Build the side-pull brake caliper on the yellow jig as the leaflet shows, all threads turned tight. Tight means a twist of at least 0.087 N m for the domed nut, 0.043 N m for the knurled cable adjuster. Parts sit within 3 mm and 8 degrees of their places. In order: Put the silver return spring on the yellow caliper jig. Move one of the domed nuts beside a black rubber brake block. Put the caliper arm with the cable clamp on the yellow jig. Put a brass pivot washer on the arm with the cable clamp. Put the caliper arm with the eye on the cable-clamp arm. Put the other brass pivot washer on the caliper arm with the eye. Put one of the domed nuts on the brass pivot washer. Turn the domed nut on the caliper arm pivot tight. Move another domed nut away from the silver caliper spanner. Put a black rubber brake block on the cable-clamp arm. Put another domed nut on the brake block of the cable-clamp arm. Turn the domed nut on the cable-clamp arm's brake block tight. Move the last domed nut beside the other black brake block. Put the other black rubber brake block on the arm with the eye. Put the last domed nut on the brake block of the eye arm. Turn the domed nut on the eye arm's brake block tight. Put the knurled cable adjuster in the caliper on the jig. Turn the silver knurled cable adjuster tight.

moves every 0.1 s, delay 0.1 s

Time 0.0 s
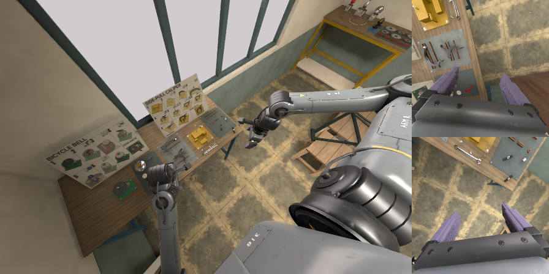C564 R556668329492599510521492597094e626566309 L464674279508599513526511404094e473650187

hold
B501497500
B505491500
B511482500
B516472500
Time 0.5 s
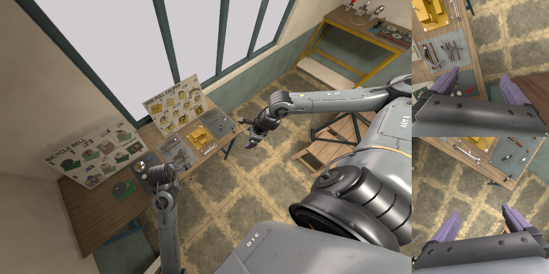C564 R556668329492599510521492597094e627566310 L464674279508599513526511404094e473650187

B520463500
B524456500
B528451500
B531447500
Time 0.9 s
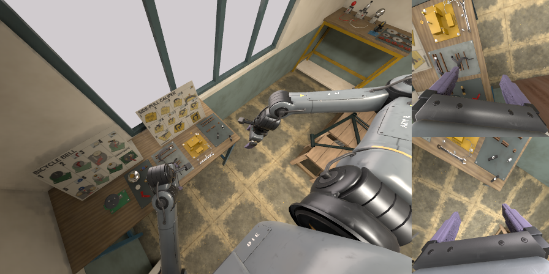C564 R557670330492599510522492597094e626568308 L464676281508599513526511404094e471652187

B532444500
B532442501
B532442501
B531444500
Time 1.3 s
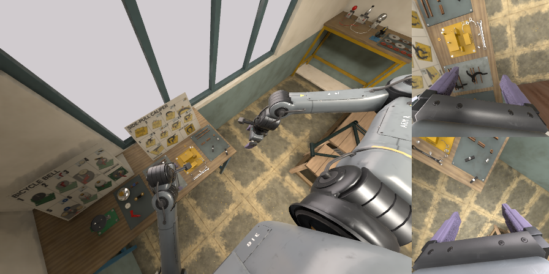C565 R557670330492599510522492597094e626569307 L464676281508599513526511404094e471653186

B530447500
B527452500
B523458500
B519466500
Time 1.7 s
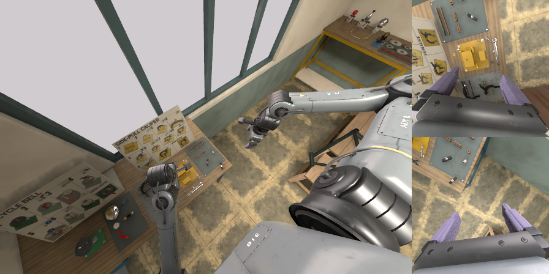C564 R561668330492599510521492597094e631566310 L469674280508599513526511404094e478650188

B515474500
B510483500
B505492500
hold
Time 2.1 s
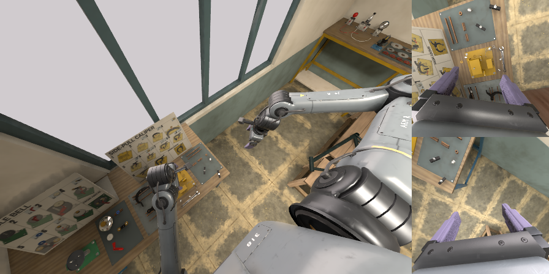C564 R555669331492599510522492597094e625567311 L463675282508599513526511404094e471651189

hold
hold
hold
hold
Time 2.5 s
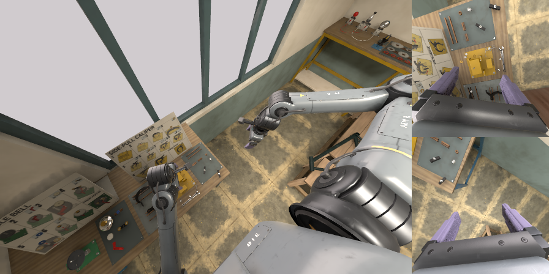C564 R555669331492599510522492597094e625567311 L463675281508599513526511404094e471651189

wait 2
L500500500500501500500
L499500501501503501500
L498501501502505502500
L498501501502507503500
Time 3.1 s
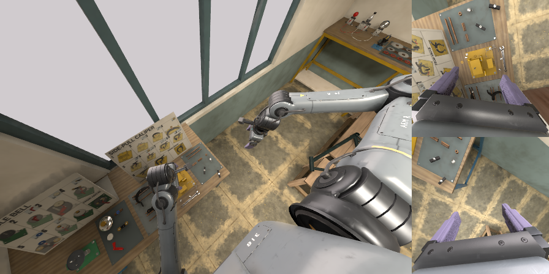C564 R556670331492599510521492597094e626568312 L464676281508599514524511404094e473652189

L497501502503509504500e491501497
L496500503504512505500
L495501503504515506500
L496501503504517507500e488500494
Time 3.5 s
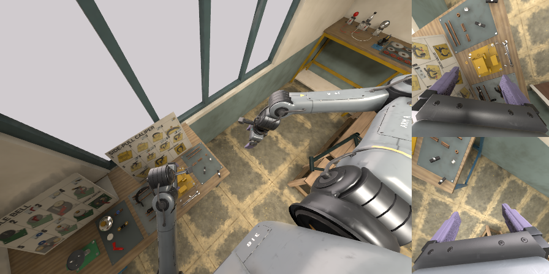C564 R556670331492599510521492597094e626568312 L462676282503598518507518402094e470652188

L495501503504519509500e484500493
L494501503505521510500e485500492
L495502503505523510500e486500491
L495502503504525512500e485500491
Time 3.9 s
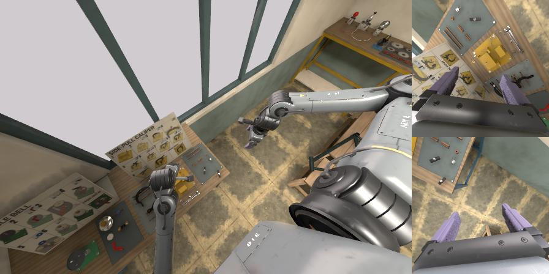C564 R555669331492599510522492597094e625567311 L459676283497597524479523405094e463652185

L494501504504526513500e484500491
L494501503504528514500e483499490
L495502502504530516500e482498488
L495502501503531517500e481497487
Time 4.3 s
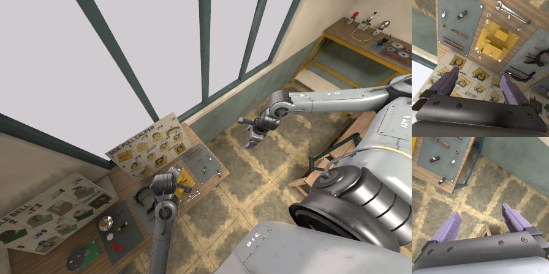C564 R556670331492599510521492597094e626568312 L457678285488593534434518427094e458652181

L495502500502532518500e480496488
L495502500502533519500e480496487
L496503499501534520500e480495486
L496503497501534522500e479494486
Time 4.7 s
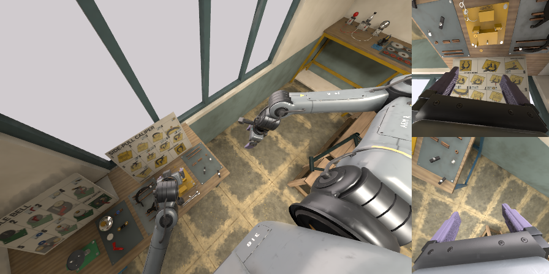C564 R556670331492599510521492597094e626568312 L456678285483589543407500462094e449651175

L496502496500534523500e479493486
L497503494499534523500e479492486
L497504494499534524500e478490485
L496503492499534525500e479490485
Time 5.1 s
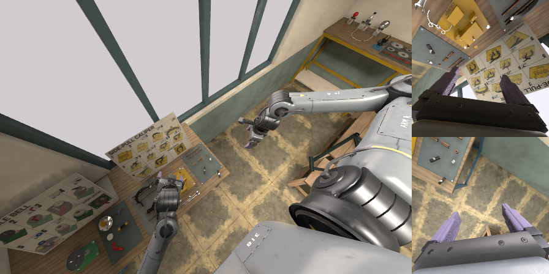C564 R556670331492599510521492597094e626568312 L454680283479582553406467512094e440648169

L497503491498533526500e480489485
L497504489497533526500e481488485
L497503488497532526500e481487484
L497503487498531526500e481487485
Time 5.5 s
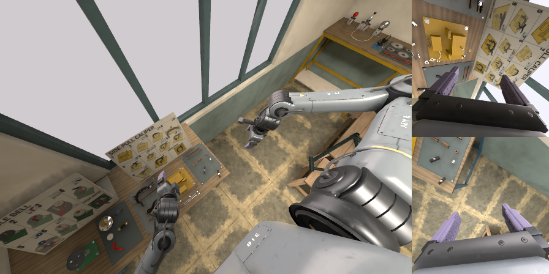C564 R556670331492599510521492597094e626568312 L452681279478574563450436558094e430643163

L497503486498530526500e482486485
L497503485497529526500e484485486
L497503485497527526500e485485487
L496503484498526525500e485485487
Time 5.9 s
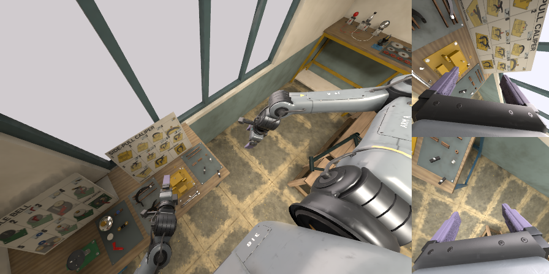C564 R556670331492599510521492597094e626568312 L451682273479569570500429570094e423636156

L496502484498525525500e486485486
L496501484498523524500
L496501484498521523500
L496501484498520522500
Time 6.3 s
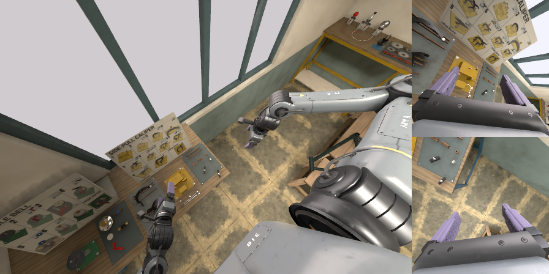C564 R555669331492599510522492597094e625567311 L448682265482563575557444560094e415629150

L496500484498519520500
L496500486498517519500
L497500487498515518500
L497500487499514516500
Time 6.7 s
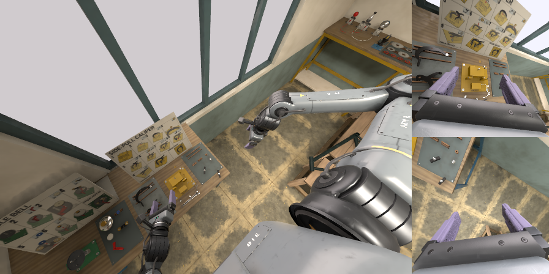C564 R555669331492599510522492597094e625567311 L447682259484560578585468542094e411623146

L497500488499512515500
L496499489499511513500
L499499491499510511500
L498499492499508510500
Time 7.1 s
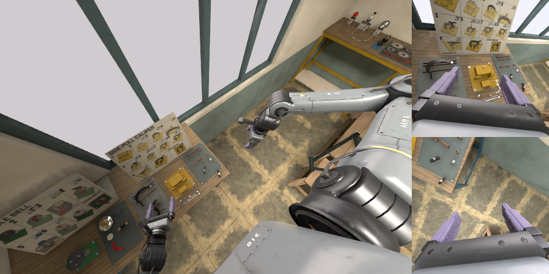C564 R556670331492599510521492597094e626568312 L447683254486558580595486527094e410619142

L499499494499506508500
L498500495500504505500
L498500496500503504500
hold
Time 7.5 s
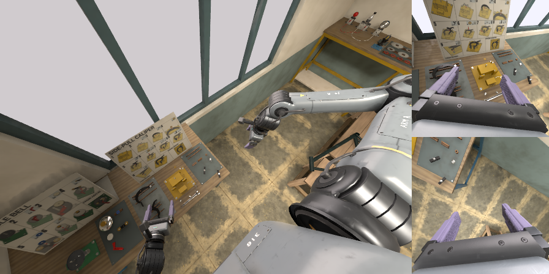C564 R556670331492599510521492597094e626568312 L446683251486558581598498518094e409616140

hold
R497501498500500501500
R481504488501501507500
R464508477503502514500
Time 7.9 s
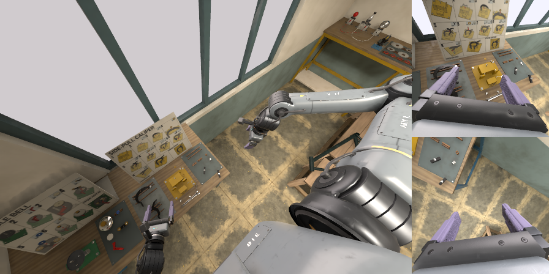C564 R554670330490599510522492597094e626568312 L446683251486557581599500517094e409616140

R457510471504502517500
R456510470503502517500
R455509471503502517500
R455509471504501518500
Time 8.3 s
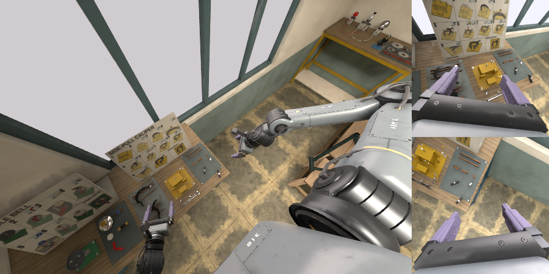C564 R536674318467593516527493596094e627573311 L446683251486557581599500517094e409616140

R455509470504501518500
R456509471503502517500
R456509471503502517500
R457508472504502518500
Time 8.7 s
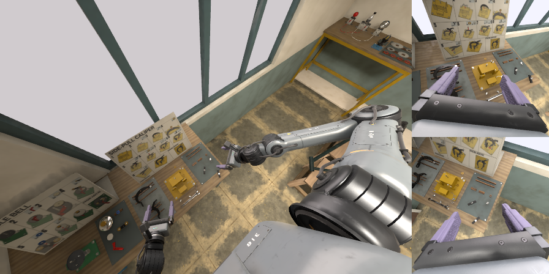C564 R516678305445581521530496595094e627591307 L446683251486557581599500517094e409616140

R458508472504502517500
R460507473504502516500
R465506477503502515500
R473505481503502512500
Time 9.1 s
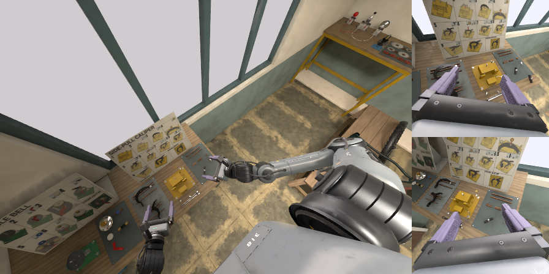C564 R499682294428564527534499594094e624616292 L445683251486557581599500517094e409616140

R484503489502501507500
hold
hold
hold
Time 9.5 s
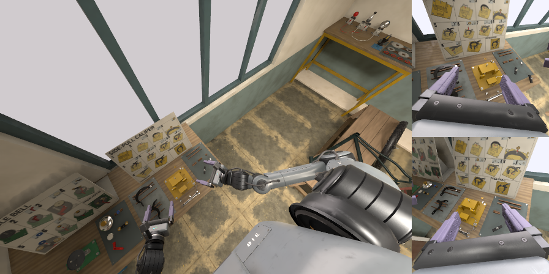C564 R492682290423557529535500594094e619625283 L444682251486557581599500517094e407615140

hold
hold
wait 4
R500503500e500504499 L500503500e497502503
R500510500e500510499 L500510500e497508503
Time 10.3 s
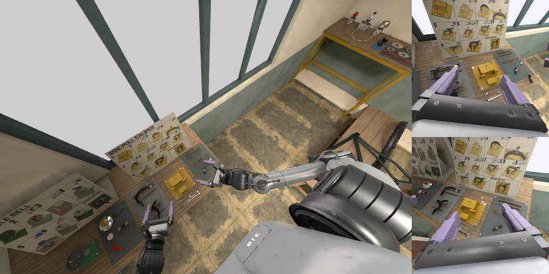C564 R493683290423557529535500594094e620625283 L446683251486557581599500517094e409616140

R500517500e500517499 L500517500e499516501
R500522500e500521499 L501522500e501521500
R500526500e499522499 L500525500e501523500
R500523500e499521500 L500523500e501521500
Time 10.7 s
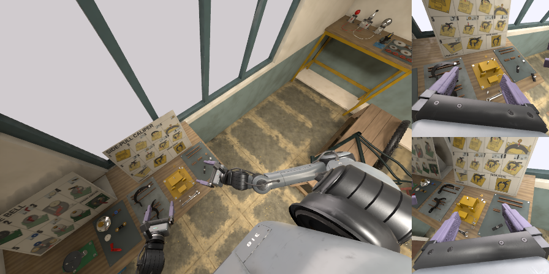C564 R491680285423557528534500594094e619622280 L444680246485557581598500518094e408612135

R500519500e500520500 L500520500e500520500
R500520500e500520500 L500521500e500520500
R500521500e500520500 L500521500e500520500
R500519500e500520500 L500519500e500519500
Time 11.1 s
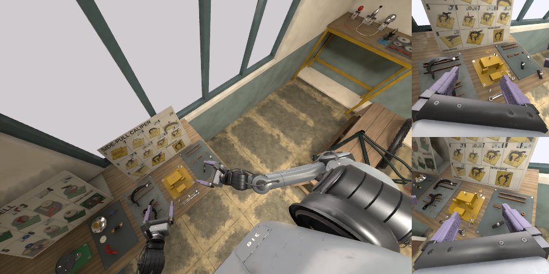C564 R494686288423557528534500594094e621627282 L447686249486557581598500518094e411618138

R500519500e500520500 L500519500e500519500
R500519500e500520500 L500518500e500519499
R500519500e500520500 L500519500e500520500
R500517500e500519501 L500517500e499519500
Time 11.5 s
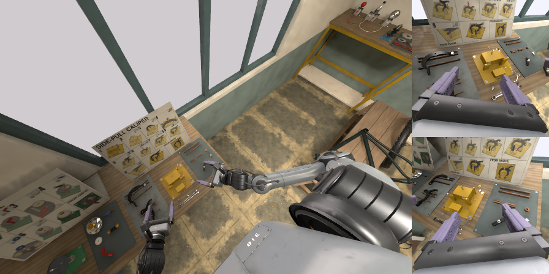C564 R496685284423557529535500594094e624626276 L449685244486557581599500517094e412617134

R500512500e501516502 L500512500e498516499
hold
hold
hold
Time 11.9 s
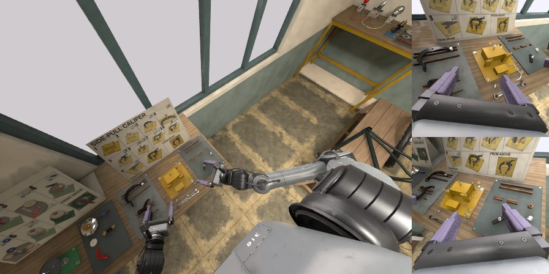C564 R493680287423557528535500594094e621623281 L446680248486557581599500517094e409613138

hold
hold
hold
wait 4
R489507491504497497460 L496500502501507500500
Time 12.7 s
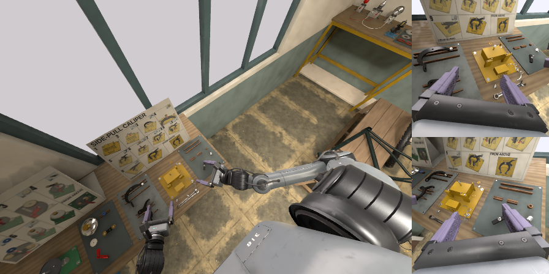C564 R493680287423557528535500594094e620623281 L446680248486557581599500517094e409613138

R480513483508494493460 L492499504502513500500
R475513481509493493460e477524489 L488499502502513500500
R480511485508494495500e473515512 L491500502502511500500
R485511488507495495460e465506538 L495500503502511499500
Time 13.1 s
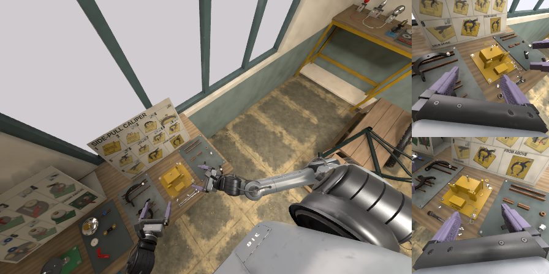C564 R481687280426560529527487596084e610633276 L439682248499555583600500501094e401609136

R486510489506495495460e458501547 L493499504502513499500
R486509490505496495467e459499539 L489498503502514500500
R492506493503497497500e475499521 L488499502502515500500
Re492499507 L491500502502515499500
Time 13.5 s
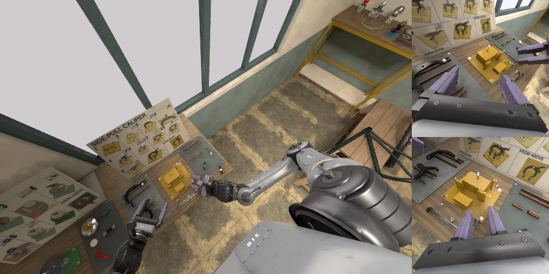C563 R479689276428563529519477596030e597632293 L439679251516552584598500482094e401600136

L492500503502515499500
L492499503502514500500
L493499502501508500500
hold
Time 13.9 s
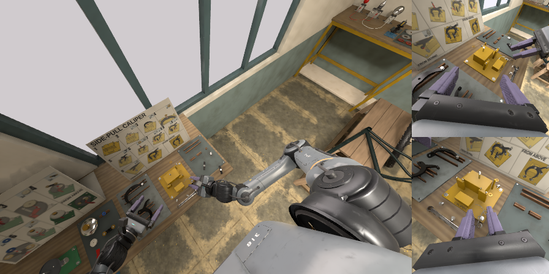C564 R479689276428563529518477596030e595632295 L435679252533550580592500462094e399596138

hold
hold
L500500500
hold
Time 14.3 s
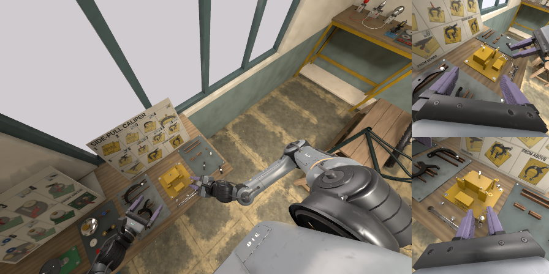C564 R479689276428563529518477596030e595632295 L435679252534550580592500461094e398596138

hold
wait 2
R496507501500501499491
R493513502500501498500
R494515502
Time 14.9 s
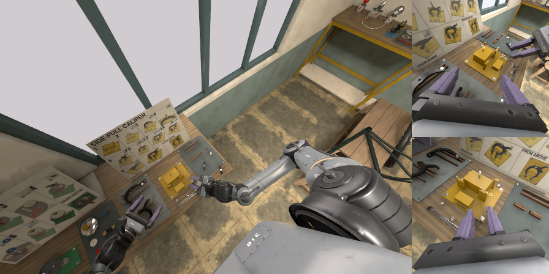C564 R479690276428563529519477596030e594633295 L435679252534550580592500461094e398596138

R497514501
R499511500
R500507500
hold
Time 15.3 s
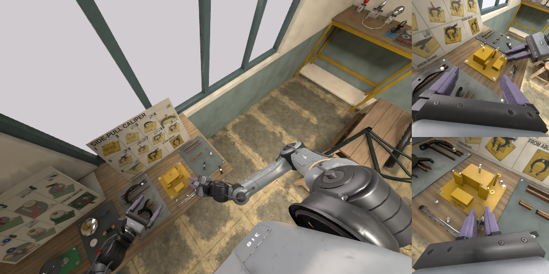C564 R477696277429564530519477595021e592634293 L435679252534550580592500461094e398596138

R500501500500500499500
hold
hold
R500500500500500500488
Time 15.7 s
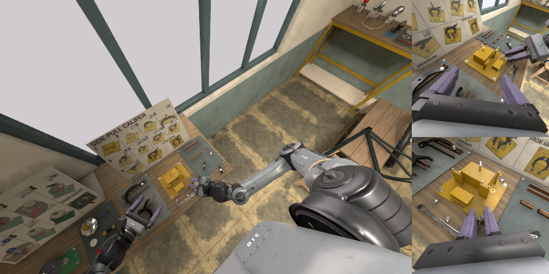C564 R477697277430565530519477595021e592634293 L435679252534550580592500461094e398596138

hold
hold
hold
hold
hold
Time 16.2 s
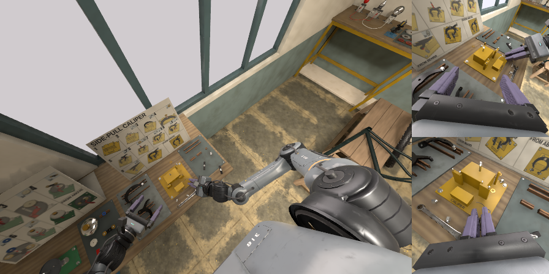C564 R477697277430565530519477595011e592634293 L435679252534550580592500461094e398596138

hold
hold
R497479500500497502500
R494460501501494505500
R491462503503490507500
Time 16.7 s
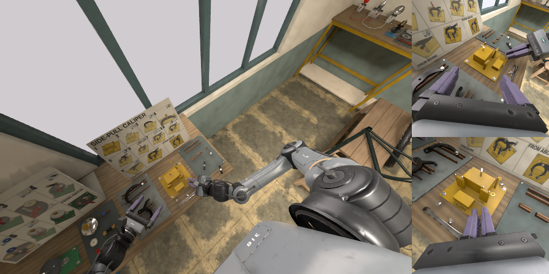C564 R472693275427563527516477596010e589635294 L431681251534550580592500461094e395598138

R489475502503486509500
R488485502503485509500
R489491501502484509500
R489494501502483508500
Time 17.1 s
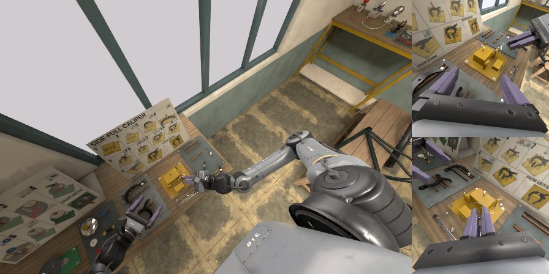C564 R472681277417554517502474596010e595626302 L435679252534550580592500461094e398596138

R490495501502483507500
R489495501501483506500
R490495501501483505500
R490495501500483505500
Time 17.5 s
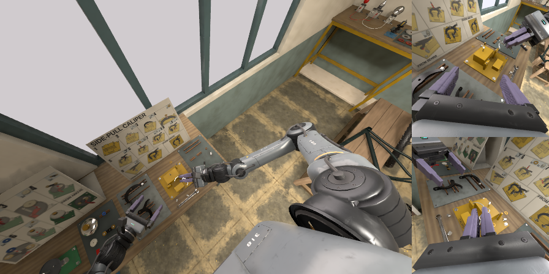C564 R467679278410544496481470594010e595620309 L435679252534550580592500461094e398596138

R490496501500482504500
R490496501500482502500
R490496501500482500500
R490497501500482499500
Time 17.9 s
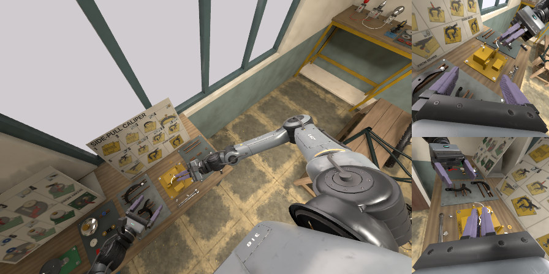C564 R462677278413539469456468584010e590616315 L435679252534550580592500461094e398596138

R491498502500482498500
R491499502500482497500
R491499502500483495500
R491500502500483493500
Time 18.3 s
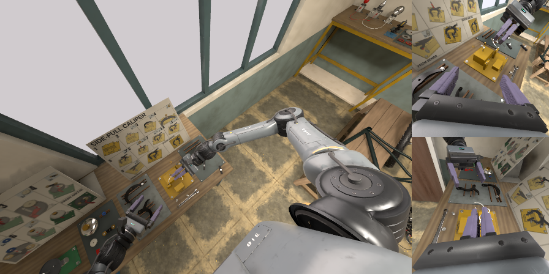C564 R458676279426542447434470569010e579612320 L435679252534550580592500461094e398596138

R491501503500484492500
R491503503501485491500
R491505504501486489500
R490507504501487487500
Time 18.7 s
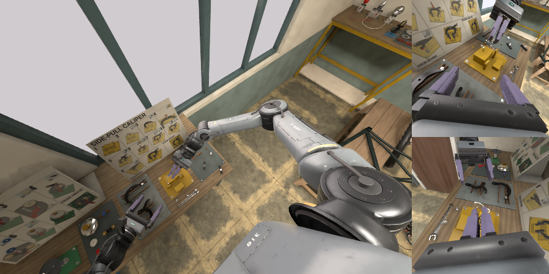C564 R454677280446550432417479551010e563607325 L435679252534550580592500461094e398596138

R490508505501489486500
R491511505502491486500
R493512504502494488500
R496508502501497493500
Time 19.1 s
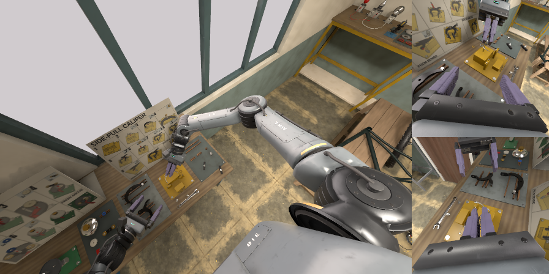C564 R450681282468560427407497537010e541601324 L435679252534550580592500461094e398596138

R499503501
hold
hold
hold
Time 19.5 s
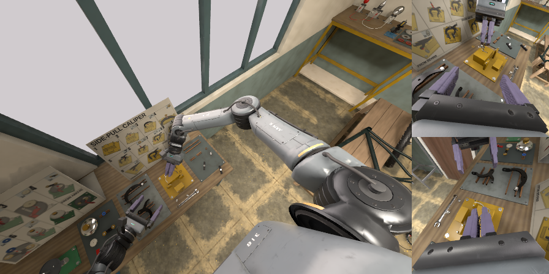C564 R450682283472562426407500536010e535599322 L435679252534550580592500461094e398596138

hold
hold
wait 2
R499501500503503499500
R499503499505505498500
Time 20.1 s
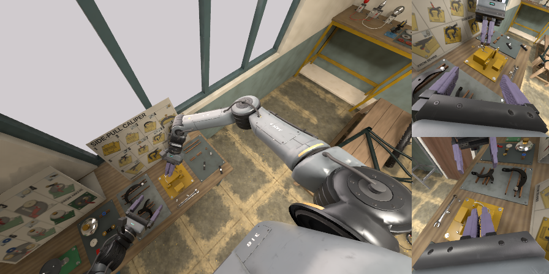C564 R450682283472562426407500536010e535599322 L435679252534550580592500461094e398596138

R500504499504504498500
R500504500
R499503501
R500503500
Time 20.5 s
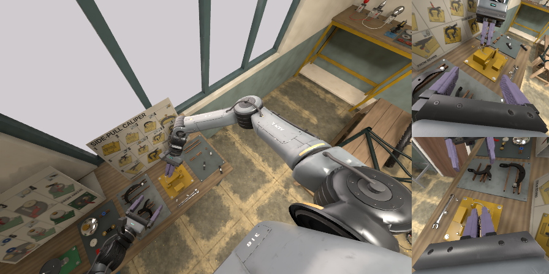C564 R449683282469566431409500541010e538600323 L435679252534550580592500461094e398596138

hold
hold
hold
R500504500
R500507500
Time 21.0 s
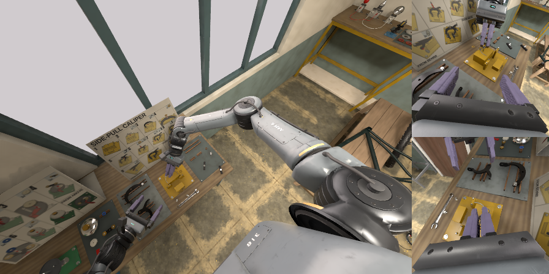C564 R450684282469566431409500541010e537600323 L435679252534550580592500461094e398596138

R500509500
R500509500
R500507500
R500505500
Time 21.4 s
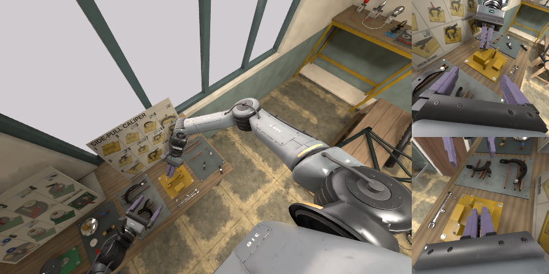C564 R449688282469566431409500541010e536602322 L435679252534550580592500461094e398596138

R500503500
hold
hold
R500500500
hold
hold
hold
R500500500500500500509
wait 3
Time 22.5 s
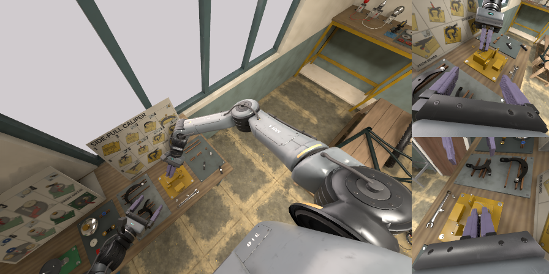C564 R449689282469566431409500541010e536602321 L435679252534550580592500461094e398596138

hold
hold
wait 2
R500483501500503499504 L499492482498496501500
R500468502500506498500 L498484463496491501500
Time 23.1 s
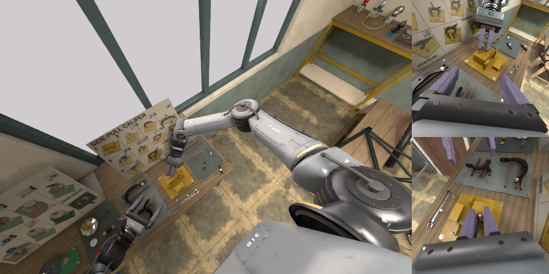C564 R449689282469566431409500541019e536602321 L435679252534550580592500461094e398596138

R499475503501511497500 L498482456496489501500
R499490504501516496500 L498482460496490501500
R500496506500518495500 L499484466497492501500
R500498506500517495500 L499488474498493501500
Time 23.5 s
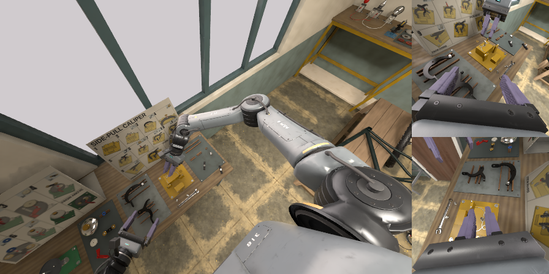C564 R446682283463568436415503552023e541602324 L431675236523555581596500473094e397584125

R499498507501517496500 L499494486
R499498507501518496500
R500498507501518495500 L501500500
R500498506500518495500
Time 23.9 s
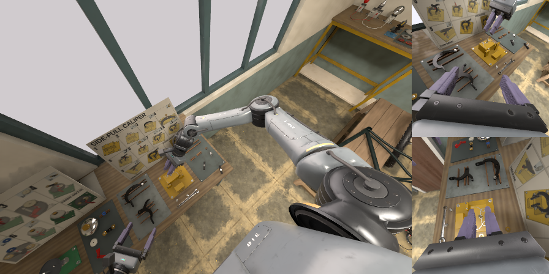C564 R445681285453571448432508573023e550605325 L430671227515557581598500481094e399578120

R500499506500517495500
R501499507501517495500
R501498507501518496500
R501499507501518496500
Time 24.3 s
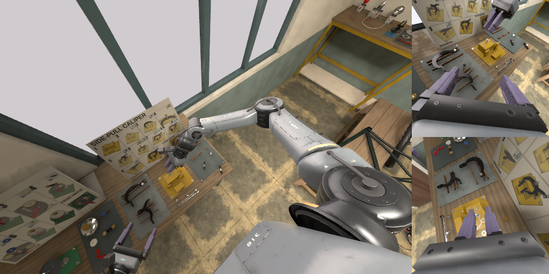C564 R449678290446576465458512590023e558604326 L434669228516557581598500481094e403575121

R501500506501517495500
R501500506501517495500
R501501507501518495500
R502502507501518495500
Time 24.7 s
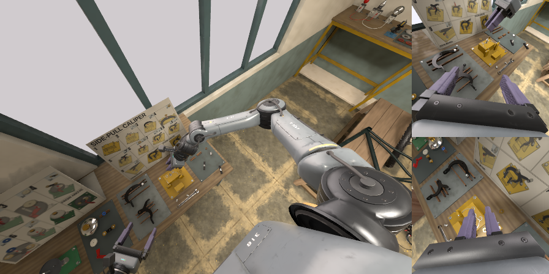C564 R450678292444580479481513597023e559605325 L434669228516557581598500481094e403575121

R501503507501517495500
R501505507500517495500
R502506506500518495500
R503505506501518495500
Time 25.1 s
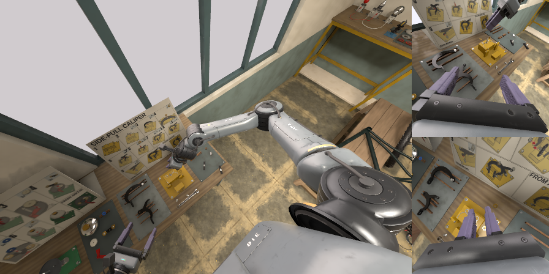C564 R450679296447585496512512598023e557607324 L434669228516557581598500481094e403575121

R503505506501517495500 L500500500
R503505507501517495500
R503505507501518495500
R503505506501518495500
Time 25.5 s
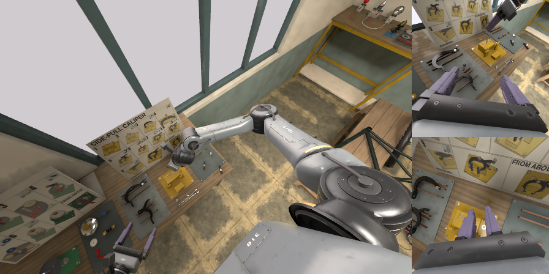C564 R451681298453588508536510593023e553610322 L434669228516557581598500481094e403576121

R503505506501517495500
R503505506501518495500
R503505506501518495500
R503507505501517495500
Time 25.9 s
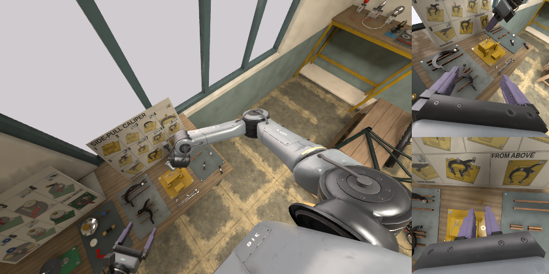C564 R453683301464591521560506580023e545612319 L434669228516557581598500481094e403576121

R503512504501513496500
R502517502500508497500
R502513501
hold
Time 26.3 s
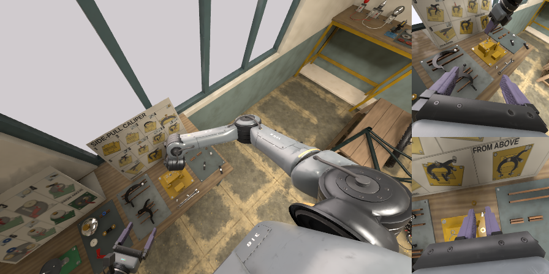C564 R451691302476593529577500564023e535617313 L430671227516557581598500481094e399578120

R500501501501500500500
hold
hold
hold
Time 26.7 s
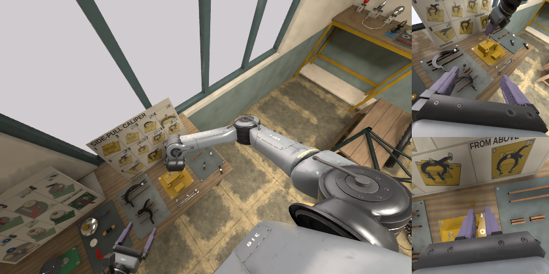C564 R454690303476593529577500563023e539616314 L434669228516557581598500481094e403576121

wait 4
R500490500500496502495 L501508518501504499500
R500482500501491504500 L502516536503509499500
R500485503502487505500 L502519545504511499500
R500494501501485506500 L502517541504510499500
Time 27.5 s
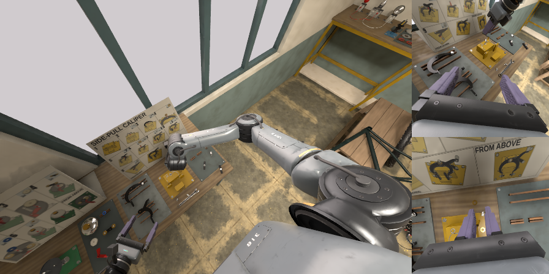C564 R451688302472592528573502568023e538616315 L431674234522555581597500474094e397585125

R500498499501484507500 L502515533504508499500
R500498499502484507500 L502512525503507499500
R500498499502484507500 L500506515
R500498499501484507500
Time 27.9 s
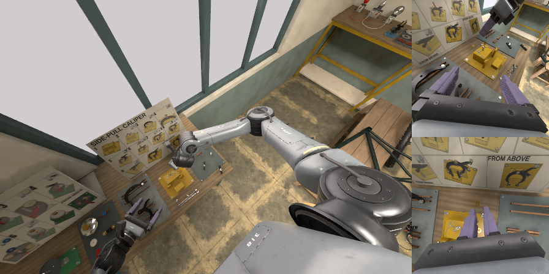C564 R454684304458588522555505583018e552610321 L435679250533550580592500462094e399596137

R500498499501484507500
R501498499501484507500
R501498500502484507500
R501499499502484507500
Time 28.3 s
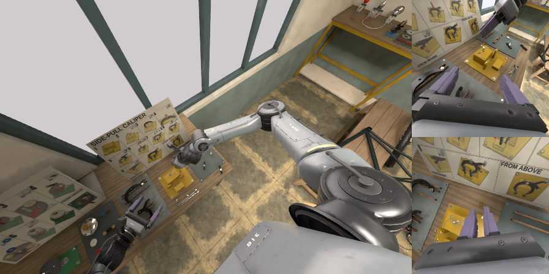C564 R451685302445582512533508594018e558609324 L431681251534550580592500461094e395599137

R500500499502484508500
R501501499501484508500
R502501499501485507500
R501501499502485506500
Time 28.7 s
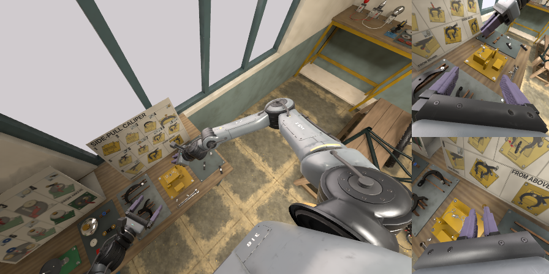C564 R454683303435576502511507599018e569605326 L435679252534550580592500461094e399597138

R501501499502484506500 L500500500
R501501499502484507500
R503501498501484507500
R503503498501485506500
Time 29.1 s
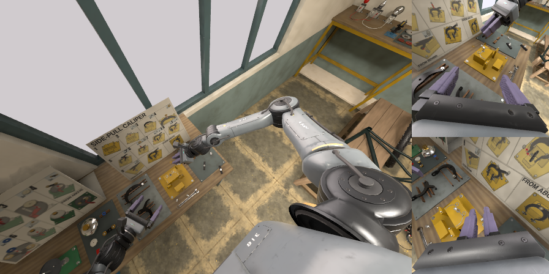C564 R451685301430570488487504599018e569606325 L431681251534550580592500461094e395599137

R501511499501490504500
R500518499501495503500
R500514499500498501500
R501505500
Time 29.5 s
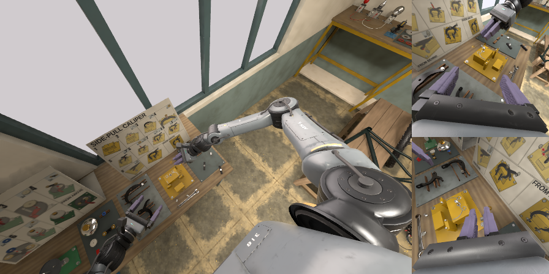C563 R456687302428565476468501595018e572605325 L435679252534550580592500461094e399597138

R500500501500500500500
hold
hold
hold
hold
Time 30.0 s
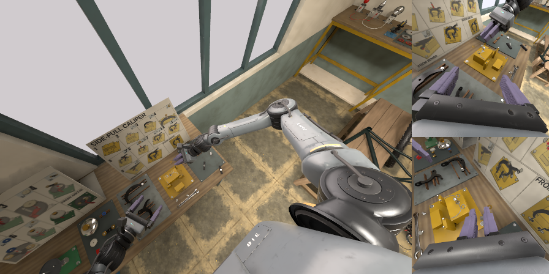C564 R456689302428564475467500595018e571606325 L435679252534550580592500461094e399597138

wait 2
R497507499
R494514498
R494516498
R497514499
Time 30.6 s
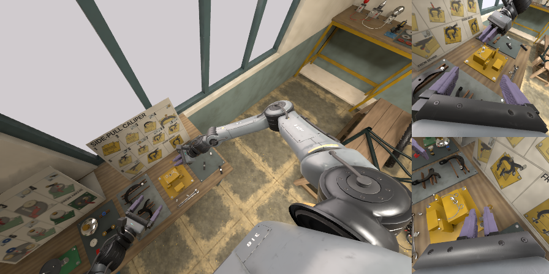C564 R454693301428564475467500594018e569607324 L435679252534550580592500461094e399597138

R499511500501501500500
R500507500
R500504500500500500500
R500501500
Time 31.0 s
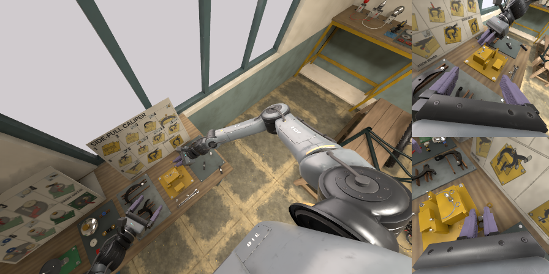C564 R454697301428564476468500595018e567610323 L435679252534550580592500461094e399597138

hold
hold
R500500500500500500482
hold
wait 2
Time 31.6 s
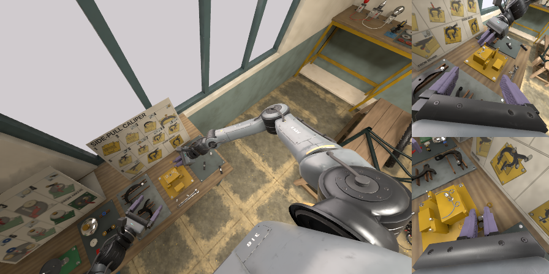C564 R454697301428564475468500595018e567610323 L435679252534550580592500461094e399597138

hold
hold
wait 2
R501477500500501500500
R502457500500503500500
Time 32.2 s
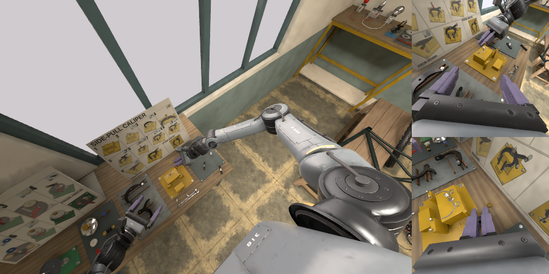C564 R454697301428564475468500595012e567610323 L435679252534550580592500461094e399597138

R507461501500509500500
R511477499500514500500e522492502
R514490497500517500500
R514498498500519500500
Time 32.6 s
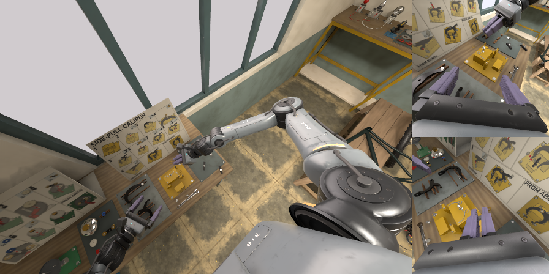C563 R457682301425564487483500599012e575604325 L435679251534550580592500461094e399597138

R515503498500519500500
R515506498500518500500
R515508499500518501500
R515508499500519501500
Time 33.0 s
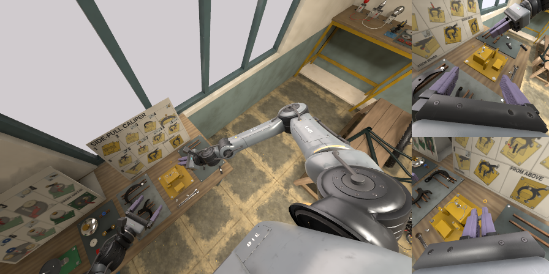C564 R464683300424565508511500599012e582608322 L435679252534550580592500461094e399596138

R515507498501519500500
R515508498501518500500
R515508498500518500500
R516507499500519500500
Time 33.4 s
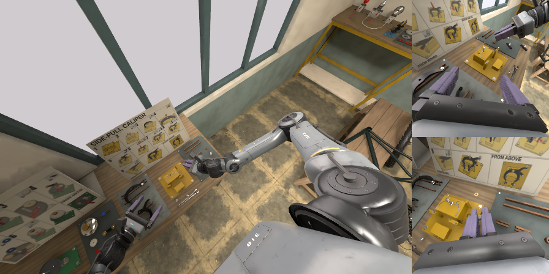C564 R471687299429564529538500592012e585615317 L435679252534550580592500461094e399597138

R517507498500519500500
R516508497501518500500
R516510498501518500500
R515513499501517500500e481521482 L500500500
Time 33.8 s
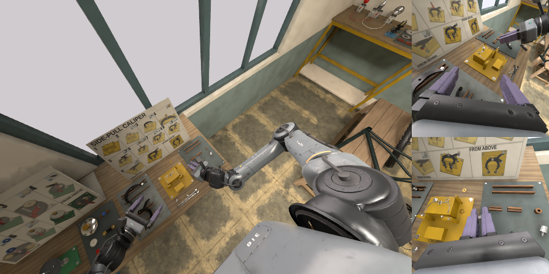C564 R478690298440565547562500578012e583624310 L435679252534550580592500461094e399597138

R509518499501511500500e485515487
R502519500
R499512501
hold
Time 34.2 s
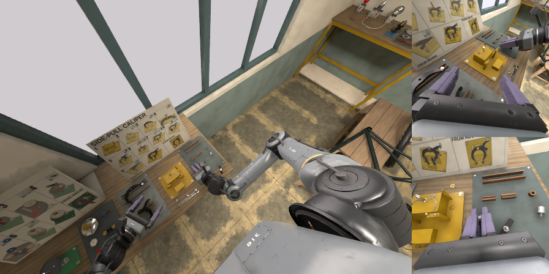C564 R478699297447564555572500569012e574633303 L431681251534550580592500461094e395599137

hold
hold
R500500500
R500500500500500500513
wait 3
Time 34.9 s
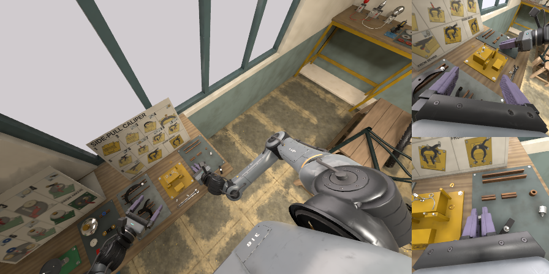C564 R481698298447564555572500570012e577631304 L435679252534550580592500461094e399597138

hold
hold
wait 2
R498486499501496500500
R495473499502491500500
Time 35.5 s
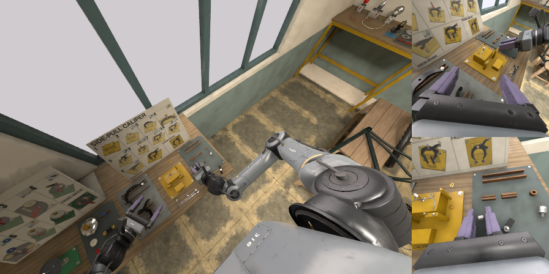C564 R481698298447564555572500570025e577631304 L435679252534550580592500461094e399597138

R493477500503486500500
R491487498503483500500
R491492497503482500500
R491492496502482499500
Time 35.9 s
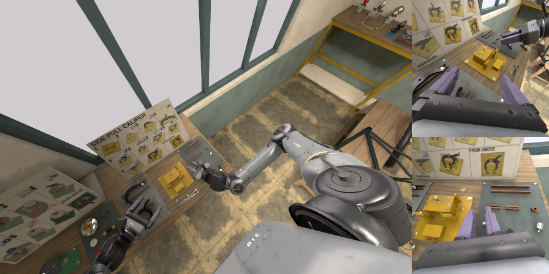C564 R478689297437562547557496582025e582624310 L435679252534550580592500461094e399597138

R492492496502482498500
R492492497502482497500
R492493497502483496500
R492492497501483495500
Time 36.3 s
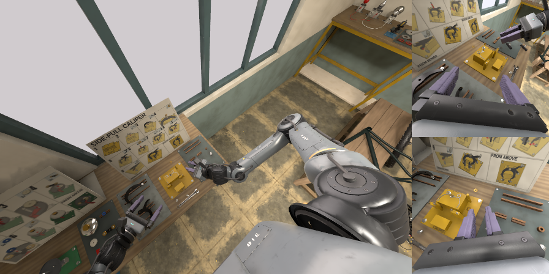C564 R475686296429562533536492593025e586615316 L435679252534550580592500461094e399597138

R492493496501483494500
R493493497501483493500
R493493497501483492500e489479515
R494495497501484491500
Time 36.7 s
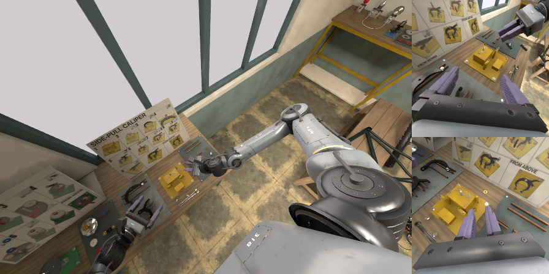C564 R471682294428568514508488599025e585607322 L435679252534550580592500461094e399597138

R494497497501485489500
R494499497501486488500
R494499498501487487500
R495500498502488486500
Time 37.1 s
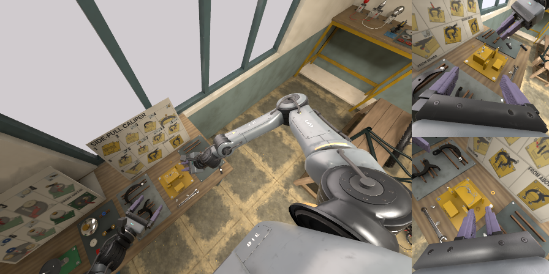C564 R469681293438578500483487598025e577600327 L435679252534550580592500461094e399597138

R495502499502490485500
R495504498502491484500
R496505499502491484500
R496505499503492483500
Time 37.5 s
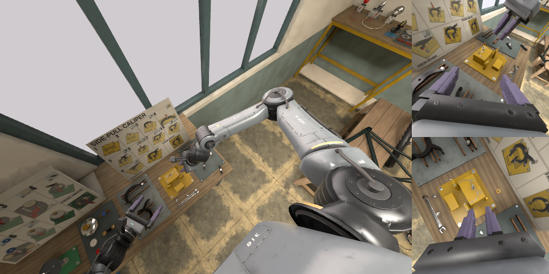C564 R467681292454589494467489594025e561596330 L435679252534550580592500461094e399597138

R497506500504494483500
R496505500504495483500
R497506500504497482500
R497508500504498483500e451489484
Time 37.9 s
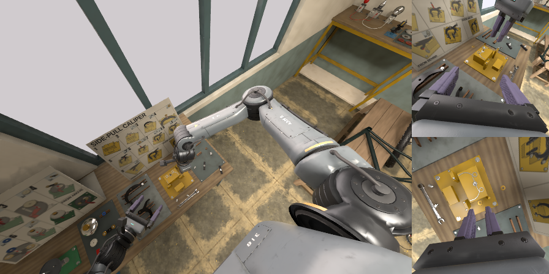C564 R465683292478597495455494589025e541593327 L435679252534550580592500461094e399597138

R498515500503498489500e463491486
R499520500502499494500e480501489
R501515500e492505494
R501506500
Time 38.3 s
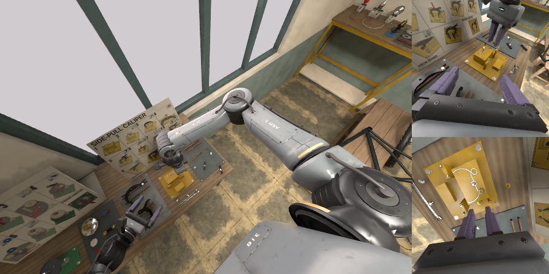C564 R461692291499600499451500587025e522593320 L431681251534550580592500461094e395599137

hold
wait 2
R500500499
hold
hold
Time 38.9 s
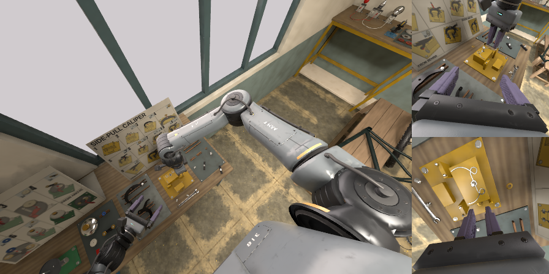C564 R464691292499600500451500587025e525591321 L435679252534550580592500461094e399596138

hold
R499508500
R498516500
R499519499
R500517500
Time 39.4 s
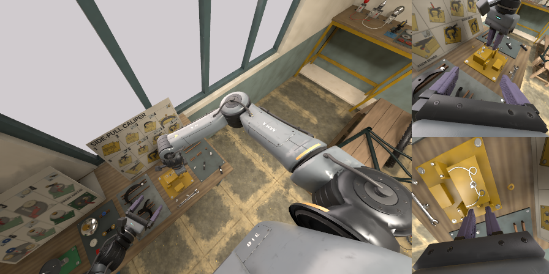C564 R464694292499600499451500587025e524593320 L435679252534550580592500461094e399597138

R500513501
R499507501
R499503500
hold
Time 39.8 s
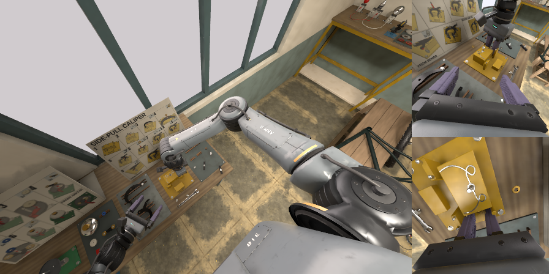C564 R464700292499600499451500587024e524596318 L435679252534550580592500461094e399596138

hold
R500502500500500500488
hold
hold
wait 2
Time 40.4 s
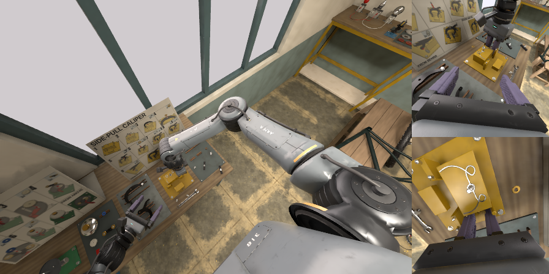C564 R464700292500600500451500587019e523596318 L435679252534550580592500461094e399597138

hold
hold
hold
R500480499 L483503507499506501460
R501459499499500502500 L466506514498511502460
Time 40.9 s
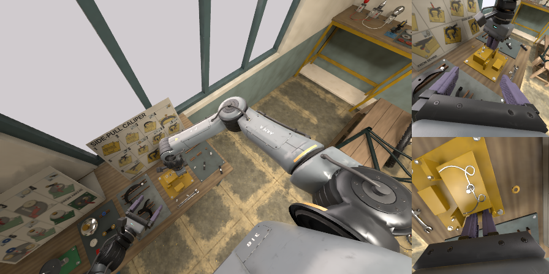C564 R464700292500600500451500587015e523596318 L435679252534550580592500461094e399597138

R502456502498502507500 L458506519498512502460e490500526
R509468502496503512500 L460507518498513501500e490501531
R514482500494504515500 L462508516498513501460e491502535
R513490500494505516500 L461508516498512502472
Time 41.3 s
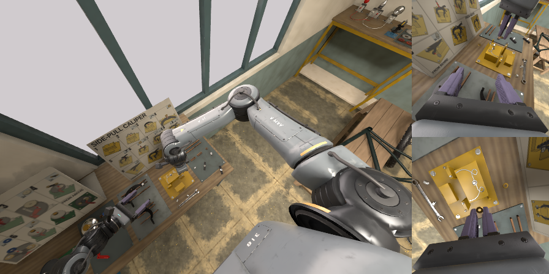C564 R461688291493600498453498588015e530591325 L417684257544552573585501448073e392599147

R512496500494505516500 L461507515498512502500
R512498500493504516500 L465506514498511502500
R513499500493504516500 L473507511499508502500
R513499500494505517500 L482508508499506501500
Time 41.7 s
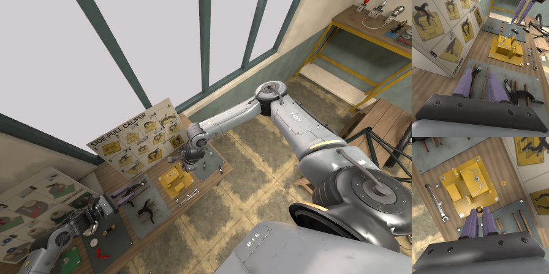C564 R467684291469595490460496591015e554593330 L401687263556555562574501433038e388600165

R513499499494505517500 L491506503
R513499500494505517500 L497502501
R513499501494505517500
R514499501494504516500
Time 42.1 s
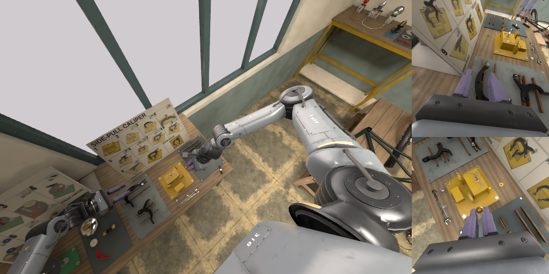C563 R476681292443581485469496595015e581595329 L397687267560556557569501427038e392598175

R514498501494504517500
R513497502494505517500
R514497501494505517500
R513498502494504516500
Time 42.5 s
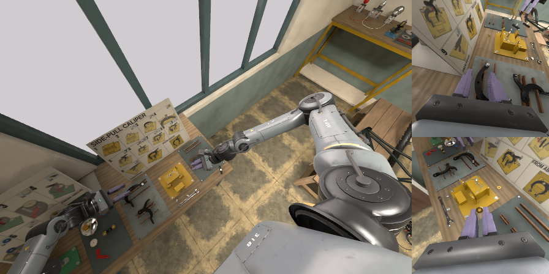C564 R482680293424563483476498597015e597596323 L397687267559556557569501427038e392598175

R508499501496503510500
hold
R499500500
hold
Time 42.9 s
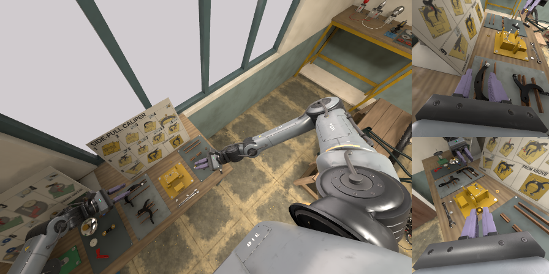C564 R486679293415550483481500598015e603597320 L397687267559556557569501427038e392598175

hold
hold
hold
hold
hold
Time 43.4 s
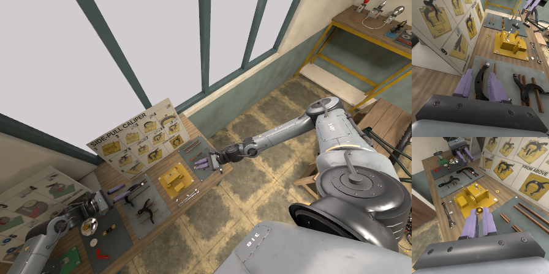C564 R486679293415550483481500598015e603597320 L397687267559556557569501427038e392598175

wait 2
L502507502499500500500
L504513504498500500500
L504515504
L502514502
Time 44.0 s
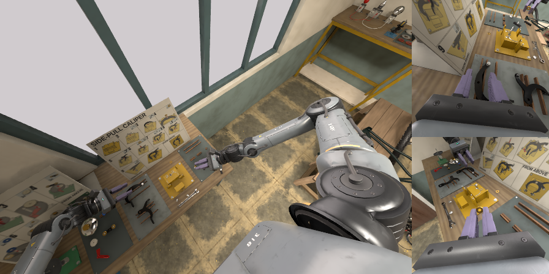C564 R483681292415550483481500598015e600600319 L395693267560557556569500427038e389602176

L501511500
L500507500500499500500
hold
hold
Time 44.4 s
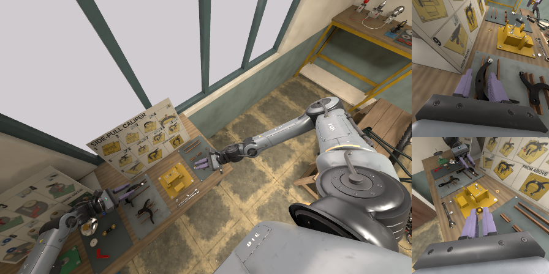C564 R486679293415550483481500598015e603597320 L399695268559557557569500428038e394603179

L500500500
hold
L500500500500500500463
hold
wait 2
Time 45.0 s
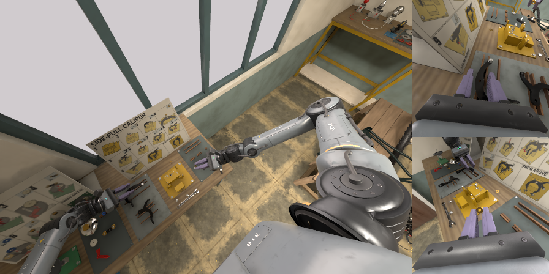C564 R486679293415550483481500598015e603597320 L399695268559557557569500428034e394603179

hold
hold
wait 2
L509485503
L519471506
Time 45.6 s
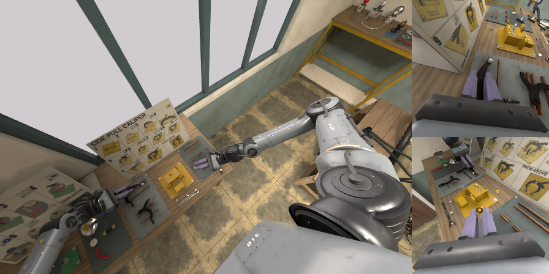C564 R486679293415550483481500598015e603597320 L399695268559558557569500428019e394603179

L529472510
L537480513
L543483514
L543483514
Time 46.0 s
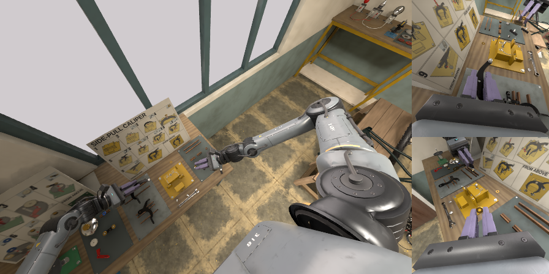C564 R482681292415550483481500598015e600600319 L407687271559558557569500428019e389601172

L542485513
L543486514
L544490515
L544495515
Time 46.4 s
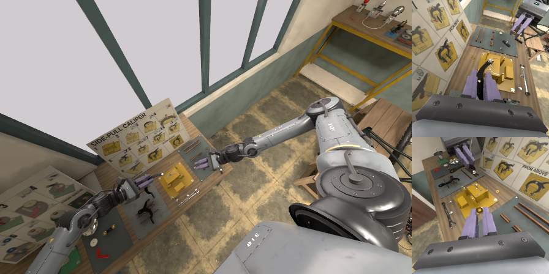C564 R482681292415550483481500598015e600600319 L426680278559558557569500428019e389602171

L541502514
L537507512
L527511508
L517513505
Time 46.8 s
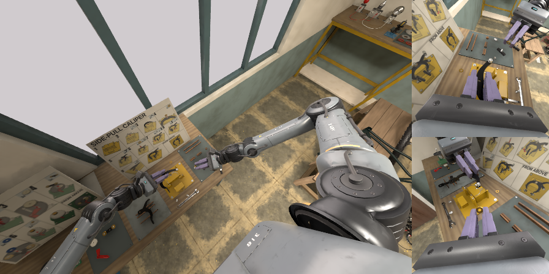C564 R486679293415550483481500598015e603597320 L449679285559557557569500428019e395605177

L508510502
hold
hold
hold
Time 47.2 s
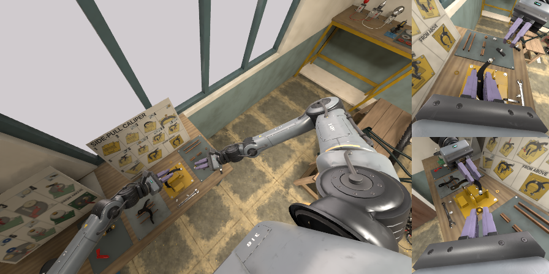C564 R486679293415550483481500598015e603597320 L452682286559557557569500428019e397608180

hold
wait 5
L499501501
L499502501500501501500
L500503501
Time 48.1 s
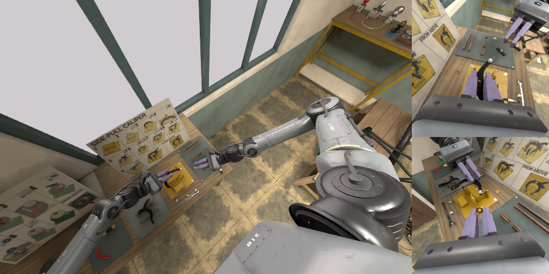C564 R486679293415550483481500598015e603597320 L452682286559557557569500428019e397608180

L500503500
L500503500
L500503500
hold
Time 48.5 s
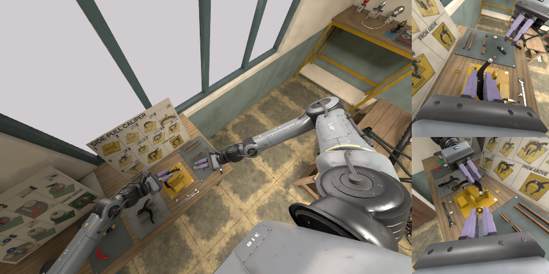C564 R486679293415550483481500598015e603597320 L452683286559558556569500427019e397608181

hold
hold
L500503500
L500506500
L500508500
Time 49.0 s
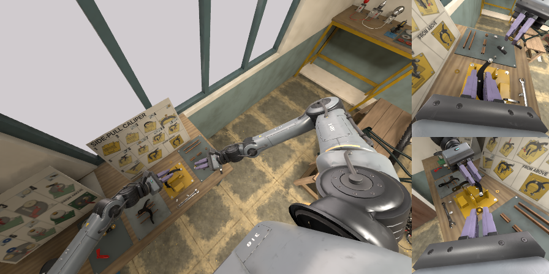C564 R486679293415550483481500598015e603597320 L452684286559558556569501427019e398609181

L500509500
L500511500
L500513500
hold
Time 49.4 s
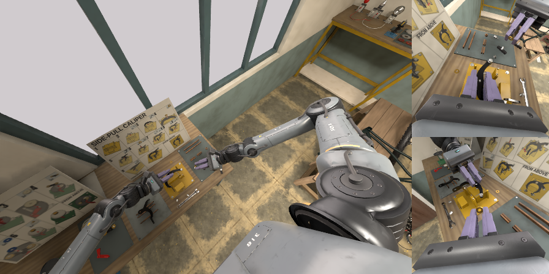C564 R482682292415550483481500598015e600600319 L449687286560557556568500427019e395612180

hold
hold
hold
L500500500500500500510
L500500500500500500508
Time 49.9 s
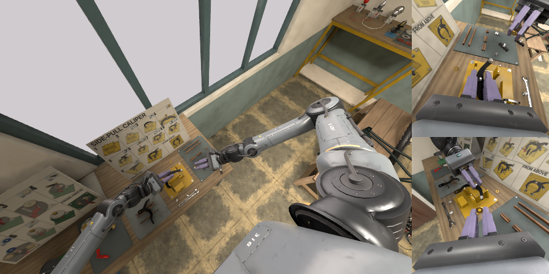C564 R486679293415550483481500598015e603597320 L452688286559558556569500427019e399610182

hold
hold
hold
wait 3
R493500498504495496500 L498482495500498500500
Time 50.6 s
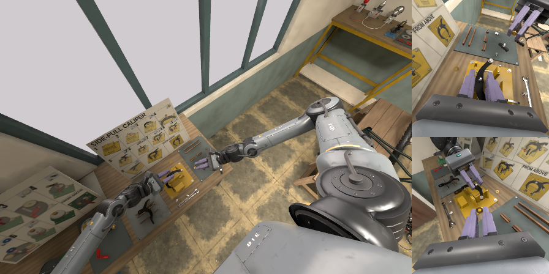C564 R486679293415550483481500598015e603597320 L452688286559558556569500427027e399610182

R486500496508489492500 L494467489501496500500
R482499495509487490500 L486473476502492499500
R484500495509488490500 L482488464502488498500
R486500495509488490500 L482498458502486497500
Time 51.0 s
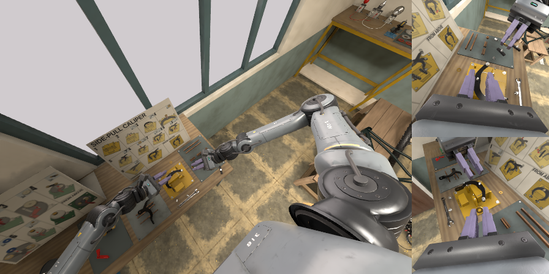C564 R481679292423560478468493594015e597597323 L449679281555557561574501432027e396606172

R486500496509488490500e466493514 L481502458503486498500
R484499497509488490500 L480502461503486498500
R485499497509488490500 L480502462503487498500
R485499496509487490500 L483503466502489498500
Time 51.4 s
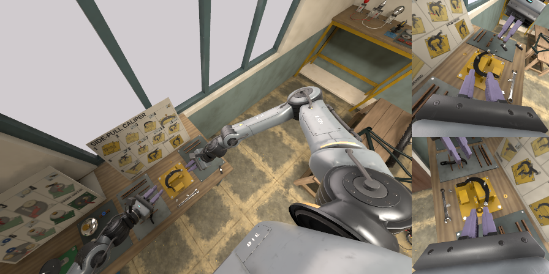C564 R475679290437573474450487586015e583594329 L441678263542553573586501449027e396601149

R485500497509487489500 L487503473502491499500
R488499499507491492500 L493501487
hold
R501501500501499499500
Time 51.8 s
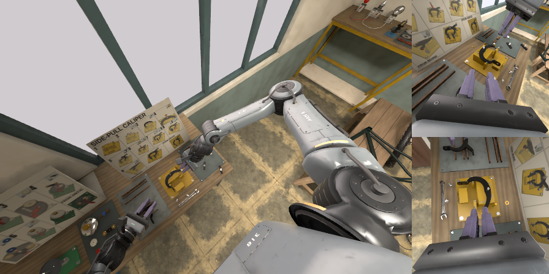C564 R465681288452584475434485574012e563593331 L431681251533550580592501461027e395598137

hold
hold
R500502500501505495512
R501504501502511490500
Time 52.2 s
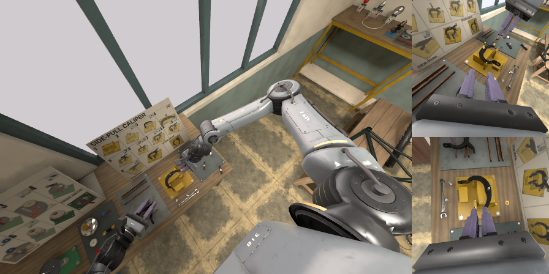C564 R469679289453585475433485573012e566591332 L435679252534550580592501461027e399596138

R501504501502513489500
R501505500502513488500
R502505500502513488500
R502504500503513488500
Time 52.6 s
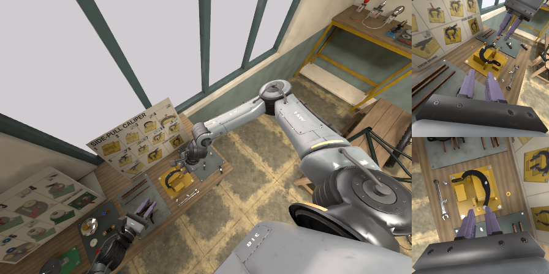C564 R466683288462591483444492582024e553593330 L431681251534550580592501461027e395598137

R502504500503513488500
R502504500502513488500
R502504499502513488500
R502504499502513488500
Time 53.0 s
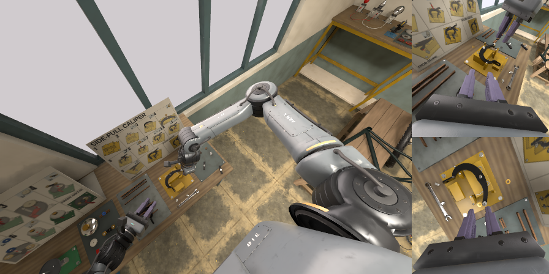C564 R470683289477597493460497592024e545590329 L435679252534550580592501461027e399596138

R502504499502513488500
R502506499502512489500e470494490
R502515499502508492500e476495491
R501521500501503496500e487503493
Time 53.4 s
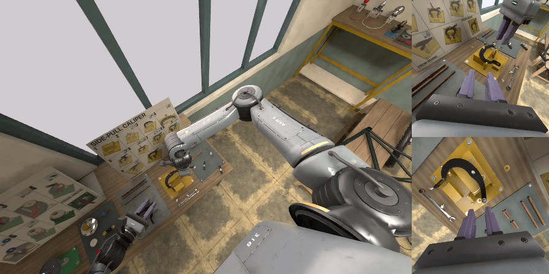C564 R471684289494600498479500598024e532590325 L435679252534550580592501461027e399596138

R501516500500501499500
hold
hold
hold
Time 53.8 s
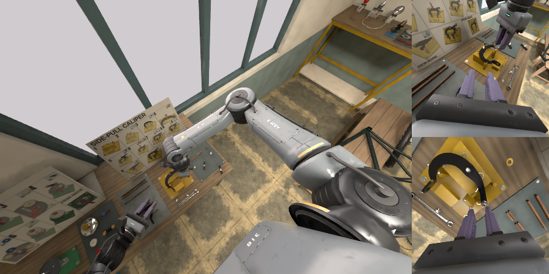C564 R472691289499600500484500599024e529591323 L435679252534550580592501461027e399596138

hold
hold
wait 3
R500508499
R500516499500501500500
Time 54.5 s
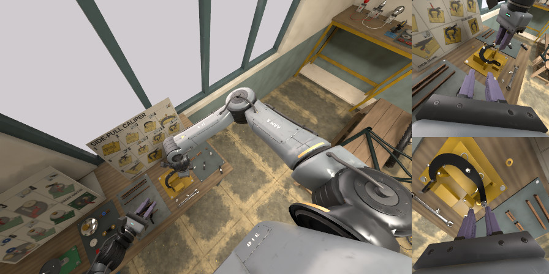C564 R471691289499600500484500599024e529591323 L435679252534550580592501461027e399596138

R499519499
R498517500500501500500
R499513499
R499508500
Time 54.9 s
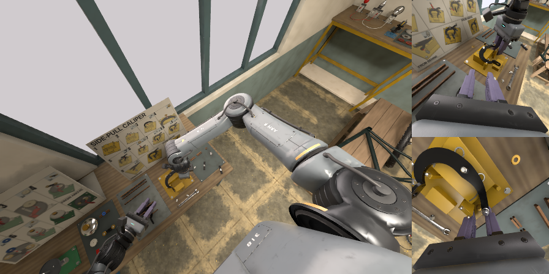C564 R471699288499600500485500599024e528595321 L435679252534550580592501461027e399596138

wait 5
R499502500
hold
R499502500500500500487
hold
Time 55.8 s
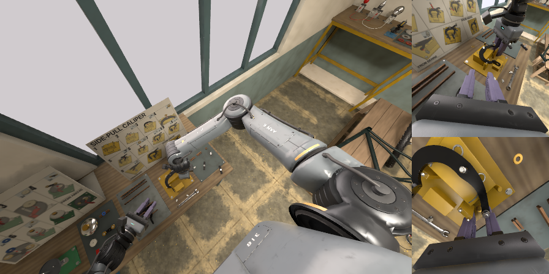C564 R471700288499600500485500599025e528596320 L435679252534550580592501461027e398596138

hold
hold
hold
hold
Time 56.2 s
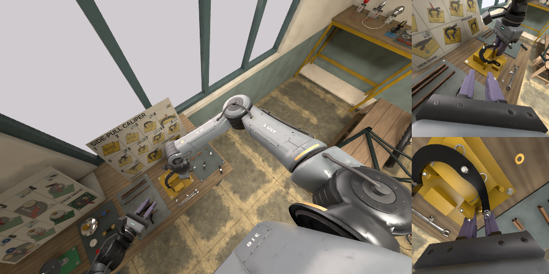C564 R471700287500600500485500599014e527596320 L435679252534550580592501461027e398596138

hold
hold
R499480503
R500459504500500501500
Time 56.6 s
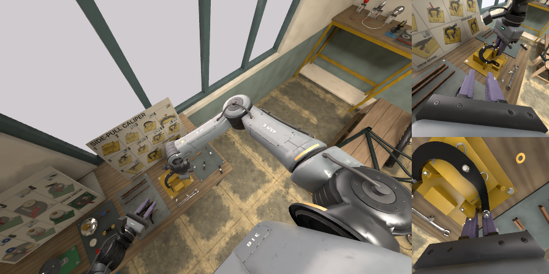C564 R471700288500600500485500599014e527596320 L435679252534550580592501461027e398596138

R497459502500493501500
R494472500500486500500
R490483498500483499500
R489490499500482499500
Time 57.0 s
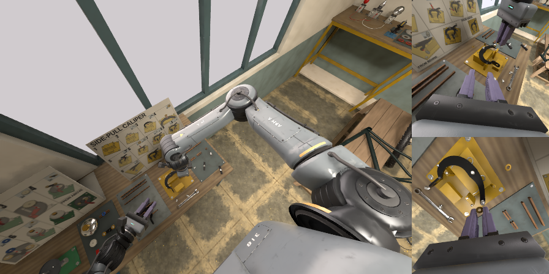C563 R471686289499600500478500598014e528588324 L435679252534550580592501461027e398596138

R490493500500482500500
R491494500500482500500
R491495500500482500500
R490496499500482500500
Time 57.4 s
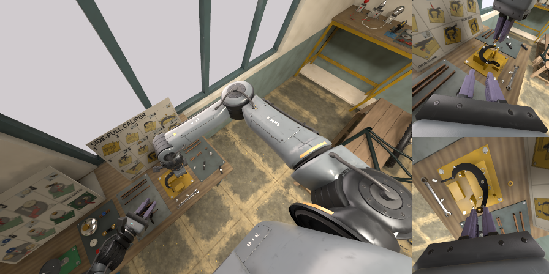C564 R466682288499600500453500588014e524584322 L435679252534550580592501461027e399596138

R490497499500482500500
R490497500500482500500
R490497499500482500500
R490498499500482500500
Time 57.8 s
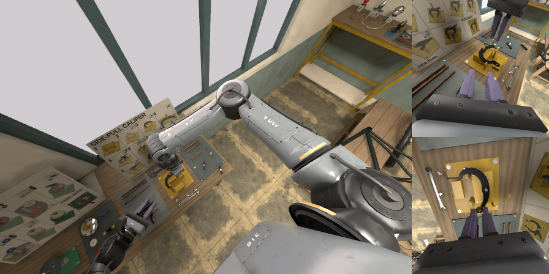C564 R461680288500600499428500569014e520581321 L435679252534550580592501461027e399596138

R490500500500483500500
R490502500500483500500
R490504500500482500500
R490505499500482500500
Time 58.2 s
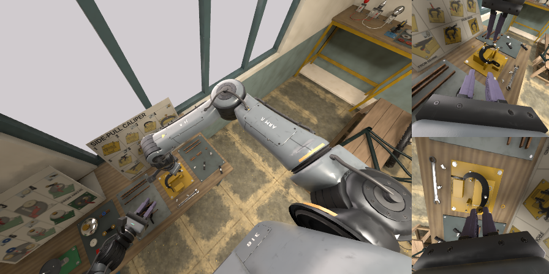C564 R457680288500600499412500547014e516579318 L435679252534550580592501461027e399596138

R490506499500482500500
R490506499500482500500
R492508500500485501500
R493509500500489501500
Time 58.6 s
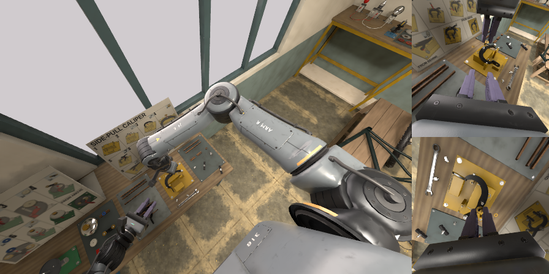C564 R452682287500600499402500521014e511578315 L435679252534550580592501461027e399596138

R497506500500494500500
hold
hold
R500500500500500500500
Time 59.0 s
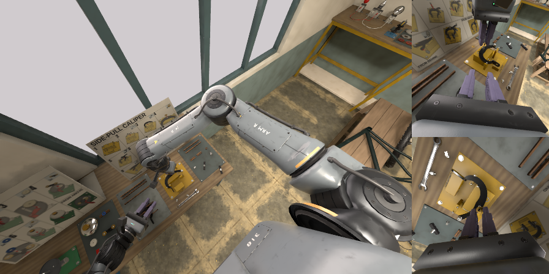C564 R447687286500600499401500510014e506581312 L431681251534550580592501461027e395598137

hold
hold
hold
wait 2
R500501499
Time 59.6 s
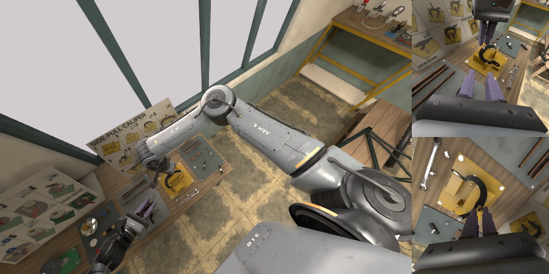C564 R451685287500600499401500510014e509579313 L435679252534550580592501461027e399596138

R500502498
R500503498
R500503500
R500503500
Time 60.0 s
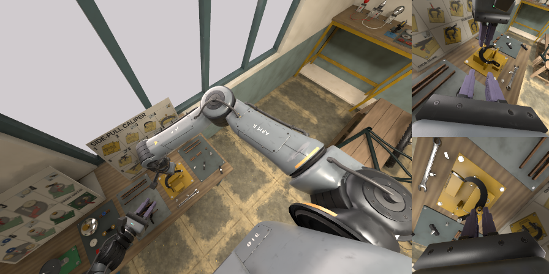C564 R451686287500600499401500510014e509579313 L435679252534550580592501461027e399596138

R500503500
hold
R500501500
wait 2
R500504500
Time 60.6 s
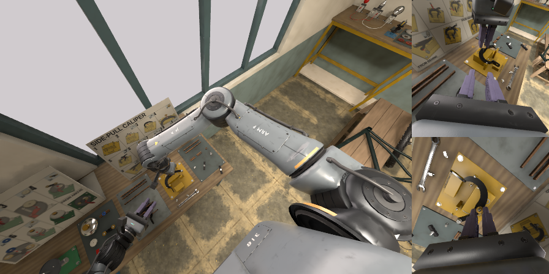C564 R451687287500600499401500510014e509580312 L435679252534550580592501461027e399596138

R500507500
R500507500
R500506500
hold
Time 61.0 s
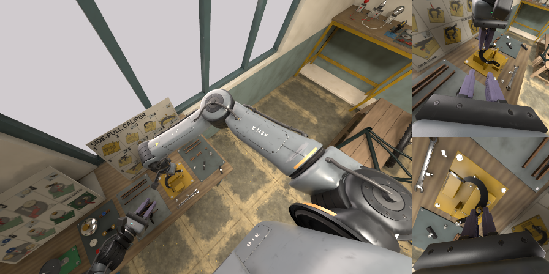C564 R451689287500600499401500510014e509581312 L435679252534550580592501461027e399596138

hold
hold
R500500500500500500509
hold
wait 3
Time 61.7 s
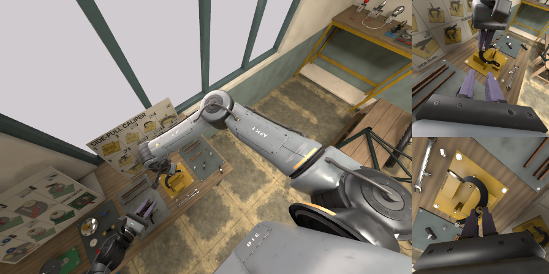C564 R451690287500600499401500510015e509582312 L435679252534550580592501461027e399596138

hold
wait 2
R503484500498503502500 L502499501499496493500
R507471500496506504500 L503498502498493486500
R511475503493509506500 L504497503497492484500
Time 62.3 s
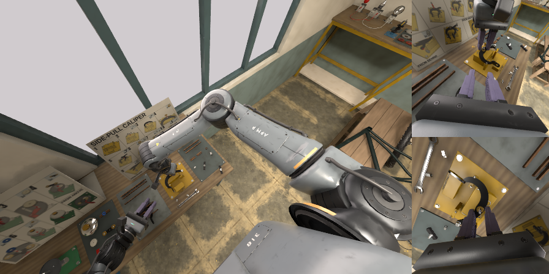C564 R447689285499600498401499512023e507583312 L432681251534549580593497463027e395599137

R513487502491511507500 L503497503497492484500
R514494501490513508500 L504498501497492484500
R514497500490513508500 L504498501497492484500
R514498501491513508500 L503497502497492483500
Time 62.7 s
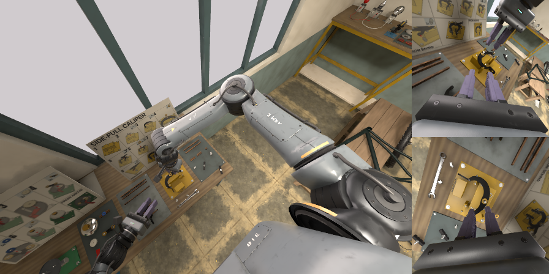C564 R456680287487598487405491529023e526579324 L437678253535544582593472475027e399598138

R514498502491513509500 L503497502497492483500
R514498502490513509500 L503497502497492484500
R514499502490513509500 L504498502497493484500
R513500502491513509500 L503498502497493484500
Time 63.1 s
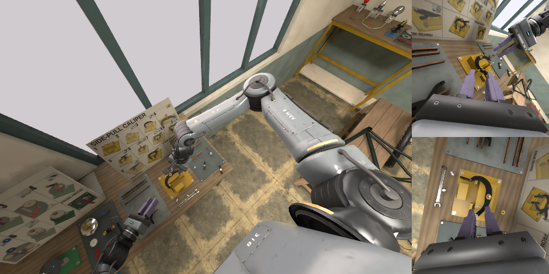C564 R458681287473594479413485546023e541586330 L434679253536540584586451486027e397602136

R514500501491513508500 L502497503497493483500
R514501502490513508500 L502498502497493483500
R514501503490513509500 L503498502497493484500
R514500503491513509500 L503498502497493484500
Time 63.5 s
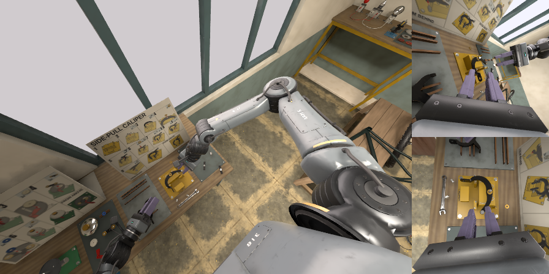C564 R468679289455585473428483567023e564589332 L439675255536534587570428499027e402602137

R513500503491513509500 L503498502496493483500
R513501503491513509500e535505493 L502497502496493483500
R514501503491513509500 L503497502497493483500
R514500503491513509500 L503498502497493483500
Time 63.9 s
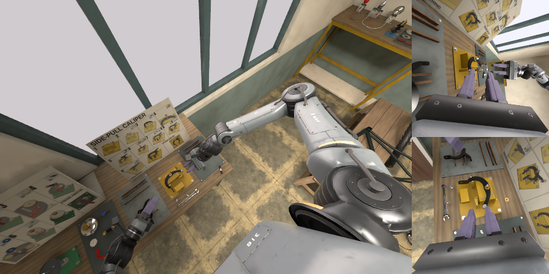C564 R474679290439574472445485582023e581592330 L440674256535530589549413510027e403604137

R515500504490513508500 L502498502497494483500
R514500504490513509500 L502498501497494484500
R514500504491513509500 L502498502497494484500
R515501504491513509500 L503497502497494483500
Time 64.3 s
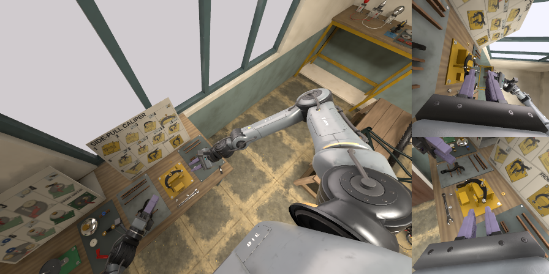C564 R480679292427563475461491592023e594594325 L441673256534526591527405517027e404606136

R514500505492512508500 L503497502497494483500
R508500503495507505500 L503498502497494483500
L502498502497494483500
R499500500 L501498502497494483500
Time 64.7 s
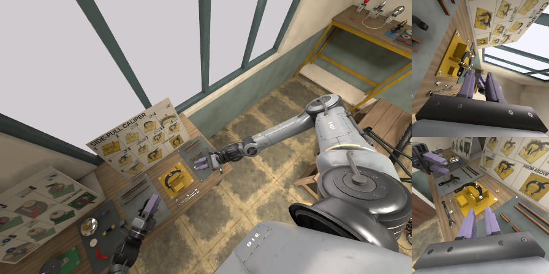C564 R486679294416551483480500598023e602596321 L443672257531521593496403523027e406608136

L502498502498494483500
L503498502498494483500
L503498501497494483500e502504501
R500500500 L501497502497494483500
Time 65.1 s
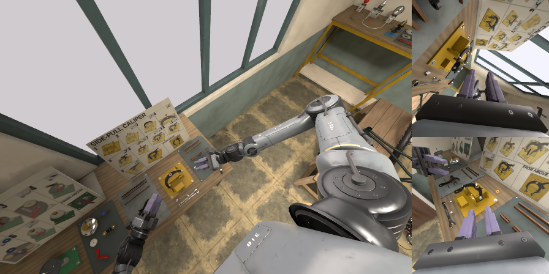C564 R483681293415550483480500598023e599598320 L440674257528517595469408526027e405613134

L501498502497495483500
L502498502498495482500
L503498501498494482500
L502498502498494483500
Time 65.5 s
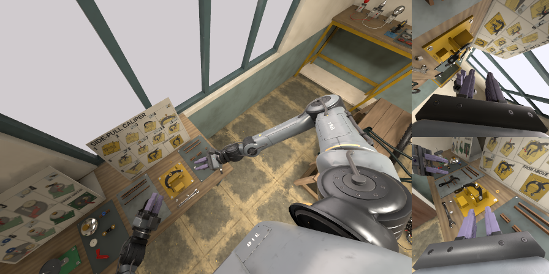C564 R486679294415550483480500598023e602596321 L444670259524515596447419526027e410612135

L502498502498495483500
L501498502498495483500
L501498501498495483500
L502499501498495483500
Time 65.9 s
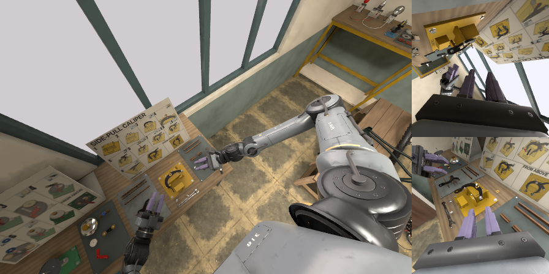C564 R486679294415550483480500598023e602596321 L445669260520512597425438523027e412615134

L502500502498495482500
L502500502498494482500
L502500502499494483500
L502501501499495483500
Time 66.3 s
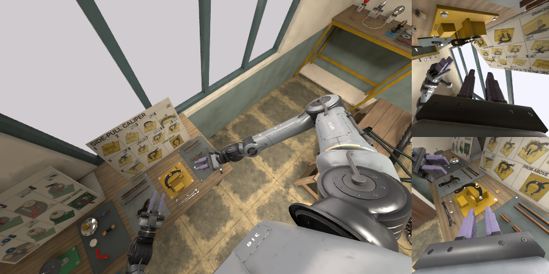C564 R486679294415550483480500598023e602596321 L446669260514510599408464517027e415618133

L501501501498495483500
L501501502498495483500
L502501502499495482500
L502501501499495482500
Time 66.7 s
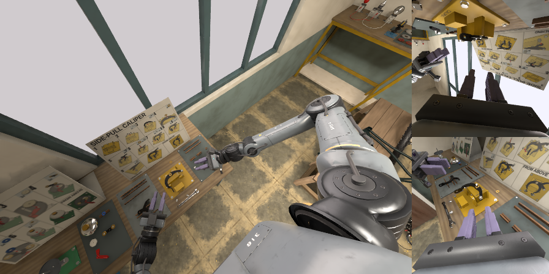C564 R486679293415550483480500598023e602596321 L447669261509509599401489510027e418621133

L502500501499494483500
L501501502500494483500
L502501502500495482500
L502501501499495482500
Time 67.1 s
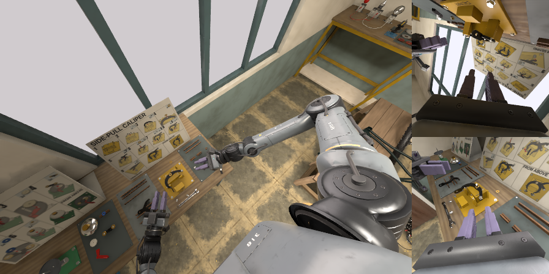C564 R482681292415550483480500598023e599598320 L444672261503508600401517501027e419626131

L501501501499494483500
L502501501500494483500
L502501502500494483500
L501501502500494483500e508505501
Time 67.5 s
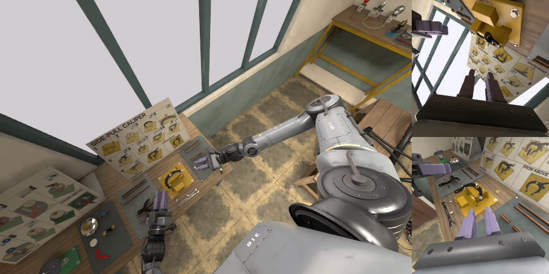C564 R482681292415550483480500598023e599598320 L445672261497509600408539494027e423629130

L502501501500495482500
L501501501501495482500
L501501501501494483500
L502502501500493483500
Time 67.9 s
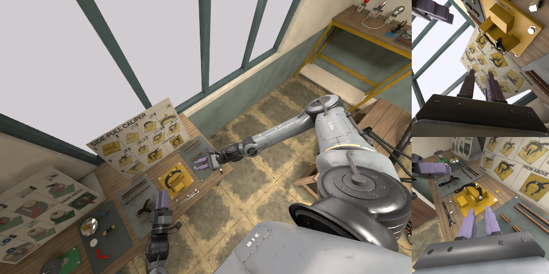C564 R486679293415550483480500598023e602596321 L449671263491510599425565487027e431629131

L502501502501494483500
L502501502501494483500
L501502501501494483500
L501501501501493483500
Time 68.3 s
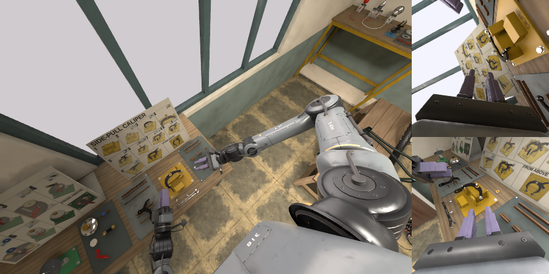C564 R486679293415550483480500598023e602596321 L449672264484512598446582481027e436632131

L501502501501493483500
L502502501501493483500
L502502501502493483500
L502501501502493483500e510505501
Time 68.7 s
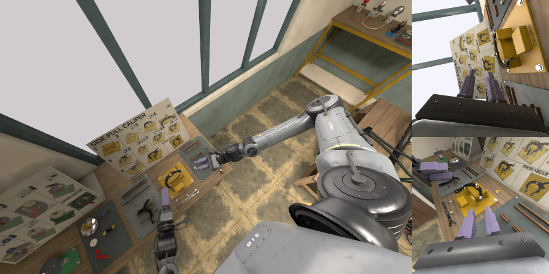C564 R486679293415550483480500598023e602596321 L450672264479515597468592479027e442635131

L502501501502493483500
L501501501502493484500
L502502501502493484500
L502502501502493483500
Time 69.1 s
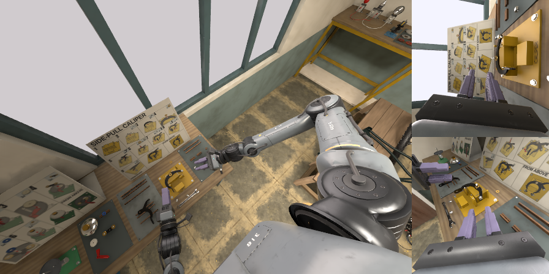C564 R486679294415550483480500598023e602596321 L451673264472519594499598480027e447637131

L501502501502493484500
L501501500501495491500
hold
L499500500500500500500
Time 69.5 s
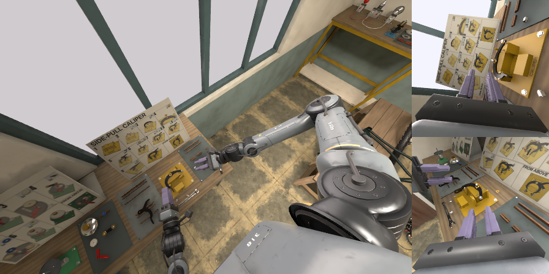C564 R486679294415550483480500598023e602596321 L451674265468523592521596484027e453639131

L499500500
L500500500500500499500
L501500501501497493500
L501501501502493487500
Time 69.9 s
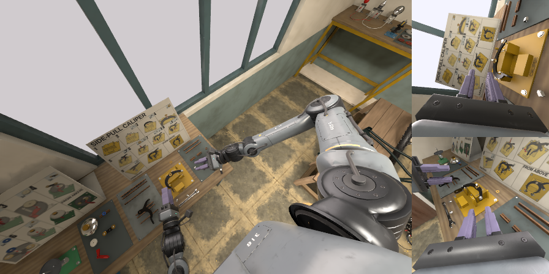C564 R482681293415550483480500598023e599598320 L448676264468523592521596484027e449641130

L502502501503492484500
L503502500503492484500
L502502500503491484500
L501502501503491484500
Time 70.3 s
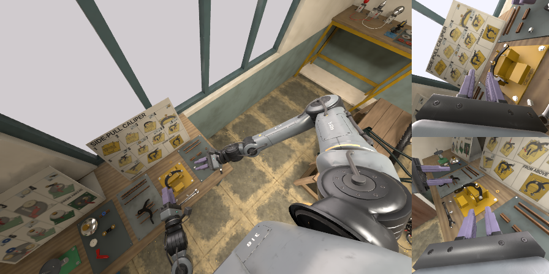C564 R486679293415550483480500598023e602596321 L452674265463527589544589491027e459640132

L502502501503491484500e514504505
L502502501503491484500
L502503501503491485500
L502502501503491485500
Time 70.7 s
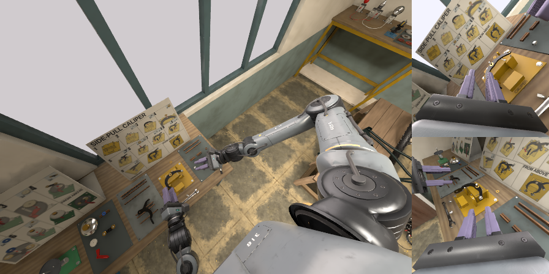C564 R486679293415550483480500598023e602596321 L453675265459532586563578501027e466642134

L502503500503490485500
L501503500503490485500
L502503501503490485500
L502503501504489485500
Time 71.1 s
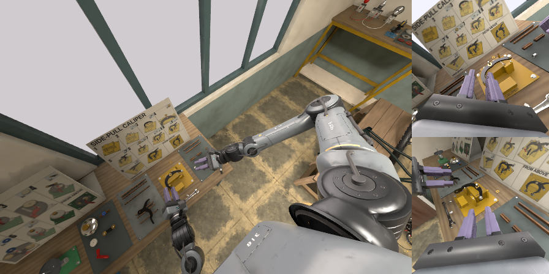C564 R486679294415550483480500598023e602596321 L454677266455539580579559517027e474643136

L502504500504489485500
L502504500503490486500
L502503500503489486500
L502504501504489486500e517501510
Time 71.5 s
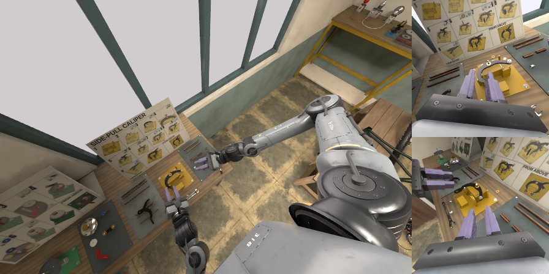C564 R486679293415550483480500598023e602596321 L454678266452545575586538533027e483643139

L502504501504488486500e516500510
L502503500503488487500
L502504500503488487500
L503505500504489487500
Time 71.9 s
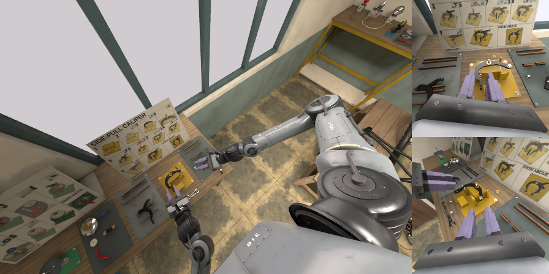C564 R482681293415550483480500598023e599598320 L452682265449551569585518550027e487645142

L502510500503490489500
L501514500502492492500
L501515501501496495500
L500513500
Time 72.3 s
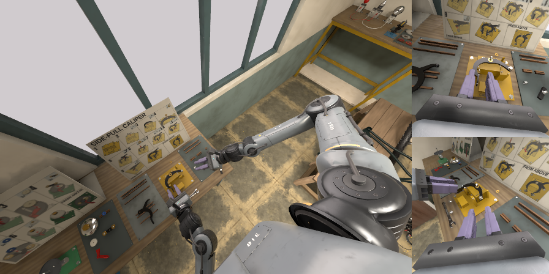C564 R486679293415550483480500598023e602596321 L456684266448557564578502563027e497643147

L499508499
hold
hold
hold
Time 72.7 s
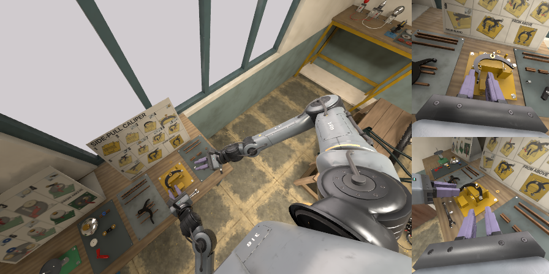C564 R483681292415550483480500598023e599598320 L453690265448558563577500563027e494645146

L500500500500500500473
hold
hold
hold
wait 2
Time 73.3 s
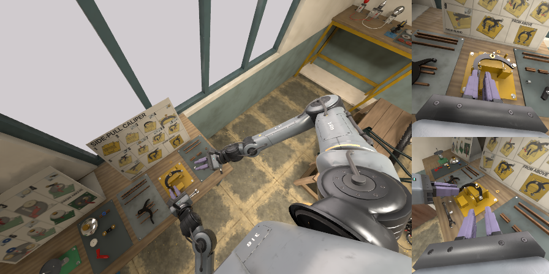C564 R486679293415550483480500598023e602596321 L456688266448558563577500563008e497643147

hold
hold
hold
hold
L500500500500500500517
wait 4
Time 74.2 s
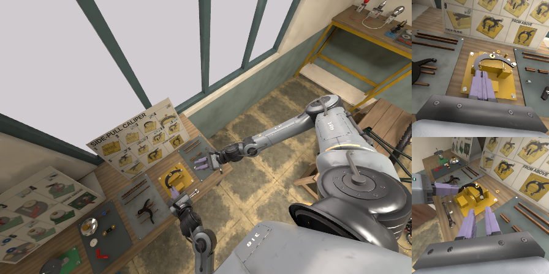C564 R486679293415550483480500598023e602596321 L456688266448558563577500563009e497643147

hold
hold
hold
L500486501500503504518e495501497
L499474501499506508500
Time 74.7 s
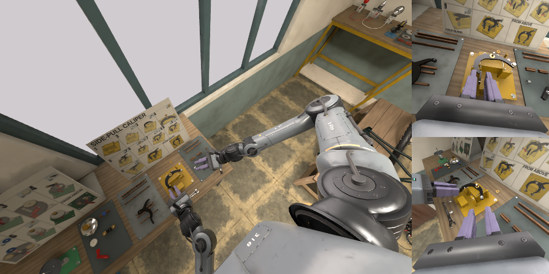C564 R486679293415550483480500598023e602596321 L456688266448558563577500563020e497643147

L497479499498509510500
L497490499497512512500
L496494499497512514500
L496495499497512514500
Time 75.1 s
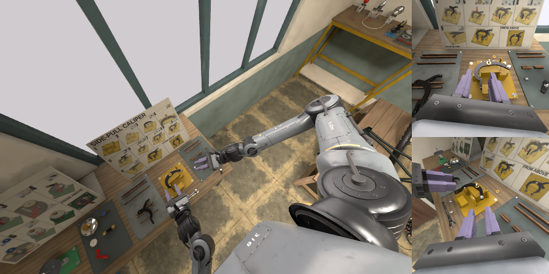C564 R486679293415550483480500598023e602596321 L455679266449551569585516550038e492643143

L497495499497512514500
L497494499496512514500
L496494499497512514500
L497495499497512514500e474499490
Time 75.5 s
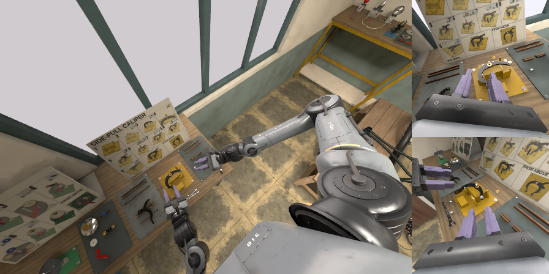C564 R486679293415550483480500598023e602596321 L454677265452544576587537533038e483643138

L496496499497511514500e475499492
L496495499497510515500e478497492
L497495499498511515500
L497495499498511515500
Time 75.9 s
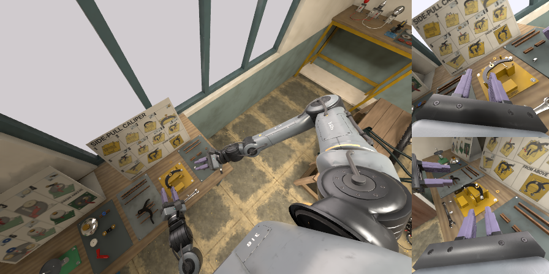C564 R483681293415550483480500598023e599598320 L449677264456538582580557517038e469645133

L496496498497510515500
L497497499497510515500
L497497499498510515500
L497498499498509516500
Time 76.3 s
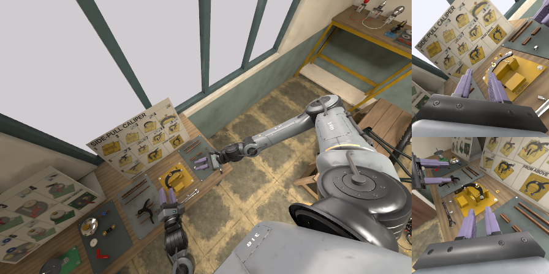C564 R486679293415550483480500598023e602596321 L451673264461532586569573504038e464641131

L497498498498509516500
L497498498498510516500
L497498498498509516500
L497498499498509516500
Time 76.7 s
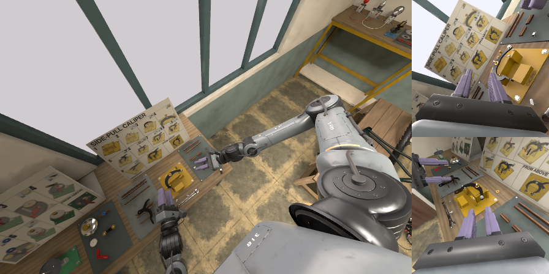C564 R486679293415550483480500598023e602596321 L449672264467526591546589491038e455638129

L497498499499509516500
L496498498499508516500
L497498498499508516500e481494499
L498499498499508516500
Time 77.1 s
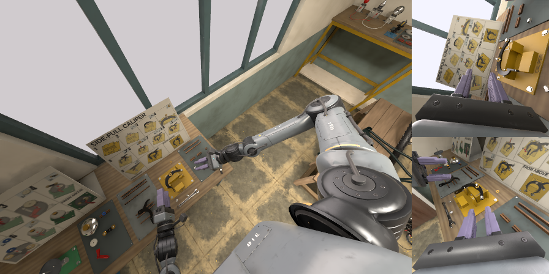C564 R486679293415550483480500598023e602596321 L448671263473520594521597485038e448635128

L497499498498508517500
L497498498499508517500
L497498498499508516500
L497498499499508517500
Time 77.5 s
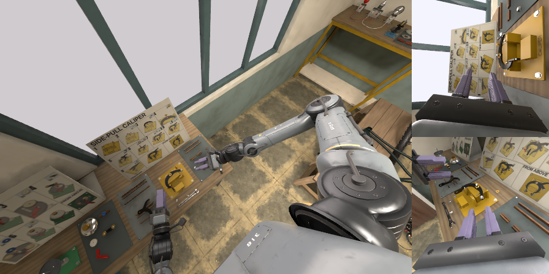C564 R486679294415550483480500598023e602596321 L447670262480517596497598482038e440632128

L497498499500507517500
L497498498500507517500
L497498498500507517500
L497498498500507517500
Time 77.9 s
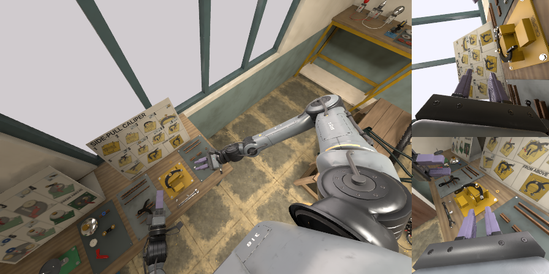C564 R486679293415550483480500598023e602596321 L445669261488513598467593484038e434629127

L497499498500507517500
L497499498500507517500
L497499497501507517500
L497498498501507517500
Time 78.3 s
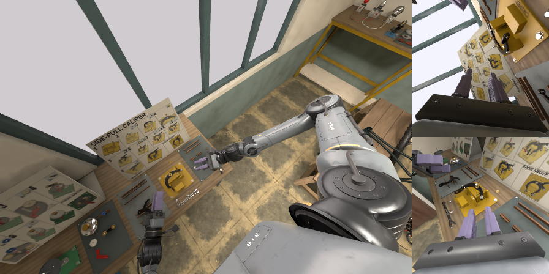C564 R486679293415550483480500598023e602596321 L444669260495510599442581489038e429626127

L497498498501507517500
L497499498501507517500
L497499498501507517500
L497499497501506517500
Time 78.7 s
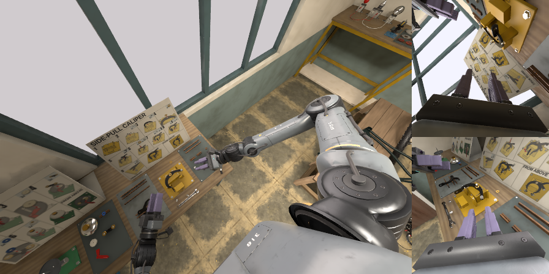C564 R486679293415550483480500598023e602596321 L443668259503509600422563497038e424622128

L497498497502506517500
L497499498502506517500e488491503
L497499498502506517500
L497498498502506517500
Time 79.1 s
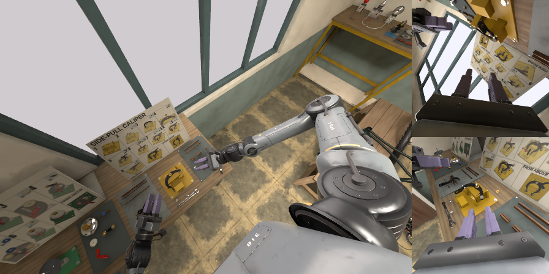C564 R486679293415550483480500598023e602596321 L441668258510508599409540506038e419618129

L497499497502507517500
L497499497502507517500
L496499498503506517500
L497499498503506517500
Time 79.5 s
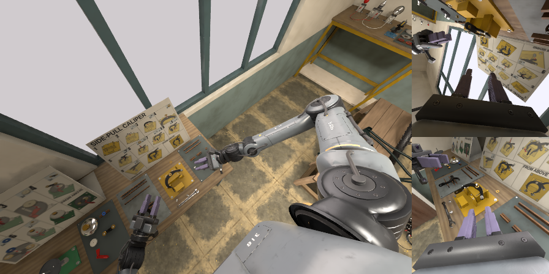C564 R486679293415550483480500598023e602596321 L440667257518508598402515517038e415614129

L497499497503506517500
L497499497503506517500
L497499498503506517500
L497499498503506517500
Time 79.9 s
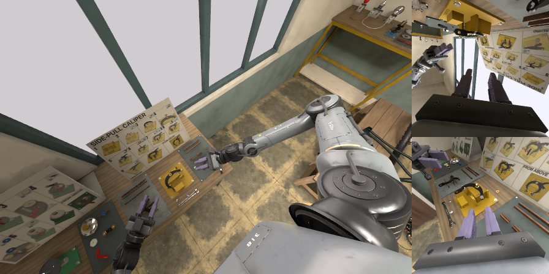C564 R486679293415550483480500598023e602596321 L439667256525509597404488526038e412611130

L496501497504507517500
L496502497504507517500
L496503497504506517500
L497503497504506517500
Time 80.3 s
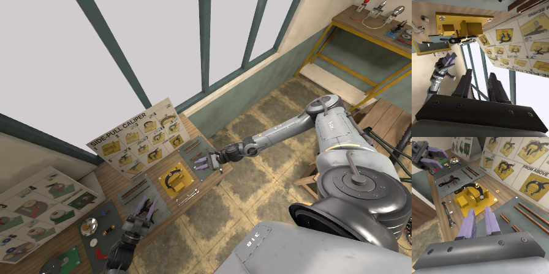C564 R486679293415550483480500598023e602596321 L437667255531511594414462533038e409608131

L497503497504506517500
L497503498504507517500
L496504497504507517500
L496504497504506516500
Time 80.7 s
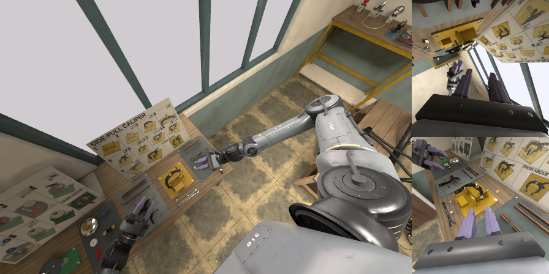C564 R486679293415550483480500598023e602596321 L436669254537514592430439538038e407606132

L496504497505506516500
L497504497505507516500
L496504497505507517500
L495504497505507517500
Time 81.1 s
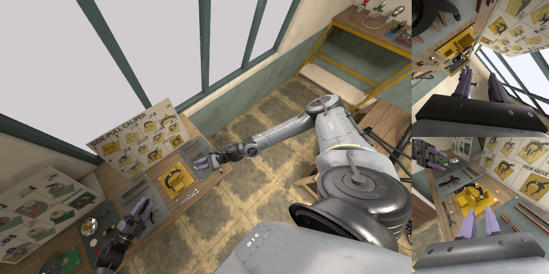C564 R486679293415550483480500598023e602596321 L434670252541517589448423538038e405604133

L496504497505507516500
L496504497505507516500
L496504497505507516500
L496504497505507516500
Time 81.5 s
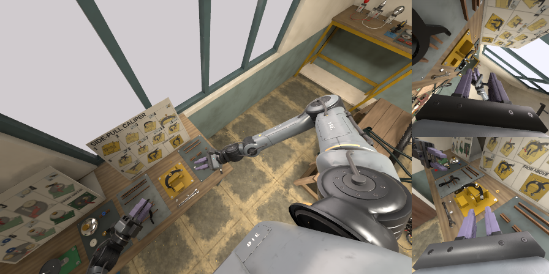C564 R486679294415550483480500598023e602596321 L432672251546522586477409535038e403602134

L496504497505508516500
L496503497505507515500
L497502498503504509500
hold
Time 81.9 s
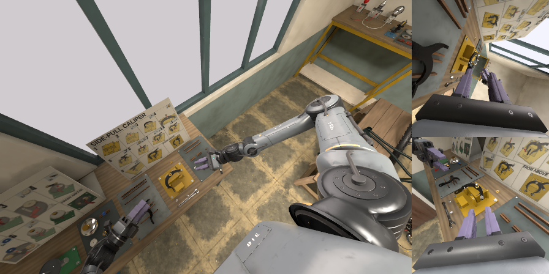C564 R486679294415550483480500598023e602596321 L430674250549527583502404529038e402600135

hold
L500499501500500500500
L500500501501501501500
L498502499503504507500
L497504497504506513500
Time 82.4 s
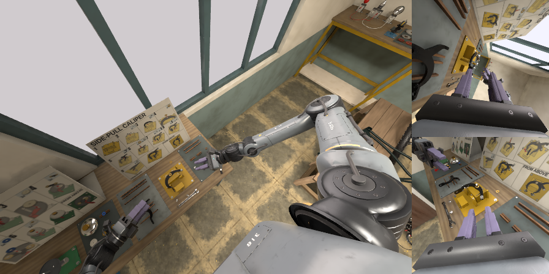C564 R486679293415550483480500598023e602596321 L430674250550527582504404529038e402600135

L495504496505507515500
L495504497506508515500
L495505497506509516500
L495504497506509516500
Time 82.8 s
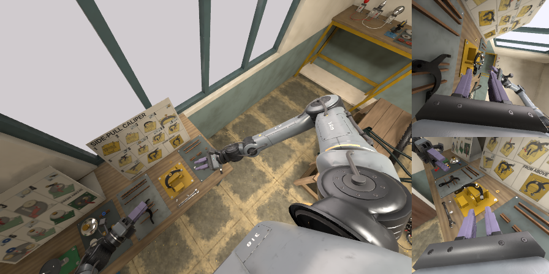C564 R486679293415550483480500598023e602596321 L429676248552531579526406520038e400599136

L495504496506508515500
L495504496506508515500
L495505496506509515500
L495505497506509515500
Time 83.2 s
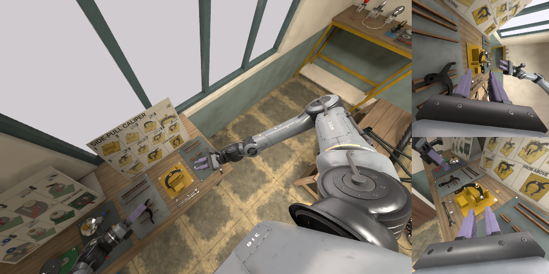C564 R486679293415550483480500598023e602596321 L427677247554536576547412508038e399597138

L495504497506509515500
L495505496506509515500
L494505497506510514500
L495505497506510514500
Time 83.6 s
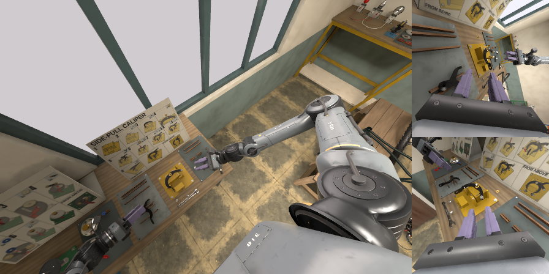C564 R486679293415550483480500598023e602596321 L424680245555543572568428491038e398596139

L495504497506510514500e496494505
L494505496506510514500
L494505496506510514500
L495505496506510514500
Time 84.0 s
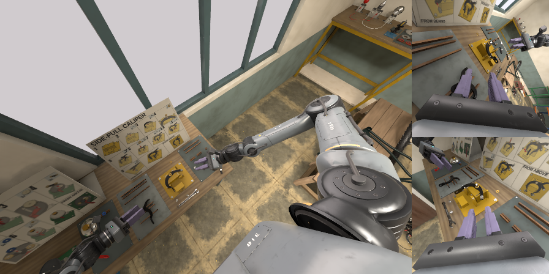C564 R486679293415550483480500598023e602596321 L422682244556548567579445473038e396594141

L494504496507510514500
L494505496507511514500
L493505496506511514500
L494505496506511513500
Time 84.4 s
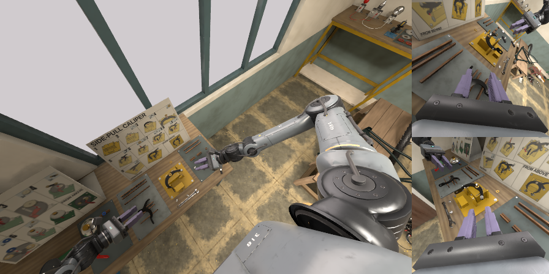C564 R486679293415550483480500598023e602596321 L419684242555553564583467455038e396593142

L494505496506511513500
L494505496506511513500
L494504497507511513500
L494505497506510512500
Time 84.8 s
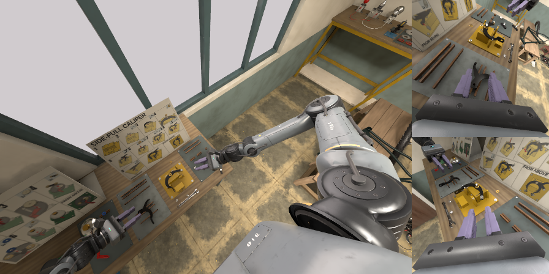C564 R486679293415550483480500598023e602596321 L416686240554559560579489440038e395592143

L496503498504506507500
hold
hold
hold
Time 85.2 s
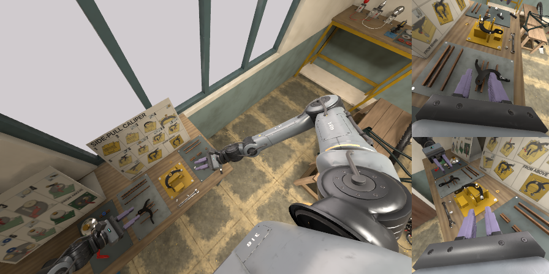C564 R486679293415550483480500598023e602596321 L415687239553561558573501432038e394591144

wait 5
L502507502
L505513504500500499500
L505515504
L502514503
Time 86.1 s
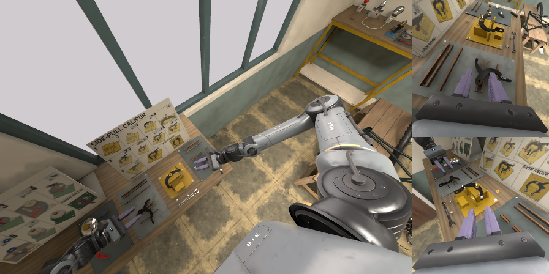C564 R482681292415550483480500598023e599598320 L412692239553561558573501432038e391596145

L501511501
L500507500
L500503500
hold
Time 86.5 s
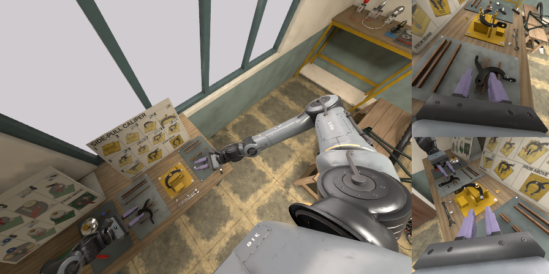C564 R486679293415550483480500598023e602596321 L416695241554561558573500432038e395597148

L500500500
hold
L500500500499500499462
hold
L500500501500500500500
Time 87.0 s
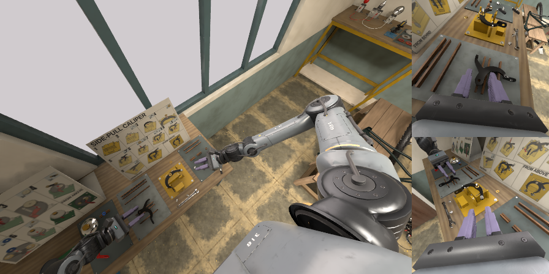C564 R486679293415550483480500598023e602596321 L417695241554561558573500432038e395597148

hold
hold
hold
hold
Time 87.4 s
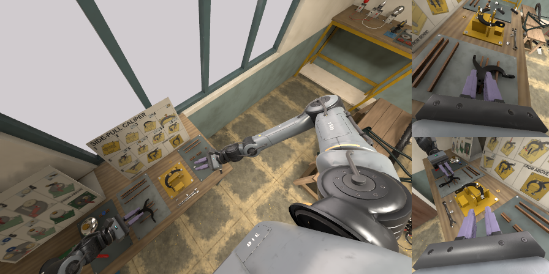C564 R483681292415550483480500598023e598598320 L414698239555560557573498432020e391599147

hold
hold
L501484511
L508470520
L519469529
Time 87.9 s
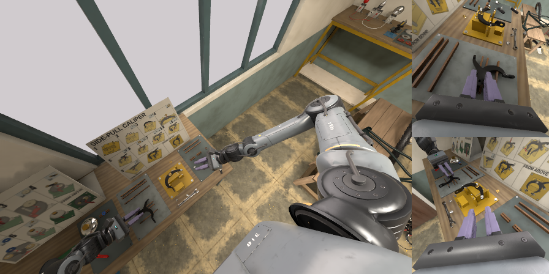C564 R486679293415550483480500598023e602596321 L418693241555561557573499432019e394596148

L526480531
L530483535
L529483536500500501500
L528484536e497506525
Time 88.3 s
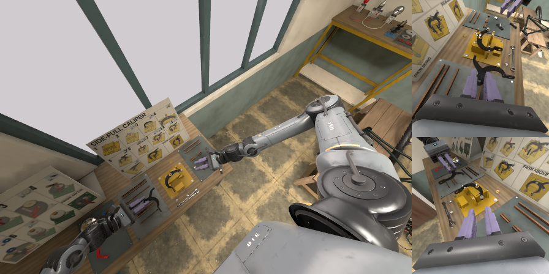C564 R486679293415550483480500598023e602596321 L426684253554561558573499432019e393596152

L528485536
L529489537
L530495536
L528502535
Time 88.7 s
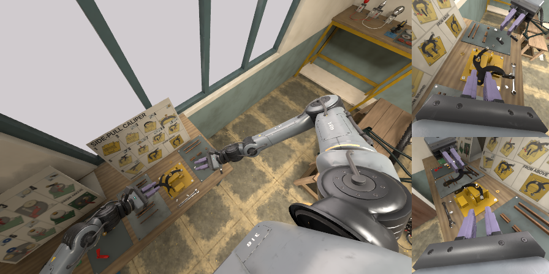C564 R482681292415550483480500598023e599598320 L437679270554561558573500432019e389602163

L524509531
L518513523
L512514514
L505509506
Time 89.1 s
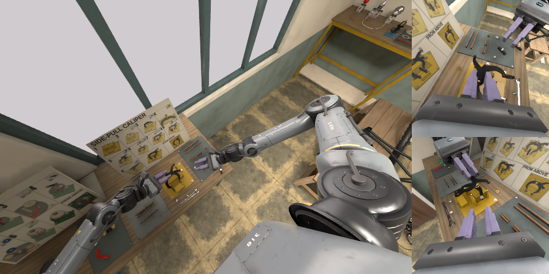C564 R486679294415550483480500598023e602596321 L451680284554561558573500432019e396606177

hold
hold
hold
hold
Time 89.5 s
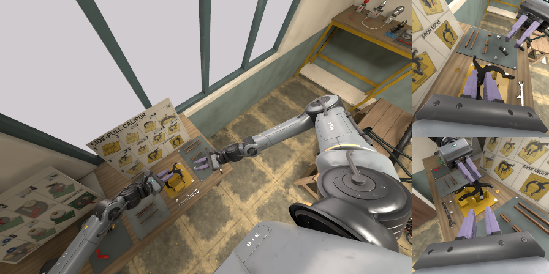C564 R486679294415550483480500598023e602596321 L452682286554561558573500432019e397608179

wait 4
L499501501499506499500
L498502501499510499500
L498502502499507499500
L500504500
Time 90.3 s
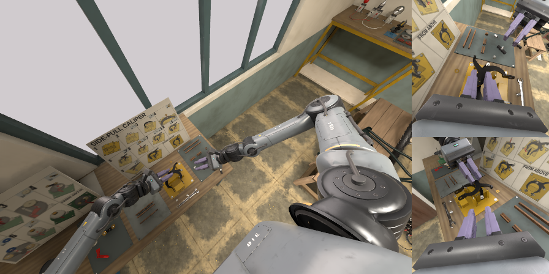C564 R486679293415550483480500598023e602596321 L452682286557561554569499428019e397607182

L501504499500501500500
L500503499
hold
hold
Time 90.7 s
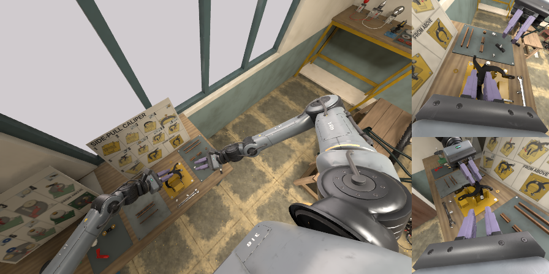C564 R486679293415550483480500598023e602596321 L452684286560561551566498425019e397607184

L500500500
hold
L500501500
L500503500
L500506500
L500506500
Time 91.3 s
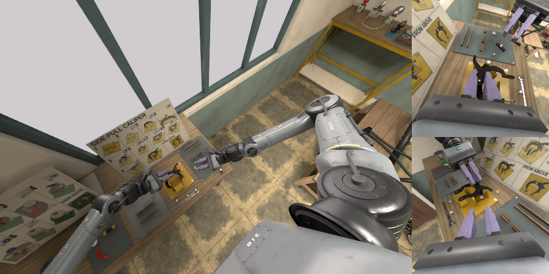C564 R486679293415550483480500598023e602596321 L452685286560561551566498425019e397608184

L500505500
L500503500
hold
hold
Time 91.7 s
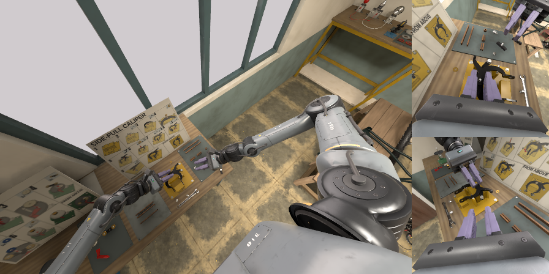C564 R486679293415550483480500598023e602596321 L452687286560561551566498425019e398609184

hold
L500501500500500500510
L500500500500500500508
L500500500
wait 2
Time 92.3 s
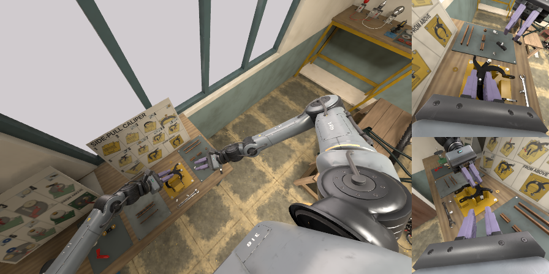C564 R486679293415550483480500598023e602596321 L452687286560561551566498425019e398609184

hold
hold
hold
R479499506500498499511 L497484494500497500500
R459497513501496498500 L493470486501494499500
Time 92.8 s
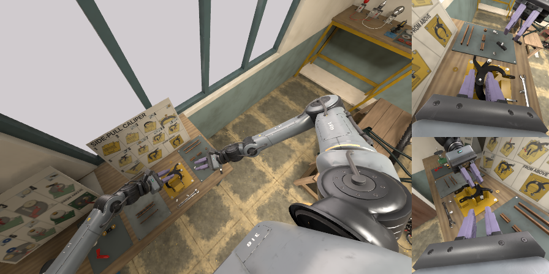C564 R486679293415550483480500598023e602596321 L452687286560561551566498425027e398609184

R448495515501495497500 L484476474503491499500
R450497514500495496500 L481490464504487498500
R453500513500495496500 L482499460504485498500
R454503514501495497500 L482502460504485498500
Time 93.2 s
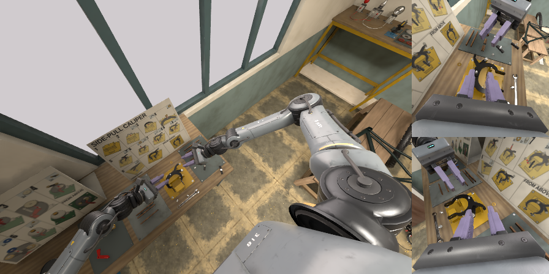C564 R463680298419554477473500596034e583601325 L443680275553558561576500435027e391606165

R458513513501496498500 L480502462504486498500
R466524511501497498500e458510499 L480503463504486498500
R482530505 L484503467503488498500
R494527502 L488502474503491498500
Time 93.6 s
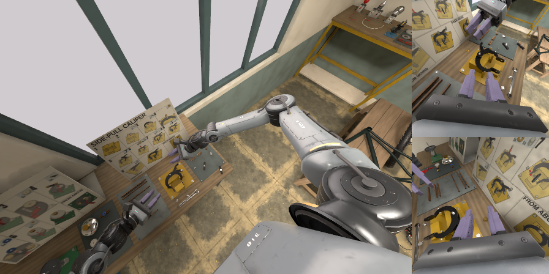C563 R448684305423557472467500594034e566603327 L438678259540553575588501453027e397599145

R501517501 L494500486502495499500
hold
R500500501
hold
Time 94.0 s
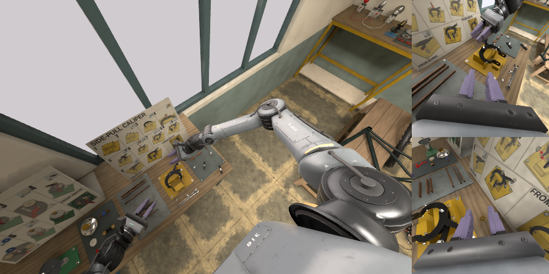C564 R443693304423557473467500594034e559608324 L431680251534551579592500461027e395598137

hold
R500500499500499500500
hold
hold
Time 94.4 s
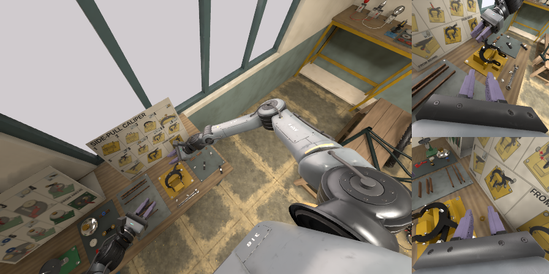C564 R447691305423557472466500594034e562606325 L435678252534551579592500461027e398596138

hold
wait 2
R496506499500501500494
R493513498
R494516497
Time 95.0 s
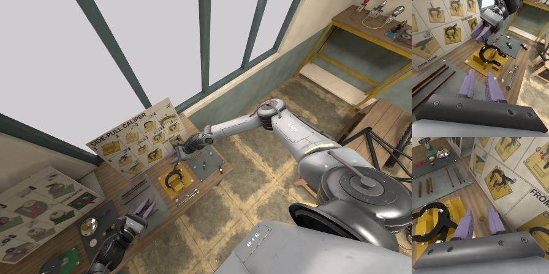C564 R446692305423557472466500594034e561607325 L435678252534551579592500461027e398596138

R497515498
R499512500
R500507501
R500503501
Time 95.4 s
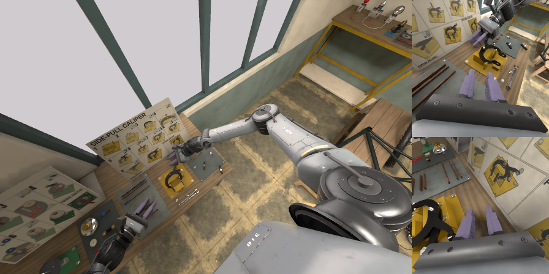C564 R441700303423557473467500594028e554613321 L431681251534551579592500461027e395598137

hold
hold
R500501500500500500484
hold
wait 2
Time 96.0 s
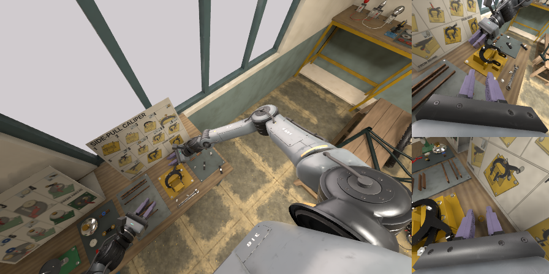C564 R444698305423557472467500594025e558611322 L435678252534551579592500461027e398596138

hold
hold
hold
hold
R501479499
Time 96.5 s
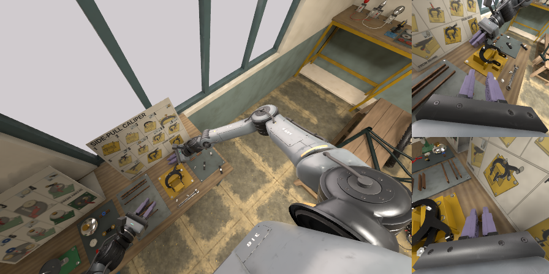C564 R444698305423557472467500594014e558611322 L435678252534551579592500461027e398596138

R501458496
R502451488
R505458475
R507474463500500500500
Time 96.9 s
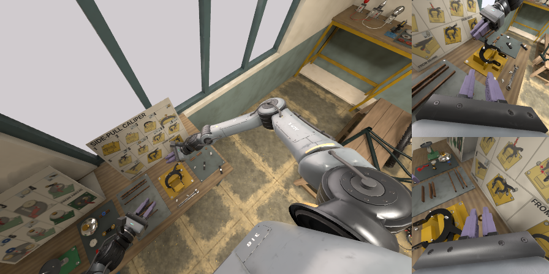C564 R445684302423557473467500594014e563604326 L435678252534551579592500461027e398596138

R508491459
R507505467
R504512479
R502510489500500500500
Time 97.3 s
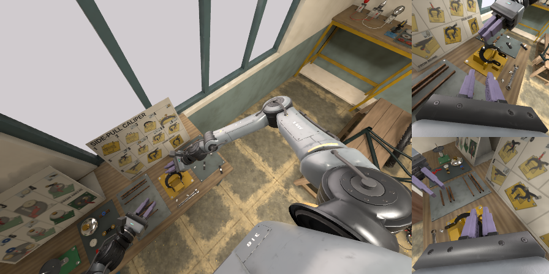C564 R448678288423557473467500594014e566604326 L435678252534551579592500461027e398596138

hold
hold
hold
hold
hold
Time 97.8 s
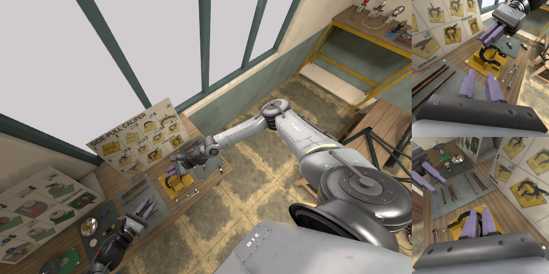C564 R448681284423557473467500594014e566606325 L435678252534551579592500461027e398596138

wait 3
R500502500
R501503500
R501504500
R500504500
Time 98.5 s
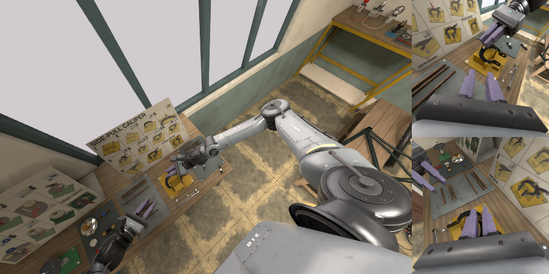C564 R449682284423557473467500594014e566607325 L435678252534551579592500461027e398596138

R500504500
R500503500
hold
hold
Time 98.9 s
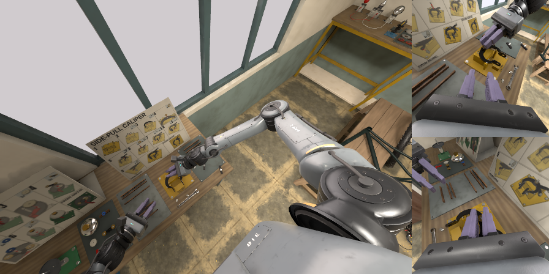C564 R445686283423557473467500594014e562609323 L431681251534551579592500461027e395598137

hold
R500503500
R500505500
R500504500
hold
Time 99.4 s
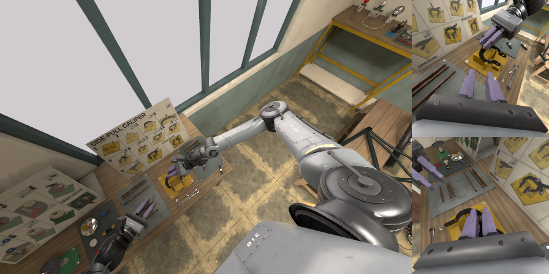C564 R449685284423557473467500594014e565608324 L435678252534551579592500461027e398596138

hold
R500500501500500500509
hold
hold
hold
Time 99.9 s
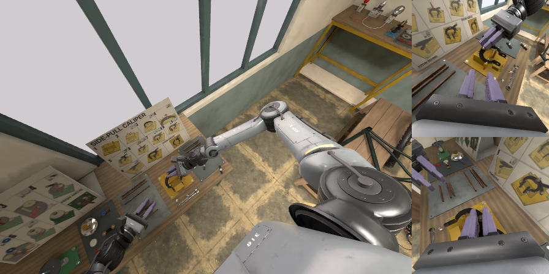C564 R445687283423557473467500594022e562610323 L431681251534551579592500461027e395598137

hold
R500500499
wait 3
R509486504499496501506
R520475507498492502500
R530479513498487502500e523474511
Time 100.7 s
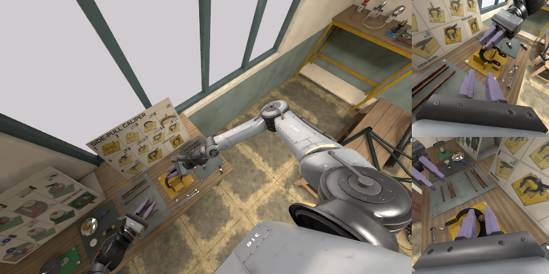C564 R445687283423557472466500594023e564609324 L431681251534551579592500461027e395598137

R536492514498484503500e521477508
R538503514498483503500
R539511513498482503500
R538518514497483503500
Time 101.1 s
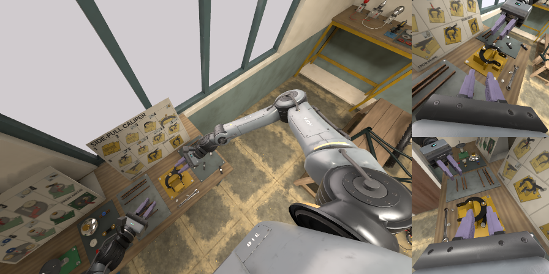C564 R465678290429553453446501584029e577597328 L435679252534551579592500461027e398596138

R536524514497484503500
R530523511498486503500
R523518508499490502500
R512510505499495501500
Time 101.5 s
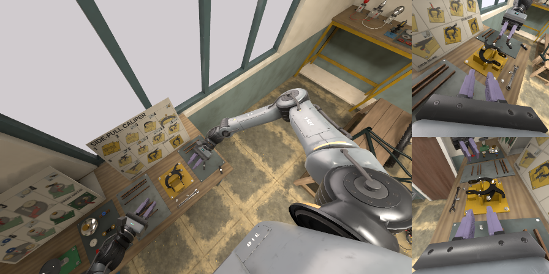C564 R480687296440548436427500569029e577597328 L435679252534551579592500461027e398596138

R504503502500498500500
hold
R499500500
hold
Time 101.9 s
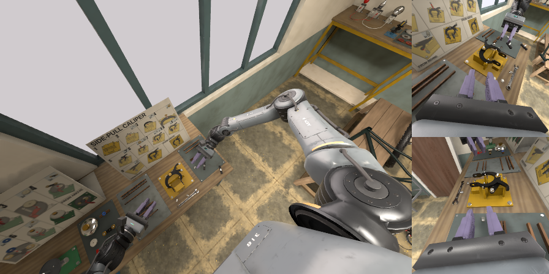C564 R483690297443547433424500565029e576598328 L435679252534551579592500461027e398596138

hold
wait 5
R498506497500502500500
R495512494500503500500
R495514494500503500500
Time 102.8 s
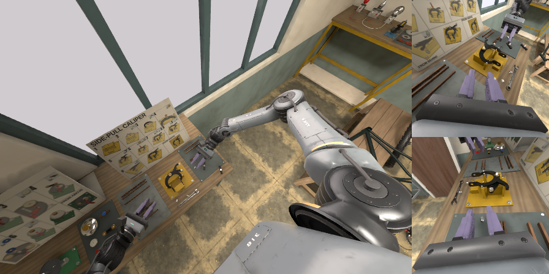C563 R483691296441547434425500566029e576598328 L435679252534551579592500461027e398596138

R497513497
R499511499
R500507500
R500503500
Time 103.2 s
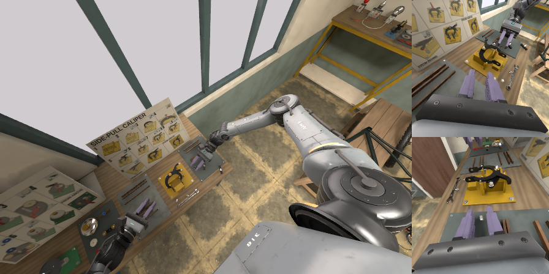C564 R481696295440547435427500568029e574602327 L435679252534551579592500461027e398596138

hold
hold
R500500500500500500471
hold
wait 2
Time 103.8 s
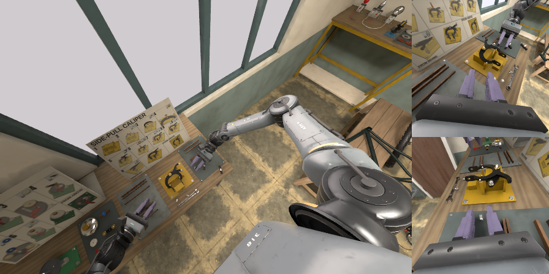C564 R481697295440547435427500568029e573603326 L435679252534551579592500461027e398596138

hold
hold
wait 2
R498485498503498500500
R496472497507496499500
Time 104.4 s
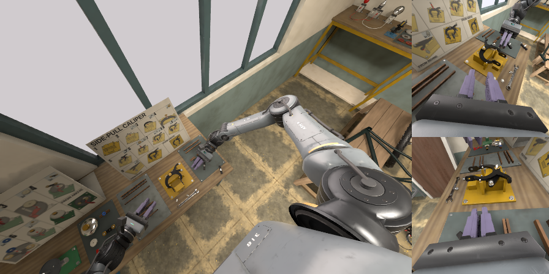C564 R481697295440547435427500568010e573603326 L435679252534551579592500461027e398596138

R493474497512493498500
R492484495514491498500
R490488494515491499500
R491488494515491498500
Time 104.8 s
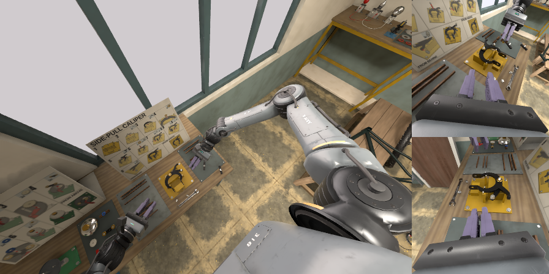C563 R479687293447558438421491560010e573593330 L435679252534551579592500461027e398596138

R491488495515491498500
R491489496515491498500
R491490495515491498500
R491491496515491498500
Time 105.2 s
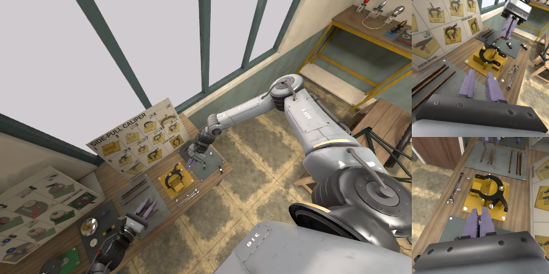C564 R475682291456573447413481545010e566586333 L435679252534551579592500461027e398596138

R492493496515491498500
R492494496515491498500
R491496496515491498500
R490498496516491498500
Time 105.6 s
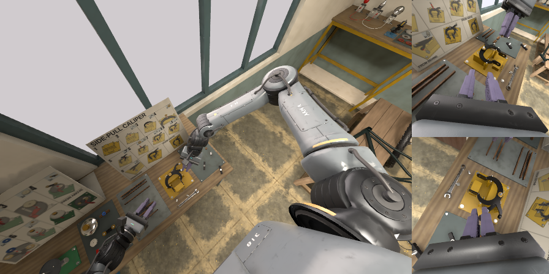C564 R471679289465584460407475528010e557579334 L435679252534551579592500461027e398596138

R490500496516491498500
R490500496515491498500
R491500496515491498500
R491500497515491498500e466488490
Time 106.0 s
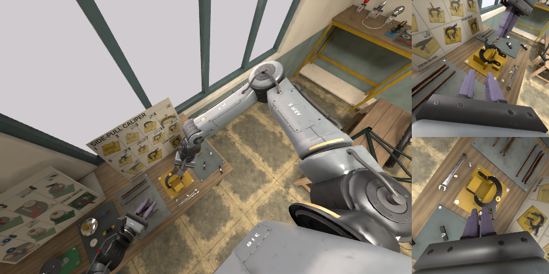C564 R467679288471592474404473511010e544574332 L435679252534551579592500461027e398596138

R490500497515491498500e464489487
R490500497515492498500e465489486
R491501497515492498500e465491483
R490501496516491498500e465494482
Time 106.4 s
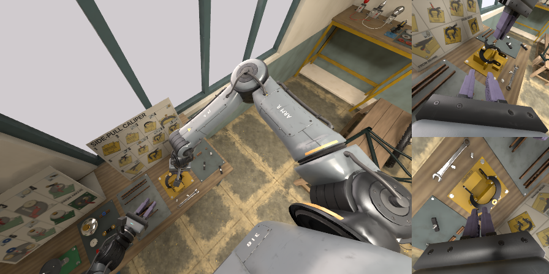C564 R463679286476597495403476489010e529570327 L435679252534551579592500461027e399596138

R490501496516491498500
R490502497515491498500
R490503497515491498500
R490504497515491498500
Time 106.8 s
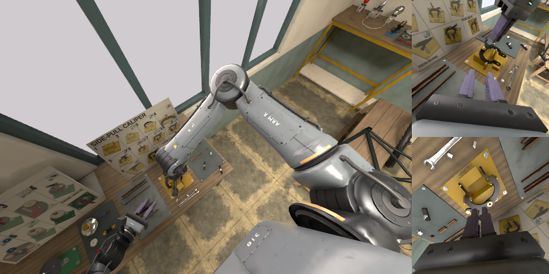C564 R455681284478597512405482474010e511570317 L431681251534551579592500461027e395598137

R489506497515491498500
R489508496515492498500
R491510496513493499500
R493511497510494499500e485516479
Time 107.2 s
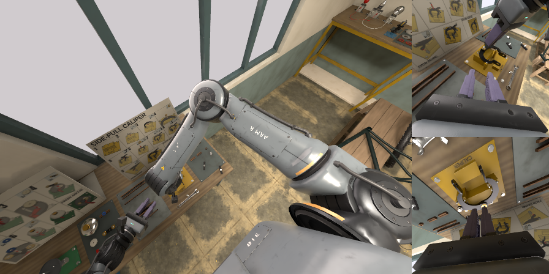C564 R454681284478593531410493458010e501569306 L435679252534551579592500461027e398596138

R497507499506496499500e493512489
R499502500e499505498
hold
hold
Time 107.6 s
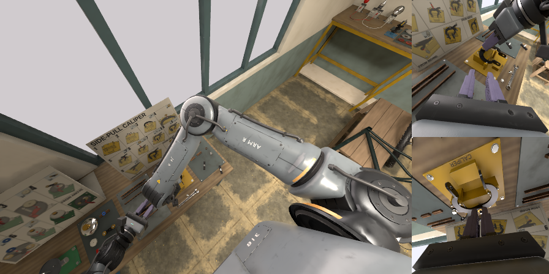C564 R448687282477588541413500451010e494575300 L431681251534551579592500461027e395598137

hold
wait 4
R500502500501501500500
R500504500
R500504500
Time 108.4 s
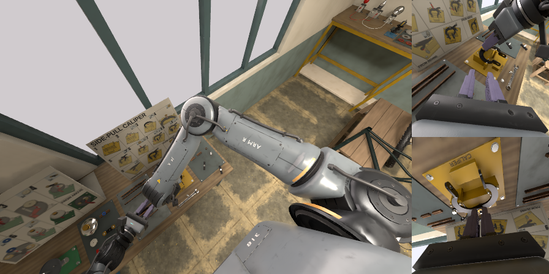C564 R452685283477588541413500451010e497574300 L435679252534551579592500461027e398596138

R500503500
R500503500
R500503500
R500503500
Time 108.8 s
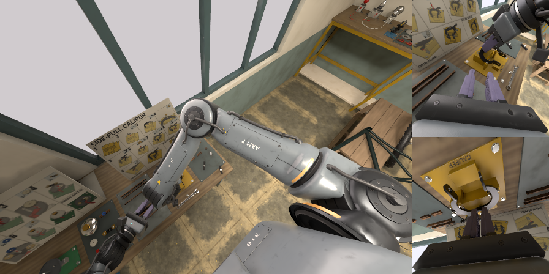C564 R451687283477588541413500451010e497575300 L435679252534551579592500461027e398596138

R500502500500501500500
R500502500500506500500
R500502500500511500500
R500502500500513500500
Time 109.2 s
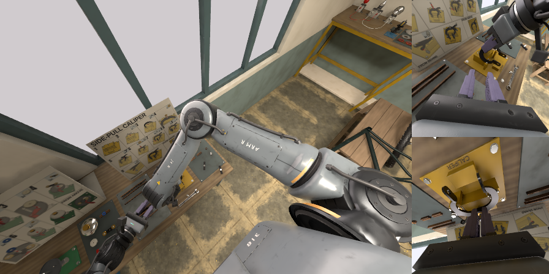C564 R451687283478588542411500455010e496576299 L435679252534551579592500461027e399596138

R500502500500514500500
R500502500500514500500
R500502500499513500500
R500502500499508500500
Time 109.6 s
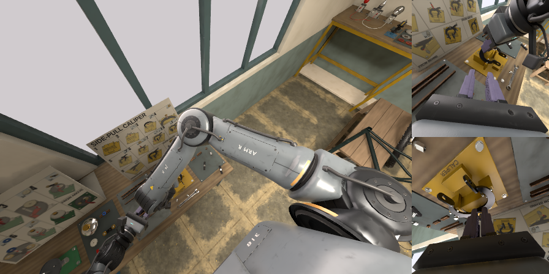C564 R447689282487588546403500474010e491582294 L431681251534551579592500461027e395598137

hold
hold
hold
R501500500
R501498500
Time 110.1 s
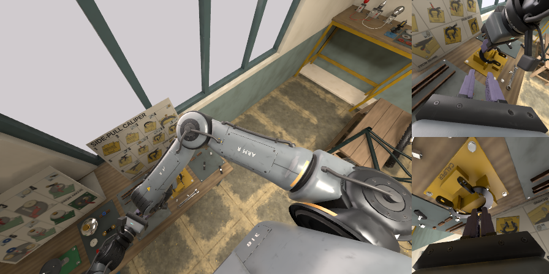C564 R451687283490588546402499481010e494580294 L435679252534551579592500461027e399596138

hold
hold
R500500500
hold
hold
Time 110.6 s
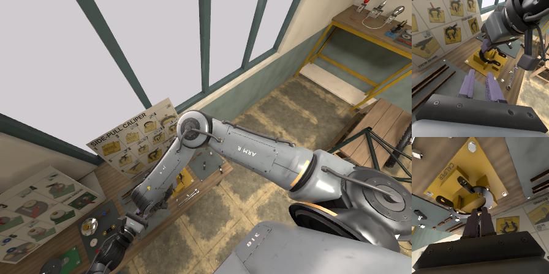C564 R447689282490588546402499481010e490582293 L431681251534551579592500461027e395598137

hold
R501500500500500500510
R501500500500500500507
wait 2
R500500500
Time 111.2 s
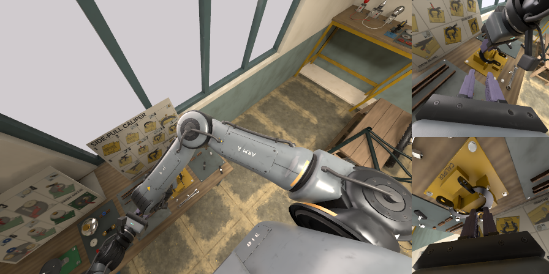C564 R447689282490588546402499481017e490583293 L431681251534551579592500461027e395598137

hold
hold
hold
R501496501494500498500
R500493502488500497500
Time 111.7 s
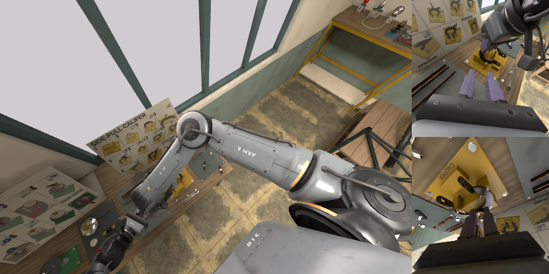C564 R451687282491589545402500481017e494580294 L435679252534551579592500461027e398596138

R500494505485500497500
R500497504484500497500
R499499502483500497500
R499499502483500496500
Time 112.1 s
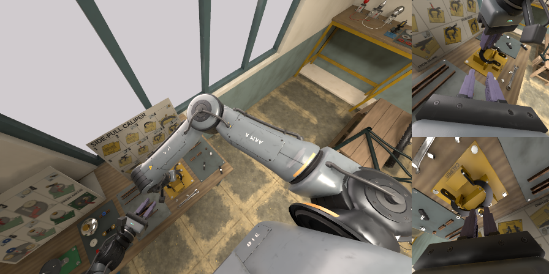C564 R451685284495597524402500481017e501577304 L435679252534551579592500461027e398596138

R500499503484500496500
R500499502485501497500
R500500501490503499500
R500501500496505500500
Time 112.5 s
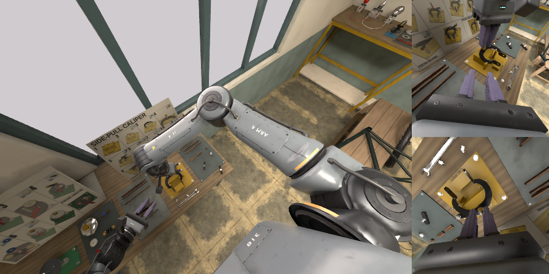C564 R451685285500600501402501482017e507577311 L435679252534551579592500461027e399596138

R500501499499507500500
R500501500500507500500
R500502501501507500500
R500502500501506500500
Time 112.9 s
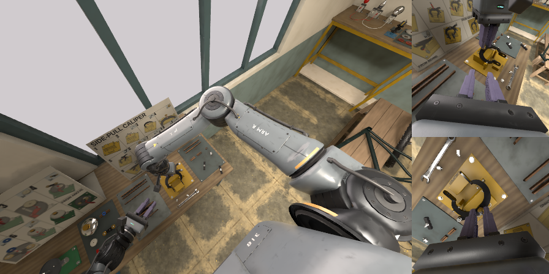C564 R447687284500600500400500490017e505581311 L431681251534551579592500461027e395598137

R500502499500506500500
R500502500500506500500
R500501501500504500500
hold
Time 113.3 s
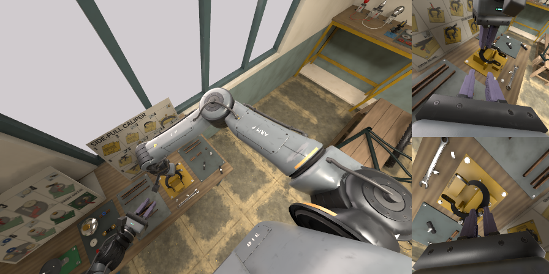C564 R451686285500600500400500500017e508580312 L435679252534551579592500461027e398596138

hold
R500501499
R499502499
hold
hold
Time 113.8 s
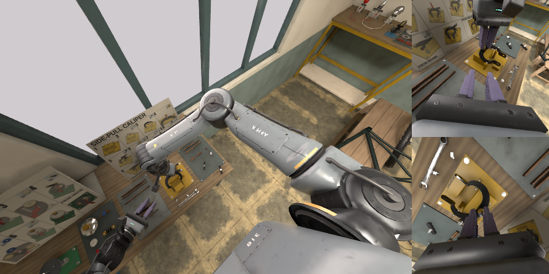C564 R451686285500600500400500501017e508581311 L435679252534551579592500461027e398596138

hold
R500500500500501500490
hold
R500500500500501500500
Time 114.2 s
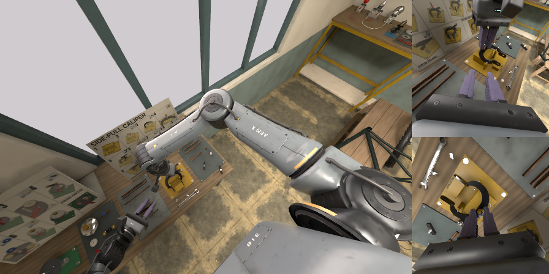C564 R450687284500600500400500501017e508581311 L435679252534551579592500461027e398596138

R500500501500505500500
R501500500500523500500
R501500500500542500500
R501500500500551500500
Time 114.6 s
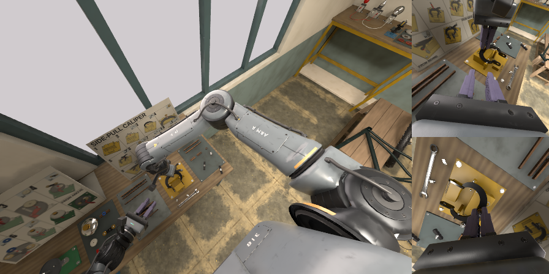C564 R447689284500600500403500526010e505584311 L431681251534551579592500461027e395598137

R501500500500553500500
R500500500500553500500
R500500500500553499500e503509499
R500500500500553500500e501503500
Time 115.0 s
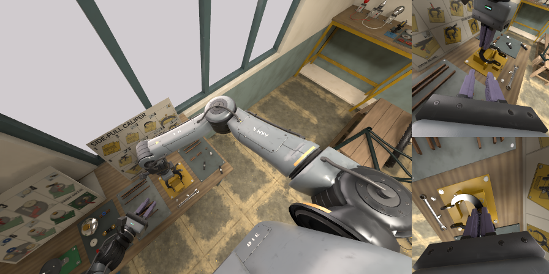C564 R447689284500600500451500587009e508591311 L431681251534551579592500461027e395598137

R501500500500553500500e499500500
R500500500500552500500
R500500500501552500500e501500500
R500500500501553500500e499497500
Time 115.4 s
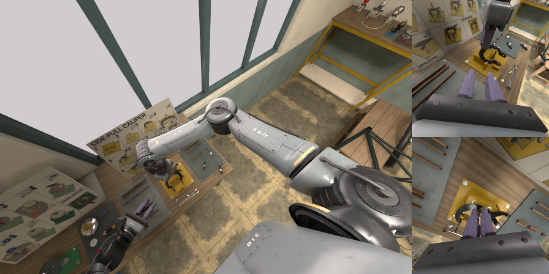C564 R447689284500600500519500598009e509592311 L431681251534551579592500461027e395598137

R501500501500553499500e499498500
R501499501500553500500e500498501
R501499501501553500500e500500500 L500500500
R500499501500553500500e500500500
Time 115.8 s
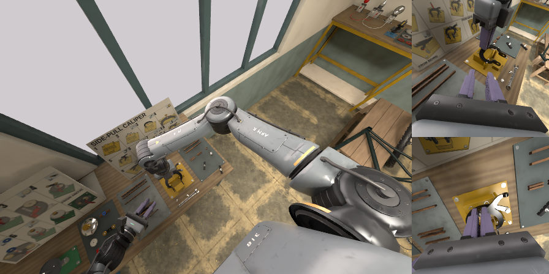C564 R447689284500600500589500546009e508591311 L431681251534551579592500461027e395598137

R501499501500553499500e499501499
R501499501500552499500e498499499
R501499501501553500500e499499500
R501499501501553500500e499499500
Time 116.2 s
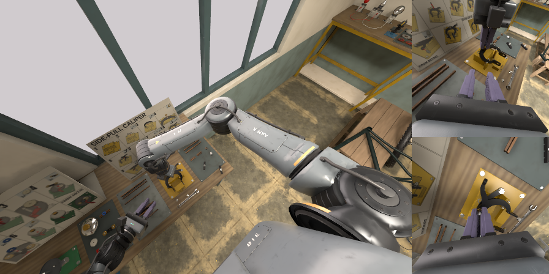C564 R447689284500600500595500468009e508592311 L431681251534551579592500461027e395598137

R501499501500553499500e499498500
R501499501500553499500e499500499
R501499501500553500500e500500500
R501499501501553500500e500500500
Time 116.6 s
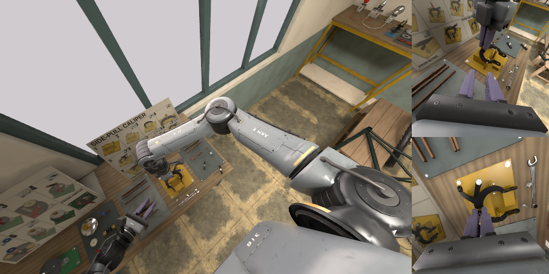C564 R447689284500600500552500414009e508592311 L431681251534551579592500461027e395598137

R501499500500552499500e499498500
R501499500500552499500
R501499500500549500500e499499500
R501499500500531500500
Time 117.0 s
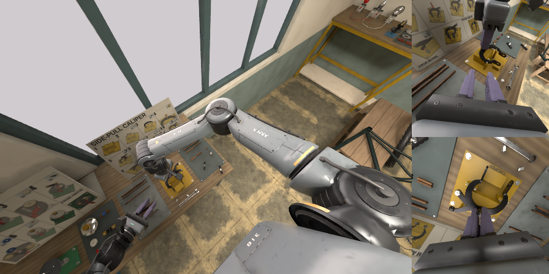C564 R447689284500600500475500403009e509593311 L431681251534551579592500461027e395598137

hold
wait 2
R501499500500499500507
hold
R501499500500498499500
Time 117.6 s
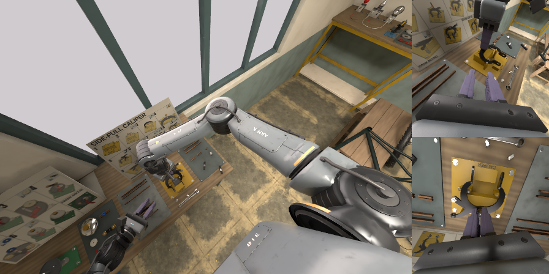C564 R447689284500600500449500414009e509592311 L431681251534551579592500461027e395598137

R501499500500494499500
R501499500500476500500e495489500
R500500500500457500500
R500500500500449500500
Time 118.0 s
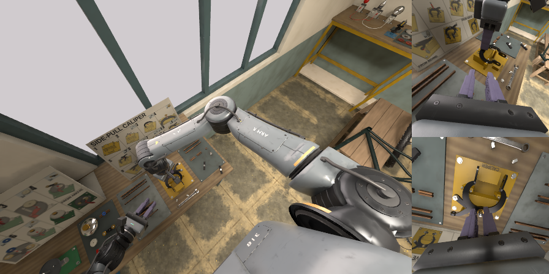C564 R451686285500600500464500407016e511588312 L435679252534551579592500461027e398596138

R500500500500447500500
R500500500500447500500
R500500500499447500500e491482497
R500500500499447500500
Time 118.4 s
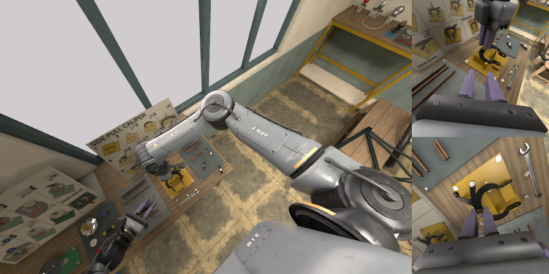C564 R451686285500600500532500405016e509582312 L435679252534551579592500461027e398596138

R500499501500448500500
R500499500500448500500
R500500499500447500500e492481493
R500500500500447500500
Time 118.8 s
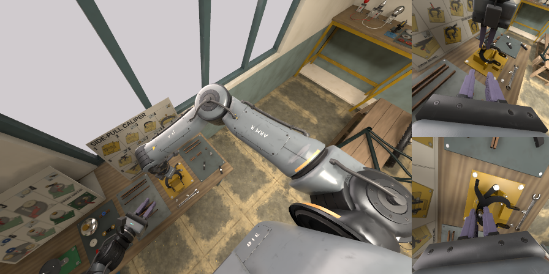C564 R451686285501600500594499466016e505574310 L435679252534551579592500461027e398596138

R500500500500448500500
R500500500500448500500e496492496 Le500500499
R500499500499447500500e499498500
R500500500499447500500e501502502
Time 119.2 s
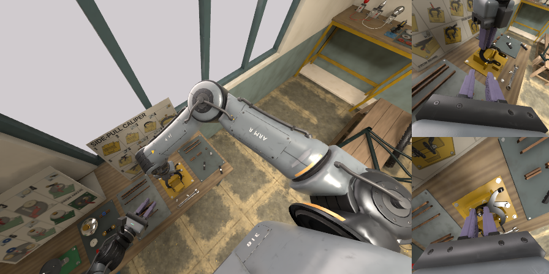C564 R451686285500600500590499544016e502568307 L435679252534551579592500461027e399596138

R500500501500448500500e501500501 Le501501499
R501500500500448500500e499500500
R500500500500447500500e500500500 Le500499501
R500501500500447500500e500503501
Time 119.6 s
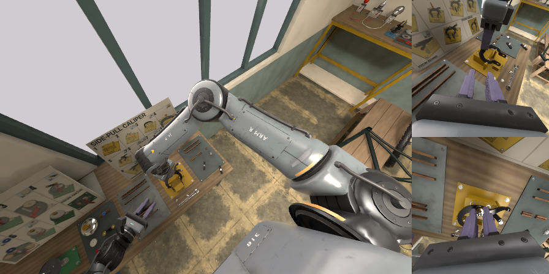C564 R451686285501600500531500595016e502568307 L435679252534551579592500461027e399596138

R500500500499447500500e500500500 Le500501499
R500499500499447500500e500498500
R500499500500447500500e500500500
R500501500500447500500e500502500
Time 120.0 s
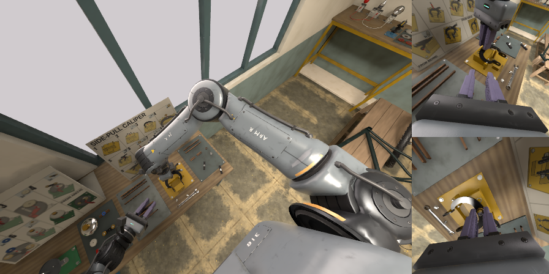C564 R451686285501600500453500588016e502567307 L435678252534551579592500461027e399596138

R500501500500447500500e500500500 Le500501500
R500500500500448500500e500498500 Le500501499
R500499500499451500500
R500500500499469500500
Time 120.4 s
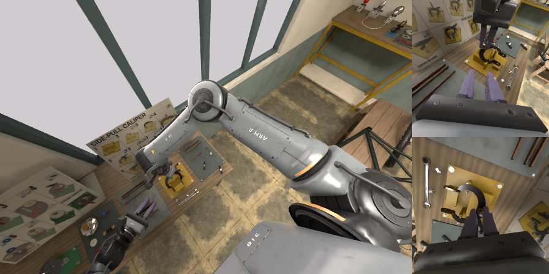C564 R451687285500600500407500537016e502568307 L435679252534551579592500461027e399597138

hold
R500500500
hold
R500500500500500500491
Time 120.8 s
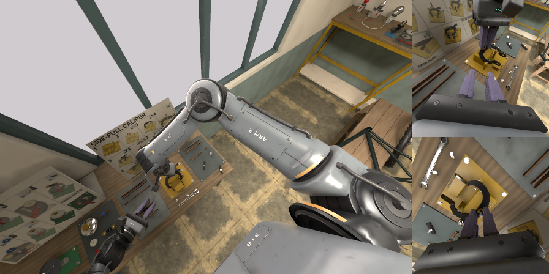C564 R451686285500600500400500501016e501566306 L435679252534551579592500461027e399596138

R500500500500501500500
hold
R500500500500501500500
R501500500500505500500
R501500500500523500500
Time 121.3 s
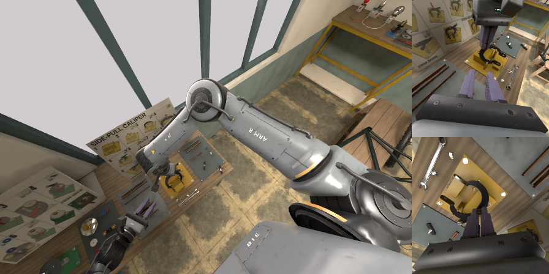C564 R447688284500600500400500502010e498568305 L431681251534551579592500461027e395599137

R501500500500543499500
R501500500500552499500
R501500500501553500500
R501500501501552500500
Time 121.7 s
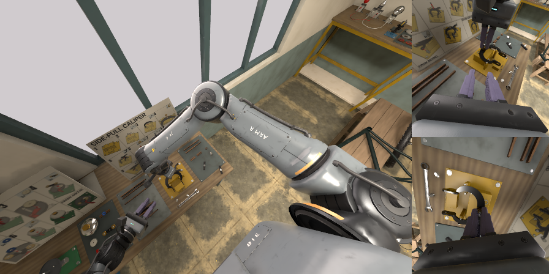C564 R447688284501600500415501553010e500573308 L431681251534551579592500461027e395599137

R501500501500552500500
R501500501500553500500
R501500501500553500500
R501500501500553500500
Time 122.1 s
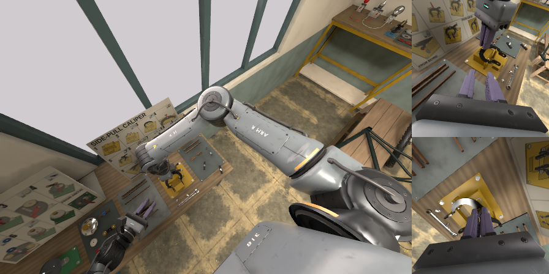C564 R447688284500600500479500598009e504581310 L431681251534551579592500461027e395598137

R501500501500553500500
R501500501500553499500
R501500501500552499500
R501500502501552500500
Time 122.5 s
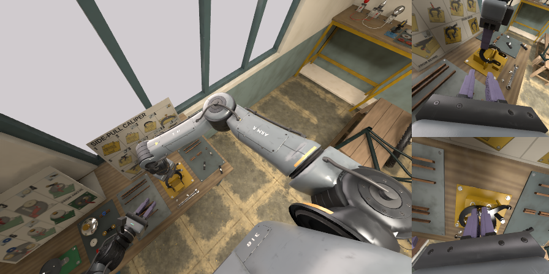C564 R447688284500600500556500583009e507588311 L431681251534551579592500461027e395598137

R501500502501553500500e501503500
R501500502500553500500
R501500502500553499500e500499500
R501500502501553499500e498498499
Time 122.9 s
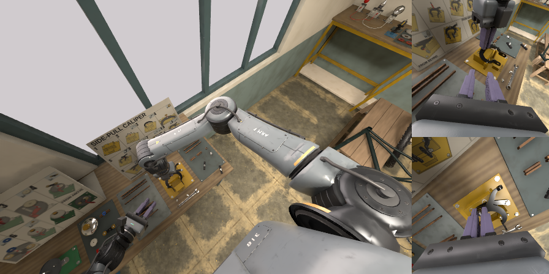C564 R447688283500600500596500527009e509592311 L431681251534551579592500461027e395599137

R501500502501553499500e499497500
R502500502501553500500e499497500
R502500502501552500500e500499500
R502500502500552499500e500500500
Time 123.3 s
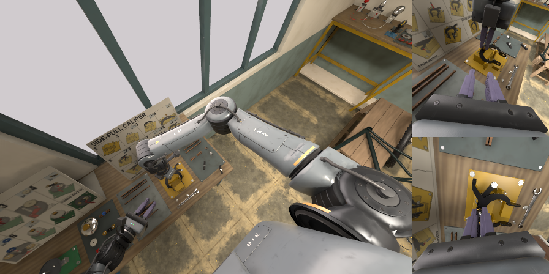C564 R447688283500600500581500441009e509591311 L431681251534551579592500461027e395598137

R502500502500553499500e500501500
R502500502501553499500e499498500
R502500502501553499500e500498500
R502499501500553499500e500499500
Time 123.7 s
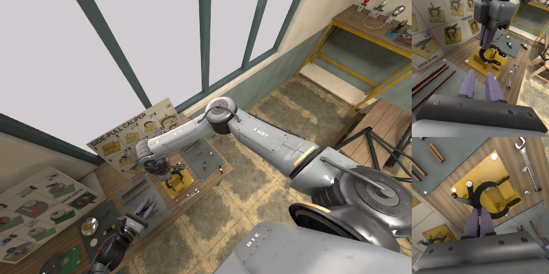C564 R447688284500600500524500403009e509592311 L431681251534551579592500461027e395599137

R502499501500549499500
R502499501501530499500
R502499501501510500500
hold
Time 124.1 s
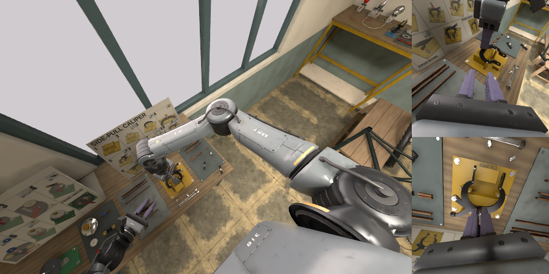C564 R447689284500600500452500412009e509593311 L431681251534551579592500461027e395598137

hold
R501500501500500500500
hold
hold
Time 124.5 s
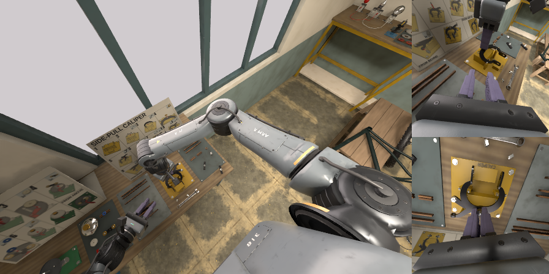C564 R447689284500600500448500414009e510594311 L431681251534551579592500461027e395598137

hold
R501500500500500500500
hold
hold
hold
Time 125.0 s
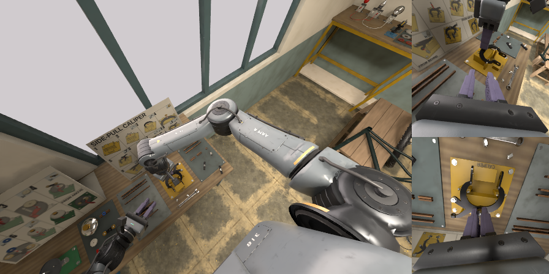C564 R447689284499600500448499415009e510594311 L431681251534551579592500461027e395599137

R501500501500499500507
R501500501500498499500
R502499501500497499500
R502499501501497499500
R501499501501494499500
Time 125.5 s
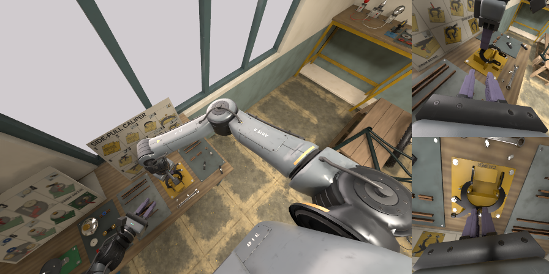C564 R447688284500600500449500414017e510594311 L431681251534551579592500461027e395599137

R499500499500476500500
R499500499499457500500
R500500500499449500500
R500500500500447500500e494484500
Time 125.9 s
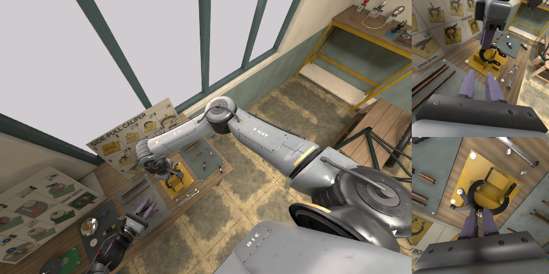C564 R451686285501600500492500400016e512589312 L435679252534551579592500461027e399596138

R500500499500447500500
R500500499500447500500
R500500500500447500500e493482498
R500500500500448500500
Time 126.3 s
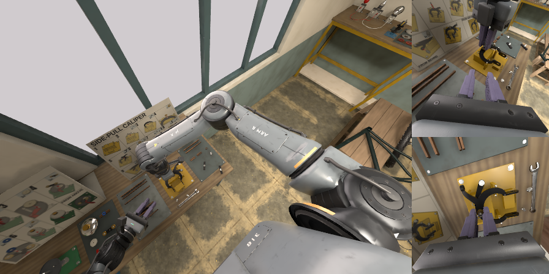C564 R447689284501600500558500419016e506585311 L431681251534551579592500461027e395599137

R500500500499448500500
R500500500499447500500e493482496
R500500500500447500500
R499500500500447500500
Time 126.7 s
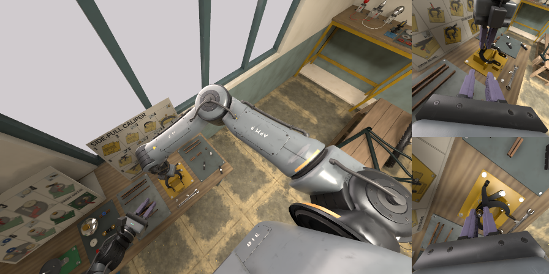C564 R451687285501600500600499496016e506575310 L435679252534551579592500461027e399596138

R500500500500448500500
R500499500500448500500
R500500500499447500500e496493497
R500500500499447500500e500499500
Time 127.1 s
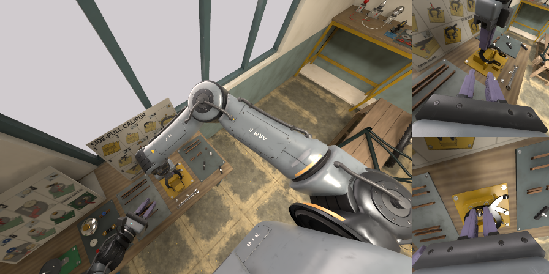C564 R451687285501600500579499561016e502568307 L435679252534551579592500461027e399597138

R501500500500448500500e501501501
R500500501500447500500e500501500
R500501500499447500500e500501500 Le500500501
R499500500499448500500e500499500 Le500499499
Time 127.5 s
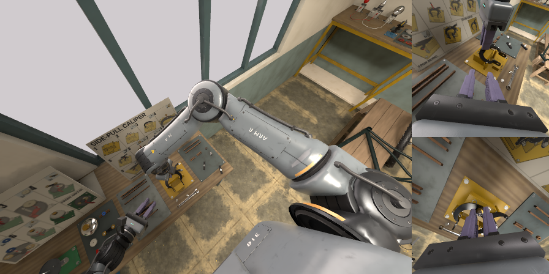C564 R451686285501600500501500600016e502568307 L435678252534551579592500461027e399596138

R500500500500447500500e500501500
R500499500500447501500e501500502
R500500500500447500500e501500501 Le500500501
R501500500500448500500e499499500
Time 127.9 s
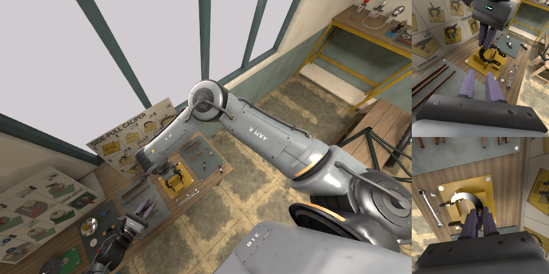C564 R447688284500600500429500571016e499570306 L431681251534551579592500461027e395598137

R500500499499447500500e499499500
R500501500499451500500e498498499
R500500501500470500500
R500500500500489500500
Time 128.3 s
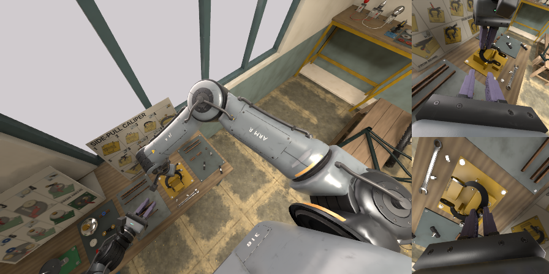C564 R451687285500600500401500510016e502567307 L435679252534551579592500461027e399596138

R500500500500498500500
hold
R500500500500501500491
hold
R500500500500501500500
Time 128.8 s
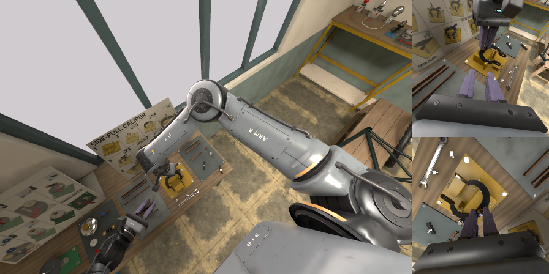C564 R451687285500600500400500501016e502567306 L435679252534551579592500461027e399596138

hold
R501500500500505499500
R501500500500524500500
R501500500501543500500
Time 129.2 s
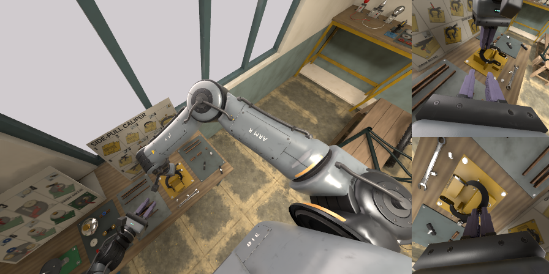C564 R447689284501600500400501505010e498569305 L431681251534551579592500461027e395599137

R501500500500551500500
R501500500500552500500
R501500500500553500500
R501500501500553500500
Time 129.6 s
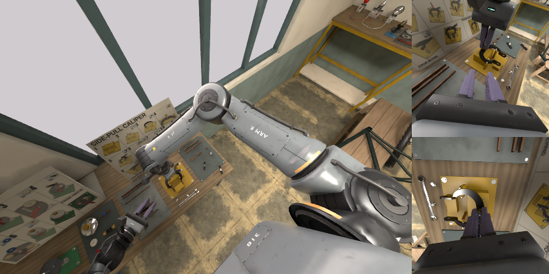C564 R447689284500600500427500569009e502576309 L431681251534551579592500461027e395598137

R500500501500553500500
R500500501500553499500
R500500501500552500500
R500500501501552500500
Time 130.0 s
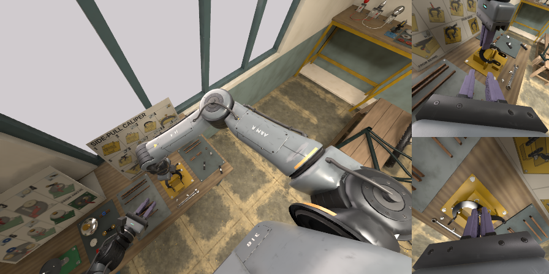C564 R447689284500600500490500599009e505584311 L431681251534551579592500461027e395598137

R500500501501553500500
R500500502500553500500
R500500502500553500500e505511500
R501500502501553500500e501503500
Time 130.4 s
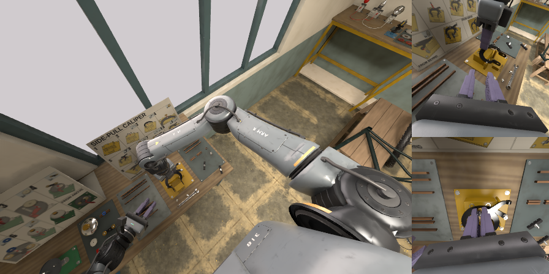C564 R447689283500600500564500577009e508591311 L431681251534551579592500461027e395598137

R501500502501552500500e500500500
R501500502500552499500e500499500
R501500502500553499500e499497500
R501500502501553499500e500499500
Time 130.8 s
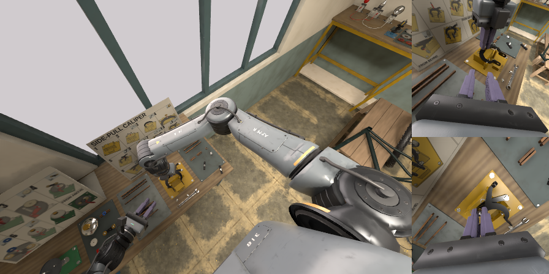C564 R447689283500600499600500498009e509592311 L431681251534551579592500461027e395599137

R501499502501553499500e499497500
R502499502501552500500
R502499502501552500500e499499500
R502499502500553499500e499497500
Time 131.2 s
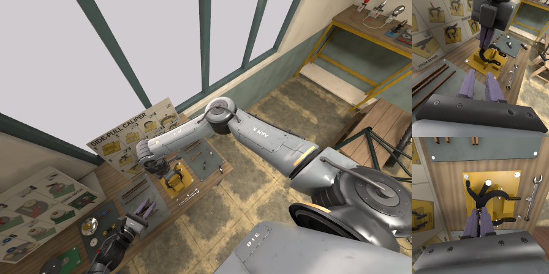C564 R447689283500600500568500426009e509593311 L431681251534551579592500461027e395598137

R502499502500553499500e499498500
R502499502501553499500e499497500
R502499501501552499500e499500499
R502499501500549499500
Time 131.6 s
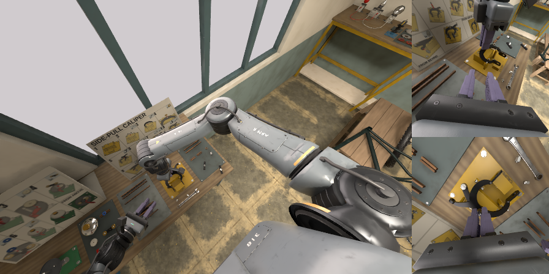C564 R447689284500600500494500400009e509592311 L431681251534551579592500461027e395598137

R502499501500530499500
R502499501500510500500
hold
hold
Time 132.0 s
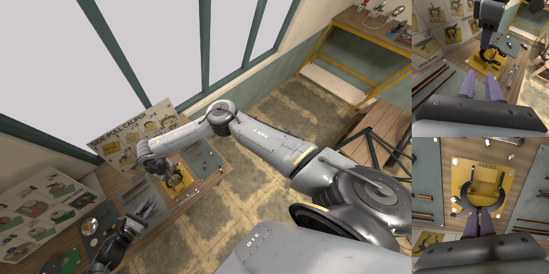C564 R447689284500600500449500414009e510594311 L431681251534551579592500461027e395598137

R501500501500500500500
hold
hold
hold
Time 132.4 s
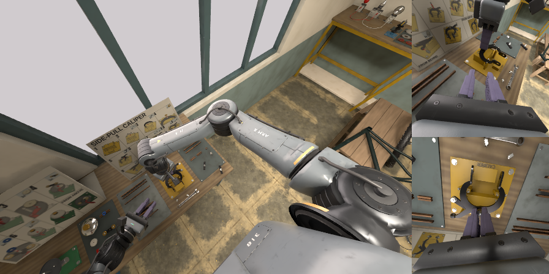C564 R447689284499600499448499415009e510595311 L431681251534551579592500461027e395599137

R500500501500500500500
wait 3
R501500501500499500507
R501500501501498499500
R502499501501497499500e495493499
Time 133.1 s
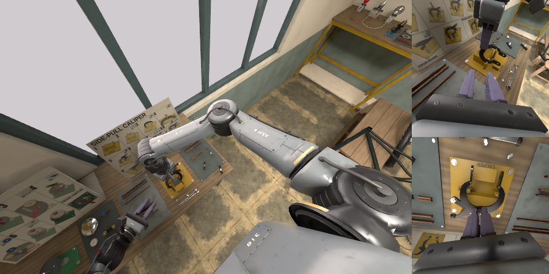C564 R447689284499600499448499415009e510595311 L431681251534551579592500461027e395599137

R502499501501497499500e496491500
R501499500500494500500e495491500
R500501499500476500500
R499500499500457500500
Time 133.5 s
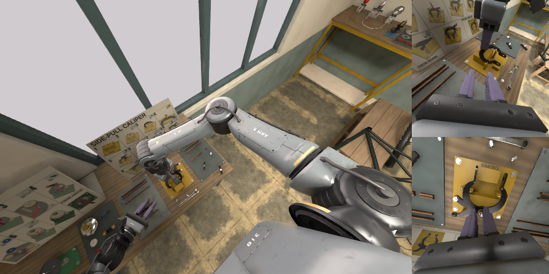C564 R451687285500600500457500410016e512590312 L435679252534551579592500461027e399596138

R500500499499449500500e492485499
R500500500499447500500
R500500500500447500500
R500500499500448500500
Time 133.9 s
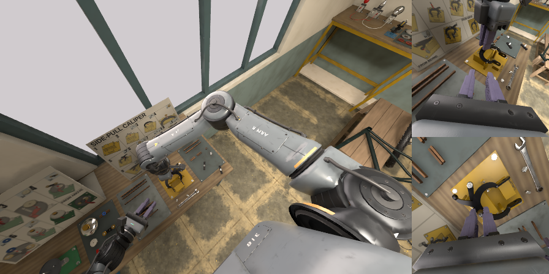C564 R451687285500600500522500402016e510583312 L435679252534551579592500461027e399596138

R500500499500448500500
R500499500500447500500
R500500500500447500500
R499500500500447500500
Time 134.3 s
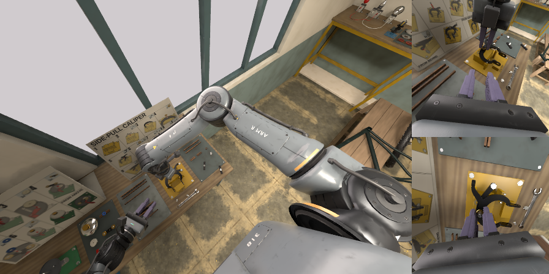C564 R451687285500600500590500457016e507577311 L435679252534551579592500461027e399596138

R500500500499447500500
R500500500499448500500e491482493
R500500500500448500500
R500499500500447500500e495492496
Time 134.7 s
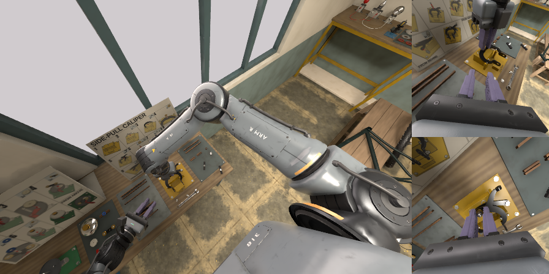C564 R451687285501600500594500535016e503571308 L435679252534551579592500461027e399596138

R500500500500447500500e501499499
R500500500500448500500e501501500
R500500500500448500500e499501500
R500500500499447500500e500501501
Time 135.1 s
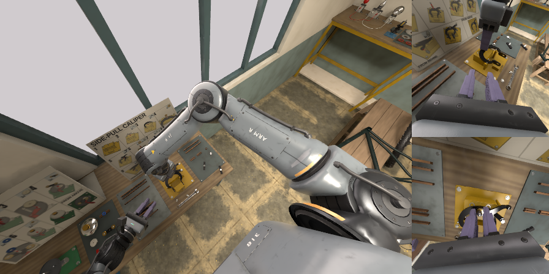C564 R451687285501600500541499591016e502569307 L435679252534551579592500461027e399596138

R500500500499447500500e500499500
R500500501500447500500e500500500
R500500500500447500500e499501500
R500500500499448500500e501501501
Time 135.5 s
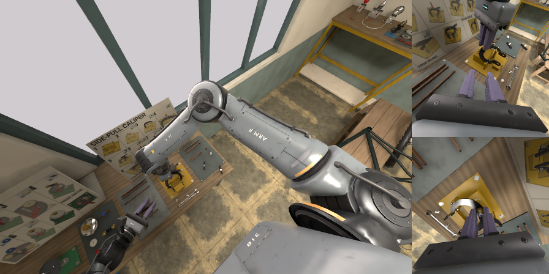C564 R451687285501600500462500593016e502568307 L435679252534551579592500461027e399596138

R500500500499448500500e499499500
R500501500500447500500e499499499 Le500500500
R500500499500447500500e499500499
R500500499500451500500
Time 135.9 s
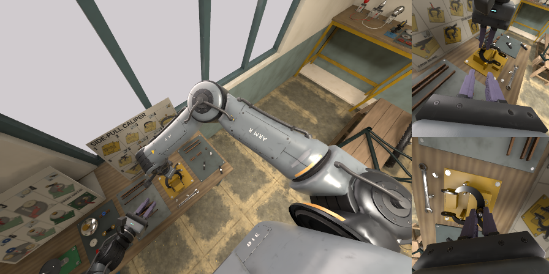C564 R451687285501600500411501547016e502568307 L435679252534551579592500461027e399596138

R500500500500469500500
hold
hold
R500500501500500500500
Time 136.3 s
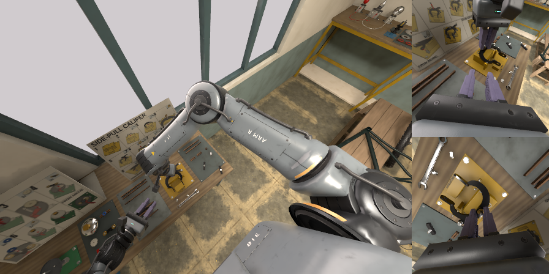C564 R451688285501600500400501501016e501567305 L435679252534551579592500461027e399597138

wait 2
R500500500500501500491
hold
R500500500500501500500
R499500500500505500500
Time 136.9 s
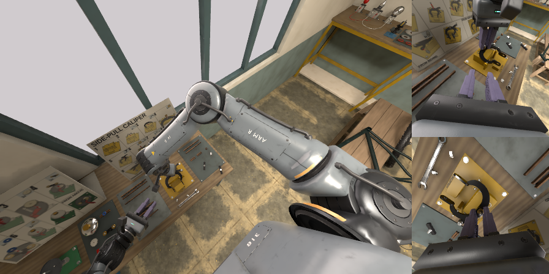C564 R451688285501600500400501502012e501567306 L435679252534551579592500461027e399597138

R501500500500523500500
R501500500500543500500
R500500500500551500500
R500500500500553500500
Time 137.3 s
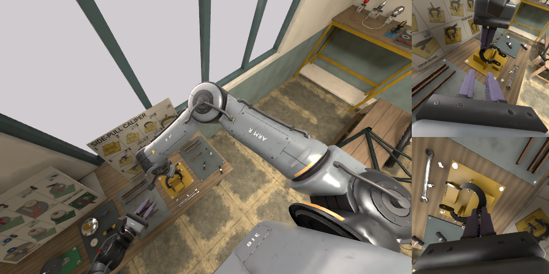C564 R447690284501600500406500535009e499572307 L431682251534551579592500461027e395599137

R500500500500553500500
R500500500500553500500
R500500500500553500500
R500500500500552500500
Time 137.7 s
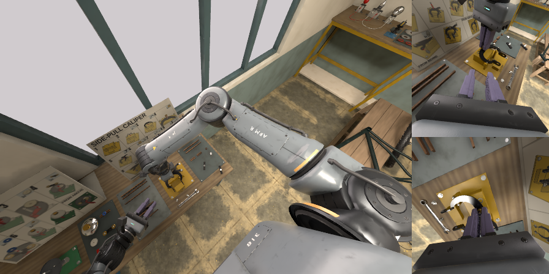C564 R451688285501600500460500592009e507578310 L435679252534551579592500461027e399597138

R500500501500552500500
R500500501501553500500
R500500501501553500500
R500500501500553500500
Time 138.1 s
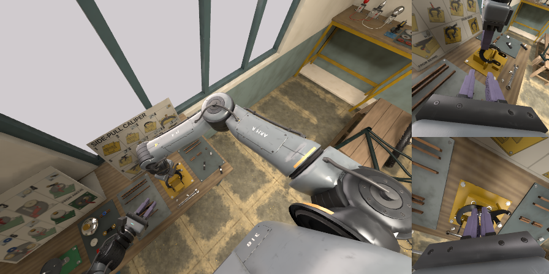C564 R447690284501600500538500592009e506588311 L431682251534551579592500461027e395599137

R500500502500552500500
R500500502501552500500e501505500
R500500502501553500500e498499500
R500500502501553500500e499498500
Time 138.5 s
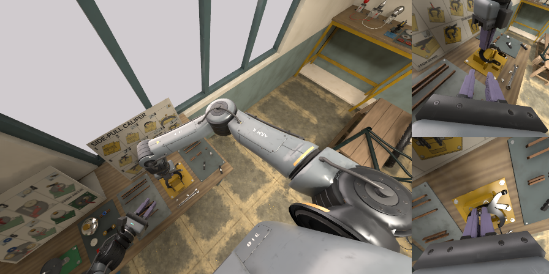C564 R447690283500600500593500537009e509593311 L431682251534551579592500461027e395599137

R501500502500553500500e499498500
R501500502500553500500e499500500
R501500502501553499500e499497500
R501499502501552499500
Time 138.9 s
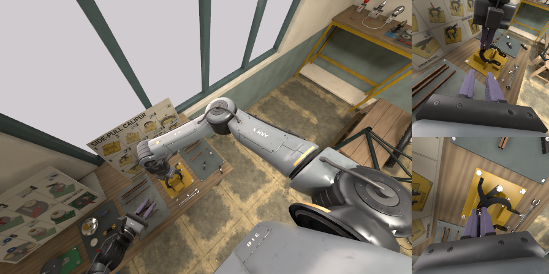C564 R447689283500600499595500468009e509592311 L431681251534551579592500461027e395599137

R501499502501552499500e501500500
R502499502500553500500e500498501
R502499502500553500500e499497501
R502499501501553499500e499497500
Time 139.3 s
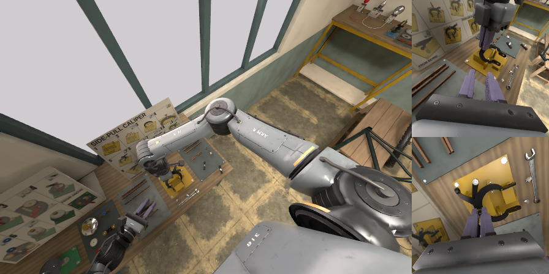C564 R447689284500600500533500406009e509592311 L431681251534551579592500461027e395598137

R502499501501552499500e499500499
R502499501500548499500
R502499501500530500500
R502499501500511500500
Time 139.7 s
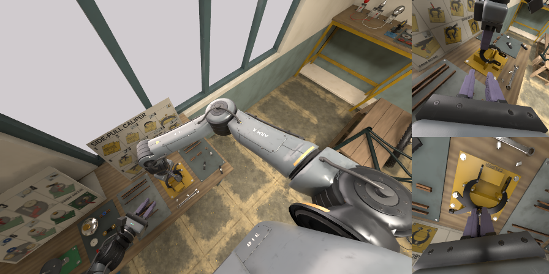C564 R447689284500600500458500409009e509594311 L431681251534551579592500461027e395598137

hold
hold
R501500501500500500500
hold
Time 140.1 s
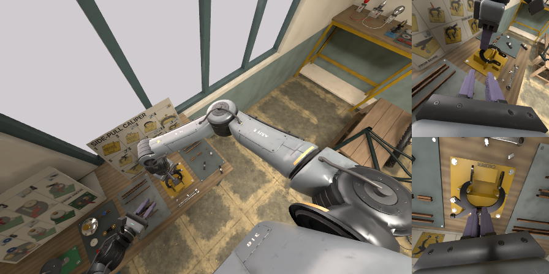C564 R447689284500600500448499414009e510595311 L431681251534551579592500461027e395599137

hold
hold
R500500501500500500500
hold
hold
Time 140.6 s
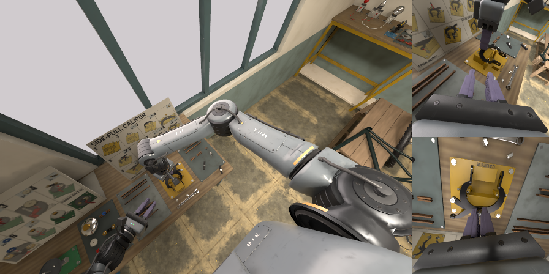C564 R447689284499600499447499415009e510595311 L431681251534551579592500461027e395599137

hold
R501500501500499500507
R501500501501498499500
R502499501501497499500
R501499500500496500500
R500500499500494500500
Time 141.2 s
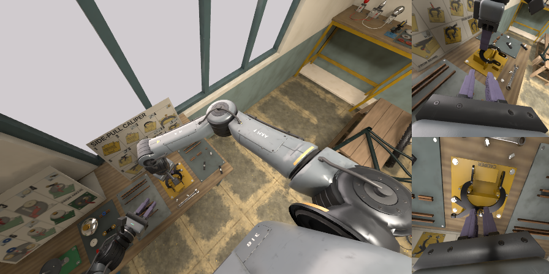C564 R447689284500600500449500414016e509595311 L431681251534551579592500461027e395599137

R500500499500477500500e492484500
R500500499500457500500
R500499500500449500500
R500500499500447500500
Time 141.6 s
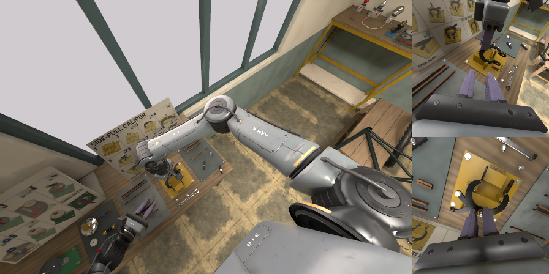C564 R447689284500600500482500402016e507589311 L431681251534551579592500461027e395599137

R500500500500447500500
R500500501500448500500
R500500500500447500500
R500500499500447500500e492482496
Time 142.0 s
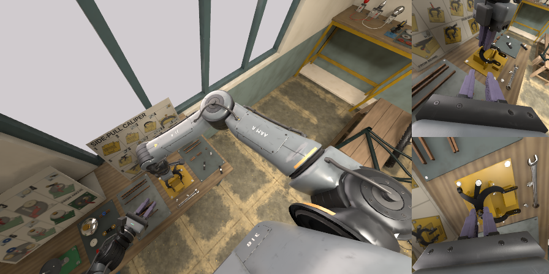C564 R451687285500600500558500418016e509582312 L435679252534551579592500461027e399596138

R500500500500447500500
R500500501500447500500
R500500500500448499500e491484493
R500499499500448500500
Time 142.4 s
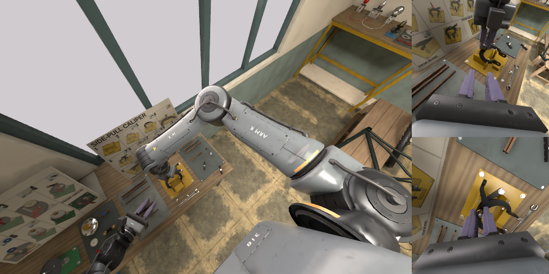C564 R447690284500600500599500486016e502577309 L431681251534551579592500461027e395599137

R500499499499447500500
R500500501499447500500e496493497
R500500500500447500500e500501500
R500500500500448500500e500501500
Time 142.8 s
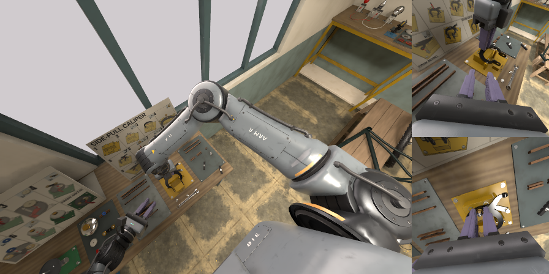C564 R451687285501600500579500561016e502569307 L435679252534551579592500461027e399596138

R500500500500448500500e498499499
R500500500500447500500e499501500
R500500500500447500500e501500500
R500500501499447500500e500501501
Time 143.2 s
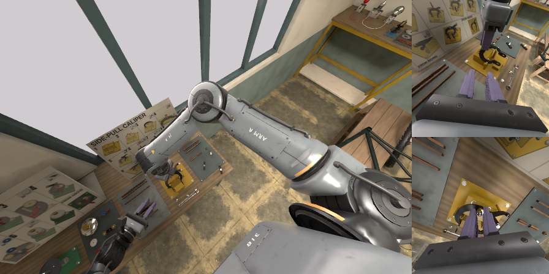C564 R451687285501600500511500599016e502569307 L435679252534551579592500461027e399596138

R499500501499448500500e499500500
R500500500500448500500e500500500
R500499499500447500500e500500500
R500500500499447500500e500499500
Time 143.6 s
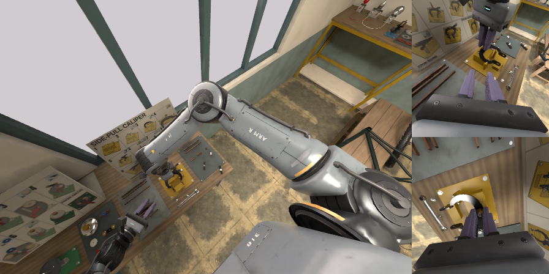C564 R450687285501600500437500578016e502569307 L435679252534551579592500461027e399597138

R500500500499447500500e498498499
R500500500500451500500
R500500500500469500500
hold
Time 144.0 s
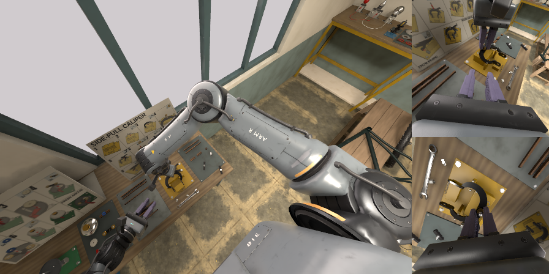C564 R450687285501600500401501511016e501567306 L435679252534551579592500461027e399596138

hold
hold
R500500500500501500491
hold
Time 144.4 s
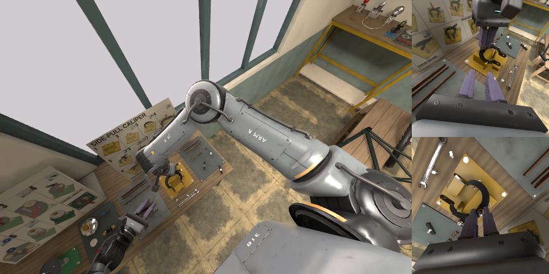C564 R451687285501600500400501501016e501566306 L435679252534551579592500461027e399596138

R500500500500501500500
R500500500500505500500
R501500500500523500500
R501500500500543500500
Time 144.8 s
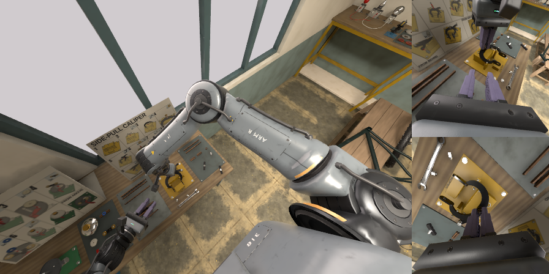C564 R447689284501600500400501503010e498569305 L431681251534551579592500461027e395599137

R500500500500551500500
R500500500500552500500
R500500500500553500500
R500500500500553500500
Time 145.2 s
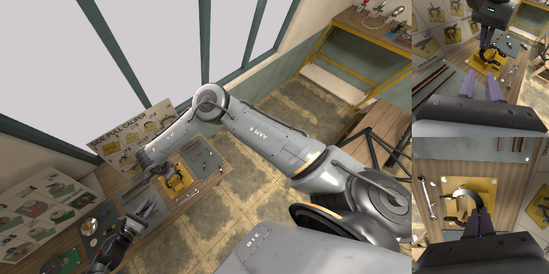C564 R451687285500600500427500569009e505574309 L435679252534551579592500461027e399596138

R500500500500553500500
R500500500500553500500
R500500501500553500500
R499500501501552500500
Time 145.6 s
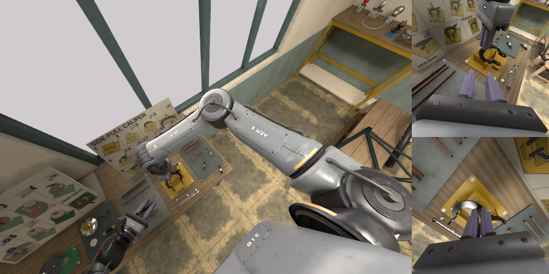C564 R451687285500600500499500600009e509581312 L435679252534551579592500461027e399596138

R499500501501553500500
R500500501500553500500
R500500502500553500500
R500500502501552500500e501506499
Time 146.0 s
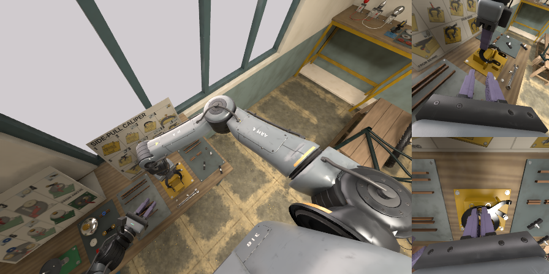C564 R447689283500600500572500570009e508591311 L431681251534551579592500461027e395599137

R500500502501552500500e499499500
R500500502500553500500e499498500
R501500502500553500500e498497500
R501500502501553499500e500498500
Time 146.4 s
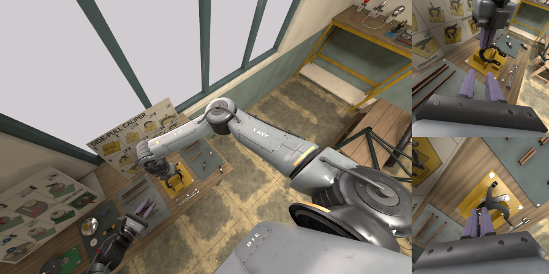C564 R447689283500600499600500497009e509592311 L431681251534551579592500461027e395598137

R501500502501553499500e501501500
R501500502501552500500e501502500
R501500502501552500500e499498500
R502500502500553499500e499498500
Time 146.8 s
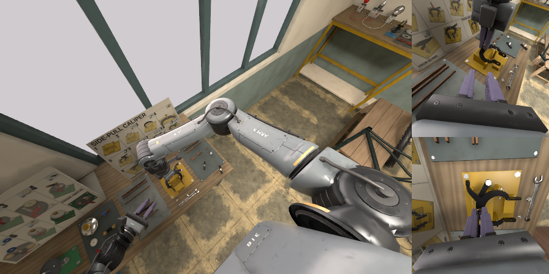C564 R447689283500600500574500433009e509593311 L431681251534551579592500461027e395598137

R502500502500553499500e499499500
R502500501500552499500e499498500
R502500501501552499500e500501499
R502500501501549499500
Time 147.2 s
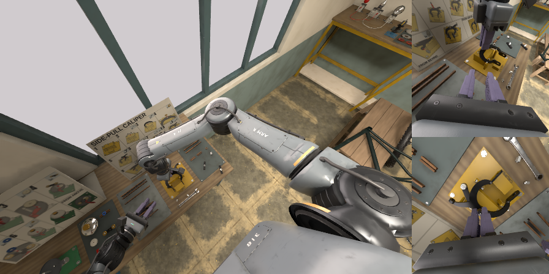C564 R447689284500600499494499400009e508592311 L431681251534551579592500461027e395598137

R502500501500531500500
R502500501500511500500
hold
hold
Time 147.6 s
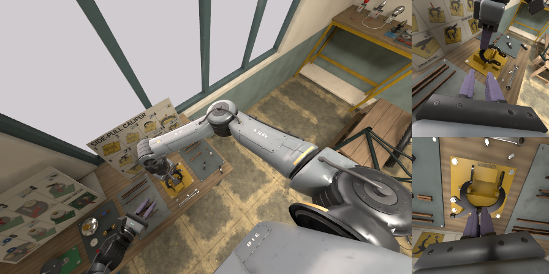C564 R447689284500600500449500414009e510595311 L431681251534551579592500461027e395599137

R502500500500498499507
hold
R502500500500498499500
R502500500500494500500e498494501
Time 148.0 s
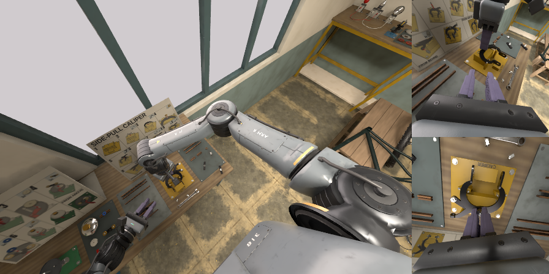C564 R447689284500600500449500414012e509595311 L431681251534551579592500461027e395599137

R500500500500476500500
R499499500500457500500
R500500499500449500500
R500500499500447500500e494484500
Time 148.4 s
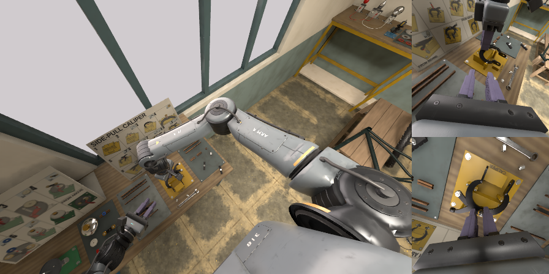C564 R451687285501600500482500402016e512589312 L435679252534551579592500461027e399597138

R500500500500447500500
R500500500499447500500
R500500500499447500500e492483498
R500500500500447500500
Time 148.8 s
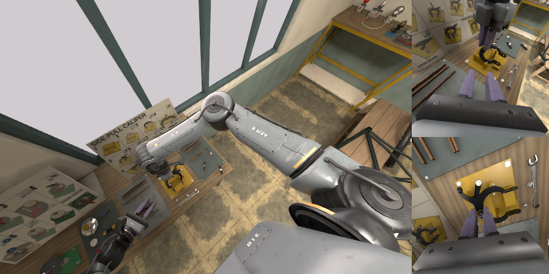C564 R451687285500600500558500419016e509583312 L435679252534551579592500461027e399596138

R500499500500448500500
R500500500500448500500
R500500500500447500500e490482493
R500500500500447500500
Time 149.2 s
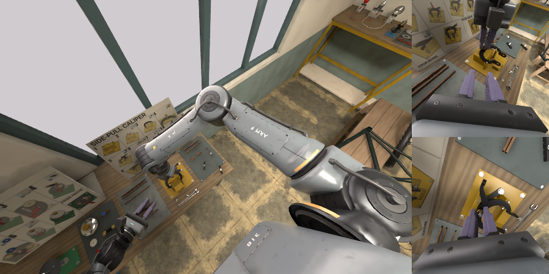C564 R447689284500600500599500485016e502577309 L431681251534551579592500461027e395598137

R500500500500447500500
R500500500500448500500e495490495
R500500500499448500500e498496498
R501500500499447500500e500498500
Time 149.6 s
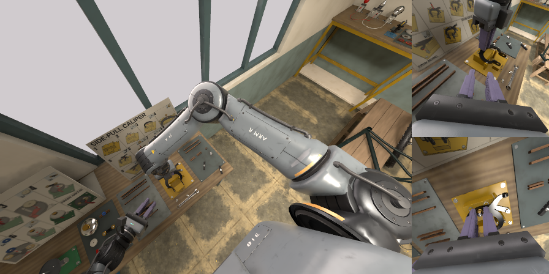C564 R451687285501600500585499553016e502569307 L435679252534551579592500461027e399596138

R500500500500447500500e499499499
R500500500500447500500e500503501
R500499500500447500500e501501501
R500501500500448500500e499500499
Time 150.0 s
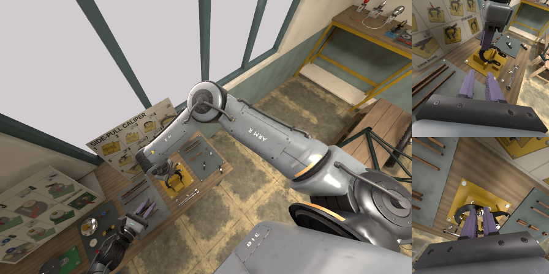C564 R451687285501600500521500598016e502568307 L435679252534551579592500461027e399596138

R500500500499448500500e499500500
R500500500499447500500e500501501
R500500500500447500500e502502501
R500500500500447500500e499499499
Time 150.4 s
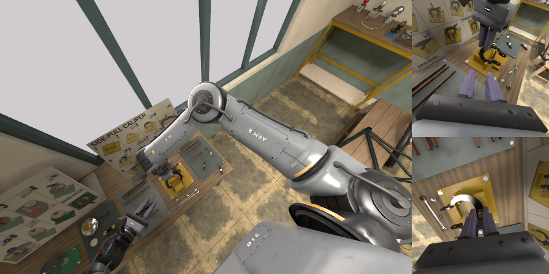C564 R447690284501600500437501577016e498571306 L431681251534551579592500461027e395599137

R500500500499447500500e499499500
R500500500499451500500
R500500500500470500500
R500500500500489500500
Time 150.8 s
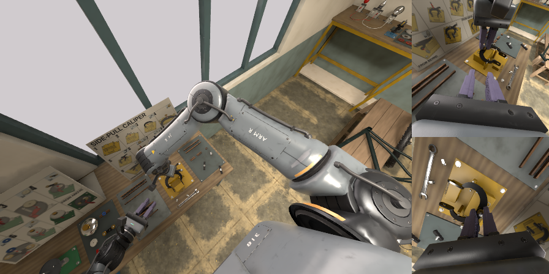C564 R447689284501600500401501510016e498570305 L431681251534551579592500461027e395598137

hold
hold
R500500500500501500484
R500500500500502500500
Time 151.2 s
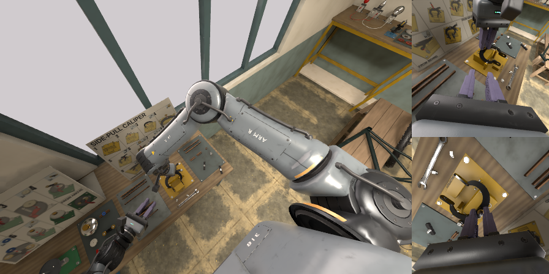C564 R451687285501600500400501500016e501567306 L435679252534551579592500461027e399596138

hold
R500500500500505500500
R500500500500523500500
R501500500500542500500
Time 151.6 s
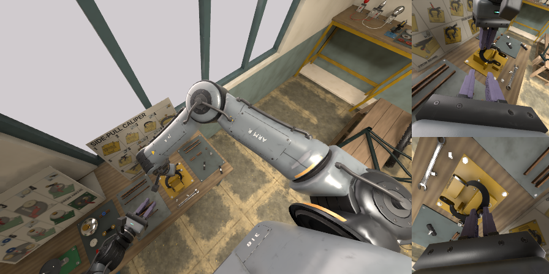C564 R451687285501600500400501503015e501567306 L435679252534551579592500461027e399596138

R501500500500551500500
R501500500500553500500
R501500500500553500500
R500500500500553499500
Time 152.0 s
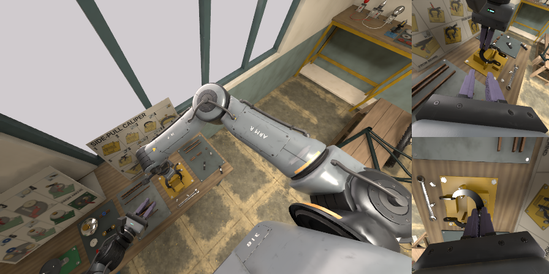C564 R447689284500600500427500569009e502576309 L431681251534551579592500461027e395598137

R500500500500553499500
R500500500501553500500
R500500500501552500500
R500500500500552500500
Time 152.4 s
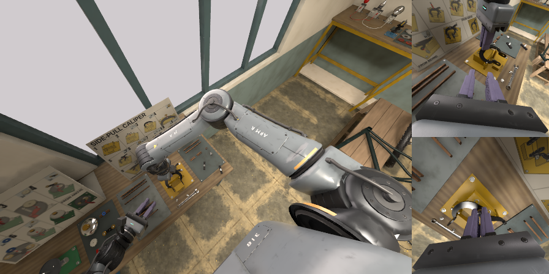C564 R447689284500600500500500600009e505584310 L431681251534551579592500461027e395598137

R500500501500553500500
R500499501500553500500
R500499501500553500500e505511500
R501499501500553500500e501502500
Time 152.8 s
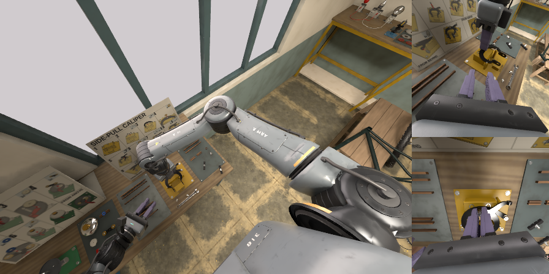C564 R447689283500600500571500570009e508591311 L431681251534551579592500461027e395598137

R501499501500552499500
R501499501500552499500e498500499
R501499501501553500500e499498500
R501499501501553500500e499498500
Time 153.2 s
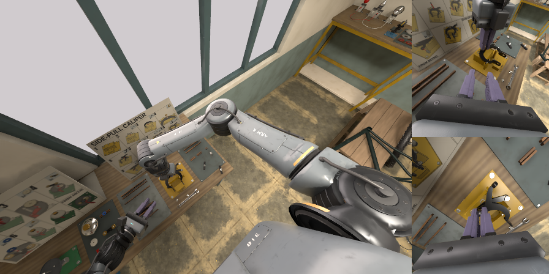C564 R447690283500600500600500498009e509593311 L431681251534551579592500460027e395599137

R501499501500553499500e499498500
R501499501500553499500e500500500
R502499501500552500500e500498501
R502499501500552500500
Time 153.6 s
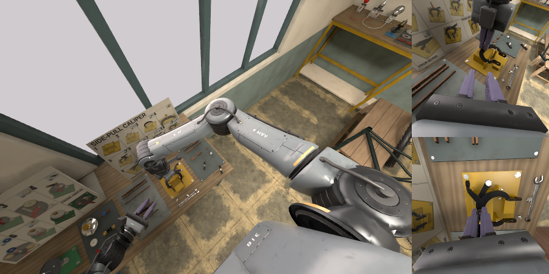C564 R447690283500600500567500426009e508593311 L431681251534551579592500461027e395598137

R502499501500553499500e500500500
R502499501500553499500e499497500
R502499501500553499500e499497500
R502499501500550500500
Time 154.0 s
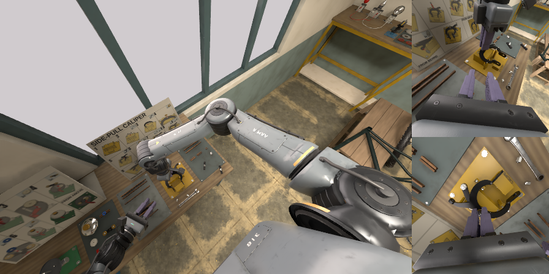C564 R447690284500600500495500400009e509593311 L431681251534551579592500461027e395598137

R502499500500531500500
R502499500500511499500
hold
hold
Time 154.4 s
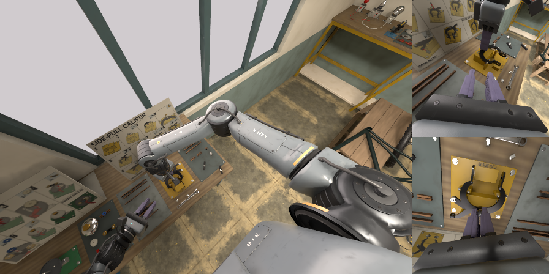C564 R447690284500600500450500414009e509595310 L431681251534551579592500461027e395599137

R502499500500500500510
R502499500500499500507
hold
R502499500500495499500
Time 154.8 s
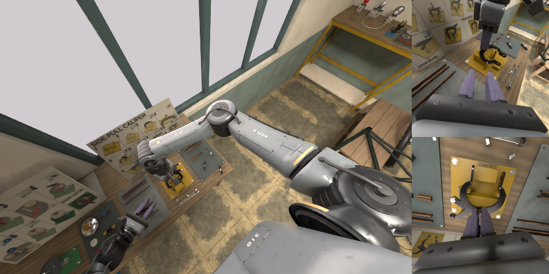C564 R447690284500600500450500414009e509595311 L431681251534551579592500461027e395599137

R501499500500476499500e497490501
R499500500499457500500
R499500500499449500500
R500500499500447500500e493484499
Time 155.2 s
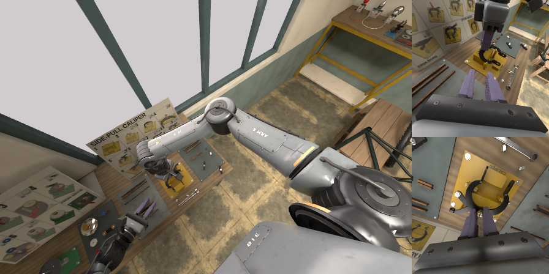C564 R451687285500600500472500404016e512589312 L435679252534551579592500461027e399596138

R501500499500447500500
R500500500500447500500
R500500500500447500500e491483497
R500500500500447500500
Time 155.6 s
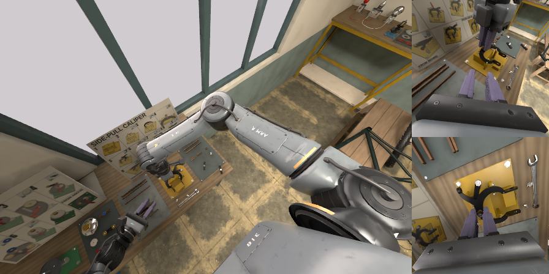C564 R447690284500600500558500419016e505585310 L431681251534551579592500461027e395599137

R500500500500448500500
R500500500500448500500
R500500500499447500500e491482494
R500500500500447500500
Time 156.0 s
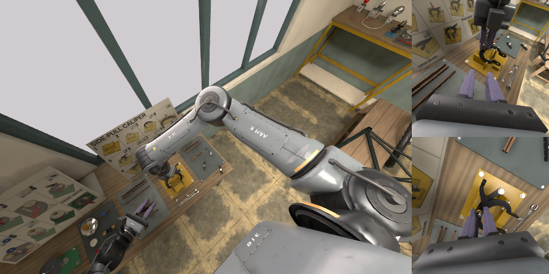C564 R451688285500600500599500485016e505575310 L435679252534551579592500461027e399596138

R500499500500448500500
R500500500500448500500e496492496
R500500500500447500500e498499499
R500500501500447500500e502501501
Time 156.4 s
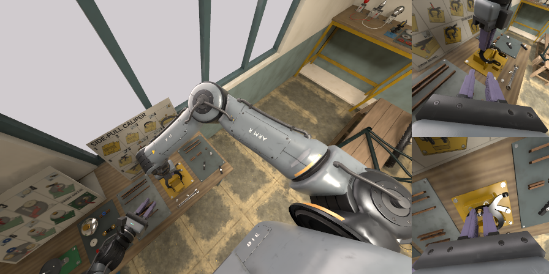C564 R447690284500600500579500561016e499571306 L431681251534551579592500461027e395598137

R500500500500447500500e500500500
R500500500500448500500e498499499
R500500500499448500500e499499500
R500500501499447500500e500500501
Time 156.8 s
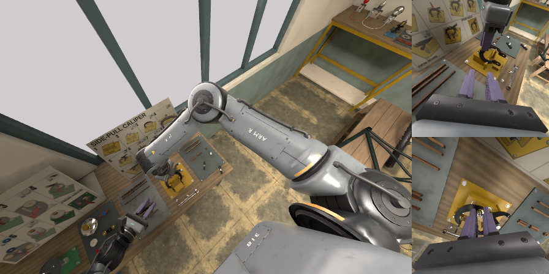C564 R451688284500600500521500598016e502569307 L435679252534551579592500461027e399596138

R500500501500447500500e499501500
R500500500500447500500e499501500
R500500499500447500500e502502501
R500500500500447500500e501502501
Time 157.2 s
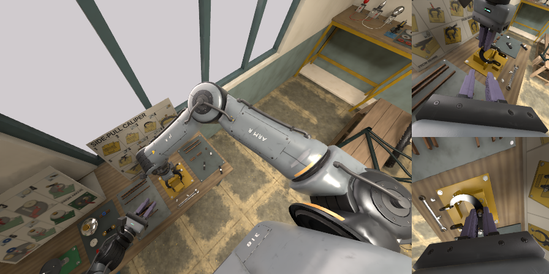C564 R451688285501600500445500583016e502569307 L435679252534551579592500461027e399597138

R500500500499448500500e498498499
R500500500499451500500e500499500
R500500500500469500500
hold
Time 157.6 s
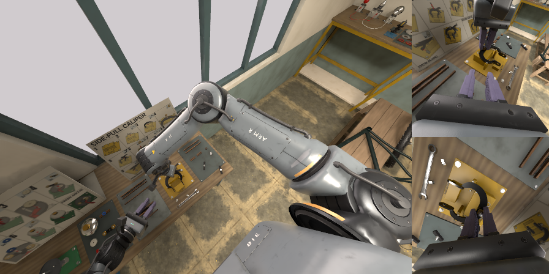C564 R451688285500600500402500519016e502569307 L435679252534551579592500461027e399596138

hold
hold
R500500500500501500484
R500500500
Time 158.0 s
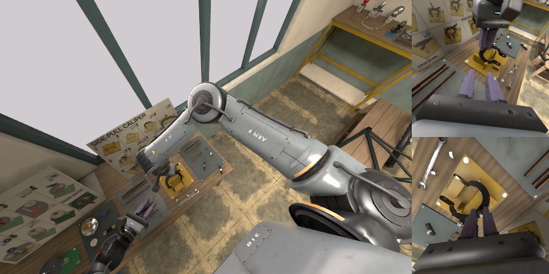C564 R451688285501600500400501501016e502569307 L435679252534551579592500461027e399597138

R500500500500501500500
R500500500500505500500
R500500500500520500500
R501500500500536500500
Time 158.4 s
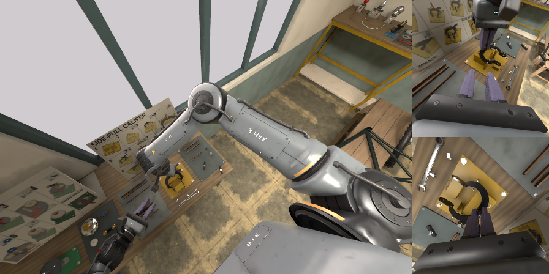C564 R447690284500600500400500508009e499572306 L431681251534551579592500461027e395599137

R501500500500543500500
R501500500500545500500
R501500500500546500500
R501500500500545500500
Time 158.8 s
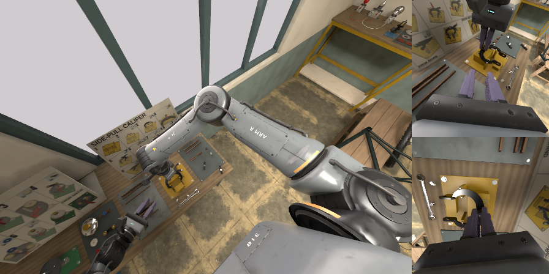C564 R447690284500600500425500566010e502577309 L431681251534551579592500461027e395599137

R501500500500545500500
R500500500500545499500
R500500500500544499500
R499500500501541500500
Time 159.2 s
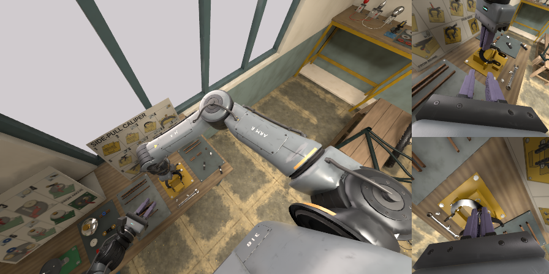C564 R451688285501600500483500599009e508582311 L435679252534551579592500461027e399597138

R499500500500527500500
hold
R500500501500502500500
hold
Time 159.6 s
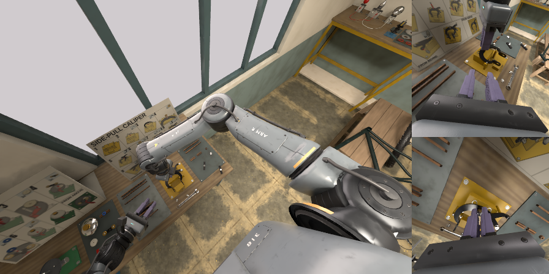C564 R451688284501600500514500599010e510585311 L435679252534551579592500461027e399597138

hold
hold
R500500501500501500510
hold
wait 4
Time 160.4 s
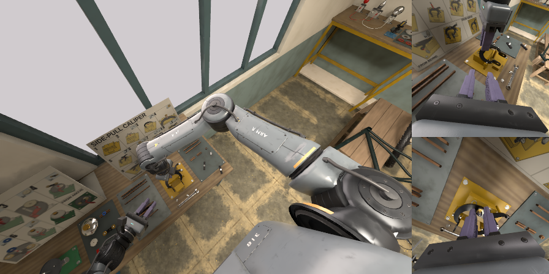C564 R447690284501600500515500599020e506587311 L431681251534551579592500461027e395599137

hold
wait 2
R505484493501502503504 L499492482498495500500
R512470486502504506500 L498484464497491501500
R519478477503507510500 L499482457496489501500
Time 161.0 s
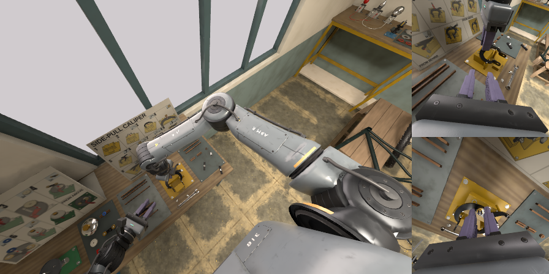C563 R451685284499600501516500599020e511584313 L434678249531551580593500463027e399594135

R524493471504510512500 L499483461496490501500
R527501469504511513500 L499484467497492501500
R526506469504511514500 L498487473498493501500
R526515471504511513500 L499493485
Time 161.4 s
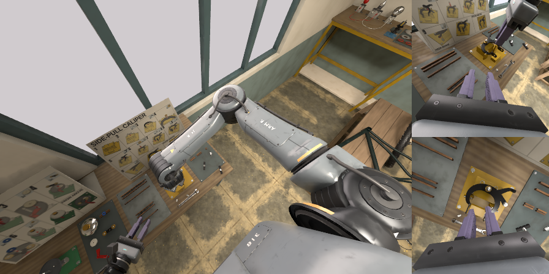C564 R460679274485599506528498596024e519585319 L434671234520556580597500476027e402579123

R523522474503510512500
R516525482502506508500e499522491 L500500501500500500500
R509524490502503504500
R503515496501502502500
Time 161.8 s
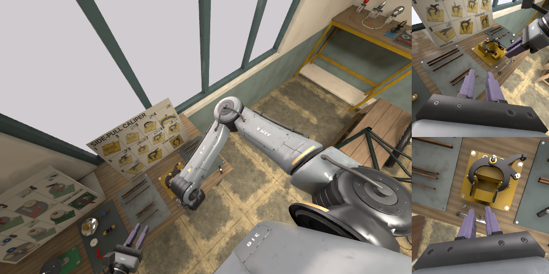C564 R471688262468593515543500590024e520595316 L434668228516558580598500481027e403575121

hold
R501501501
hold
R500500500
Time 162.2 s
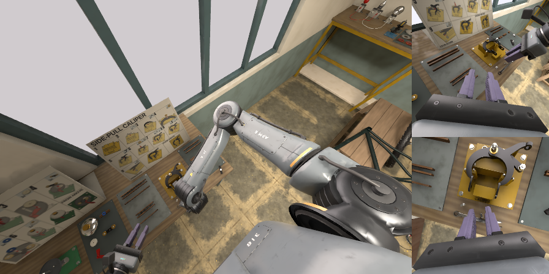C564 R472692261466593517544500590024e520597315 L434668228516558580598500481027e403575121

hold
hold
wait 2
R498508500500502500500
R497515501500503500500
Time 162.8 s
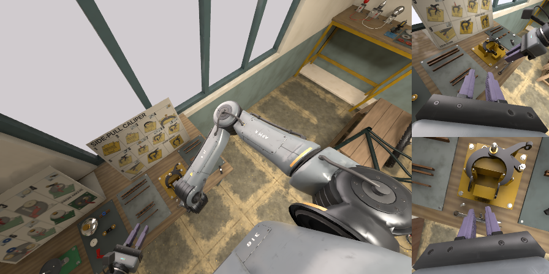C564 R472692261466593517544500590024e520597315 L434668228516558580598500481027e403575121

R498517500500503500500
R498515501
R499511501500501500500
R500507500
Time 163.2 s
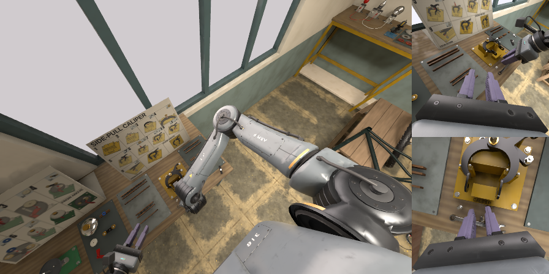C564 R471698261467593518548500588024e520601313 L434668228516558580598500481027e403575121

R500504500
hold
hold
R500500500500500500476
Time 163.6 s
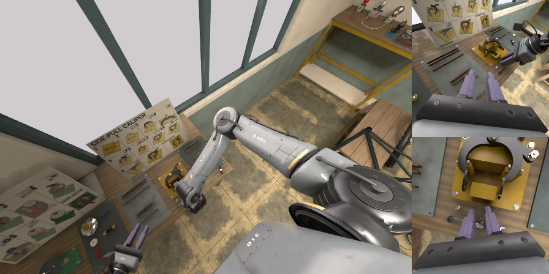C564 R471700261467593518548500588024e520602312 L434668228516558580598500481027e403575121

hold
hold
hold
hold
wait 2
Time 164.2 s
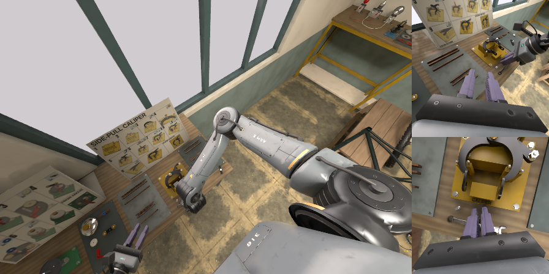C564 R471700261467593518548500588010e520602312 L434668228516558580598500481027e403575121

hold
R499478500
R496458500500501500500
R484456503500505500500e482478497
R471464503500510500500e466467488
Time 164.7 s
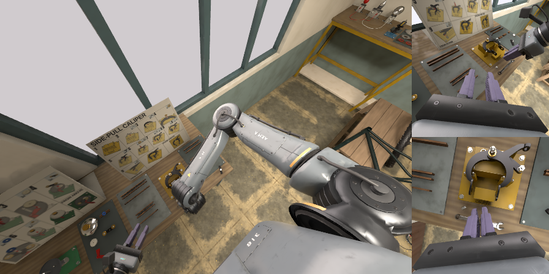C564 R469689261467593518549500587010e519599314 L434668228516558580598500481027e403575121

R460475503500513499500e457461477
R453486503501515499500e458465472
R451495504500516500500e467481469
R452503504500515501500
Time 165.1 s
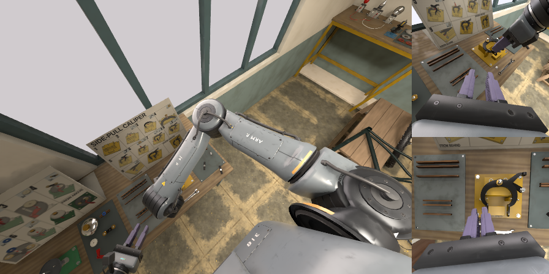C564 R447682262472593525566500575010e500586304 L430670227516558580598500481027e399577120

R456514504500514501500
R461525503500512500500e486523468
R470531502500509500500
R480532501500507501500e496527475
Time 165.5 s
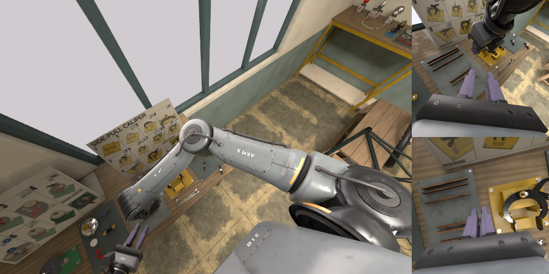C564 R432688264478593530580500560010e495588292 L434668228516558580598500481027e403575121

R490529501e503527485
R498523501e506523493
R501513501e505513499
hold
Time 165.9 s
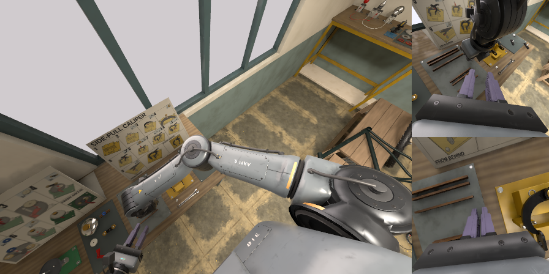C564 R429699264479593531583500556010e494599284 L434668228516558580598500481027e403575121

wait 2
R501500500500500500513
hold
R500500500
hold
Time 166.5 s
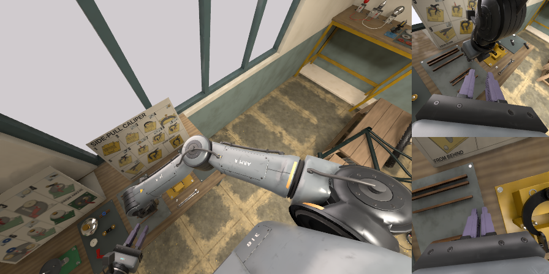C564 R429699264478593531582500557010e495600284 L434668228516558580598500481027e403575121

hold
hold
hold
hold
R506482501497498499500 L500500500500500500503
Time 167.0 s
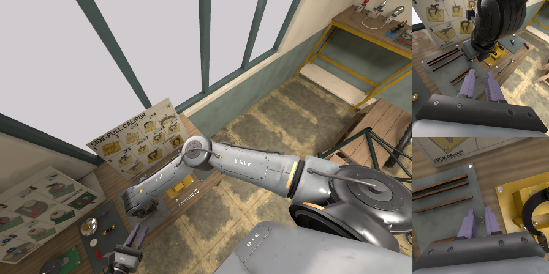C564 R429699264478593531582500557023e495600284 L434668228516558580598500481027e403575121

R513465502493495498500
R519463506489492497500
R524470505486490498500
R528477504485489499500
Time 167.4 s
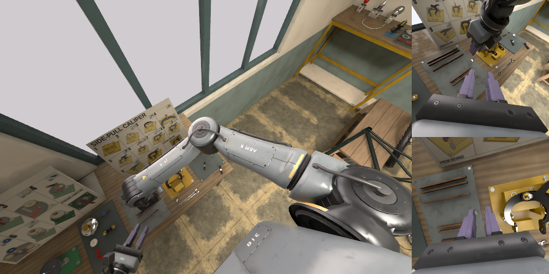C564 R435686265479596517577506563023e500594296 L434668228516558580598500481030e403575121

R530482505485489501500
R530487506485489503500
R532492507485489505500
R533494507487490508500
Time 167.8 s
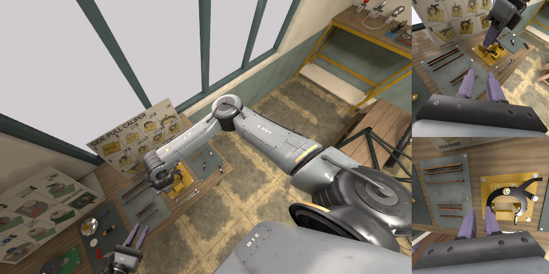C564 R448679268475597492565523572023e517591316 L434668228516558580598500481030e403575121

R534495508489490511500 L503501502
R535495509491491514500 L515504515500499500500
R537494510493492515500 L528506529501498500500
R538494512497493516500 L535507536502498500500
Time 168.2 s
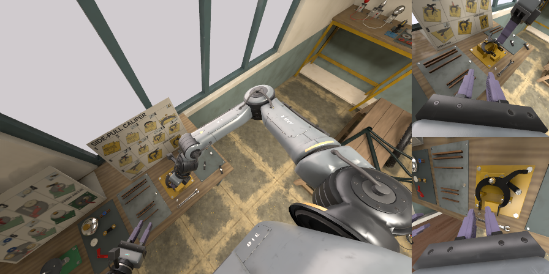C564 R459679270461588474549544575023e542595327 L434671232515557580598500481030e399581122

R536494512501494517500 L535508535501498500500
R534494512505495517500 L534508534501498500500
R533494512507495517500e563493492 L535508534501498500500e507547531
R532495513510496515500 L535507535502498500500
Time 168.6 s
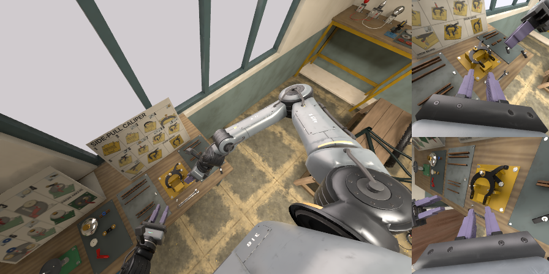C564 R473676275445579472532551580023e574595329 L448674245513556582599500484030e399602132

R530495513512496514500 L534507536502498500500
R528496511513496513500 L534508534501498500500
R527496511514496511500 L535508534501498500500
R527496511515497510500 L534509535501498500500
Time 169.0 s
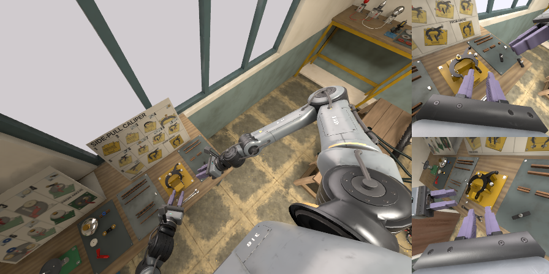C564 R490672282430569481517542589023e600590324 L466676262511554584599501487030e409620147

R526496511516497509500 L534511535501498500500
R525497510516496508500 L533515533502498500500
R523497510517496507500 L532518532502498500500e531526534
R523497509517496506500 L531518531501498500500
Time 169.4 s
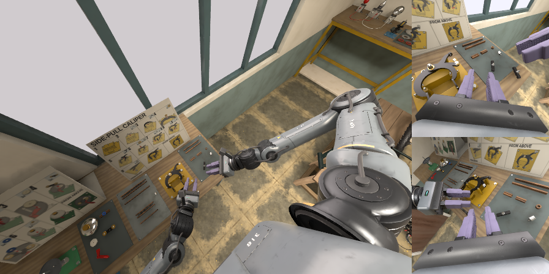C564 R503670287422562494506518598023e614585317 L483682279508552585600501490030e422635162

R521496508516496505500 L528516530501498500500
R513498505510497503500 L524514524
L519511517500499499500
R499500500 L509506509500499500500
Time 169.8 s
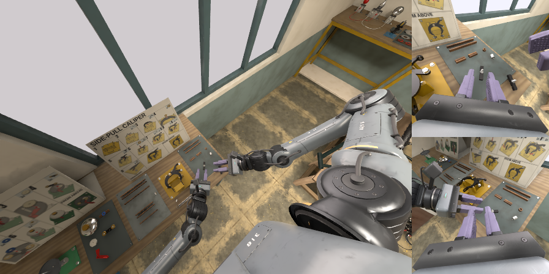C564 R510669290418558501501500600023e621581312 L494688290506551586600501492030e435643176

hold
L500500500500500500500
hold
hold
hold
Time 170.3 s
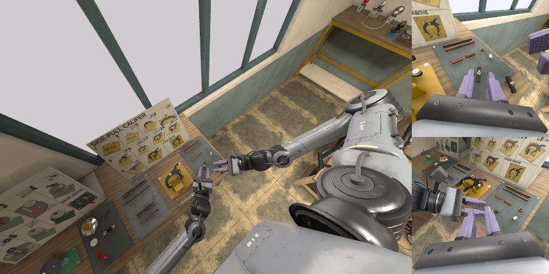C564 R506671289418557501501500600023e618584311 L493692292506551586600500493030e435647177

hold
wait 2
L500506504500499500500
L499513507501498500500
L500514507
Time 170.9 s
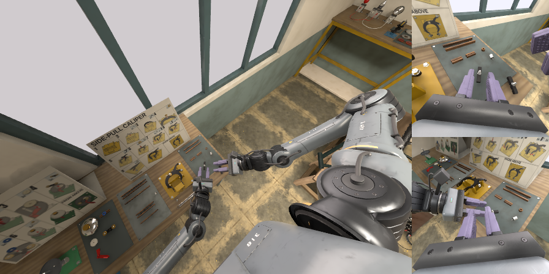C564 R506671289418557501501500600023e618584311 L493694293505550586600500494030e435647178

L501513504500499499500
L500510501
L499507500
hold
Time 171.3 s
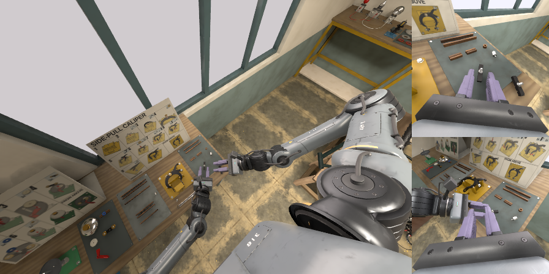C564 R510669290418557501501500600023e622581312 L496697295504550587600500496030e442646180

L500501500
hold
hold
L500500500500500500470
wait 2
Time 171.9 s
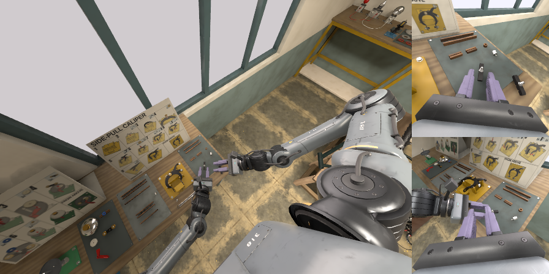C564 R510669290418557501501500600023e622581312 L496697295504550587600500496030e442646180

hold
hold
hold
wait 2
L498486499500499496500
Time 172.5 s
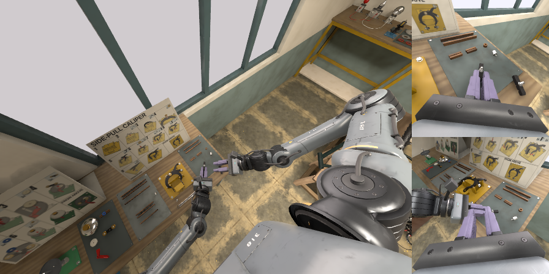C564 R510669290418557501501500600023e622581312 L496697295504550587600500496010e442646180

L496474497499498491500
L493478495498498486500
L492488494498497483500
L492493494498496482500
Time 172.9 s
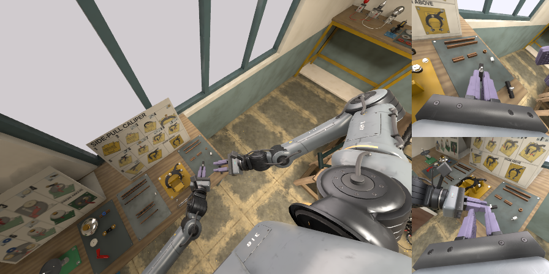C564 R510669290418557501501500600023e622581312 L494689294509550586599484499010e438644177

L493494494497496482500
L492494494496496482500
L491493494495496483500
L491493494495496483500
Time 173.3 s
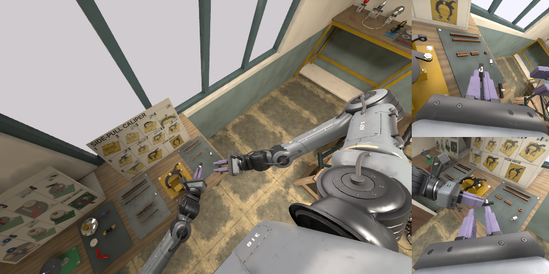C564 R510669290418557501501500600023e622581312 L491687291517551584592461505010e433642171

L492494494494496483500
L492494494493496483500
R497501501 L492493493493496484500
R482508503500496502500 L492493493492495484500
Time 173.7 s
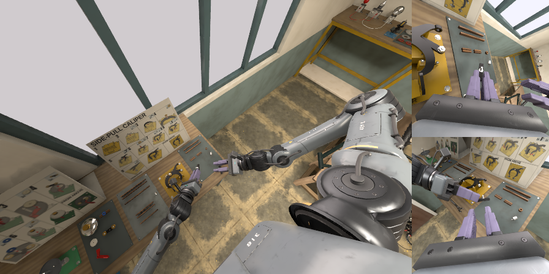C564 R510669290418557501501500600023e622581312 L487683288526553581576437517010e429640166

R465516505500491504500 L491494493491495484500
R458518507499489505500 L490494494491495485500
R459517507499490504500e463520518 L490494494491494486500
R467515505500492503500 L493494494490494486500
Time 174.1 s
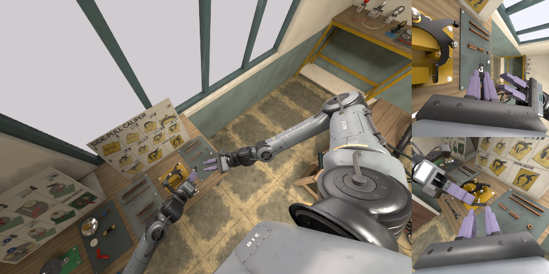C564 R492677291415552490488500599023e608592317 L480683284533557576558425531010e422640163

R475511504500493503500 L492494494489494486500
R486506502 L491494494489493486500
L492494494489493487500
R501501500 L493495493489493487500
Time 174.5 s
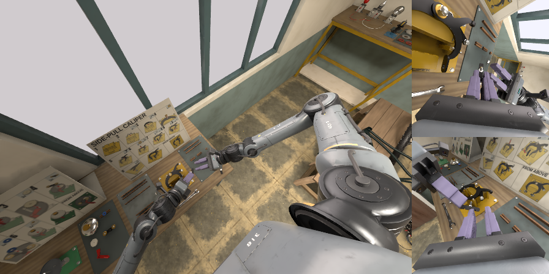C564 R482681292415549483480500598023e597597321 L476681282537560571540421547010e419638162

L492495493488492488500
L491494493487492489500
L491494494488492489500
L491495494488491489500
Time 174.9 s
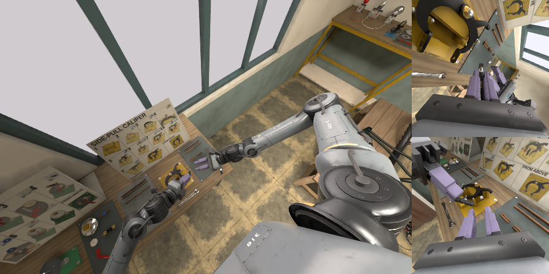C564 R486679293415550483481500598023e600595322 L476676279541565564519425564010e420634164

L492495493487491490500
L492495494487491491500
L491495495487490491500
L492496494487490491500
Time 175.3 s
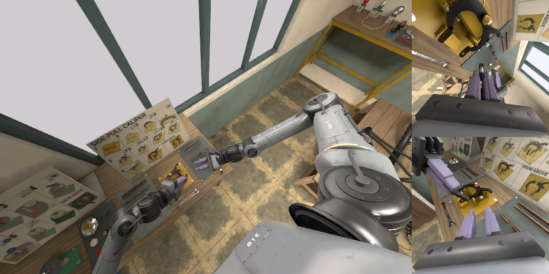C564 R486679293415550483481500598023e600595322 L472673276543571556495440580010e417632166

L492496493487490492500
L491497493486489493500
L491498494486489493500
L491500494487488494500
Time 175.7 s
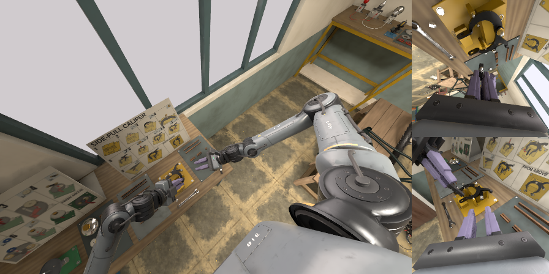C564 R486679293415550483481500598023e600595322 L468672273543576548475458587010e415630170

L492501494487488495500
L492502494487488495500
L492504494487488495500e489490509
L491507494487487495500e486487508
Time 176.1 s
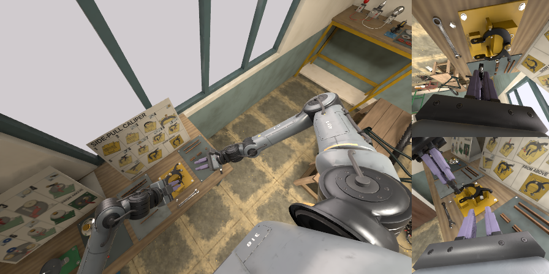C564 R486679293415550483481500598023e600595322 L465672271542581541456479587010e413629173

L490511493488487496500e487487507
L492517494489488497500e494493504
L494522495490490498500
L497523497494494499500
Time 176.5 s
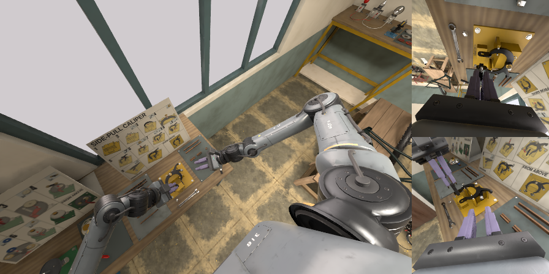C564 R482681292415550483481500598023e597597321 L458679267539585534441495581010e405626175

L499521499
L500513499
L500504500500500500500
L499501500
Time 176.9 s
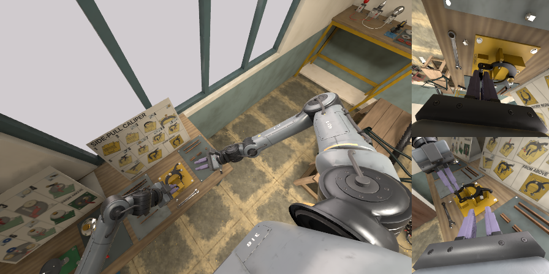C564 R486679293415550483481500598023e600595322 L460685267539587532437500578010e410626176

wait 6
L499501500
L497501500
L496501499
L495501498
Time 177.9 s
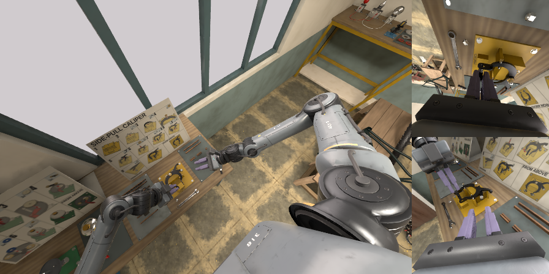C564 R486679293415550483481500598023e600595322 L460685267540586531437500578010e410626175

L496501497
L496501497
hold
hold
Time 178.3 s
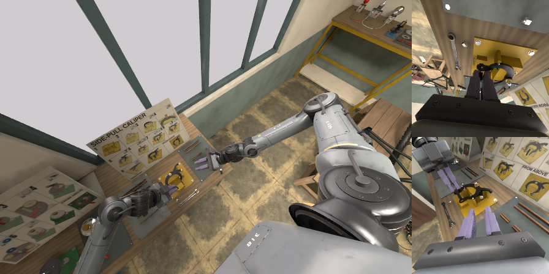C564 R486679293415550483481500598023e600595322 L459685267539586532437500578010e410625174

hold
L497501497
L494501495
hold
hold
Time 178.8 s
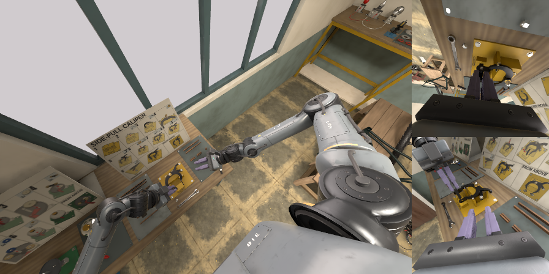C563 R486679294415550483481500598023e600595322 L458685266539586532437500578010e409625173

hold
L500500500500500500500
hold
hold
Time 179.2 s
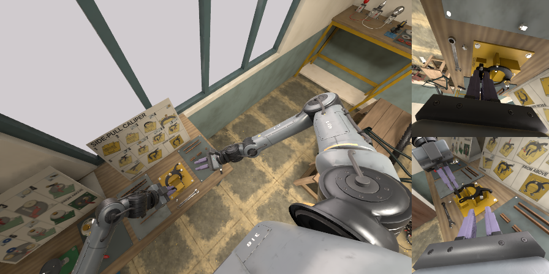C564 R486679293415550483481500598023e600595322 L457685265539586532437500578010e409625173

hold
L500500500500500500510
L500500500500500500507
hold
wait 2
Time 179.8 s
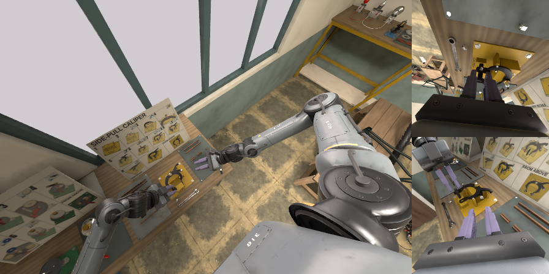C564 R486679293415550483481500598023e600595322 L457685265539586532437500578020e409625173

hold
hold
hold
L499488500503502502513
L497477499507505504500
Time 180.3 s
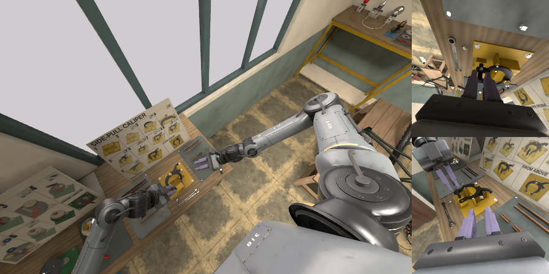C564 R486679293415550483481500598023e600595322 L457685266539586532437500578017e409625173

L495482499510508506500
L494493500513509507500
L495498500514510508500
L495498500514509509500
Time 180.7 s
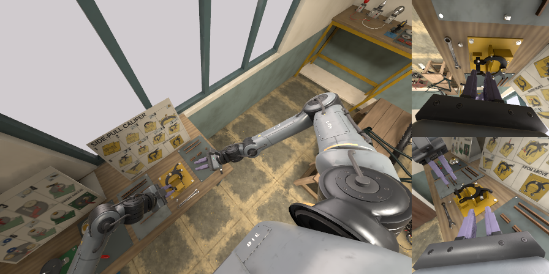C564 R482681293415550483481500598023e597597321 L452681264536584540446483583027e403624166

L494498500513509510500
L494498500513509510500
L495498500513508511500
L494500499512508512500
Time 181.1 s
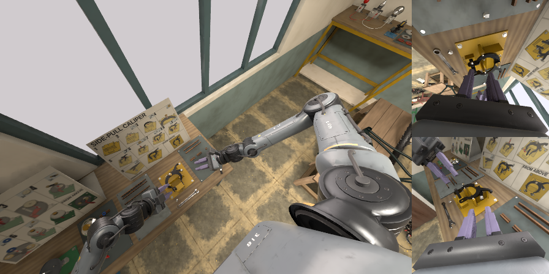C564 R486679293415550483481500598023e600595322 L453678266531580551460462584030e407621158

L494501499511508513500
L493502500511507513500
L493503500510507514500
L493504499509507515500
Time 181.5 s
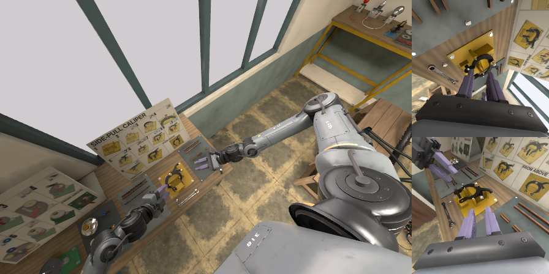C564 R486679293415550483481500598023e600595322 L450678265523576561479442579030e408619150

L493504499509506515500
L493504499509505516500
L493504499507505517500
L493504499506505517500
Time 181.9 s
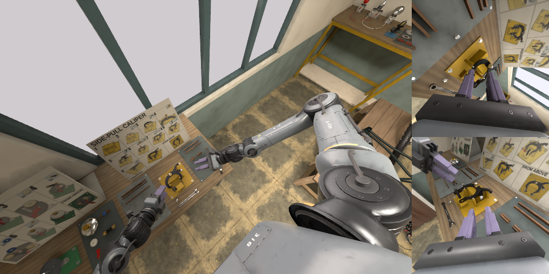C564 R486679293415550483481500598023e600595322 L447680265511570571504429570030e410619145

L493504499505505517500
L492505498504505518500
L493504499503504518500
L493504499503504518500
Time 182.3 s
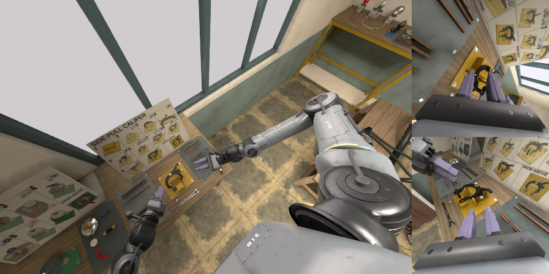C564 R486679293415550483481500598023e600595322 L444682264499566575529428563030e412620142

L492504498502504519500
L492505498500503519500
L493505498499503519500
L493505498498503519500
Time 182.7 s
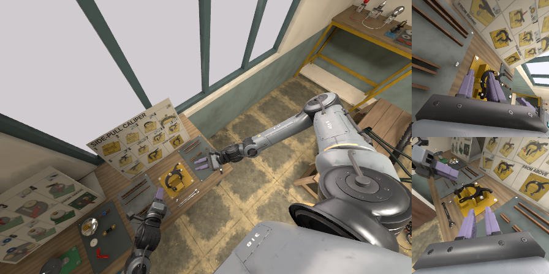C564 R486679293415550483481500598023e600595322 L441683264487563577549436560030e416623141

L492505498497503518500
L492506497496502518500
L492506497495502518500
L493506497494502518500
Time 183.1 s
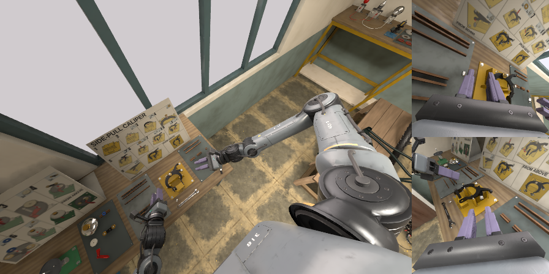C564 R486679293415550483481500598023e600595322 L437686262472560575568458559030e420628143

L493506498493502518500
L493506498492502517500
L492506497491502517500
L492505497492501515500
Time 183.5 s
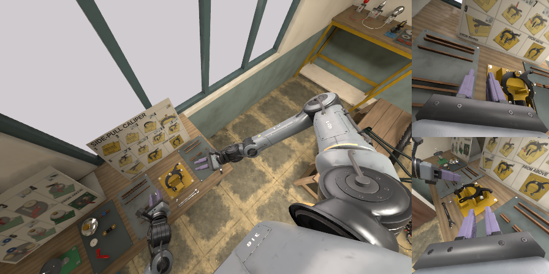C564 R486679293415550483481500598023e600595322 L434689261459558570578483560030e424633147

L496503498495501509500
hold
hold
hold
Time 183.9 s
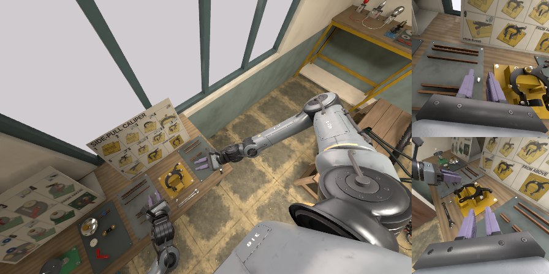C564 R486679293415550483481500598023e600595322 L432690260452557566581500559030e427636150

hold
hold
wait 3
L497506504500499501490
L495512507500498501500
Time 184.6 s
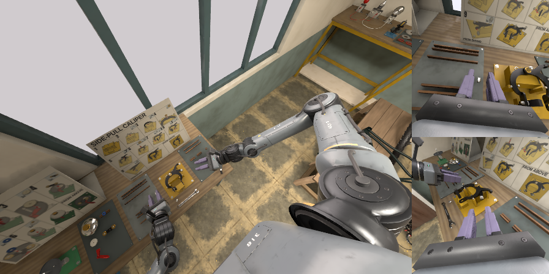C564 R486679293415550483481500598023e600595322 L432690260452557566581500559030e427636150

L496514507500498500500
L498513504
L499511501
L500507500
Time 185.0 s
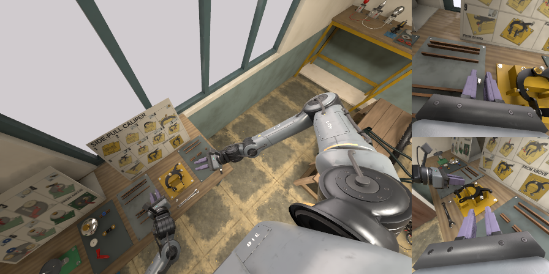C564 R486679293415550483481500598023e600595322 L430696263450557565579500561020e429638153

hold
L500501500
hold
hold
L500500500500500500480
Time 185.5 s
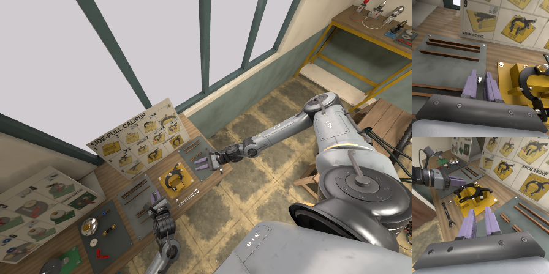C564 R486679293415550483481500598023e600595322 L430698263450557565579500561020e429638153

hold
hold
hold
hold
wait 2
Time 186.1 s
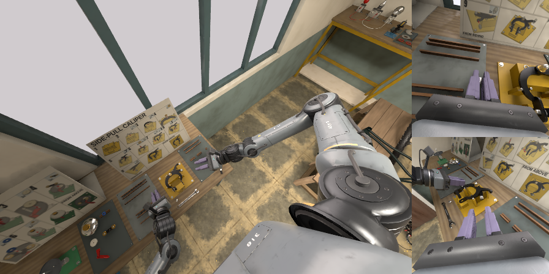C564 R486679293415550483481500598023e600595322 L430698263450557565579500561010e429638153

hold
R490499489501493499500 L502485500500504500500e488492497
R479498478501486497500 L504473501500509500500
R472497474501484497500 L503476501499513500500
R474498474502484497500 L506486501500516500500
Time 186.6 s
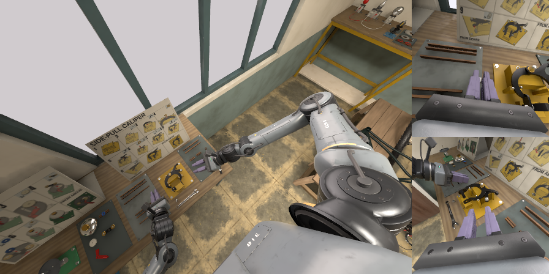C564 R482679289418552475471499596023e595596324 L431692263454557568583500556010e424635152

R477500475502484497500 L510491501500518500500
R477502476501484497500 L510492501500518500500
R476509476501485497500 L508492501500518499500
R478515478501487497500 L508492500500518499500
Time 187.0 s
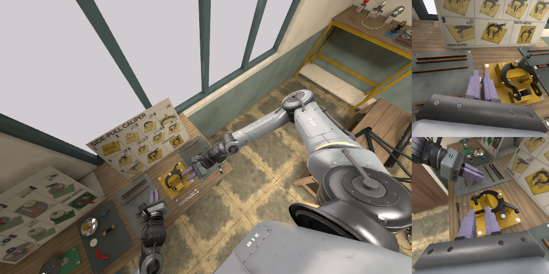C564 R471679278429556458448499586023e580598328 L434686264472557577594501534010e415625147

R482516482501492498500e466508499 L509494499500518499500
R486514487e476508497 L510496500500518500500
R490511491 L510498500500518500500
R493509493 L509499499499518499500
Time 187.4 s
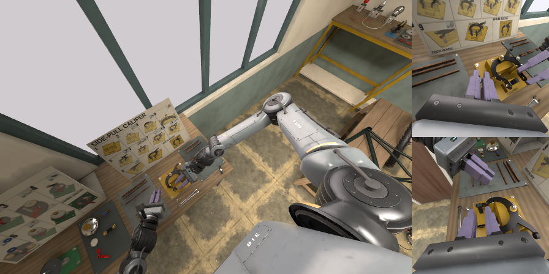C564 R459688269436558450438499578023e562604326 L435686263493557582600501508010e404618143

R496504497500500500500 L508499499499518499500
R498501500 L508499499500518500500
L509500499500518500500
L510500499500518500500
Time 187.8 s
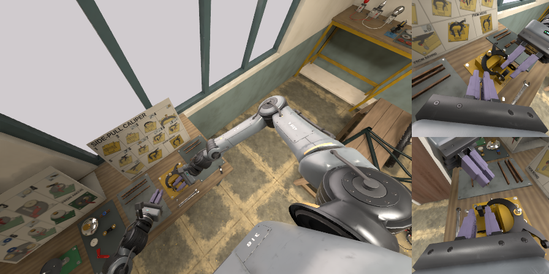C564 R457690267436558450438500578023e559606325 L438685262513558581599501484010e400612144

L509500498500518500500
L508500498500518500500
L508500498499518500500
L509500498499518500500
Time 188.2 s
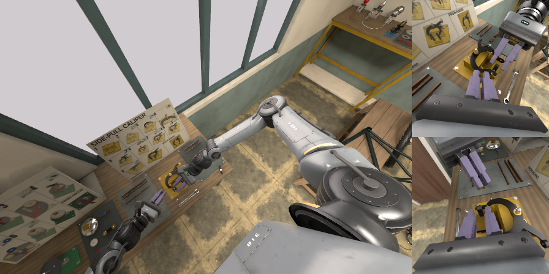C564 R460688268436558450438500578023e563604326 L446683262536557573589501455010e400607148

L508500498500517499500
L508500498500517499500
L509502498500517500500
L510505500500516500500
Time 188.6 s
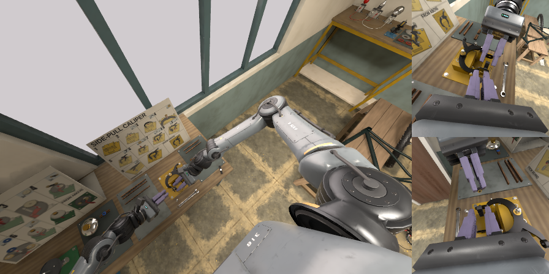C564 R460688268436558450438500578023e563604326 L450683261555557561574500433010e398606154

L510511503499510500500
L509513506
L506509504
L502504501
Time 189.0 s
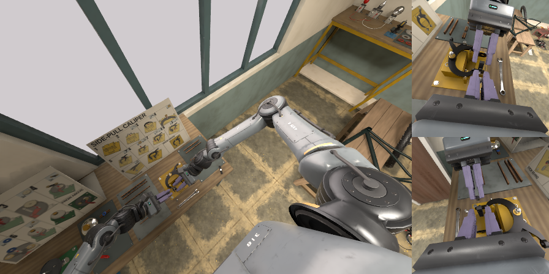C564 R460688268436558450438499578023e563604326 L454687262563558552563500422010e398609162

hold
hold
R500500500500500500477
R499501499499500500500
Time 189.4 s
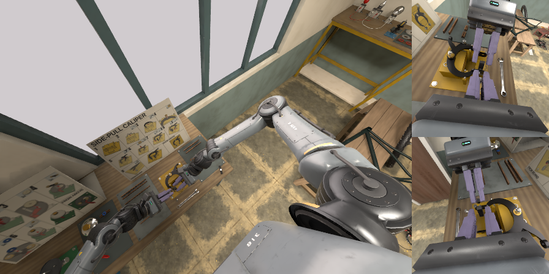C564 R457690267436558450438500578023e559606325 L451690262563558552563500423010e395612161

hold
hold
hold
hold
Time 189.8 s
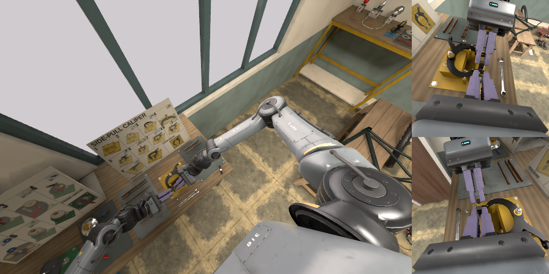C564 R460688268436558449438500578010e563604326 L455688263563558552563500423010e398610162

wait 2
R500500499502499498500 L501499501
R500500499503498496500 L503499502501500500500
L503500503
L503500502
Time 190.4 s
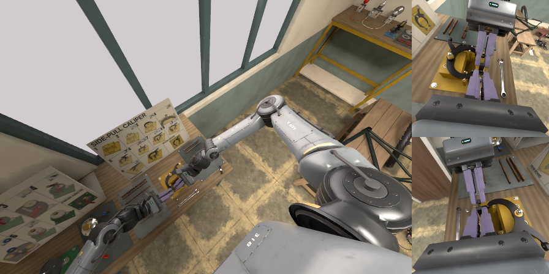C564 R460688267439561450437500577010e561603327 L455688264563557552563501423010e398610162

L503500502
L503500502
L503500503
L503500503
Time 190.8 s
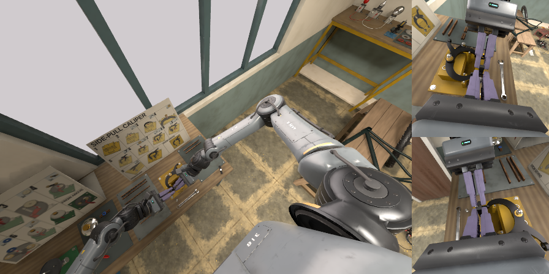C564 R460688267439561450437500577010e561603327 L456688265563557552563501423010e399611163

L503499502505500503500
L503499501509500507500
L503500500511500508500
L503500500511501508500
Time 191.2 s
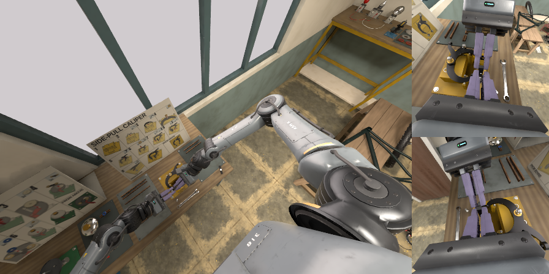C564 R457690267439561450437500577010e557605326 L453690264560558556563509423010e395613161

L503500500511501508500
L503500500510500508500
L503500500507500505500
R501501499
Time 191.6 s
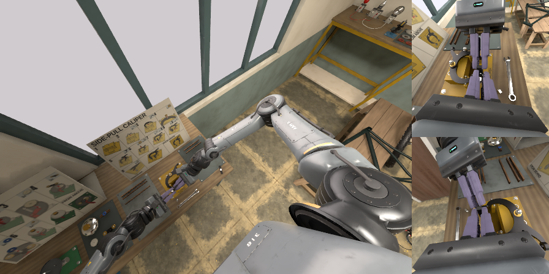C564 R457690267439561450437500577010e557605326 L453690264552555565561530426010e397613156

hold
hold
L500500500
L498500498
L497500498
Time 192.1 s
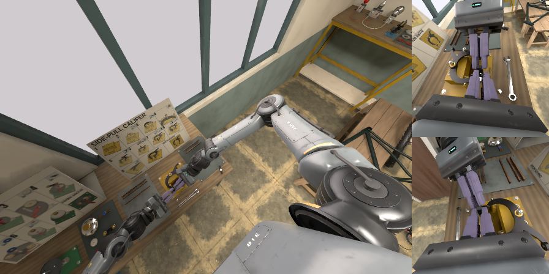C564 R457690266439561450437500577010e557605326 L453690263552555566560531427010e397614155

hold
hold
L500500500
hold
hold
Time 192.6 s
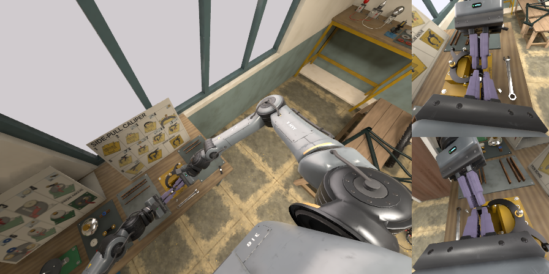C564 R460688267439561450437500577010e561603327 L457688264552554566560531427010e400611156

hold
L500500500
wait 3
L500500500500500500510
L500500500500500500506
hold
hold
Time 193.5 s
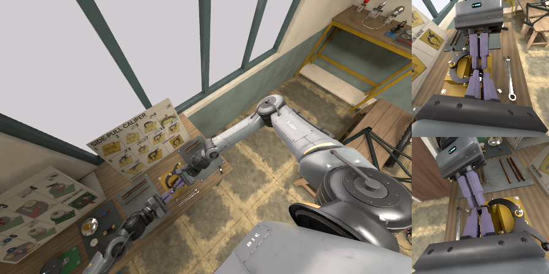C564 R457690266439561450437500577010e557605326 L453690263552554566560531427010e397614155

hold
hold
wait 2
L494500495497498496503
L489500491494495491500
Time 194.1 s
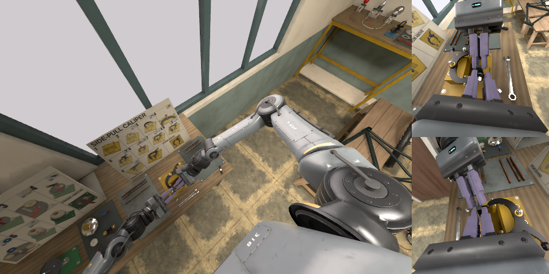C564 R457690266439561450437500577010e557605326 L453690263552554566561530427016e397614155

L491500493493494488500
L497500498492493486500
L500500500492493486500
L500500500492493486500
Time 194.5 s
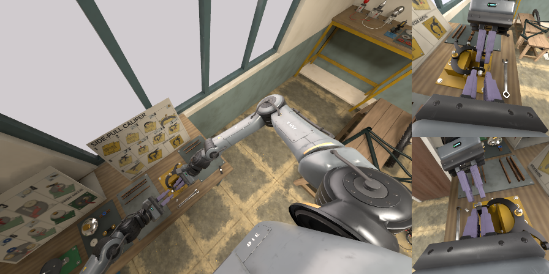C564 R457690267439561450437500577010e557605326 L450691261556552565572509431019e397613153

L500500500491493486500
L500500500491493486500
L499500500492492486500
L500500499492492486500
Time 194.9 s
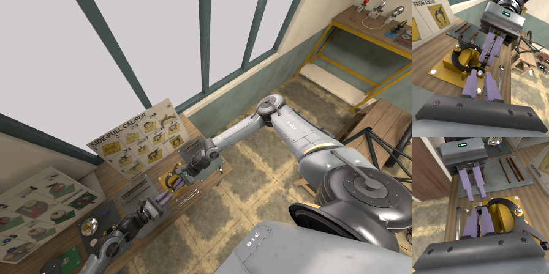C564 R460688267439561450437500577010e561603327 L454688262559548565578485440019e401612154

L500501499491493486500
L499501500491493486500
L500500500492493486500
L501500499492493486500
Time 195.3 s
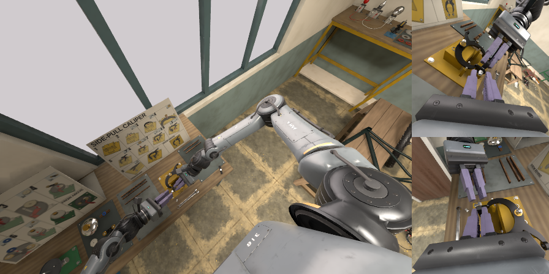C564 R460688267439561450437500577010e561603327 L453689261562543566578460452019e403614153

L500500500491493487500
L499500500491493487500
L499500500492492486500
L500501499492492486500
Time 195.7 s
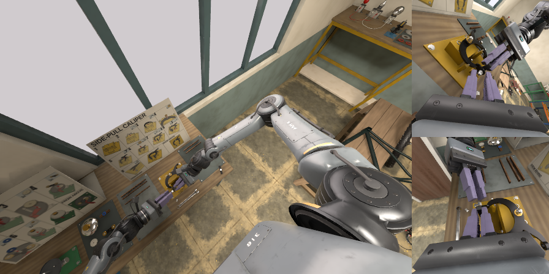C564 R460688267439561450437500577010e561603327 L453688261563539567573442465019e404615152

L500501499492493486500
L499500500491493486500
L500500500491493486500
L500500499492492486500
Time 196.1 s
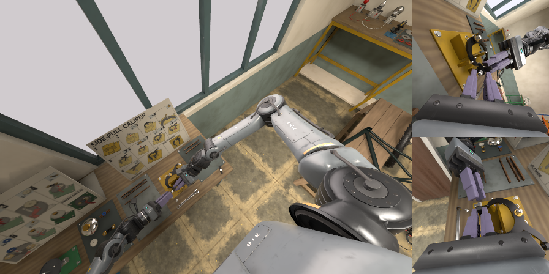C564 R460688267439561450437500577010e561603327 L453689261563534570560421484019e406618151

L500500499492492486500
L500500500492493486500
L500501500492493486500
L500500500491493486500
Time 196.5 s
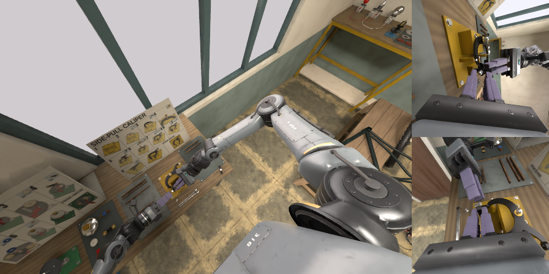C564 R460688267439561450437500577010e561603327 L453689261562529573542409500019e409620149

L500500499491493486500
L499500500492492487500
L500501499492492487500
L500500500492493486500
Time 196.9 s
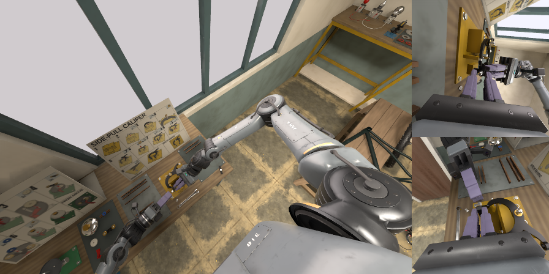C564 R460688267439561450437500577010e561603327 L453689261559526576521404516019e411622147

L501500501492493486500
L502501503492494488500
L505502507495496493500
L506503509
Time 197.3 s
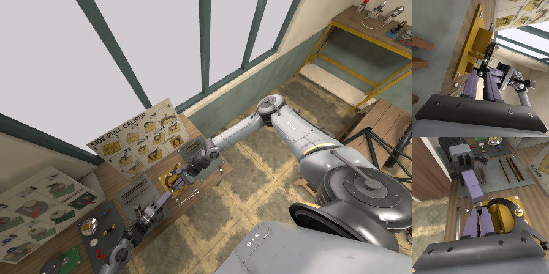C564 R460688267439561450437500577010e561603327 L454689262557524579501404529019e414624145

L504502506500500500500
hold
hold
hold
L501501499
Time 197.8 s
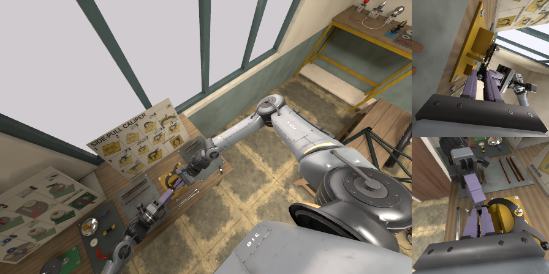C564 R460688267439561450437500577010e561603327 L455690264557524579500404529019e415626147

L501501498
hold
hold
hold
L500501500501500500489
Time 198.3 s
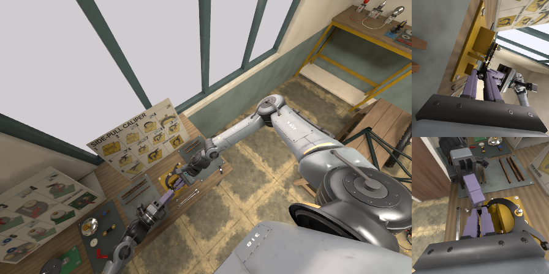C564 R460688267439561450437500577010e561603327 L455690263557524579500404529019e415626146

L500501500501500501500
L500500500
L500499500503501504500
L500501500513506519500
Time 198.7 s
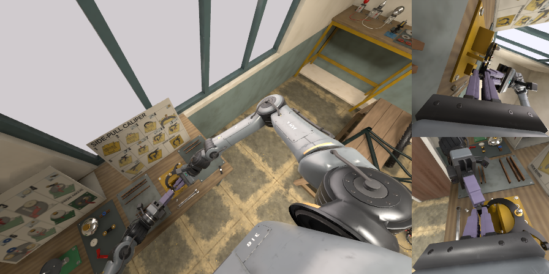C564 R460688267439561450437500577010e561603327 L455690264556524579502404528011e416626146

L500501500524511535500
L500501500530513542500
L500501500531513543500
L500501500531513544500
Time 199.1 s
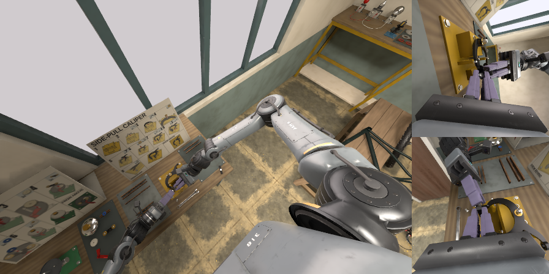C564 R457690266439561450437500577010e557605326 L452692263557523579551415489011e409626147

L500501500531513544500
L500501500531513544500
L501501500531513544500
L501501501531513543500
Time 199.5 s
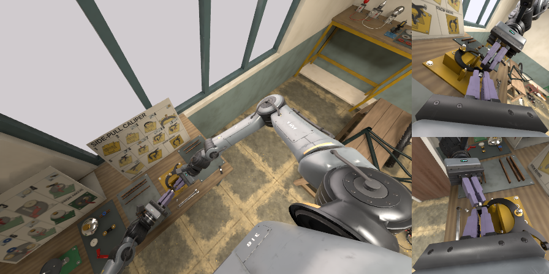C564 R457690266439561450437500577010e557605326 L452692262556524579582477448010e406623149

L501501501528513540500
L501501501517508526500
hold
L502500501501501501500
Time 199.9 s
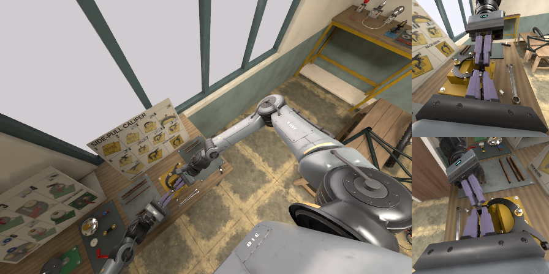C564 R457690267439561450437500577010e557605326 L451692262556524579572533439010e403621152

hold
L502500501500500500500
hold
L502500501500500500507
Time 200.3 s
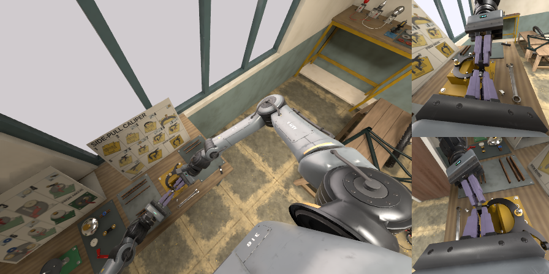C564 R457690267439561450437500577010e557605326 L451692262556524579571534439010e403621152

L502500501500500499500
L502500501499500499500
L502500501499500499500
L501500501497499496500
L500500500486494481500
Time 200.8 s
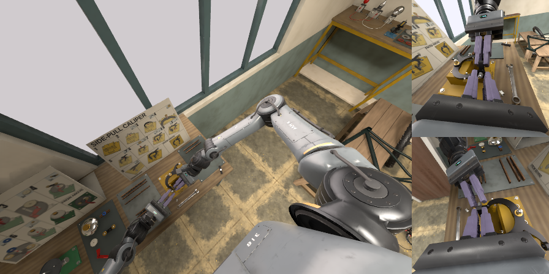C564 R460688267439561450437500577010e561603327 L455690264556524579572533439017e406619153

L500500499475489465500
L500500500470487458500
L500500500469487457500
L500500501470487457500
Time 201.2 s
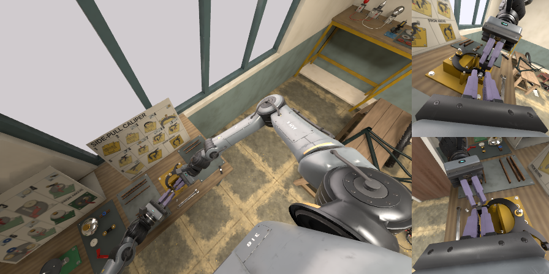C564 R460688267439561450437500577010e561603327 L455690263556524579582479448017e409620151

L500500501469487457500
L500500500469487457500
L499500500469487458500
L500500500469487457500
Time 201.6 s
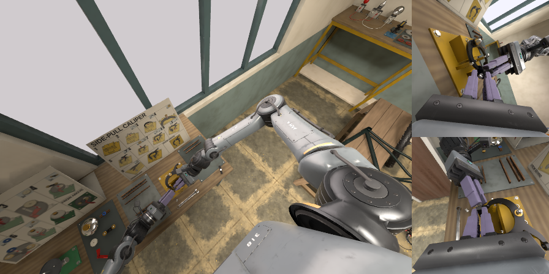C564 R460688267439561450437500577010e561603327 L455690264557524579553416488017e412623148

L500500500471487460500
L500500500482492475500
hold
hold
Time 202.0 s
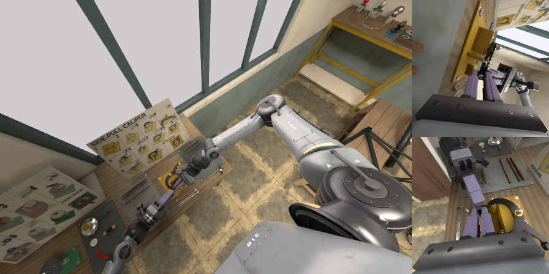C564 R460688267439561450437500577010e561603327 L455690264556524579501404528017e416626146

hold
L500500500500500501491
hold
L500500500501501501500
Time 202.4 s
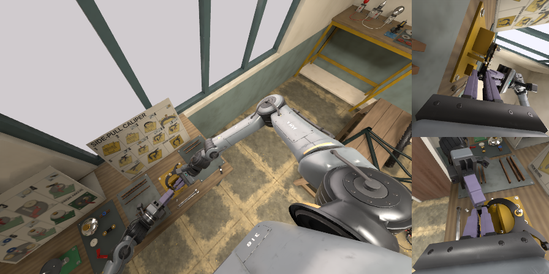C564 R460688267439561450437500577010e561603327 L455690264556524579500404529017e416626146

L500500500503502504500
L500501500513506519500
L500501500525510535500
L500501500530512542500
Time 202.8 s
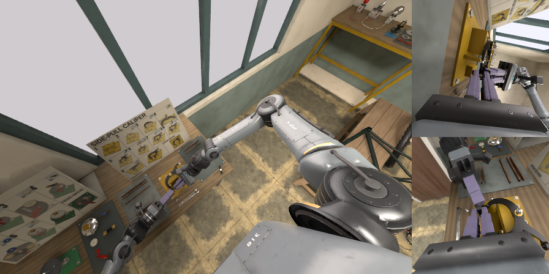C564 R460688267439561450437500577010e561603327 L455690264557524579521403514010e415625147

L501501500531513543500
L501501500531514544500
L501502500531513544500
L500502500531513544500
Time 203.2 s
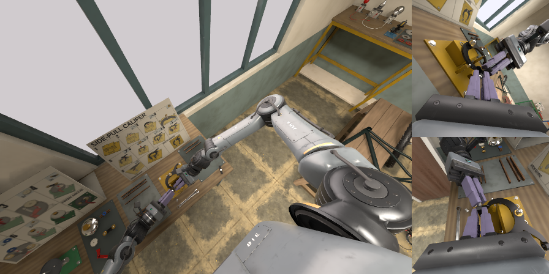C564 R457690266439561450437500577010e557605326 L452692263557523579573441465010e407624148

L500502500530513544500
L500502501530513544500
L500502501529512541500
L501501501518508526500
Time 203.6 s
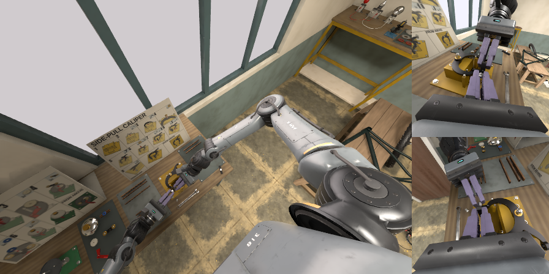C564 R457690266439561450437500577010e557605326 L452692262557524579578516439010e404622151

hold
hold
L501501501500500500500
hold
L500500500
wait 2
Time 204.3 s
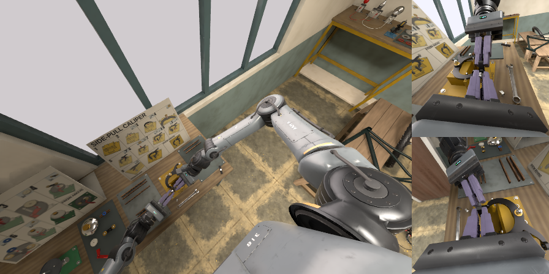C564 R457690266439561450437500577010e557605326 L452692262557524579571534438009e403621152

hold
L500501501500500500507
L501501501499499499500
hold
L501501501497499496500
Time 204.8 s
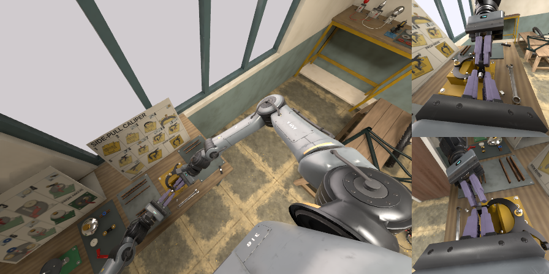C564 R457690266439561450437500577010e557605326 L452692263556524579572532439016e403621152

L500500500487495481500
L500500500475489466500
L500500500470487459500
L500500500469487457500
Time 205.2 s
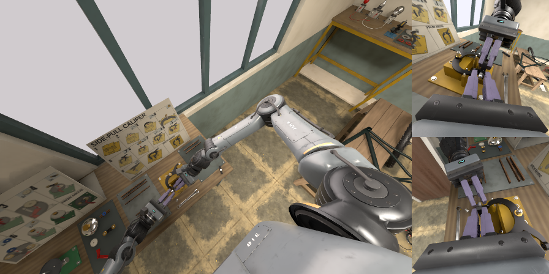C564 R460688267439561450437500577010e561603327 L455690264556524579582489444016e408620152

L500500500469487457500
L500500500469487457500
L501500500469487457500
L500500500469486457500
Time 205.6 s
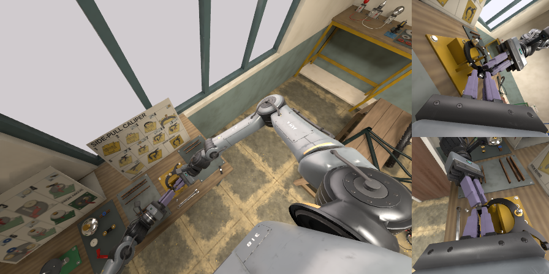C564 R460688267439561450437500577010e561603327 L455690264557524579559421481016e411623149

L500500500469486457500
L500500500471488460500
L500500500482493476500
L500500500494497492500
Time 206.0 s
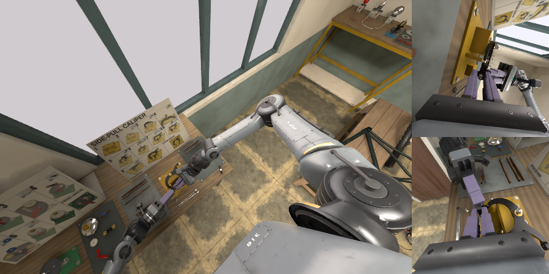C564 R460688267439561450437500577010e561603327 L455690264557524579503404527016e416626147

hold
hold
L499500500500501501492
L499500500501501501500
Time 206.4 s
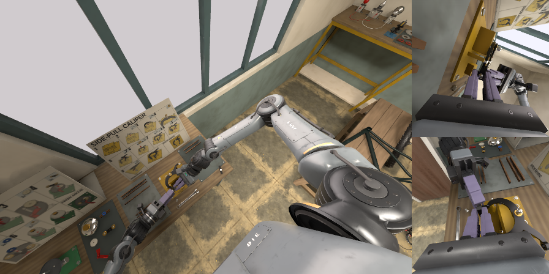C564 R460688267439561450437500577010e561603327 L456690264556524579500404529016e416626146

L500500500
L501500500503501504500
L501500500513506519500
L500501500524510535500
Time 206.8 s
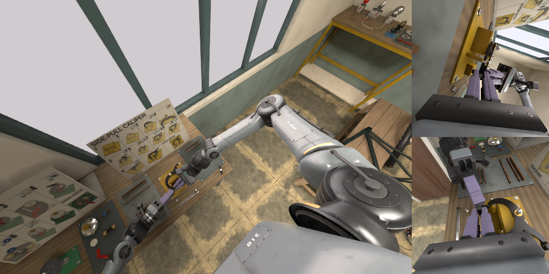C564 R460688267439561450437500577010e561603327 L455690264557524579503404526010e416626147

L500501500530512542500
L500501500531513543497
L500501500531514543505
L500501500530513543500
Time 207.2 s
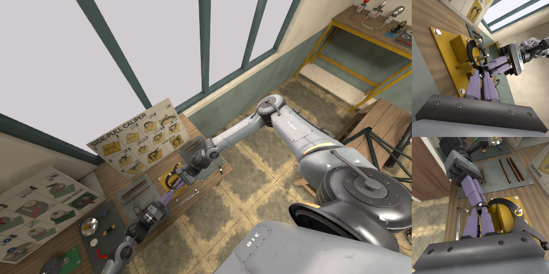C564 R460688267439561450437500577010e561603327 L455690264557523579563426477010e412623148

L500501500530513544500
L500501500531513544500
L500501500531513543500
L500501500528512540500
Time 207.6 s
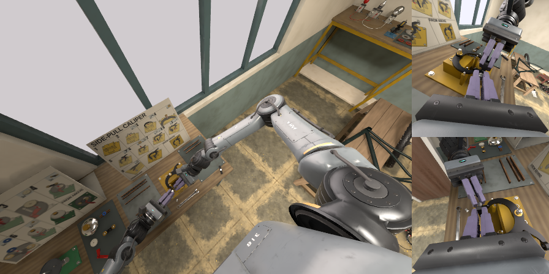C564 R460688267439561450437500577010e561603327 L455690264557524579582487445010e409620151

L501501501517507525500
L501501501506503509500
hold
hold
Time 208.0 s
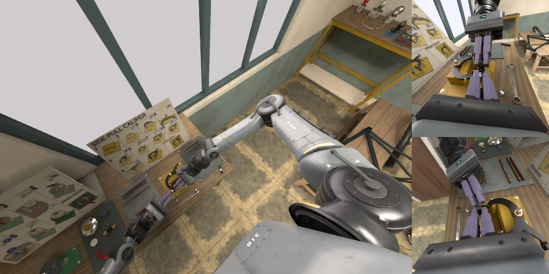C564 R457690266439561450437500577010e557605326 L452692263557524579571534438009e403621152

L500500500500500500500
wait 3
L501500500499500499510
L501501501499499498507
hold
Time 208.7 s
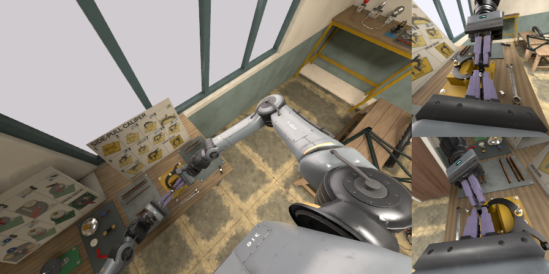C564 R460688267439561450437500577010e561603327 L455690264557524579571533438009e407619153

L501501501497499496500
L501500501486494481500
L500499500475489466500
L500500499470487459500
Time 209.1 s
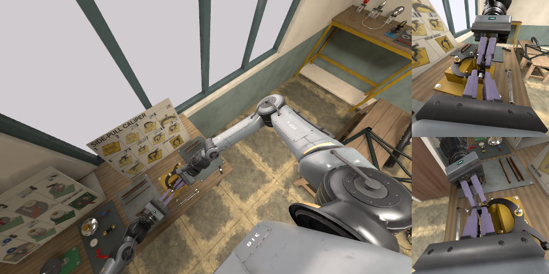C564 R460688267439561450437500577010e561603327 L455690264556524579580509440016e407620152

L500500500469487457500
L500500500469487457500
L500500500469487457500
L500500500469487457500
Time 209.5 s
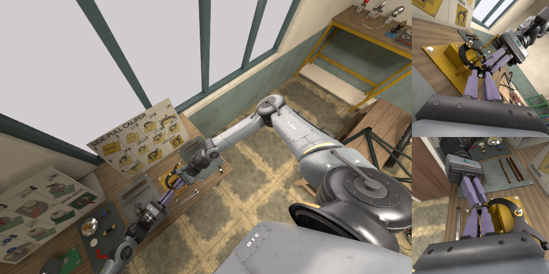C564 R460688267439561450437500577010e561603327 L455690264557524579570435470016e411622149

L500500500469487457500
L500500500469487457500
L500500500471487460500
L500500500482492476500
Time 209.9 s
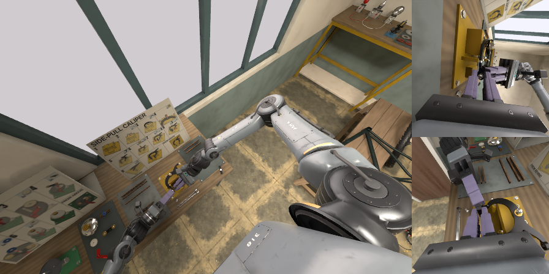C564 R460688267439561450437500577010e561603327 L455690264557524579515403519016e415625147

L500500500494497492500
hold
hold
L500500500500501501492
hold
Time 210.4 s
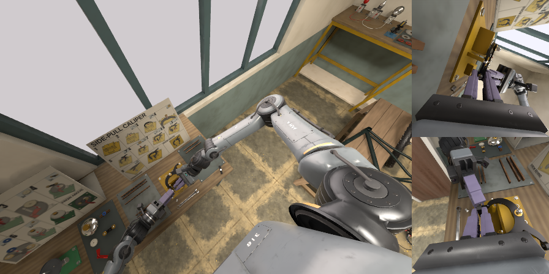C564 R460688267439561450437500577010e561603327 L455690264556524579500404529016e416626146

L499500500501500501500
L500500500503501504500
L500500500514506519500
L500500500525511535500
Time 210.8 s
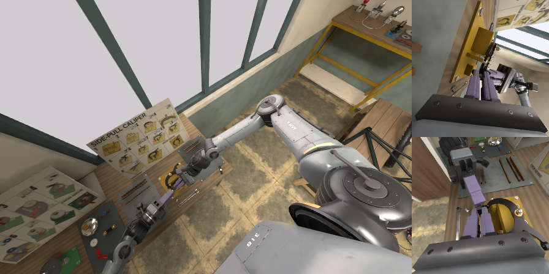C564 R460688267439561450437500577010e561603327 L455690264556524579503404527010e416626146

L500500500530513542497
L500500500531513543506
L500501500531513543500
L500501500530513543500
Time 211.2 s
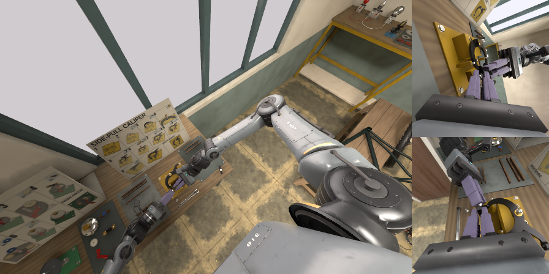C564 R460688267439561450437500577010e561603327 L455690264557524579551415489010e412623148

L500501500530513543500
L500501500531513543500
L500501501531513543500
L500501501528512540500
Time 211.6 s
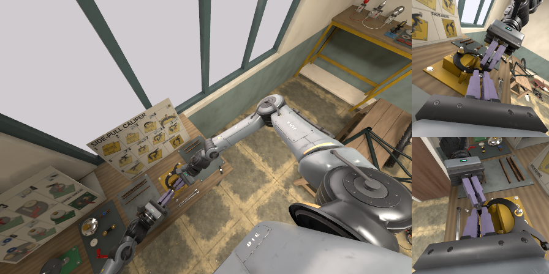C564 R460688267439561450437500577010e561603327 L455690264557523579582487445010e409620151

L500501501517507525500
L500501501506502509500
hold
hold
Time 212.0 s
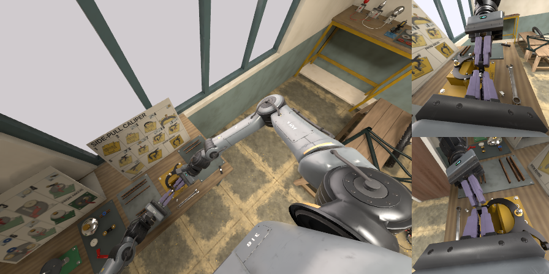C564 R457690266439561450437500578010e557605326 L452692263557524579571534438010e403621152

L500500500500500500500
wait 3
L500500501499500499510
L500500501499499499507
L500500501499499499500
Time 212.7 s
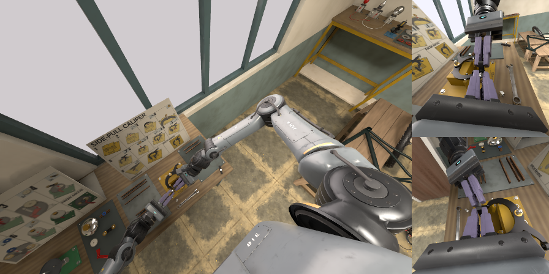C564 R460688267439561450437500577010e561603327 L455690264557524579571533438010e407619153

L501501501497499496500
L500500500487494481500
L500500499475489465500
L501500499470487458500
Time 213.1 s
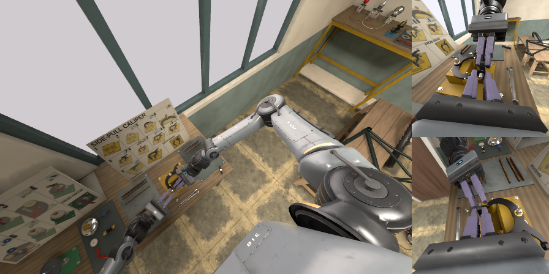C564 R460688267439561450437500577010e561603327 L455690264556524579577518439017e408620152

L501500500469487457500
L501500500469487457500
L500500500469487457500
L500500500469487457500
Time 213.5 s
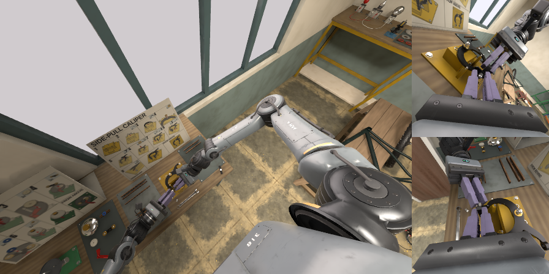C564 R460688267439561450437500577010e561603327 L455690264556524579574443465017e411622149

L500500500469487457500
L500500500469487458500
L500501500471488461500
L500500500482492475500
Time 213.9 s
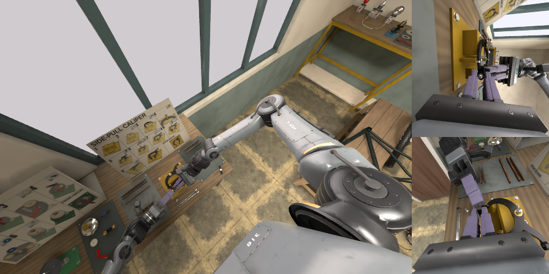C564 R460688267439561450437500577010e561603327 L455690264557524579531405507017e415625147

hold
hold
L500500500500500500500
hold
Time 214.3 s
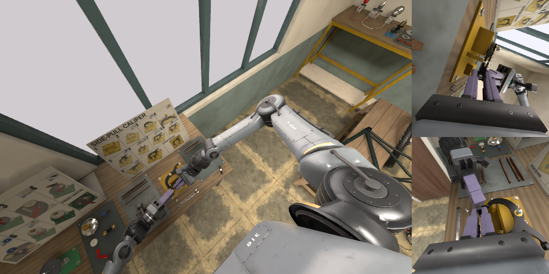C564 R460688267439561450437500577010e561603327 L455690264556524579500404529017e416626146

L500500500500500500491
hold
L500500500501501501500
hold
L500500500503501504500
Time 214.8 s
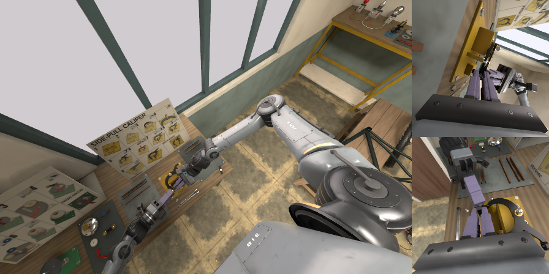C564 R460688267439561450437500577010e561603327 L455690264557524579501404529010e416626146

L500500500514506519500
L500500500525511535500
L500500500530512542500
L500500500531513543500
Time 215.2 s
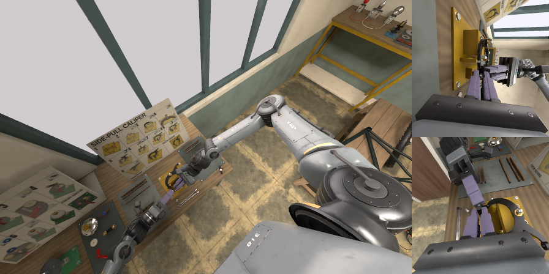C564 R460688267439561450437500577010e561603327 L455690264557524579537407501010e414625147

L500500500530513543500
L500501500530513543500
L500501500531513543500
L500501501531513543500
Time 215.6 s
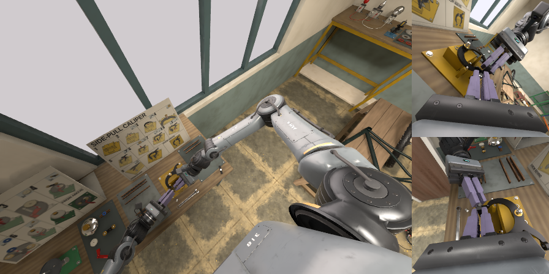C564 R457690266439561450437500577010e557605326 L452692263557524579579458456010e407624148

L500501501531513543500
L500501501528512540500
L501501501517507525500
L501501501506503509500
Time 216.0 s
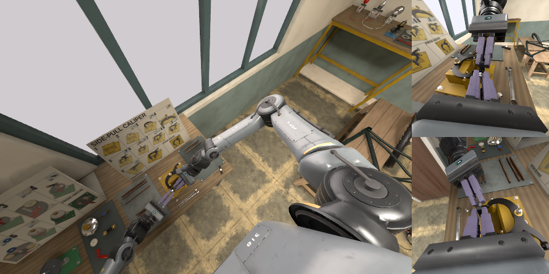C564 R457690267439561450437500578010e557605326 L452692263557524579575524439009e404621151

hold
hold
L500500500500500500500
hold
hold
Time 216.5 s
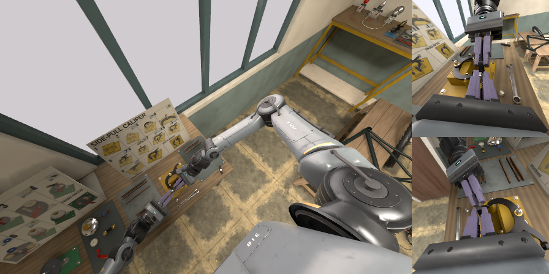C564 R457690266439561450437500577010e557605326 L452692263557524579571534438009e403621152

hold
L501500501499499499507
hold
L501500501499500499500
L501500501497499496500
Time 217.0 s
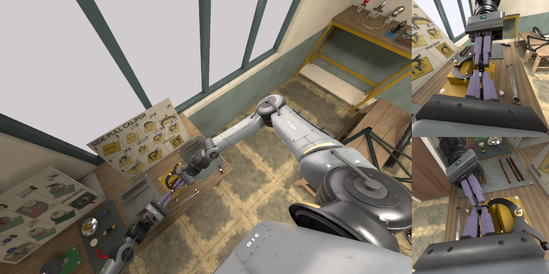C564 R457690267439561450437500577010e557605326 L452692263556524579572533439009e403621151

L501501501486494481500
L501501500475489465500
L500500500470487458500
L500500500469487457500
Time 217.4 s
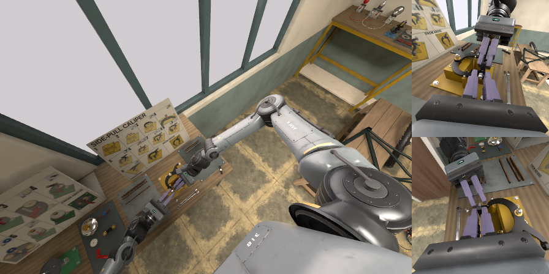C564 R460688267439561450437500577010e561603327 L455690264556524579581499442016e408620151

L500500500469487457500
L500501500469487457500
L500501500469487457500
L500500499469487457500
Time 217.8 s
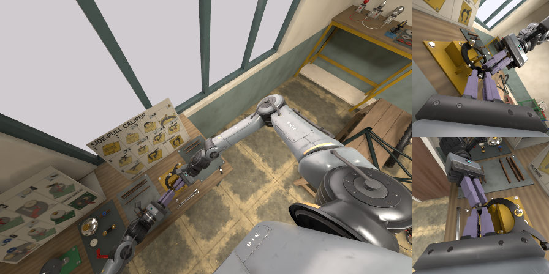C564 R460688267439561450437500577010e561603327 L455690264557524579565428475016e412623149

L501500499469487457500
L501500500471488460500
L500500500482492476500
L500500500493497492500
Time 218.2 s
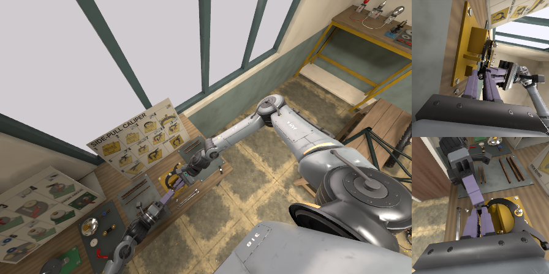C564 R460688267439561450437500577010e561603327 L456690264557523579508403523016e416626147

hold
hold
L500500500501500501492
hold
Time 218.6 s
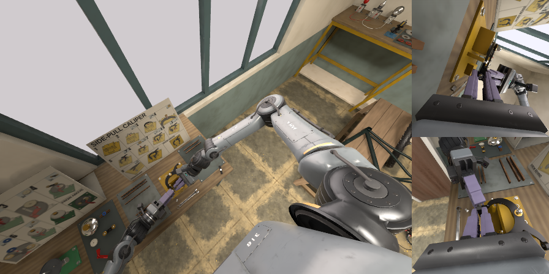C564 R460688267439561450437500577010e561603327 L456690264556524579500404530016e417627146

L500500500501501501500
L500500500503502504500
L500500500514506519500
L500501500525510534500
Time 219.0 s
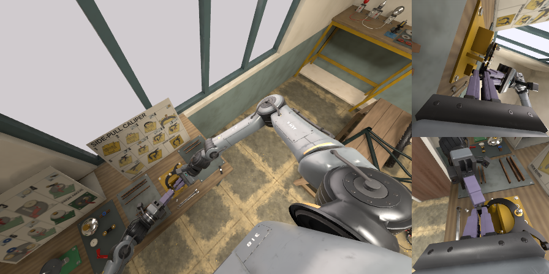C564 R460688267439561450437500577010e561603327 L456690264557524579503404527010e416626146

L500501500529513542500
L500501500530513543500
L500501500531513543500
L500501500531513543500
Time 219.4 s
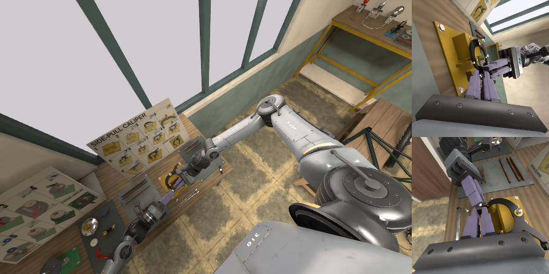C564 R460688267439561450437500577010e561603327 L456690264557524579557420483010e413624148

L500501500530513544500
L500501500530513544500
L500501500531513543500
L500501500529512540500
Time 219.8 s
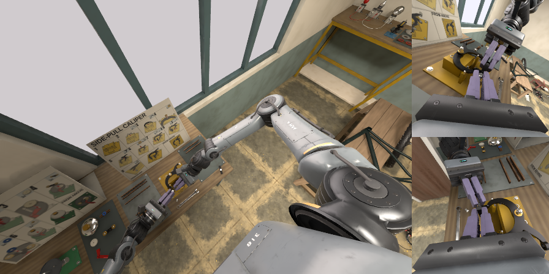C564 R460688267439561450437500577010e561603327 L455690264557524579582487445010e409621151

L500501500517507525500
L500501501506503509500
hold
hold
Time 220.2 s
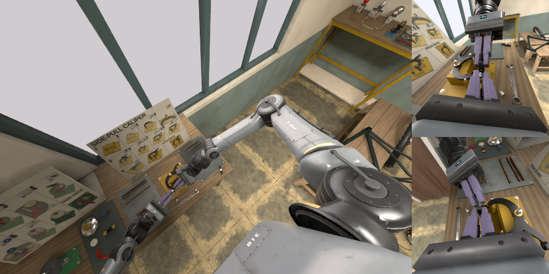C564 R460688267439561450437500577010e561603327 L455690264557524579571534439010e407619152

L501501500499499499507
L501501500498499499500
hold
L500500501497499495500
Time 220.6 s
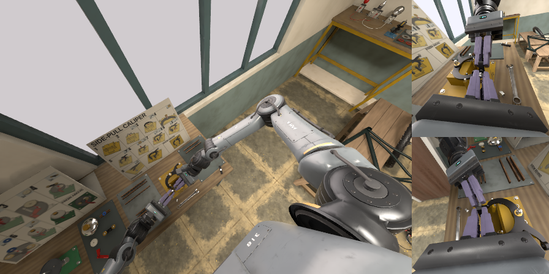C564 R457690266439561450437500577010e557605326 L452692263556524579572533439014e404621151

L500500501486494480500
L500500500475489465500
L501500499470487459500
L501500500469487457500
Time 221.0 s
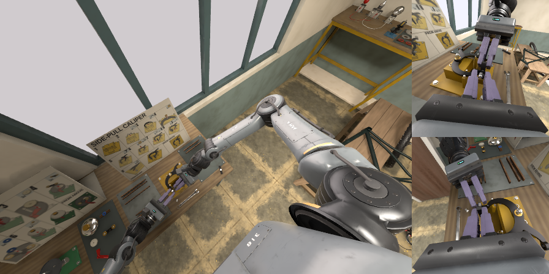C564 R460688267439561450437500577010e561603327 L455690264556524579580509440017e409621151

L500500501469487457500
L500500500469487457500
L500500500469487457500
L500500500469487457500
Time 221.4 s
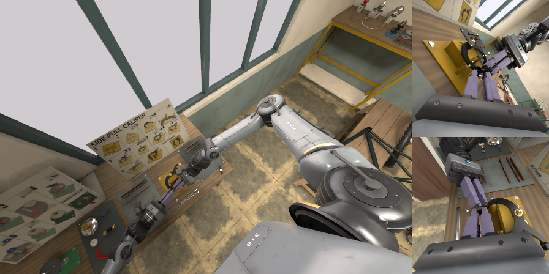C564 R460688267439561450437500577010e561603327 L456690264556524579565428476017e412623149

L500500500469487457500
L500500500471488460500
L500500500482492476500
L500500500494497492500
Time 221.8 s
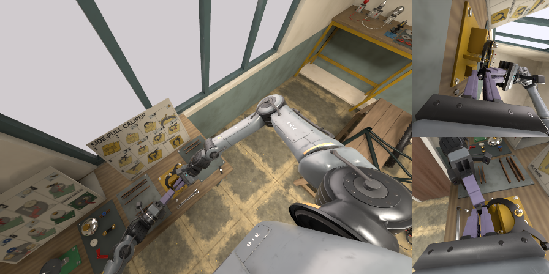C564 R460688267439561450437500577010e561603327 L456690264557524579508403524017e416626147

hold
hold
L500500500500501501491
hold
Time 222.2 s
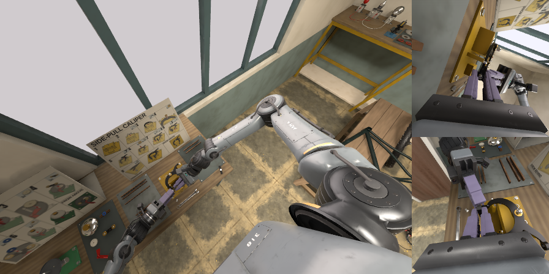C564 R460688267439561450437500577010e561603327 L456690264556524579500404529017e417627146

L500500500501500501500
L500500499504501504500
L501500499514506519500
L500501500524511535500
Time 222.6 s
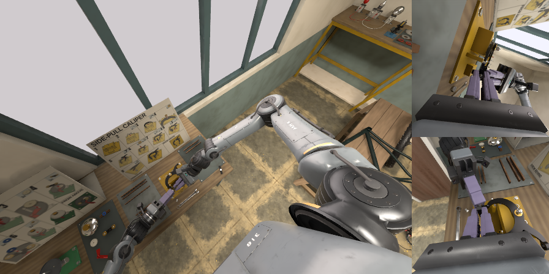C564 R460688267439561450437500577010e561603327 L456690264556524579503404527010e417627146

L500501500529513542500
L500501500531513543500
L500501500531513543500
L500501500530513543500
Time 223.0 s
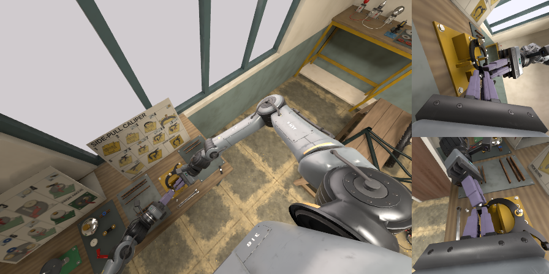C564 R460688267439561450437500577010e561603327 L456690264557524579551415489010e413624148

L500501500530513543500
L500501500531513544500
L500501501531513544500
L500501501528512540500
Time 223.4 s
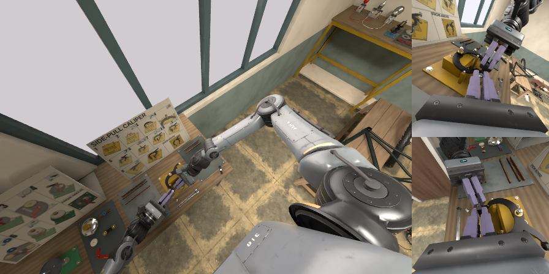C564 R460688267439561450436500577010e561603327 L456690264557523579582487445010e409621151

L500501501518507525500
L500501501506502509500
hold
hold
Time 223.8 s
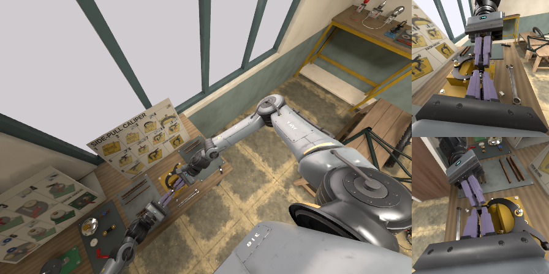C564 R457690266439561450437500577010e557605326 L452692263556523579572534439009e404621151

L500500500500500500500
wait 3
L500501501499500499507
hold
L500501501499499499500
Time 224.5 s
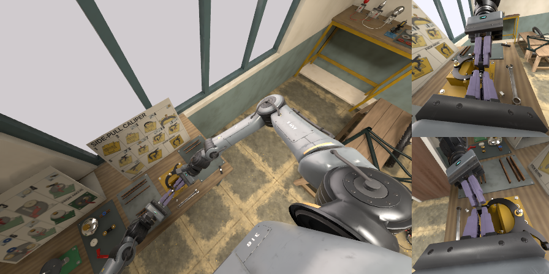C564 R460688267439561450437500577010e561603327 L455690264557524579572533439009e407619152

L500501501496498496500
L500501501486494481500
L501500501475490465500
L501500500470487459500
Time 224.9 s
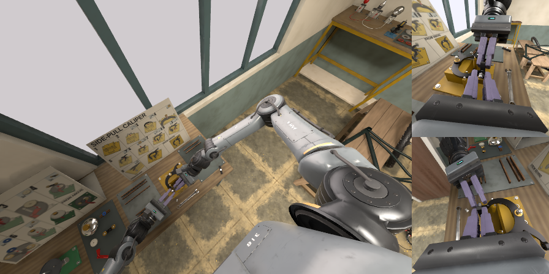C564 R460688267439561450437500577010e561603327 L456690264557524579580509440016e408620152

L500500500469487458500
L500500500469487457500
L500500500469487457500
L500500499469487457500
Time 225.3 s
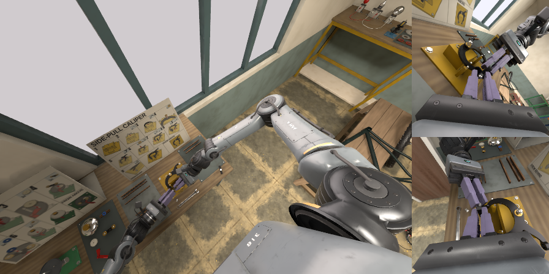C564 R460688267439561450437500577010e561603327 L456690264557524579574443464016e411623149

L500500500469486457500
L500500500469486457500
L501500500471488460500
L500500500482493476500
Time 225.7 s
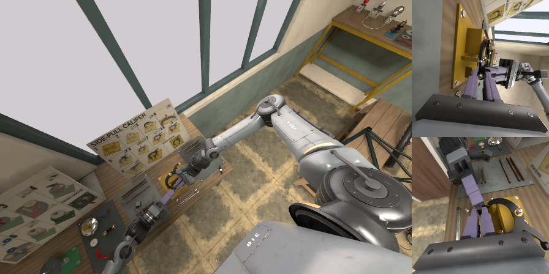C564 R460688267439561450437500577010e561603327 L456690264556524579515403519016e415626147

L499500500494497492500
L500500500
hold
L500500500500501500492
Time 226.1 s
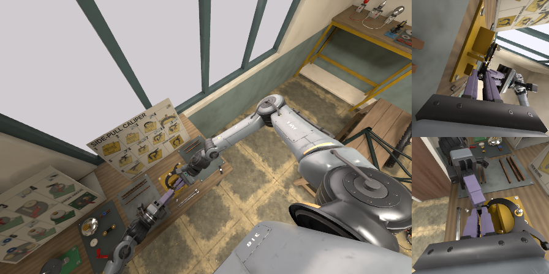C564 R460688267439561450437500577010e561603327 L456690264556524579500404529016e417627146

hold
L500500500501500501500
hold
L501501500503501504500
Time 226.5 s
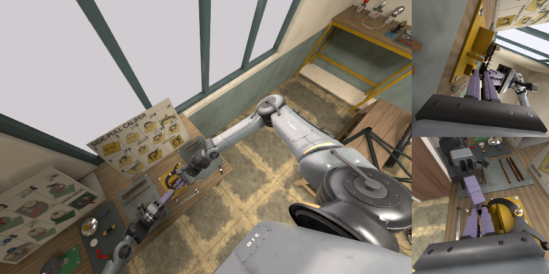C564 R460688267439561450437500577010e561603327 L456690264556524579501404528010e417627146

L501501500513506519500
L501501500524511535497
L501501500530513542506
L501501500531513544500
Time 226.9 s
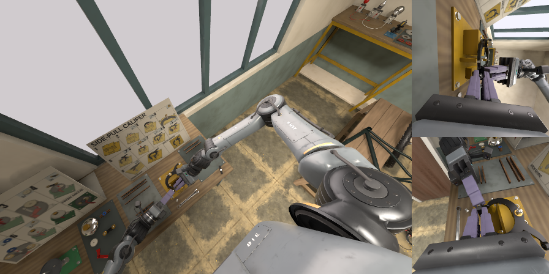C564 R457690266439561450437500577010e558605326 L452692263557523579536407502010e411628146

L501501500531513544500
L501501500530514544500
L501501500530514544500
L500501500531513544500
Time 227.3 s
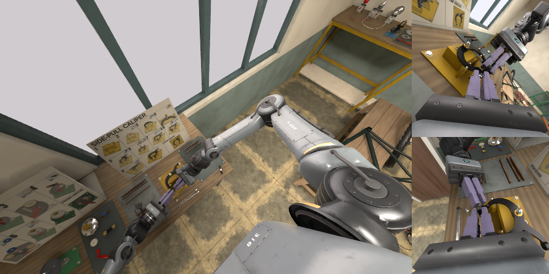C564 R457690266439561450437500577010e557605326 L452692263557524579576449461010e407624148

L501501500531513543500
L501501500529513540500
L501501501518508526500
hold
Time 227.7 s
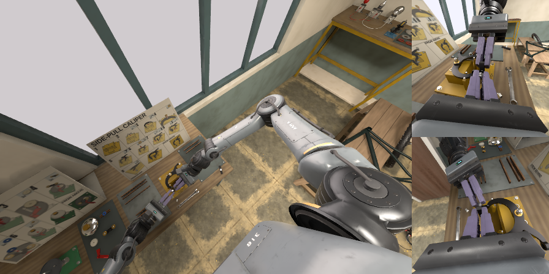C564 R457690266439561450437500577010e557605326 L452692263557524579575524439010e404622151

L501501501501501502500
hold
hold
L500500500500500500500
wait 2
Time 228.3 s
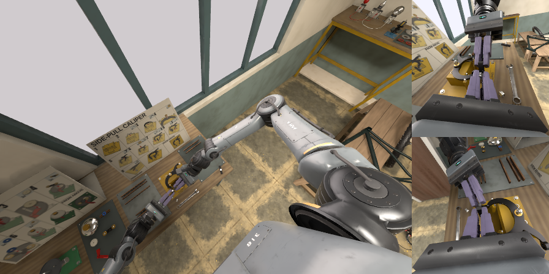C564 R460688267439561450437500577010e561603327 L455690264557524579571534439009e407619152

hold
L501500500499500500510
L501501501499499499507
hold
L501501501497499496500
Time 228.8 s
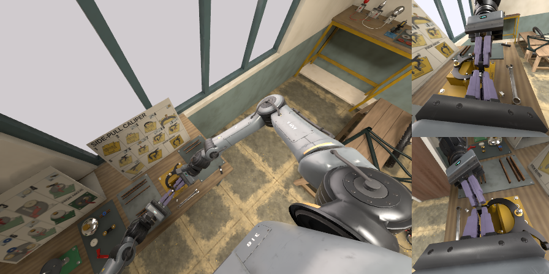C564 R457690266439561450437500577010e557605326 L452692263556524579572533439009e404621151

L501501501486495481500
L500500500475489465500
L500500500470487458500
L500500500469487458500
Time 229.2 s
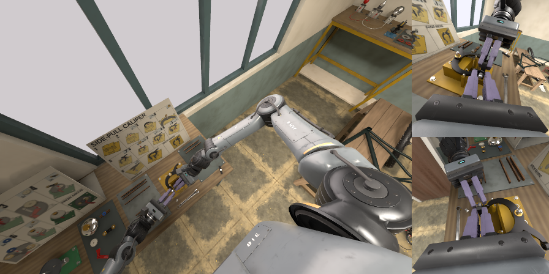C564 R460688267439561450437500577010e561603327 L456690264557524579582489444016e409621151

L500500500469487458500
L500500500469487457500
L500500500469487457500
L500500500469486457500
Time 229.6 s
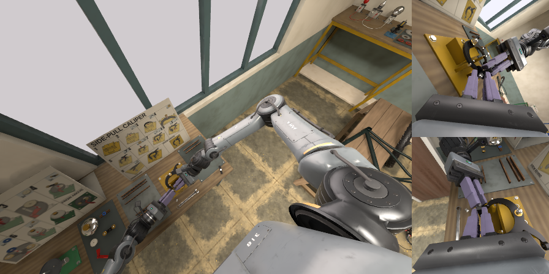C564 R460688267439561450437500577010e561603327 L456690264557524579565428475016e412623149

L500500500469486457500
L500500500471488460500
L500500500482493476500
L500500501494497492500
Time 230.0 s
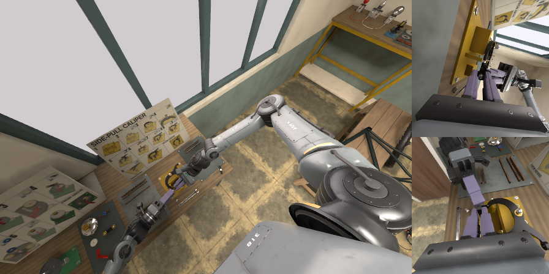C564 R460688267439561450437500577010e561603327 L456690264557524579503404527016e417627146

hold
hold
L500500499501501501492
hold
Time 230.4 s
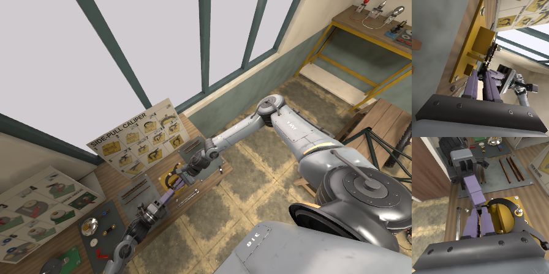C564 R460688267439561450437500577010e561603327 L456690264556524579500404529016e417627146

L500500500
L500500500503501504500
L500501500513506519500
L500501500524510535500
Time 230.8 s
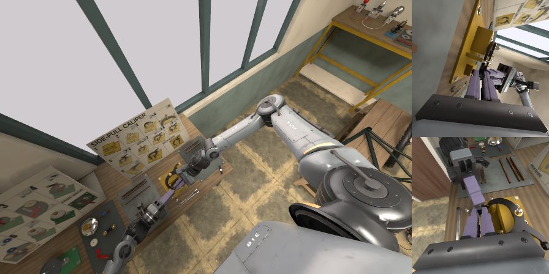C564 R460688267439561450437500577010e561603327 L456690264557524579507403524010e417627146

L500501500530513542497
L500501500531513543506
L500501500531513544500
L500501500531513544500
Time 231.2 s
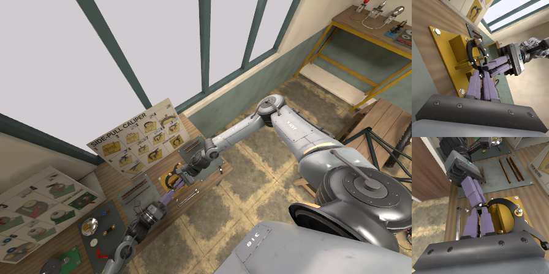C564 R460688267439561450437500577010e561603327 L456690264557523579563426477010e413624148

L500501500530513544500
L501501500531513544500
L501501501531513544500
L501501501528512540500
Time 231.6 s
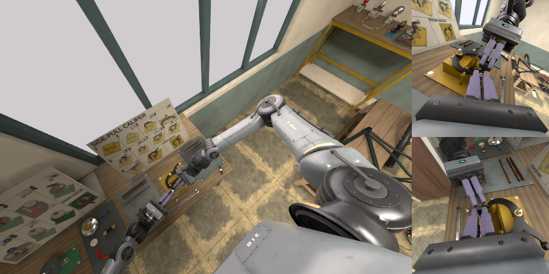C564 R457690266439561450437500577010e557605326 L452692263556524579582497443010e406623150

L501501501518508525500
hold
L501501501501501502500
hold
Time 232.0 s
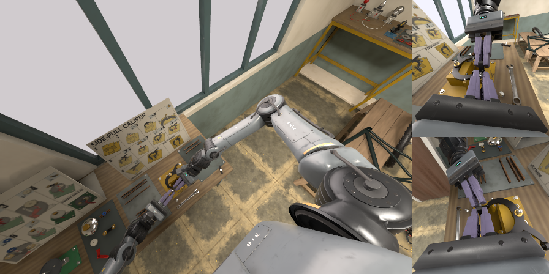C564 R457690266439561450437500577010e557605326 L452692263557523579572534439010e404622151

hold
L500500500500500500500
hold
hold
hold
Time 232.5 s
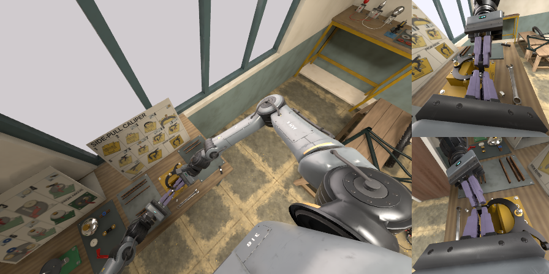C564 R460688267439561450437500577010e561603327 L456690264557524579571534439010e407619152

L501500501499500499510
L501501501499499499507
L501501501499499499500
L501500501497499496500
L500499500486494481500
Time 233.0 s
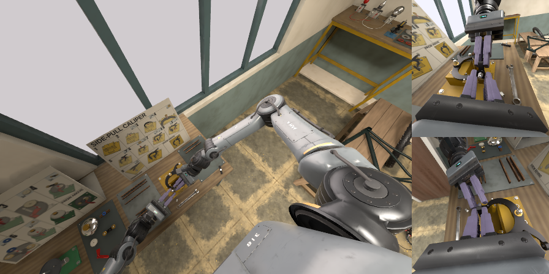C564 R460688267439561450437500577010e561603327 L456690264557524579572532439020e408620152

L500500499475489465500
L500500500470487459500
L500500500469487458500
L500500500469487457500
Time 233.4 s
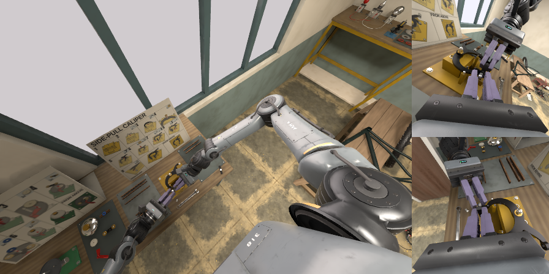C564 R460688267439561450437500577010e561603327 L456690264556524579582470451017e410621150

L500500500469487457500
L500500500469487457500
L500500500469486457500
L500500500469486457500
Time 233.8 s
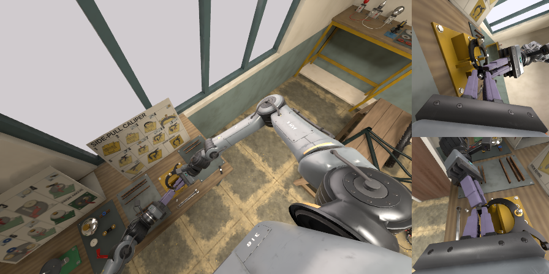C564 R460688267439561450437500577010e561603327 L456690264557524579546411494017e413624148

L501500499471488460500
L500500499482493475500
hold
hold
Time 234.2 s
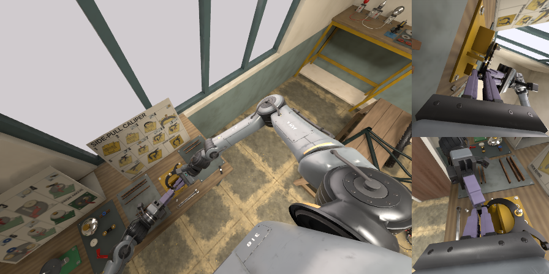C564 R460688267439561450437500577010e561603327 L456690264557524579500404529017e417627146

hold
L500500500501500501491
hold
L500500500501500501500
L500500500503501504500
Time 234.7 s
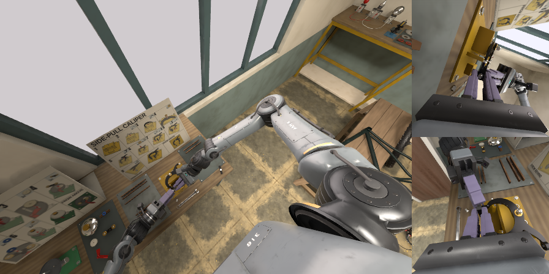C564 R460688267439561450437500577010e561603327 L456690264557524579501404529017e417627146

L500500500513506519500
L500501500524511535500
L500501500530513542500
L500500500531513543500
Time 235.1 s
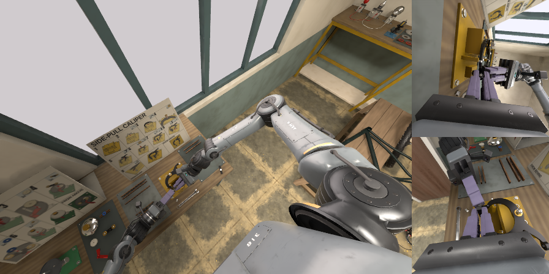C564 R460688267439561450437500577010e561603327 L456690264557524579529405508010e415625147

L500500500531513543500
L501500500531513543500
L501500501531513543500
L501500501530513543500
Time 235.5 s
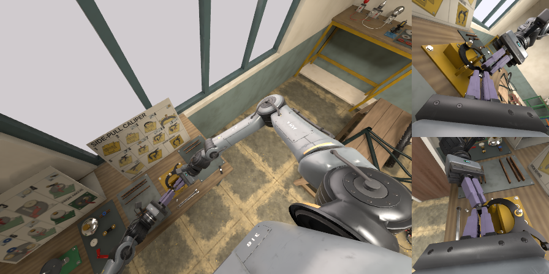C564 R457690266439561450437500577010e557605326 L452692263556524579577449460010e407625148

L501500501530513543500
L501500501529513540500
L502500501518508525500
L502500501506503508500
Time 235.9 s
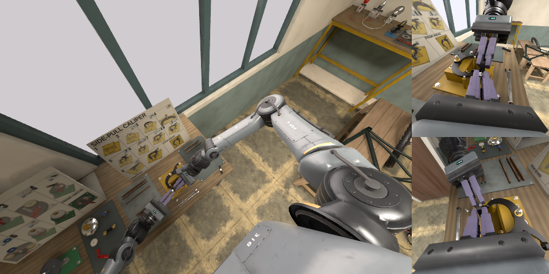C564 R457690266439561450437500577010e557605326 L452692263556524579575525439009e404622151

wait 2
L502500501500500499508
L502500501499500499500
L502500501499500498500
L502500501497499495500
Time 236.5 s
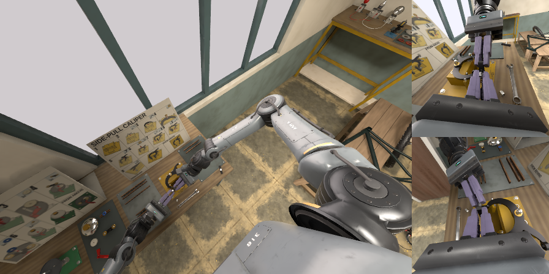C564 R457690266439561450437500577010e557605326 L452692263557524579571534439009e404621151

L502500501486494480500
L501500501474489465500
L500500500470487458500
L500500500469487457500
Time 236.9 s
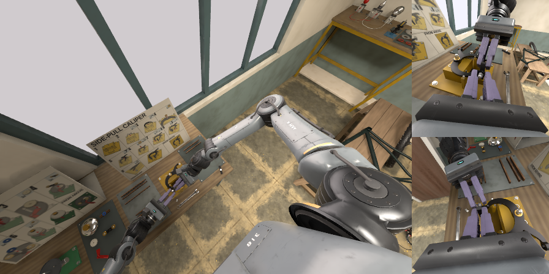C564 R460688267439561450437500577010e561603327 L456690264557524579580509440017e409621151

L500500500469487457500
L500500501469487458500
L500501500469487458500
L500500500469486457500
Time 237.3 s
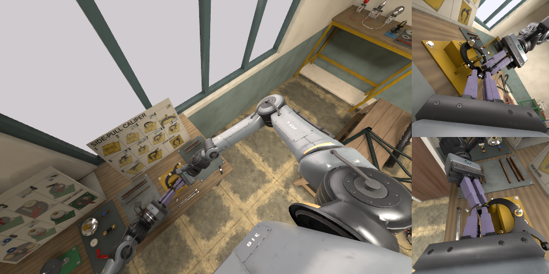C564 R460688267439561450437500577010e561603327 L456690264557524579569435470017e412624149

L500500500469486457500
L501500500471488460500
L500500500482493475500
hold
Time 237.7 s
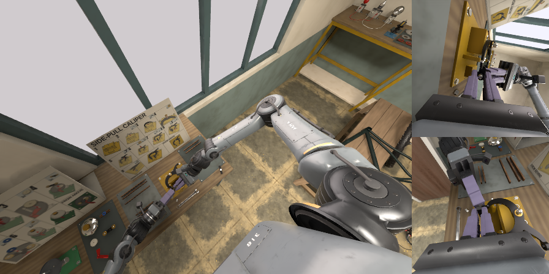C564 R460688267439561450437500577010e561603327 L456690264556524579508403524017e417627146

L500500500499500499500
L500500500500500500500
hold
L500500500500500500491
L500500500500500501500
L500500500501500501500
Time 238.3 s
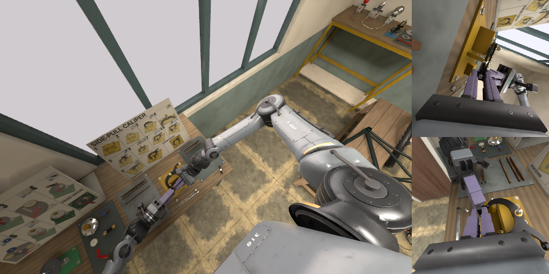C564 R460688267439561450437500577010e561603327 L456690264557524579500404529017e417627146

L501500500501500501500
L501501500503501504500
L501501500513506519500
L501501500525511535500
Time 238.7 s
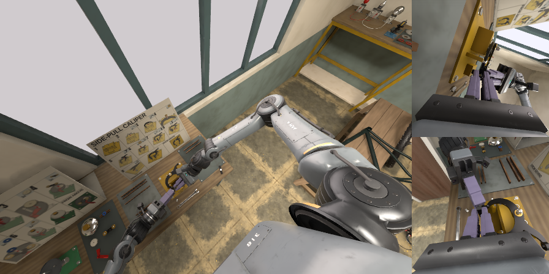C564 R457690266439561450437500577010e557605326 L452692263556524579503404527010e414629145

L501501500530513542500
L501501500530513543500
L501501500530513544500
L501501500531514544500
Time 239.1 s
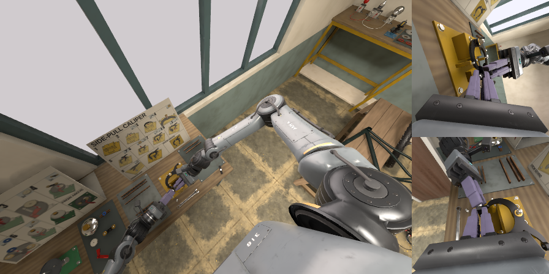C564 R457690266439561450437500577010e557605326 L452692263556523579557420483010e410626147

L501501500531514544500
L501501500531513543500
L501501501531513543500
L501501501528512541500
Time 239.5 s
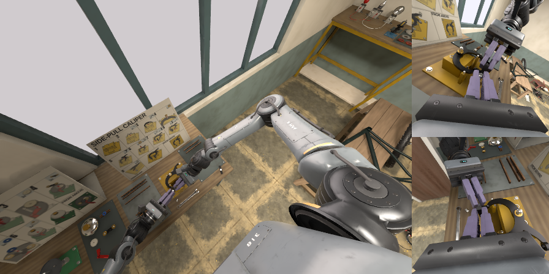C564 R457690266439561450437500577010e557605326 L452692263557523579582486445010e406623150

L501501501518508526500
hold
hold
hold
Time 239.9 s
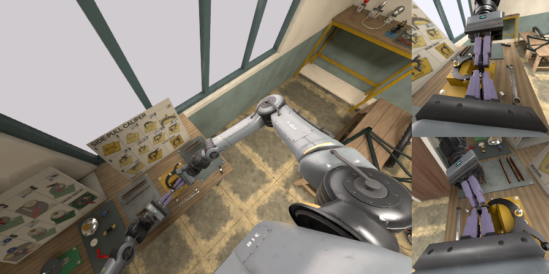C564 R457690266439561450437500577010e557605326 L452692263557524579571534439010e404622151

L500500500500500500500
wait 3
L501500501499500499507
hold
L501501501499499499500
L501501501497498496500
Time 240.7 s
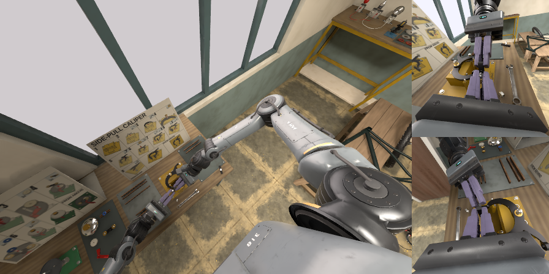C564 R457690266439561450437500577010e557605326 L452692263557524579571533438010e404622152

L501501501486494481500
L501500500475490466500
L500499500470487459500
L500500500469487457500
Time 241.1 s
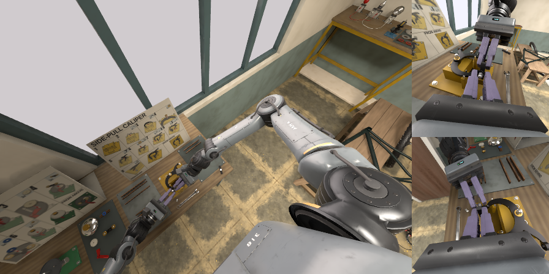C564 R460688267439561450437500577010e561603327 L456690264557524579580509440017e409621151

L500500500469487457500
L500500500469486457500
L500500500469486457500
L500500500469487457500
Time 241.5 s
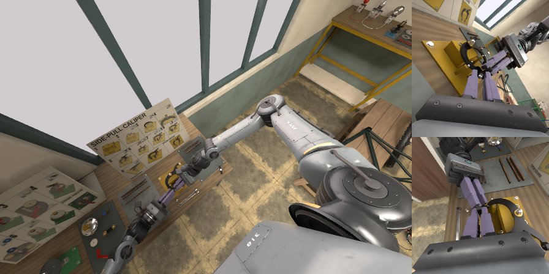C564 R460688267439561450437500577010e561603327 L456690264556524579565428476017e413624148

L500500501469487457500
L500500500471488460500
L500500500482492476500
L500500500494497492500
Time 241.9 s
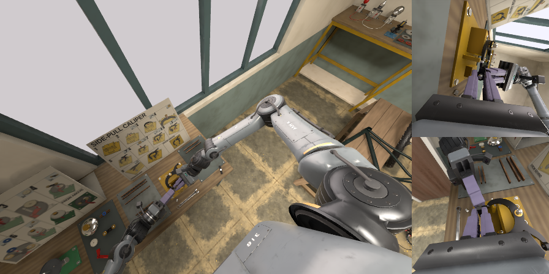C564 R460688267439561450437500577010e561603327 L456690264557524579508403524017e417627146

hold
hold
L500500500501501501491
hold
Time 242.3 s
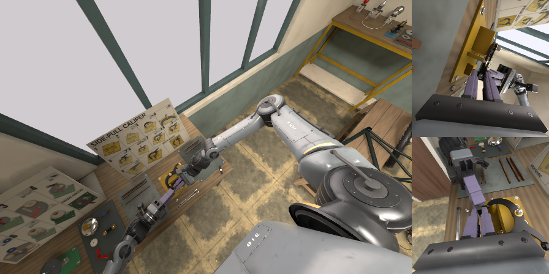C564 R460688267439561450437500577010e561603327 L456690264556524579500404529017e417627146

L500500500501500501500
L501500500503501504500
L501500500513506519500
L501501500525511534500
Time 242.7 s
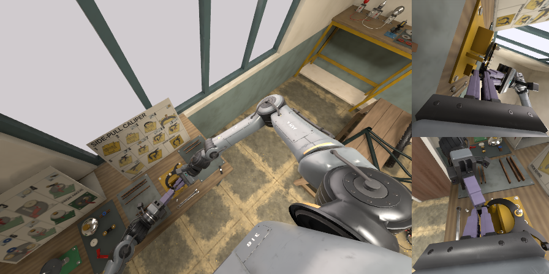C564 R457690266439561450437500577010e557605326 L452692263556524579502404528010e413629145

L501501500530513541500
L501501500530513543500
L501501500530513544500
L501501500531513544500
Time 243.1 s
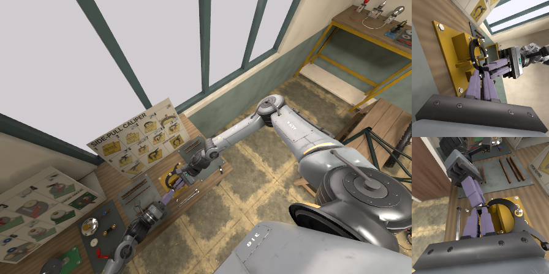C564 R457690266439561450437500577010e557605326 L452692263557524579557420483010e410626147

L501501500531513543500
L501501500531513543500
L501501501530513543500
L501501501528512540500
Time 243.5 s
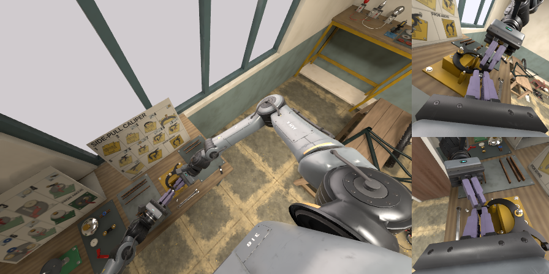C564 R457690266439561450437500577010e557605326 L452692263556523579582487445010e406623150

L501501501518508525500
L501501501506503509500
hold
hold
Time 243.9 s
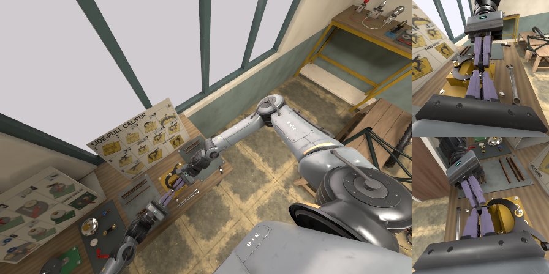C564 R457690266439561450437500577010e557605326 L452692263557524579571534439009e404622151

L500500500500500500500
hold
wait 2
L501500501499500499507
L501501501
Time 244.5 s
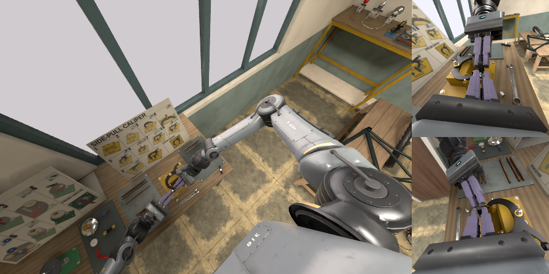C564 R460688267439561450437500577010e561603327 L456690264557524579571534439009e407620152

L501501501499499499500
L501501501497498496500
L501500501486494481500
L500500500475490465500
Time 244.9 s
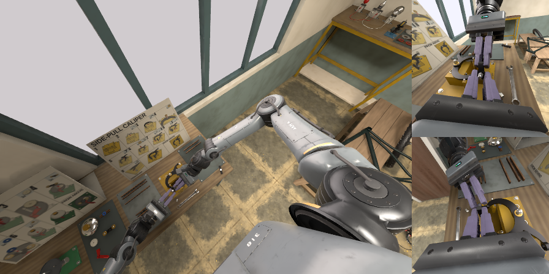C564 R460688267439561450437500577010e561603327 L456690264556524579575526439016e408620152

L500500500470487458500
L501500500469487457500
L501500500469487457500
L500500500469487457500
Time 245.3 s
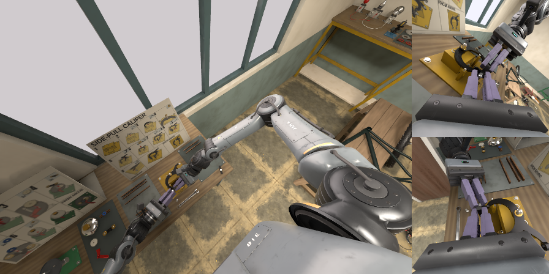C564 R457690266439561450437500577010e557605326 L453692263557524579580460455016e407625149

L500500501469487458500
L500500501469487458500
L500499500469486457500
L500500501471487460500
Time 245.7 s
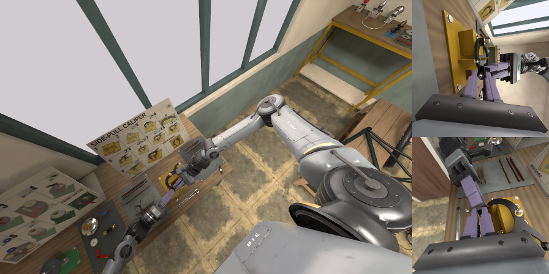C564 R457690266439561450437500577010e557605326 L453692263557524579539408500016e411627147

L500500500482492475500
L500500500
hold
hold
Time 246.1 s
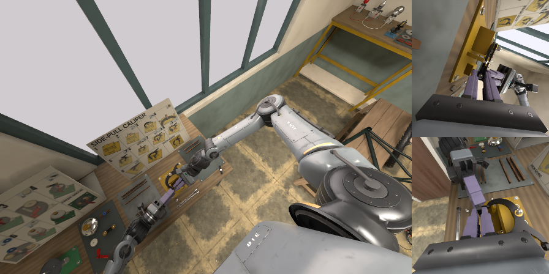C564 R460688267439561450437500577010e561603327 L456690264556524579500404529016e417627146

L500500500501500500492
L500500500501501501500
hold
L500500500502501504500
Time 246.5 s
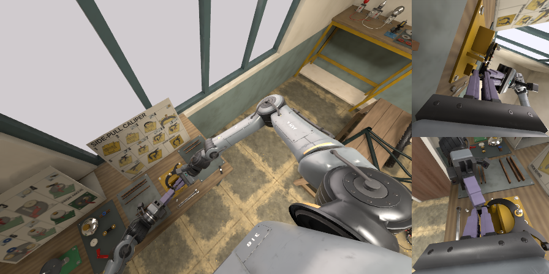C564 R460688267439561450437500577010e561603327 L456690264557524579501404528010e417627146

L500501500513505519500
L500501500525511535500
L500501500530513542497
L500501500531513543506
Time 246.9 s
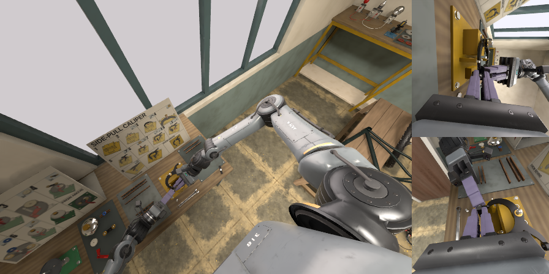C564 R457690266439561450437500577010e557605326 L452692263557524579537407501010e412628146

L500501500531513543500
L501501500530513544500
L501501501530513544500
L501501501531513543500
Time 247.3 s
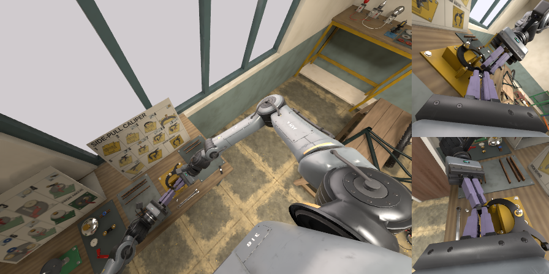C564 R457690266439561450437500577010e557605326 L452692263557524579579458456010e408625148

L501501501531513543500
L501500501529512540500
L501500501517508525500
L501500501506503509500
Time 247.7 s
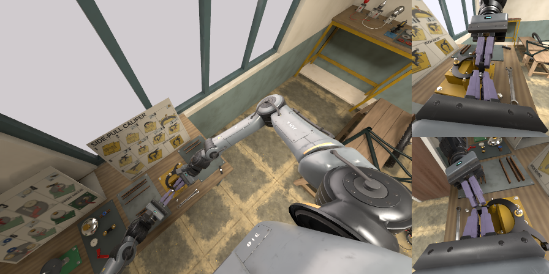C564 R457690266439561450437500577010e557605326 L452692263557524579573530439010e404622151

hold
hold
L502500501499500499510
L502500501499499499507
hold
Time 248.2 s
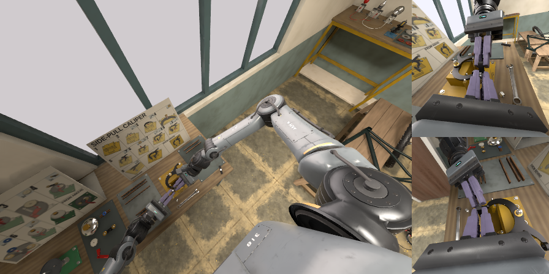C564 R457690266439561450437500577010e557605326 L452692263557524579571534438010e404622152

L501500501497499495500
L501500501486495480500
L501500501475489465500
L501501499470487459500
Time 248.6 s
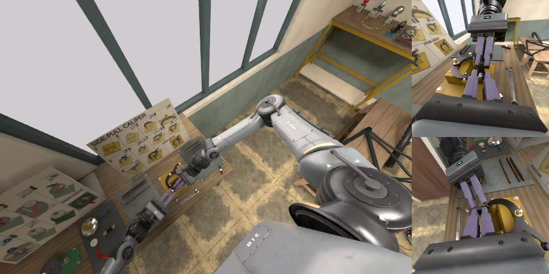C564 R460688267439561450437500577010e561603327 L456690264557524579577518439017e408620152

L500500500470487458500
L500500501469487457500
L500500500469487457500
L500501500469487457500
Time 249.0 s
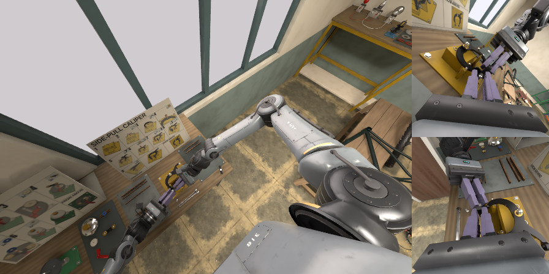C564 R457690266439561450437500577010e557605326 L452692263557524579577451459017e408625148

L501501501469486457500
L500500500468487457500
L500499500471488460500
L499500501482492476500
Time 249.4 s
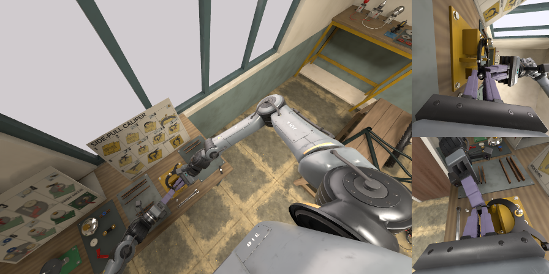C564 R457690266439561450437500577010e557605326 L453692263557524579523403513017e412628146

L501500500494497492500
hold
L500500500
L500500500500500500491
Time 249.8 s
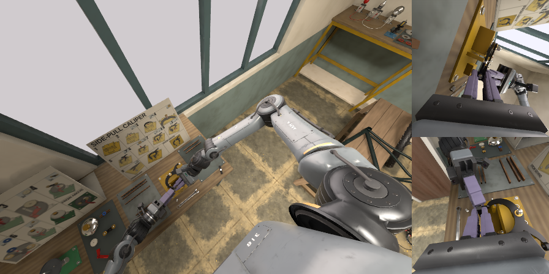C564 R460688267439561450437500577010e561603327 L456690264556524579500404529017e418627146

hold
L500500500501501501500
hold
L500500500503501504500
L500500500513505519500
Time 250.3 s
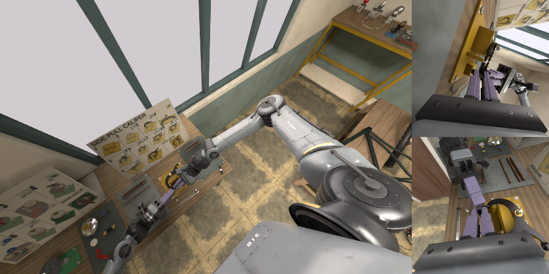C564 R460688267439561450437500577010e561603327 L456690264557524579501404528010e417627146

L500500500525511535500
L500500500530513542500
L500501500531513543500
L500501500531513543500
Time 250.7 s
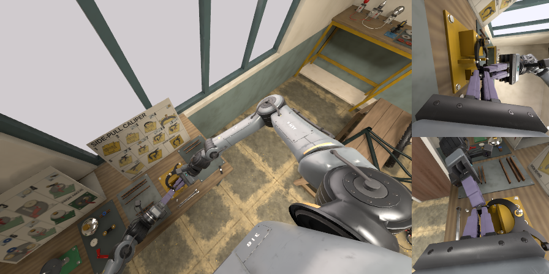C564 R457690266439561450437500577010e557605326 L452692263557524579544410495010e411627147

L500501501530513543500
L501501501530513544500
L501501501531513544500
L501501501531513543500
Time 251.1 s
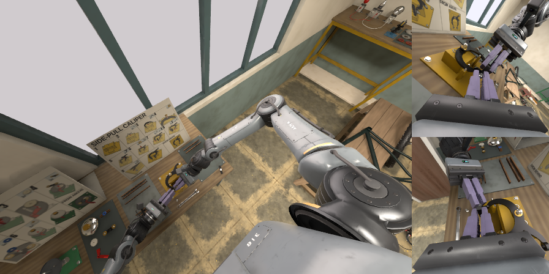C564 R457690266439561450437500577010e557605326 L452692263557524579579458456010e407624149

L501501501528512540500
L501500501517507525500
L501500501506503509500
hold
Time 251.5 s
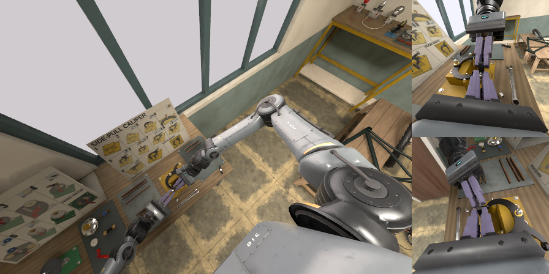C564 R457690266439561450437500577010e557605326 L452692263556524579572532439009e404622151

hold
L501500501500500499507
L501500501499499499500
L501500501499499499500
L501500501497499496500
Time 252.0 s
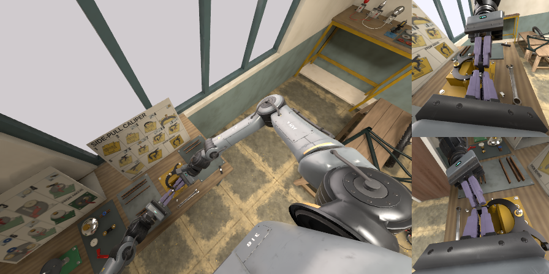C564 R457690266439561450437500577010e557605326 L452692263556524579572533439009e404622151

L501501501487494481500
L500501500475489465500
L501501499470487458500
L500500500469487457500
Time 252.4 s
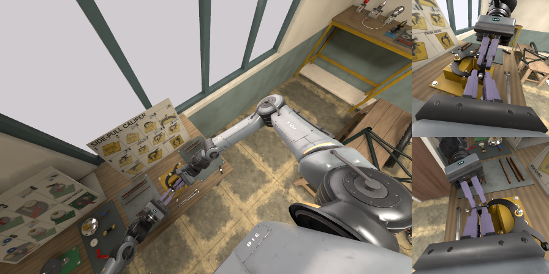C564 R457690266439561450437500577010e557605326 L452692263556524579581499442016e405623150

L500500500469487457500
L500500500469487457500
L500501500469487457500
L500500501469487457500
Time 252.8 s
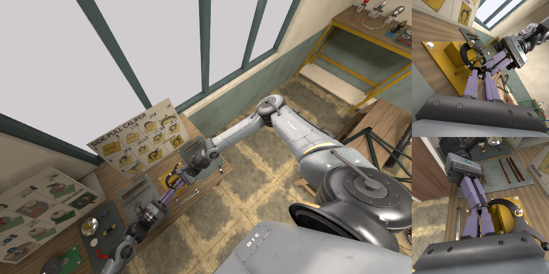C564 R457690266439561450437500577010e557605326 L452692263557524579570435470016e409626148

L500500500469487458500
L500500500471488461500
L500500500482492475500
L500500500494497491500
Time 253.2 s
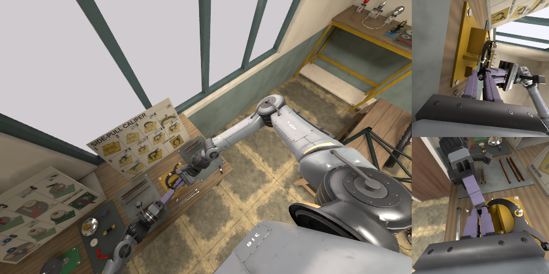C564 R457690266439561450437500577010e557605326 L452692263557524579508403524016e413629146

hold
hold
L501500500501500501484
hold
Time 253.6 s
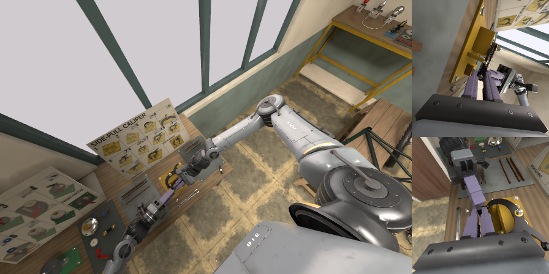C564 R457690266439561450437500577010e557605326 L452692263557524579500404529016e414629145

L500500500501500501500
L500500500503502504500
L500501500513506519500
L500501500524510535500
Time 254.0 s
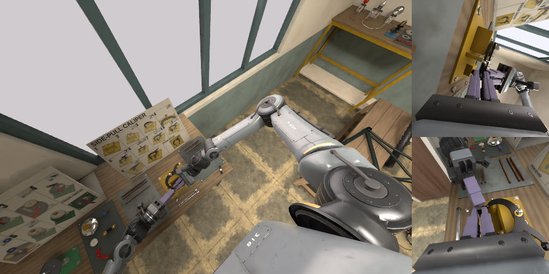C564 R460688267439561450437500577010e561603327 L456690264557523579507403524009e417627146

L500501500530512542500
L500501500531513544500
L500501500530513544500
L500501500530513544500
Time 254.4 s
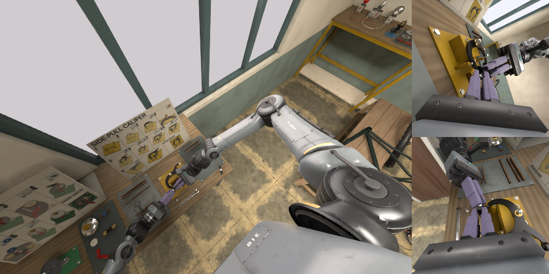C564 R457690266439561450437500577010e557605326 L452692263557523579563426477010e410627147

L500501501530513544500
L500501501531513544500
L500501501531513544500
L501501501529512541500
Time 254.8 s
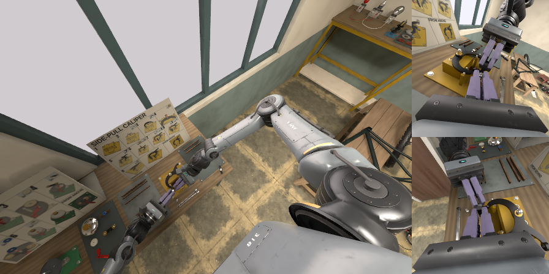C564 R457690266439561450437500577010e557605326 L452692263557523579582497442009e406623150

L501501502518507525500
L501501502506503509500
hold
hold
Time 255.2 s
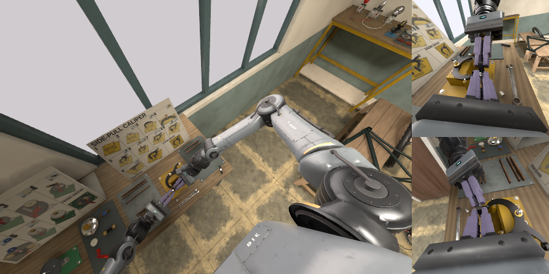C564 R457690266439562450437500577010e557605326 L452692263557523579571533439009e404622151

L501500501500500500500
hold
hold
hold
L501500500
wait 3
L501500500500500500510
L501500501499500500508
L501501502499499499500
L501501502499499499500
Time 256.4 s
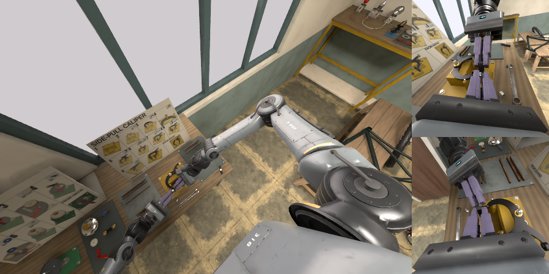C564 R457690266439562450437500577010e557605326 L452692263557524579571533438008e404622151

L501500502497499496500
L500499500487494481500
L500500500475489466500
L501501499470487459500
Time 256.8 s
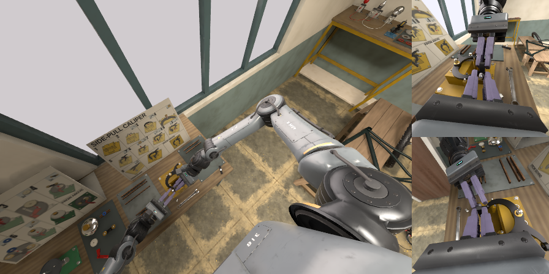C564 R460688267439561450437500577010e561603327 L456690264557524579575525439016e408620152

L501500500469487457500
L501500500469487457500
L500500501469487457500
L500500500469487457500
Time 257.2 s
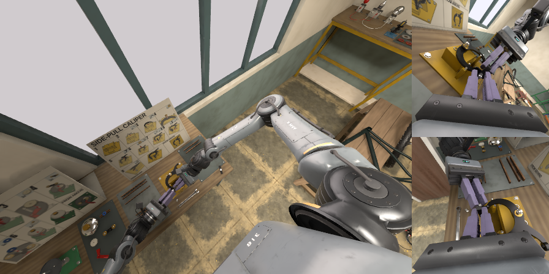C564 R457690266439561450437500577010e557605326 L452692263557524579577451459016e408625148

L500500500469487457500
L501500500469487457500
L501500500471487460500
L500500500482492476500
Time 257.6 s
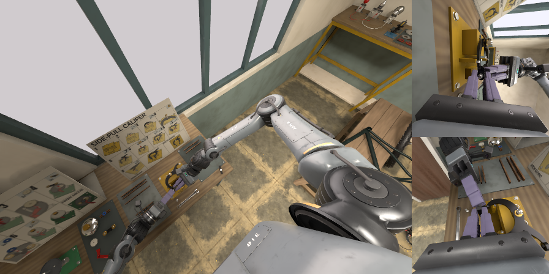C564 R457690266439561450437500577010e557605326 L452692263557524579522403513016e412628146

L500500501494498492500
L500500501499500499500
hold
L501500500500500500484
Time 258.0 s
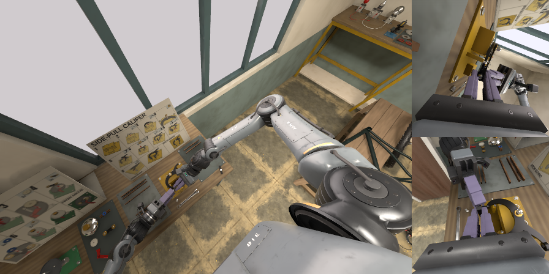C564 R457690266439561450437500577010e557605326 L452692263557524579500404529016e414629145

L500500500501500501500
hold
hold
L501500500503501504500
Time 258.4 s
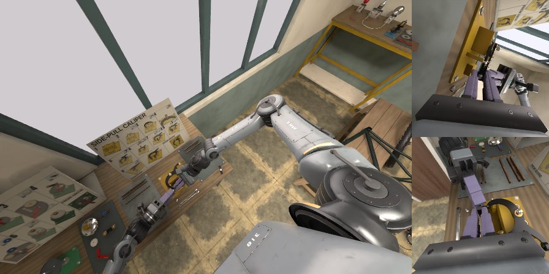C564 R457690266439561450437500577010e557605326 L452692263556524579501404529016e414629145

L501500500514506519500
L501500500525511535500
L501500500530513542500
L501500500530513543500
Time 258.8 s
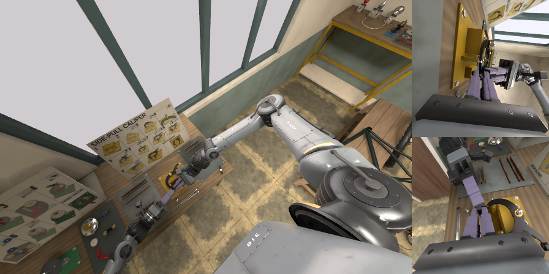C564 R457690266439562450436500577010e557605326 L452692263556523579529405508010e412628146

L501500500530513544500
L501500500531513544500
L501501501531514544500
L501501501531514544500
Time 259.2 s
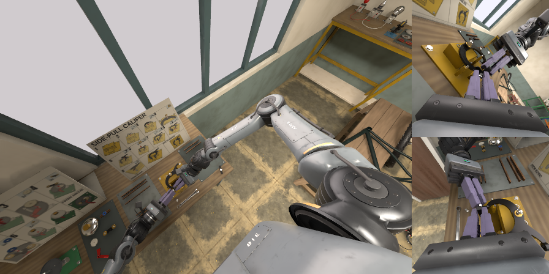C564 R457690266439562450436500577010e557605326 L452692263556524579576448461010e408625148

L501501502531513543500
L502501502529512540500
L502500502518507525500
L502500502507503509500
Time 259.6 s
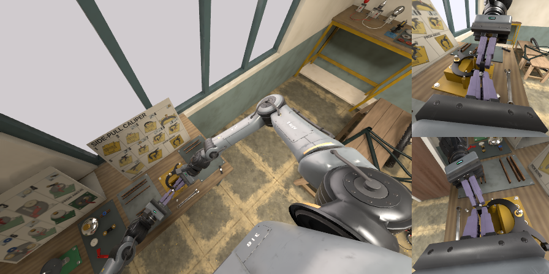C564 R457690266439562450436500577010e557605326 L452692263557524579575524439009e404622151

hold
hold
L501500501500500500500
hold
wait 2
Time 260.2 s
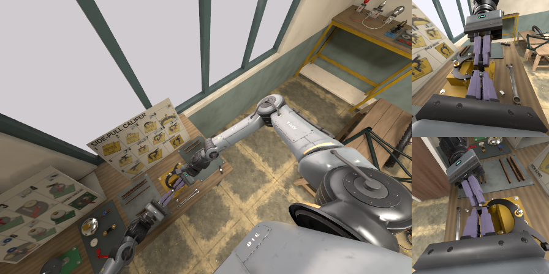C564 R457690266439562450436500577010e557605326 L452692263557524579571534438008e404621151

L501500500500500500500
hold
hold
hold
R500500500500500500512 L501500500500500500512
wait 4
R500500500
hold
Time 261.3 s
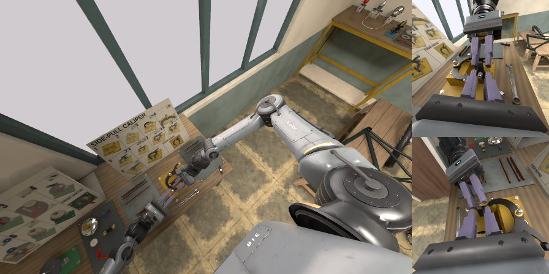C564 R460688267439562450436500577022e560603327 L456690264557524579571534438020e407619152

hold
R513484508500503501500 L493498490497496498504
R526470515500507501500 L488495481494493497500
R536473517499512501500 L496497483492490497500
R539482516499516501500 L504498492490488497500
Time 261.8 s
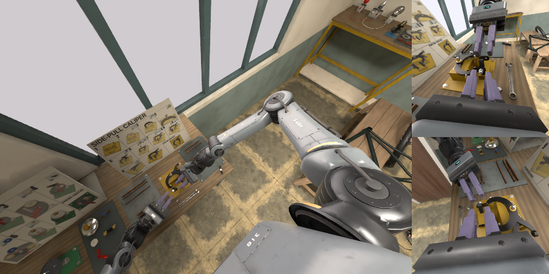C564 R462684270436561453441499580022e566601328 L449691258553527580574530440024e403619146

R541487517499518501500 L508500495489487496500
R541489517499518502500 L508500495489486496500
R541491517499518502500 L507501495489486496500
R542491517500518501500 L508502495489487496500
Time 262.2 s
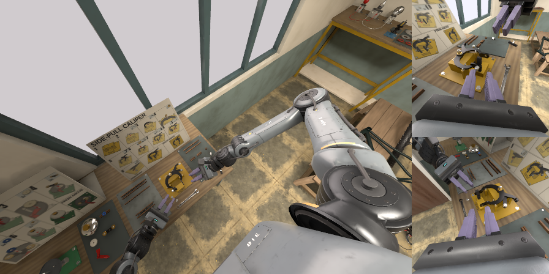C564 R483675278425560470463500593022e594594325 L455689256539537584586517452024e408615141

R542491518500518501500 L508504495489487496500
R541491517499517502500 L508504495489486496500
R536492515500516502500 L508504494489486497500
R530493513500513501500 L507504494489488497500
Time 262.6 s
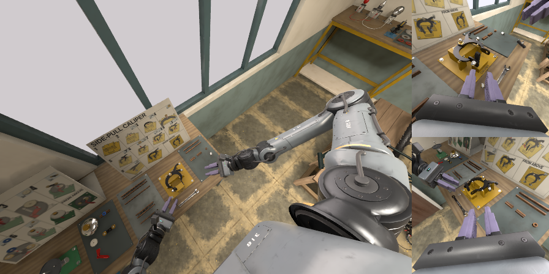C564 R499671285420558489486500599022e615586316 L458690254526548584594506467024e411617138

R517496508500507501500 L504503496493493498500
hold
R499500500500501500500 L499500500500499500500
L500500500
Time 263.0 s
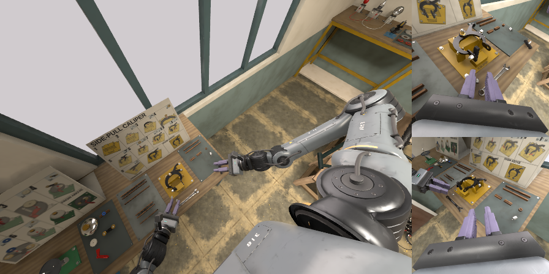C564 R510669290418557501501500600022e622582312 L461691252517558580598499480024e413618138

hold
hold
hold
hold
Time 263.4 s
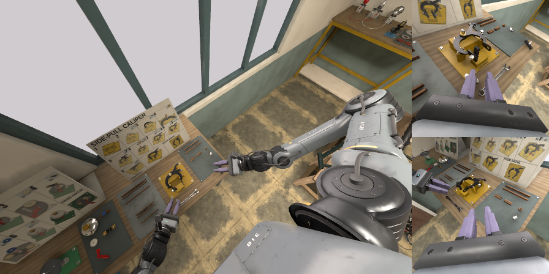C564 R510669290418557502502500600022e622582312 L461691252516558580598499481024e413619137

hold
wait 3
L500506503
L500513506500500501500
L500515506
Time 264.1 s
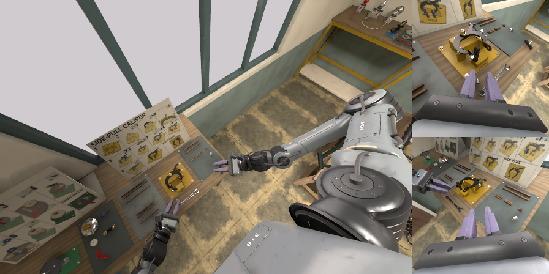C564 R506671288418557502502500600022e618584311 L457694252516558580598499481024e410622137

L500514503
L500511501
L500507500
L500503500
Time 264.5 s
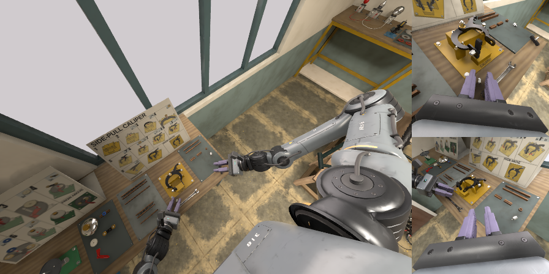C564 R510669290418557502502500600022e622582312 L461698255516558580598500481024e416623140

hold
hold
hold
L500500500500499500476
hold
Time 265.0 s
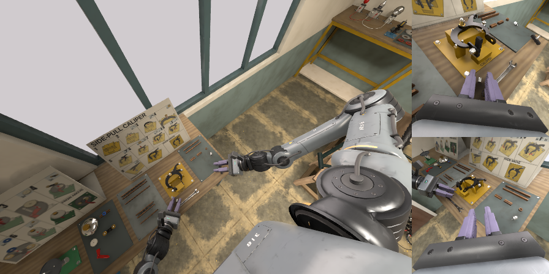C564 R510669290418557501502500600022e622582312 L461699255516558580598500481024e416623140

hold
hold
hold
hold
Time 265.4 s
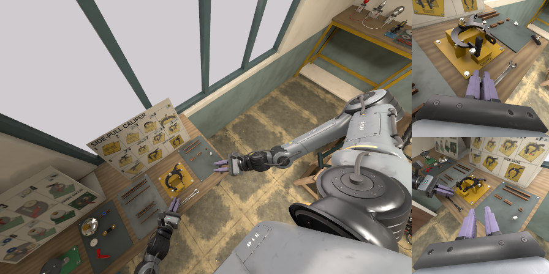C564 R510669290418557502502500600022e622582312 L461699255515558580598500482011e416623140

hold
hold
L503478503500503500500
L507456507500506500500
L513449511500510500500
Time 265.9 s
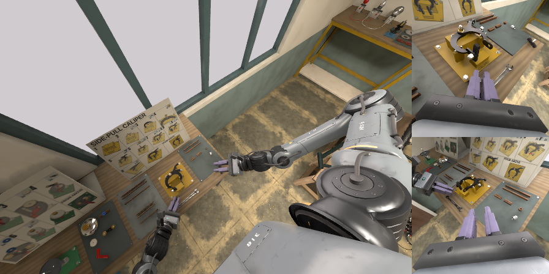C564 R510669290418557501502500600022e621582312 L461695255516557580598500480010e415622140

L519455516501513500500
L524470520500516500500
L526485522500518500500
L525498522500519500500
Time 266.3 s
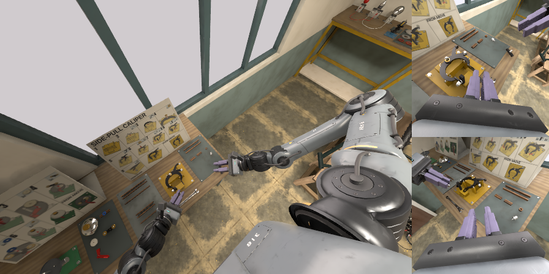C564 R506671289418557502502500600022e618584311 L467678262533557575591501459010e405620144

L526507521500519499500
L526511521500519499500
L526511521499519500500
L525510520499519500500
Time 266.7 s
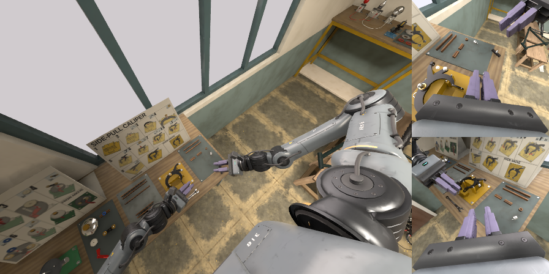C564 R506671289418557502502500600022e618584311 L477681270551557565578500438010e404625161

L525510520500519500500
L524511520500519500500
L524511520500518500500
L524512520500518500500
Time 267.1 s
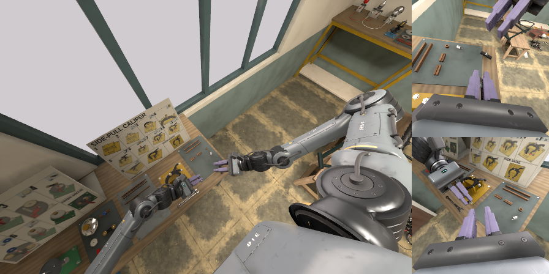C564 R506671289418557502502500600022e618584311 L489686280569557545554500416010e407628181

L524515519500519501500
L523518519500518501500
L520520517500515500500
L512521510500509500500
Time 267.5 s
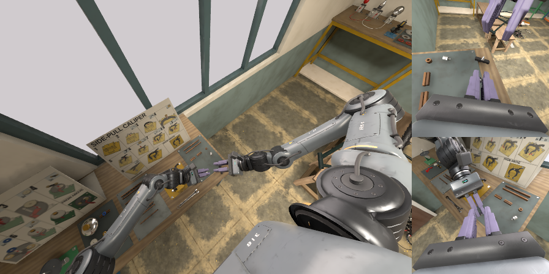C564 R510669290418557502502500600022e622582312 L503691290578557524530500405010e419624205

L504521503
L500513499
L499504499
hold
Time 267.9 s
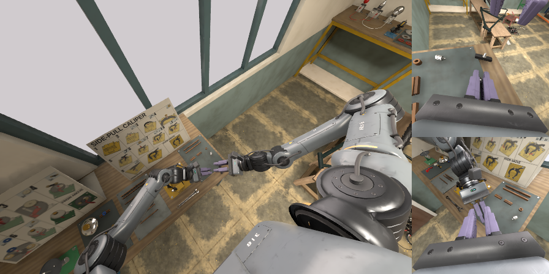C564 R506671288418557502502500600022e618584311 L502700290580557520525500403010e422627213

L500500501
L500500500500500500513
hold
L500500500
hold
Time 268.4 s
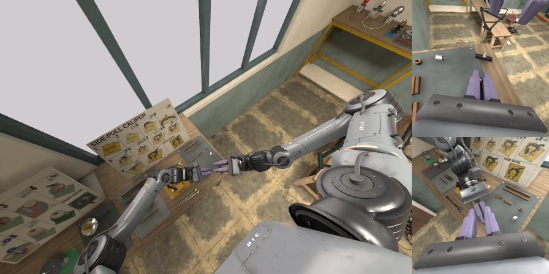C564 R510669290418557501502500600022e622582312 L505698291579557521525500403010e425624214

hold
hold
hold
hold
R501504499504494497507 L492481496500497500500
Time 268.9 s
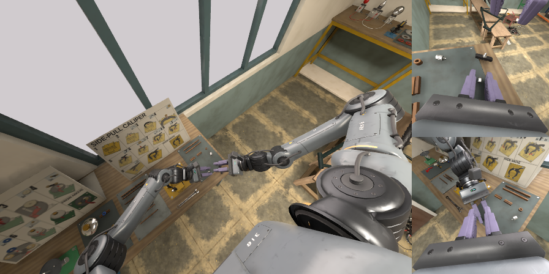C564 R510669290418557502502500600022e622582312 L505698291579557521525500403023e425624214

R503507498508488493500 L482464490500494500500
R502508497510486492500 L469464483500489499500
R503508497510487492500 L462473479501485498500
R504508497510487492500 L459479475501484498500
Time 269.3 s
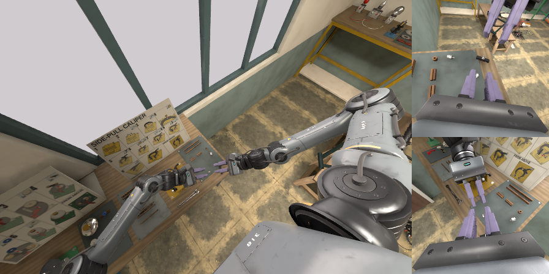C563 R511672289424565496485489598022e621581312 L496685286577557531537501407023e415623202

R504508497510486492500 L457482475501484499500
R504508498510486492500 L455484476501483499500
R504507498510487492500e490499508 L454486475501482498500
R504507498509487492500e490500508 L454490473501483498500
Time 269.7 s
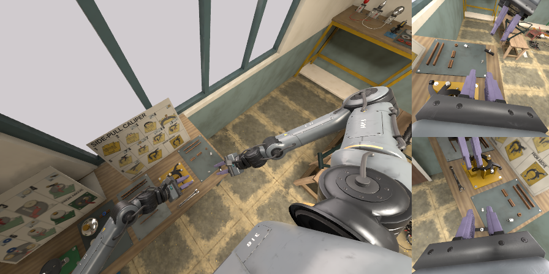C564 R513675288433574492463477590029e620581314 L476677275567555550559501419023e404619176

R504508499509487492500e491502507 L454494473501483498500
R504508498510487492500 L454500474502482498500
R504507498510486492500 L453506474502482498500
R505508498510486492500 L454509474501483499500
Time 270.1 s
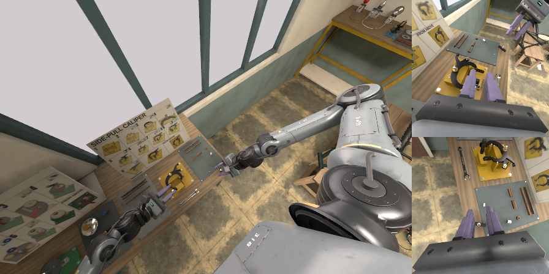C564 R515678287444583491443470577029e615581317 L456675264553552567578501438023e401611152

R504507499510487492500 L455509475501483499500
R504507500510487492500 L461509478501485499500
R504507499509487492500 L469507482501489499500
R504507500510487492500 L483504491501494500500
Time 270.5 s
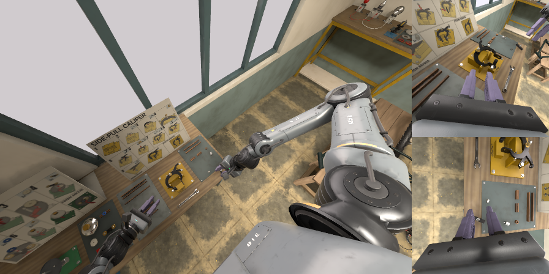C564 R513684285456590494425468558029e606585320 L434681252537551578591500458023e398605136

R504507501510487492500 L494502497
R504507500510486492500 L500500500500499500500
R504507500510486492500
R504507499510487492500e473505511 L500500500
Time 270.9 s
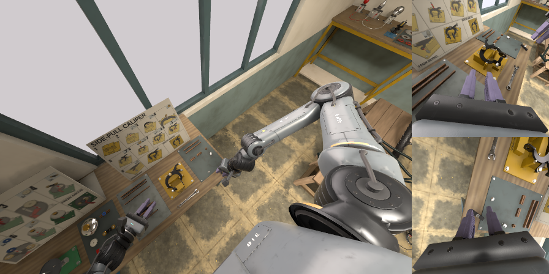C564 R518685287468595500412470536029e601586325 L435679252533550580592500461023e402601134

R504507500510487492500
R504506501510487492500
R504507500510487492500
R504507500510487492500
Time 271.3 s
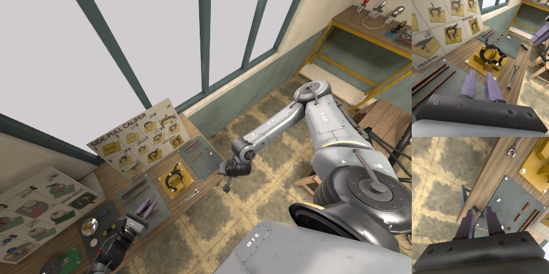C564 R520687287477597508404476516029e589589329 L435679252533550580592500461023e403601134

R504506500510487492500
R503506500510487492500
R504506500510487492500
R504506500510487492500
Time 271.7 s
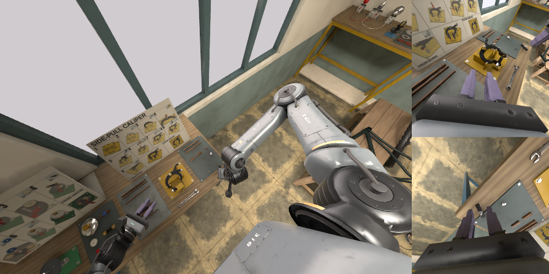C564 R522690287486597521401488491029e574593330 L435679252533550580592500461023e402601134

R503506501509488492500e453508496
R502504501506492495500e466502497
hold
hold
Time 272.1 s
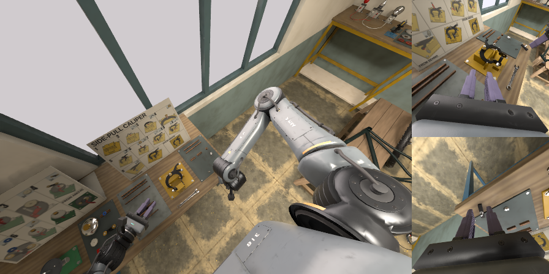C564 R519694286490595530403498475029e554598328 L431681251533550580592500461023e399603133

hold
hold
hold
R500500500
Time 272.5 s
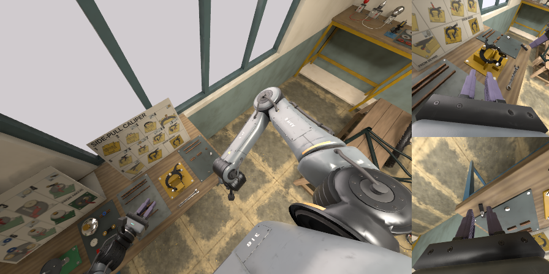C564 R523692287491595530403498475029e557596329 L435680252533550580592500461023e403601134

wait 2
R499507502
R498515504501499500500
R498517503
R498515502501499501500
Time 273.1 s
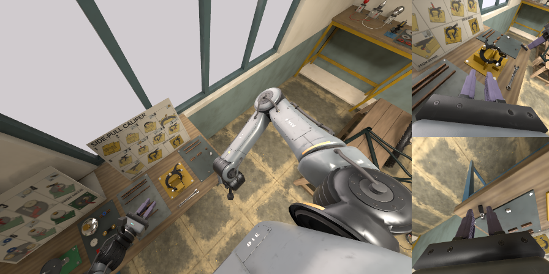C564 R522696288491595530403499475029e558598329 L435680252533550580592500461023e403601134

R499512501 L500500500
R500508500
hold
R500501500
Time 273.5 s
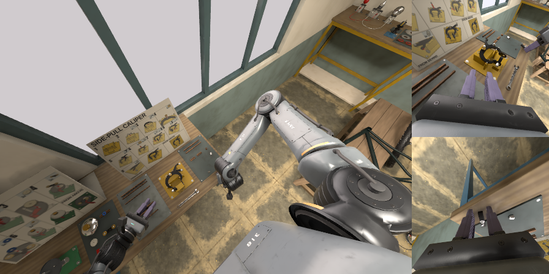C564 R522701288490595531403498474029e559599328 L435680252533550580592500461023e403601134

hold
hold
R500501500500500500471
hold
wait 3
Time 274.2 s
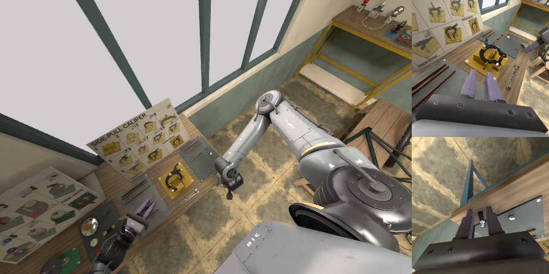C564 R522701288490595531403499474025e559599328 L435680252533550580592500461023e403601134

hold
hold
hold
hold
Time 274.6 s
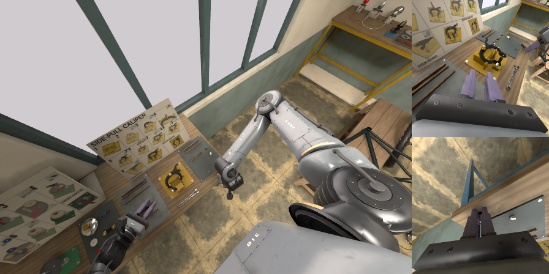C564 R522701288490595531403499474010e559599328 L435680252533550580592500461023e402601134

hold
R493486498496502502500
R488474496491504503500
R486476495488506503500
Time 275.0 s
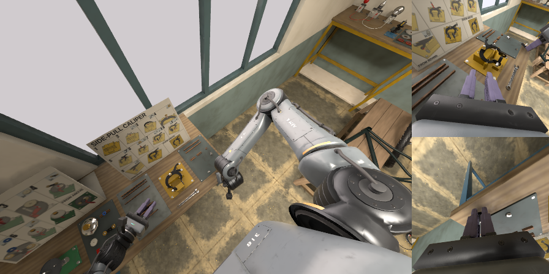C564 R517699287489596527403496476010e557600328 L431682251533550580592500461023e399603133

R484485493485507504500
R481490492484508505500
R481490492484508506500
R481490493484508506500
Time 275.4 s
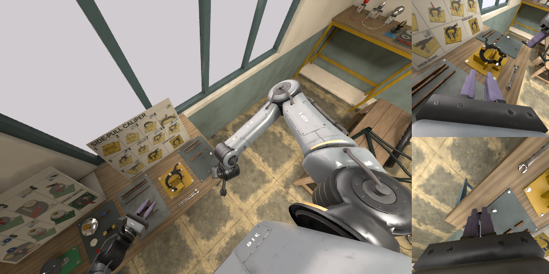C564 R513690285485599507402486489010e568591332 L435680252533550580592500461023e403601134

R481490493484507506500
R481491493484507505500
R481491493484508505500
R481492493484508505500
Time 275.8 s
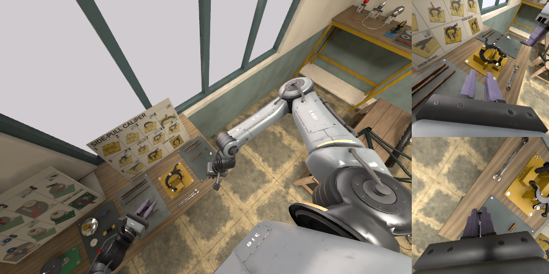C564 R505686282477596486403477505010e576588332 L435680252533550580592500461023e402601134

R481492493484508505500
R481492494484508506500
R481492494484508506500
R481491494484508505500
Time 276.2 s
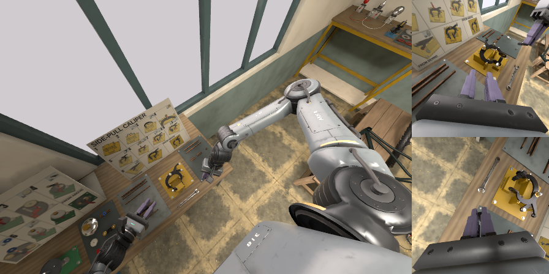C564 R496683279466588467407473523010e580589331 L435680252533550580592500461023e403601134

R481491494484508505500
R480490494484508505500
R481491494484508505500
R480491494484508506500
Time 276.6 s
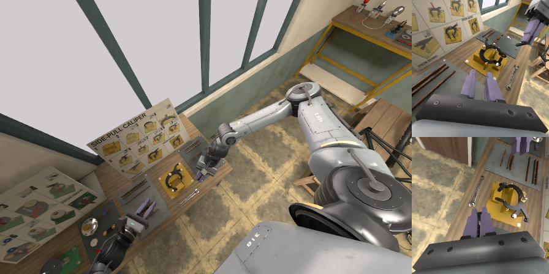C564 R488678276456575451412475541010e582591330 L435680252533550580592500461023e403601134

R481491494484508506500
R481490495484508505500
R480490496484508505500
R480490496484508505500
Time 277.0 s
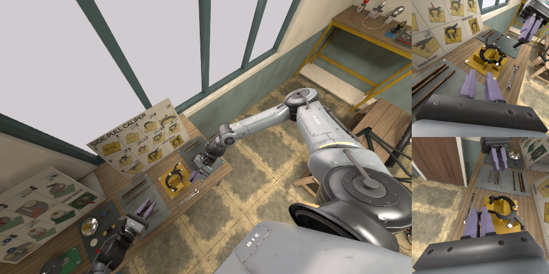C564 R479674273444558441420480557010e583596328 L435680252533550580592500461023e403601134

R481490495484508505500
R481491495484508505500
R481494496484508506500
R481499497485509506500
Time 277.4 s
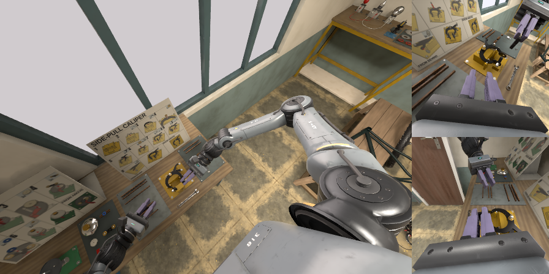C564 R470670271433538437429490569010e583602325 L435680252533550580592500461023e403601134

R482505497485508505500
R487519497489506503500
R493532499494503502500
R498532500
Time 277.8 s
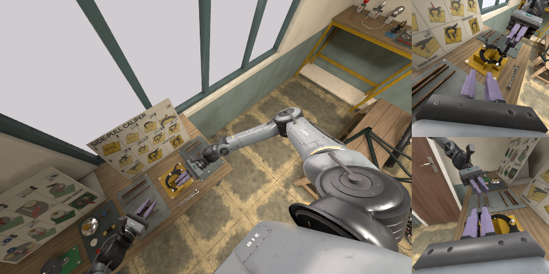C564 R464675270425522438436500577010e580612320 L435680252533550580592500461023e403601134

R500525500500501500500
R500513500
hold
hold
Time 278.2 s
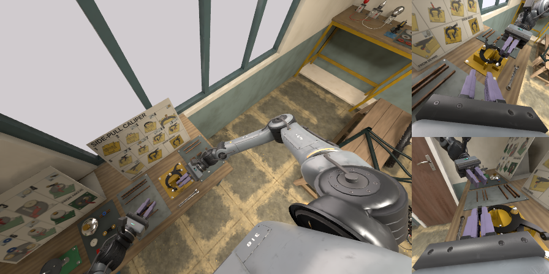C564 R463684270424521438437500578010e576618317 L435680252533550580592500461023e403601134

hold
hold
hold
R500501501
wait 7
R500501501500500500500
R501501501499500501500
R502501502
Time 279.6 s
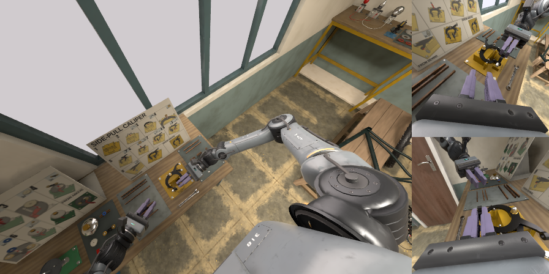C564 R463684270424520438437501578010e576618317 L435680252533550580592500461023e403601134

R502501502
R503501503
R504501503
hold
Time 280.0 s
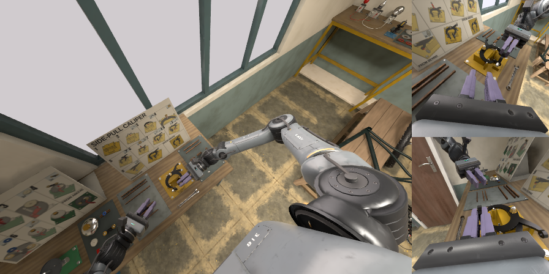C564 R460686270424519438437500578010e573620315 L431682251533550580592500461023e399603133

R503501502
hold
hold
R502501502
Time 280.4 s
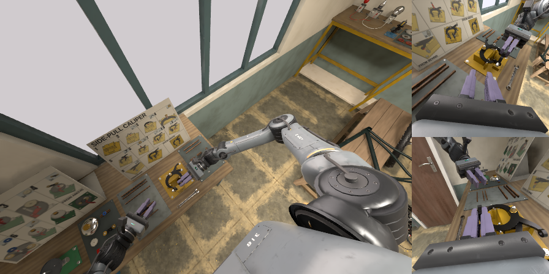C564 R461686270424519438437500578010e574620315 L431682251533550580592500461023e399603133

hold
R502501502
hold
hold
hold
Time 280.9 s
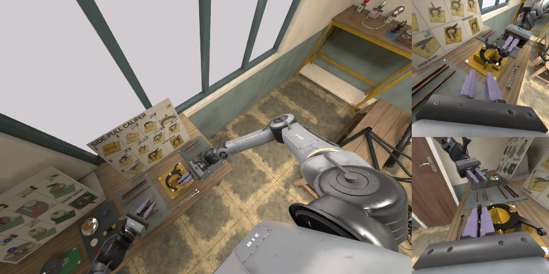C564 R461686271424519438437500578010e574620316 L431682251533550580592500461023e399603133

R502501502
hold
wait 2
R502501502
hold
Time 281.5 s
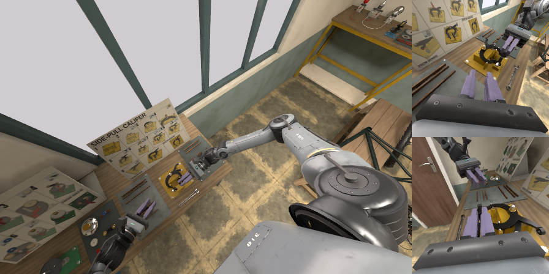C564 R462686271424519438437500578010e574620316 L431682251533550580592500461023e399603133

hold
hold
R502501502
R502500502
R502500502
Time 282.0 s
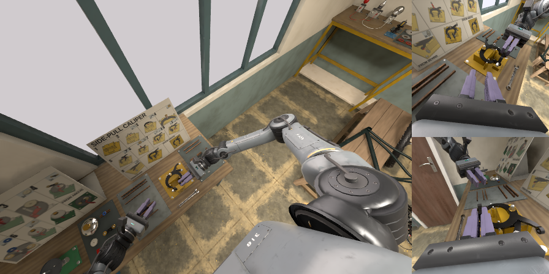C564 R462686271424519438437500578010e574620316 L431682251533550580592500461023e399603133

R502500502500500499500
R502500501
R502500501500500499500
hold
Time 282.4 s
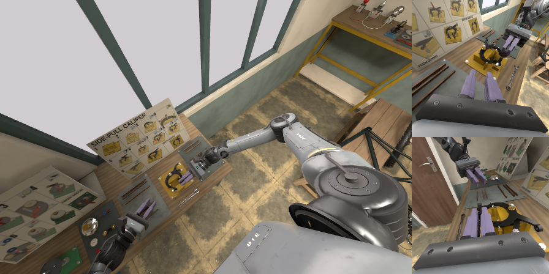C564 R466684273424519438437501578010e578617317 L435680252533550580592500461023e403601134

R502500501
R503500502
R503500502501500499500
hold
hold
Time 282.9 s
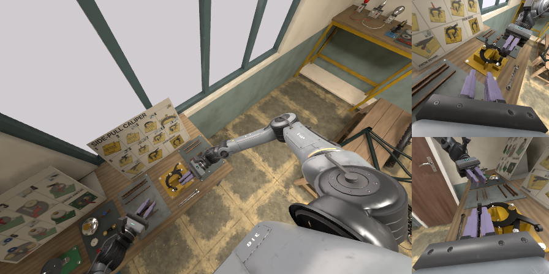C564 R463686272424520438437501578010e575619316 L431682251533550580592500461023e399603133

hold
R503501503
R502501502
R502501502501500499500
hold
R503501503
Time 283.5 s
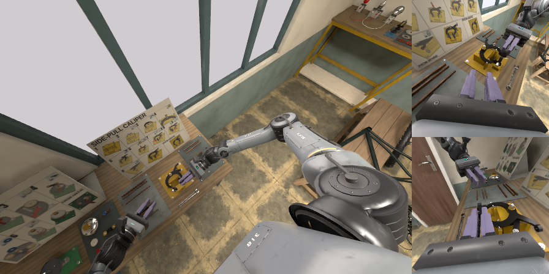C564 R463686272424521438437501578010e575619316 L431682251533550580592500461023e399603133

hold
R502501503
R502500502
R503500502
R503501502
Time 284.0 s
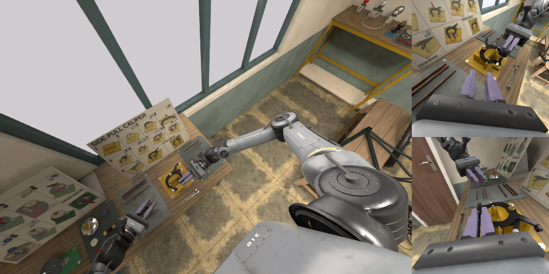C564 R463686272424521438437501578010e575619316 L431682251533550580592500461023e399603133

hold
R503502501
hold
R502502502
R502503503
hold
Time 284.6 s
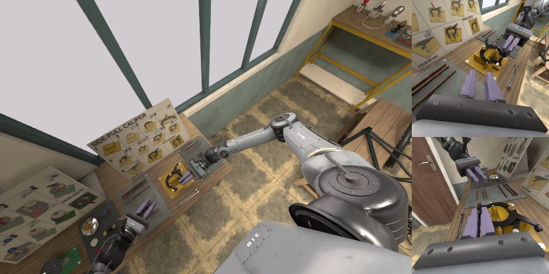C564 R463686272424521438437501578010e575619316 L431682251533550580592500461023e399603133

R502502503
R502501503
R502500503
hold
R502499503
hold
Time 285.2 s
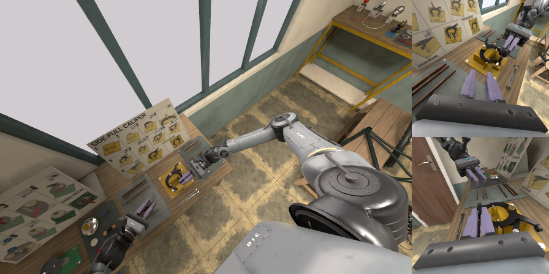C564 R463686272424521438437501578010e575619316 L431682251533550580592500461023e399603133

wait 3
R502498502500500500500
R503497502
R503498501
R503498500
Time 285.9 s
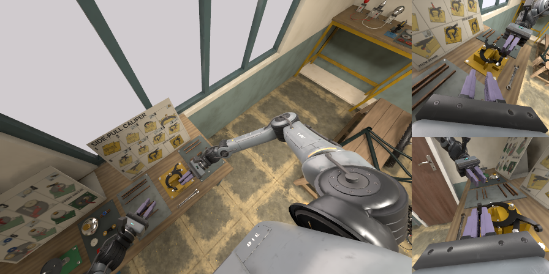C564 R463686272424521438437501578010e575618317 L431682251533550580592500461023e399603133

R501500501
hold
hold
hold
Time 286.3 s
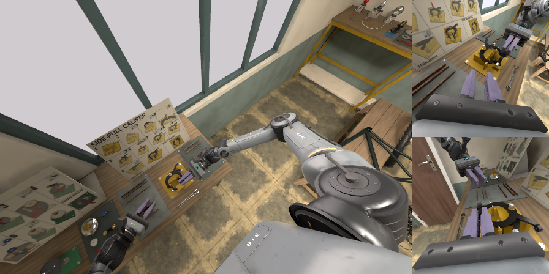C564 R463686272424521438437501578010e575619316 L431682251533550580592500461023e399603133

hold
R501499501
R501499501500500501500
hold
R501499501500500501500
hold
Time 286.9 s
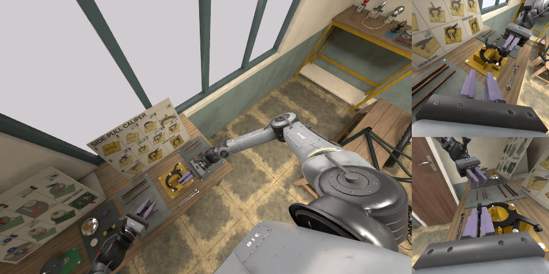C564 R463686272424520438437501578010e575619316 L431682251533550580592500461023e399603133

hold
R500500500
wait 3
R500500500500500500510
R500500500500500500507
hold
hold
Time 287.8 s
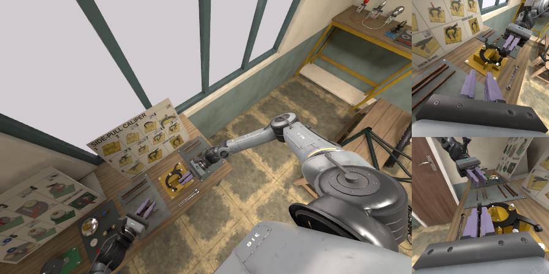C564 R466684273424520438437500578010e578617317 L435680252533550580592500461023e403601134

hold
hold
hold
hold
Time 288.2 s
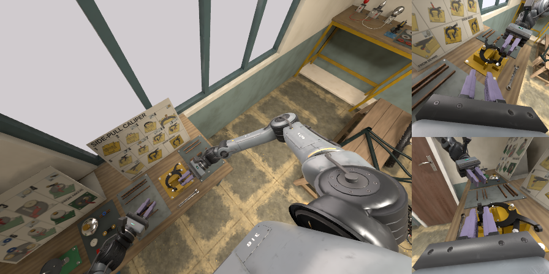C564 R466684273424520438437500578017e578617317 L435680252533550580592500461023e403601134

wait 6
R510486504501502497513
R520476509503505495500
R532489516505509492500
R539507518506511489500
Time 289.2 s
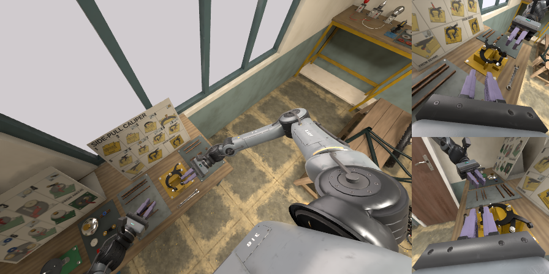C564 R467681274423524442440501580017e582614318 L431682251533550580592500461023e399603133

R542515518506511488500
R542516520506511489500
R542517521506512489500
R540516519506511489500
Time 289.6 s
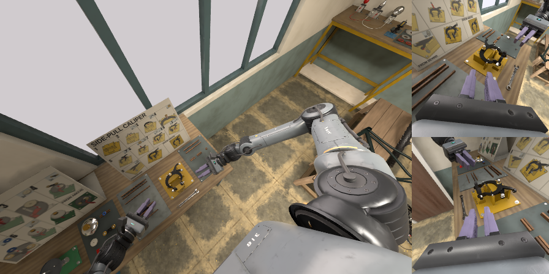C564 R487686283420545461457502590027e598605317 L431682251533550580592500461023e399603133

R535513516505509491500
R526510513504507493500
R515506507502504496500
hold
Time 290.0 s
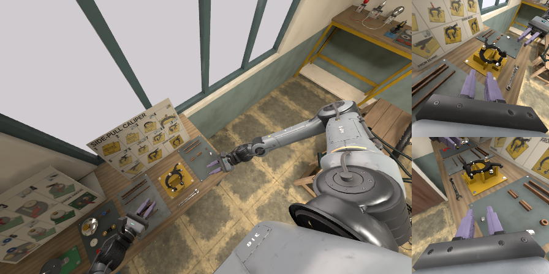C564 R504690291422557474469500595030e611596315 L435680252533550580592500461023e402601134

hold
R499500500
hold
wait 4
R496506499501502500500
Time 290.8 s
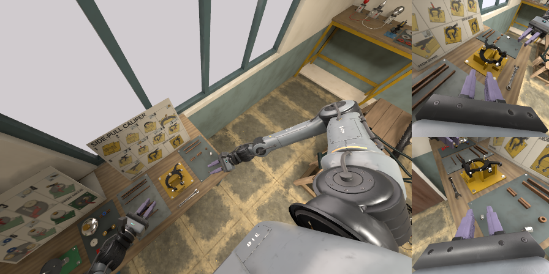C564 R504690291422557475469500595030e612596315 L435680252533550580592500461023e403601134

R492513497501504500500
R492516496500503500500
R495515498500502500500
R499511500
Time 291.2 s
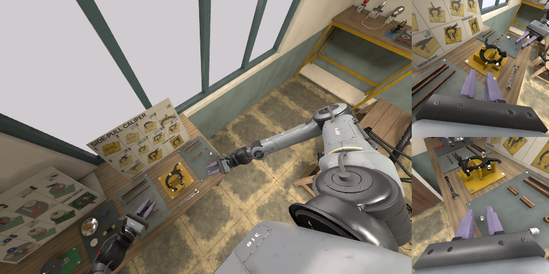C564 R502693290421557478472499596030e610600314 L435680252533550580592500461023e403601134

R500508500
hold
hold
hold
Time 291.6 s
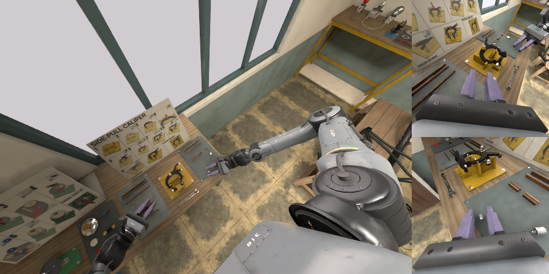C564 R501698290421557479473499596030e608603314 L435680252533550580592500461023e403601134

R500500501500500500470
hold
R500500500
hold
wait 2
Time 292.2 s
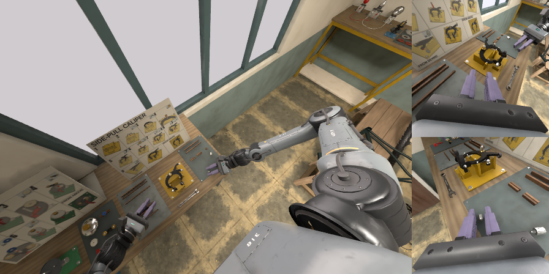C564 R501698290421557479473499596016e608603314 L435680252533550580592500461023e403601134

hold
hold
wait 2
R494486497502497501500 L510499507495505503500
R486474494504494502500 L521498513491510507500
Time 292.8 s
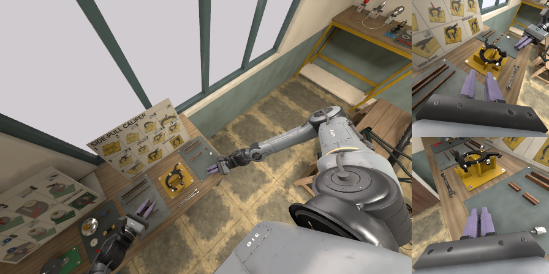C564 R501697290421557478473499596010e608603314 L435680252534551579592500461023e403601134

R478477493507491503500 L524496517490512508500
R473486489509489504500e483504509 L524496515489512508500
R471491486509488505500 L523496514488512508500
R470491487509487505500 L523497515488512508500
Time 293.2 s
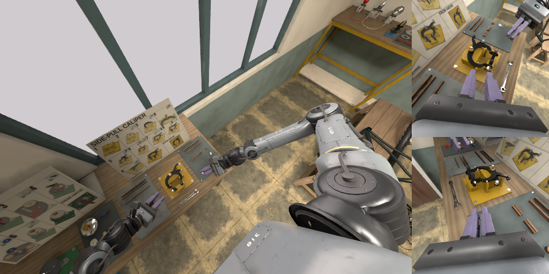C564 R491689285421556473460487591010e605601317 L446678258539567563583503445023e400605144

R471491489509487504500 L523497515489512508500
R472492489509488504500 L523497515489512509500
R472496487509489505500 L522501514489512509500
R474500487508491504500 L522507514490511508500
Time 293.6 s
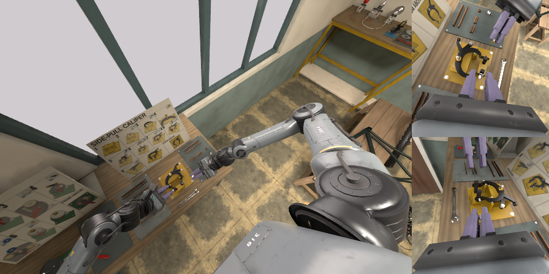C564 R479685280423555466445472579010e595605320 L456677265540581543571503430023e398610164

R482507489504494502500 L519515512492508505500
R490512492 L514519510495504503500
R495508495 L510518506498502501500
R499503498 L506513504
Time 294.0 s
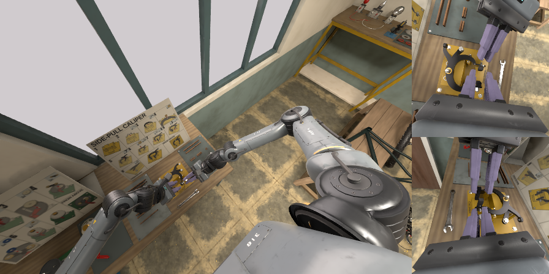C563 R471688276424554463440466573010e586610320 L463683270537587531564500423023e401614183

L503507502
hold
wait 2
L500501500500500500477
L501502501
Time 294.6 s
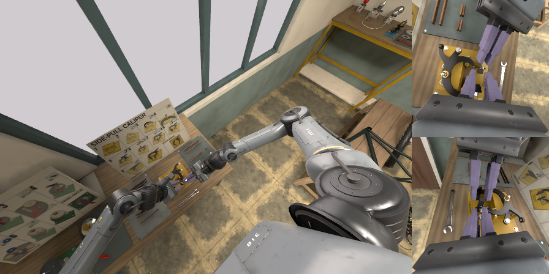C564 R471688276424554464441466573010e586610320 L465686271538587531564500423023e403616185

hold
L501500500
hold
hold
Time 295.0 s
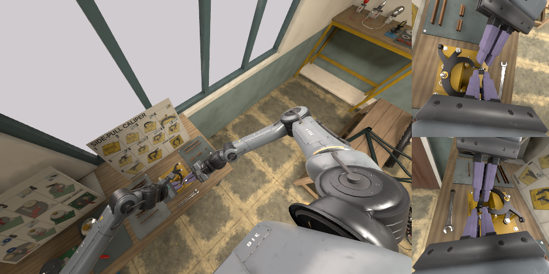C564 R471688276424554464441466573010e586610320 L465687271538587531563500423010e403616185

hold
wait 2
R498499499 L500500501499500501500
R497499498 L500500501498500503500
R497499498
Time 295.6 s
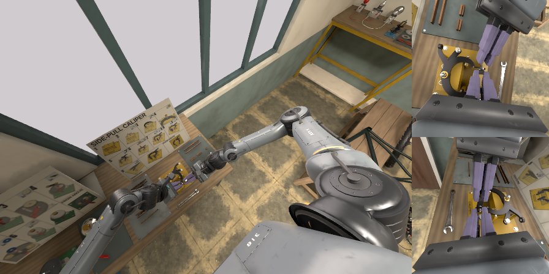C564 R471688276424554464441466573010e586610320 L465687271537588530564500423010e403616186

R498500498 L500500501499500501500
R497500497
R497500498
R497500498
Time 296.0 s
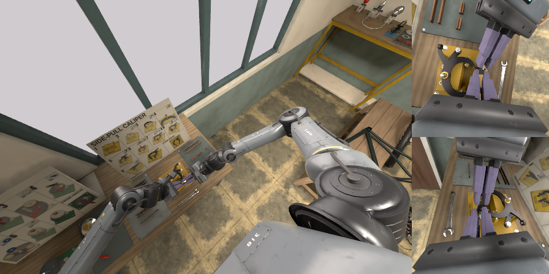C564 R466690273424554464441466573010e581613319 L461689270535589529563500423010e400618187

R497500498
R498499498496500497500
R498499498491500493500
R497499499489500491500
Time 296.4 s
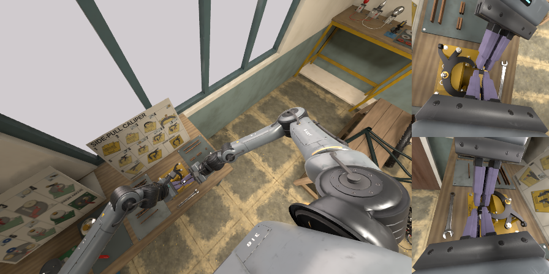C564 R469688274425554463440467573010e583611320 L465687271535589529563500423010e403616188

R497499499489500491500
R498499499489500492500
R498499499490500492500
R498499499494500495500
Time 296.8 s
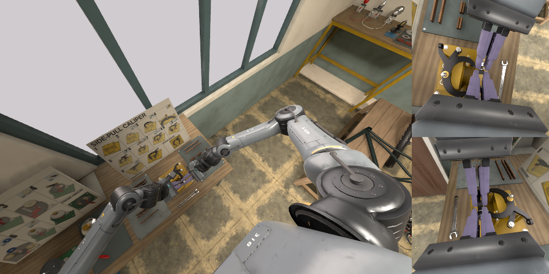C564 R469688274433557453437489577010e580610322 L465687271535589529564500423010e403616187

hold
L502500500
hold
hold
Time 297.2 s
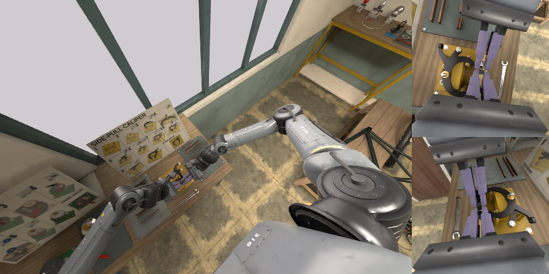C564 R469688274435558450437496577010e578610322 L465687271535589529563500423010e403616188

R500499500
R503499502
hold
hold
R501500501500500500510
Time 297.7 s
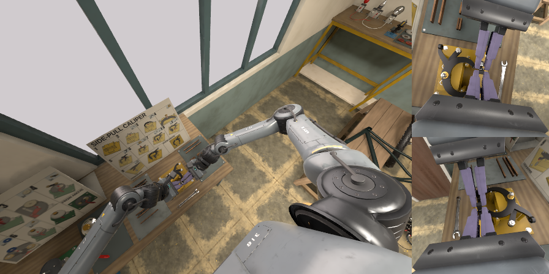C564 R466690274435557450437496577010e575612321 L461689271535589529563500423010e400618187

R501500501500500500506
hold
hold
hold
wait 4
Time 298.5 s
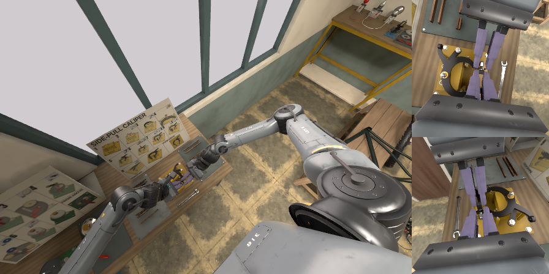C564 R469688275435558450437496577016e579609322 L465687271535589529563500423010e403616188

R500500500
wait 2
R505500504500502505503
R510501507501504512500
R510502505501504515500
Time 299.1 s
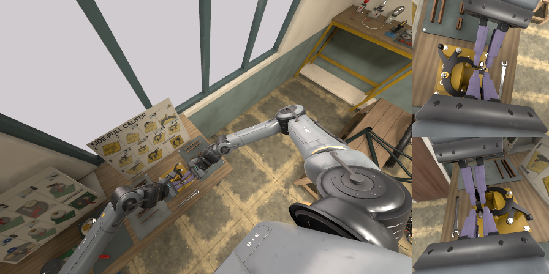C564 R467690275431554452439492579016e577612321 L461689270535589529563500423010e400618187

R505502502501505517500
R502501501502505518500
R503502500502505518500
R501502500501505518500
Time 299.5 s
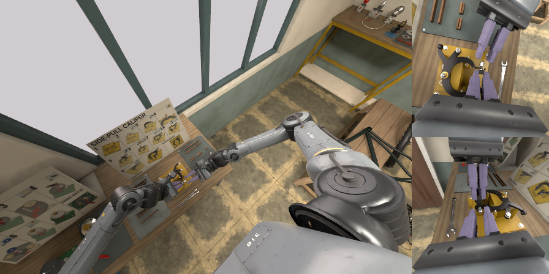C564 R469691276416535458448476582019e585616315 L461689270535589529563500423010e400618187

R498502498501505516500
R493502497501503510500
R490502496
R492501498
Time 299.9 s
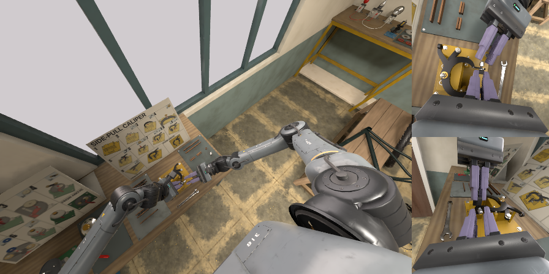C564 R471690276409519463458466584019e590621310 L465687271535589529563500423010e403616188

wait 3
R501500500
hold
R501500500
hold
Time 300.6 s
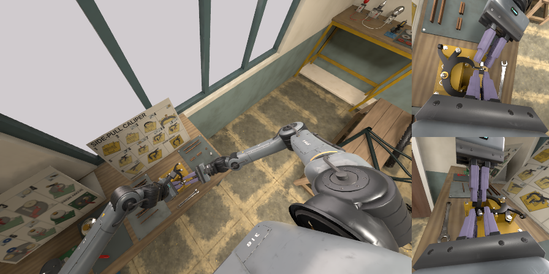C564 R470690276409519463458466584019e588622310 L465687271535589529563500423010e403616188

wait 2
R500500500499500500489
hold
R500500500499501499500
R500500500495502498500
R500500500478505491500
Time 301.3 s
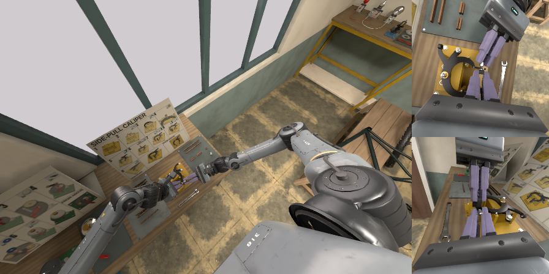C564 R470690276409519463458467585011e589622310 L465687271535589529563500423010e403616188

R500500500460508484500
R500500500452510481500
R500500500451511480500
R500500500450511480500
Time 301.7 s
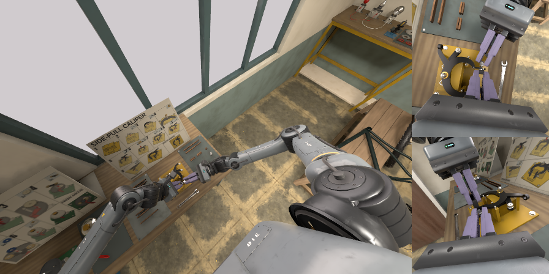C564 R470690276409519463467521592010e591624307 L465687271535589529563500423010e403616188

R500500500450511480500e504505492
R499500499451511480500
R499500500451511480500
R500500499450511480500
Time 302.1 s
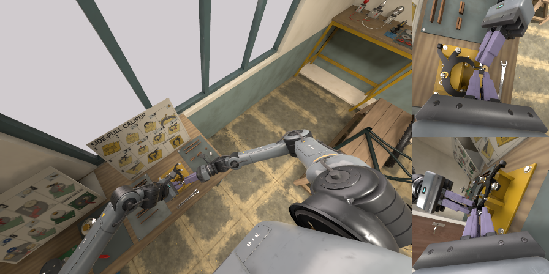C564 R470690276409519463492579560010e593626304 L465687271535589529563500423010e403616188

R500500499453510482500
R499500499471506489500
R499500499490502496500
hold
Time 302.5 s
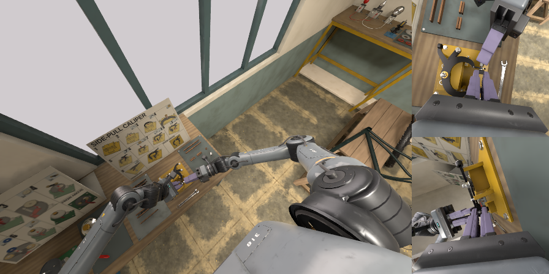C564 R471690276409519463523597492010e595629299 L465687271535589529563500423010e403616188

hold
R499500499501499501507
R499500499502499501500
hold
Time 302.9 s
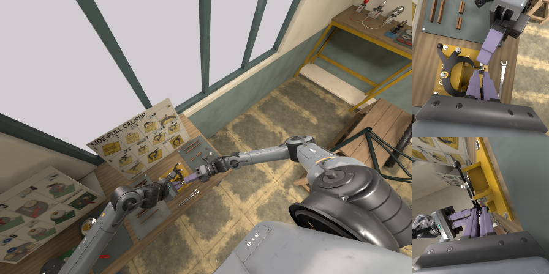C564 R471690276409519463524597491009e595629299 L465687271535589529563500423010e403616188

R499500499505499502500
R499500499523495509500
R499500500541492516500
R500500501548490519500
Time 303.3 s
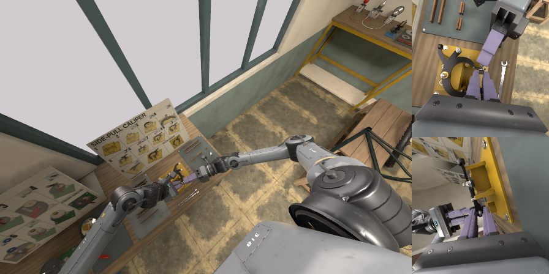C564 R467692274409519463518598507016e591630299 L461689270535589529563500423010e400618187

R500500500550489520500
R500500501550489520500
R500500501549490520500
R501500500549490520500
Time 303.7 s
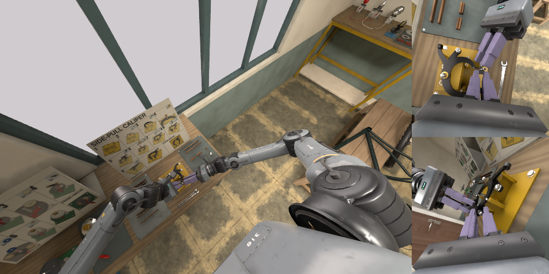C564 R470690276409519463485567572016e592625305 L465687271535589529563500423010e403616188

R501500499550489520500
R500500500550489520500
R499500501546490518500
R500500500529494511500
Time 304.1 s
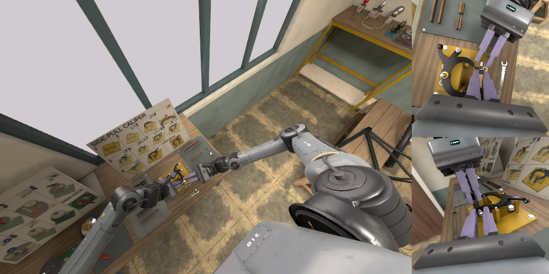C564 R470690276409519463463503593016e590623309 L465687271535589529563500423010e403616188

R500500499510498504500
hold
hold
R500500500499500500492
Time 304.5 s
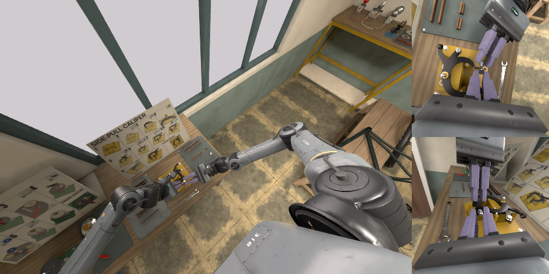C564 R470690275409520463459466584016e589622310 L465687271535589529563500423010e404616188

hold
R500500500499500500500
R500500500495501498500
R500500500478505491500
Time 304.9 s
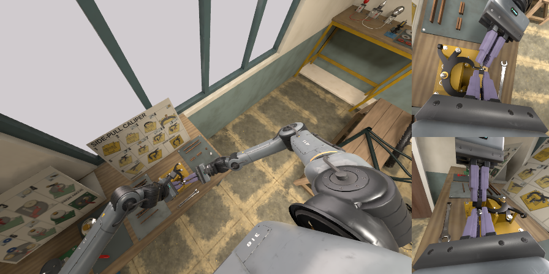C564 R470690276409519463459468585010e588622310 L465687271535589529563500423010e403616188

R500500500460509484500
R500500500452510481497
R500499500450511480505e505504493
R500499500450511480500
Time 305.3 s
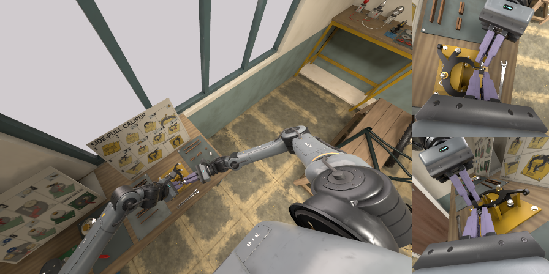C564 R470690276409519463469531590010e591624307 L465687271535589529563500422010e403616188

R499500500451511480500
R499500500451511480500
R500500500450511480500
R500500500450511480500
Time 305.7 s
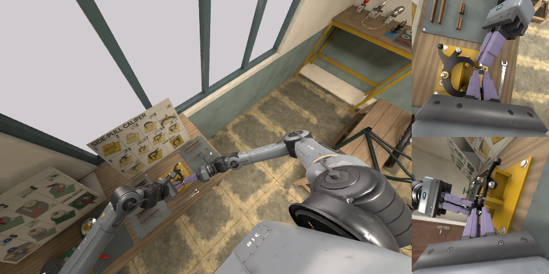C564 R470690276409519463496585553010e593626303 L465687271535589529563500423010e403616188

R499500500454510481500
R499500500472506488500
R499500500490502496500
hold
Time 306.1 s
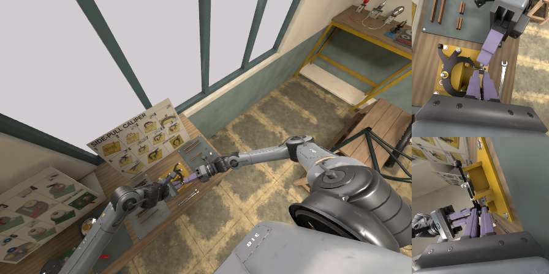C564 R470690276409520463524597492009e595629299 L465687271535589529564500423010e403616188

hold
R499500499501500500510
R499500499501500501507
R499500500501500501500
R499500500505499502500
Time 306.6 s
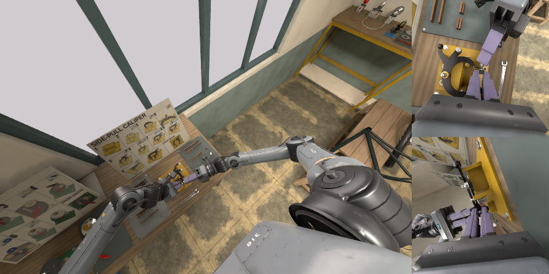C564 R470690276409519463524597492009e595629299 L465687271535589529564500423010e403616188

R499500500522495509500
R500500500540491516500
R501500500549490519500
R500500500550490520500
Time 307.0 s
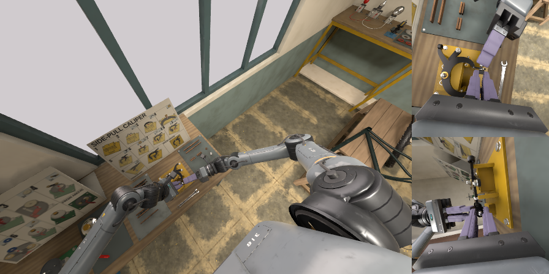C564 R467692275409519463510596524016e591630300 L461689270535589529563500423010e400618187

R500500500549490520500
R500500501549489520500
R500500500550489520500
R500500500550490520500
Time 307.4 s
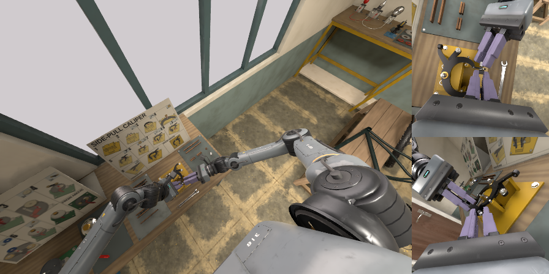C564 R470690276409519463477552583016e592625306 L465687271535589529563500423010e404616188

R500500500550490520500
R500500500546490518500
R500500500528494511500
R500500500510498504500
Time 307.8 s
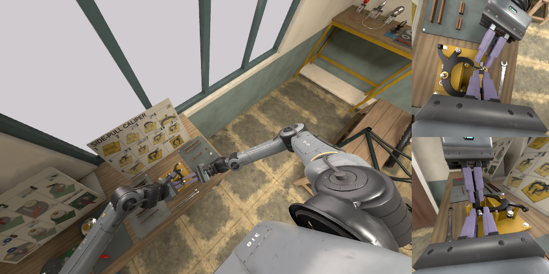C564 R470690276409520463459475588016e589622309 L465687271535589529563500423010e404616188

hold
hold
R500500500499500500492
hold
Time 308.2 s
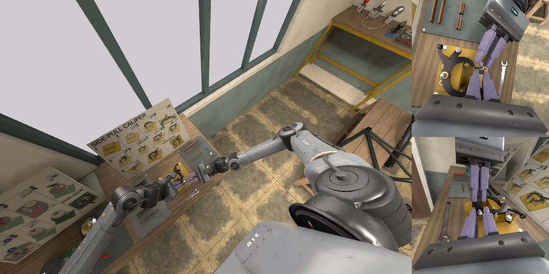C564 R470690276409519463459466585016e588622310 L465687271535589529563500423010e404616188

R500500500498500499500
R500500500495501498500
R500500500478505492500
R500500500460508484500
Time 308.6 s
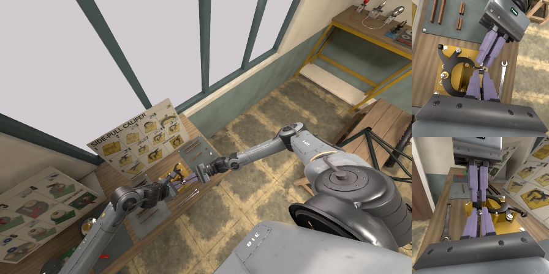C564 R470690276409519463459474588010e589622309 L465687271535589529563500423010e404616188

R500500500452510480500
R500499501451511480497e506504494
R500500500451511480505
R500500500450511480500
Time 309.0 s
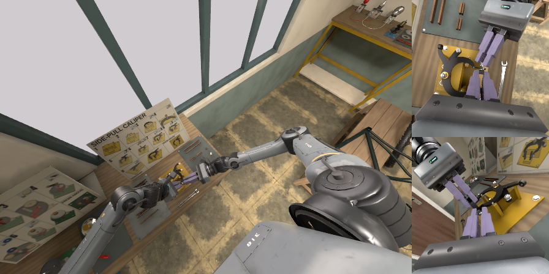C564 R470690276409519463473540587010e591624307 L465687271535589529563500423010e403616188

R500500500450511480500
R499500500451511480500
R499500500451511480500
R499500500454510481500
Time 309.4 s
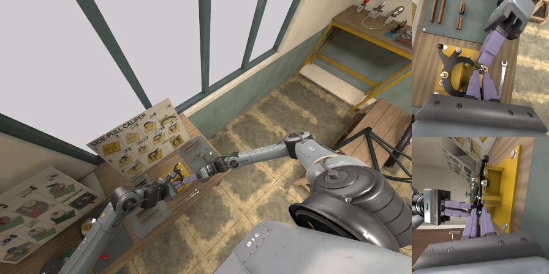C564 R470690276409519463509596527010e594627302 L465687271535589529564500423010e403616188

R499500500471506488500
hold
hold
hold
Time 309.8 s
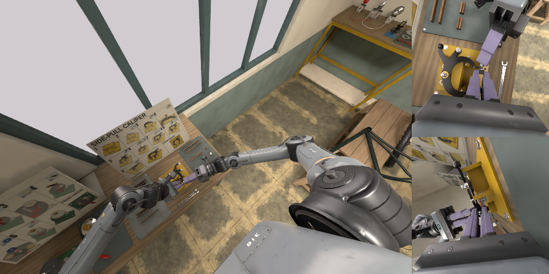C564 R470690276409519463524597491010e595629299 L465687271535589529564500423010e403616188

R500500499501500500510
R500500499501500501507
R499500500502500501500
R499500500505499502500
R499500500522495509500
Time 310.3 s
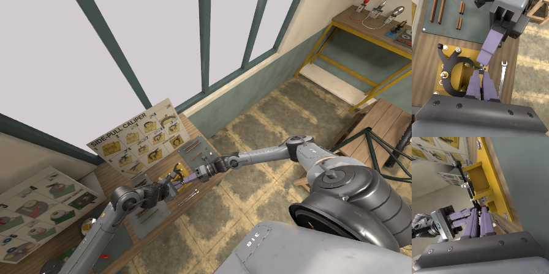C564 R470690276409519463524597492010e595629299 L465687271535589529564500423010e403616188

R499500500540492516500
R500500500548490519500
R501500500550489520500
R501500500550489520500
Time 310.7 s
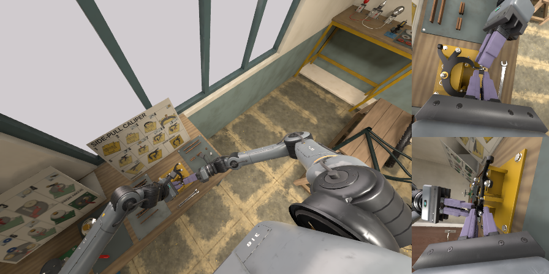C564 R466692274409519463498586551017e590629301 L461689270535589529563500423010e400618187

R500500500550490520500
R500500500549490520500
R500500500549489520500
R500500500550489520500
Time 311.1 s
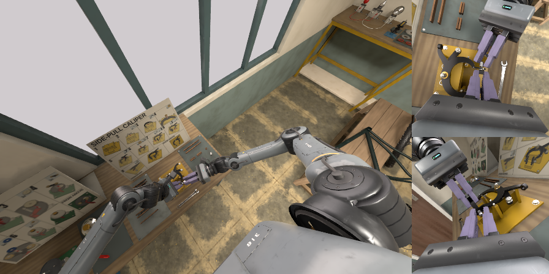C564 R470690275409519463468523592017e591624307 L465687271535589529563500423010e403616188

R500500500546490519500
R500500500528494511500
R500500500510498504500
hold
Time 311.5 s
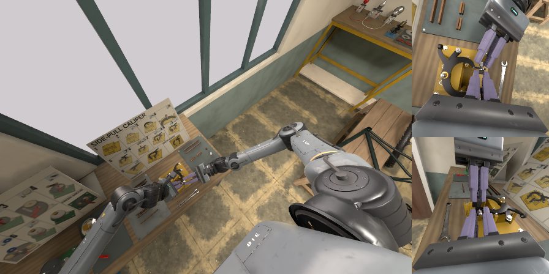C564 R470690276409519463459466585017e588622310 L465687271535589529563500423010e403616188

hold
R500500500499500499492
hold
R500500500498501500500
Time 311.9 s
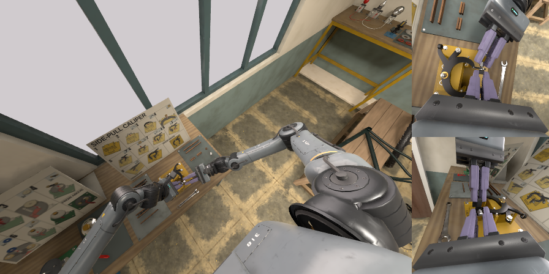C564 R470690276409520463458466584017e588622310 L465687271535589529563500423010e403616188

R500500500495501498500
R500500499478504491500
R500500500460509484500
R500500500452511481500e505505493
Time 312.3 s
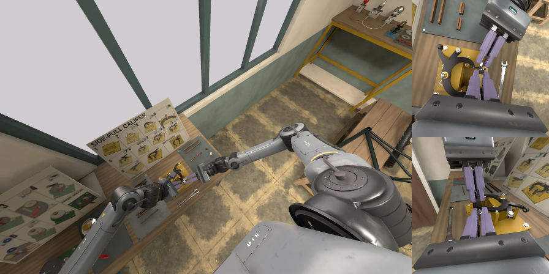C564 R470690275409519463461491592010e589623309 L465687271535589529563500423010e403616188

R500500500451511480497
R499500501450511480505
R499500500450511480500
R500500499451511480500
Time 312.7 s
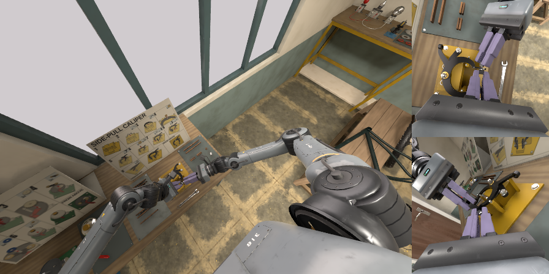C564 R470690276409519463484566573010e592625306 L465687271535589529563500423010e403616188

R500500500451511480500
R499500500450511480500
R499500500454510482500
R499500500472506489500
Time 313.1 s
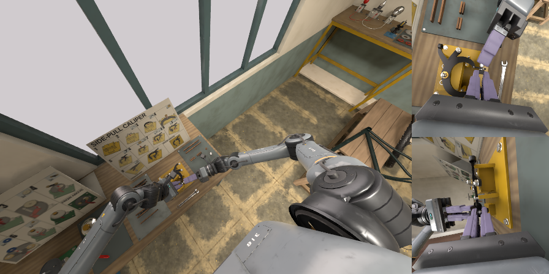C564 R470690276409519463514598517010e594628301 L465687271535589529564500423010e403616188

R499500500490502496500
hold
hold
R499500499501500500510
R499500499502500501507
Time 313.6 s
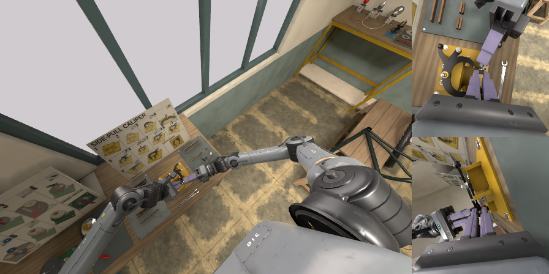C564 R470690276409519463524597491009e595629299 L465687271535589529564500423010e403616188

hold
R499500500505499502500
R500500501522495509500
R500500501540491516500
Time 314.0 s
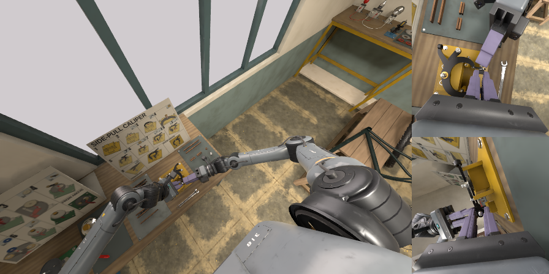C564 R466692274409519463523597493019e591631298 L461689270535589529563500423010e400618187

R500500500548490519500
R500500500550490520500
R500500500550490520500
R500500500550490520500
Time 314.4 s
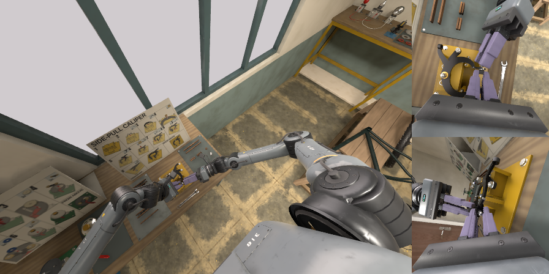C564 R470690275409519463493581559016e593626303 L465687271535589529563500423010e404616188

R500500500549489520500
R500500500549489520500
R500500500550490520500
R500500500547491518500
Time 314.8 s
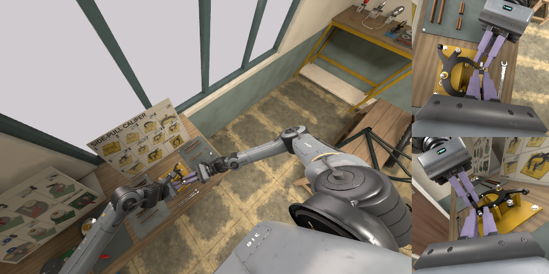C564 R470690276409519463465514593016e590624308 L465687271535589529563500423010e403616188

R500500500529494511500
hold
hold
hold
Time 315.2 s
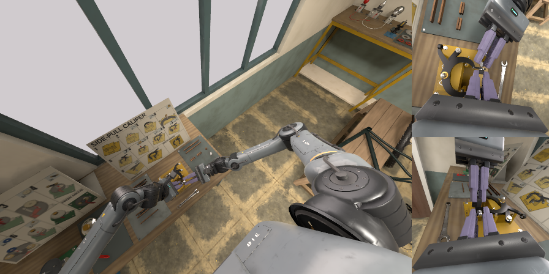C564 R470690276409519464459466584016e588622310 L465687271535589529563500423010e403616188

R501500499499500500492
hold
R500500500499500500500
R500500501495501498500
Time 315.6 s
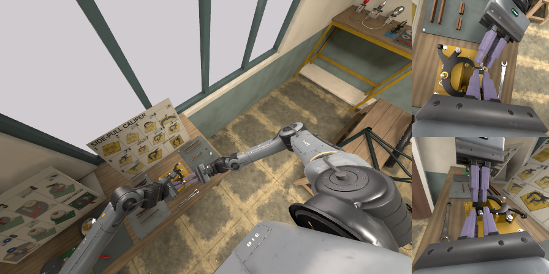C564 R470690275409519463459467585016e588622310 L465687271535589529563500423010e403616188

R500500500478504491500
R500500500460508484500
R500500500452511481497e505504493
R500500500451511480505
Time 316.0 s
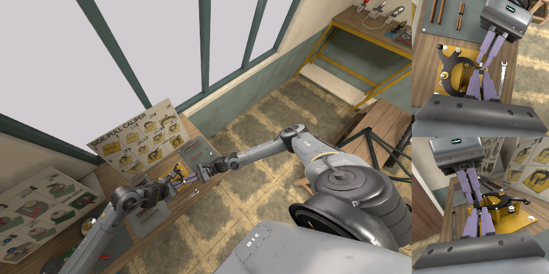C564 R470690275409519463464511593010e590623308 L465687271535589529563500422010e404616188

R499500501451511480500
R499500500450511480500
R500500500450511480500
R500500500450511480500
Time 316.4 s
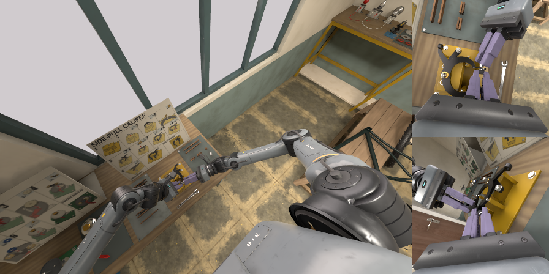C565 R473693275409519463488573567010e595629303 L468690271535589529563500423010e406619187

R499500500451511480500
R499500499454510481500
R499500499471506488500
hold
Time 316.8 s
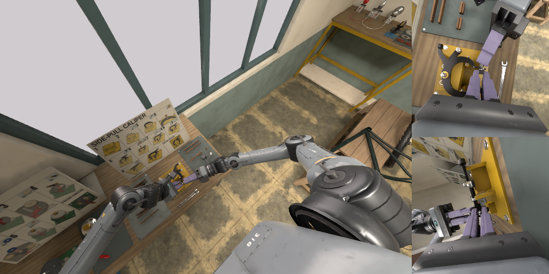C565 R473693275409519463523597495010e598631299 L468690270535589529563500423010e406619187

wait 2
R499500500501500500510
R499500500501500501507
R499500500502499501500
R499500499505499502500
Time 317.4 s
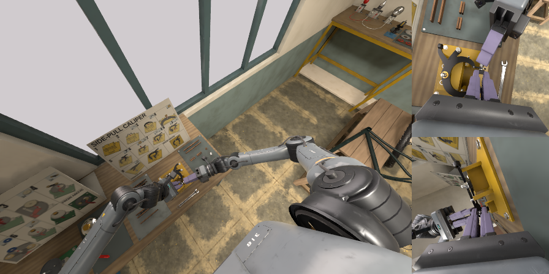C565 R473693275409519463524597491009e598632298 L468690270535589529563500423010e406619187

R499500499522495509500
R500500499540491516500
R500500501549490519500
R500500501550490520500
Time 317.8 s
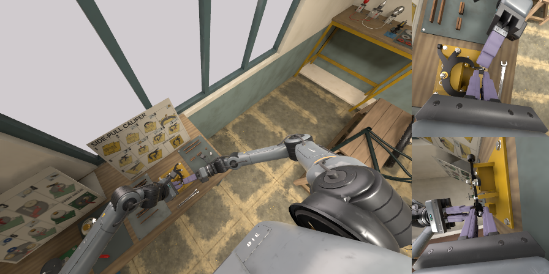C564 R472691272409519463510596524016e596629298 L468688269535589529563500423010e406617185

R500500500549490520500
R501500500549489520500
R501500500550489520500
R500500500550490520500
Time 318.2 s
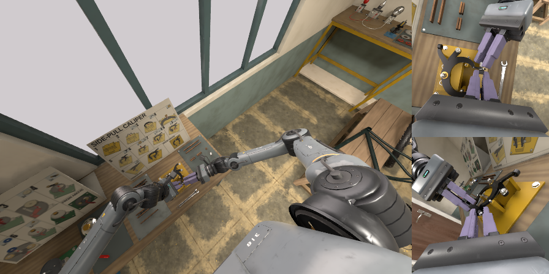C565 R473693274409519463481560578016e594628305 L468690270535589529563500423010e406619187

R500500500550490520500
R500500500546490519500
R500500500528494511500
R500500499510498504500
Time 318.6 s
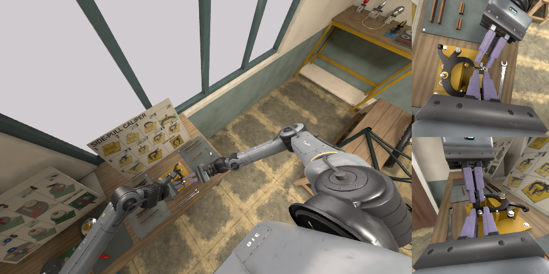C565 R473693275409519463459475588016e592625308 L468690271535589529563500423010e406619187

hold
hold
R500500500499500499492
R500500500498500499500
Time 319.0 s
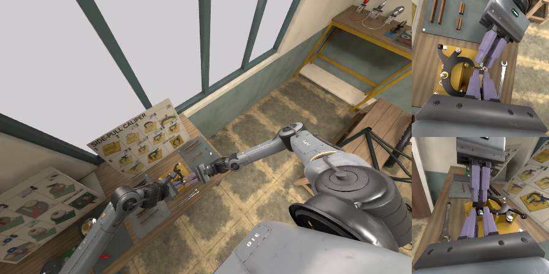C565 R473693274409519464459466584016e591625308 L468690271535589529563500423010e406619187

hold
R500500500495501498500
R500500500478505491500
R500500500460508484500
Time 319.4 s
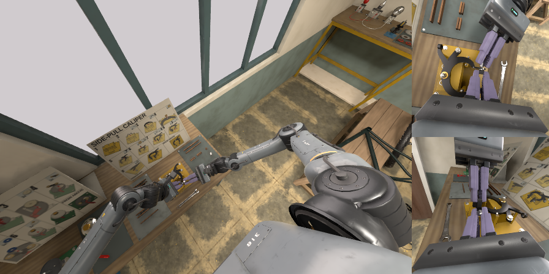C565 R473693274409519463459468585010e591625308 L468690270535589529563500423010e406619187

R500500500452510481497
R500500500451511480505
R499500500451511480500e505505493
R499500500450511480500
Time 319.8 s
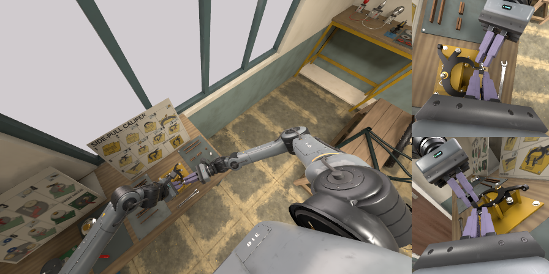C565 R473693274409519463473540587010e594628305 L468690270535589529563500422010e406619187

R499500500450511480500
R500500499451511480500
R500500499451511480500
R499500500454510481500
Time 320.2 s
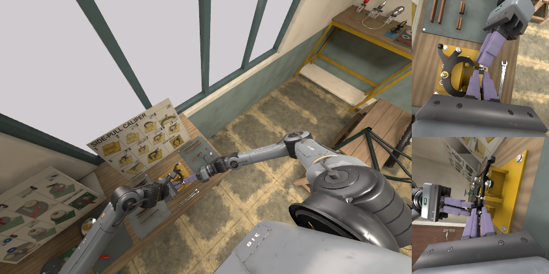C564 R470690275409519463505593536010e594627302 L465687271535589529563500423010e403616188

R499500500471506488500
R499500499490502496500
hold
hold
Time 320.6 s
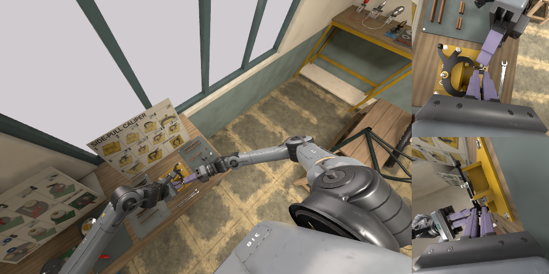C564 R470690275409520463524597492010e595629299 L465687271535589529563500423010e403616188

R499500499501500501510
R499500499501499501507
hold
R499500499505499502500
R499500500523496509500
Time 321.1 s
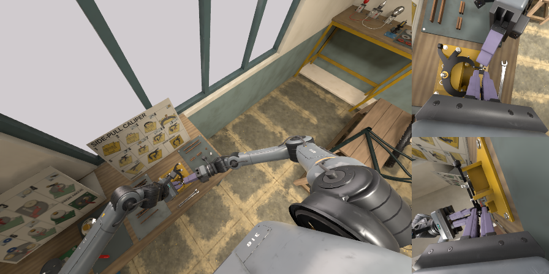C564 R470690275409519463524597492016e595629299 L465687271535589529563500423010e403616188

R500500501541492516500
R500500501548490519500
R500500500549489520500
R500500500550489520500
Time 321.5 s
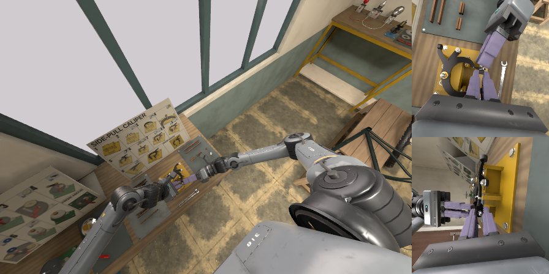C564 R470690275409519464502591542016e593627302 L465687271535589529563500423010e404616188

R500500501550489520500
R500500501550489520500
R500500500550490520500
R500500500549490520500
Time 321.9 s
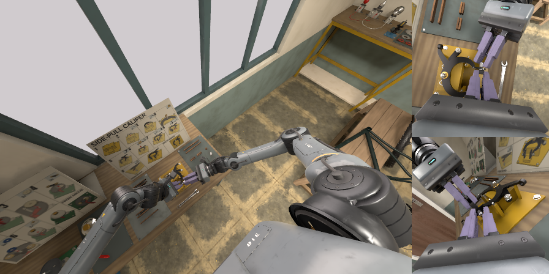C564 R470690275409519463474542587016e591624307 L465687271535589529563500423010e404616188

R500500500546490518500
R500500500529494511500
R500500500510498504500
hold
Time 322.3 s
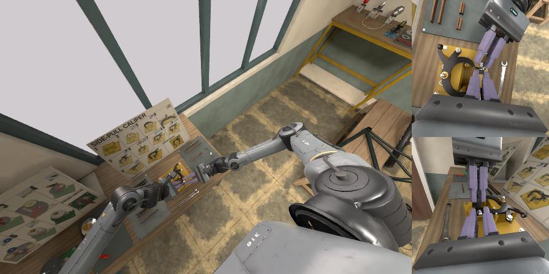C564 R470690276409520464459467585016e588622310 L465687271535589529563500423010e404616188

hold
R500500500499500500492
R500500500498500500500
hold
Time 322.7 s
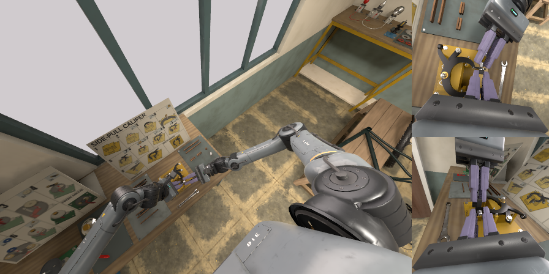C564 R470690275409519463459466585016e588622310 L465687271535589529563500423010e404616188

R500500500495501498500
R500500500478505491500
R500500500460509484500
R500500500452510481500e505504494
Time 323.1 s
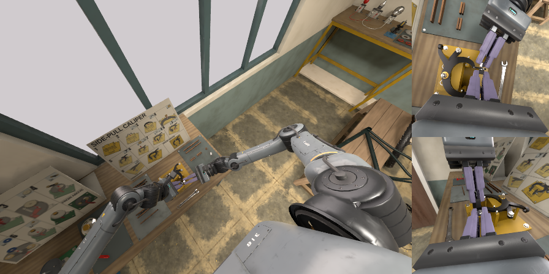C564 R470690275409519463460482590010e589623309 L465687271535589529563500423010e404616188

R500500500451510480497
R499499501451511480505
R499500500450511480500
R500500500450511480500
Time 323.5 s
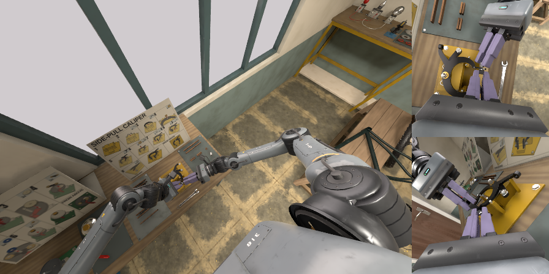C564 R470690275409519463480558579010e591625306 L465687272535589529563500423010e403616188

R499500500451511480500
R499500500451511480500
R499500500454510481500
R499500500471506488500
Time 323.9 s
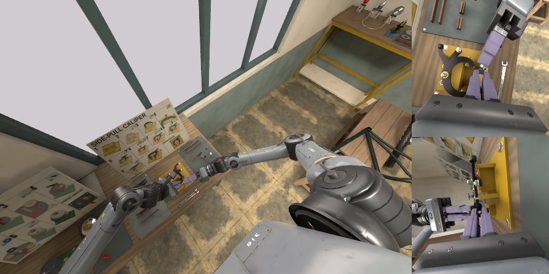C564 R470690275409519463513598517010e594628301 L465687271535589529564500423010e403616188

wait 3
R499500500501500500510
R499500500501500500507
R499500500502500501500
R499500500506499502500
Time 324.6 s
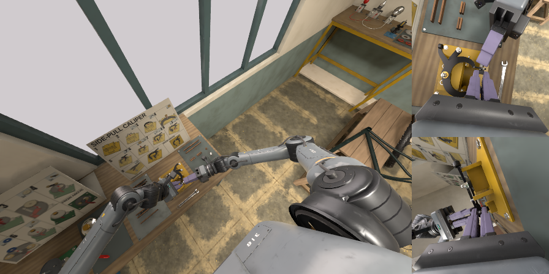C564 R470690276409519463524597491009e595629299 L465687271535589529564500423010e403616188

R499500499522495509500
R500500500540492516500
R500500500548490520500
R500500500550489520500
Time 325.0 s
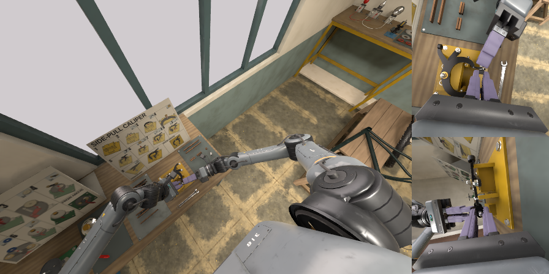C564 R466692275409519463511596525016e590630300 L462689270535589529563500423010e400618187

R500500500550490520500
R500500500549490520500
R500500500550489520500
R500500500550489520500
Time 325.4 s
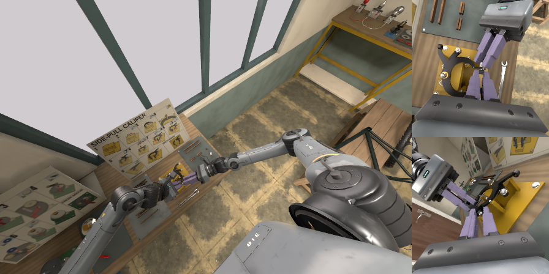C564 R470690275409519463481560578016e591625305 L465687271535589529563500423010e404616188

R500500500550489520500
R500500500546490518500
R500500500528494512500
R500500500510498504500
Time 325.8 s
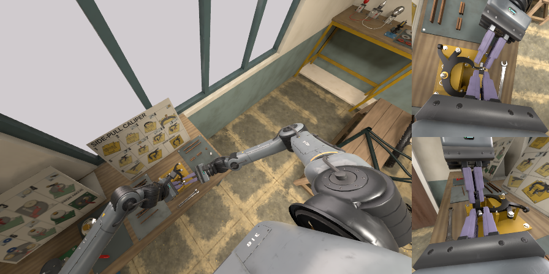C564 R470690275409520463459475588016e588622309 L465687271535589529563500423010e404616188

hold
hold
R500500500499500500492
hold
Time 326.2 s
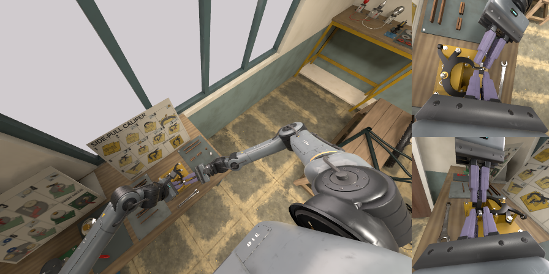C564 R470690275409520463458466584016e588622310 L465687271535589529563500423010e404616188

R500500499498500500500
R500500500495501498500
R500500500478505491500
R500500501460509484500e505503495
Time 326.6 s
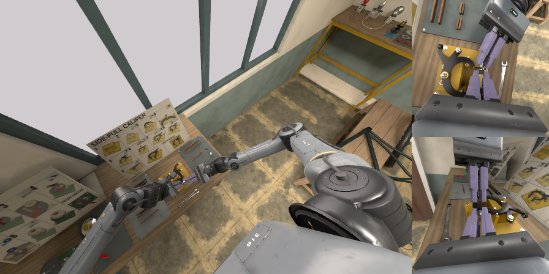C564 R466692274409519463458470586010e585625308 L461689270535589529563500423010e400618187

R500500500452511481500
R500500501451511480497
R500500500450511480500
R499500500450511480500
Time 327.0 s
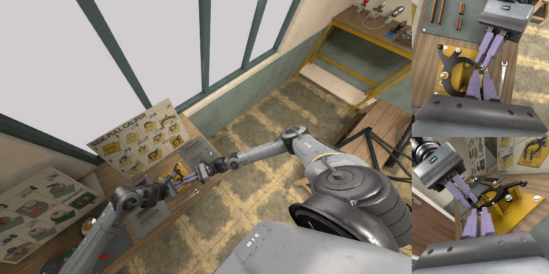C564 R470690275409519463476549584011e591624307 L465687271535589529563500423010e403616188

R499500500451511480500
R499500500451511480500
R499500500451511480500
R499500500454510481500
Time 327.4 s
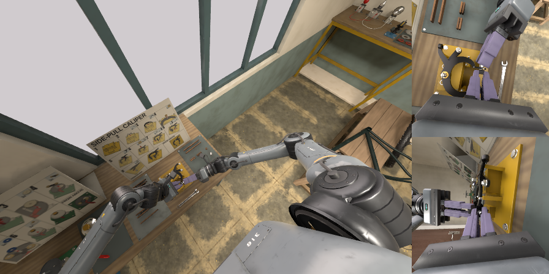C564 R470690275409519463509596527010e593627302 L465687271535589529564500423010e403616187

R499500500471506488500
hold
R499500500499501500500
hold
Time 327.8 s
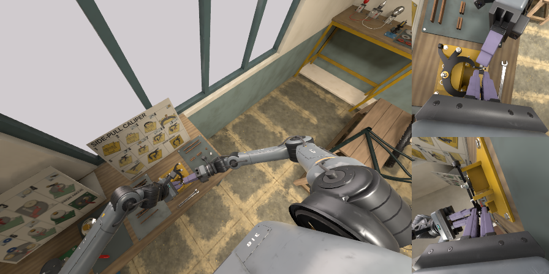C564 R470690275409519463524597491009e595629299 L465687271535589529564500423010e403616188

hold
R499499499501500500507
hold
R499500500502499501500
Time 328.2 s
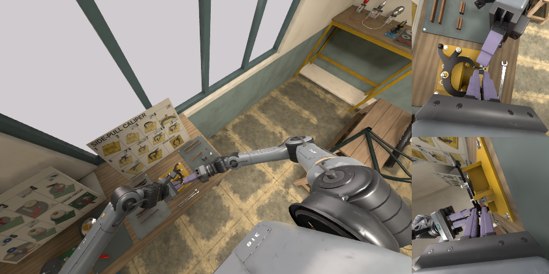C564 R470690275409519463524597491009e595629299 L465687271535589529564500423010e403616188

R499500500506499503500
R500500500522495509500
R501500499540491516500
R500500501548490519500
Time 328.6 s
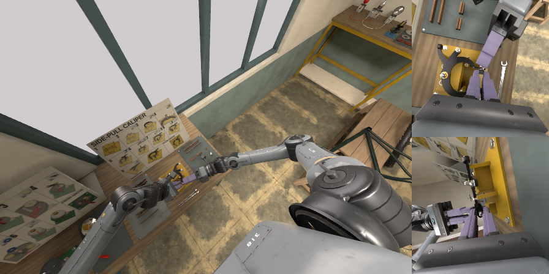C564 R466692274409519463514598515016e591631299 L462689270535589529563500423010e400618187

R500500500549490520500
R500500500550490520500
R500500500550489520500
R500500500550489520500
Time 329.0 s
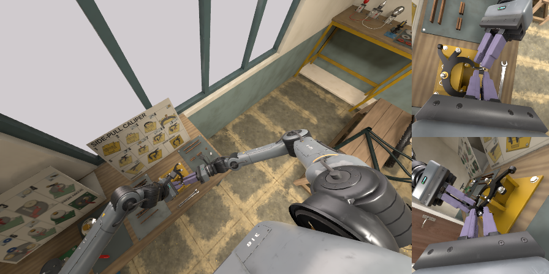C564 R470690275409519463481560578016e592626304 L465687271535589529563500423010e404616188

R500500500549490520500
R501501499549490520500
R501500500546490518500e491493511
R500500500529494511500
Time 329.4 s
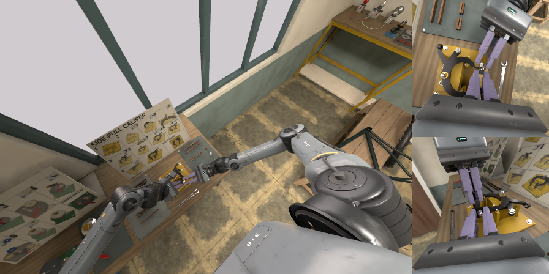C564 R470690275409519463460484590016e589623308 L465687271535589529563500423010e404616188

R499500501510498504500
R500500499
hold
R500500500500500500492
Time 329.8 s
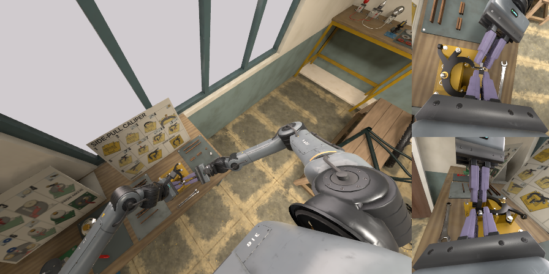C564 R470690275409519463459466585016e588622310 L465687271535589529563500423010e403616188

hold
R500500500499500500500
R500500500498500499500
R500500500495501498500
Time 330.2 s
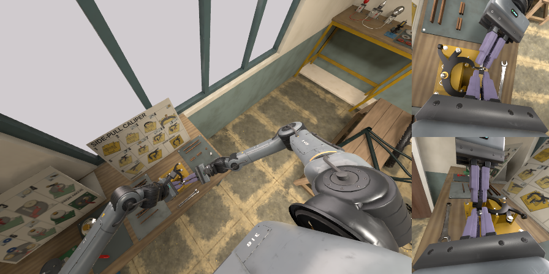C564 R470690275409519463459467585010e588622310 L465687271535589529563500423010e403616188

R500500500478505491500
R500500500460509484497
R500500500452510481506
R500500500451511481500
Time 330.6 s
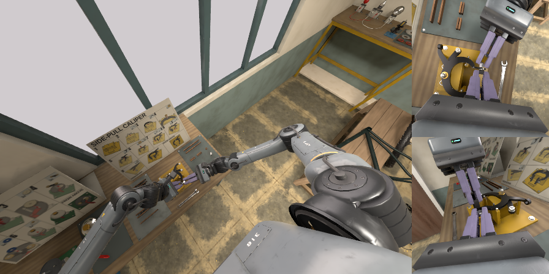C564 R470690275409520463462501593010e589623309 L465687271535589529563500422010e403616188

R499500500451511480500
R500500500450511480500
R499500500450511480500
R499500500451511480500
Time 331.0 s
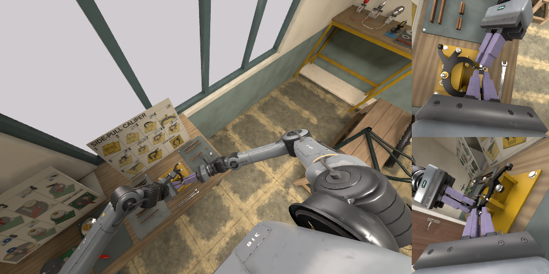C564 R470690275409519463488573567010e592626304 L465687271535589529563500423010e403616188

R499500500451511480500
R499500500454510481500
R499500499471506488500
R499500499490502496500
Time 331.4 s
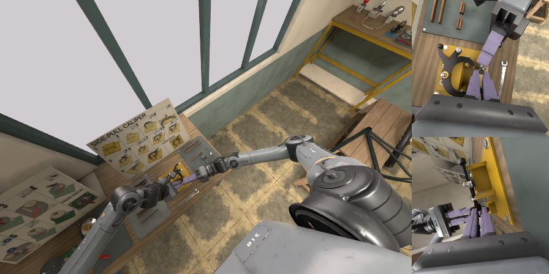C564 R470690275409519463523597495010e595629300 L465687271535589529564500423010e403616188

hold
R499500500500500500500
hold
R499500500501500500510
R499500500501500501507
R499500500502499501500
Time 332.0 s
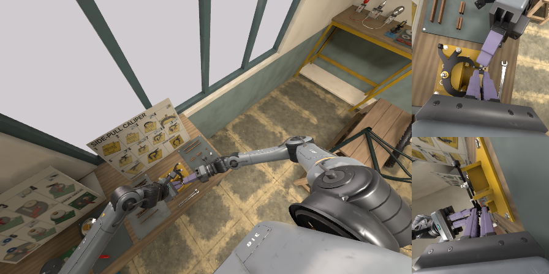C564 R470690275409520463524597491010e595629299 L465687271535589529564500423010e403616188

hold
R500500500505499502500
R501500499522496509500
R500500500540492516500
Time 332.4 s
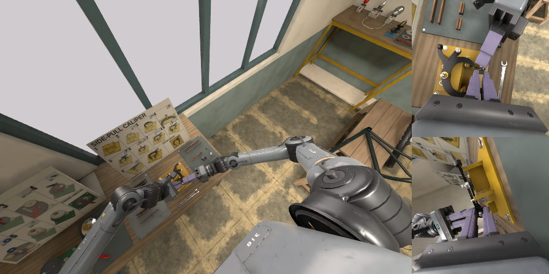C564 R466692274409519463523597495017e591631298 L462689270535589529563500423010e400618187

R500500501548490519500
R500500501550489520500
R500500499550489520500
R500500500550490520500
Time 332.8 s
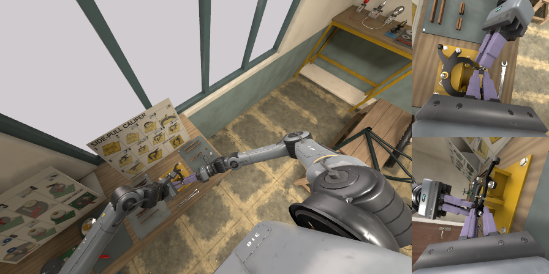C564 R470690275409519463493581559017e593626303 L465687271535589529563500423010e403616188

R500499500549490520500e492492512
R500500500549489520500
R500500501550489520500
R500500500546490519500
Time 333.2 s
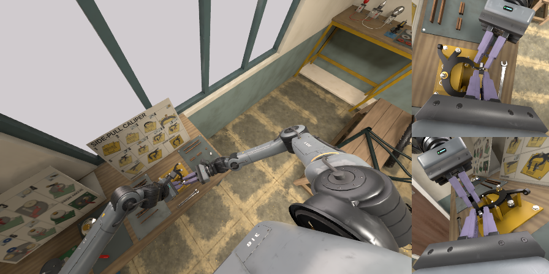C564 R470690275409519463465514593017e589623308 L465687271535589529563500423010e403616188

R500500499529494511500
R500500499510498504500
hold
hold
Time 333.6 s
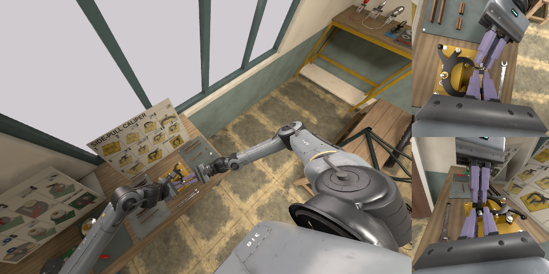C564 R470690275409519463459466584017e588622310 L465687271535589529563500423010e404616188

R500500500499500499491
hold
R500500500499500500500
R500500500495501498500
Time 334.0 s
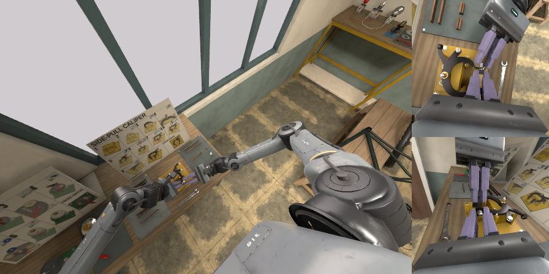C564 R470690275409519463458467585017e588622310 L465687271535589529563500423010e404616188

R500500500478505491500
R500499500460509484500
R500500500452511481500
R500500500450511480500
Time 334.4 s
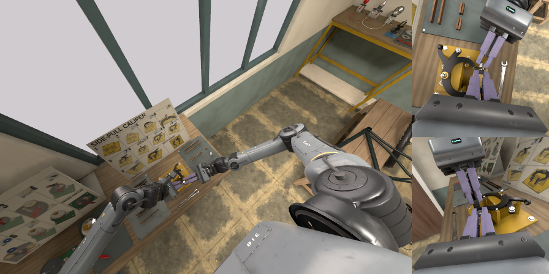C564 R470690275409520463462501593010e589623309 L465687271535589529563500422010e403616188

R500500500450511480500
R499500500451511480500
R499500500451511480500
R499500500450511480500
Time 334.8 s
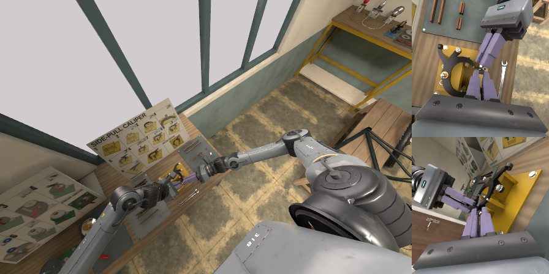C564 R470690275409520463488573567010e592626304 L465687271535589529563500423010e403616188

R500500500450511480500
R500500500454510482500
R499500499472506489500
R499499499490502496500
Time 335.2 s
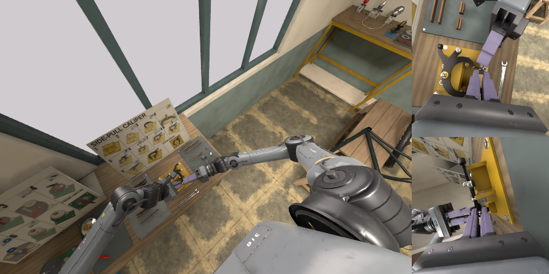C564 R470690275409519463522597495009e595629300 L465687271535589529564500423010e403616188

hold
hold
R499500500501500500507
R499500500502500501500
hold
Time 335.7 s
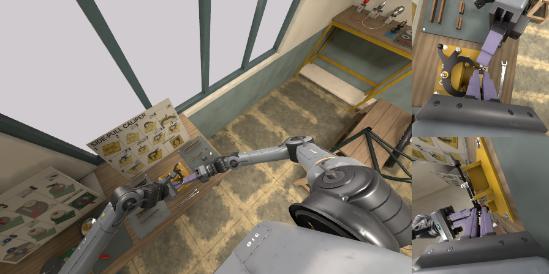C564 R470690275409520463524597491009e595629299 L465687271535589529563500423010e403616188

R499500499505499502500
R499500499522495509500
R499500500541491516500
R500500501549490519500
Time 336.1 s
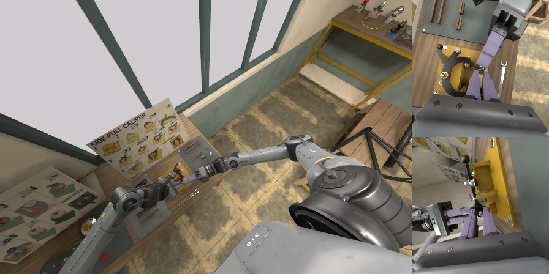C564 R466692274409519463514598515016e591631299 L462689270535589529563500423010e400618187

R500499501550490520500
R501500500550489520500
R501500500549489520500
R500500501549489520500e491493512
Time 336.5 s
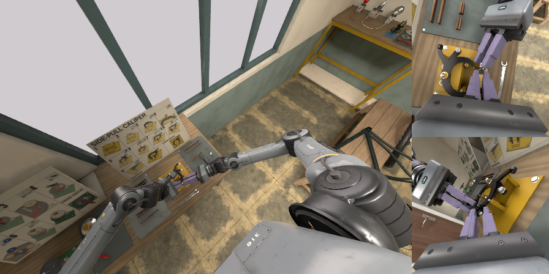C564 R470690275409520463481560578016e592626304 L465687271535589529563500423010e403616188

R500501500550490520500
R500500500550490520500
R500500499546490519500
R500500501528494512500
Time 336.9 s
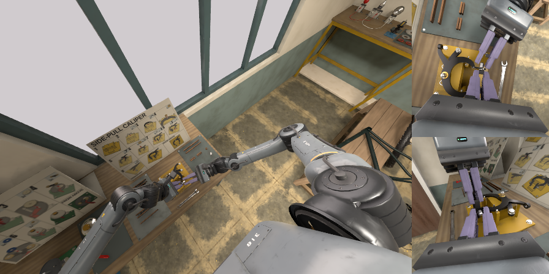C564 R470690275409519463460483590016e589623309 L465687271535589529563500423010e403616188

R500500500510498504500
hold
R500500500
R500500501499500500492
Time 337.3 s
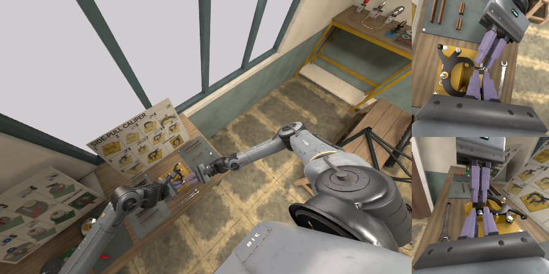C564 R470690275409519463459466584016e588622310 L465687271535589529563500423010e403616188

hold
R500500499499500499500
hold
R499499500495501498500
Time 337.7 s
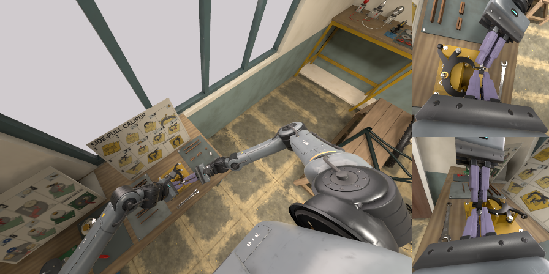C564 R470690275409519463459467585010e588622310 L465687271535589529563500423010e403616188

R499500501478505492500
R499500500460509484500
R500500500452510481500
R500499500450511480500
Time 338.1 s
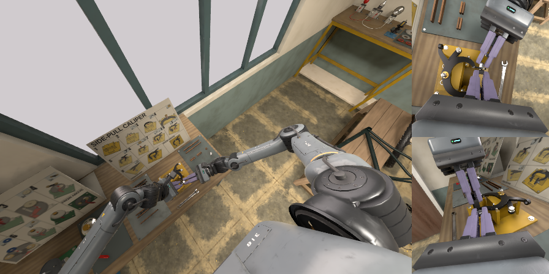C564 R470690275409520463465511593010e589623308 L465687271535589529563500423010e403616188

R499500500450511480500
R499500500451511480500
R499500500451511480500
R500500500450511480500
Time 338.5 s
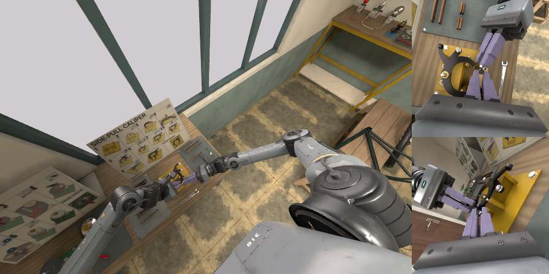C564 R470690275409520463492579561010e592626304 L465687271535589529564500423010e403616188

R499500500450511481500
R499500499454510482500
R499500499472506488500
R499500499490502496500
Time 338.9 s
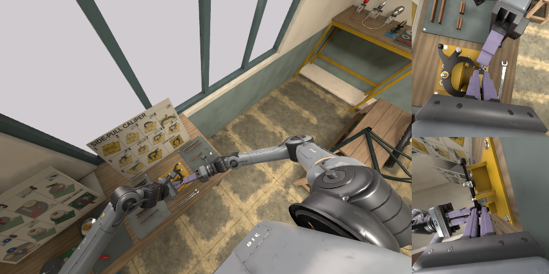C564 R470690275409519463523597495009e595629299 L465687271535589529564500423010e403616188

hold
hold
R498500499501500500508
hold
R498500499502500501500
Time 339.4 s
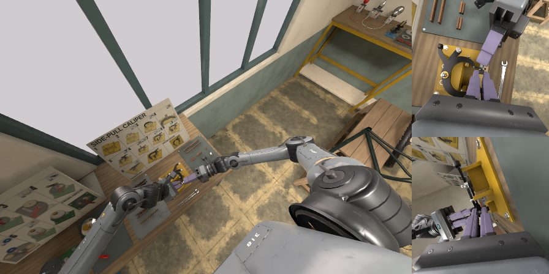C564 R470690275409519463524597491009e595629299 L465687271535589529564500423010e403616188

R498500499506499503500
R498500499522495509500e495495508
R499500500540491516500
R501500501549490519500
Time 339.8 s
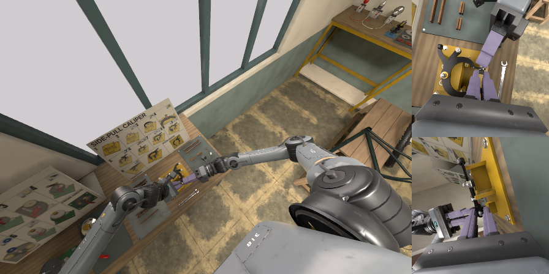C564 R470690275409519463521598499017e594628300 L465687271535589529563500423010e403616188

R501500500550490520500
R500500499549489520500
R500500500550489520500
R500500501550490520500
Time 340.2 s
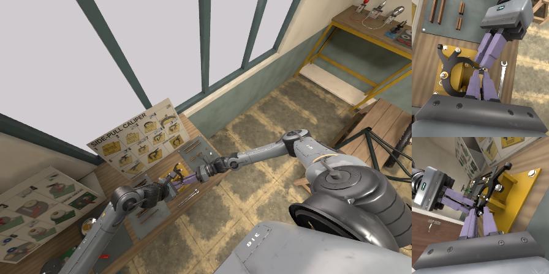C564 R470690275409519463485568572017e592626305 L465687271535589529563500423010e404616188

R500500500549490520500
R500500500549489520500
R500500500546490519500
R500500500529494512500
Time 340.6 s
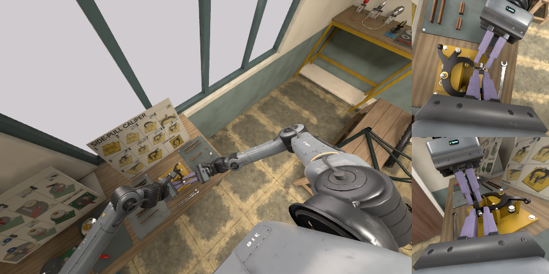C564 R470690275409519463463503593017e589623309 L465687271535589529563500423010e404616188

hold
hold
R499500500500500500500
hold
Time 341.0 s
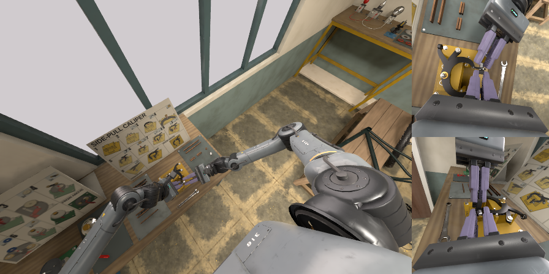C564 R470690275409519463459466585017e588622310 L465687271535589529563500423010e404616188

R500500500500500500491
R500500500499500499500
hold
R500500501499500500500
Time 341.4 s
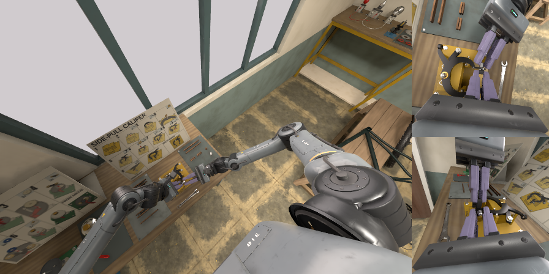C564 R469690275409519463459467585015e588622310 L465687271535589529563500423010e404616188

R500500501495501498500
R500500501478505491500
R500500501460509484500
R500500501452511481500
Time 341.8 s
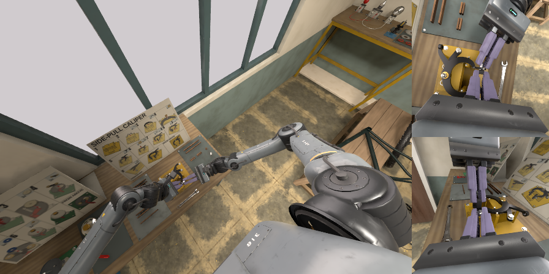C564 R469690275409519463459482590010e588623309 L465687272535589529563500423010e404616188

R500500501451511480500
R500500501451511480500
R499500501451511480500
R499500500450511480500
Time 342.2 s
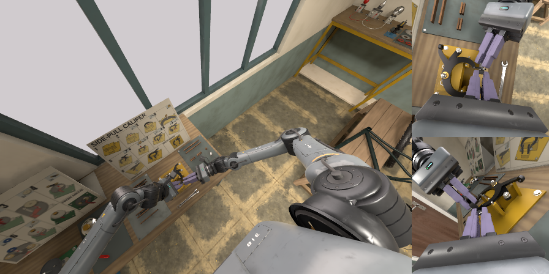C564 R470690275409519462479558579010e591625305 L465687272535589529564500423010e404616187

R499500500450511480500e505505492
R499500500451511480500
R499500500454510481500
R499500500471507488500
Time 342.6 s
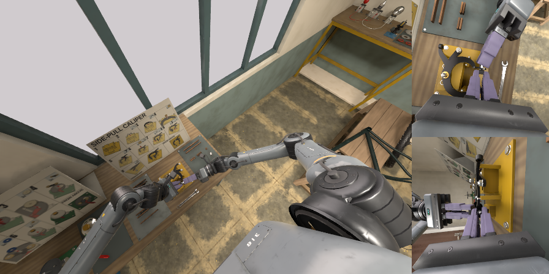C564 R470690275409519463513598518010e594628301 L465687272535589529564500423010e403616187

hold
R499500500499501499500
hold
hold
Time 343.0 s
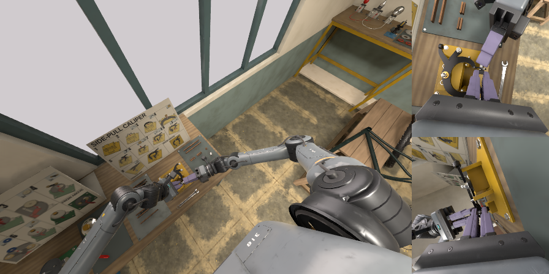C564 R470690275409519463524597491010e595629299 L465687272535589529564500423010e403616187

R499500499501500501507
R499500499502500501500
hold
R499500500505499502500
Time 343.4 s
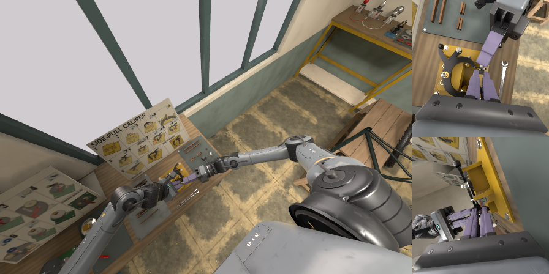C564 R470690275409519463524597492010e595629299 L465687272535589529564500423010e403616187

R499500499522495509500
R500500499541491516500
R500500500549490519500
R500500500549489520500
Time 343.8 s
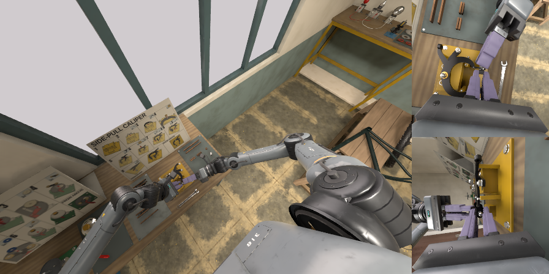C564 R466692274409520463506594534017e590630300 L462689270535589529563500423010e400618187

R500500500549489520500
R500500501550490520500
R501500500550490520500
R500500499549489520500
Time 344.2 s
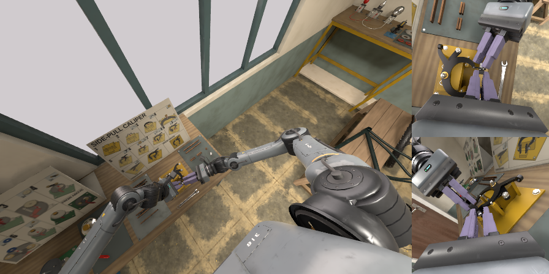C564 R469690275409519464474542587017e591625306 L465687271535589529563500423010e404616188

R500500500549489520500
R500500500546490519500
R500500500529494511500
R500500500510498504500
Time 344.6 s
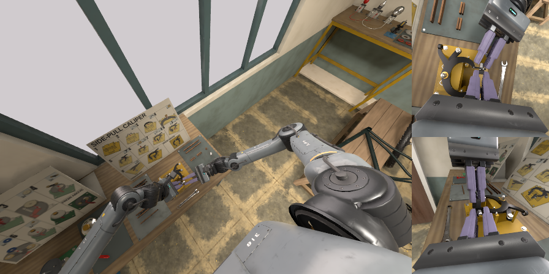C564 R469690275409519463459470586017e588623309 L465687271535589529563500423010e404616188

hold
hold
R500500500499500500492
R500500500499500499500
R500500500499500499500
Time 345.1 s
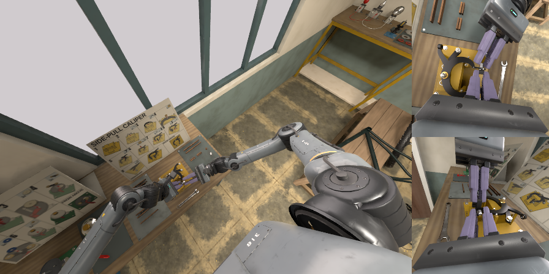C564 R470690275409519463459466585017e588622310 L465687271535589529563500423010e404616188

R500500500495501498500
R500500500478505491500
R499499501461509484500
R500500500452510481500
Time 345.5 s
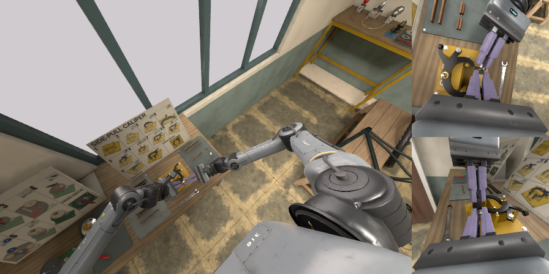C564 R470690275409519463460482590010e588623309 L465687272535589529563500423010e403616188

R500500500450511481497
R499500500450511480506
R499500501451511480500e505504493
R499499501451511480500
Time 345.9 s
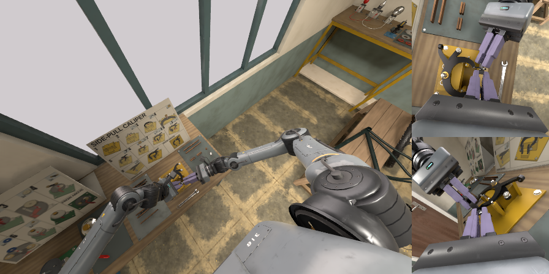C564 R470690275409519463480558579010e592625305 L465687272535589529563500423010e403616188

R499500500451511480500
R499500500450511480500
R499500500454510481500
R499500499471506488500
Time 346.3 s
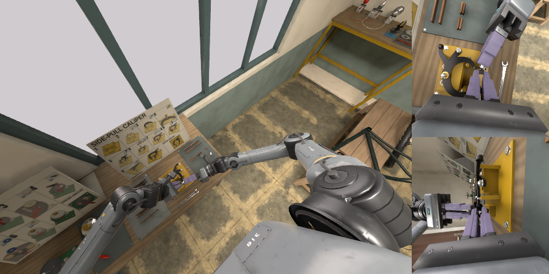C564 R470690275409519463509596527009e594628301 L465687272535589529564500423010e403616187

hold
R498500499
hold
R500500500500500500500
hold
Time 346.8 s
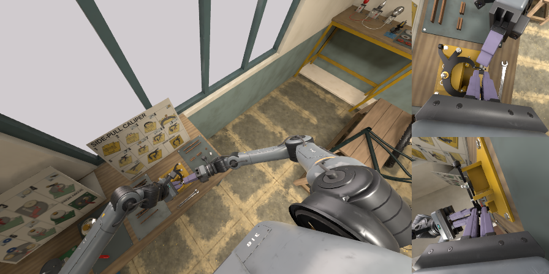C564 R470690275409519463524597491009e595629300 L465687272535589529564500423010e403616188

hold
hold
R498500500501500500510
R498500500502500501508
hold
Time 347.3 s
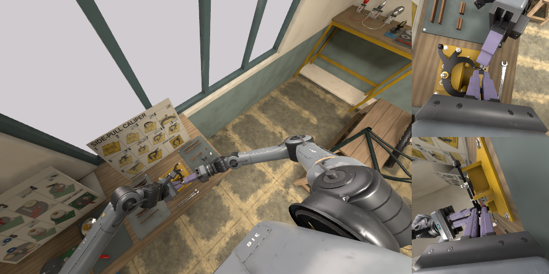C564 R470690275409519463524597492009e595629300 L465687271535589529564500423010e403616188

R498500499505500502500
R499500499522496509500
R500500500540491516500
R500500501548490519500
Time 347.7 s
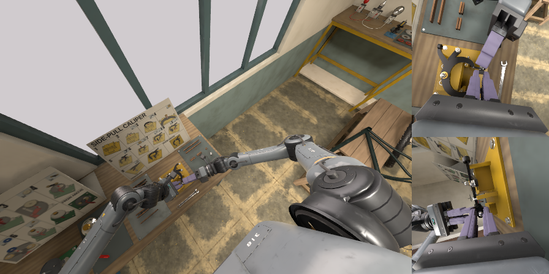C564 R466692274409519463514598516017e591631299 L462689270535589529563500423010e400618187

R501500500549490520500
R501500499550490520500
R500500500550490520500
R500500500550489520500
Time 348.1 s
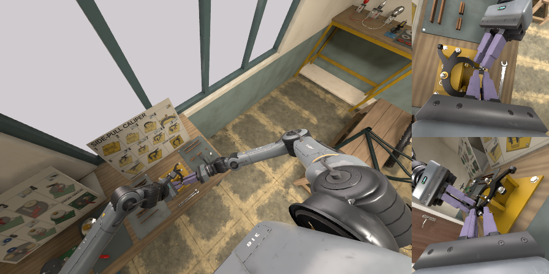C564 R469690275409519464481560578017e592626305 L465687271535589529563500423010e403616188

R500500500550489520500
R500500500549490520500
R500500499546490518500
R500500499529494511500
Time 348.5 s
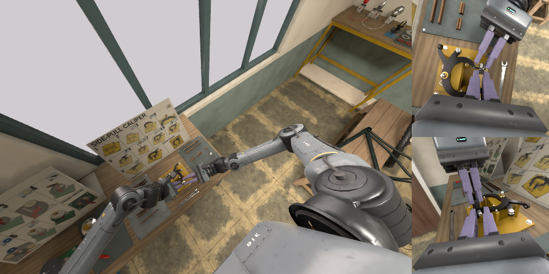C564 R469690275409519463462493592017e589623309 L465687271535589529563500423010e404616188

R500500501510498504500
hold
R500500500
R500500500499500500491
hold
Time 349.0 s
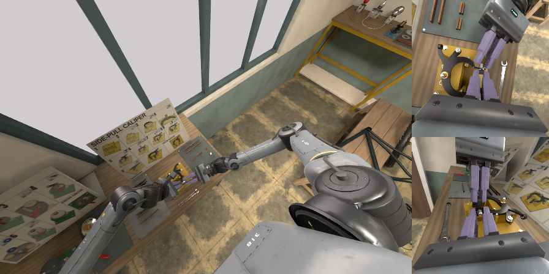C564 R470690275409519463459466584017e588622310 L465687271535589529563500423010e403616188

hold
R500500500499500499500
R500500500495501498500
R499499501478505491500
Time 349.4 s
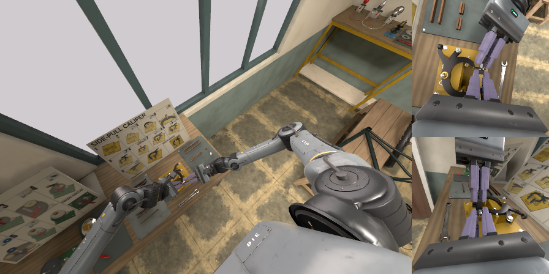C564 R470690275409519463458467585010e588622310 L465687271535589529563500423010e403616188

R500499500460509484500
R500499500452510481500
R500500500450511481500
R499500500450511480500
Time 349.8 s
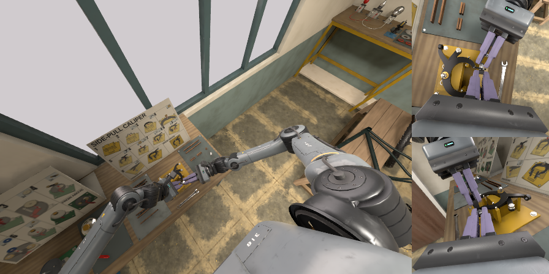C564 R470690275409519463467521592010e590624307 L465687271535589529563500423010e403616188

R499500500451511480500
R499500500451511480500
R499500500450511480500e504505492
R499500500450511480500
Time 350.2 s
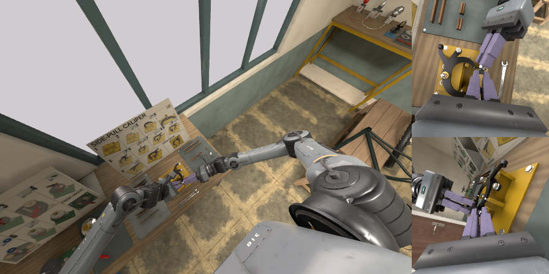C564 R470690275409519463492579561010e593627303 L465687272535589529564500423010e403616187

R499500500454510481500
R499500499471506488500
hold
R498500499499501500500
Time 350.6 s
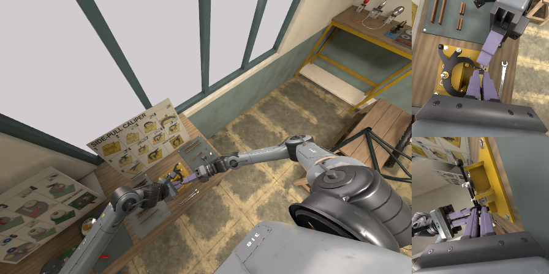C564 R470690275409519463524597492009e595629300 L465687272535589529564500423010e403616187

hold
hold
R500500500500500500500
hold
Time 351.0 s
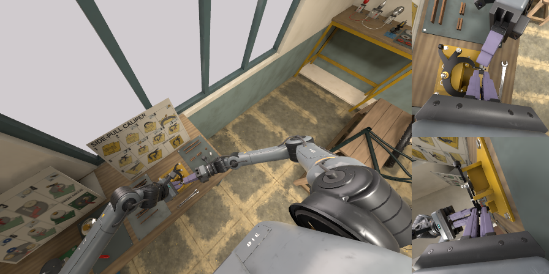C564 R470690275409519463524597491009e595629299 L465687272535589529564500423010e403616187

hold
hold
R499500499501500501508
R498500499502500501500
hold
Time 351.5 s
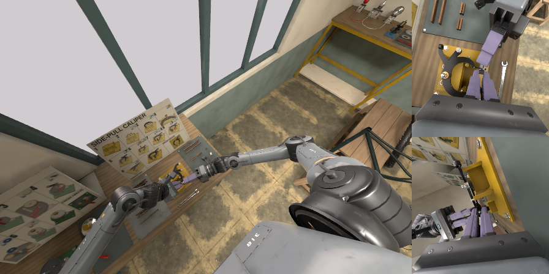C564 R470690275409519463524597492009e595629299 L465687272535589529564500423010e403616187

R498500499505499502500
R499500499522495509500
R501501499540492516500
R501501500548490519500
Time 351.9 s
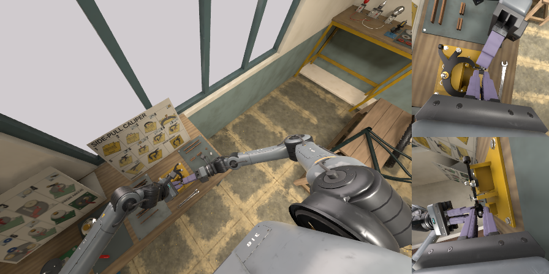C564 R466692274409519463518598507017e591631299 L461689271535589529563500423010e400618186

R500500499549489519500
R500500500550490520500
R501500500550490520500
R501500500549489520500
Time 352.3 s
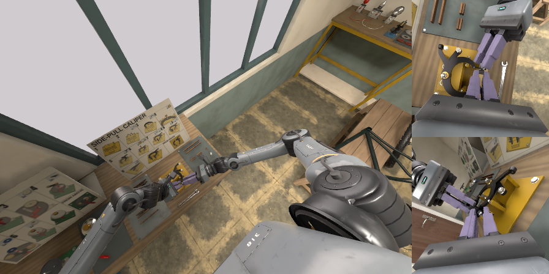C564 R469690275409519463485567572017e592626304 L465687271535589529563500423010e404616187

R500500500549489520500
R500500500550490520500
R501500499546490518500
R501500500528494511500
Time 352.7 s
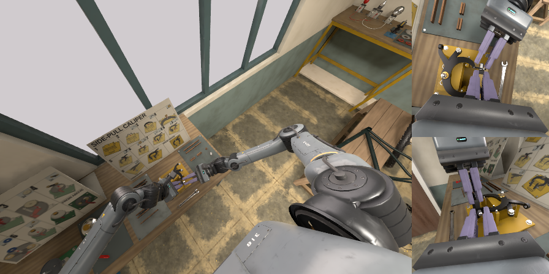C564 R466692274409519464460484590017e586625307 L461689271535589529563500423010e400618186

R500500500510498504500
hold
hold
R500500500499500500483
hold
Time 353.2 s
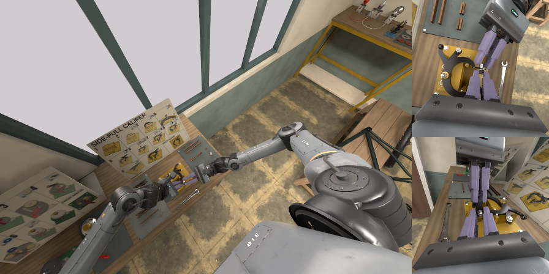C564 R466692274409519463459466585017e584624309 L461689271535589529563500423010e400618186

R501500500499500499500
R501500500495501498500
R500500500478505491500
R500500500460509484500
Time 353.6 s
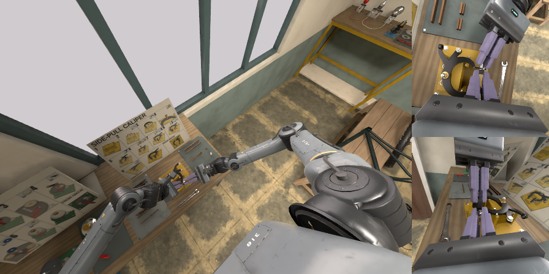C564 R466692274409520463459468585010e585625309 L461689271535589529563500423010e400618186

R500500500452510481500
R500500500450511480500
R500500500450511480500
R500500500450512480500
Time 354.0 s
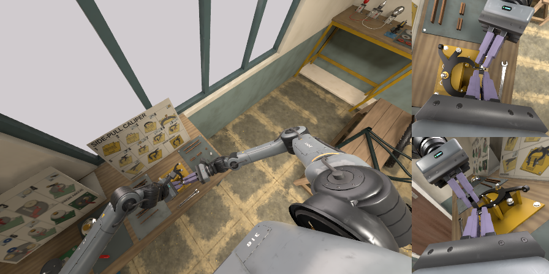C564 R470690275409519462472540587010e591625306 L465687271536589529564500423010e403616187

R499501500450511480500
R499501500451511480500e504505492
R499501499451511479500
R499501499454510480500
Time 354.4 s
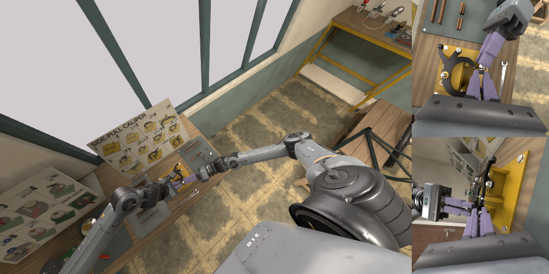C564 R470690275409518463504593536009e593627302 L465687271535589529564500423010e403616187

R499501499471506488500
hold
hold
R498500498500500499500
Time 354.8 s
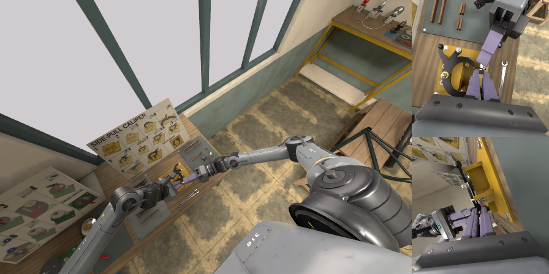C564 R470690276409519463523597492008e595629299 L465687271535589529564500423010e403616187

hold
hold
R498500498502500501510
R498500498502500501509
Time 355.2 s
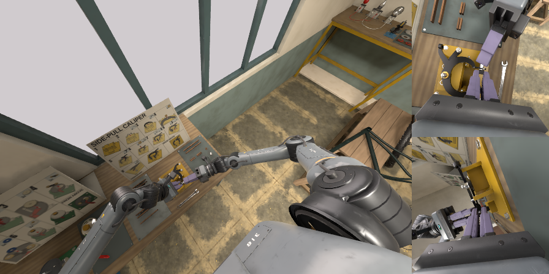C564 R470690276409519463524597491008e595629299 L465687271535589529564500423010e403616187

hold
R498500498505498502500
R498501499523495509500
R500501501541492516500
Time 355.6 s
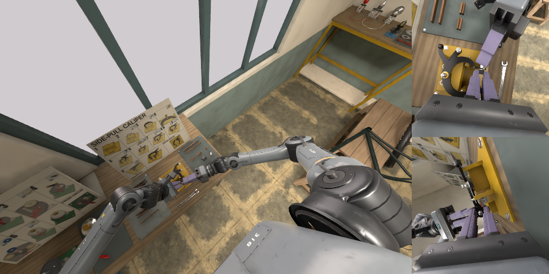C564 R470690275409519463523597492018e595629299 L465687271535589529564500423010e403616187

R501500500549490519500
R501500499550489520500
R501500500550489520500
R501500501550490520500
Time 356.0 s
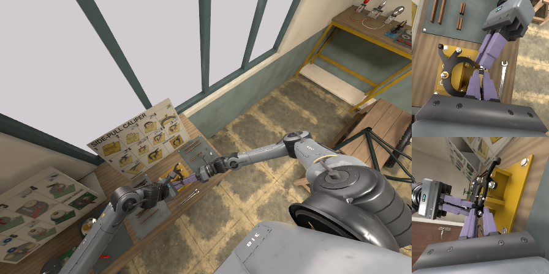C564 R466692274409519463493581559017e589629302 L461689270535589529563500423010e400618186

R501500500549490520500
R501501499549489520500
R501501500550489520500
R500500500546490518500
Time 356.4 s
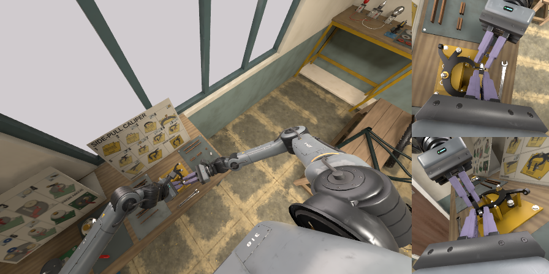C564 R466692274409519463465513593017e586626306 L461689270535589529563500423010e400618186

R500500500528494511500
R500500500510498504500
hold
hold
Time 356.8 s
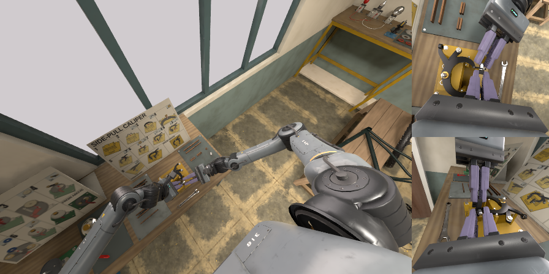C564 R466693274409519463459466584017e584624309 L461689270535589529564500423010e400618186

hold
R501500500499500500483
hold
R501500500499500499500
R500500500495501498500
R500500500478505491500
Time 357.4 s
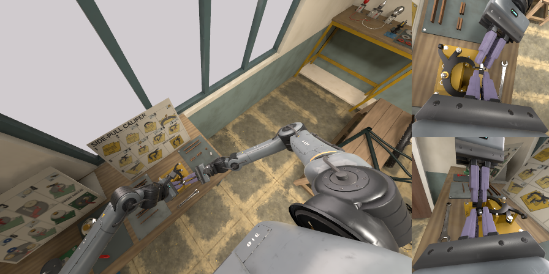C564 R466692274409519463459467585011e585624309 L461689270535589529564500423010e400618186

R500500500460509484500
R500500500452511481500
R499500500450511480500
R499500500450511480500
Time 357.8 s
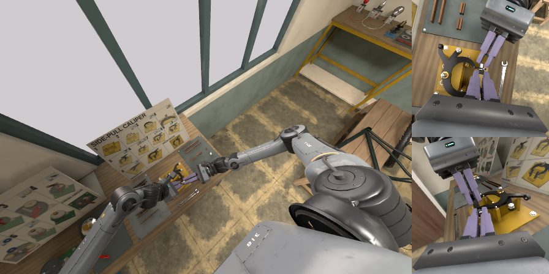C564 R470690275409519463464510593010e590624307 L465687271535589529564500423010e403616187

R498500499450511480500
R497500499450511480500
R493500498451511480500e501507492
R499500500511498504500e498499502 L499500500500500500500
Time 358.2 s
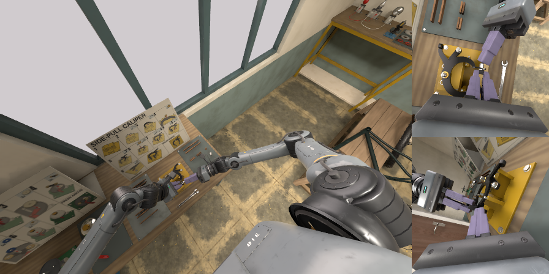C564 R471690276409519463496585553000e594627303 L465687271535589529564500423010e403616187

R499500500532493513500
hold
hold
hold
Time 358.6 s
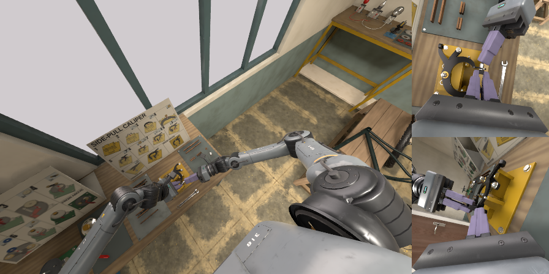C565 R474693275409519463492580560000e597629302 L468690270535589529563500423010e406619186

R499500499500500500520 L498500500500500500512
hold
hold
hold
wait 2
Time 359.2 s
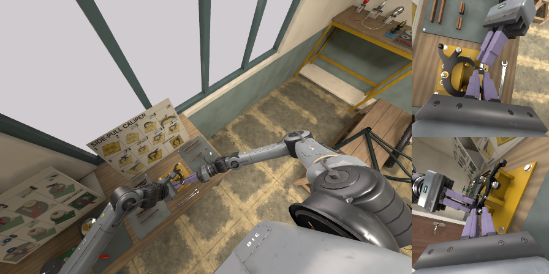C565 R474693274409519463492580560012e596629302 L467690270535589529563500423011e406618186

R500500501 L501500500
hold
hold
R500500500499500500497 L500500500500500500478
R500500500494502497500
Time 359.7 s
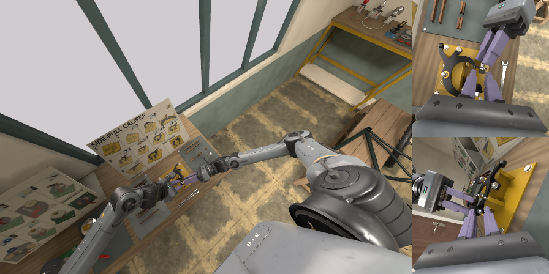C565 R474693275409519463492580560020e596629302 L467690270535589529563500423022e406618186

R499500500488503494500
R499501500485503492500
R499501501485504492500
R500500501485504492500
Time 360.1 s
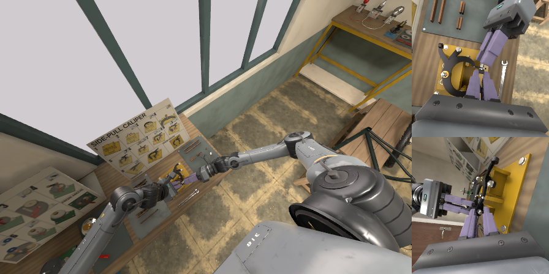C565 R473693275409520463501588547017e597630301 L467690270535589529563500422010e406618186

R500500500485504492500
R499500501485504493500
R499500500486503493500
R498500499489503494500
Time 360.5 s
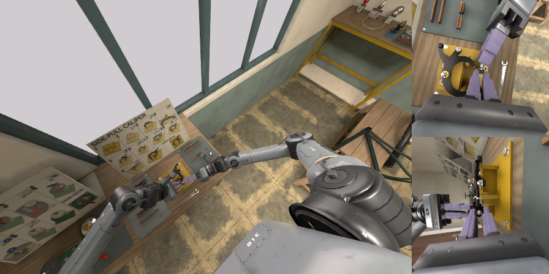C565 R473693275410523464514596525017e598630300 L467690270535589529563500422010e406618186

R497499499492502496500
R498500498496501498500
hold
hold
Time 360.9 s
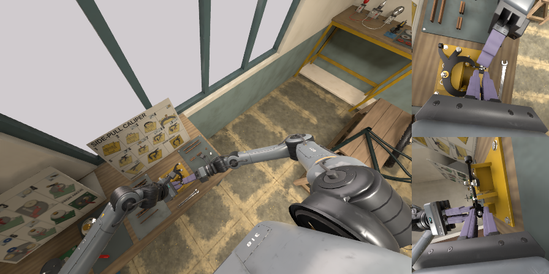C565 R472693274410524464521597513017e598631300 L467690270535589529563500422010e406618187

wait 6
R498499500
R497499500
R498499500
hold
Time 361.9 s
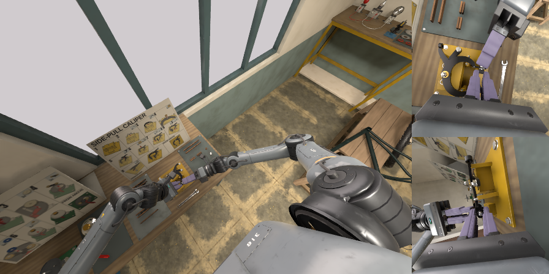C565 R472693274410524464521597513017e597631300 L467690270535589529563500422010e406618186

hold
R500500500500500500483
hold
hold
hold
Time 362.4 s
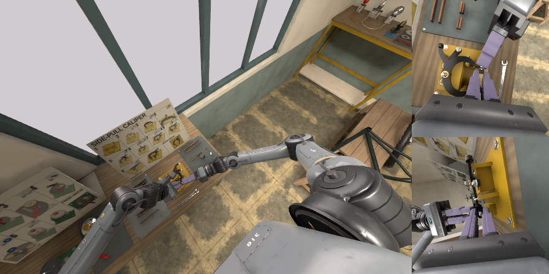C565 R472693274410524464521597513015e597631300 L467690270535589529563500423010e406618186

hold
hold
hold
hold
hold
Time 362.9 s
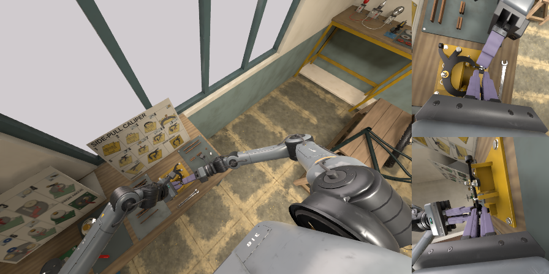C565 R472693274410523463520597512010e597631300 L467690270536589529563500423010e406618186

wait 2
R499500500494502497500
R499500500485504493500
R499500500480506491500
R499500500478507490500
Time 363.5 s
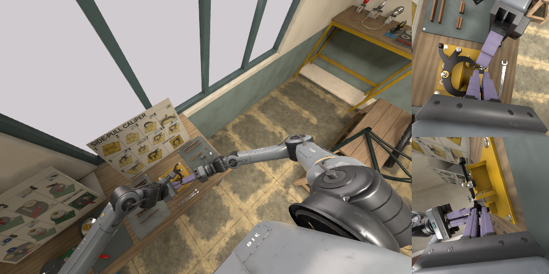C565 R472693274410524463525597501010e597631299 L467690270535589529563500422010e406618187

R498500499483505493500
R498500499492502497500
hold
hold
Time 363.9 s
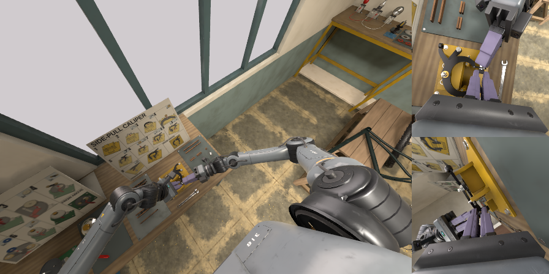C565 R472693274410524464533592477009e598632297 L467690270535589529563500422010e406618186

R499500500500500500500
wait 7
R500500500500500500510
R500500500500500500508
hold
hold
hold
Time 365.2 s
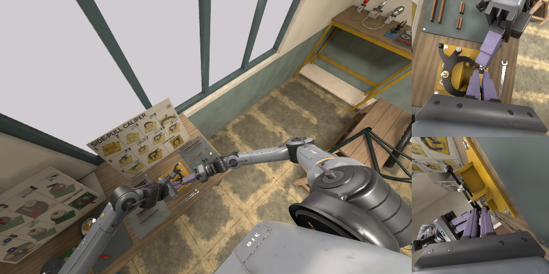C565 R472693274410523464533592477012e598632297 L467690270536589529563500422010e406618187

hold
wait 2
L500500500500500501512
hold
hold
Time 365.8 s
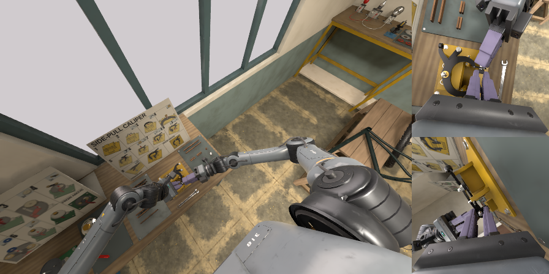C565 R472693274410524464533592477017e598632297 L467690270535589529563500422010e406618187

hold
L500500500
hold
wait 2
R511493506503498501507 L496484496502499498496
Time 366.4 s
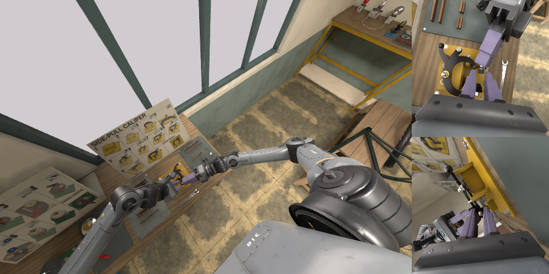C565 R472693274410524464533592477017e598632297 L467690270535589529563500423022e406618187

R520486510506496502500 L492470493505498496500
R514485507510493503500 L491474492508498493500
R502486500513491505500 L494486492511497490500
R496486496515490506500 L493491492513496489500
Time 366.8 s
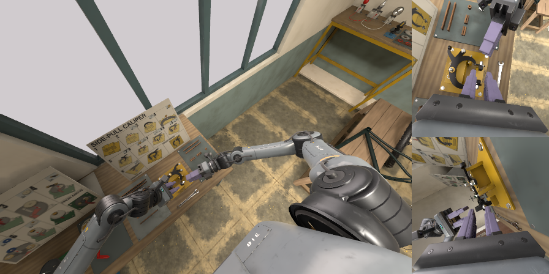C565 R478688277412525459531595491024e603627301 L464680268541583537565502424018e402615178

R496488496515490506500 L493492492514496489500
R497489498515491506500 L493495493514497489500
R497491498515491506500 L493499493513496490500
R496492497515490506500 L493506492513496490500
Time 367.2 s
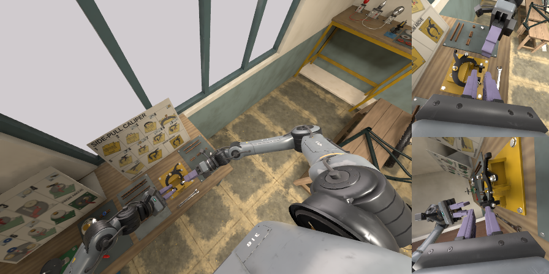C565 R476683276416527453522596517024e601624306 L461678264550567555570506429018e402614159

R497493497515490506500 L492512492514496489500
R497494498515490506500 L492516492514496489500
R498495497515490506500 L492517492513496489500
R497494498515491506500 L492520492513496489500
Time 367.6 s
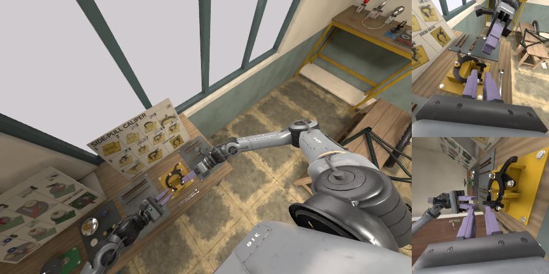C564 R474678272421531447508591541024e597619308 L458681259555546570575508435018e406613145

R496495498515491505500 L493521493513497490500
R497495498515490505500 L498519498510497493500
R497495498515490506500 L502514505506498495500
R497495498514490506500 L505508508503499497500
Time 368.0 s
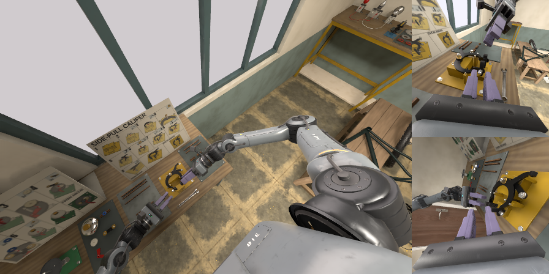C564 R473676271425536444495581559024e594616312 L455688257557527578579509439018e412619143

R496496498514491506500 L505504507
R496497498515491506500 L504502506
R497499497515490506500 L504501505
R497501498515490505500 L504501505
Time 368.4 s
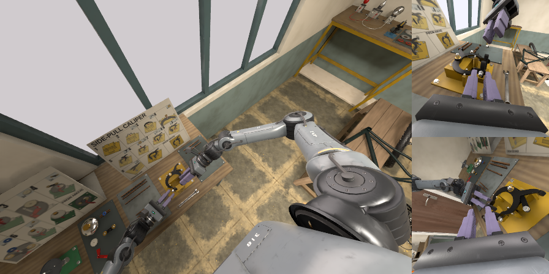C565 R472676272430543443477562575024e591616316 L458693262557524579580508440018e414625147

R497502499515491505500 L502501503
R497503499515491506500 L500501501
R497504498515490506500 L500500500
R497505498515490506500
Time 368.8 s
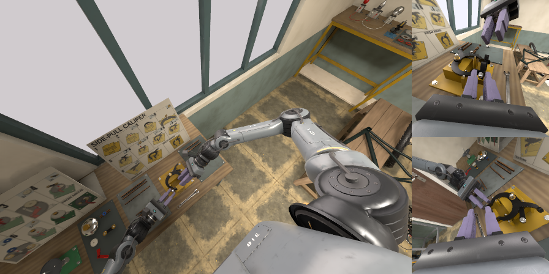C565 R470677272434550444461541582024e587614319 L459693263557524579580508440018e415626148

R496505499515491506500
R497506499515491505500
R497506499515491505500
R496510499515491506500
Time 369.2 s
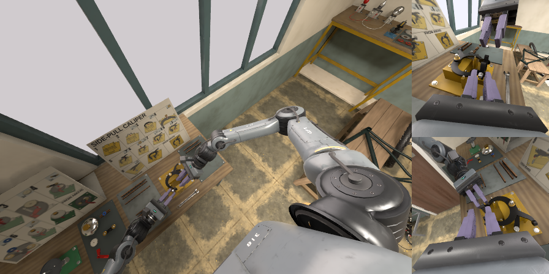C565 R469679271437556446448521583024e583613320 L459693263557524579580508440018e414626148

R495515497514491505500
R492520495509494503500
R489522492
R489518491
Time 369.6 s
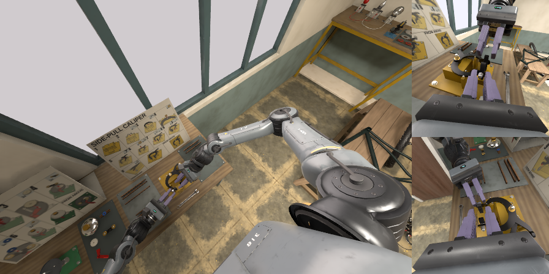C565 R467685270439562450437501578024e577615320 L459693263557524579580508440018e414626148

R492511492
R496505496
hold
hold
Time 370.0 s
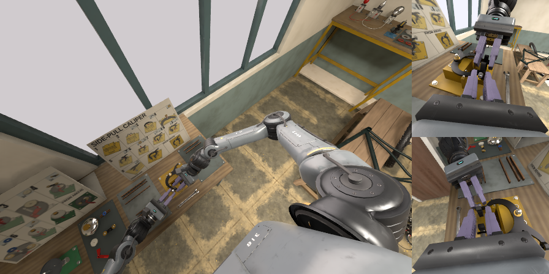C564 R463689265440562450437501577024e573617316 L458691261557524579580508440018e414624146

hold
R499501500500500501476
R499502499501501501500
hold
R500500500
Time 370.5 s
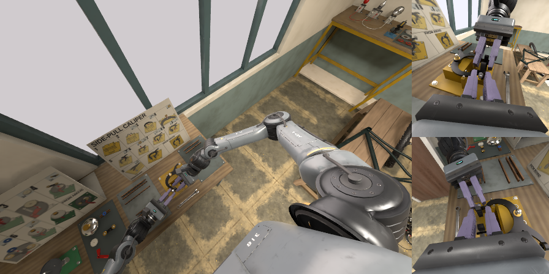C565 R463691267439562451437500578024e573619318 L459693263557524579580508440018e414626148

hold
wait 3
L501500501
hold
hold
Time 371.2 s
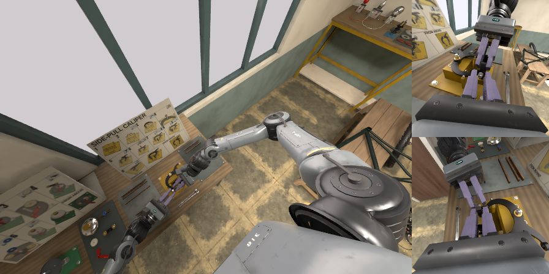C564 R463689265439562451437500578014e573617316 L459691261557524579580508440018e414624147

L500499501
hold
hold
R500500500500500501510
R500500500500500501507
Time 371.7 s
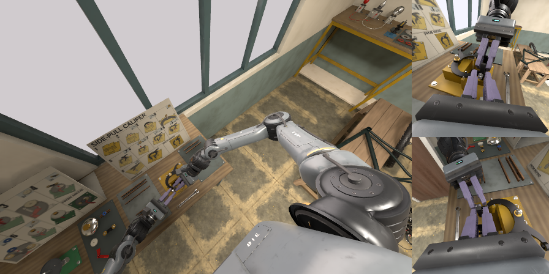C565 R463691267439562451437500578014e573619318 L459693264557524579580508440018e414626149

R500500500500500500500
hold
hold
hold
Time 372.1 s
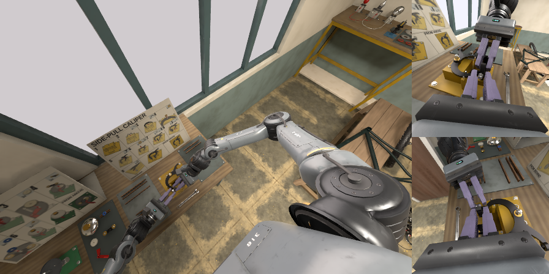C565 R463691267438562451437500578021e573619318 L459693264557524579580508440018e414626149

hold
hold
R500499500504500495500
R501499500507500491500
R500498501508500489500
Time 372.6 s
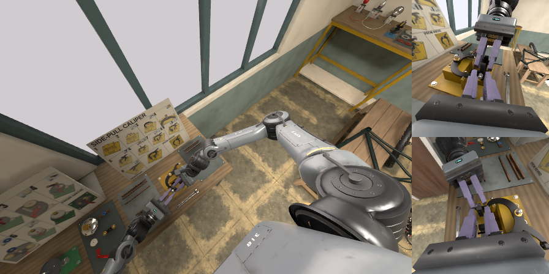C565 R463691266440565452437500578021e572619318 L459693264557524579580508440018e414626149

R501499501509499488500
R501498500509499489500
R501498500509500489500
R501498501509500488500
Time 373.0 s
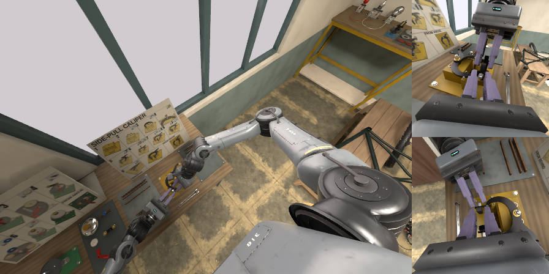C565 R463691267454580463437500578021e564615320 L459693264557524579580508440018e415626149

R500497501508500489500
R500498501506500494500
R501500500
R502501499500500499500
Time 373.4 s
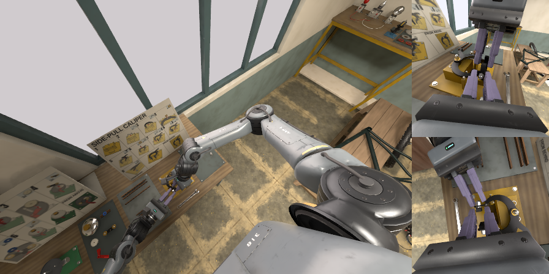C564 R463688265464589472437499578021e553610319 L459691262557524579580508440018e414624147

R500500499
hold
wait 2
R500500500500499500479
hold
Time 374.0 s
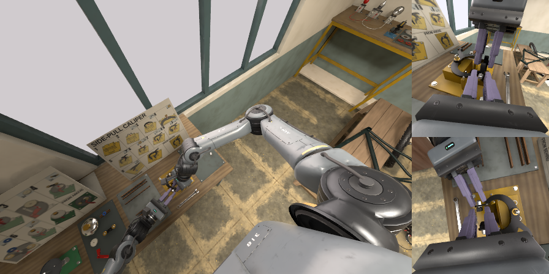C565 R464690267465589471437500578021e553612321 L459693264557524579580508440018e414626149

R500500500500500500500
hold
hold
hold
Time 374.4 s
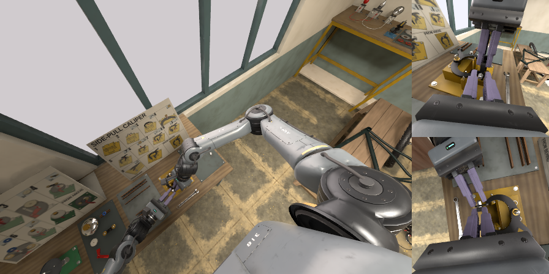C565 R464690267465589471437500577010e553612321 L459693264557524579580508440018e414626149

hold
hold
L500500500500500500482
hold
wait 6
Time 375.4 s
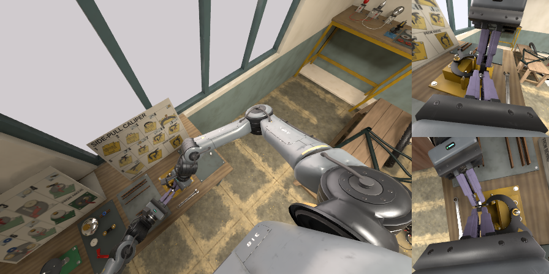C565 R464690267465589471437500577010e553612321 L459693263557524579580508440010e414626149

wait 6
L500500500504501506500
L500500500511504515500
L500500501514506519500
L501500501513505518500e487490511
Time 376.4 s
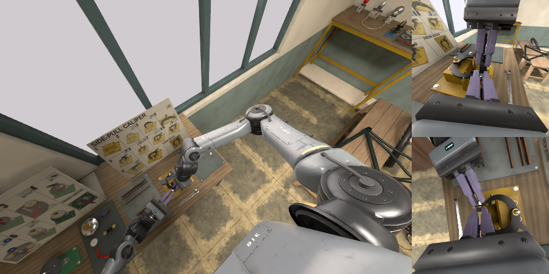C565 R464690267465589471436500577010e553612321 L459693263557524579576521439010e414625149

L501500502512504516500e477481522
L501500501509504513500e478481526
L501500501505503507500
L501500501502501503500
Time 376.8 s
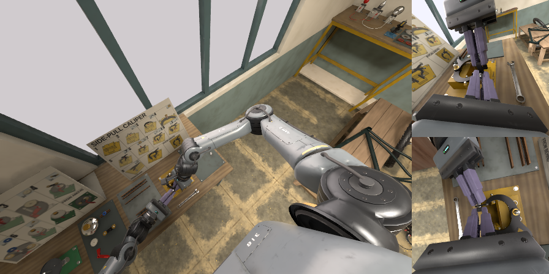C564 R457689267465589471436500577010e547612321 L453692263557524579564547440010e400618156

hold
hold
L501500501500500500510
L501500501500500500509
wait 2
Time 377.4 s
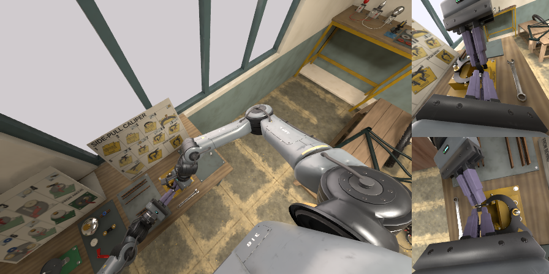C564 R463688265465589471436500577010e553610319 L459691261557524579563549440009e406616155

hold
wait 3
R500500501500500500512
hold
hold
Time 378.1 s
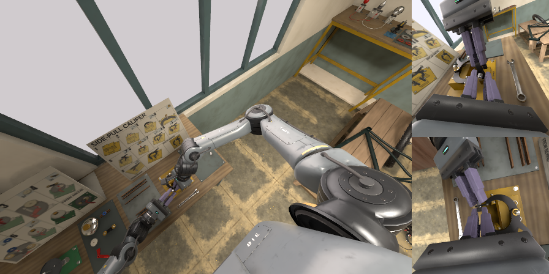C564 R463688265465589471436500577010e553610319 L459691261557524579563550440018e406617155

hold
hold
hold
R506483506500504500509 L488496490498498499500
R512469512500508500500 L477492480496496497500
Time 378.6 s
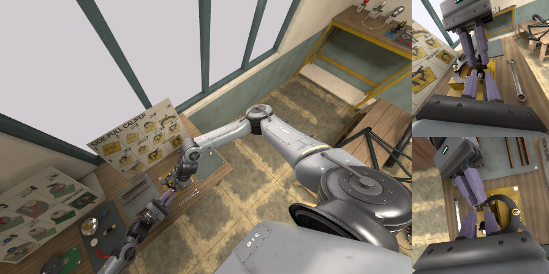C564 R464687265465589471437500578029e553610319 L459691261557524579563549440018e406617155

R514473515500513500500 L477492481492493495500
R514486516500517500500 L483493489490491493500
R515495517500518500500 L487492494489490493500
R514500517500518500500 L487492494488490493500
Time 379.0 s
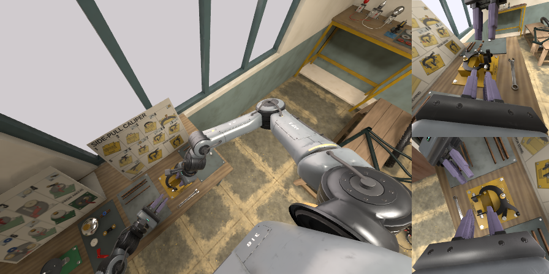C564 R470677272459589480455500589031e562606323 L449687254549530582573536442018e403610147

R513503516500519499500e519498502 L486492494488490493500
R514506516500519499500 L485493494489490493500
R514506517500518500500 L486493494489490492500
R515506517500518500500 L487493494488490492500
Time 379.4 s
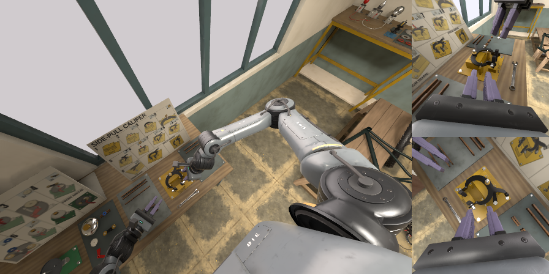C564 R475678279456589490479500598031e570606323 L444684252542539582583520448018e402604141

R515506517500518500500 L487492494488490493500
R514506517500518500500 L487492494490491494500
R514506516500519500500 L492495496494494496500
R515506517500519500500
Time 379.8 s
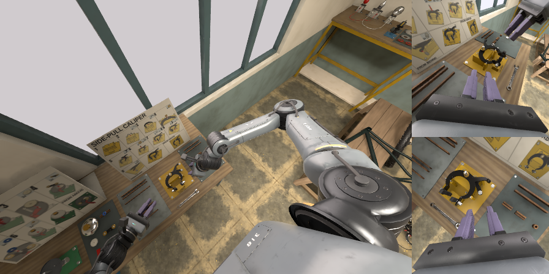C565 R483683289455589504510501600031e579608324 L438683251534549580592501461018e401600138

R516506517500518500500
R516505517500518499500
R515505516500518499500
R515506517500518500500
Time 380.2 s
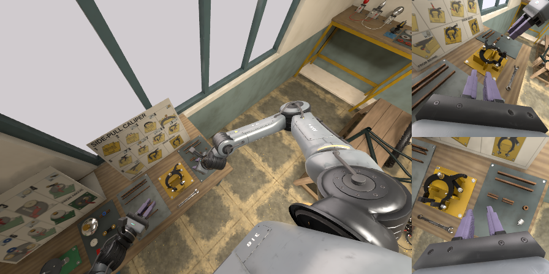C565 R489686296458590516537501593031e585609322 L438683251533550580592500461018e401599138

R516506517500519500500
R516506516501519500500
R515506516501518500500
R516506516500518499500
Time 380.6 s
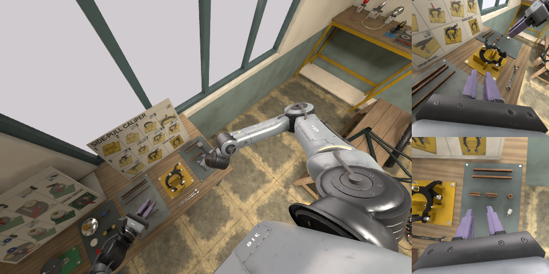C565 R495688303464589526559501581031e589610321 L438683251533550580592500461018e401599138

R517506517500518499500
R516506516500518500500
R516506515500519500500
R516505516500519500500
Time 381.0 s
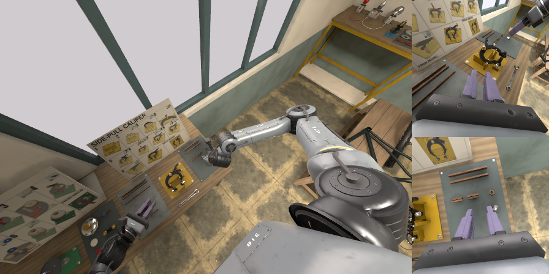C565 R503691311474590536581501559031e591611320 L438683251533550580592500461018e401599138

R516506516500518499500
R516505514500517499500
R510503509500511500500
hold
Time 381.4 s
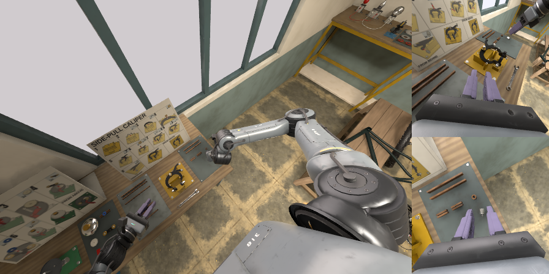C565 R510693317484590541593500536031e591614318 L438683251533550580592500461018e401599138

hold
hold
hold
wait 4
R499508502500503499500e494502501
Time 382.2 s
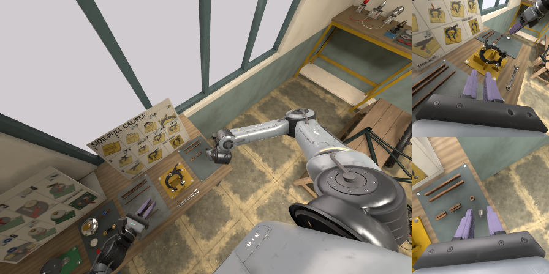C565 R510693317484590541594500535031e591614318 L438683251533550580592500461018e401599138

R497515503500505499500e489506499
R496517503500505500500
R499516502500503500500
R501512501
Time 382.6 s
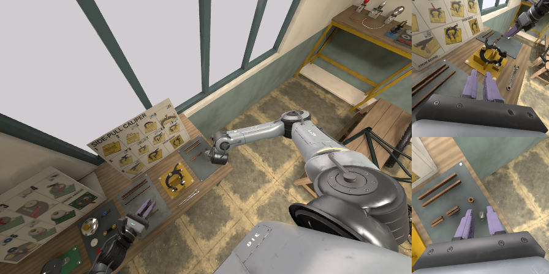C564 R509697317488590542596500529031e588614316 L437681249533550580592500461018e401597136

R500507500
R500503500
hold
hold
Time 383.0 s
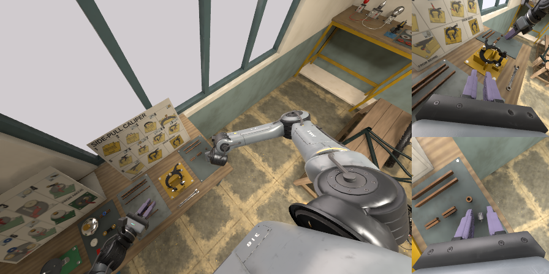C565 R510702319488590542596499528031e588616317 L438683251533550580592500461018e401599138

R500500500500501500469
hold
R499500500
hold
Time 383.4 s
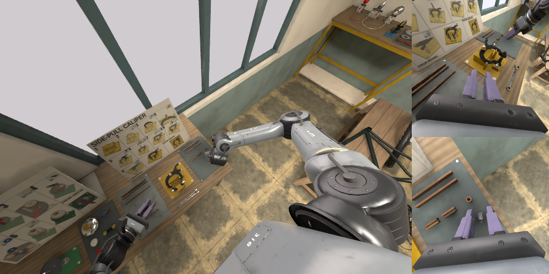C565 R510702319488590542596499528030e588616317 L438683251533550580592500461018e401599138

hold
hold
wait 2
R493486498498498504500
R486474496496497508500
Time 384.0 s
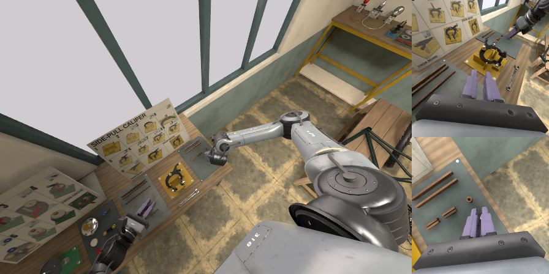C565 R509702319488590542596499528011e588616317 L438683251533550580592500461018e401599138

R480479495494496512500 L500500501
R474489494492495515500
R473492493491495516500
R472492493491495517500
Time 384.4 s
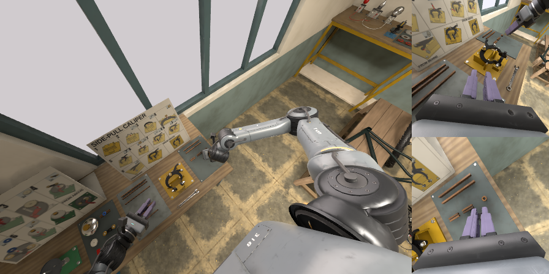C565 R503694317475590535594514532011e593611319 L438683251533549580592500461018e401599138

R472492493492495517500
R473492493492495516500
R473492493492494516500
R473492493492494517500
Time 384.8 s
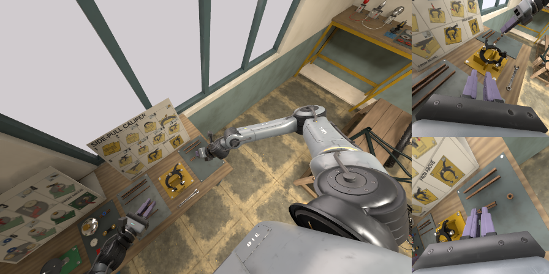C565 R490691314451585521585540535011e597609318 L438683251533549580592500461018e401599138

R474492493492495517500
R474491493491495517500
R474491493491495516500
R474491493492495516500
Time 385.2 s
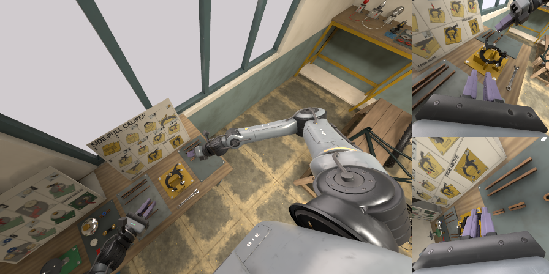C565 R479687311431572506569564534011e598611317 L438683251533550580592500461018e401599138

R474491492492495516500
R475491493492495516500
R475492493492495516500
R476495494492495515500
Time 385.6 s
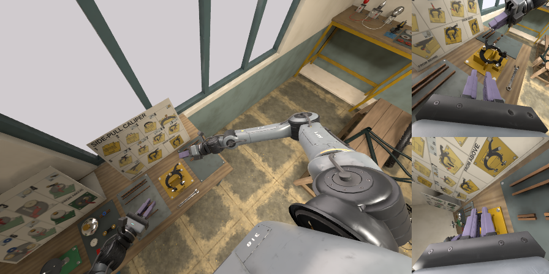C565 R466683307414551490546584529011e595616315 L438683251533550580592500461018e401599138

R481510494493496512500
R488524495495498509500
R496527496498499505500
R501523497
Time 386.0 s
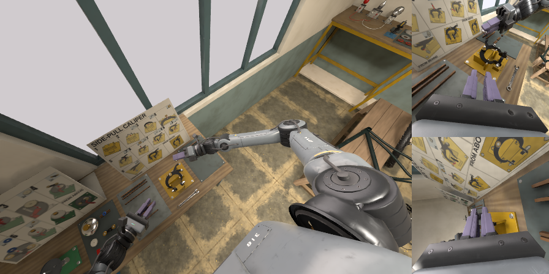C565 R457686304407532481528594522011e587624311 L438683251533550580592500461018e401599138

R501512500
R500504500
hold
hold
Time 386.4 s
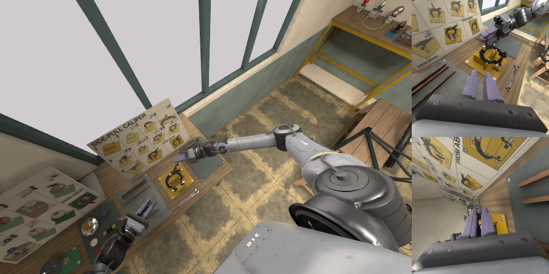C565 R457692304407531480527594522011e585627309 L438683251533550580592500461018e401599138

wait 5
R502499500500501500500
R503498499
R503499498500501500500
R502500498
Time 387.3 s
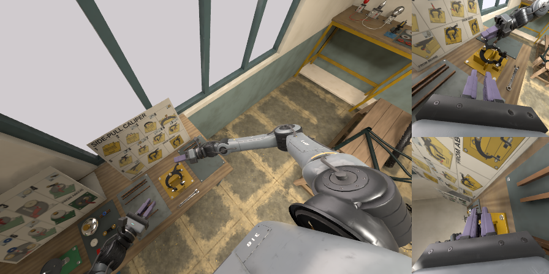C565 R458692303407531481527594522011e586627309 L438683251533550580592500461018e401599138

R502500498
R502500498
R502500497
hold
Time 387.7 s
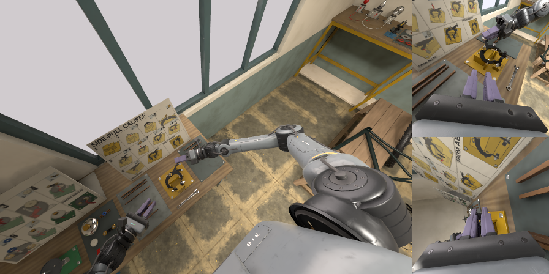C564 R459690301407531482527594522011e587625306 L437681249533550580592500461018e401597136

R502500497503499496500e500493507
R502500497507499491500
R502500497508499489500
R502500497508499489500
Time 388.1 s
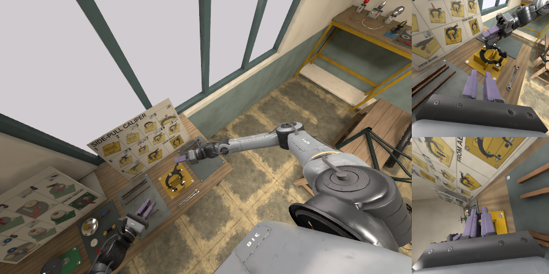C564 R453691303409538484533590527011e581624310 L431682251533549580592500461018e395599138

R502500497508499489500
R502500497507499490500
R501501497504499493500
hold
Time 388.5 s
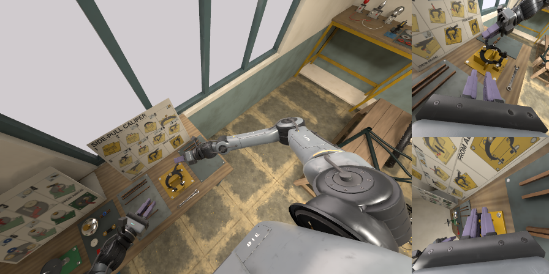C563 R456689304416553490546580538011e583619315 L435680252533549580592500461018e398596139

hold
R499501499
R498501501
R498500502500500500500
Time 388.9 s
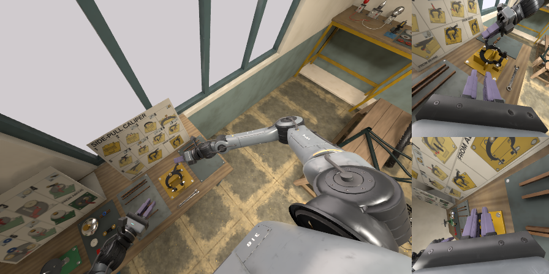C563 R456689304417555490548579539011e582618315 L435680252533549580592500461018e398596139

R498499502
hold
hold
R501500500496500505500
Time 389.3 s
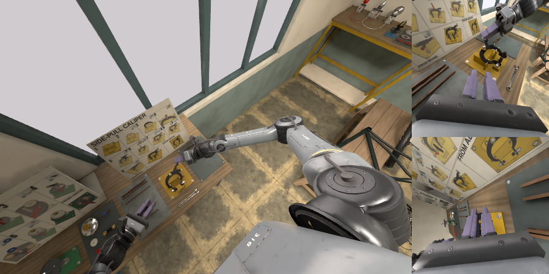C564 R455689304417555490548579539011e582618315 L435680252533550580592500461018e398596139

R501500500493500509500
R501501500492500511500
R500500499491500511500
R501500498491500511500
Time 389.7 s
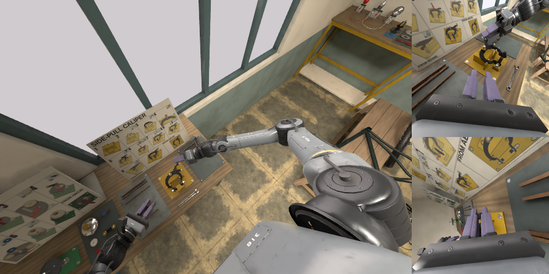C564 R455689304412545486539586532011e583620313 L435680252533550580592500461018e398596139

R502500498492500510500
R503501497496500507500
R502500497
R502500497499500500500
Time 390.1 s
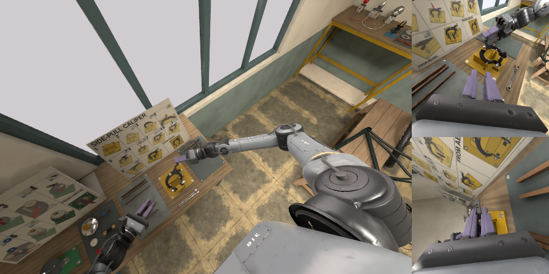C564 R456689304406530482526594522011e584624310 L435680252533550580592500461018e398596139

hold
R502501497
hold
R501502497
R501502496
R501501496
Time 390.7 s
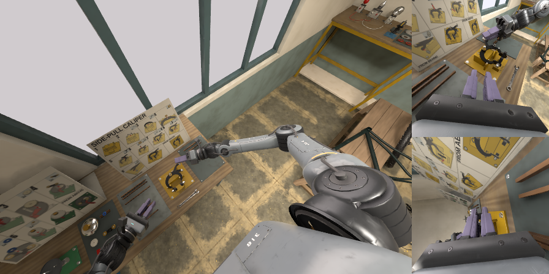C565 R459692303406530482526594521011e587627308 L438682251533549580592500461018e401599138

hold
R501500496
R501499496
hold
R502499497
R502500498
R503501498
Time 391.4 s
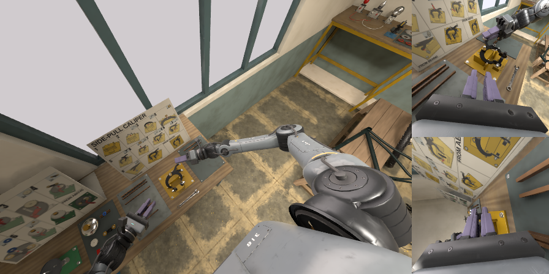C563 R456689304406530483526594521011e585624309 L435680252533549580592500461018e398596139

R503502498
R502503498
R501503497
R500502496
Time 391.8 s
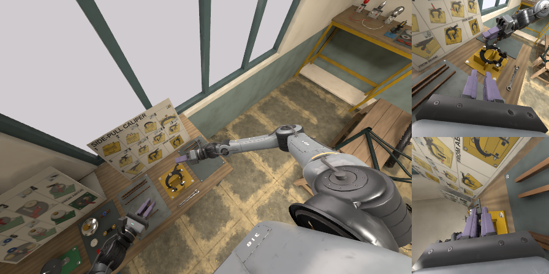C565 R459692303406530482526594521011e587627308 L438682251533549580592500461018e401599138

R500501495
R499500495
R500499496
R501498496
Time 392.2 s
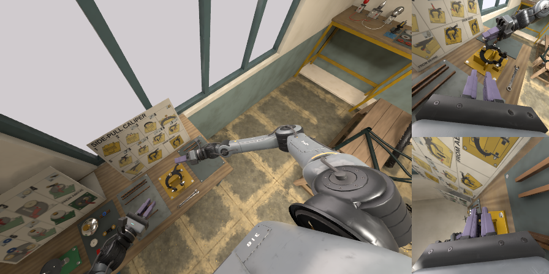C563 R456689303406530483526594521011e584624309 L435680252533549580592500461018e398596139

R502498497
R502499499
R502500499500499500500
R502500499501499499500
R502501499504499495500
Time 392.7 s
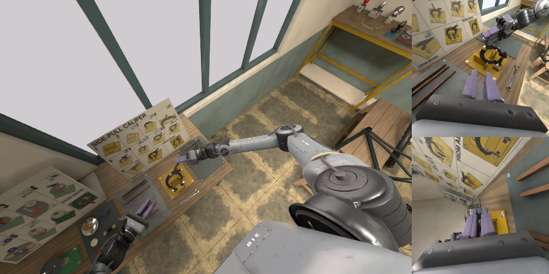C564 R453691302406530482526594522011e581626308 L431682251533550580592500461018e395598138

R502500499507500491500
R502500499508500489500
R501500500509500489500
R501500501509499489500
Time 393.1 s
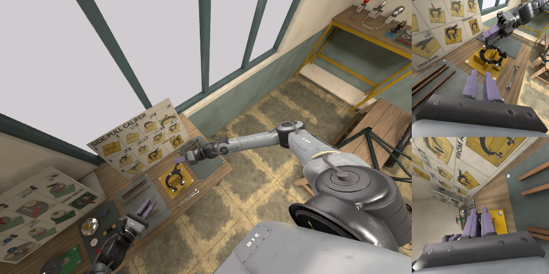C564 R453691302410542485536588529011e581624311 L431682251533550580592500461018e395598138

R501500501508500490500
R501500501505500494500
hold
hold
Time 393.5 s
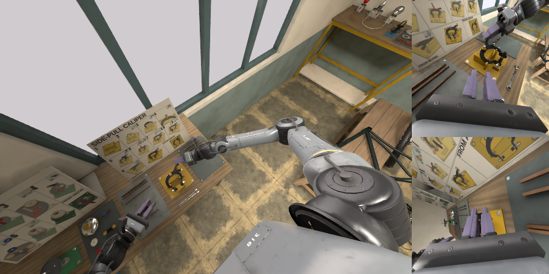C564 R453691302417555490548579539011e579621314 L431682251533550580592500461018e395598138

R500500502
hold
R499500503
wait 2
R500500501500500500500
hold
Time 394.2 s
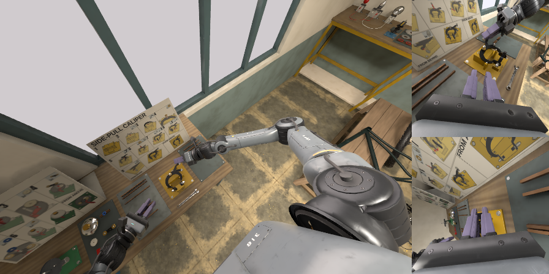C564 R453691302417555490548579539011e579621314 L431682251533550580592500461018e395598138

hold
hold
R500500500
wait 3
R500500500500500500510
R500500500500500500507
hold
hold
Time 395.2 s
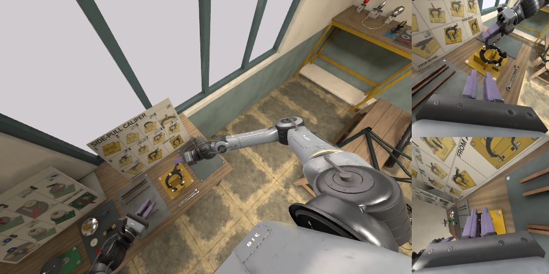C564 R456689303417555490548579538011e583619315 L435680252533550580592500461018e398596139

hold
hold
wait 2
R499501501497495499500
R498501501494489497500
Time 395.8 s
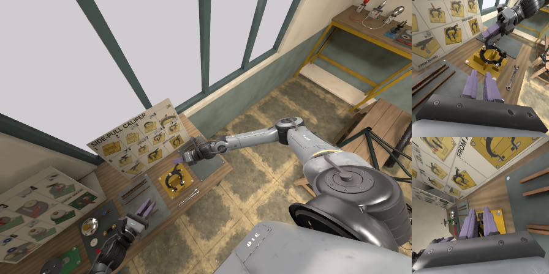C564 R456689302417555489548579538018e583619315 L435680252533550580592500461018e398596139

R497501501492487496500
R498501499492488495500
R499502497492488495500
R498501497492487495500
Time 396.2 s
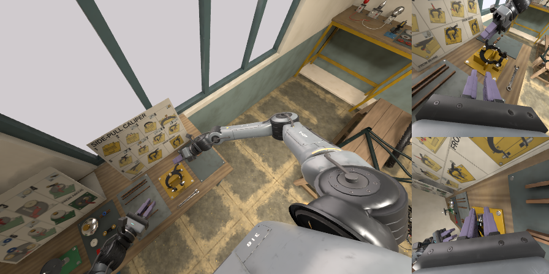C564 R455690302425558468546580538018e576616318 L435680252533550580592500461018e398596139

R498501499492487495500
R499501500492489496500
R501502500495493498500
R502504500
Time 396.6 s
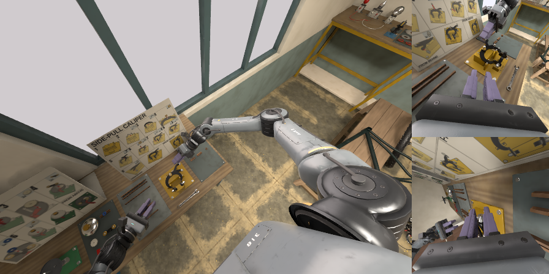C564 R451693301435557449544582536018e562615320 L431682251533549580592500461018e395599138

R500506498
R496507496
R494508494
R494508494
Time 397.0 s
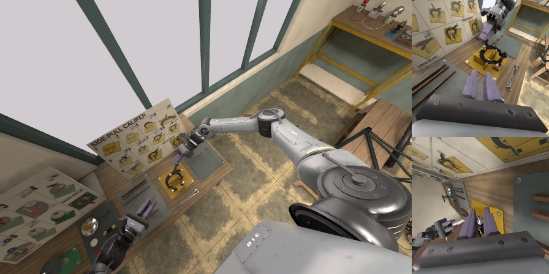C565 R456695300436556448543583536018e566616320 L438683251533550580592500461018e401599138

R495508495
R494508495
R494510493
R495510494
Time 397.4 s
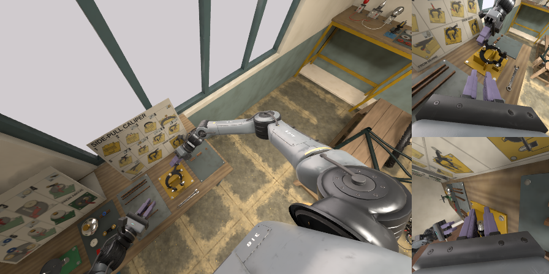C565 R453697298436556448543583536019e562618318 L438683251533549580592500461018e401599138

R497503495
R498497497
R500493500
R503492503500500500500
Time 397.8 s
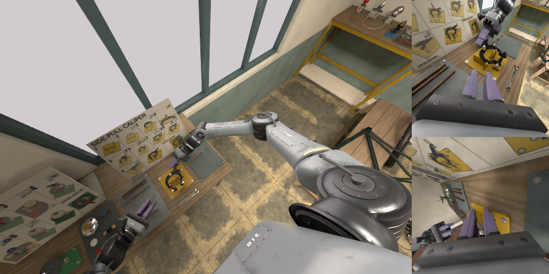C564 R449695297436557448544582536018e558616318 L435680252533550580592500461018e398596139

R504491505
R504490506
R504490506
R504491505
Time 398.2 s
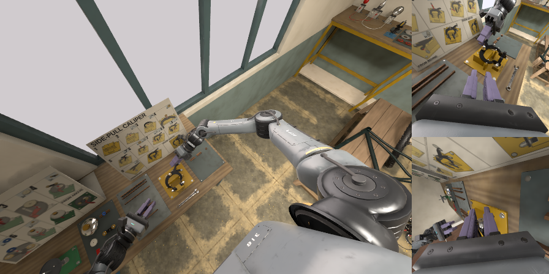C564 R452692299437557448544582536018e560615320 L435680252533549580592500461018e398596139

R505493505
R505493505
R505499505
R504505504
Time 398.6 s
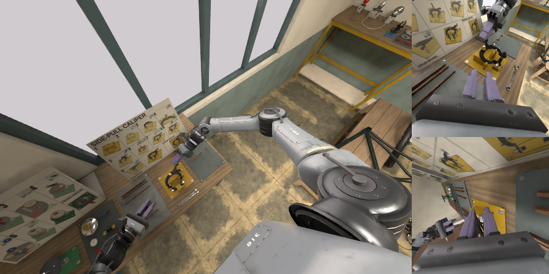C564 R454690301437557448544582536019e563613321 L435680252533550580592500461018e398596139

R501508501
R497508496
R494508494
R494509494
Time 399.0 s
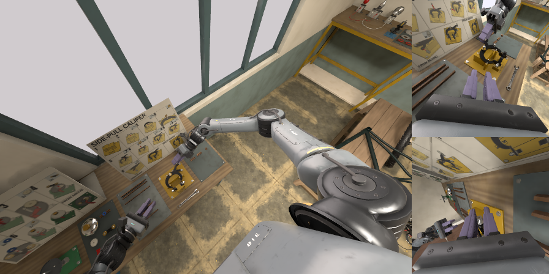C565 R456695300436557448544582536018e565616320 L438683251533549580592500461018e401599138

R495508495
R495508495
R494510494
R496509494
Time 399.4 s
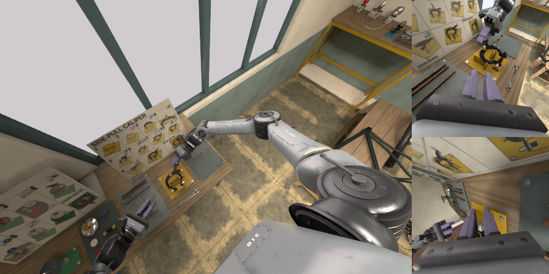C565 R453697298436556448544583536019e562618318 L438683251533550580592500461018e401599138

R497503495
R498497496
R501494499
R503492503
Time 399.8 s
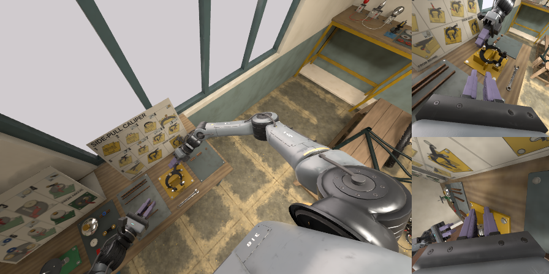C564 R449695297437557448544582536019e557616318 L435680252533549580592500461018e398596139

R504491505
R504490505
R504491506
R504491506
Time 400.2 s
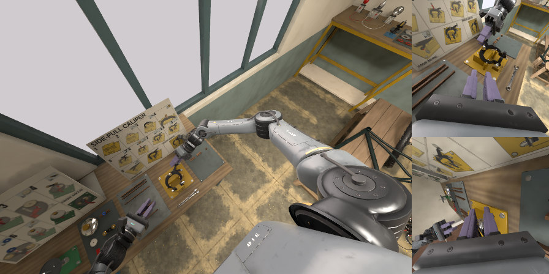C564 R451693299437557448544582536019e560615320 L435680252533550580592500461018e398596139

R505493505
R506493505
R506498505
R504505504
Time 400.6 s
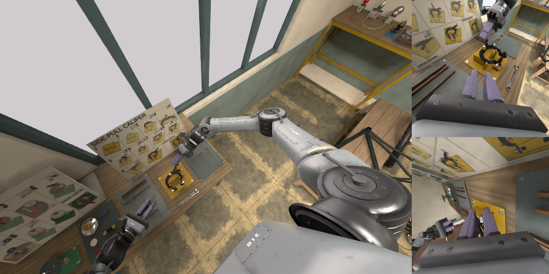C564 R454690301436557448544582536018e563613321 L435680252533549580592500461018e398596139

R500509501
R497508496
R495508494
R494508494
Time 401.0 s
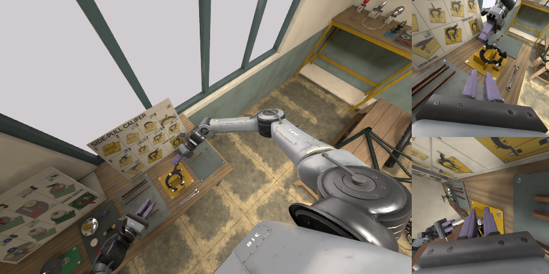C564 R456693298436557448544582536018e565615318 L437681249533550580592500461018e401597136

R494508495
R495508495
R495510494
R496509494
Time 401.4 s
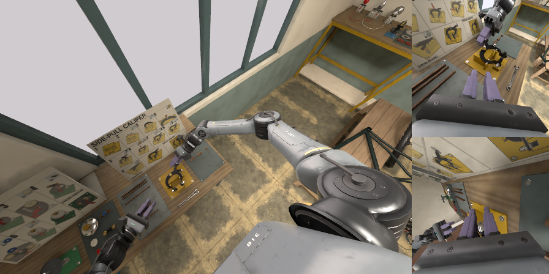C565 R453697298436556448544583536019e562618318 L438683251533550580592500461018e401599138

R497503495
R498497496
R500493500
R503492503
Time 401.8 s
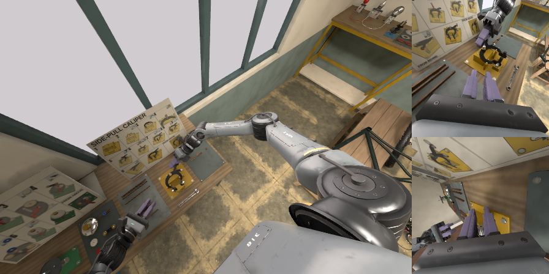C564 R449695297437557448544582536019e558616318 L435680252533550580592500461018e398596139

R504491505
R504490506
R504490506
R504491506
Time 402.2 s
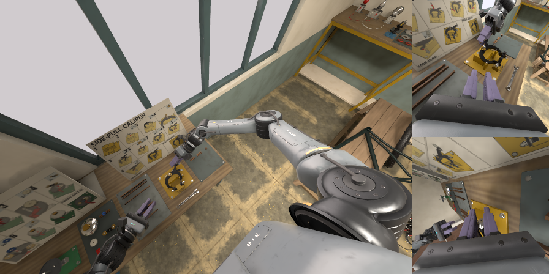C564 R452692299437557448544582536019e560615320 L435680252533550580592500461018e398596139

R505493505
R505493505
R505499505
R504505504
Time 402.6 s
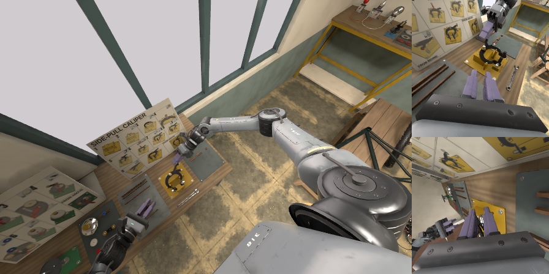C564 R454690301436557448544582536018e563613321 L435680252533549580592500461018e398596139

R501508501
R498508496
R498506496
hold
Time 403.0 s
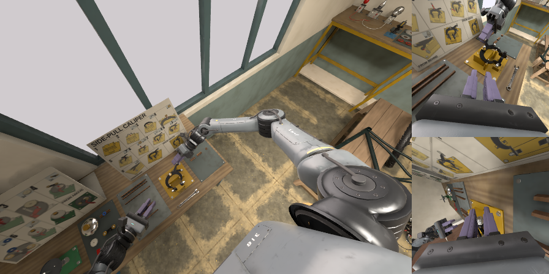C565 R457695300436557448544582536018e566617319 L438683251533550580592500461018e401599138

hold
hold
R499504498
R496507496
R494508495
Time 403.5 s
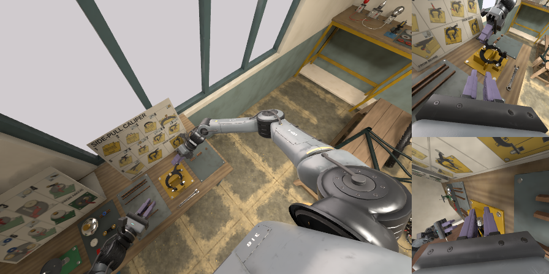C564 R453692301436557448544582536018e562614320 L435680252533549580592500461018e398596139

R494508495
R494510494
R496509494
R497503495
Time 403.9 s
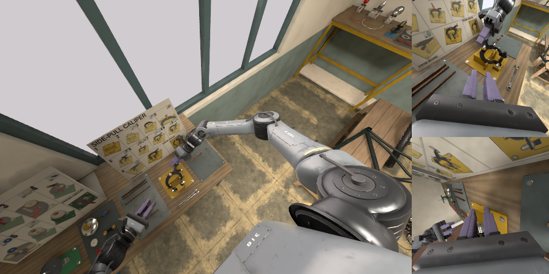C564 R453695296436556448544583536019e561617316 L437681249533550580592500461018e401597136

R498497496
R500493500
R503492503
R504491505
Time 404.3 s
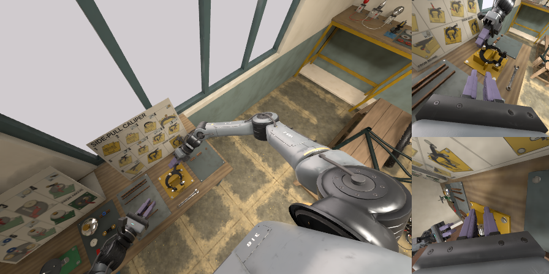C564 R449695297437557448544582536019e558616318 L435680252533549580592500461018e398596139

R504490505
R504491506
R504491506
R505493505
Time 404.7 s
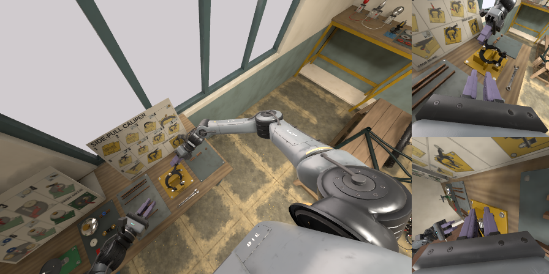C564 R452692299436557448544582536018e561614320 L435680252533549580592500461018e398596139

R506493505
R505498505
R504505504
R500509501
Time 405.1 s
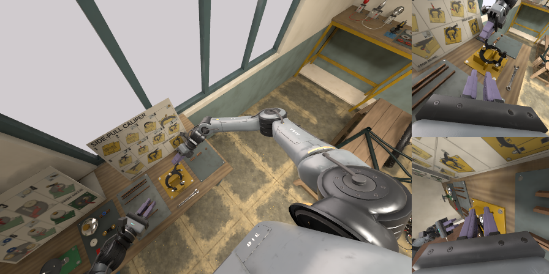C564 R454690301436557448544582536018e564613321 L435680252533549580592500461018e398596139

R497508496
R495508494
R494508494
R494508495
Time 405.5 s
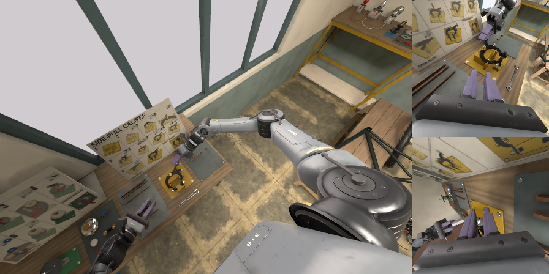C564 R453692301436557448544582536018e562614320 L435680252533550580592500461018e398596139

R495508495
R495510494
R496509494
R497503495
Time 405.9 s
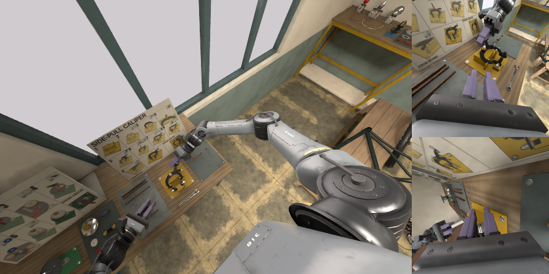C564 R453695295436556448544583536019e561617316 L437681249533550580592500461018e401597136

R498497496
R500494500
R503492503
R504491505
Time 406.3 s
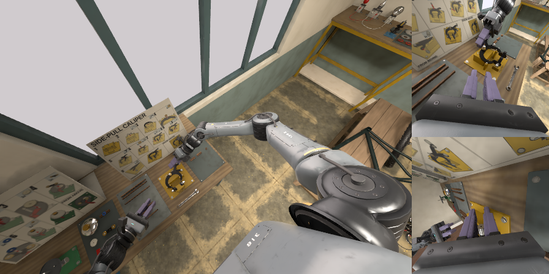C564 R449695297437557448544582536019e558616318 L435680252533550580592500461018e398596139

R504490506
R504490506
R505491506
R505492505
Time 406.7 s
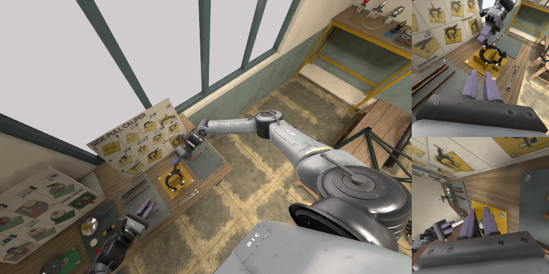C564 R452692299436557448544582536018e561614320 L435680252533550580592500461018e398596139

R505493505
R504497504498500502500
R501501503496500504500
R500502501497500503500
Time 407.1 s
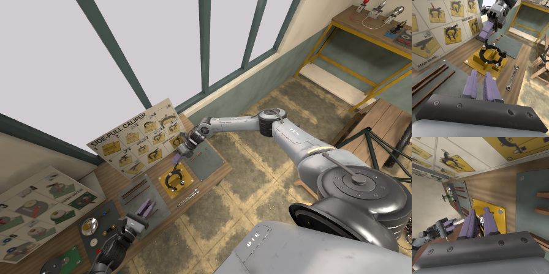C564 R454690301436557448544582536019e564613321 L435680252533550580592500461018e398596139

hold
hold
hold
hold
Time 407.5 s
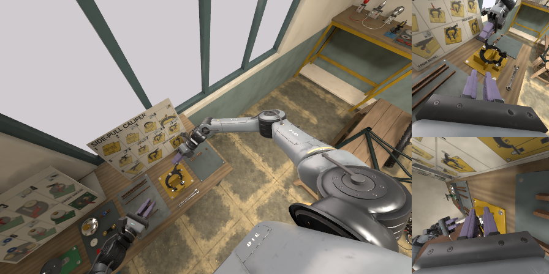C564 R454690301434553446541585533018e564614320 L435680252533550580592500461018e398596139

R501501500
hold
R501501500
R501501500
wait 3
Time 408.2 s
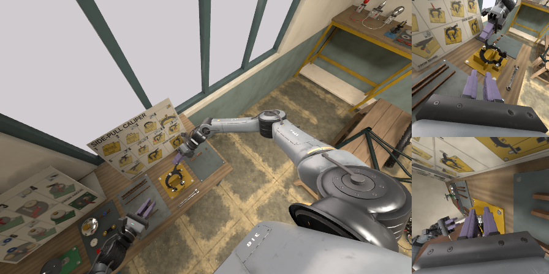C564 R455691301434553446541585533018e564614320 L435680252533550580592500461018e398596139

R499500500500500500490
R498499501
hold
R499500500501500499500
R500501500505500494500
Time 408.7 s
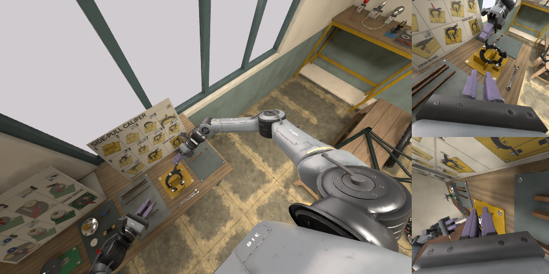C564 R454690302434553446541585533012e564614320 L435680252533550580592500461018e398596139

R500501500509500489500
R501501500511500486500
R501501500512500486497
R501501500512500486497
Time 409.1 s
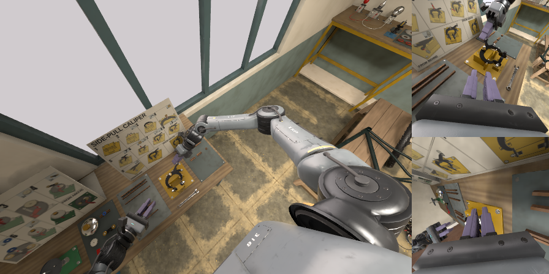C564 R454691302445570455554571544011e561611322 L435680252533549580592500461018e398596139

R501501500511500486504
R501501500511500486500
R501501500511500486500
R501501500511500485500
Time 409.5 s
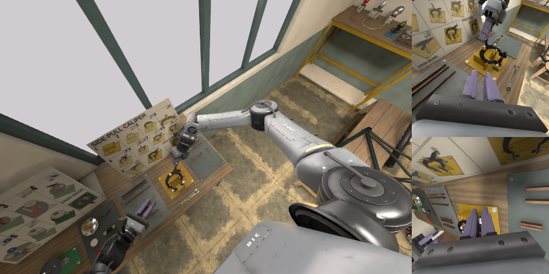C564 R455691302461587469567549555011e553606324 L435680252533550580592500461018e398596139

R501501500511500486500
R501500500507500492500
hold
hold
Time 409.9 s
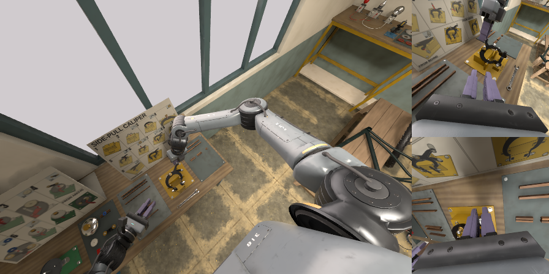C564 R452694301476595481574531560011e538605322 L431682251533550580592500461018e395599138

hold
R500500499500500500513
Re499495502
hold
hold
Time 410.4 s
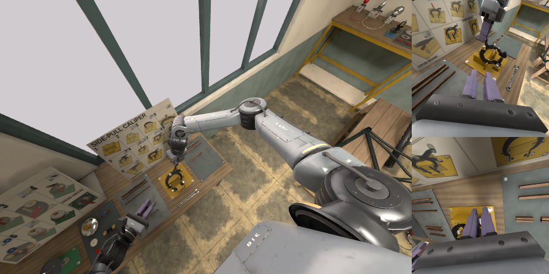C564 R455692302476595481574531560011e541602324 L435680252533549580592500461018e398596139

hold
R500500501
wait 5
R499499500
hold
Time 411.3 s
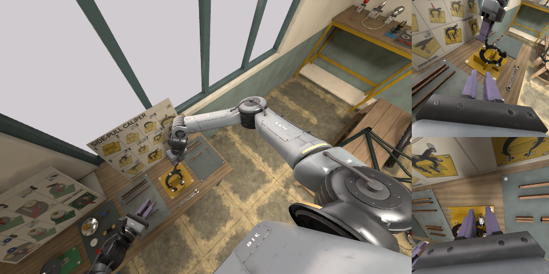C564 R455692302476595481574531560024e541601324 L435680252533550580592500461018e398596139

hold
hold
R500500500495500505494
R499500499490500511500
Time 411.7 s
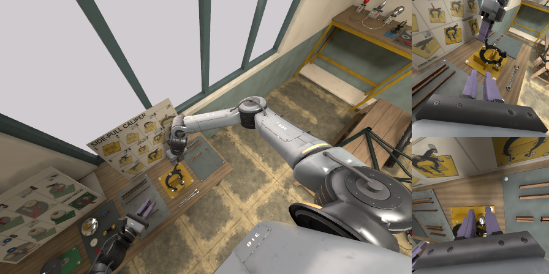C564 R454691302475595480573532560024e541601324 L435680252533550580592500461018e398596139

R501500499489500513500
R500499500490500513500
R499499500494500509500
hold
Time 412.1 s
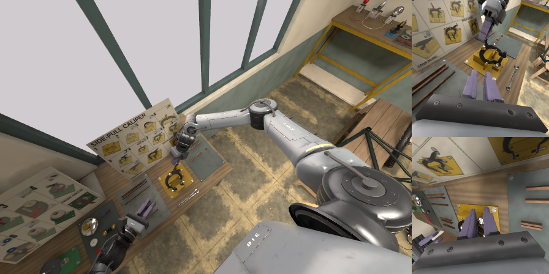C564 R455691302460586467567552554018e552605325 L435680252533550580592500461018e398596139

hold
hold
hold
R500500500500500500489
hold
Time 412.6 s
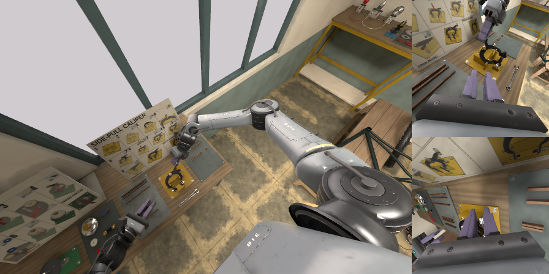C564 R454691302457584466565555553018e554606325 L435680252533550580592500461018e398596139

hold
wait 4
R499500499500500500504
hold
hold
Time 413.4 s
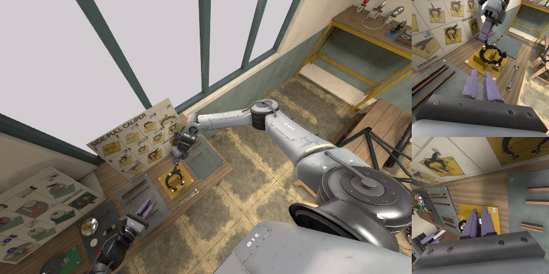C564 R454691302458584466565554553011e553606325 L435680252533549580592500461018e398596139

R499500499500500499500
R500500499504500494500
R500500500508500489500
R500500500510500487500
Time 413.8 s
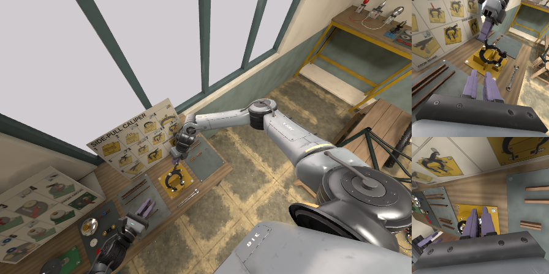C564 R455691302463588470568548555011e551605325 L435680252533549580592500461018e398596139

R500500500510500488500
R500499500506500492500
R500499499502500497500
hold
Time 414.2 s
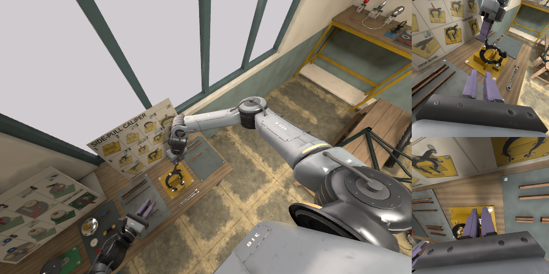C564 R455691303476595480574531560011e541601324 L435680252533550580592500461018e398596139

hold
R500500499
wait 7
R500500499500500500513
hold
hold
hold
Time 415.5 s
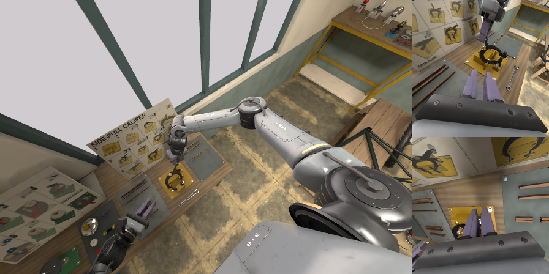C564 R455691302476595481574531560014e541601324 L435680252533549580592500461018e398596139

hold
hold
hold
R501497501
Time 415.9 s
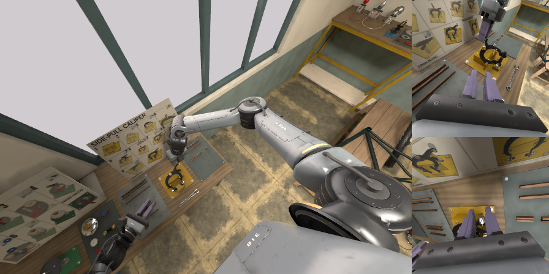C564 R455691302476595480574531560024e541601324 L435680252533549580592500461018e398596139

R504481504
R508463507
R508456508
R508458507
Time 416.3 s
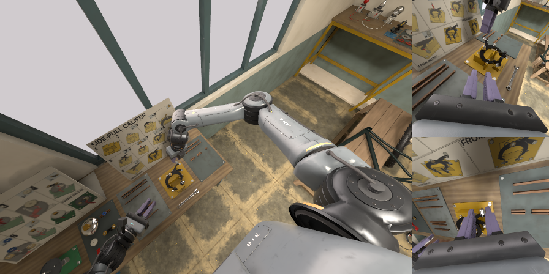C564 R454683303476595481574531560024e540600325 L431682251533549580592500461018e395598138

R506464504
R505472503
R503484502
hold
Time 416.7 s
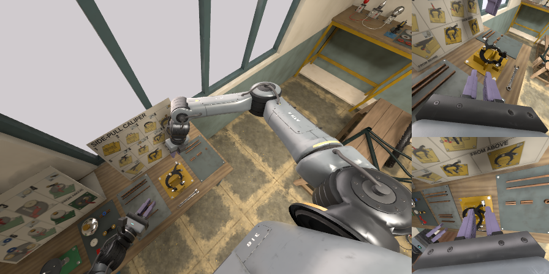C564 R460667306476595481574531560024e548590330 L435680252533549580592500461018e398596139

hold
hold
hold
hold
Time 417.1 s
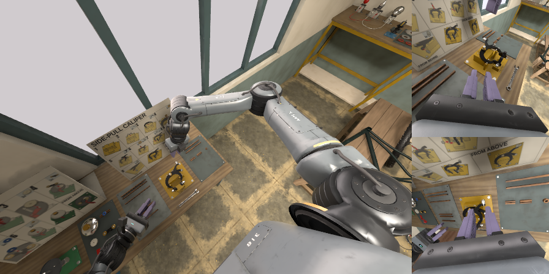C564 R460666306476595481574531560024e548590330 L435680252533550580592500461018e398596139

hold
hold
hold
hold
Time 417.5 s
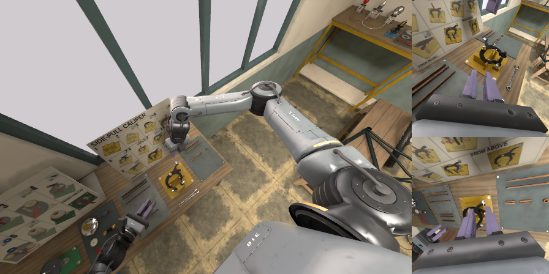C564 R460666306476595480574531560024e548590330 L435680252533550580592500461018e398596139

done
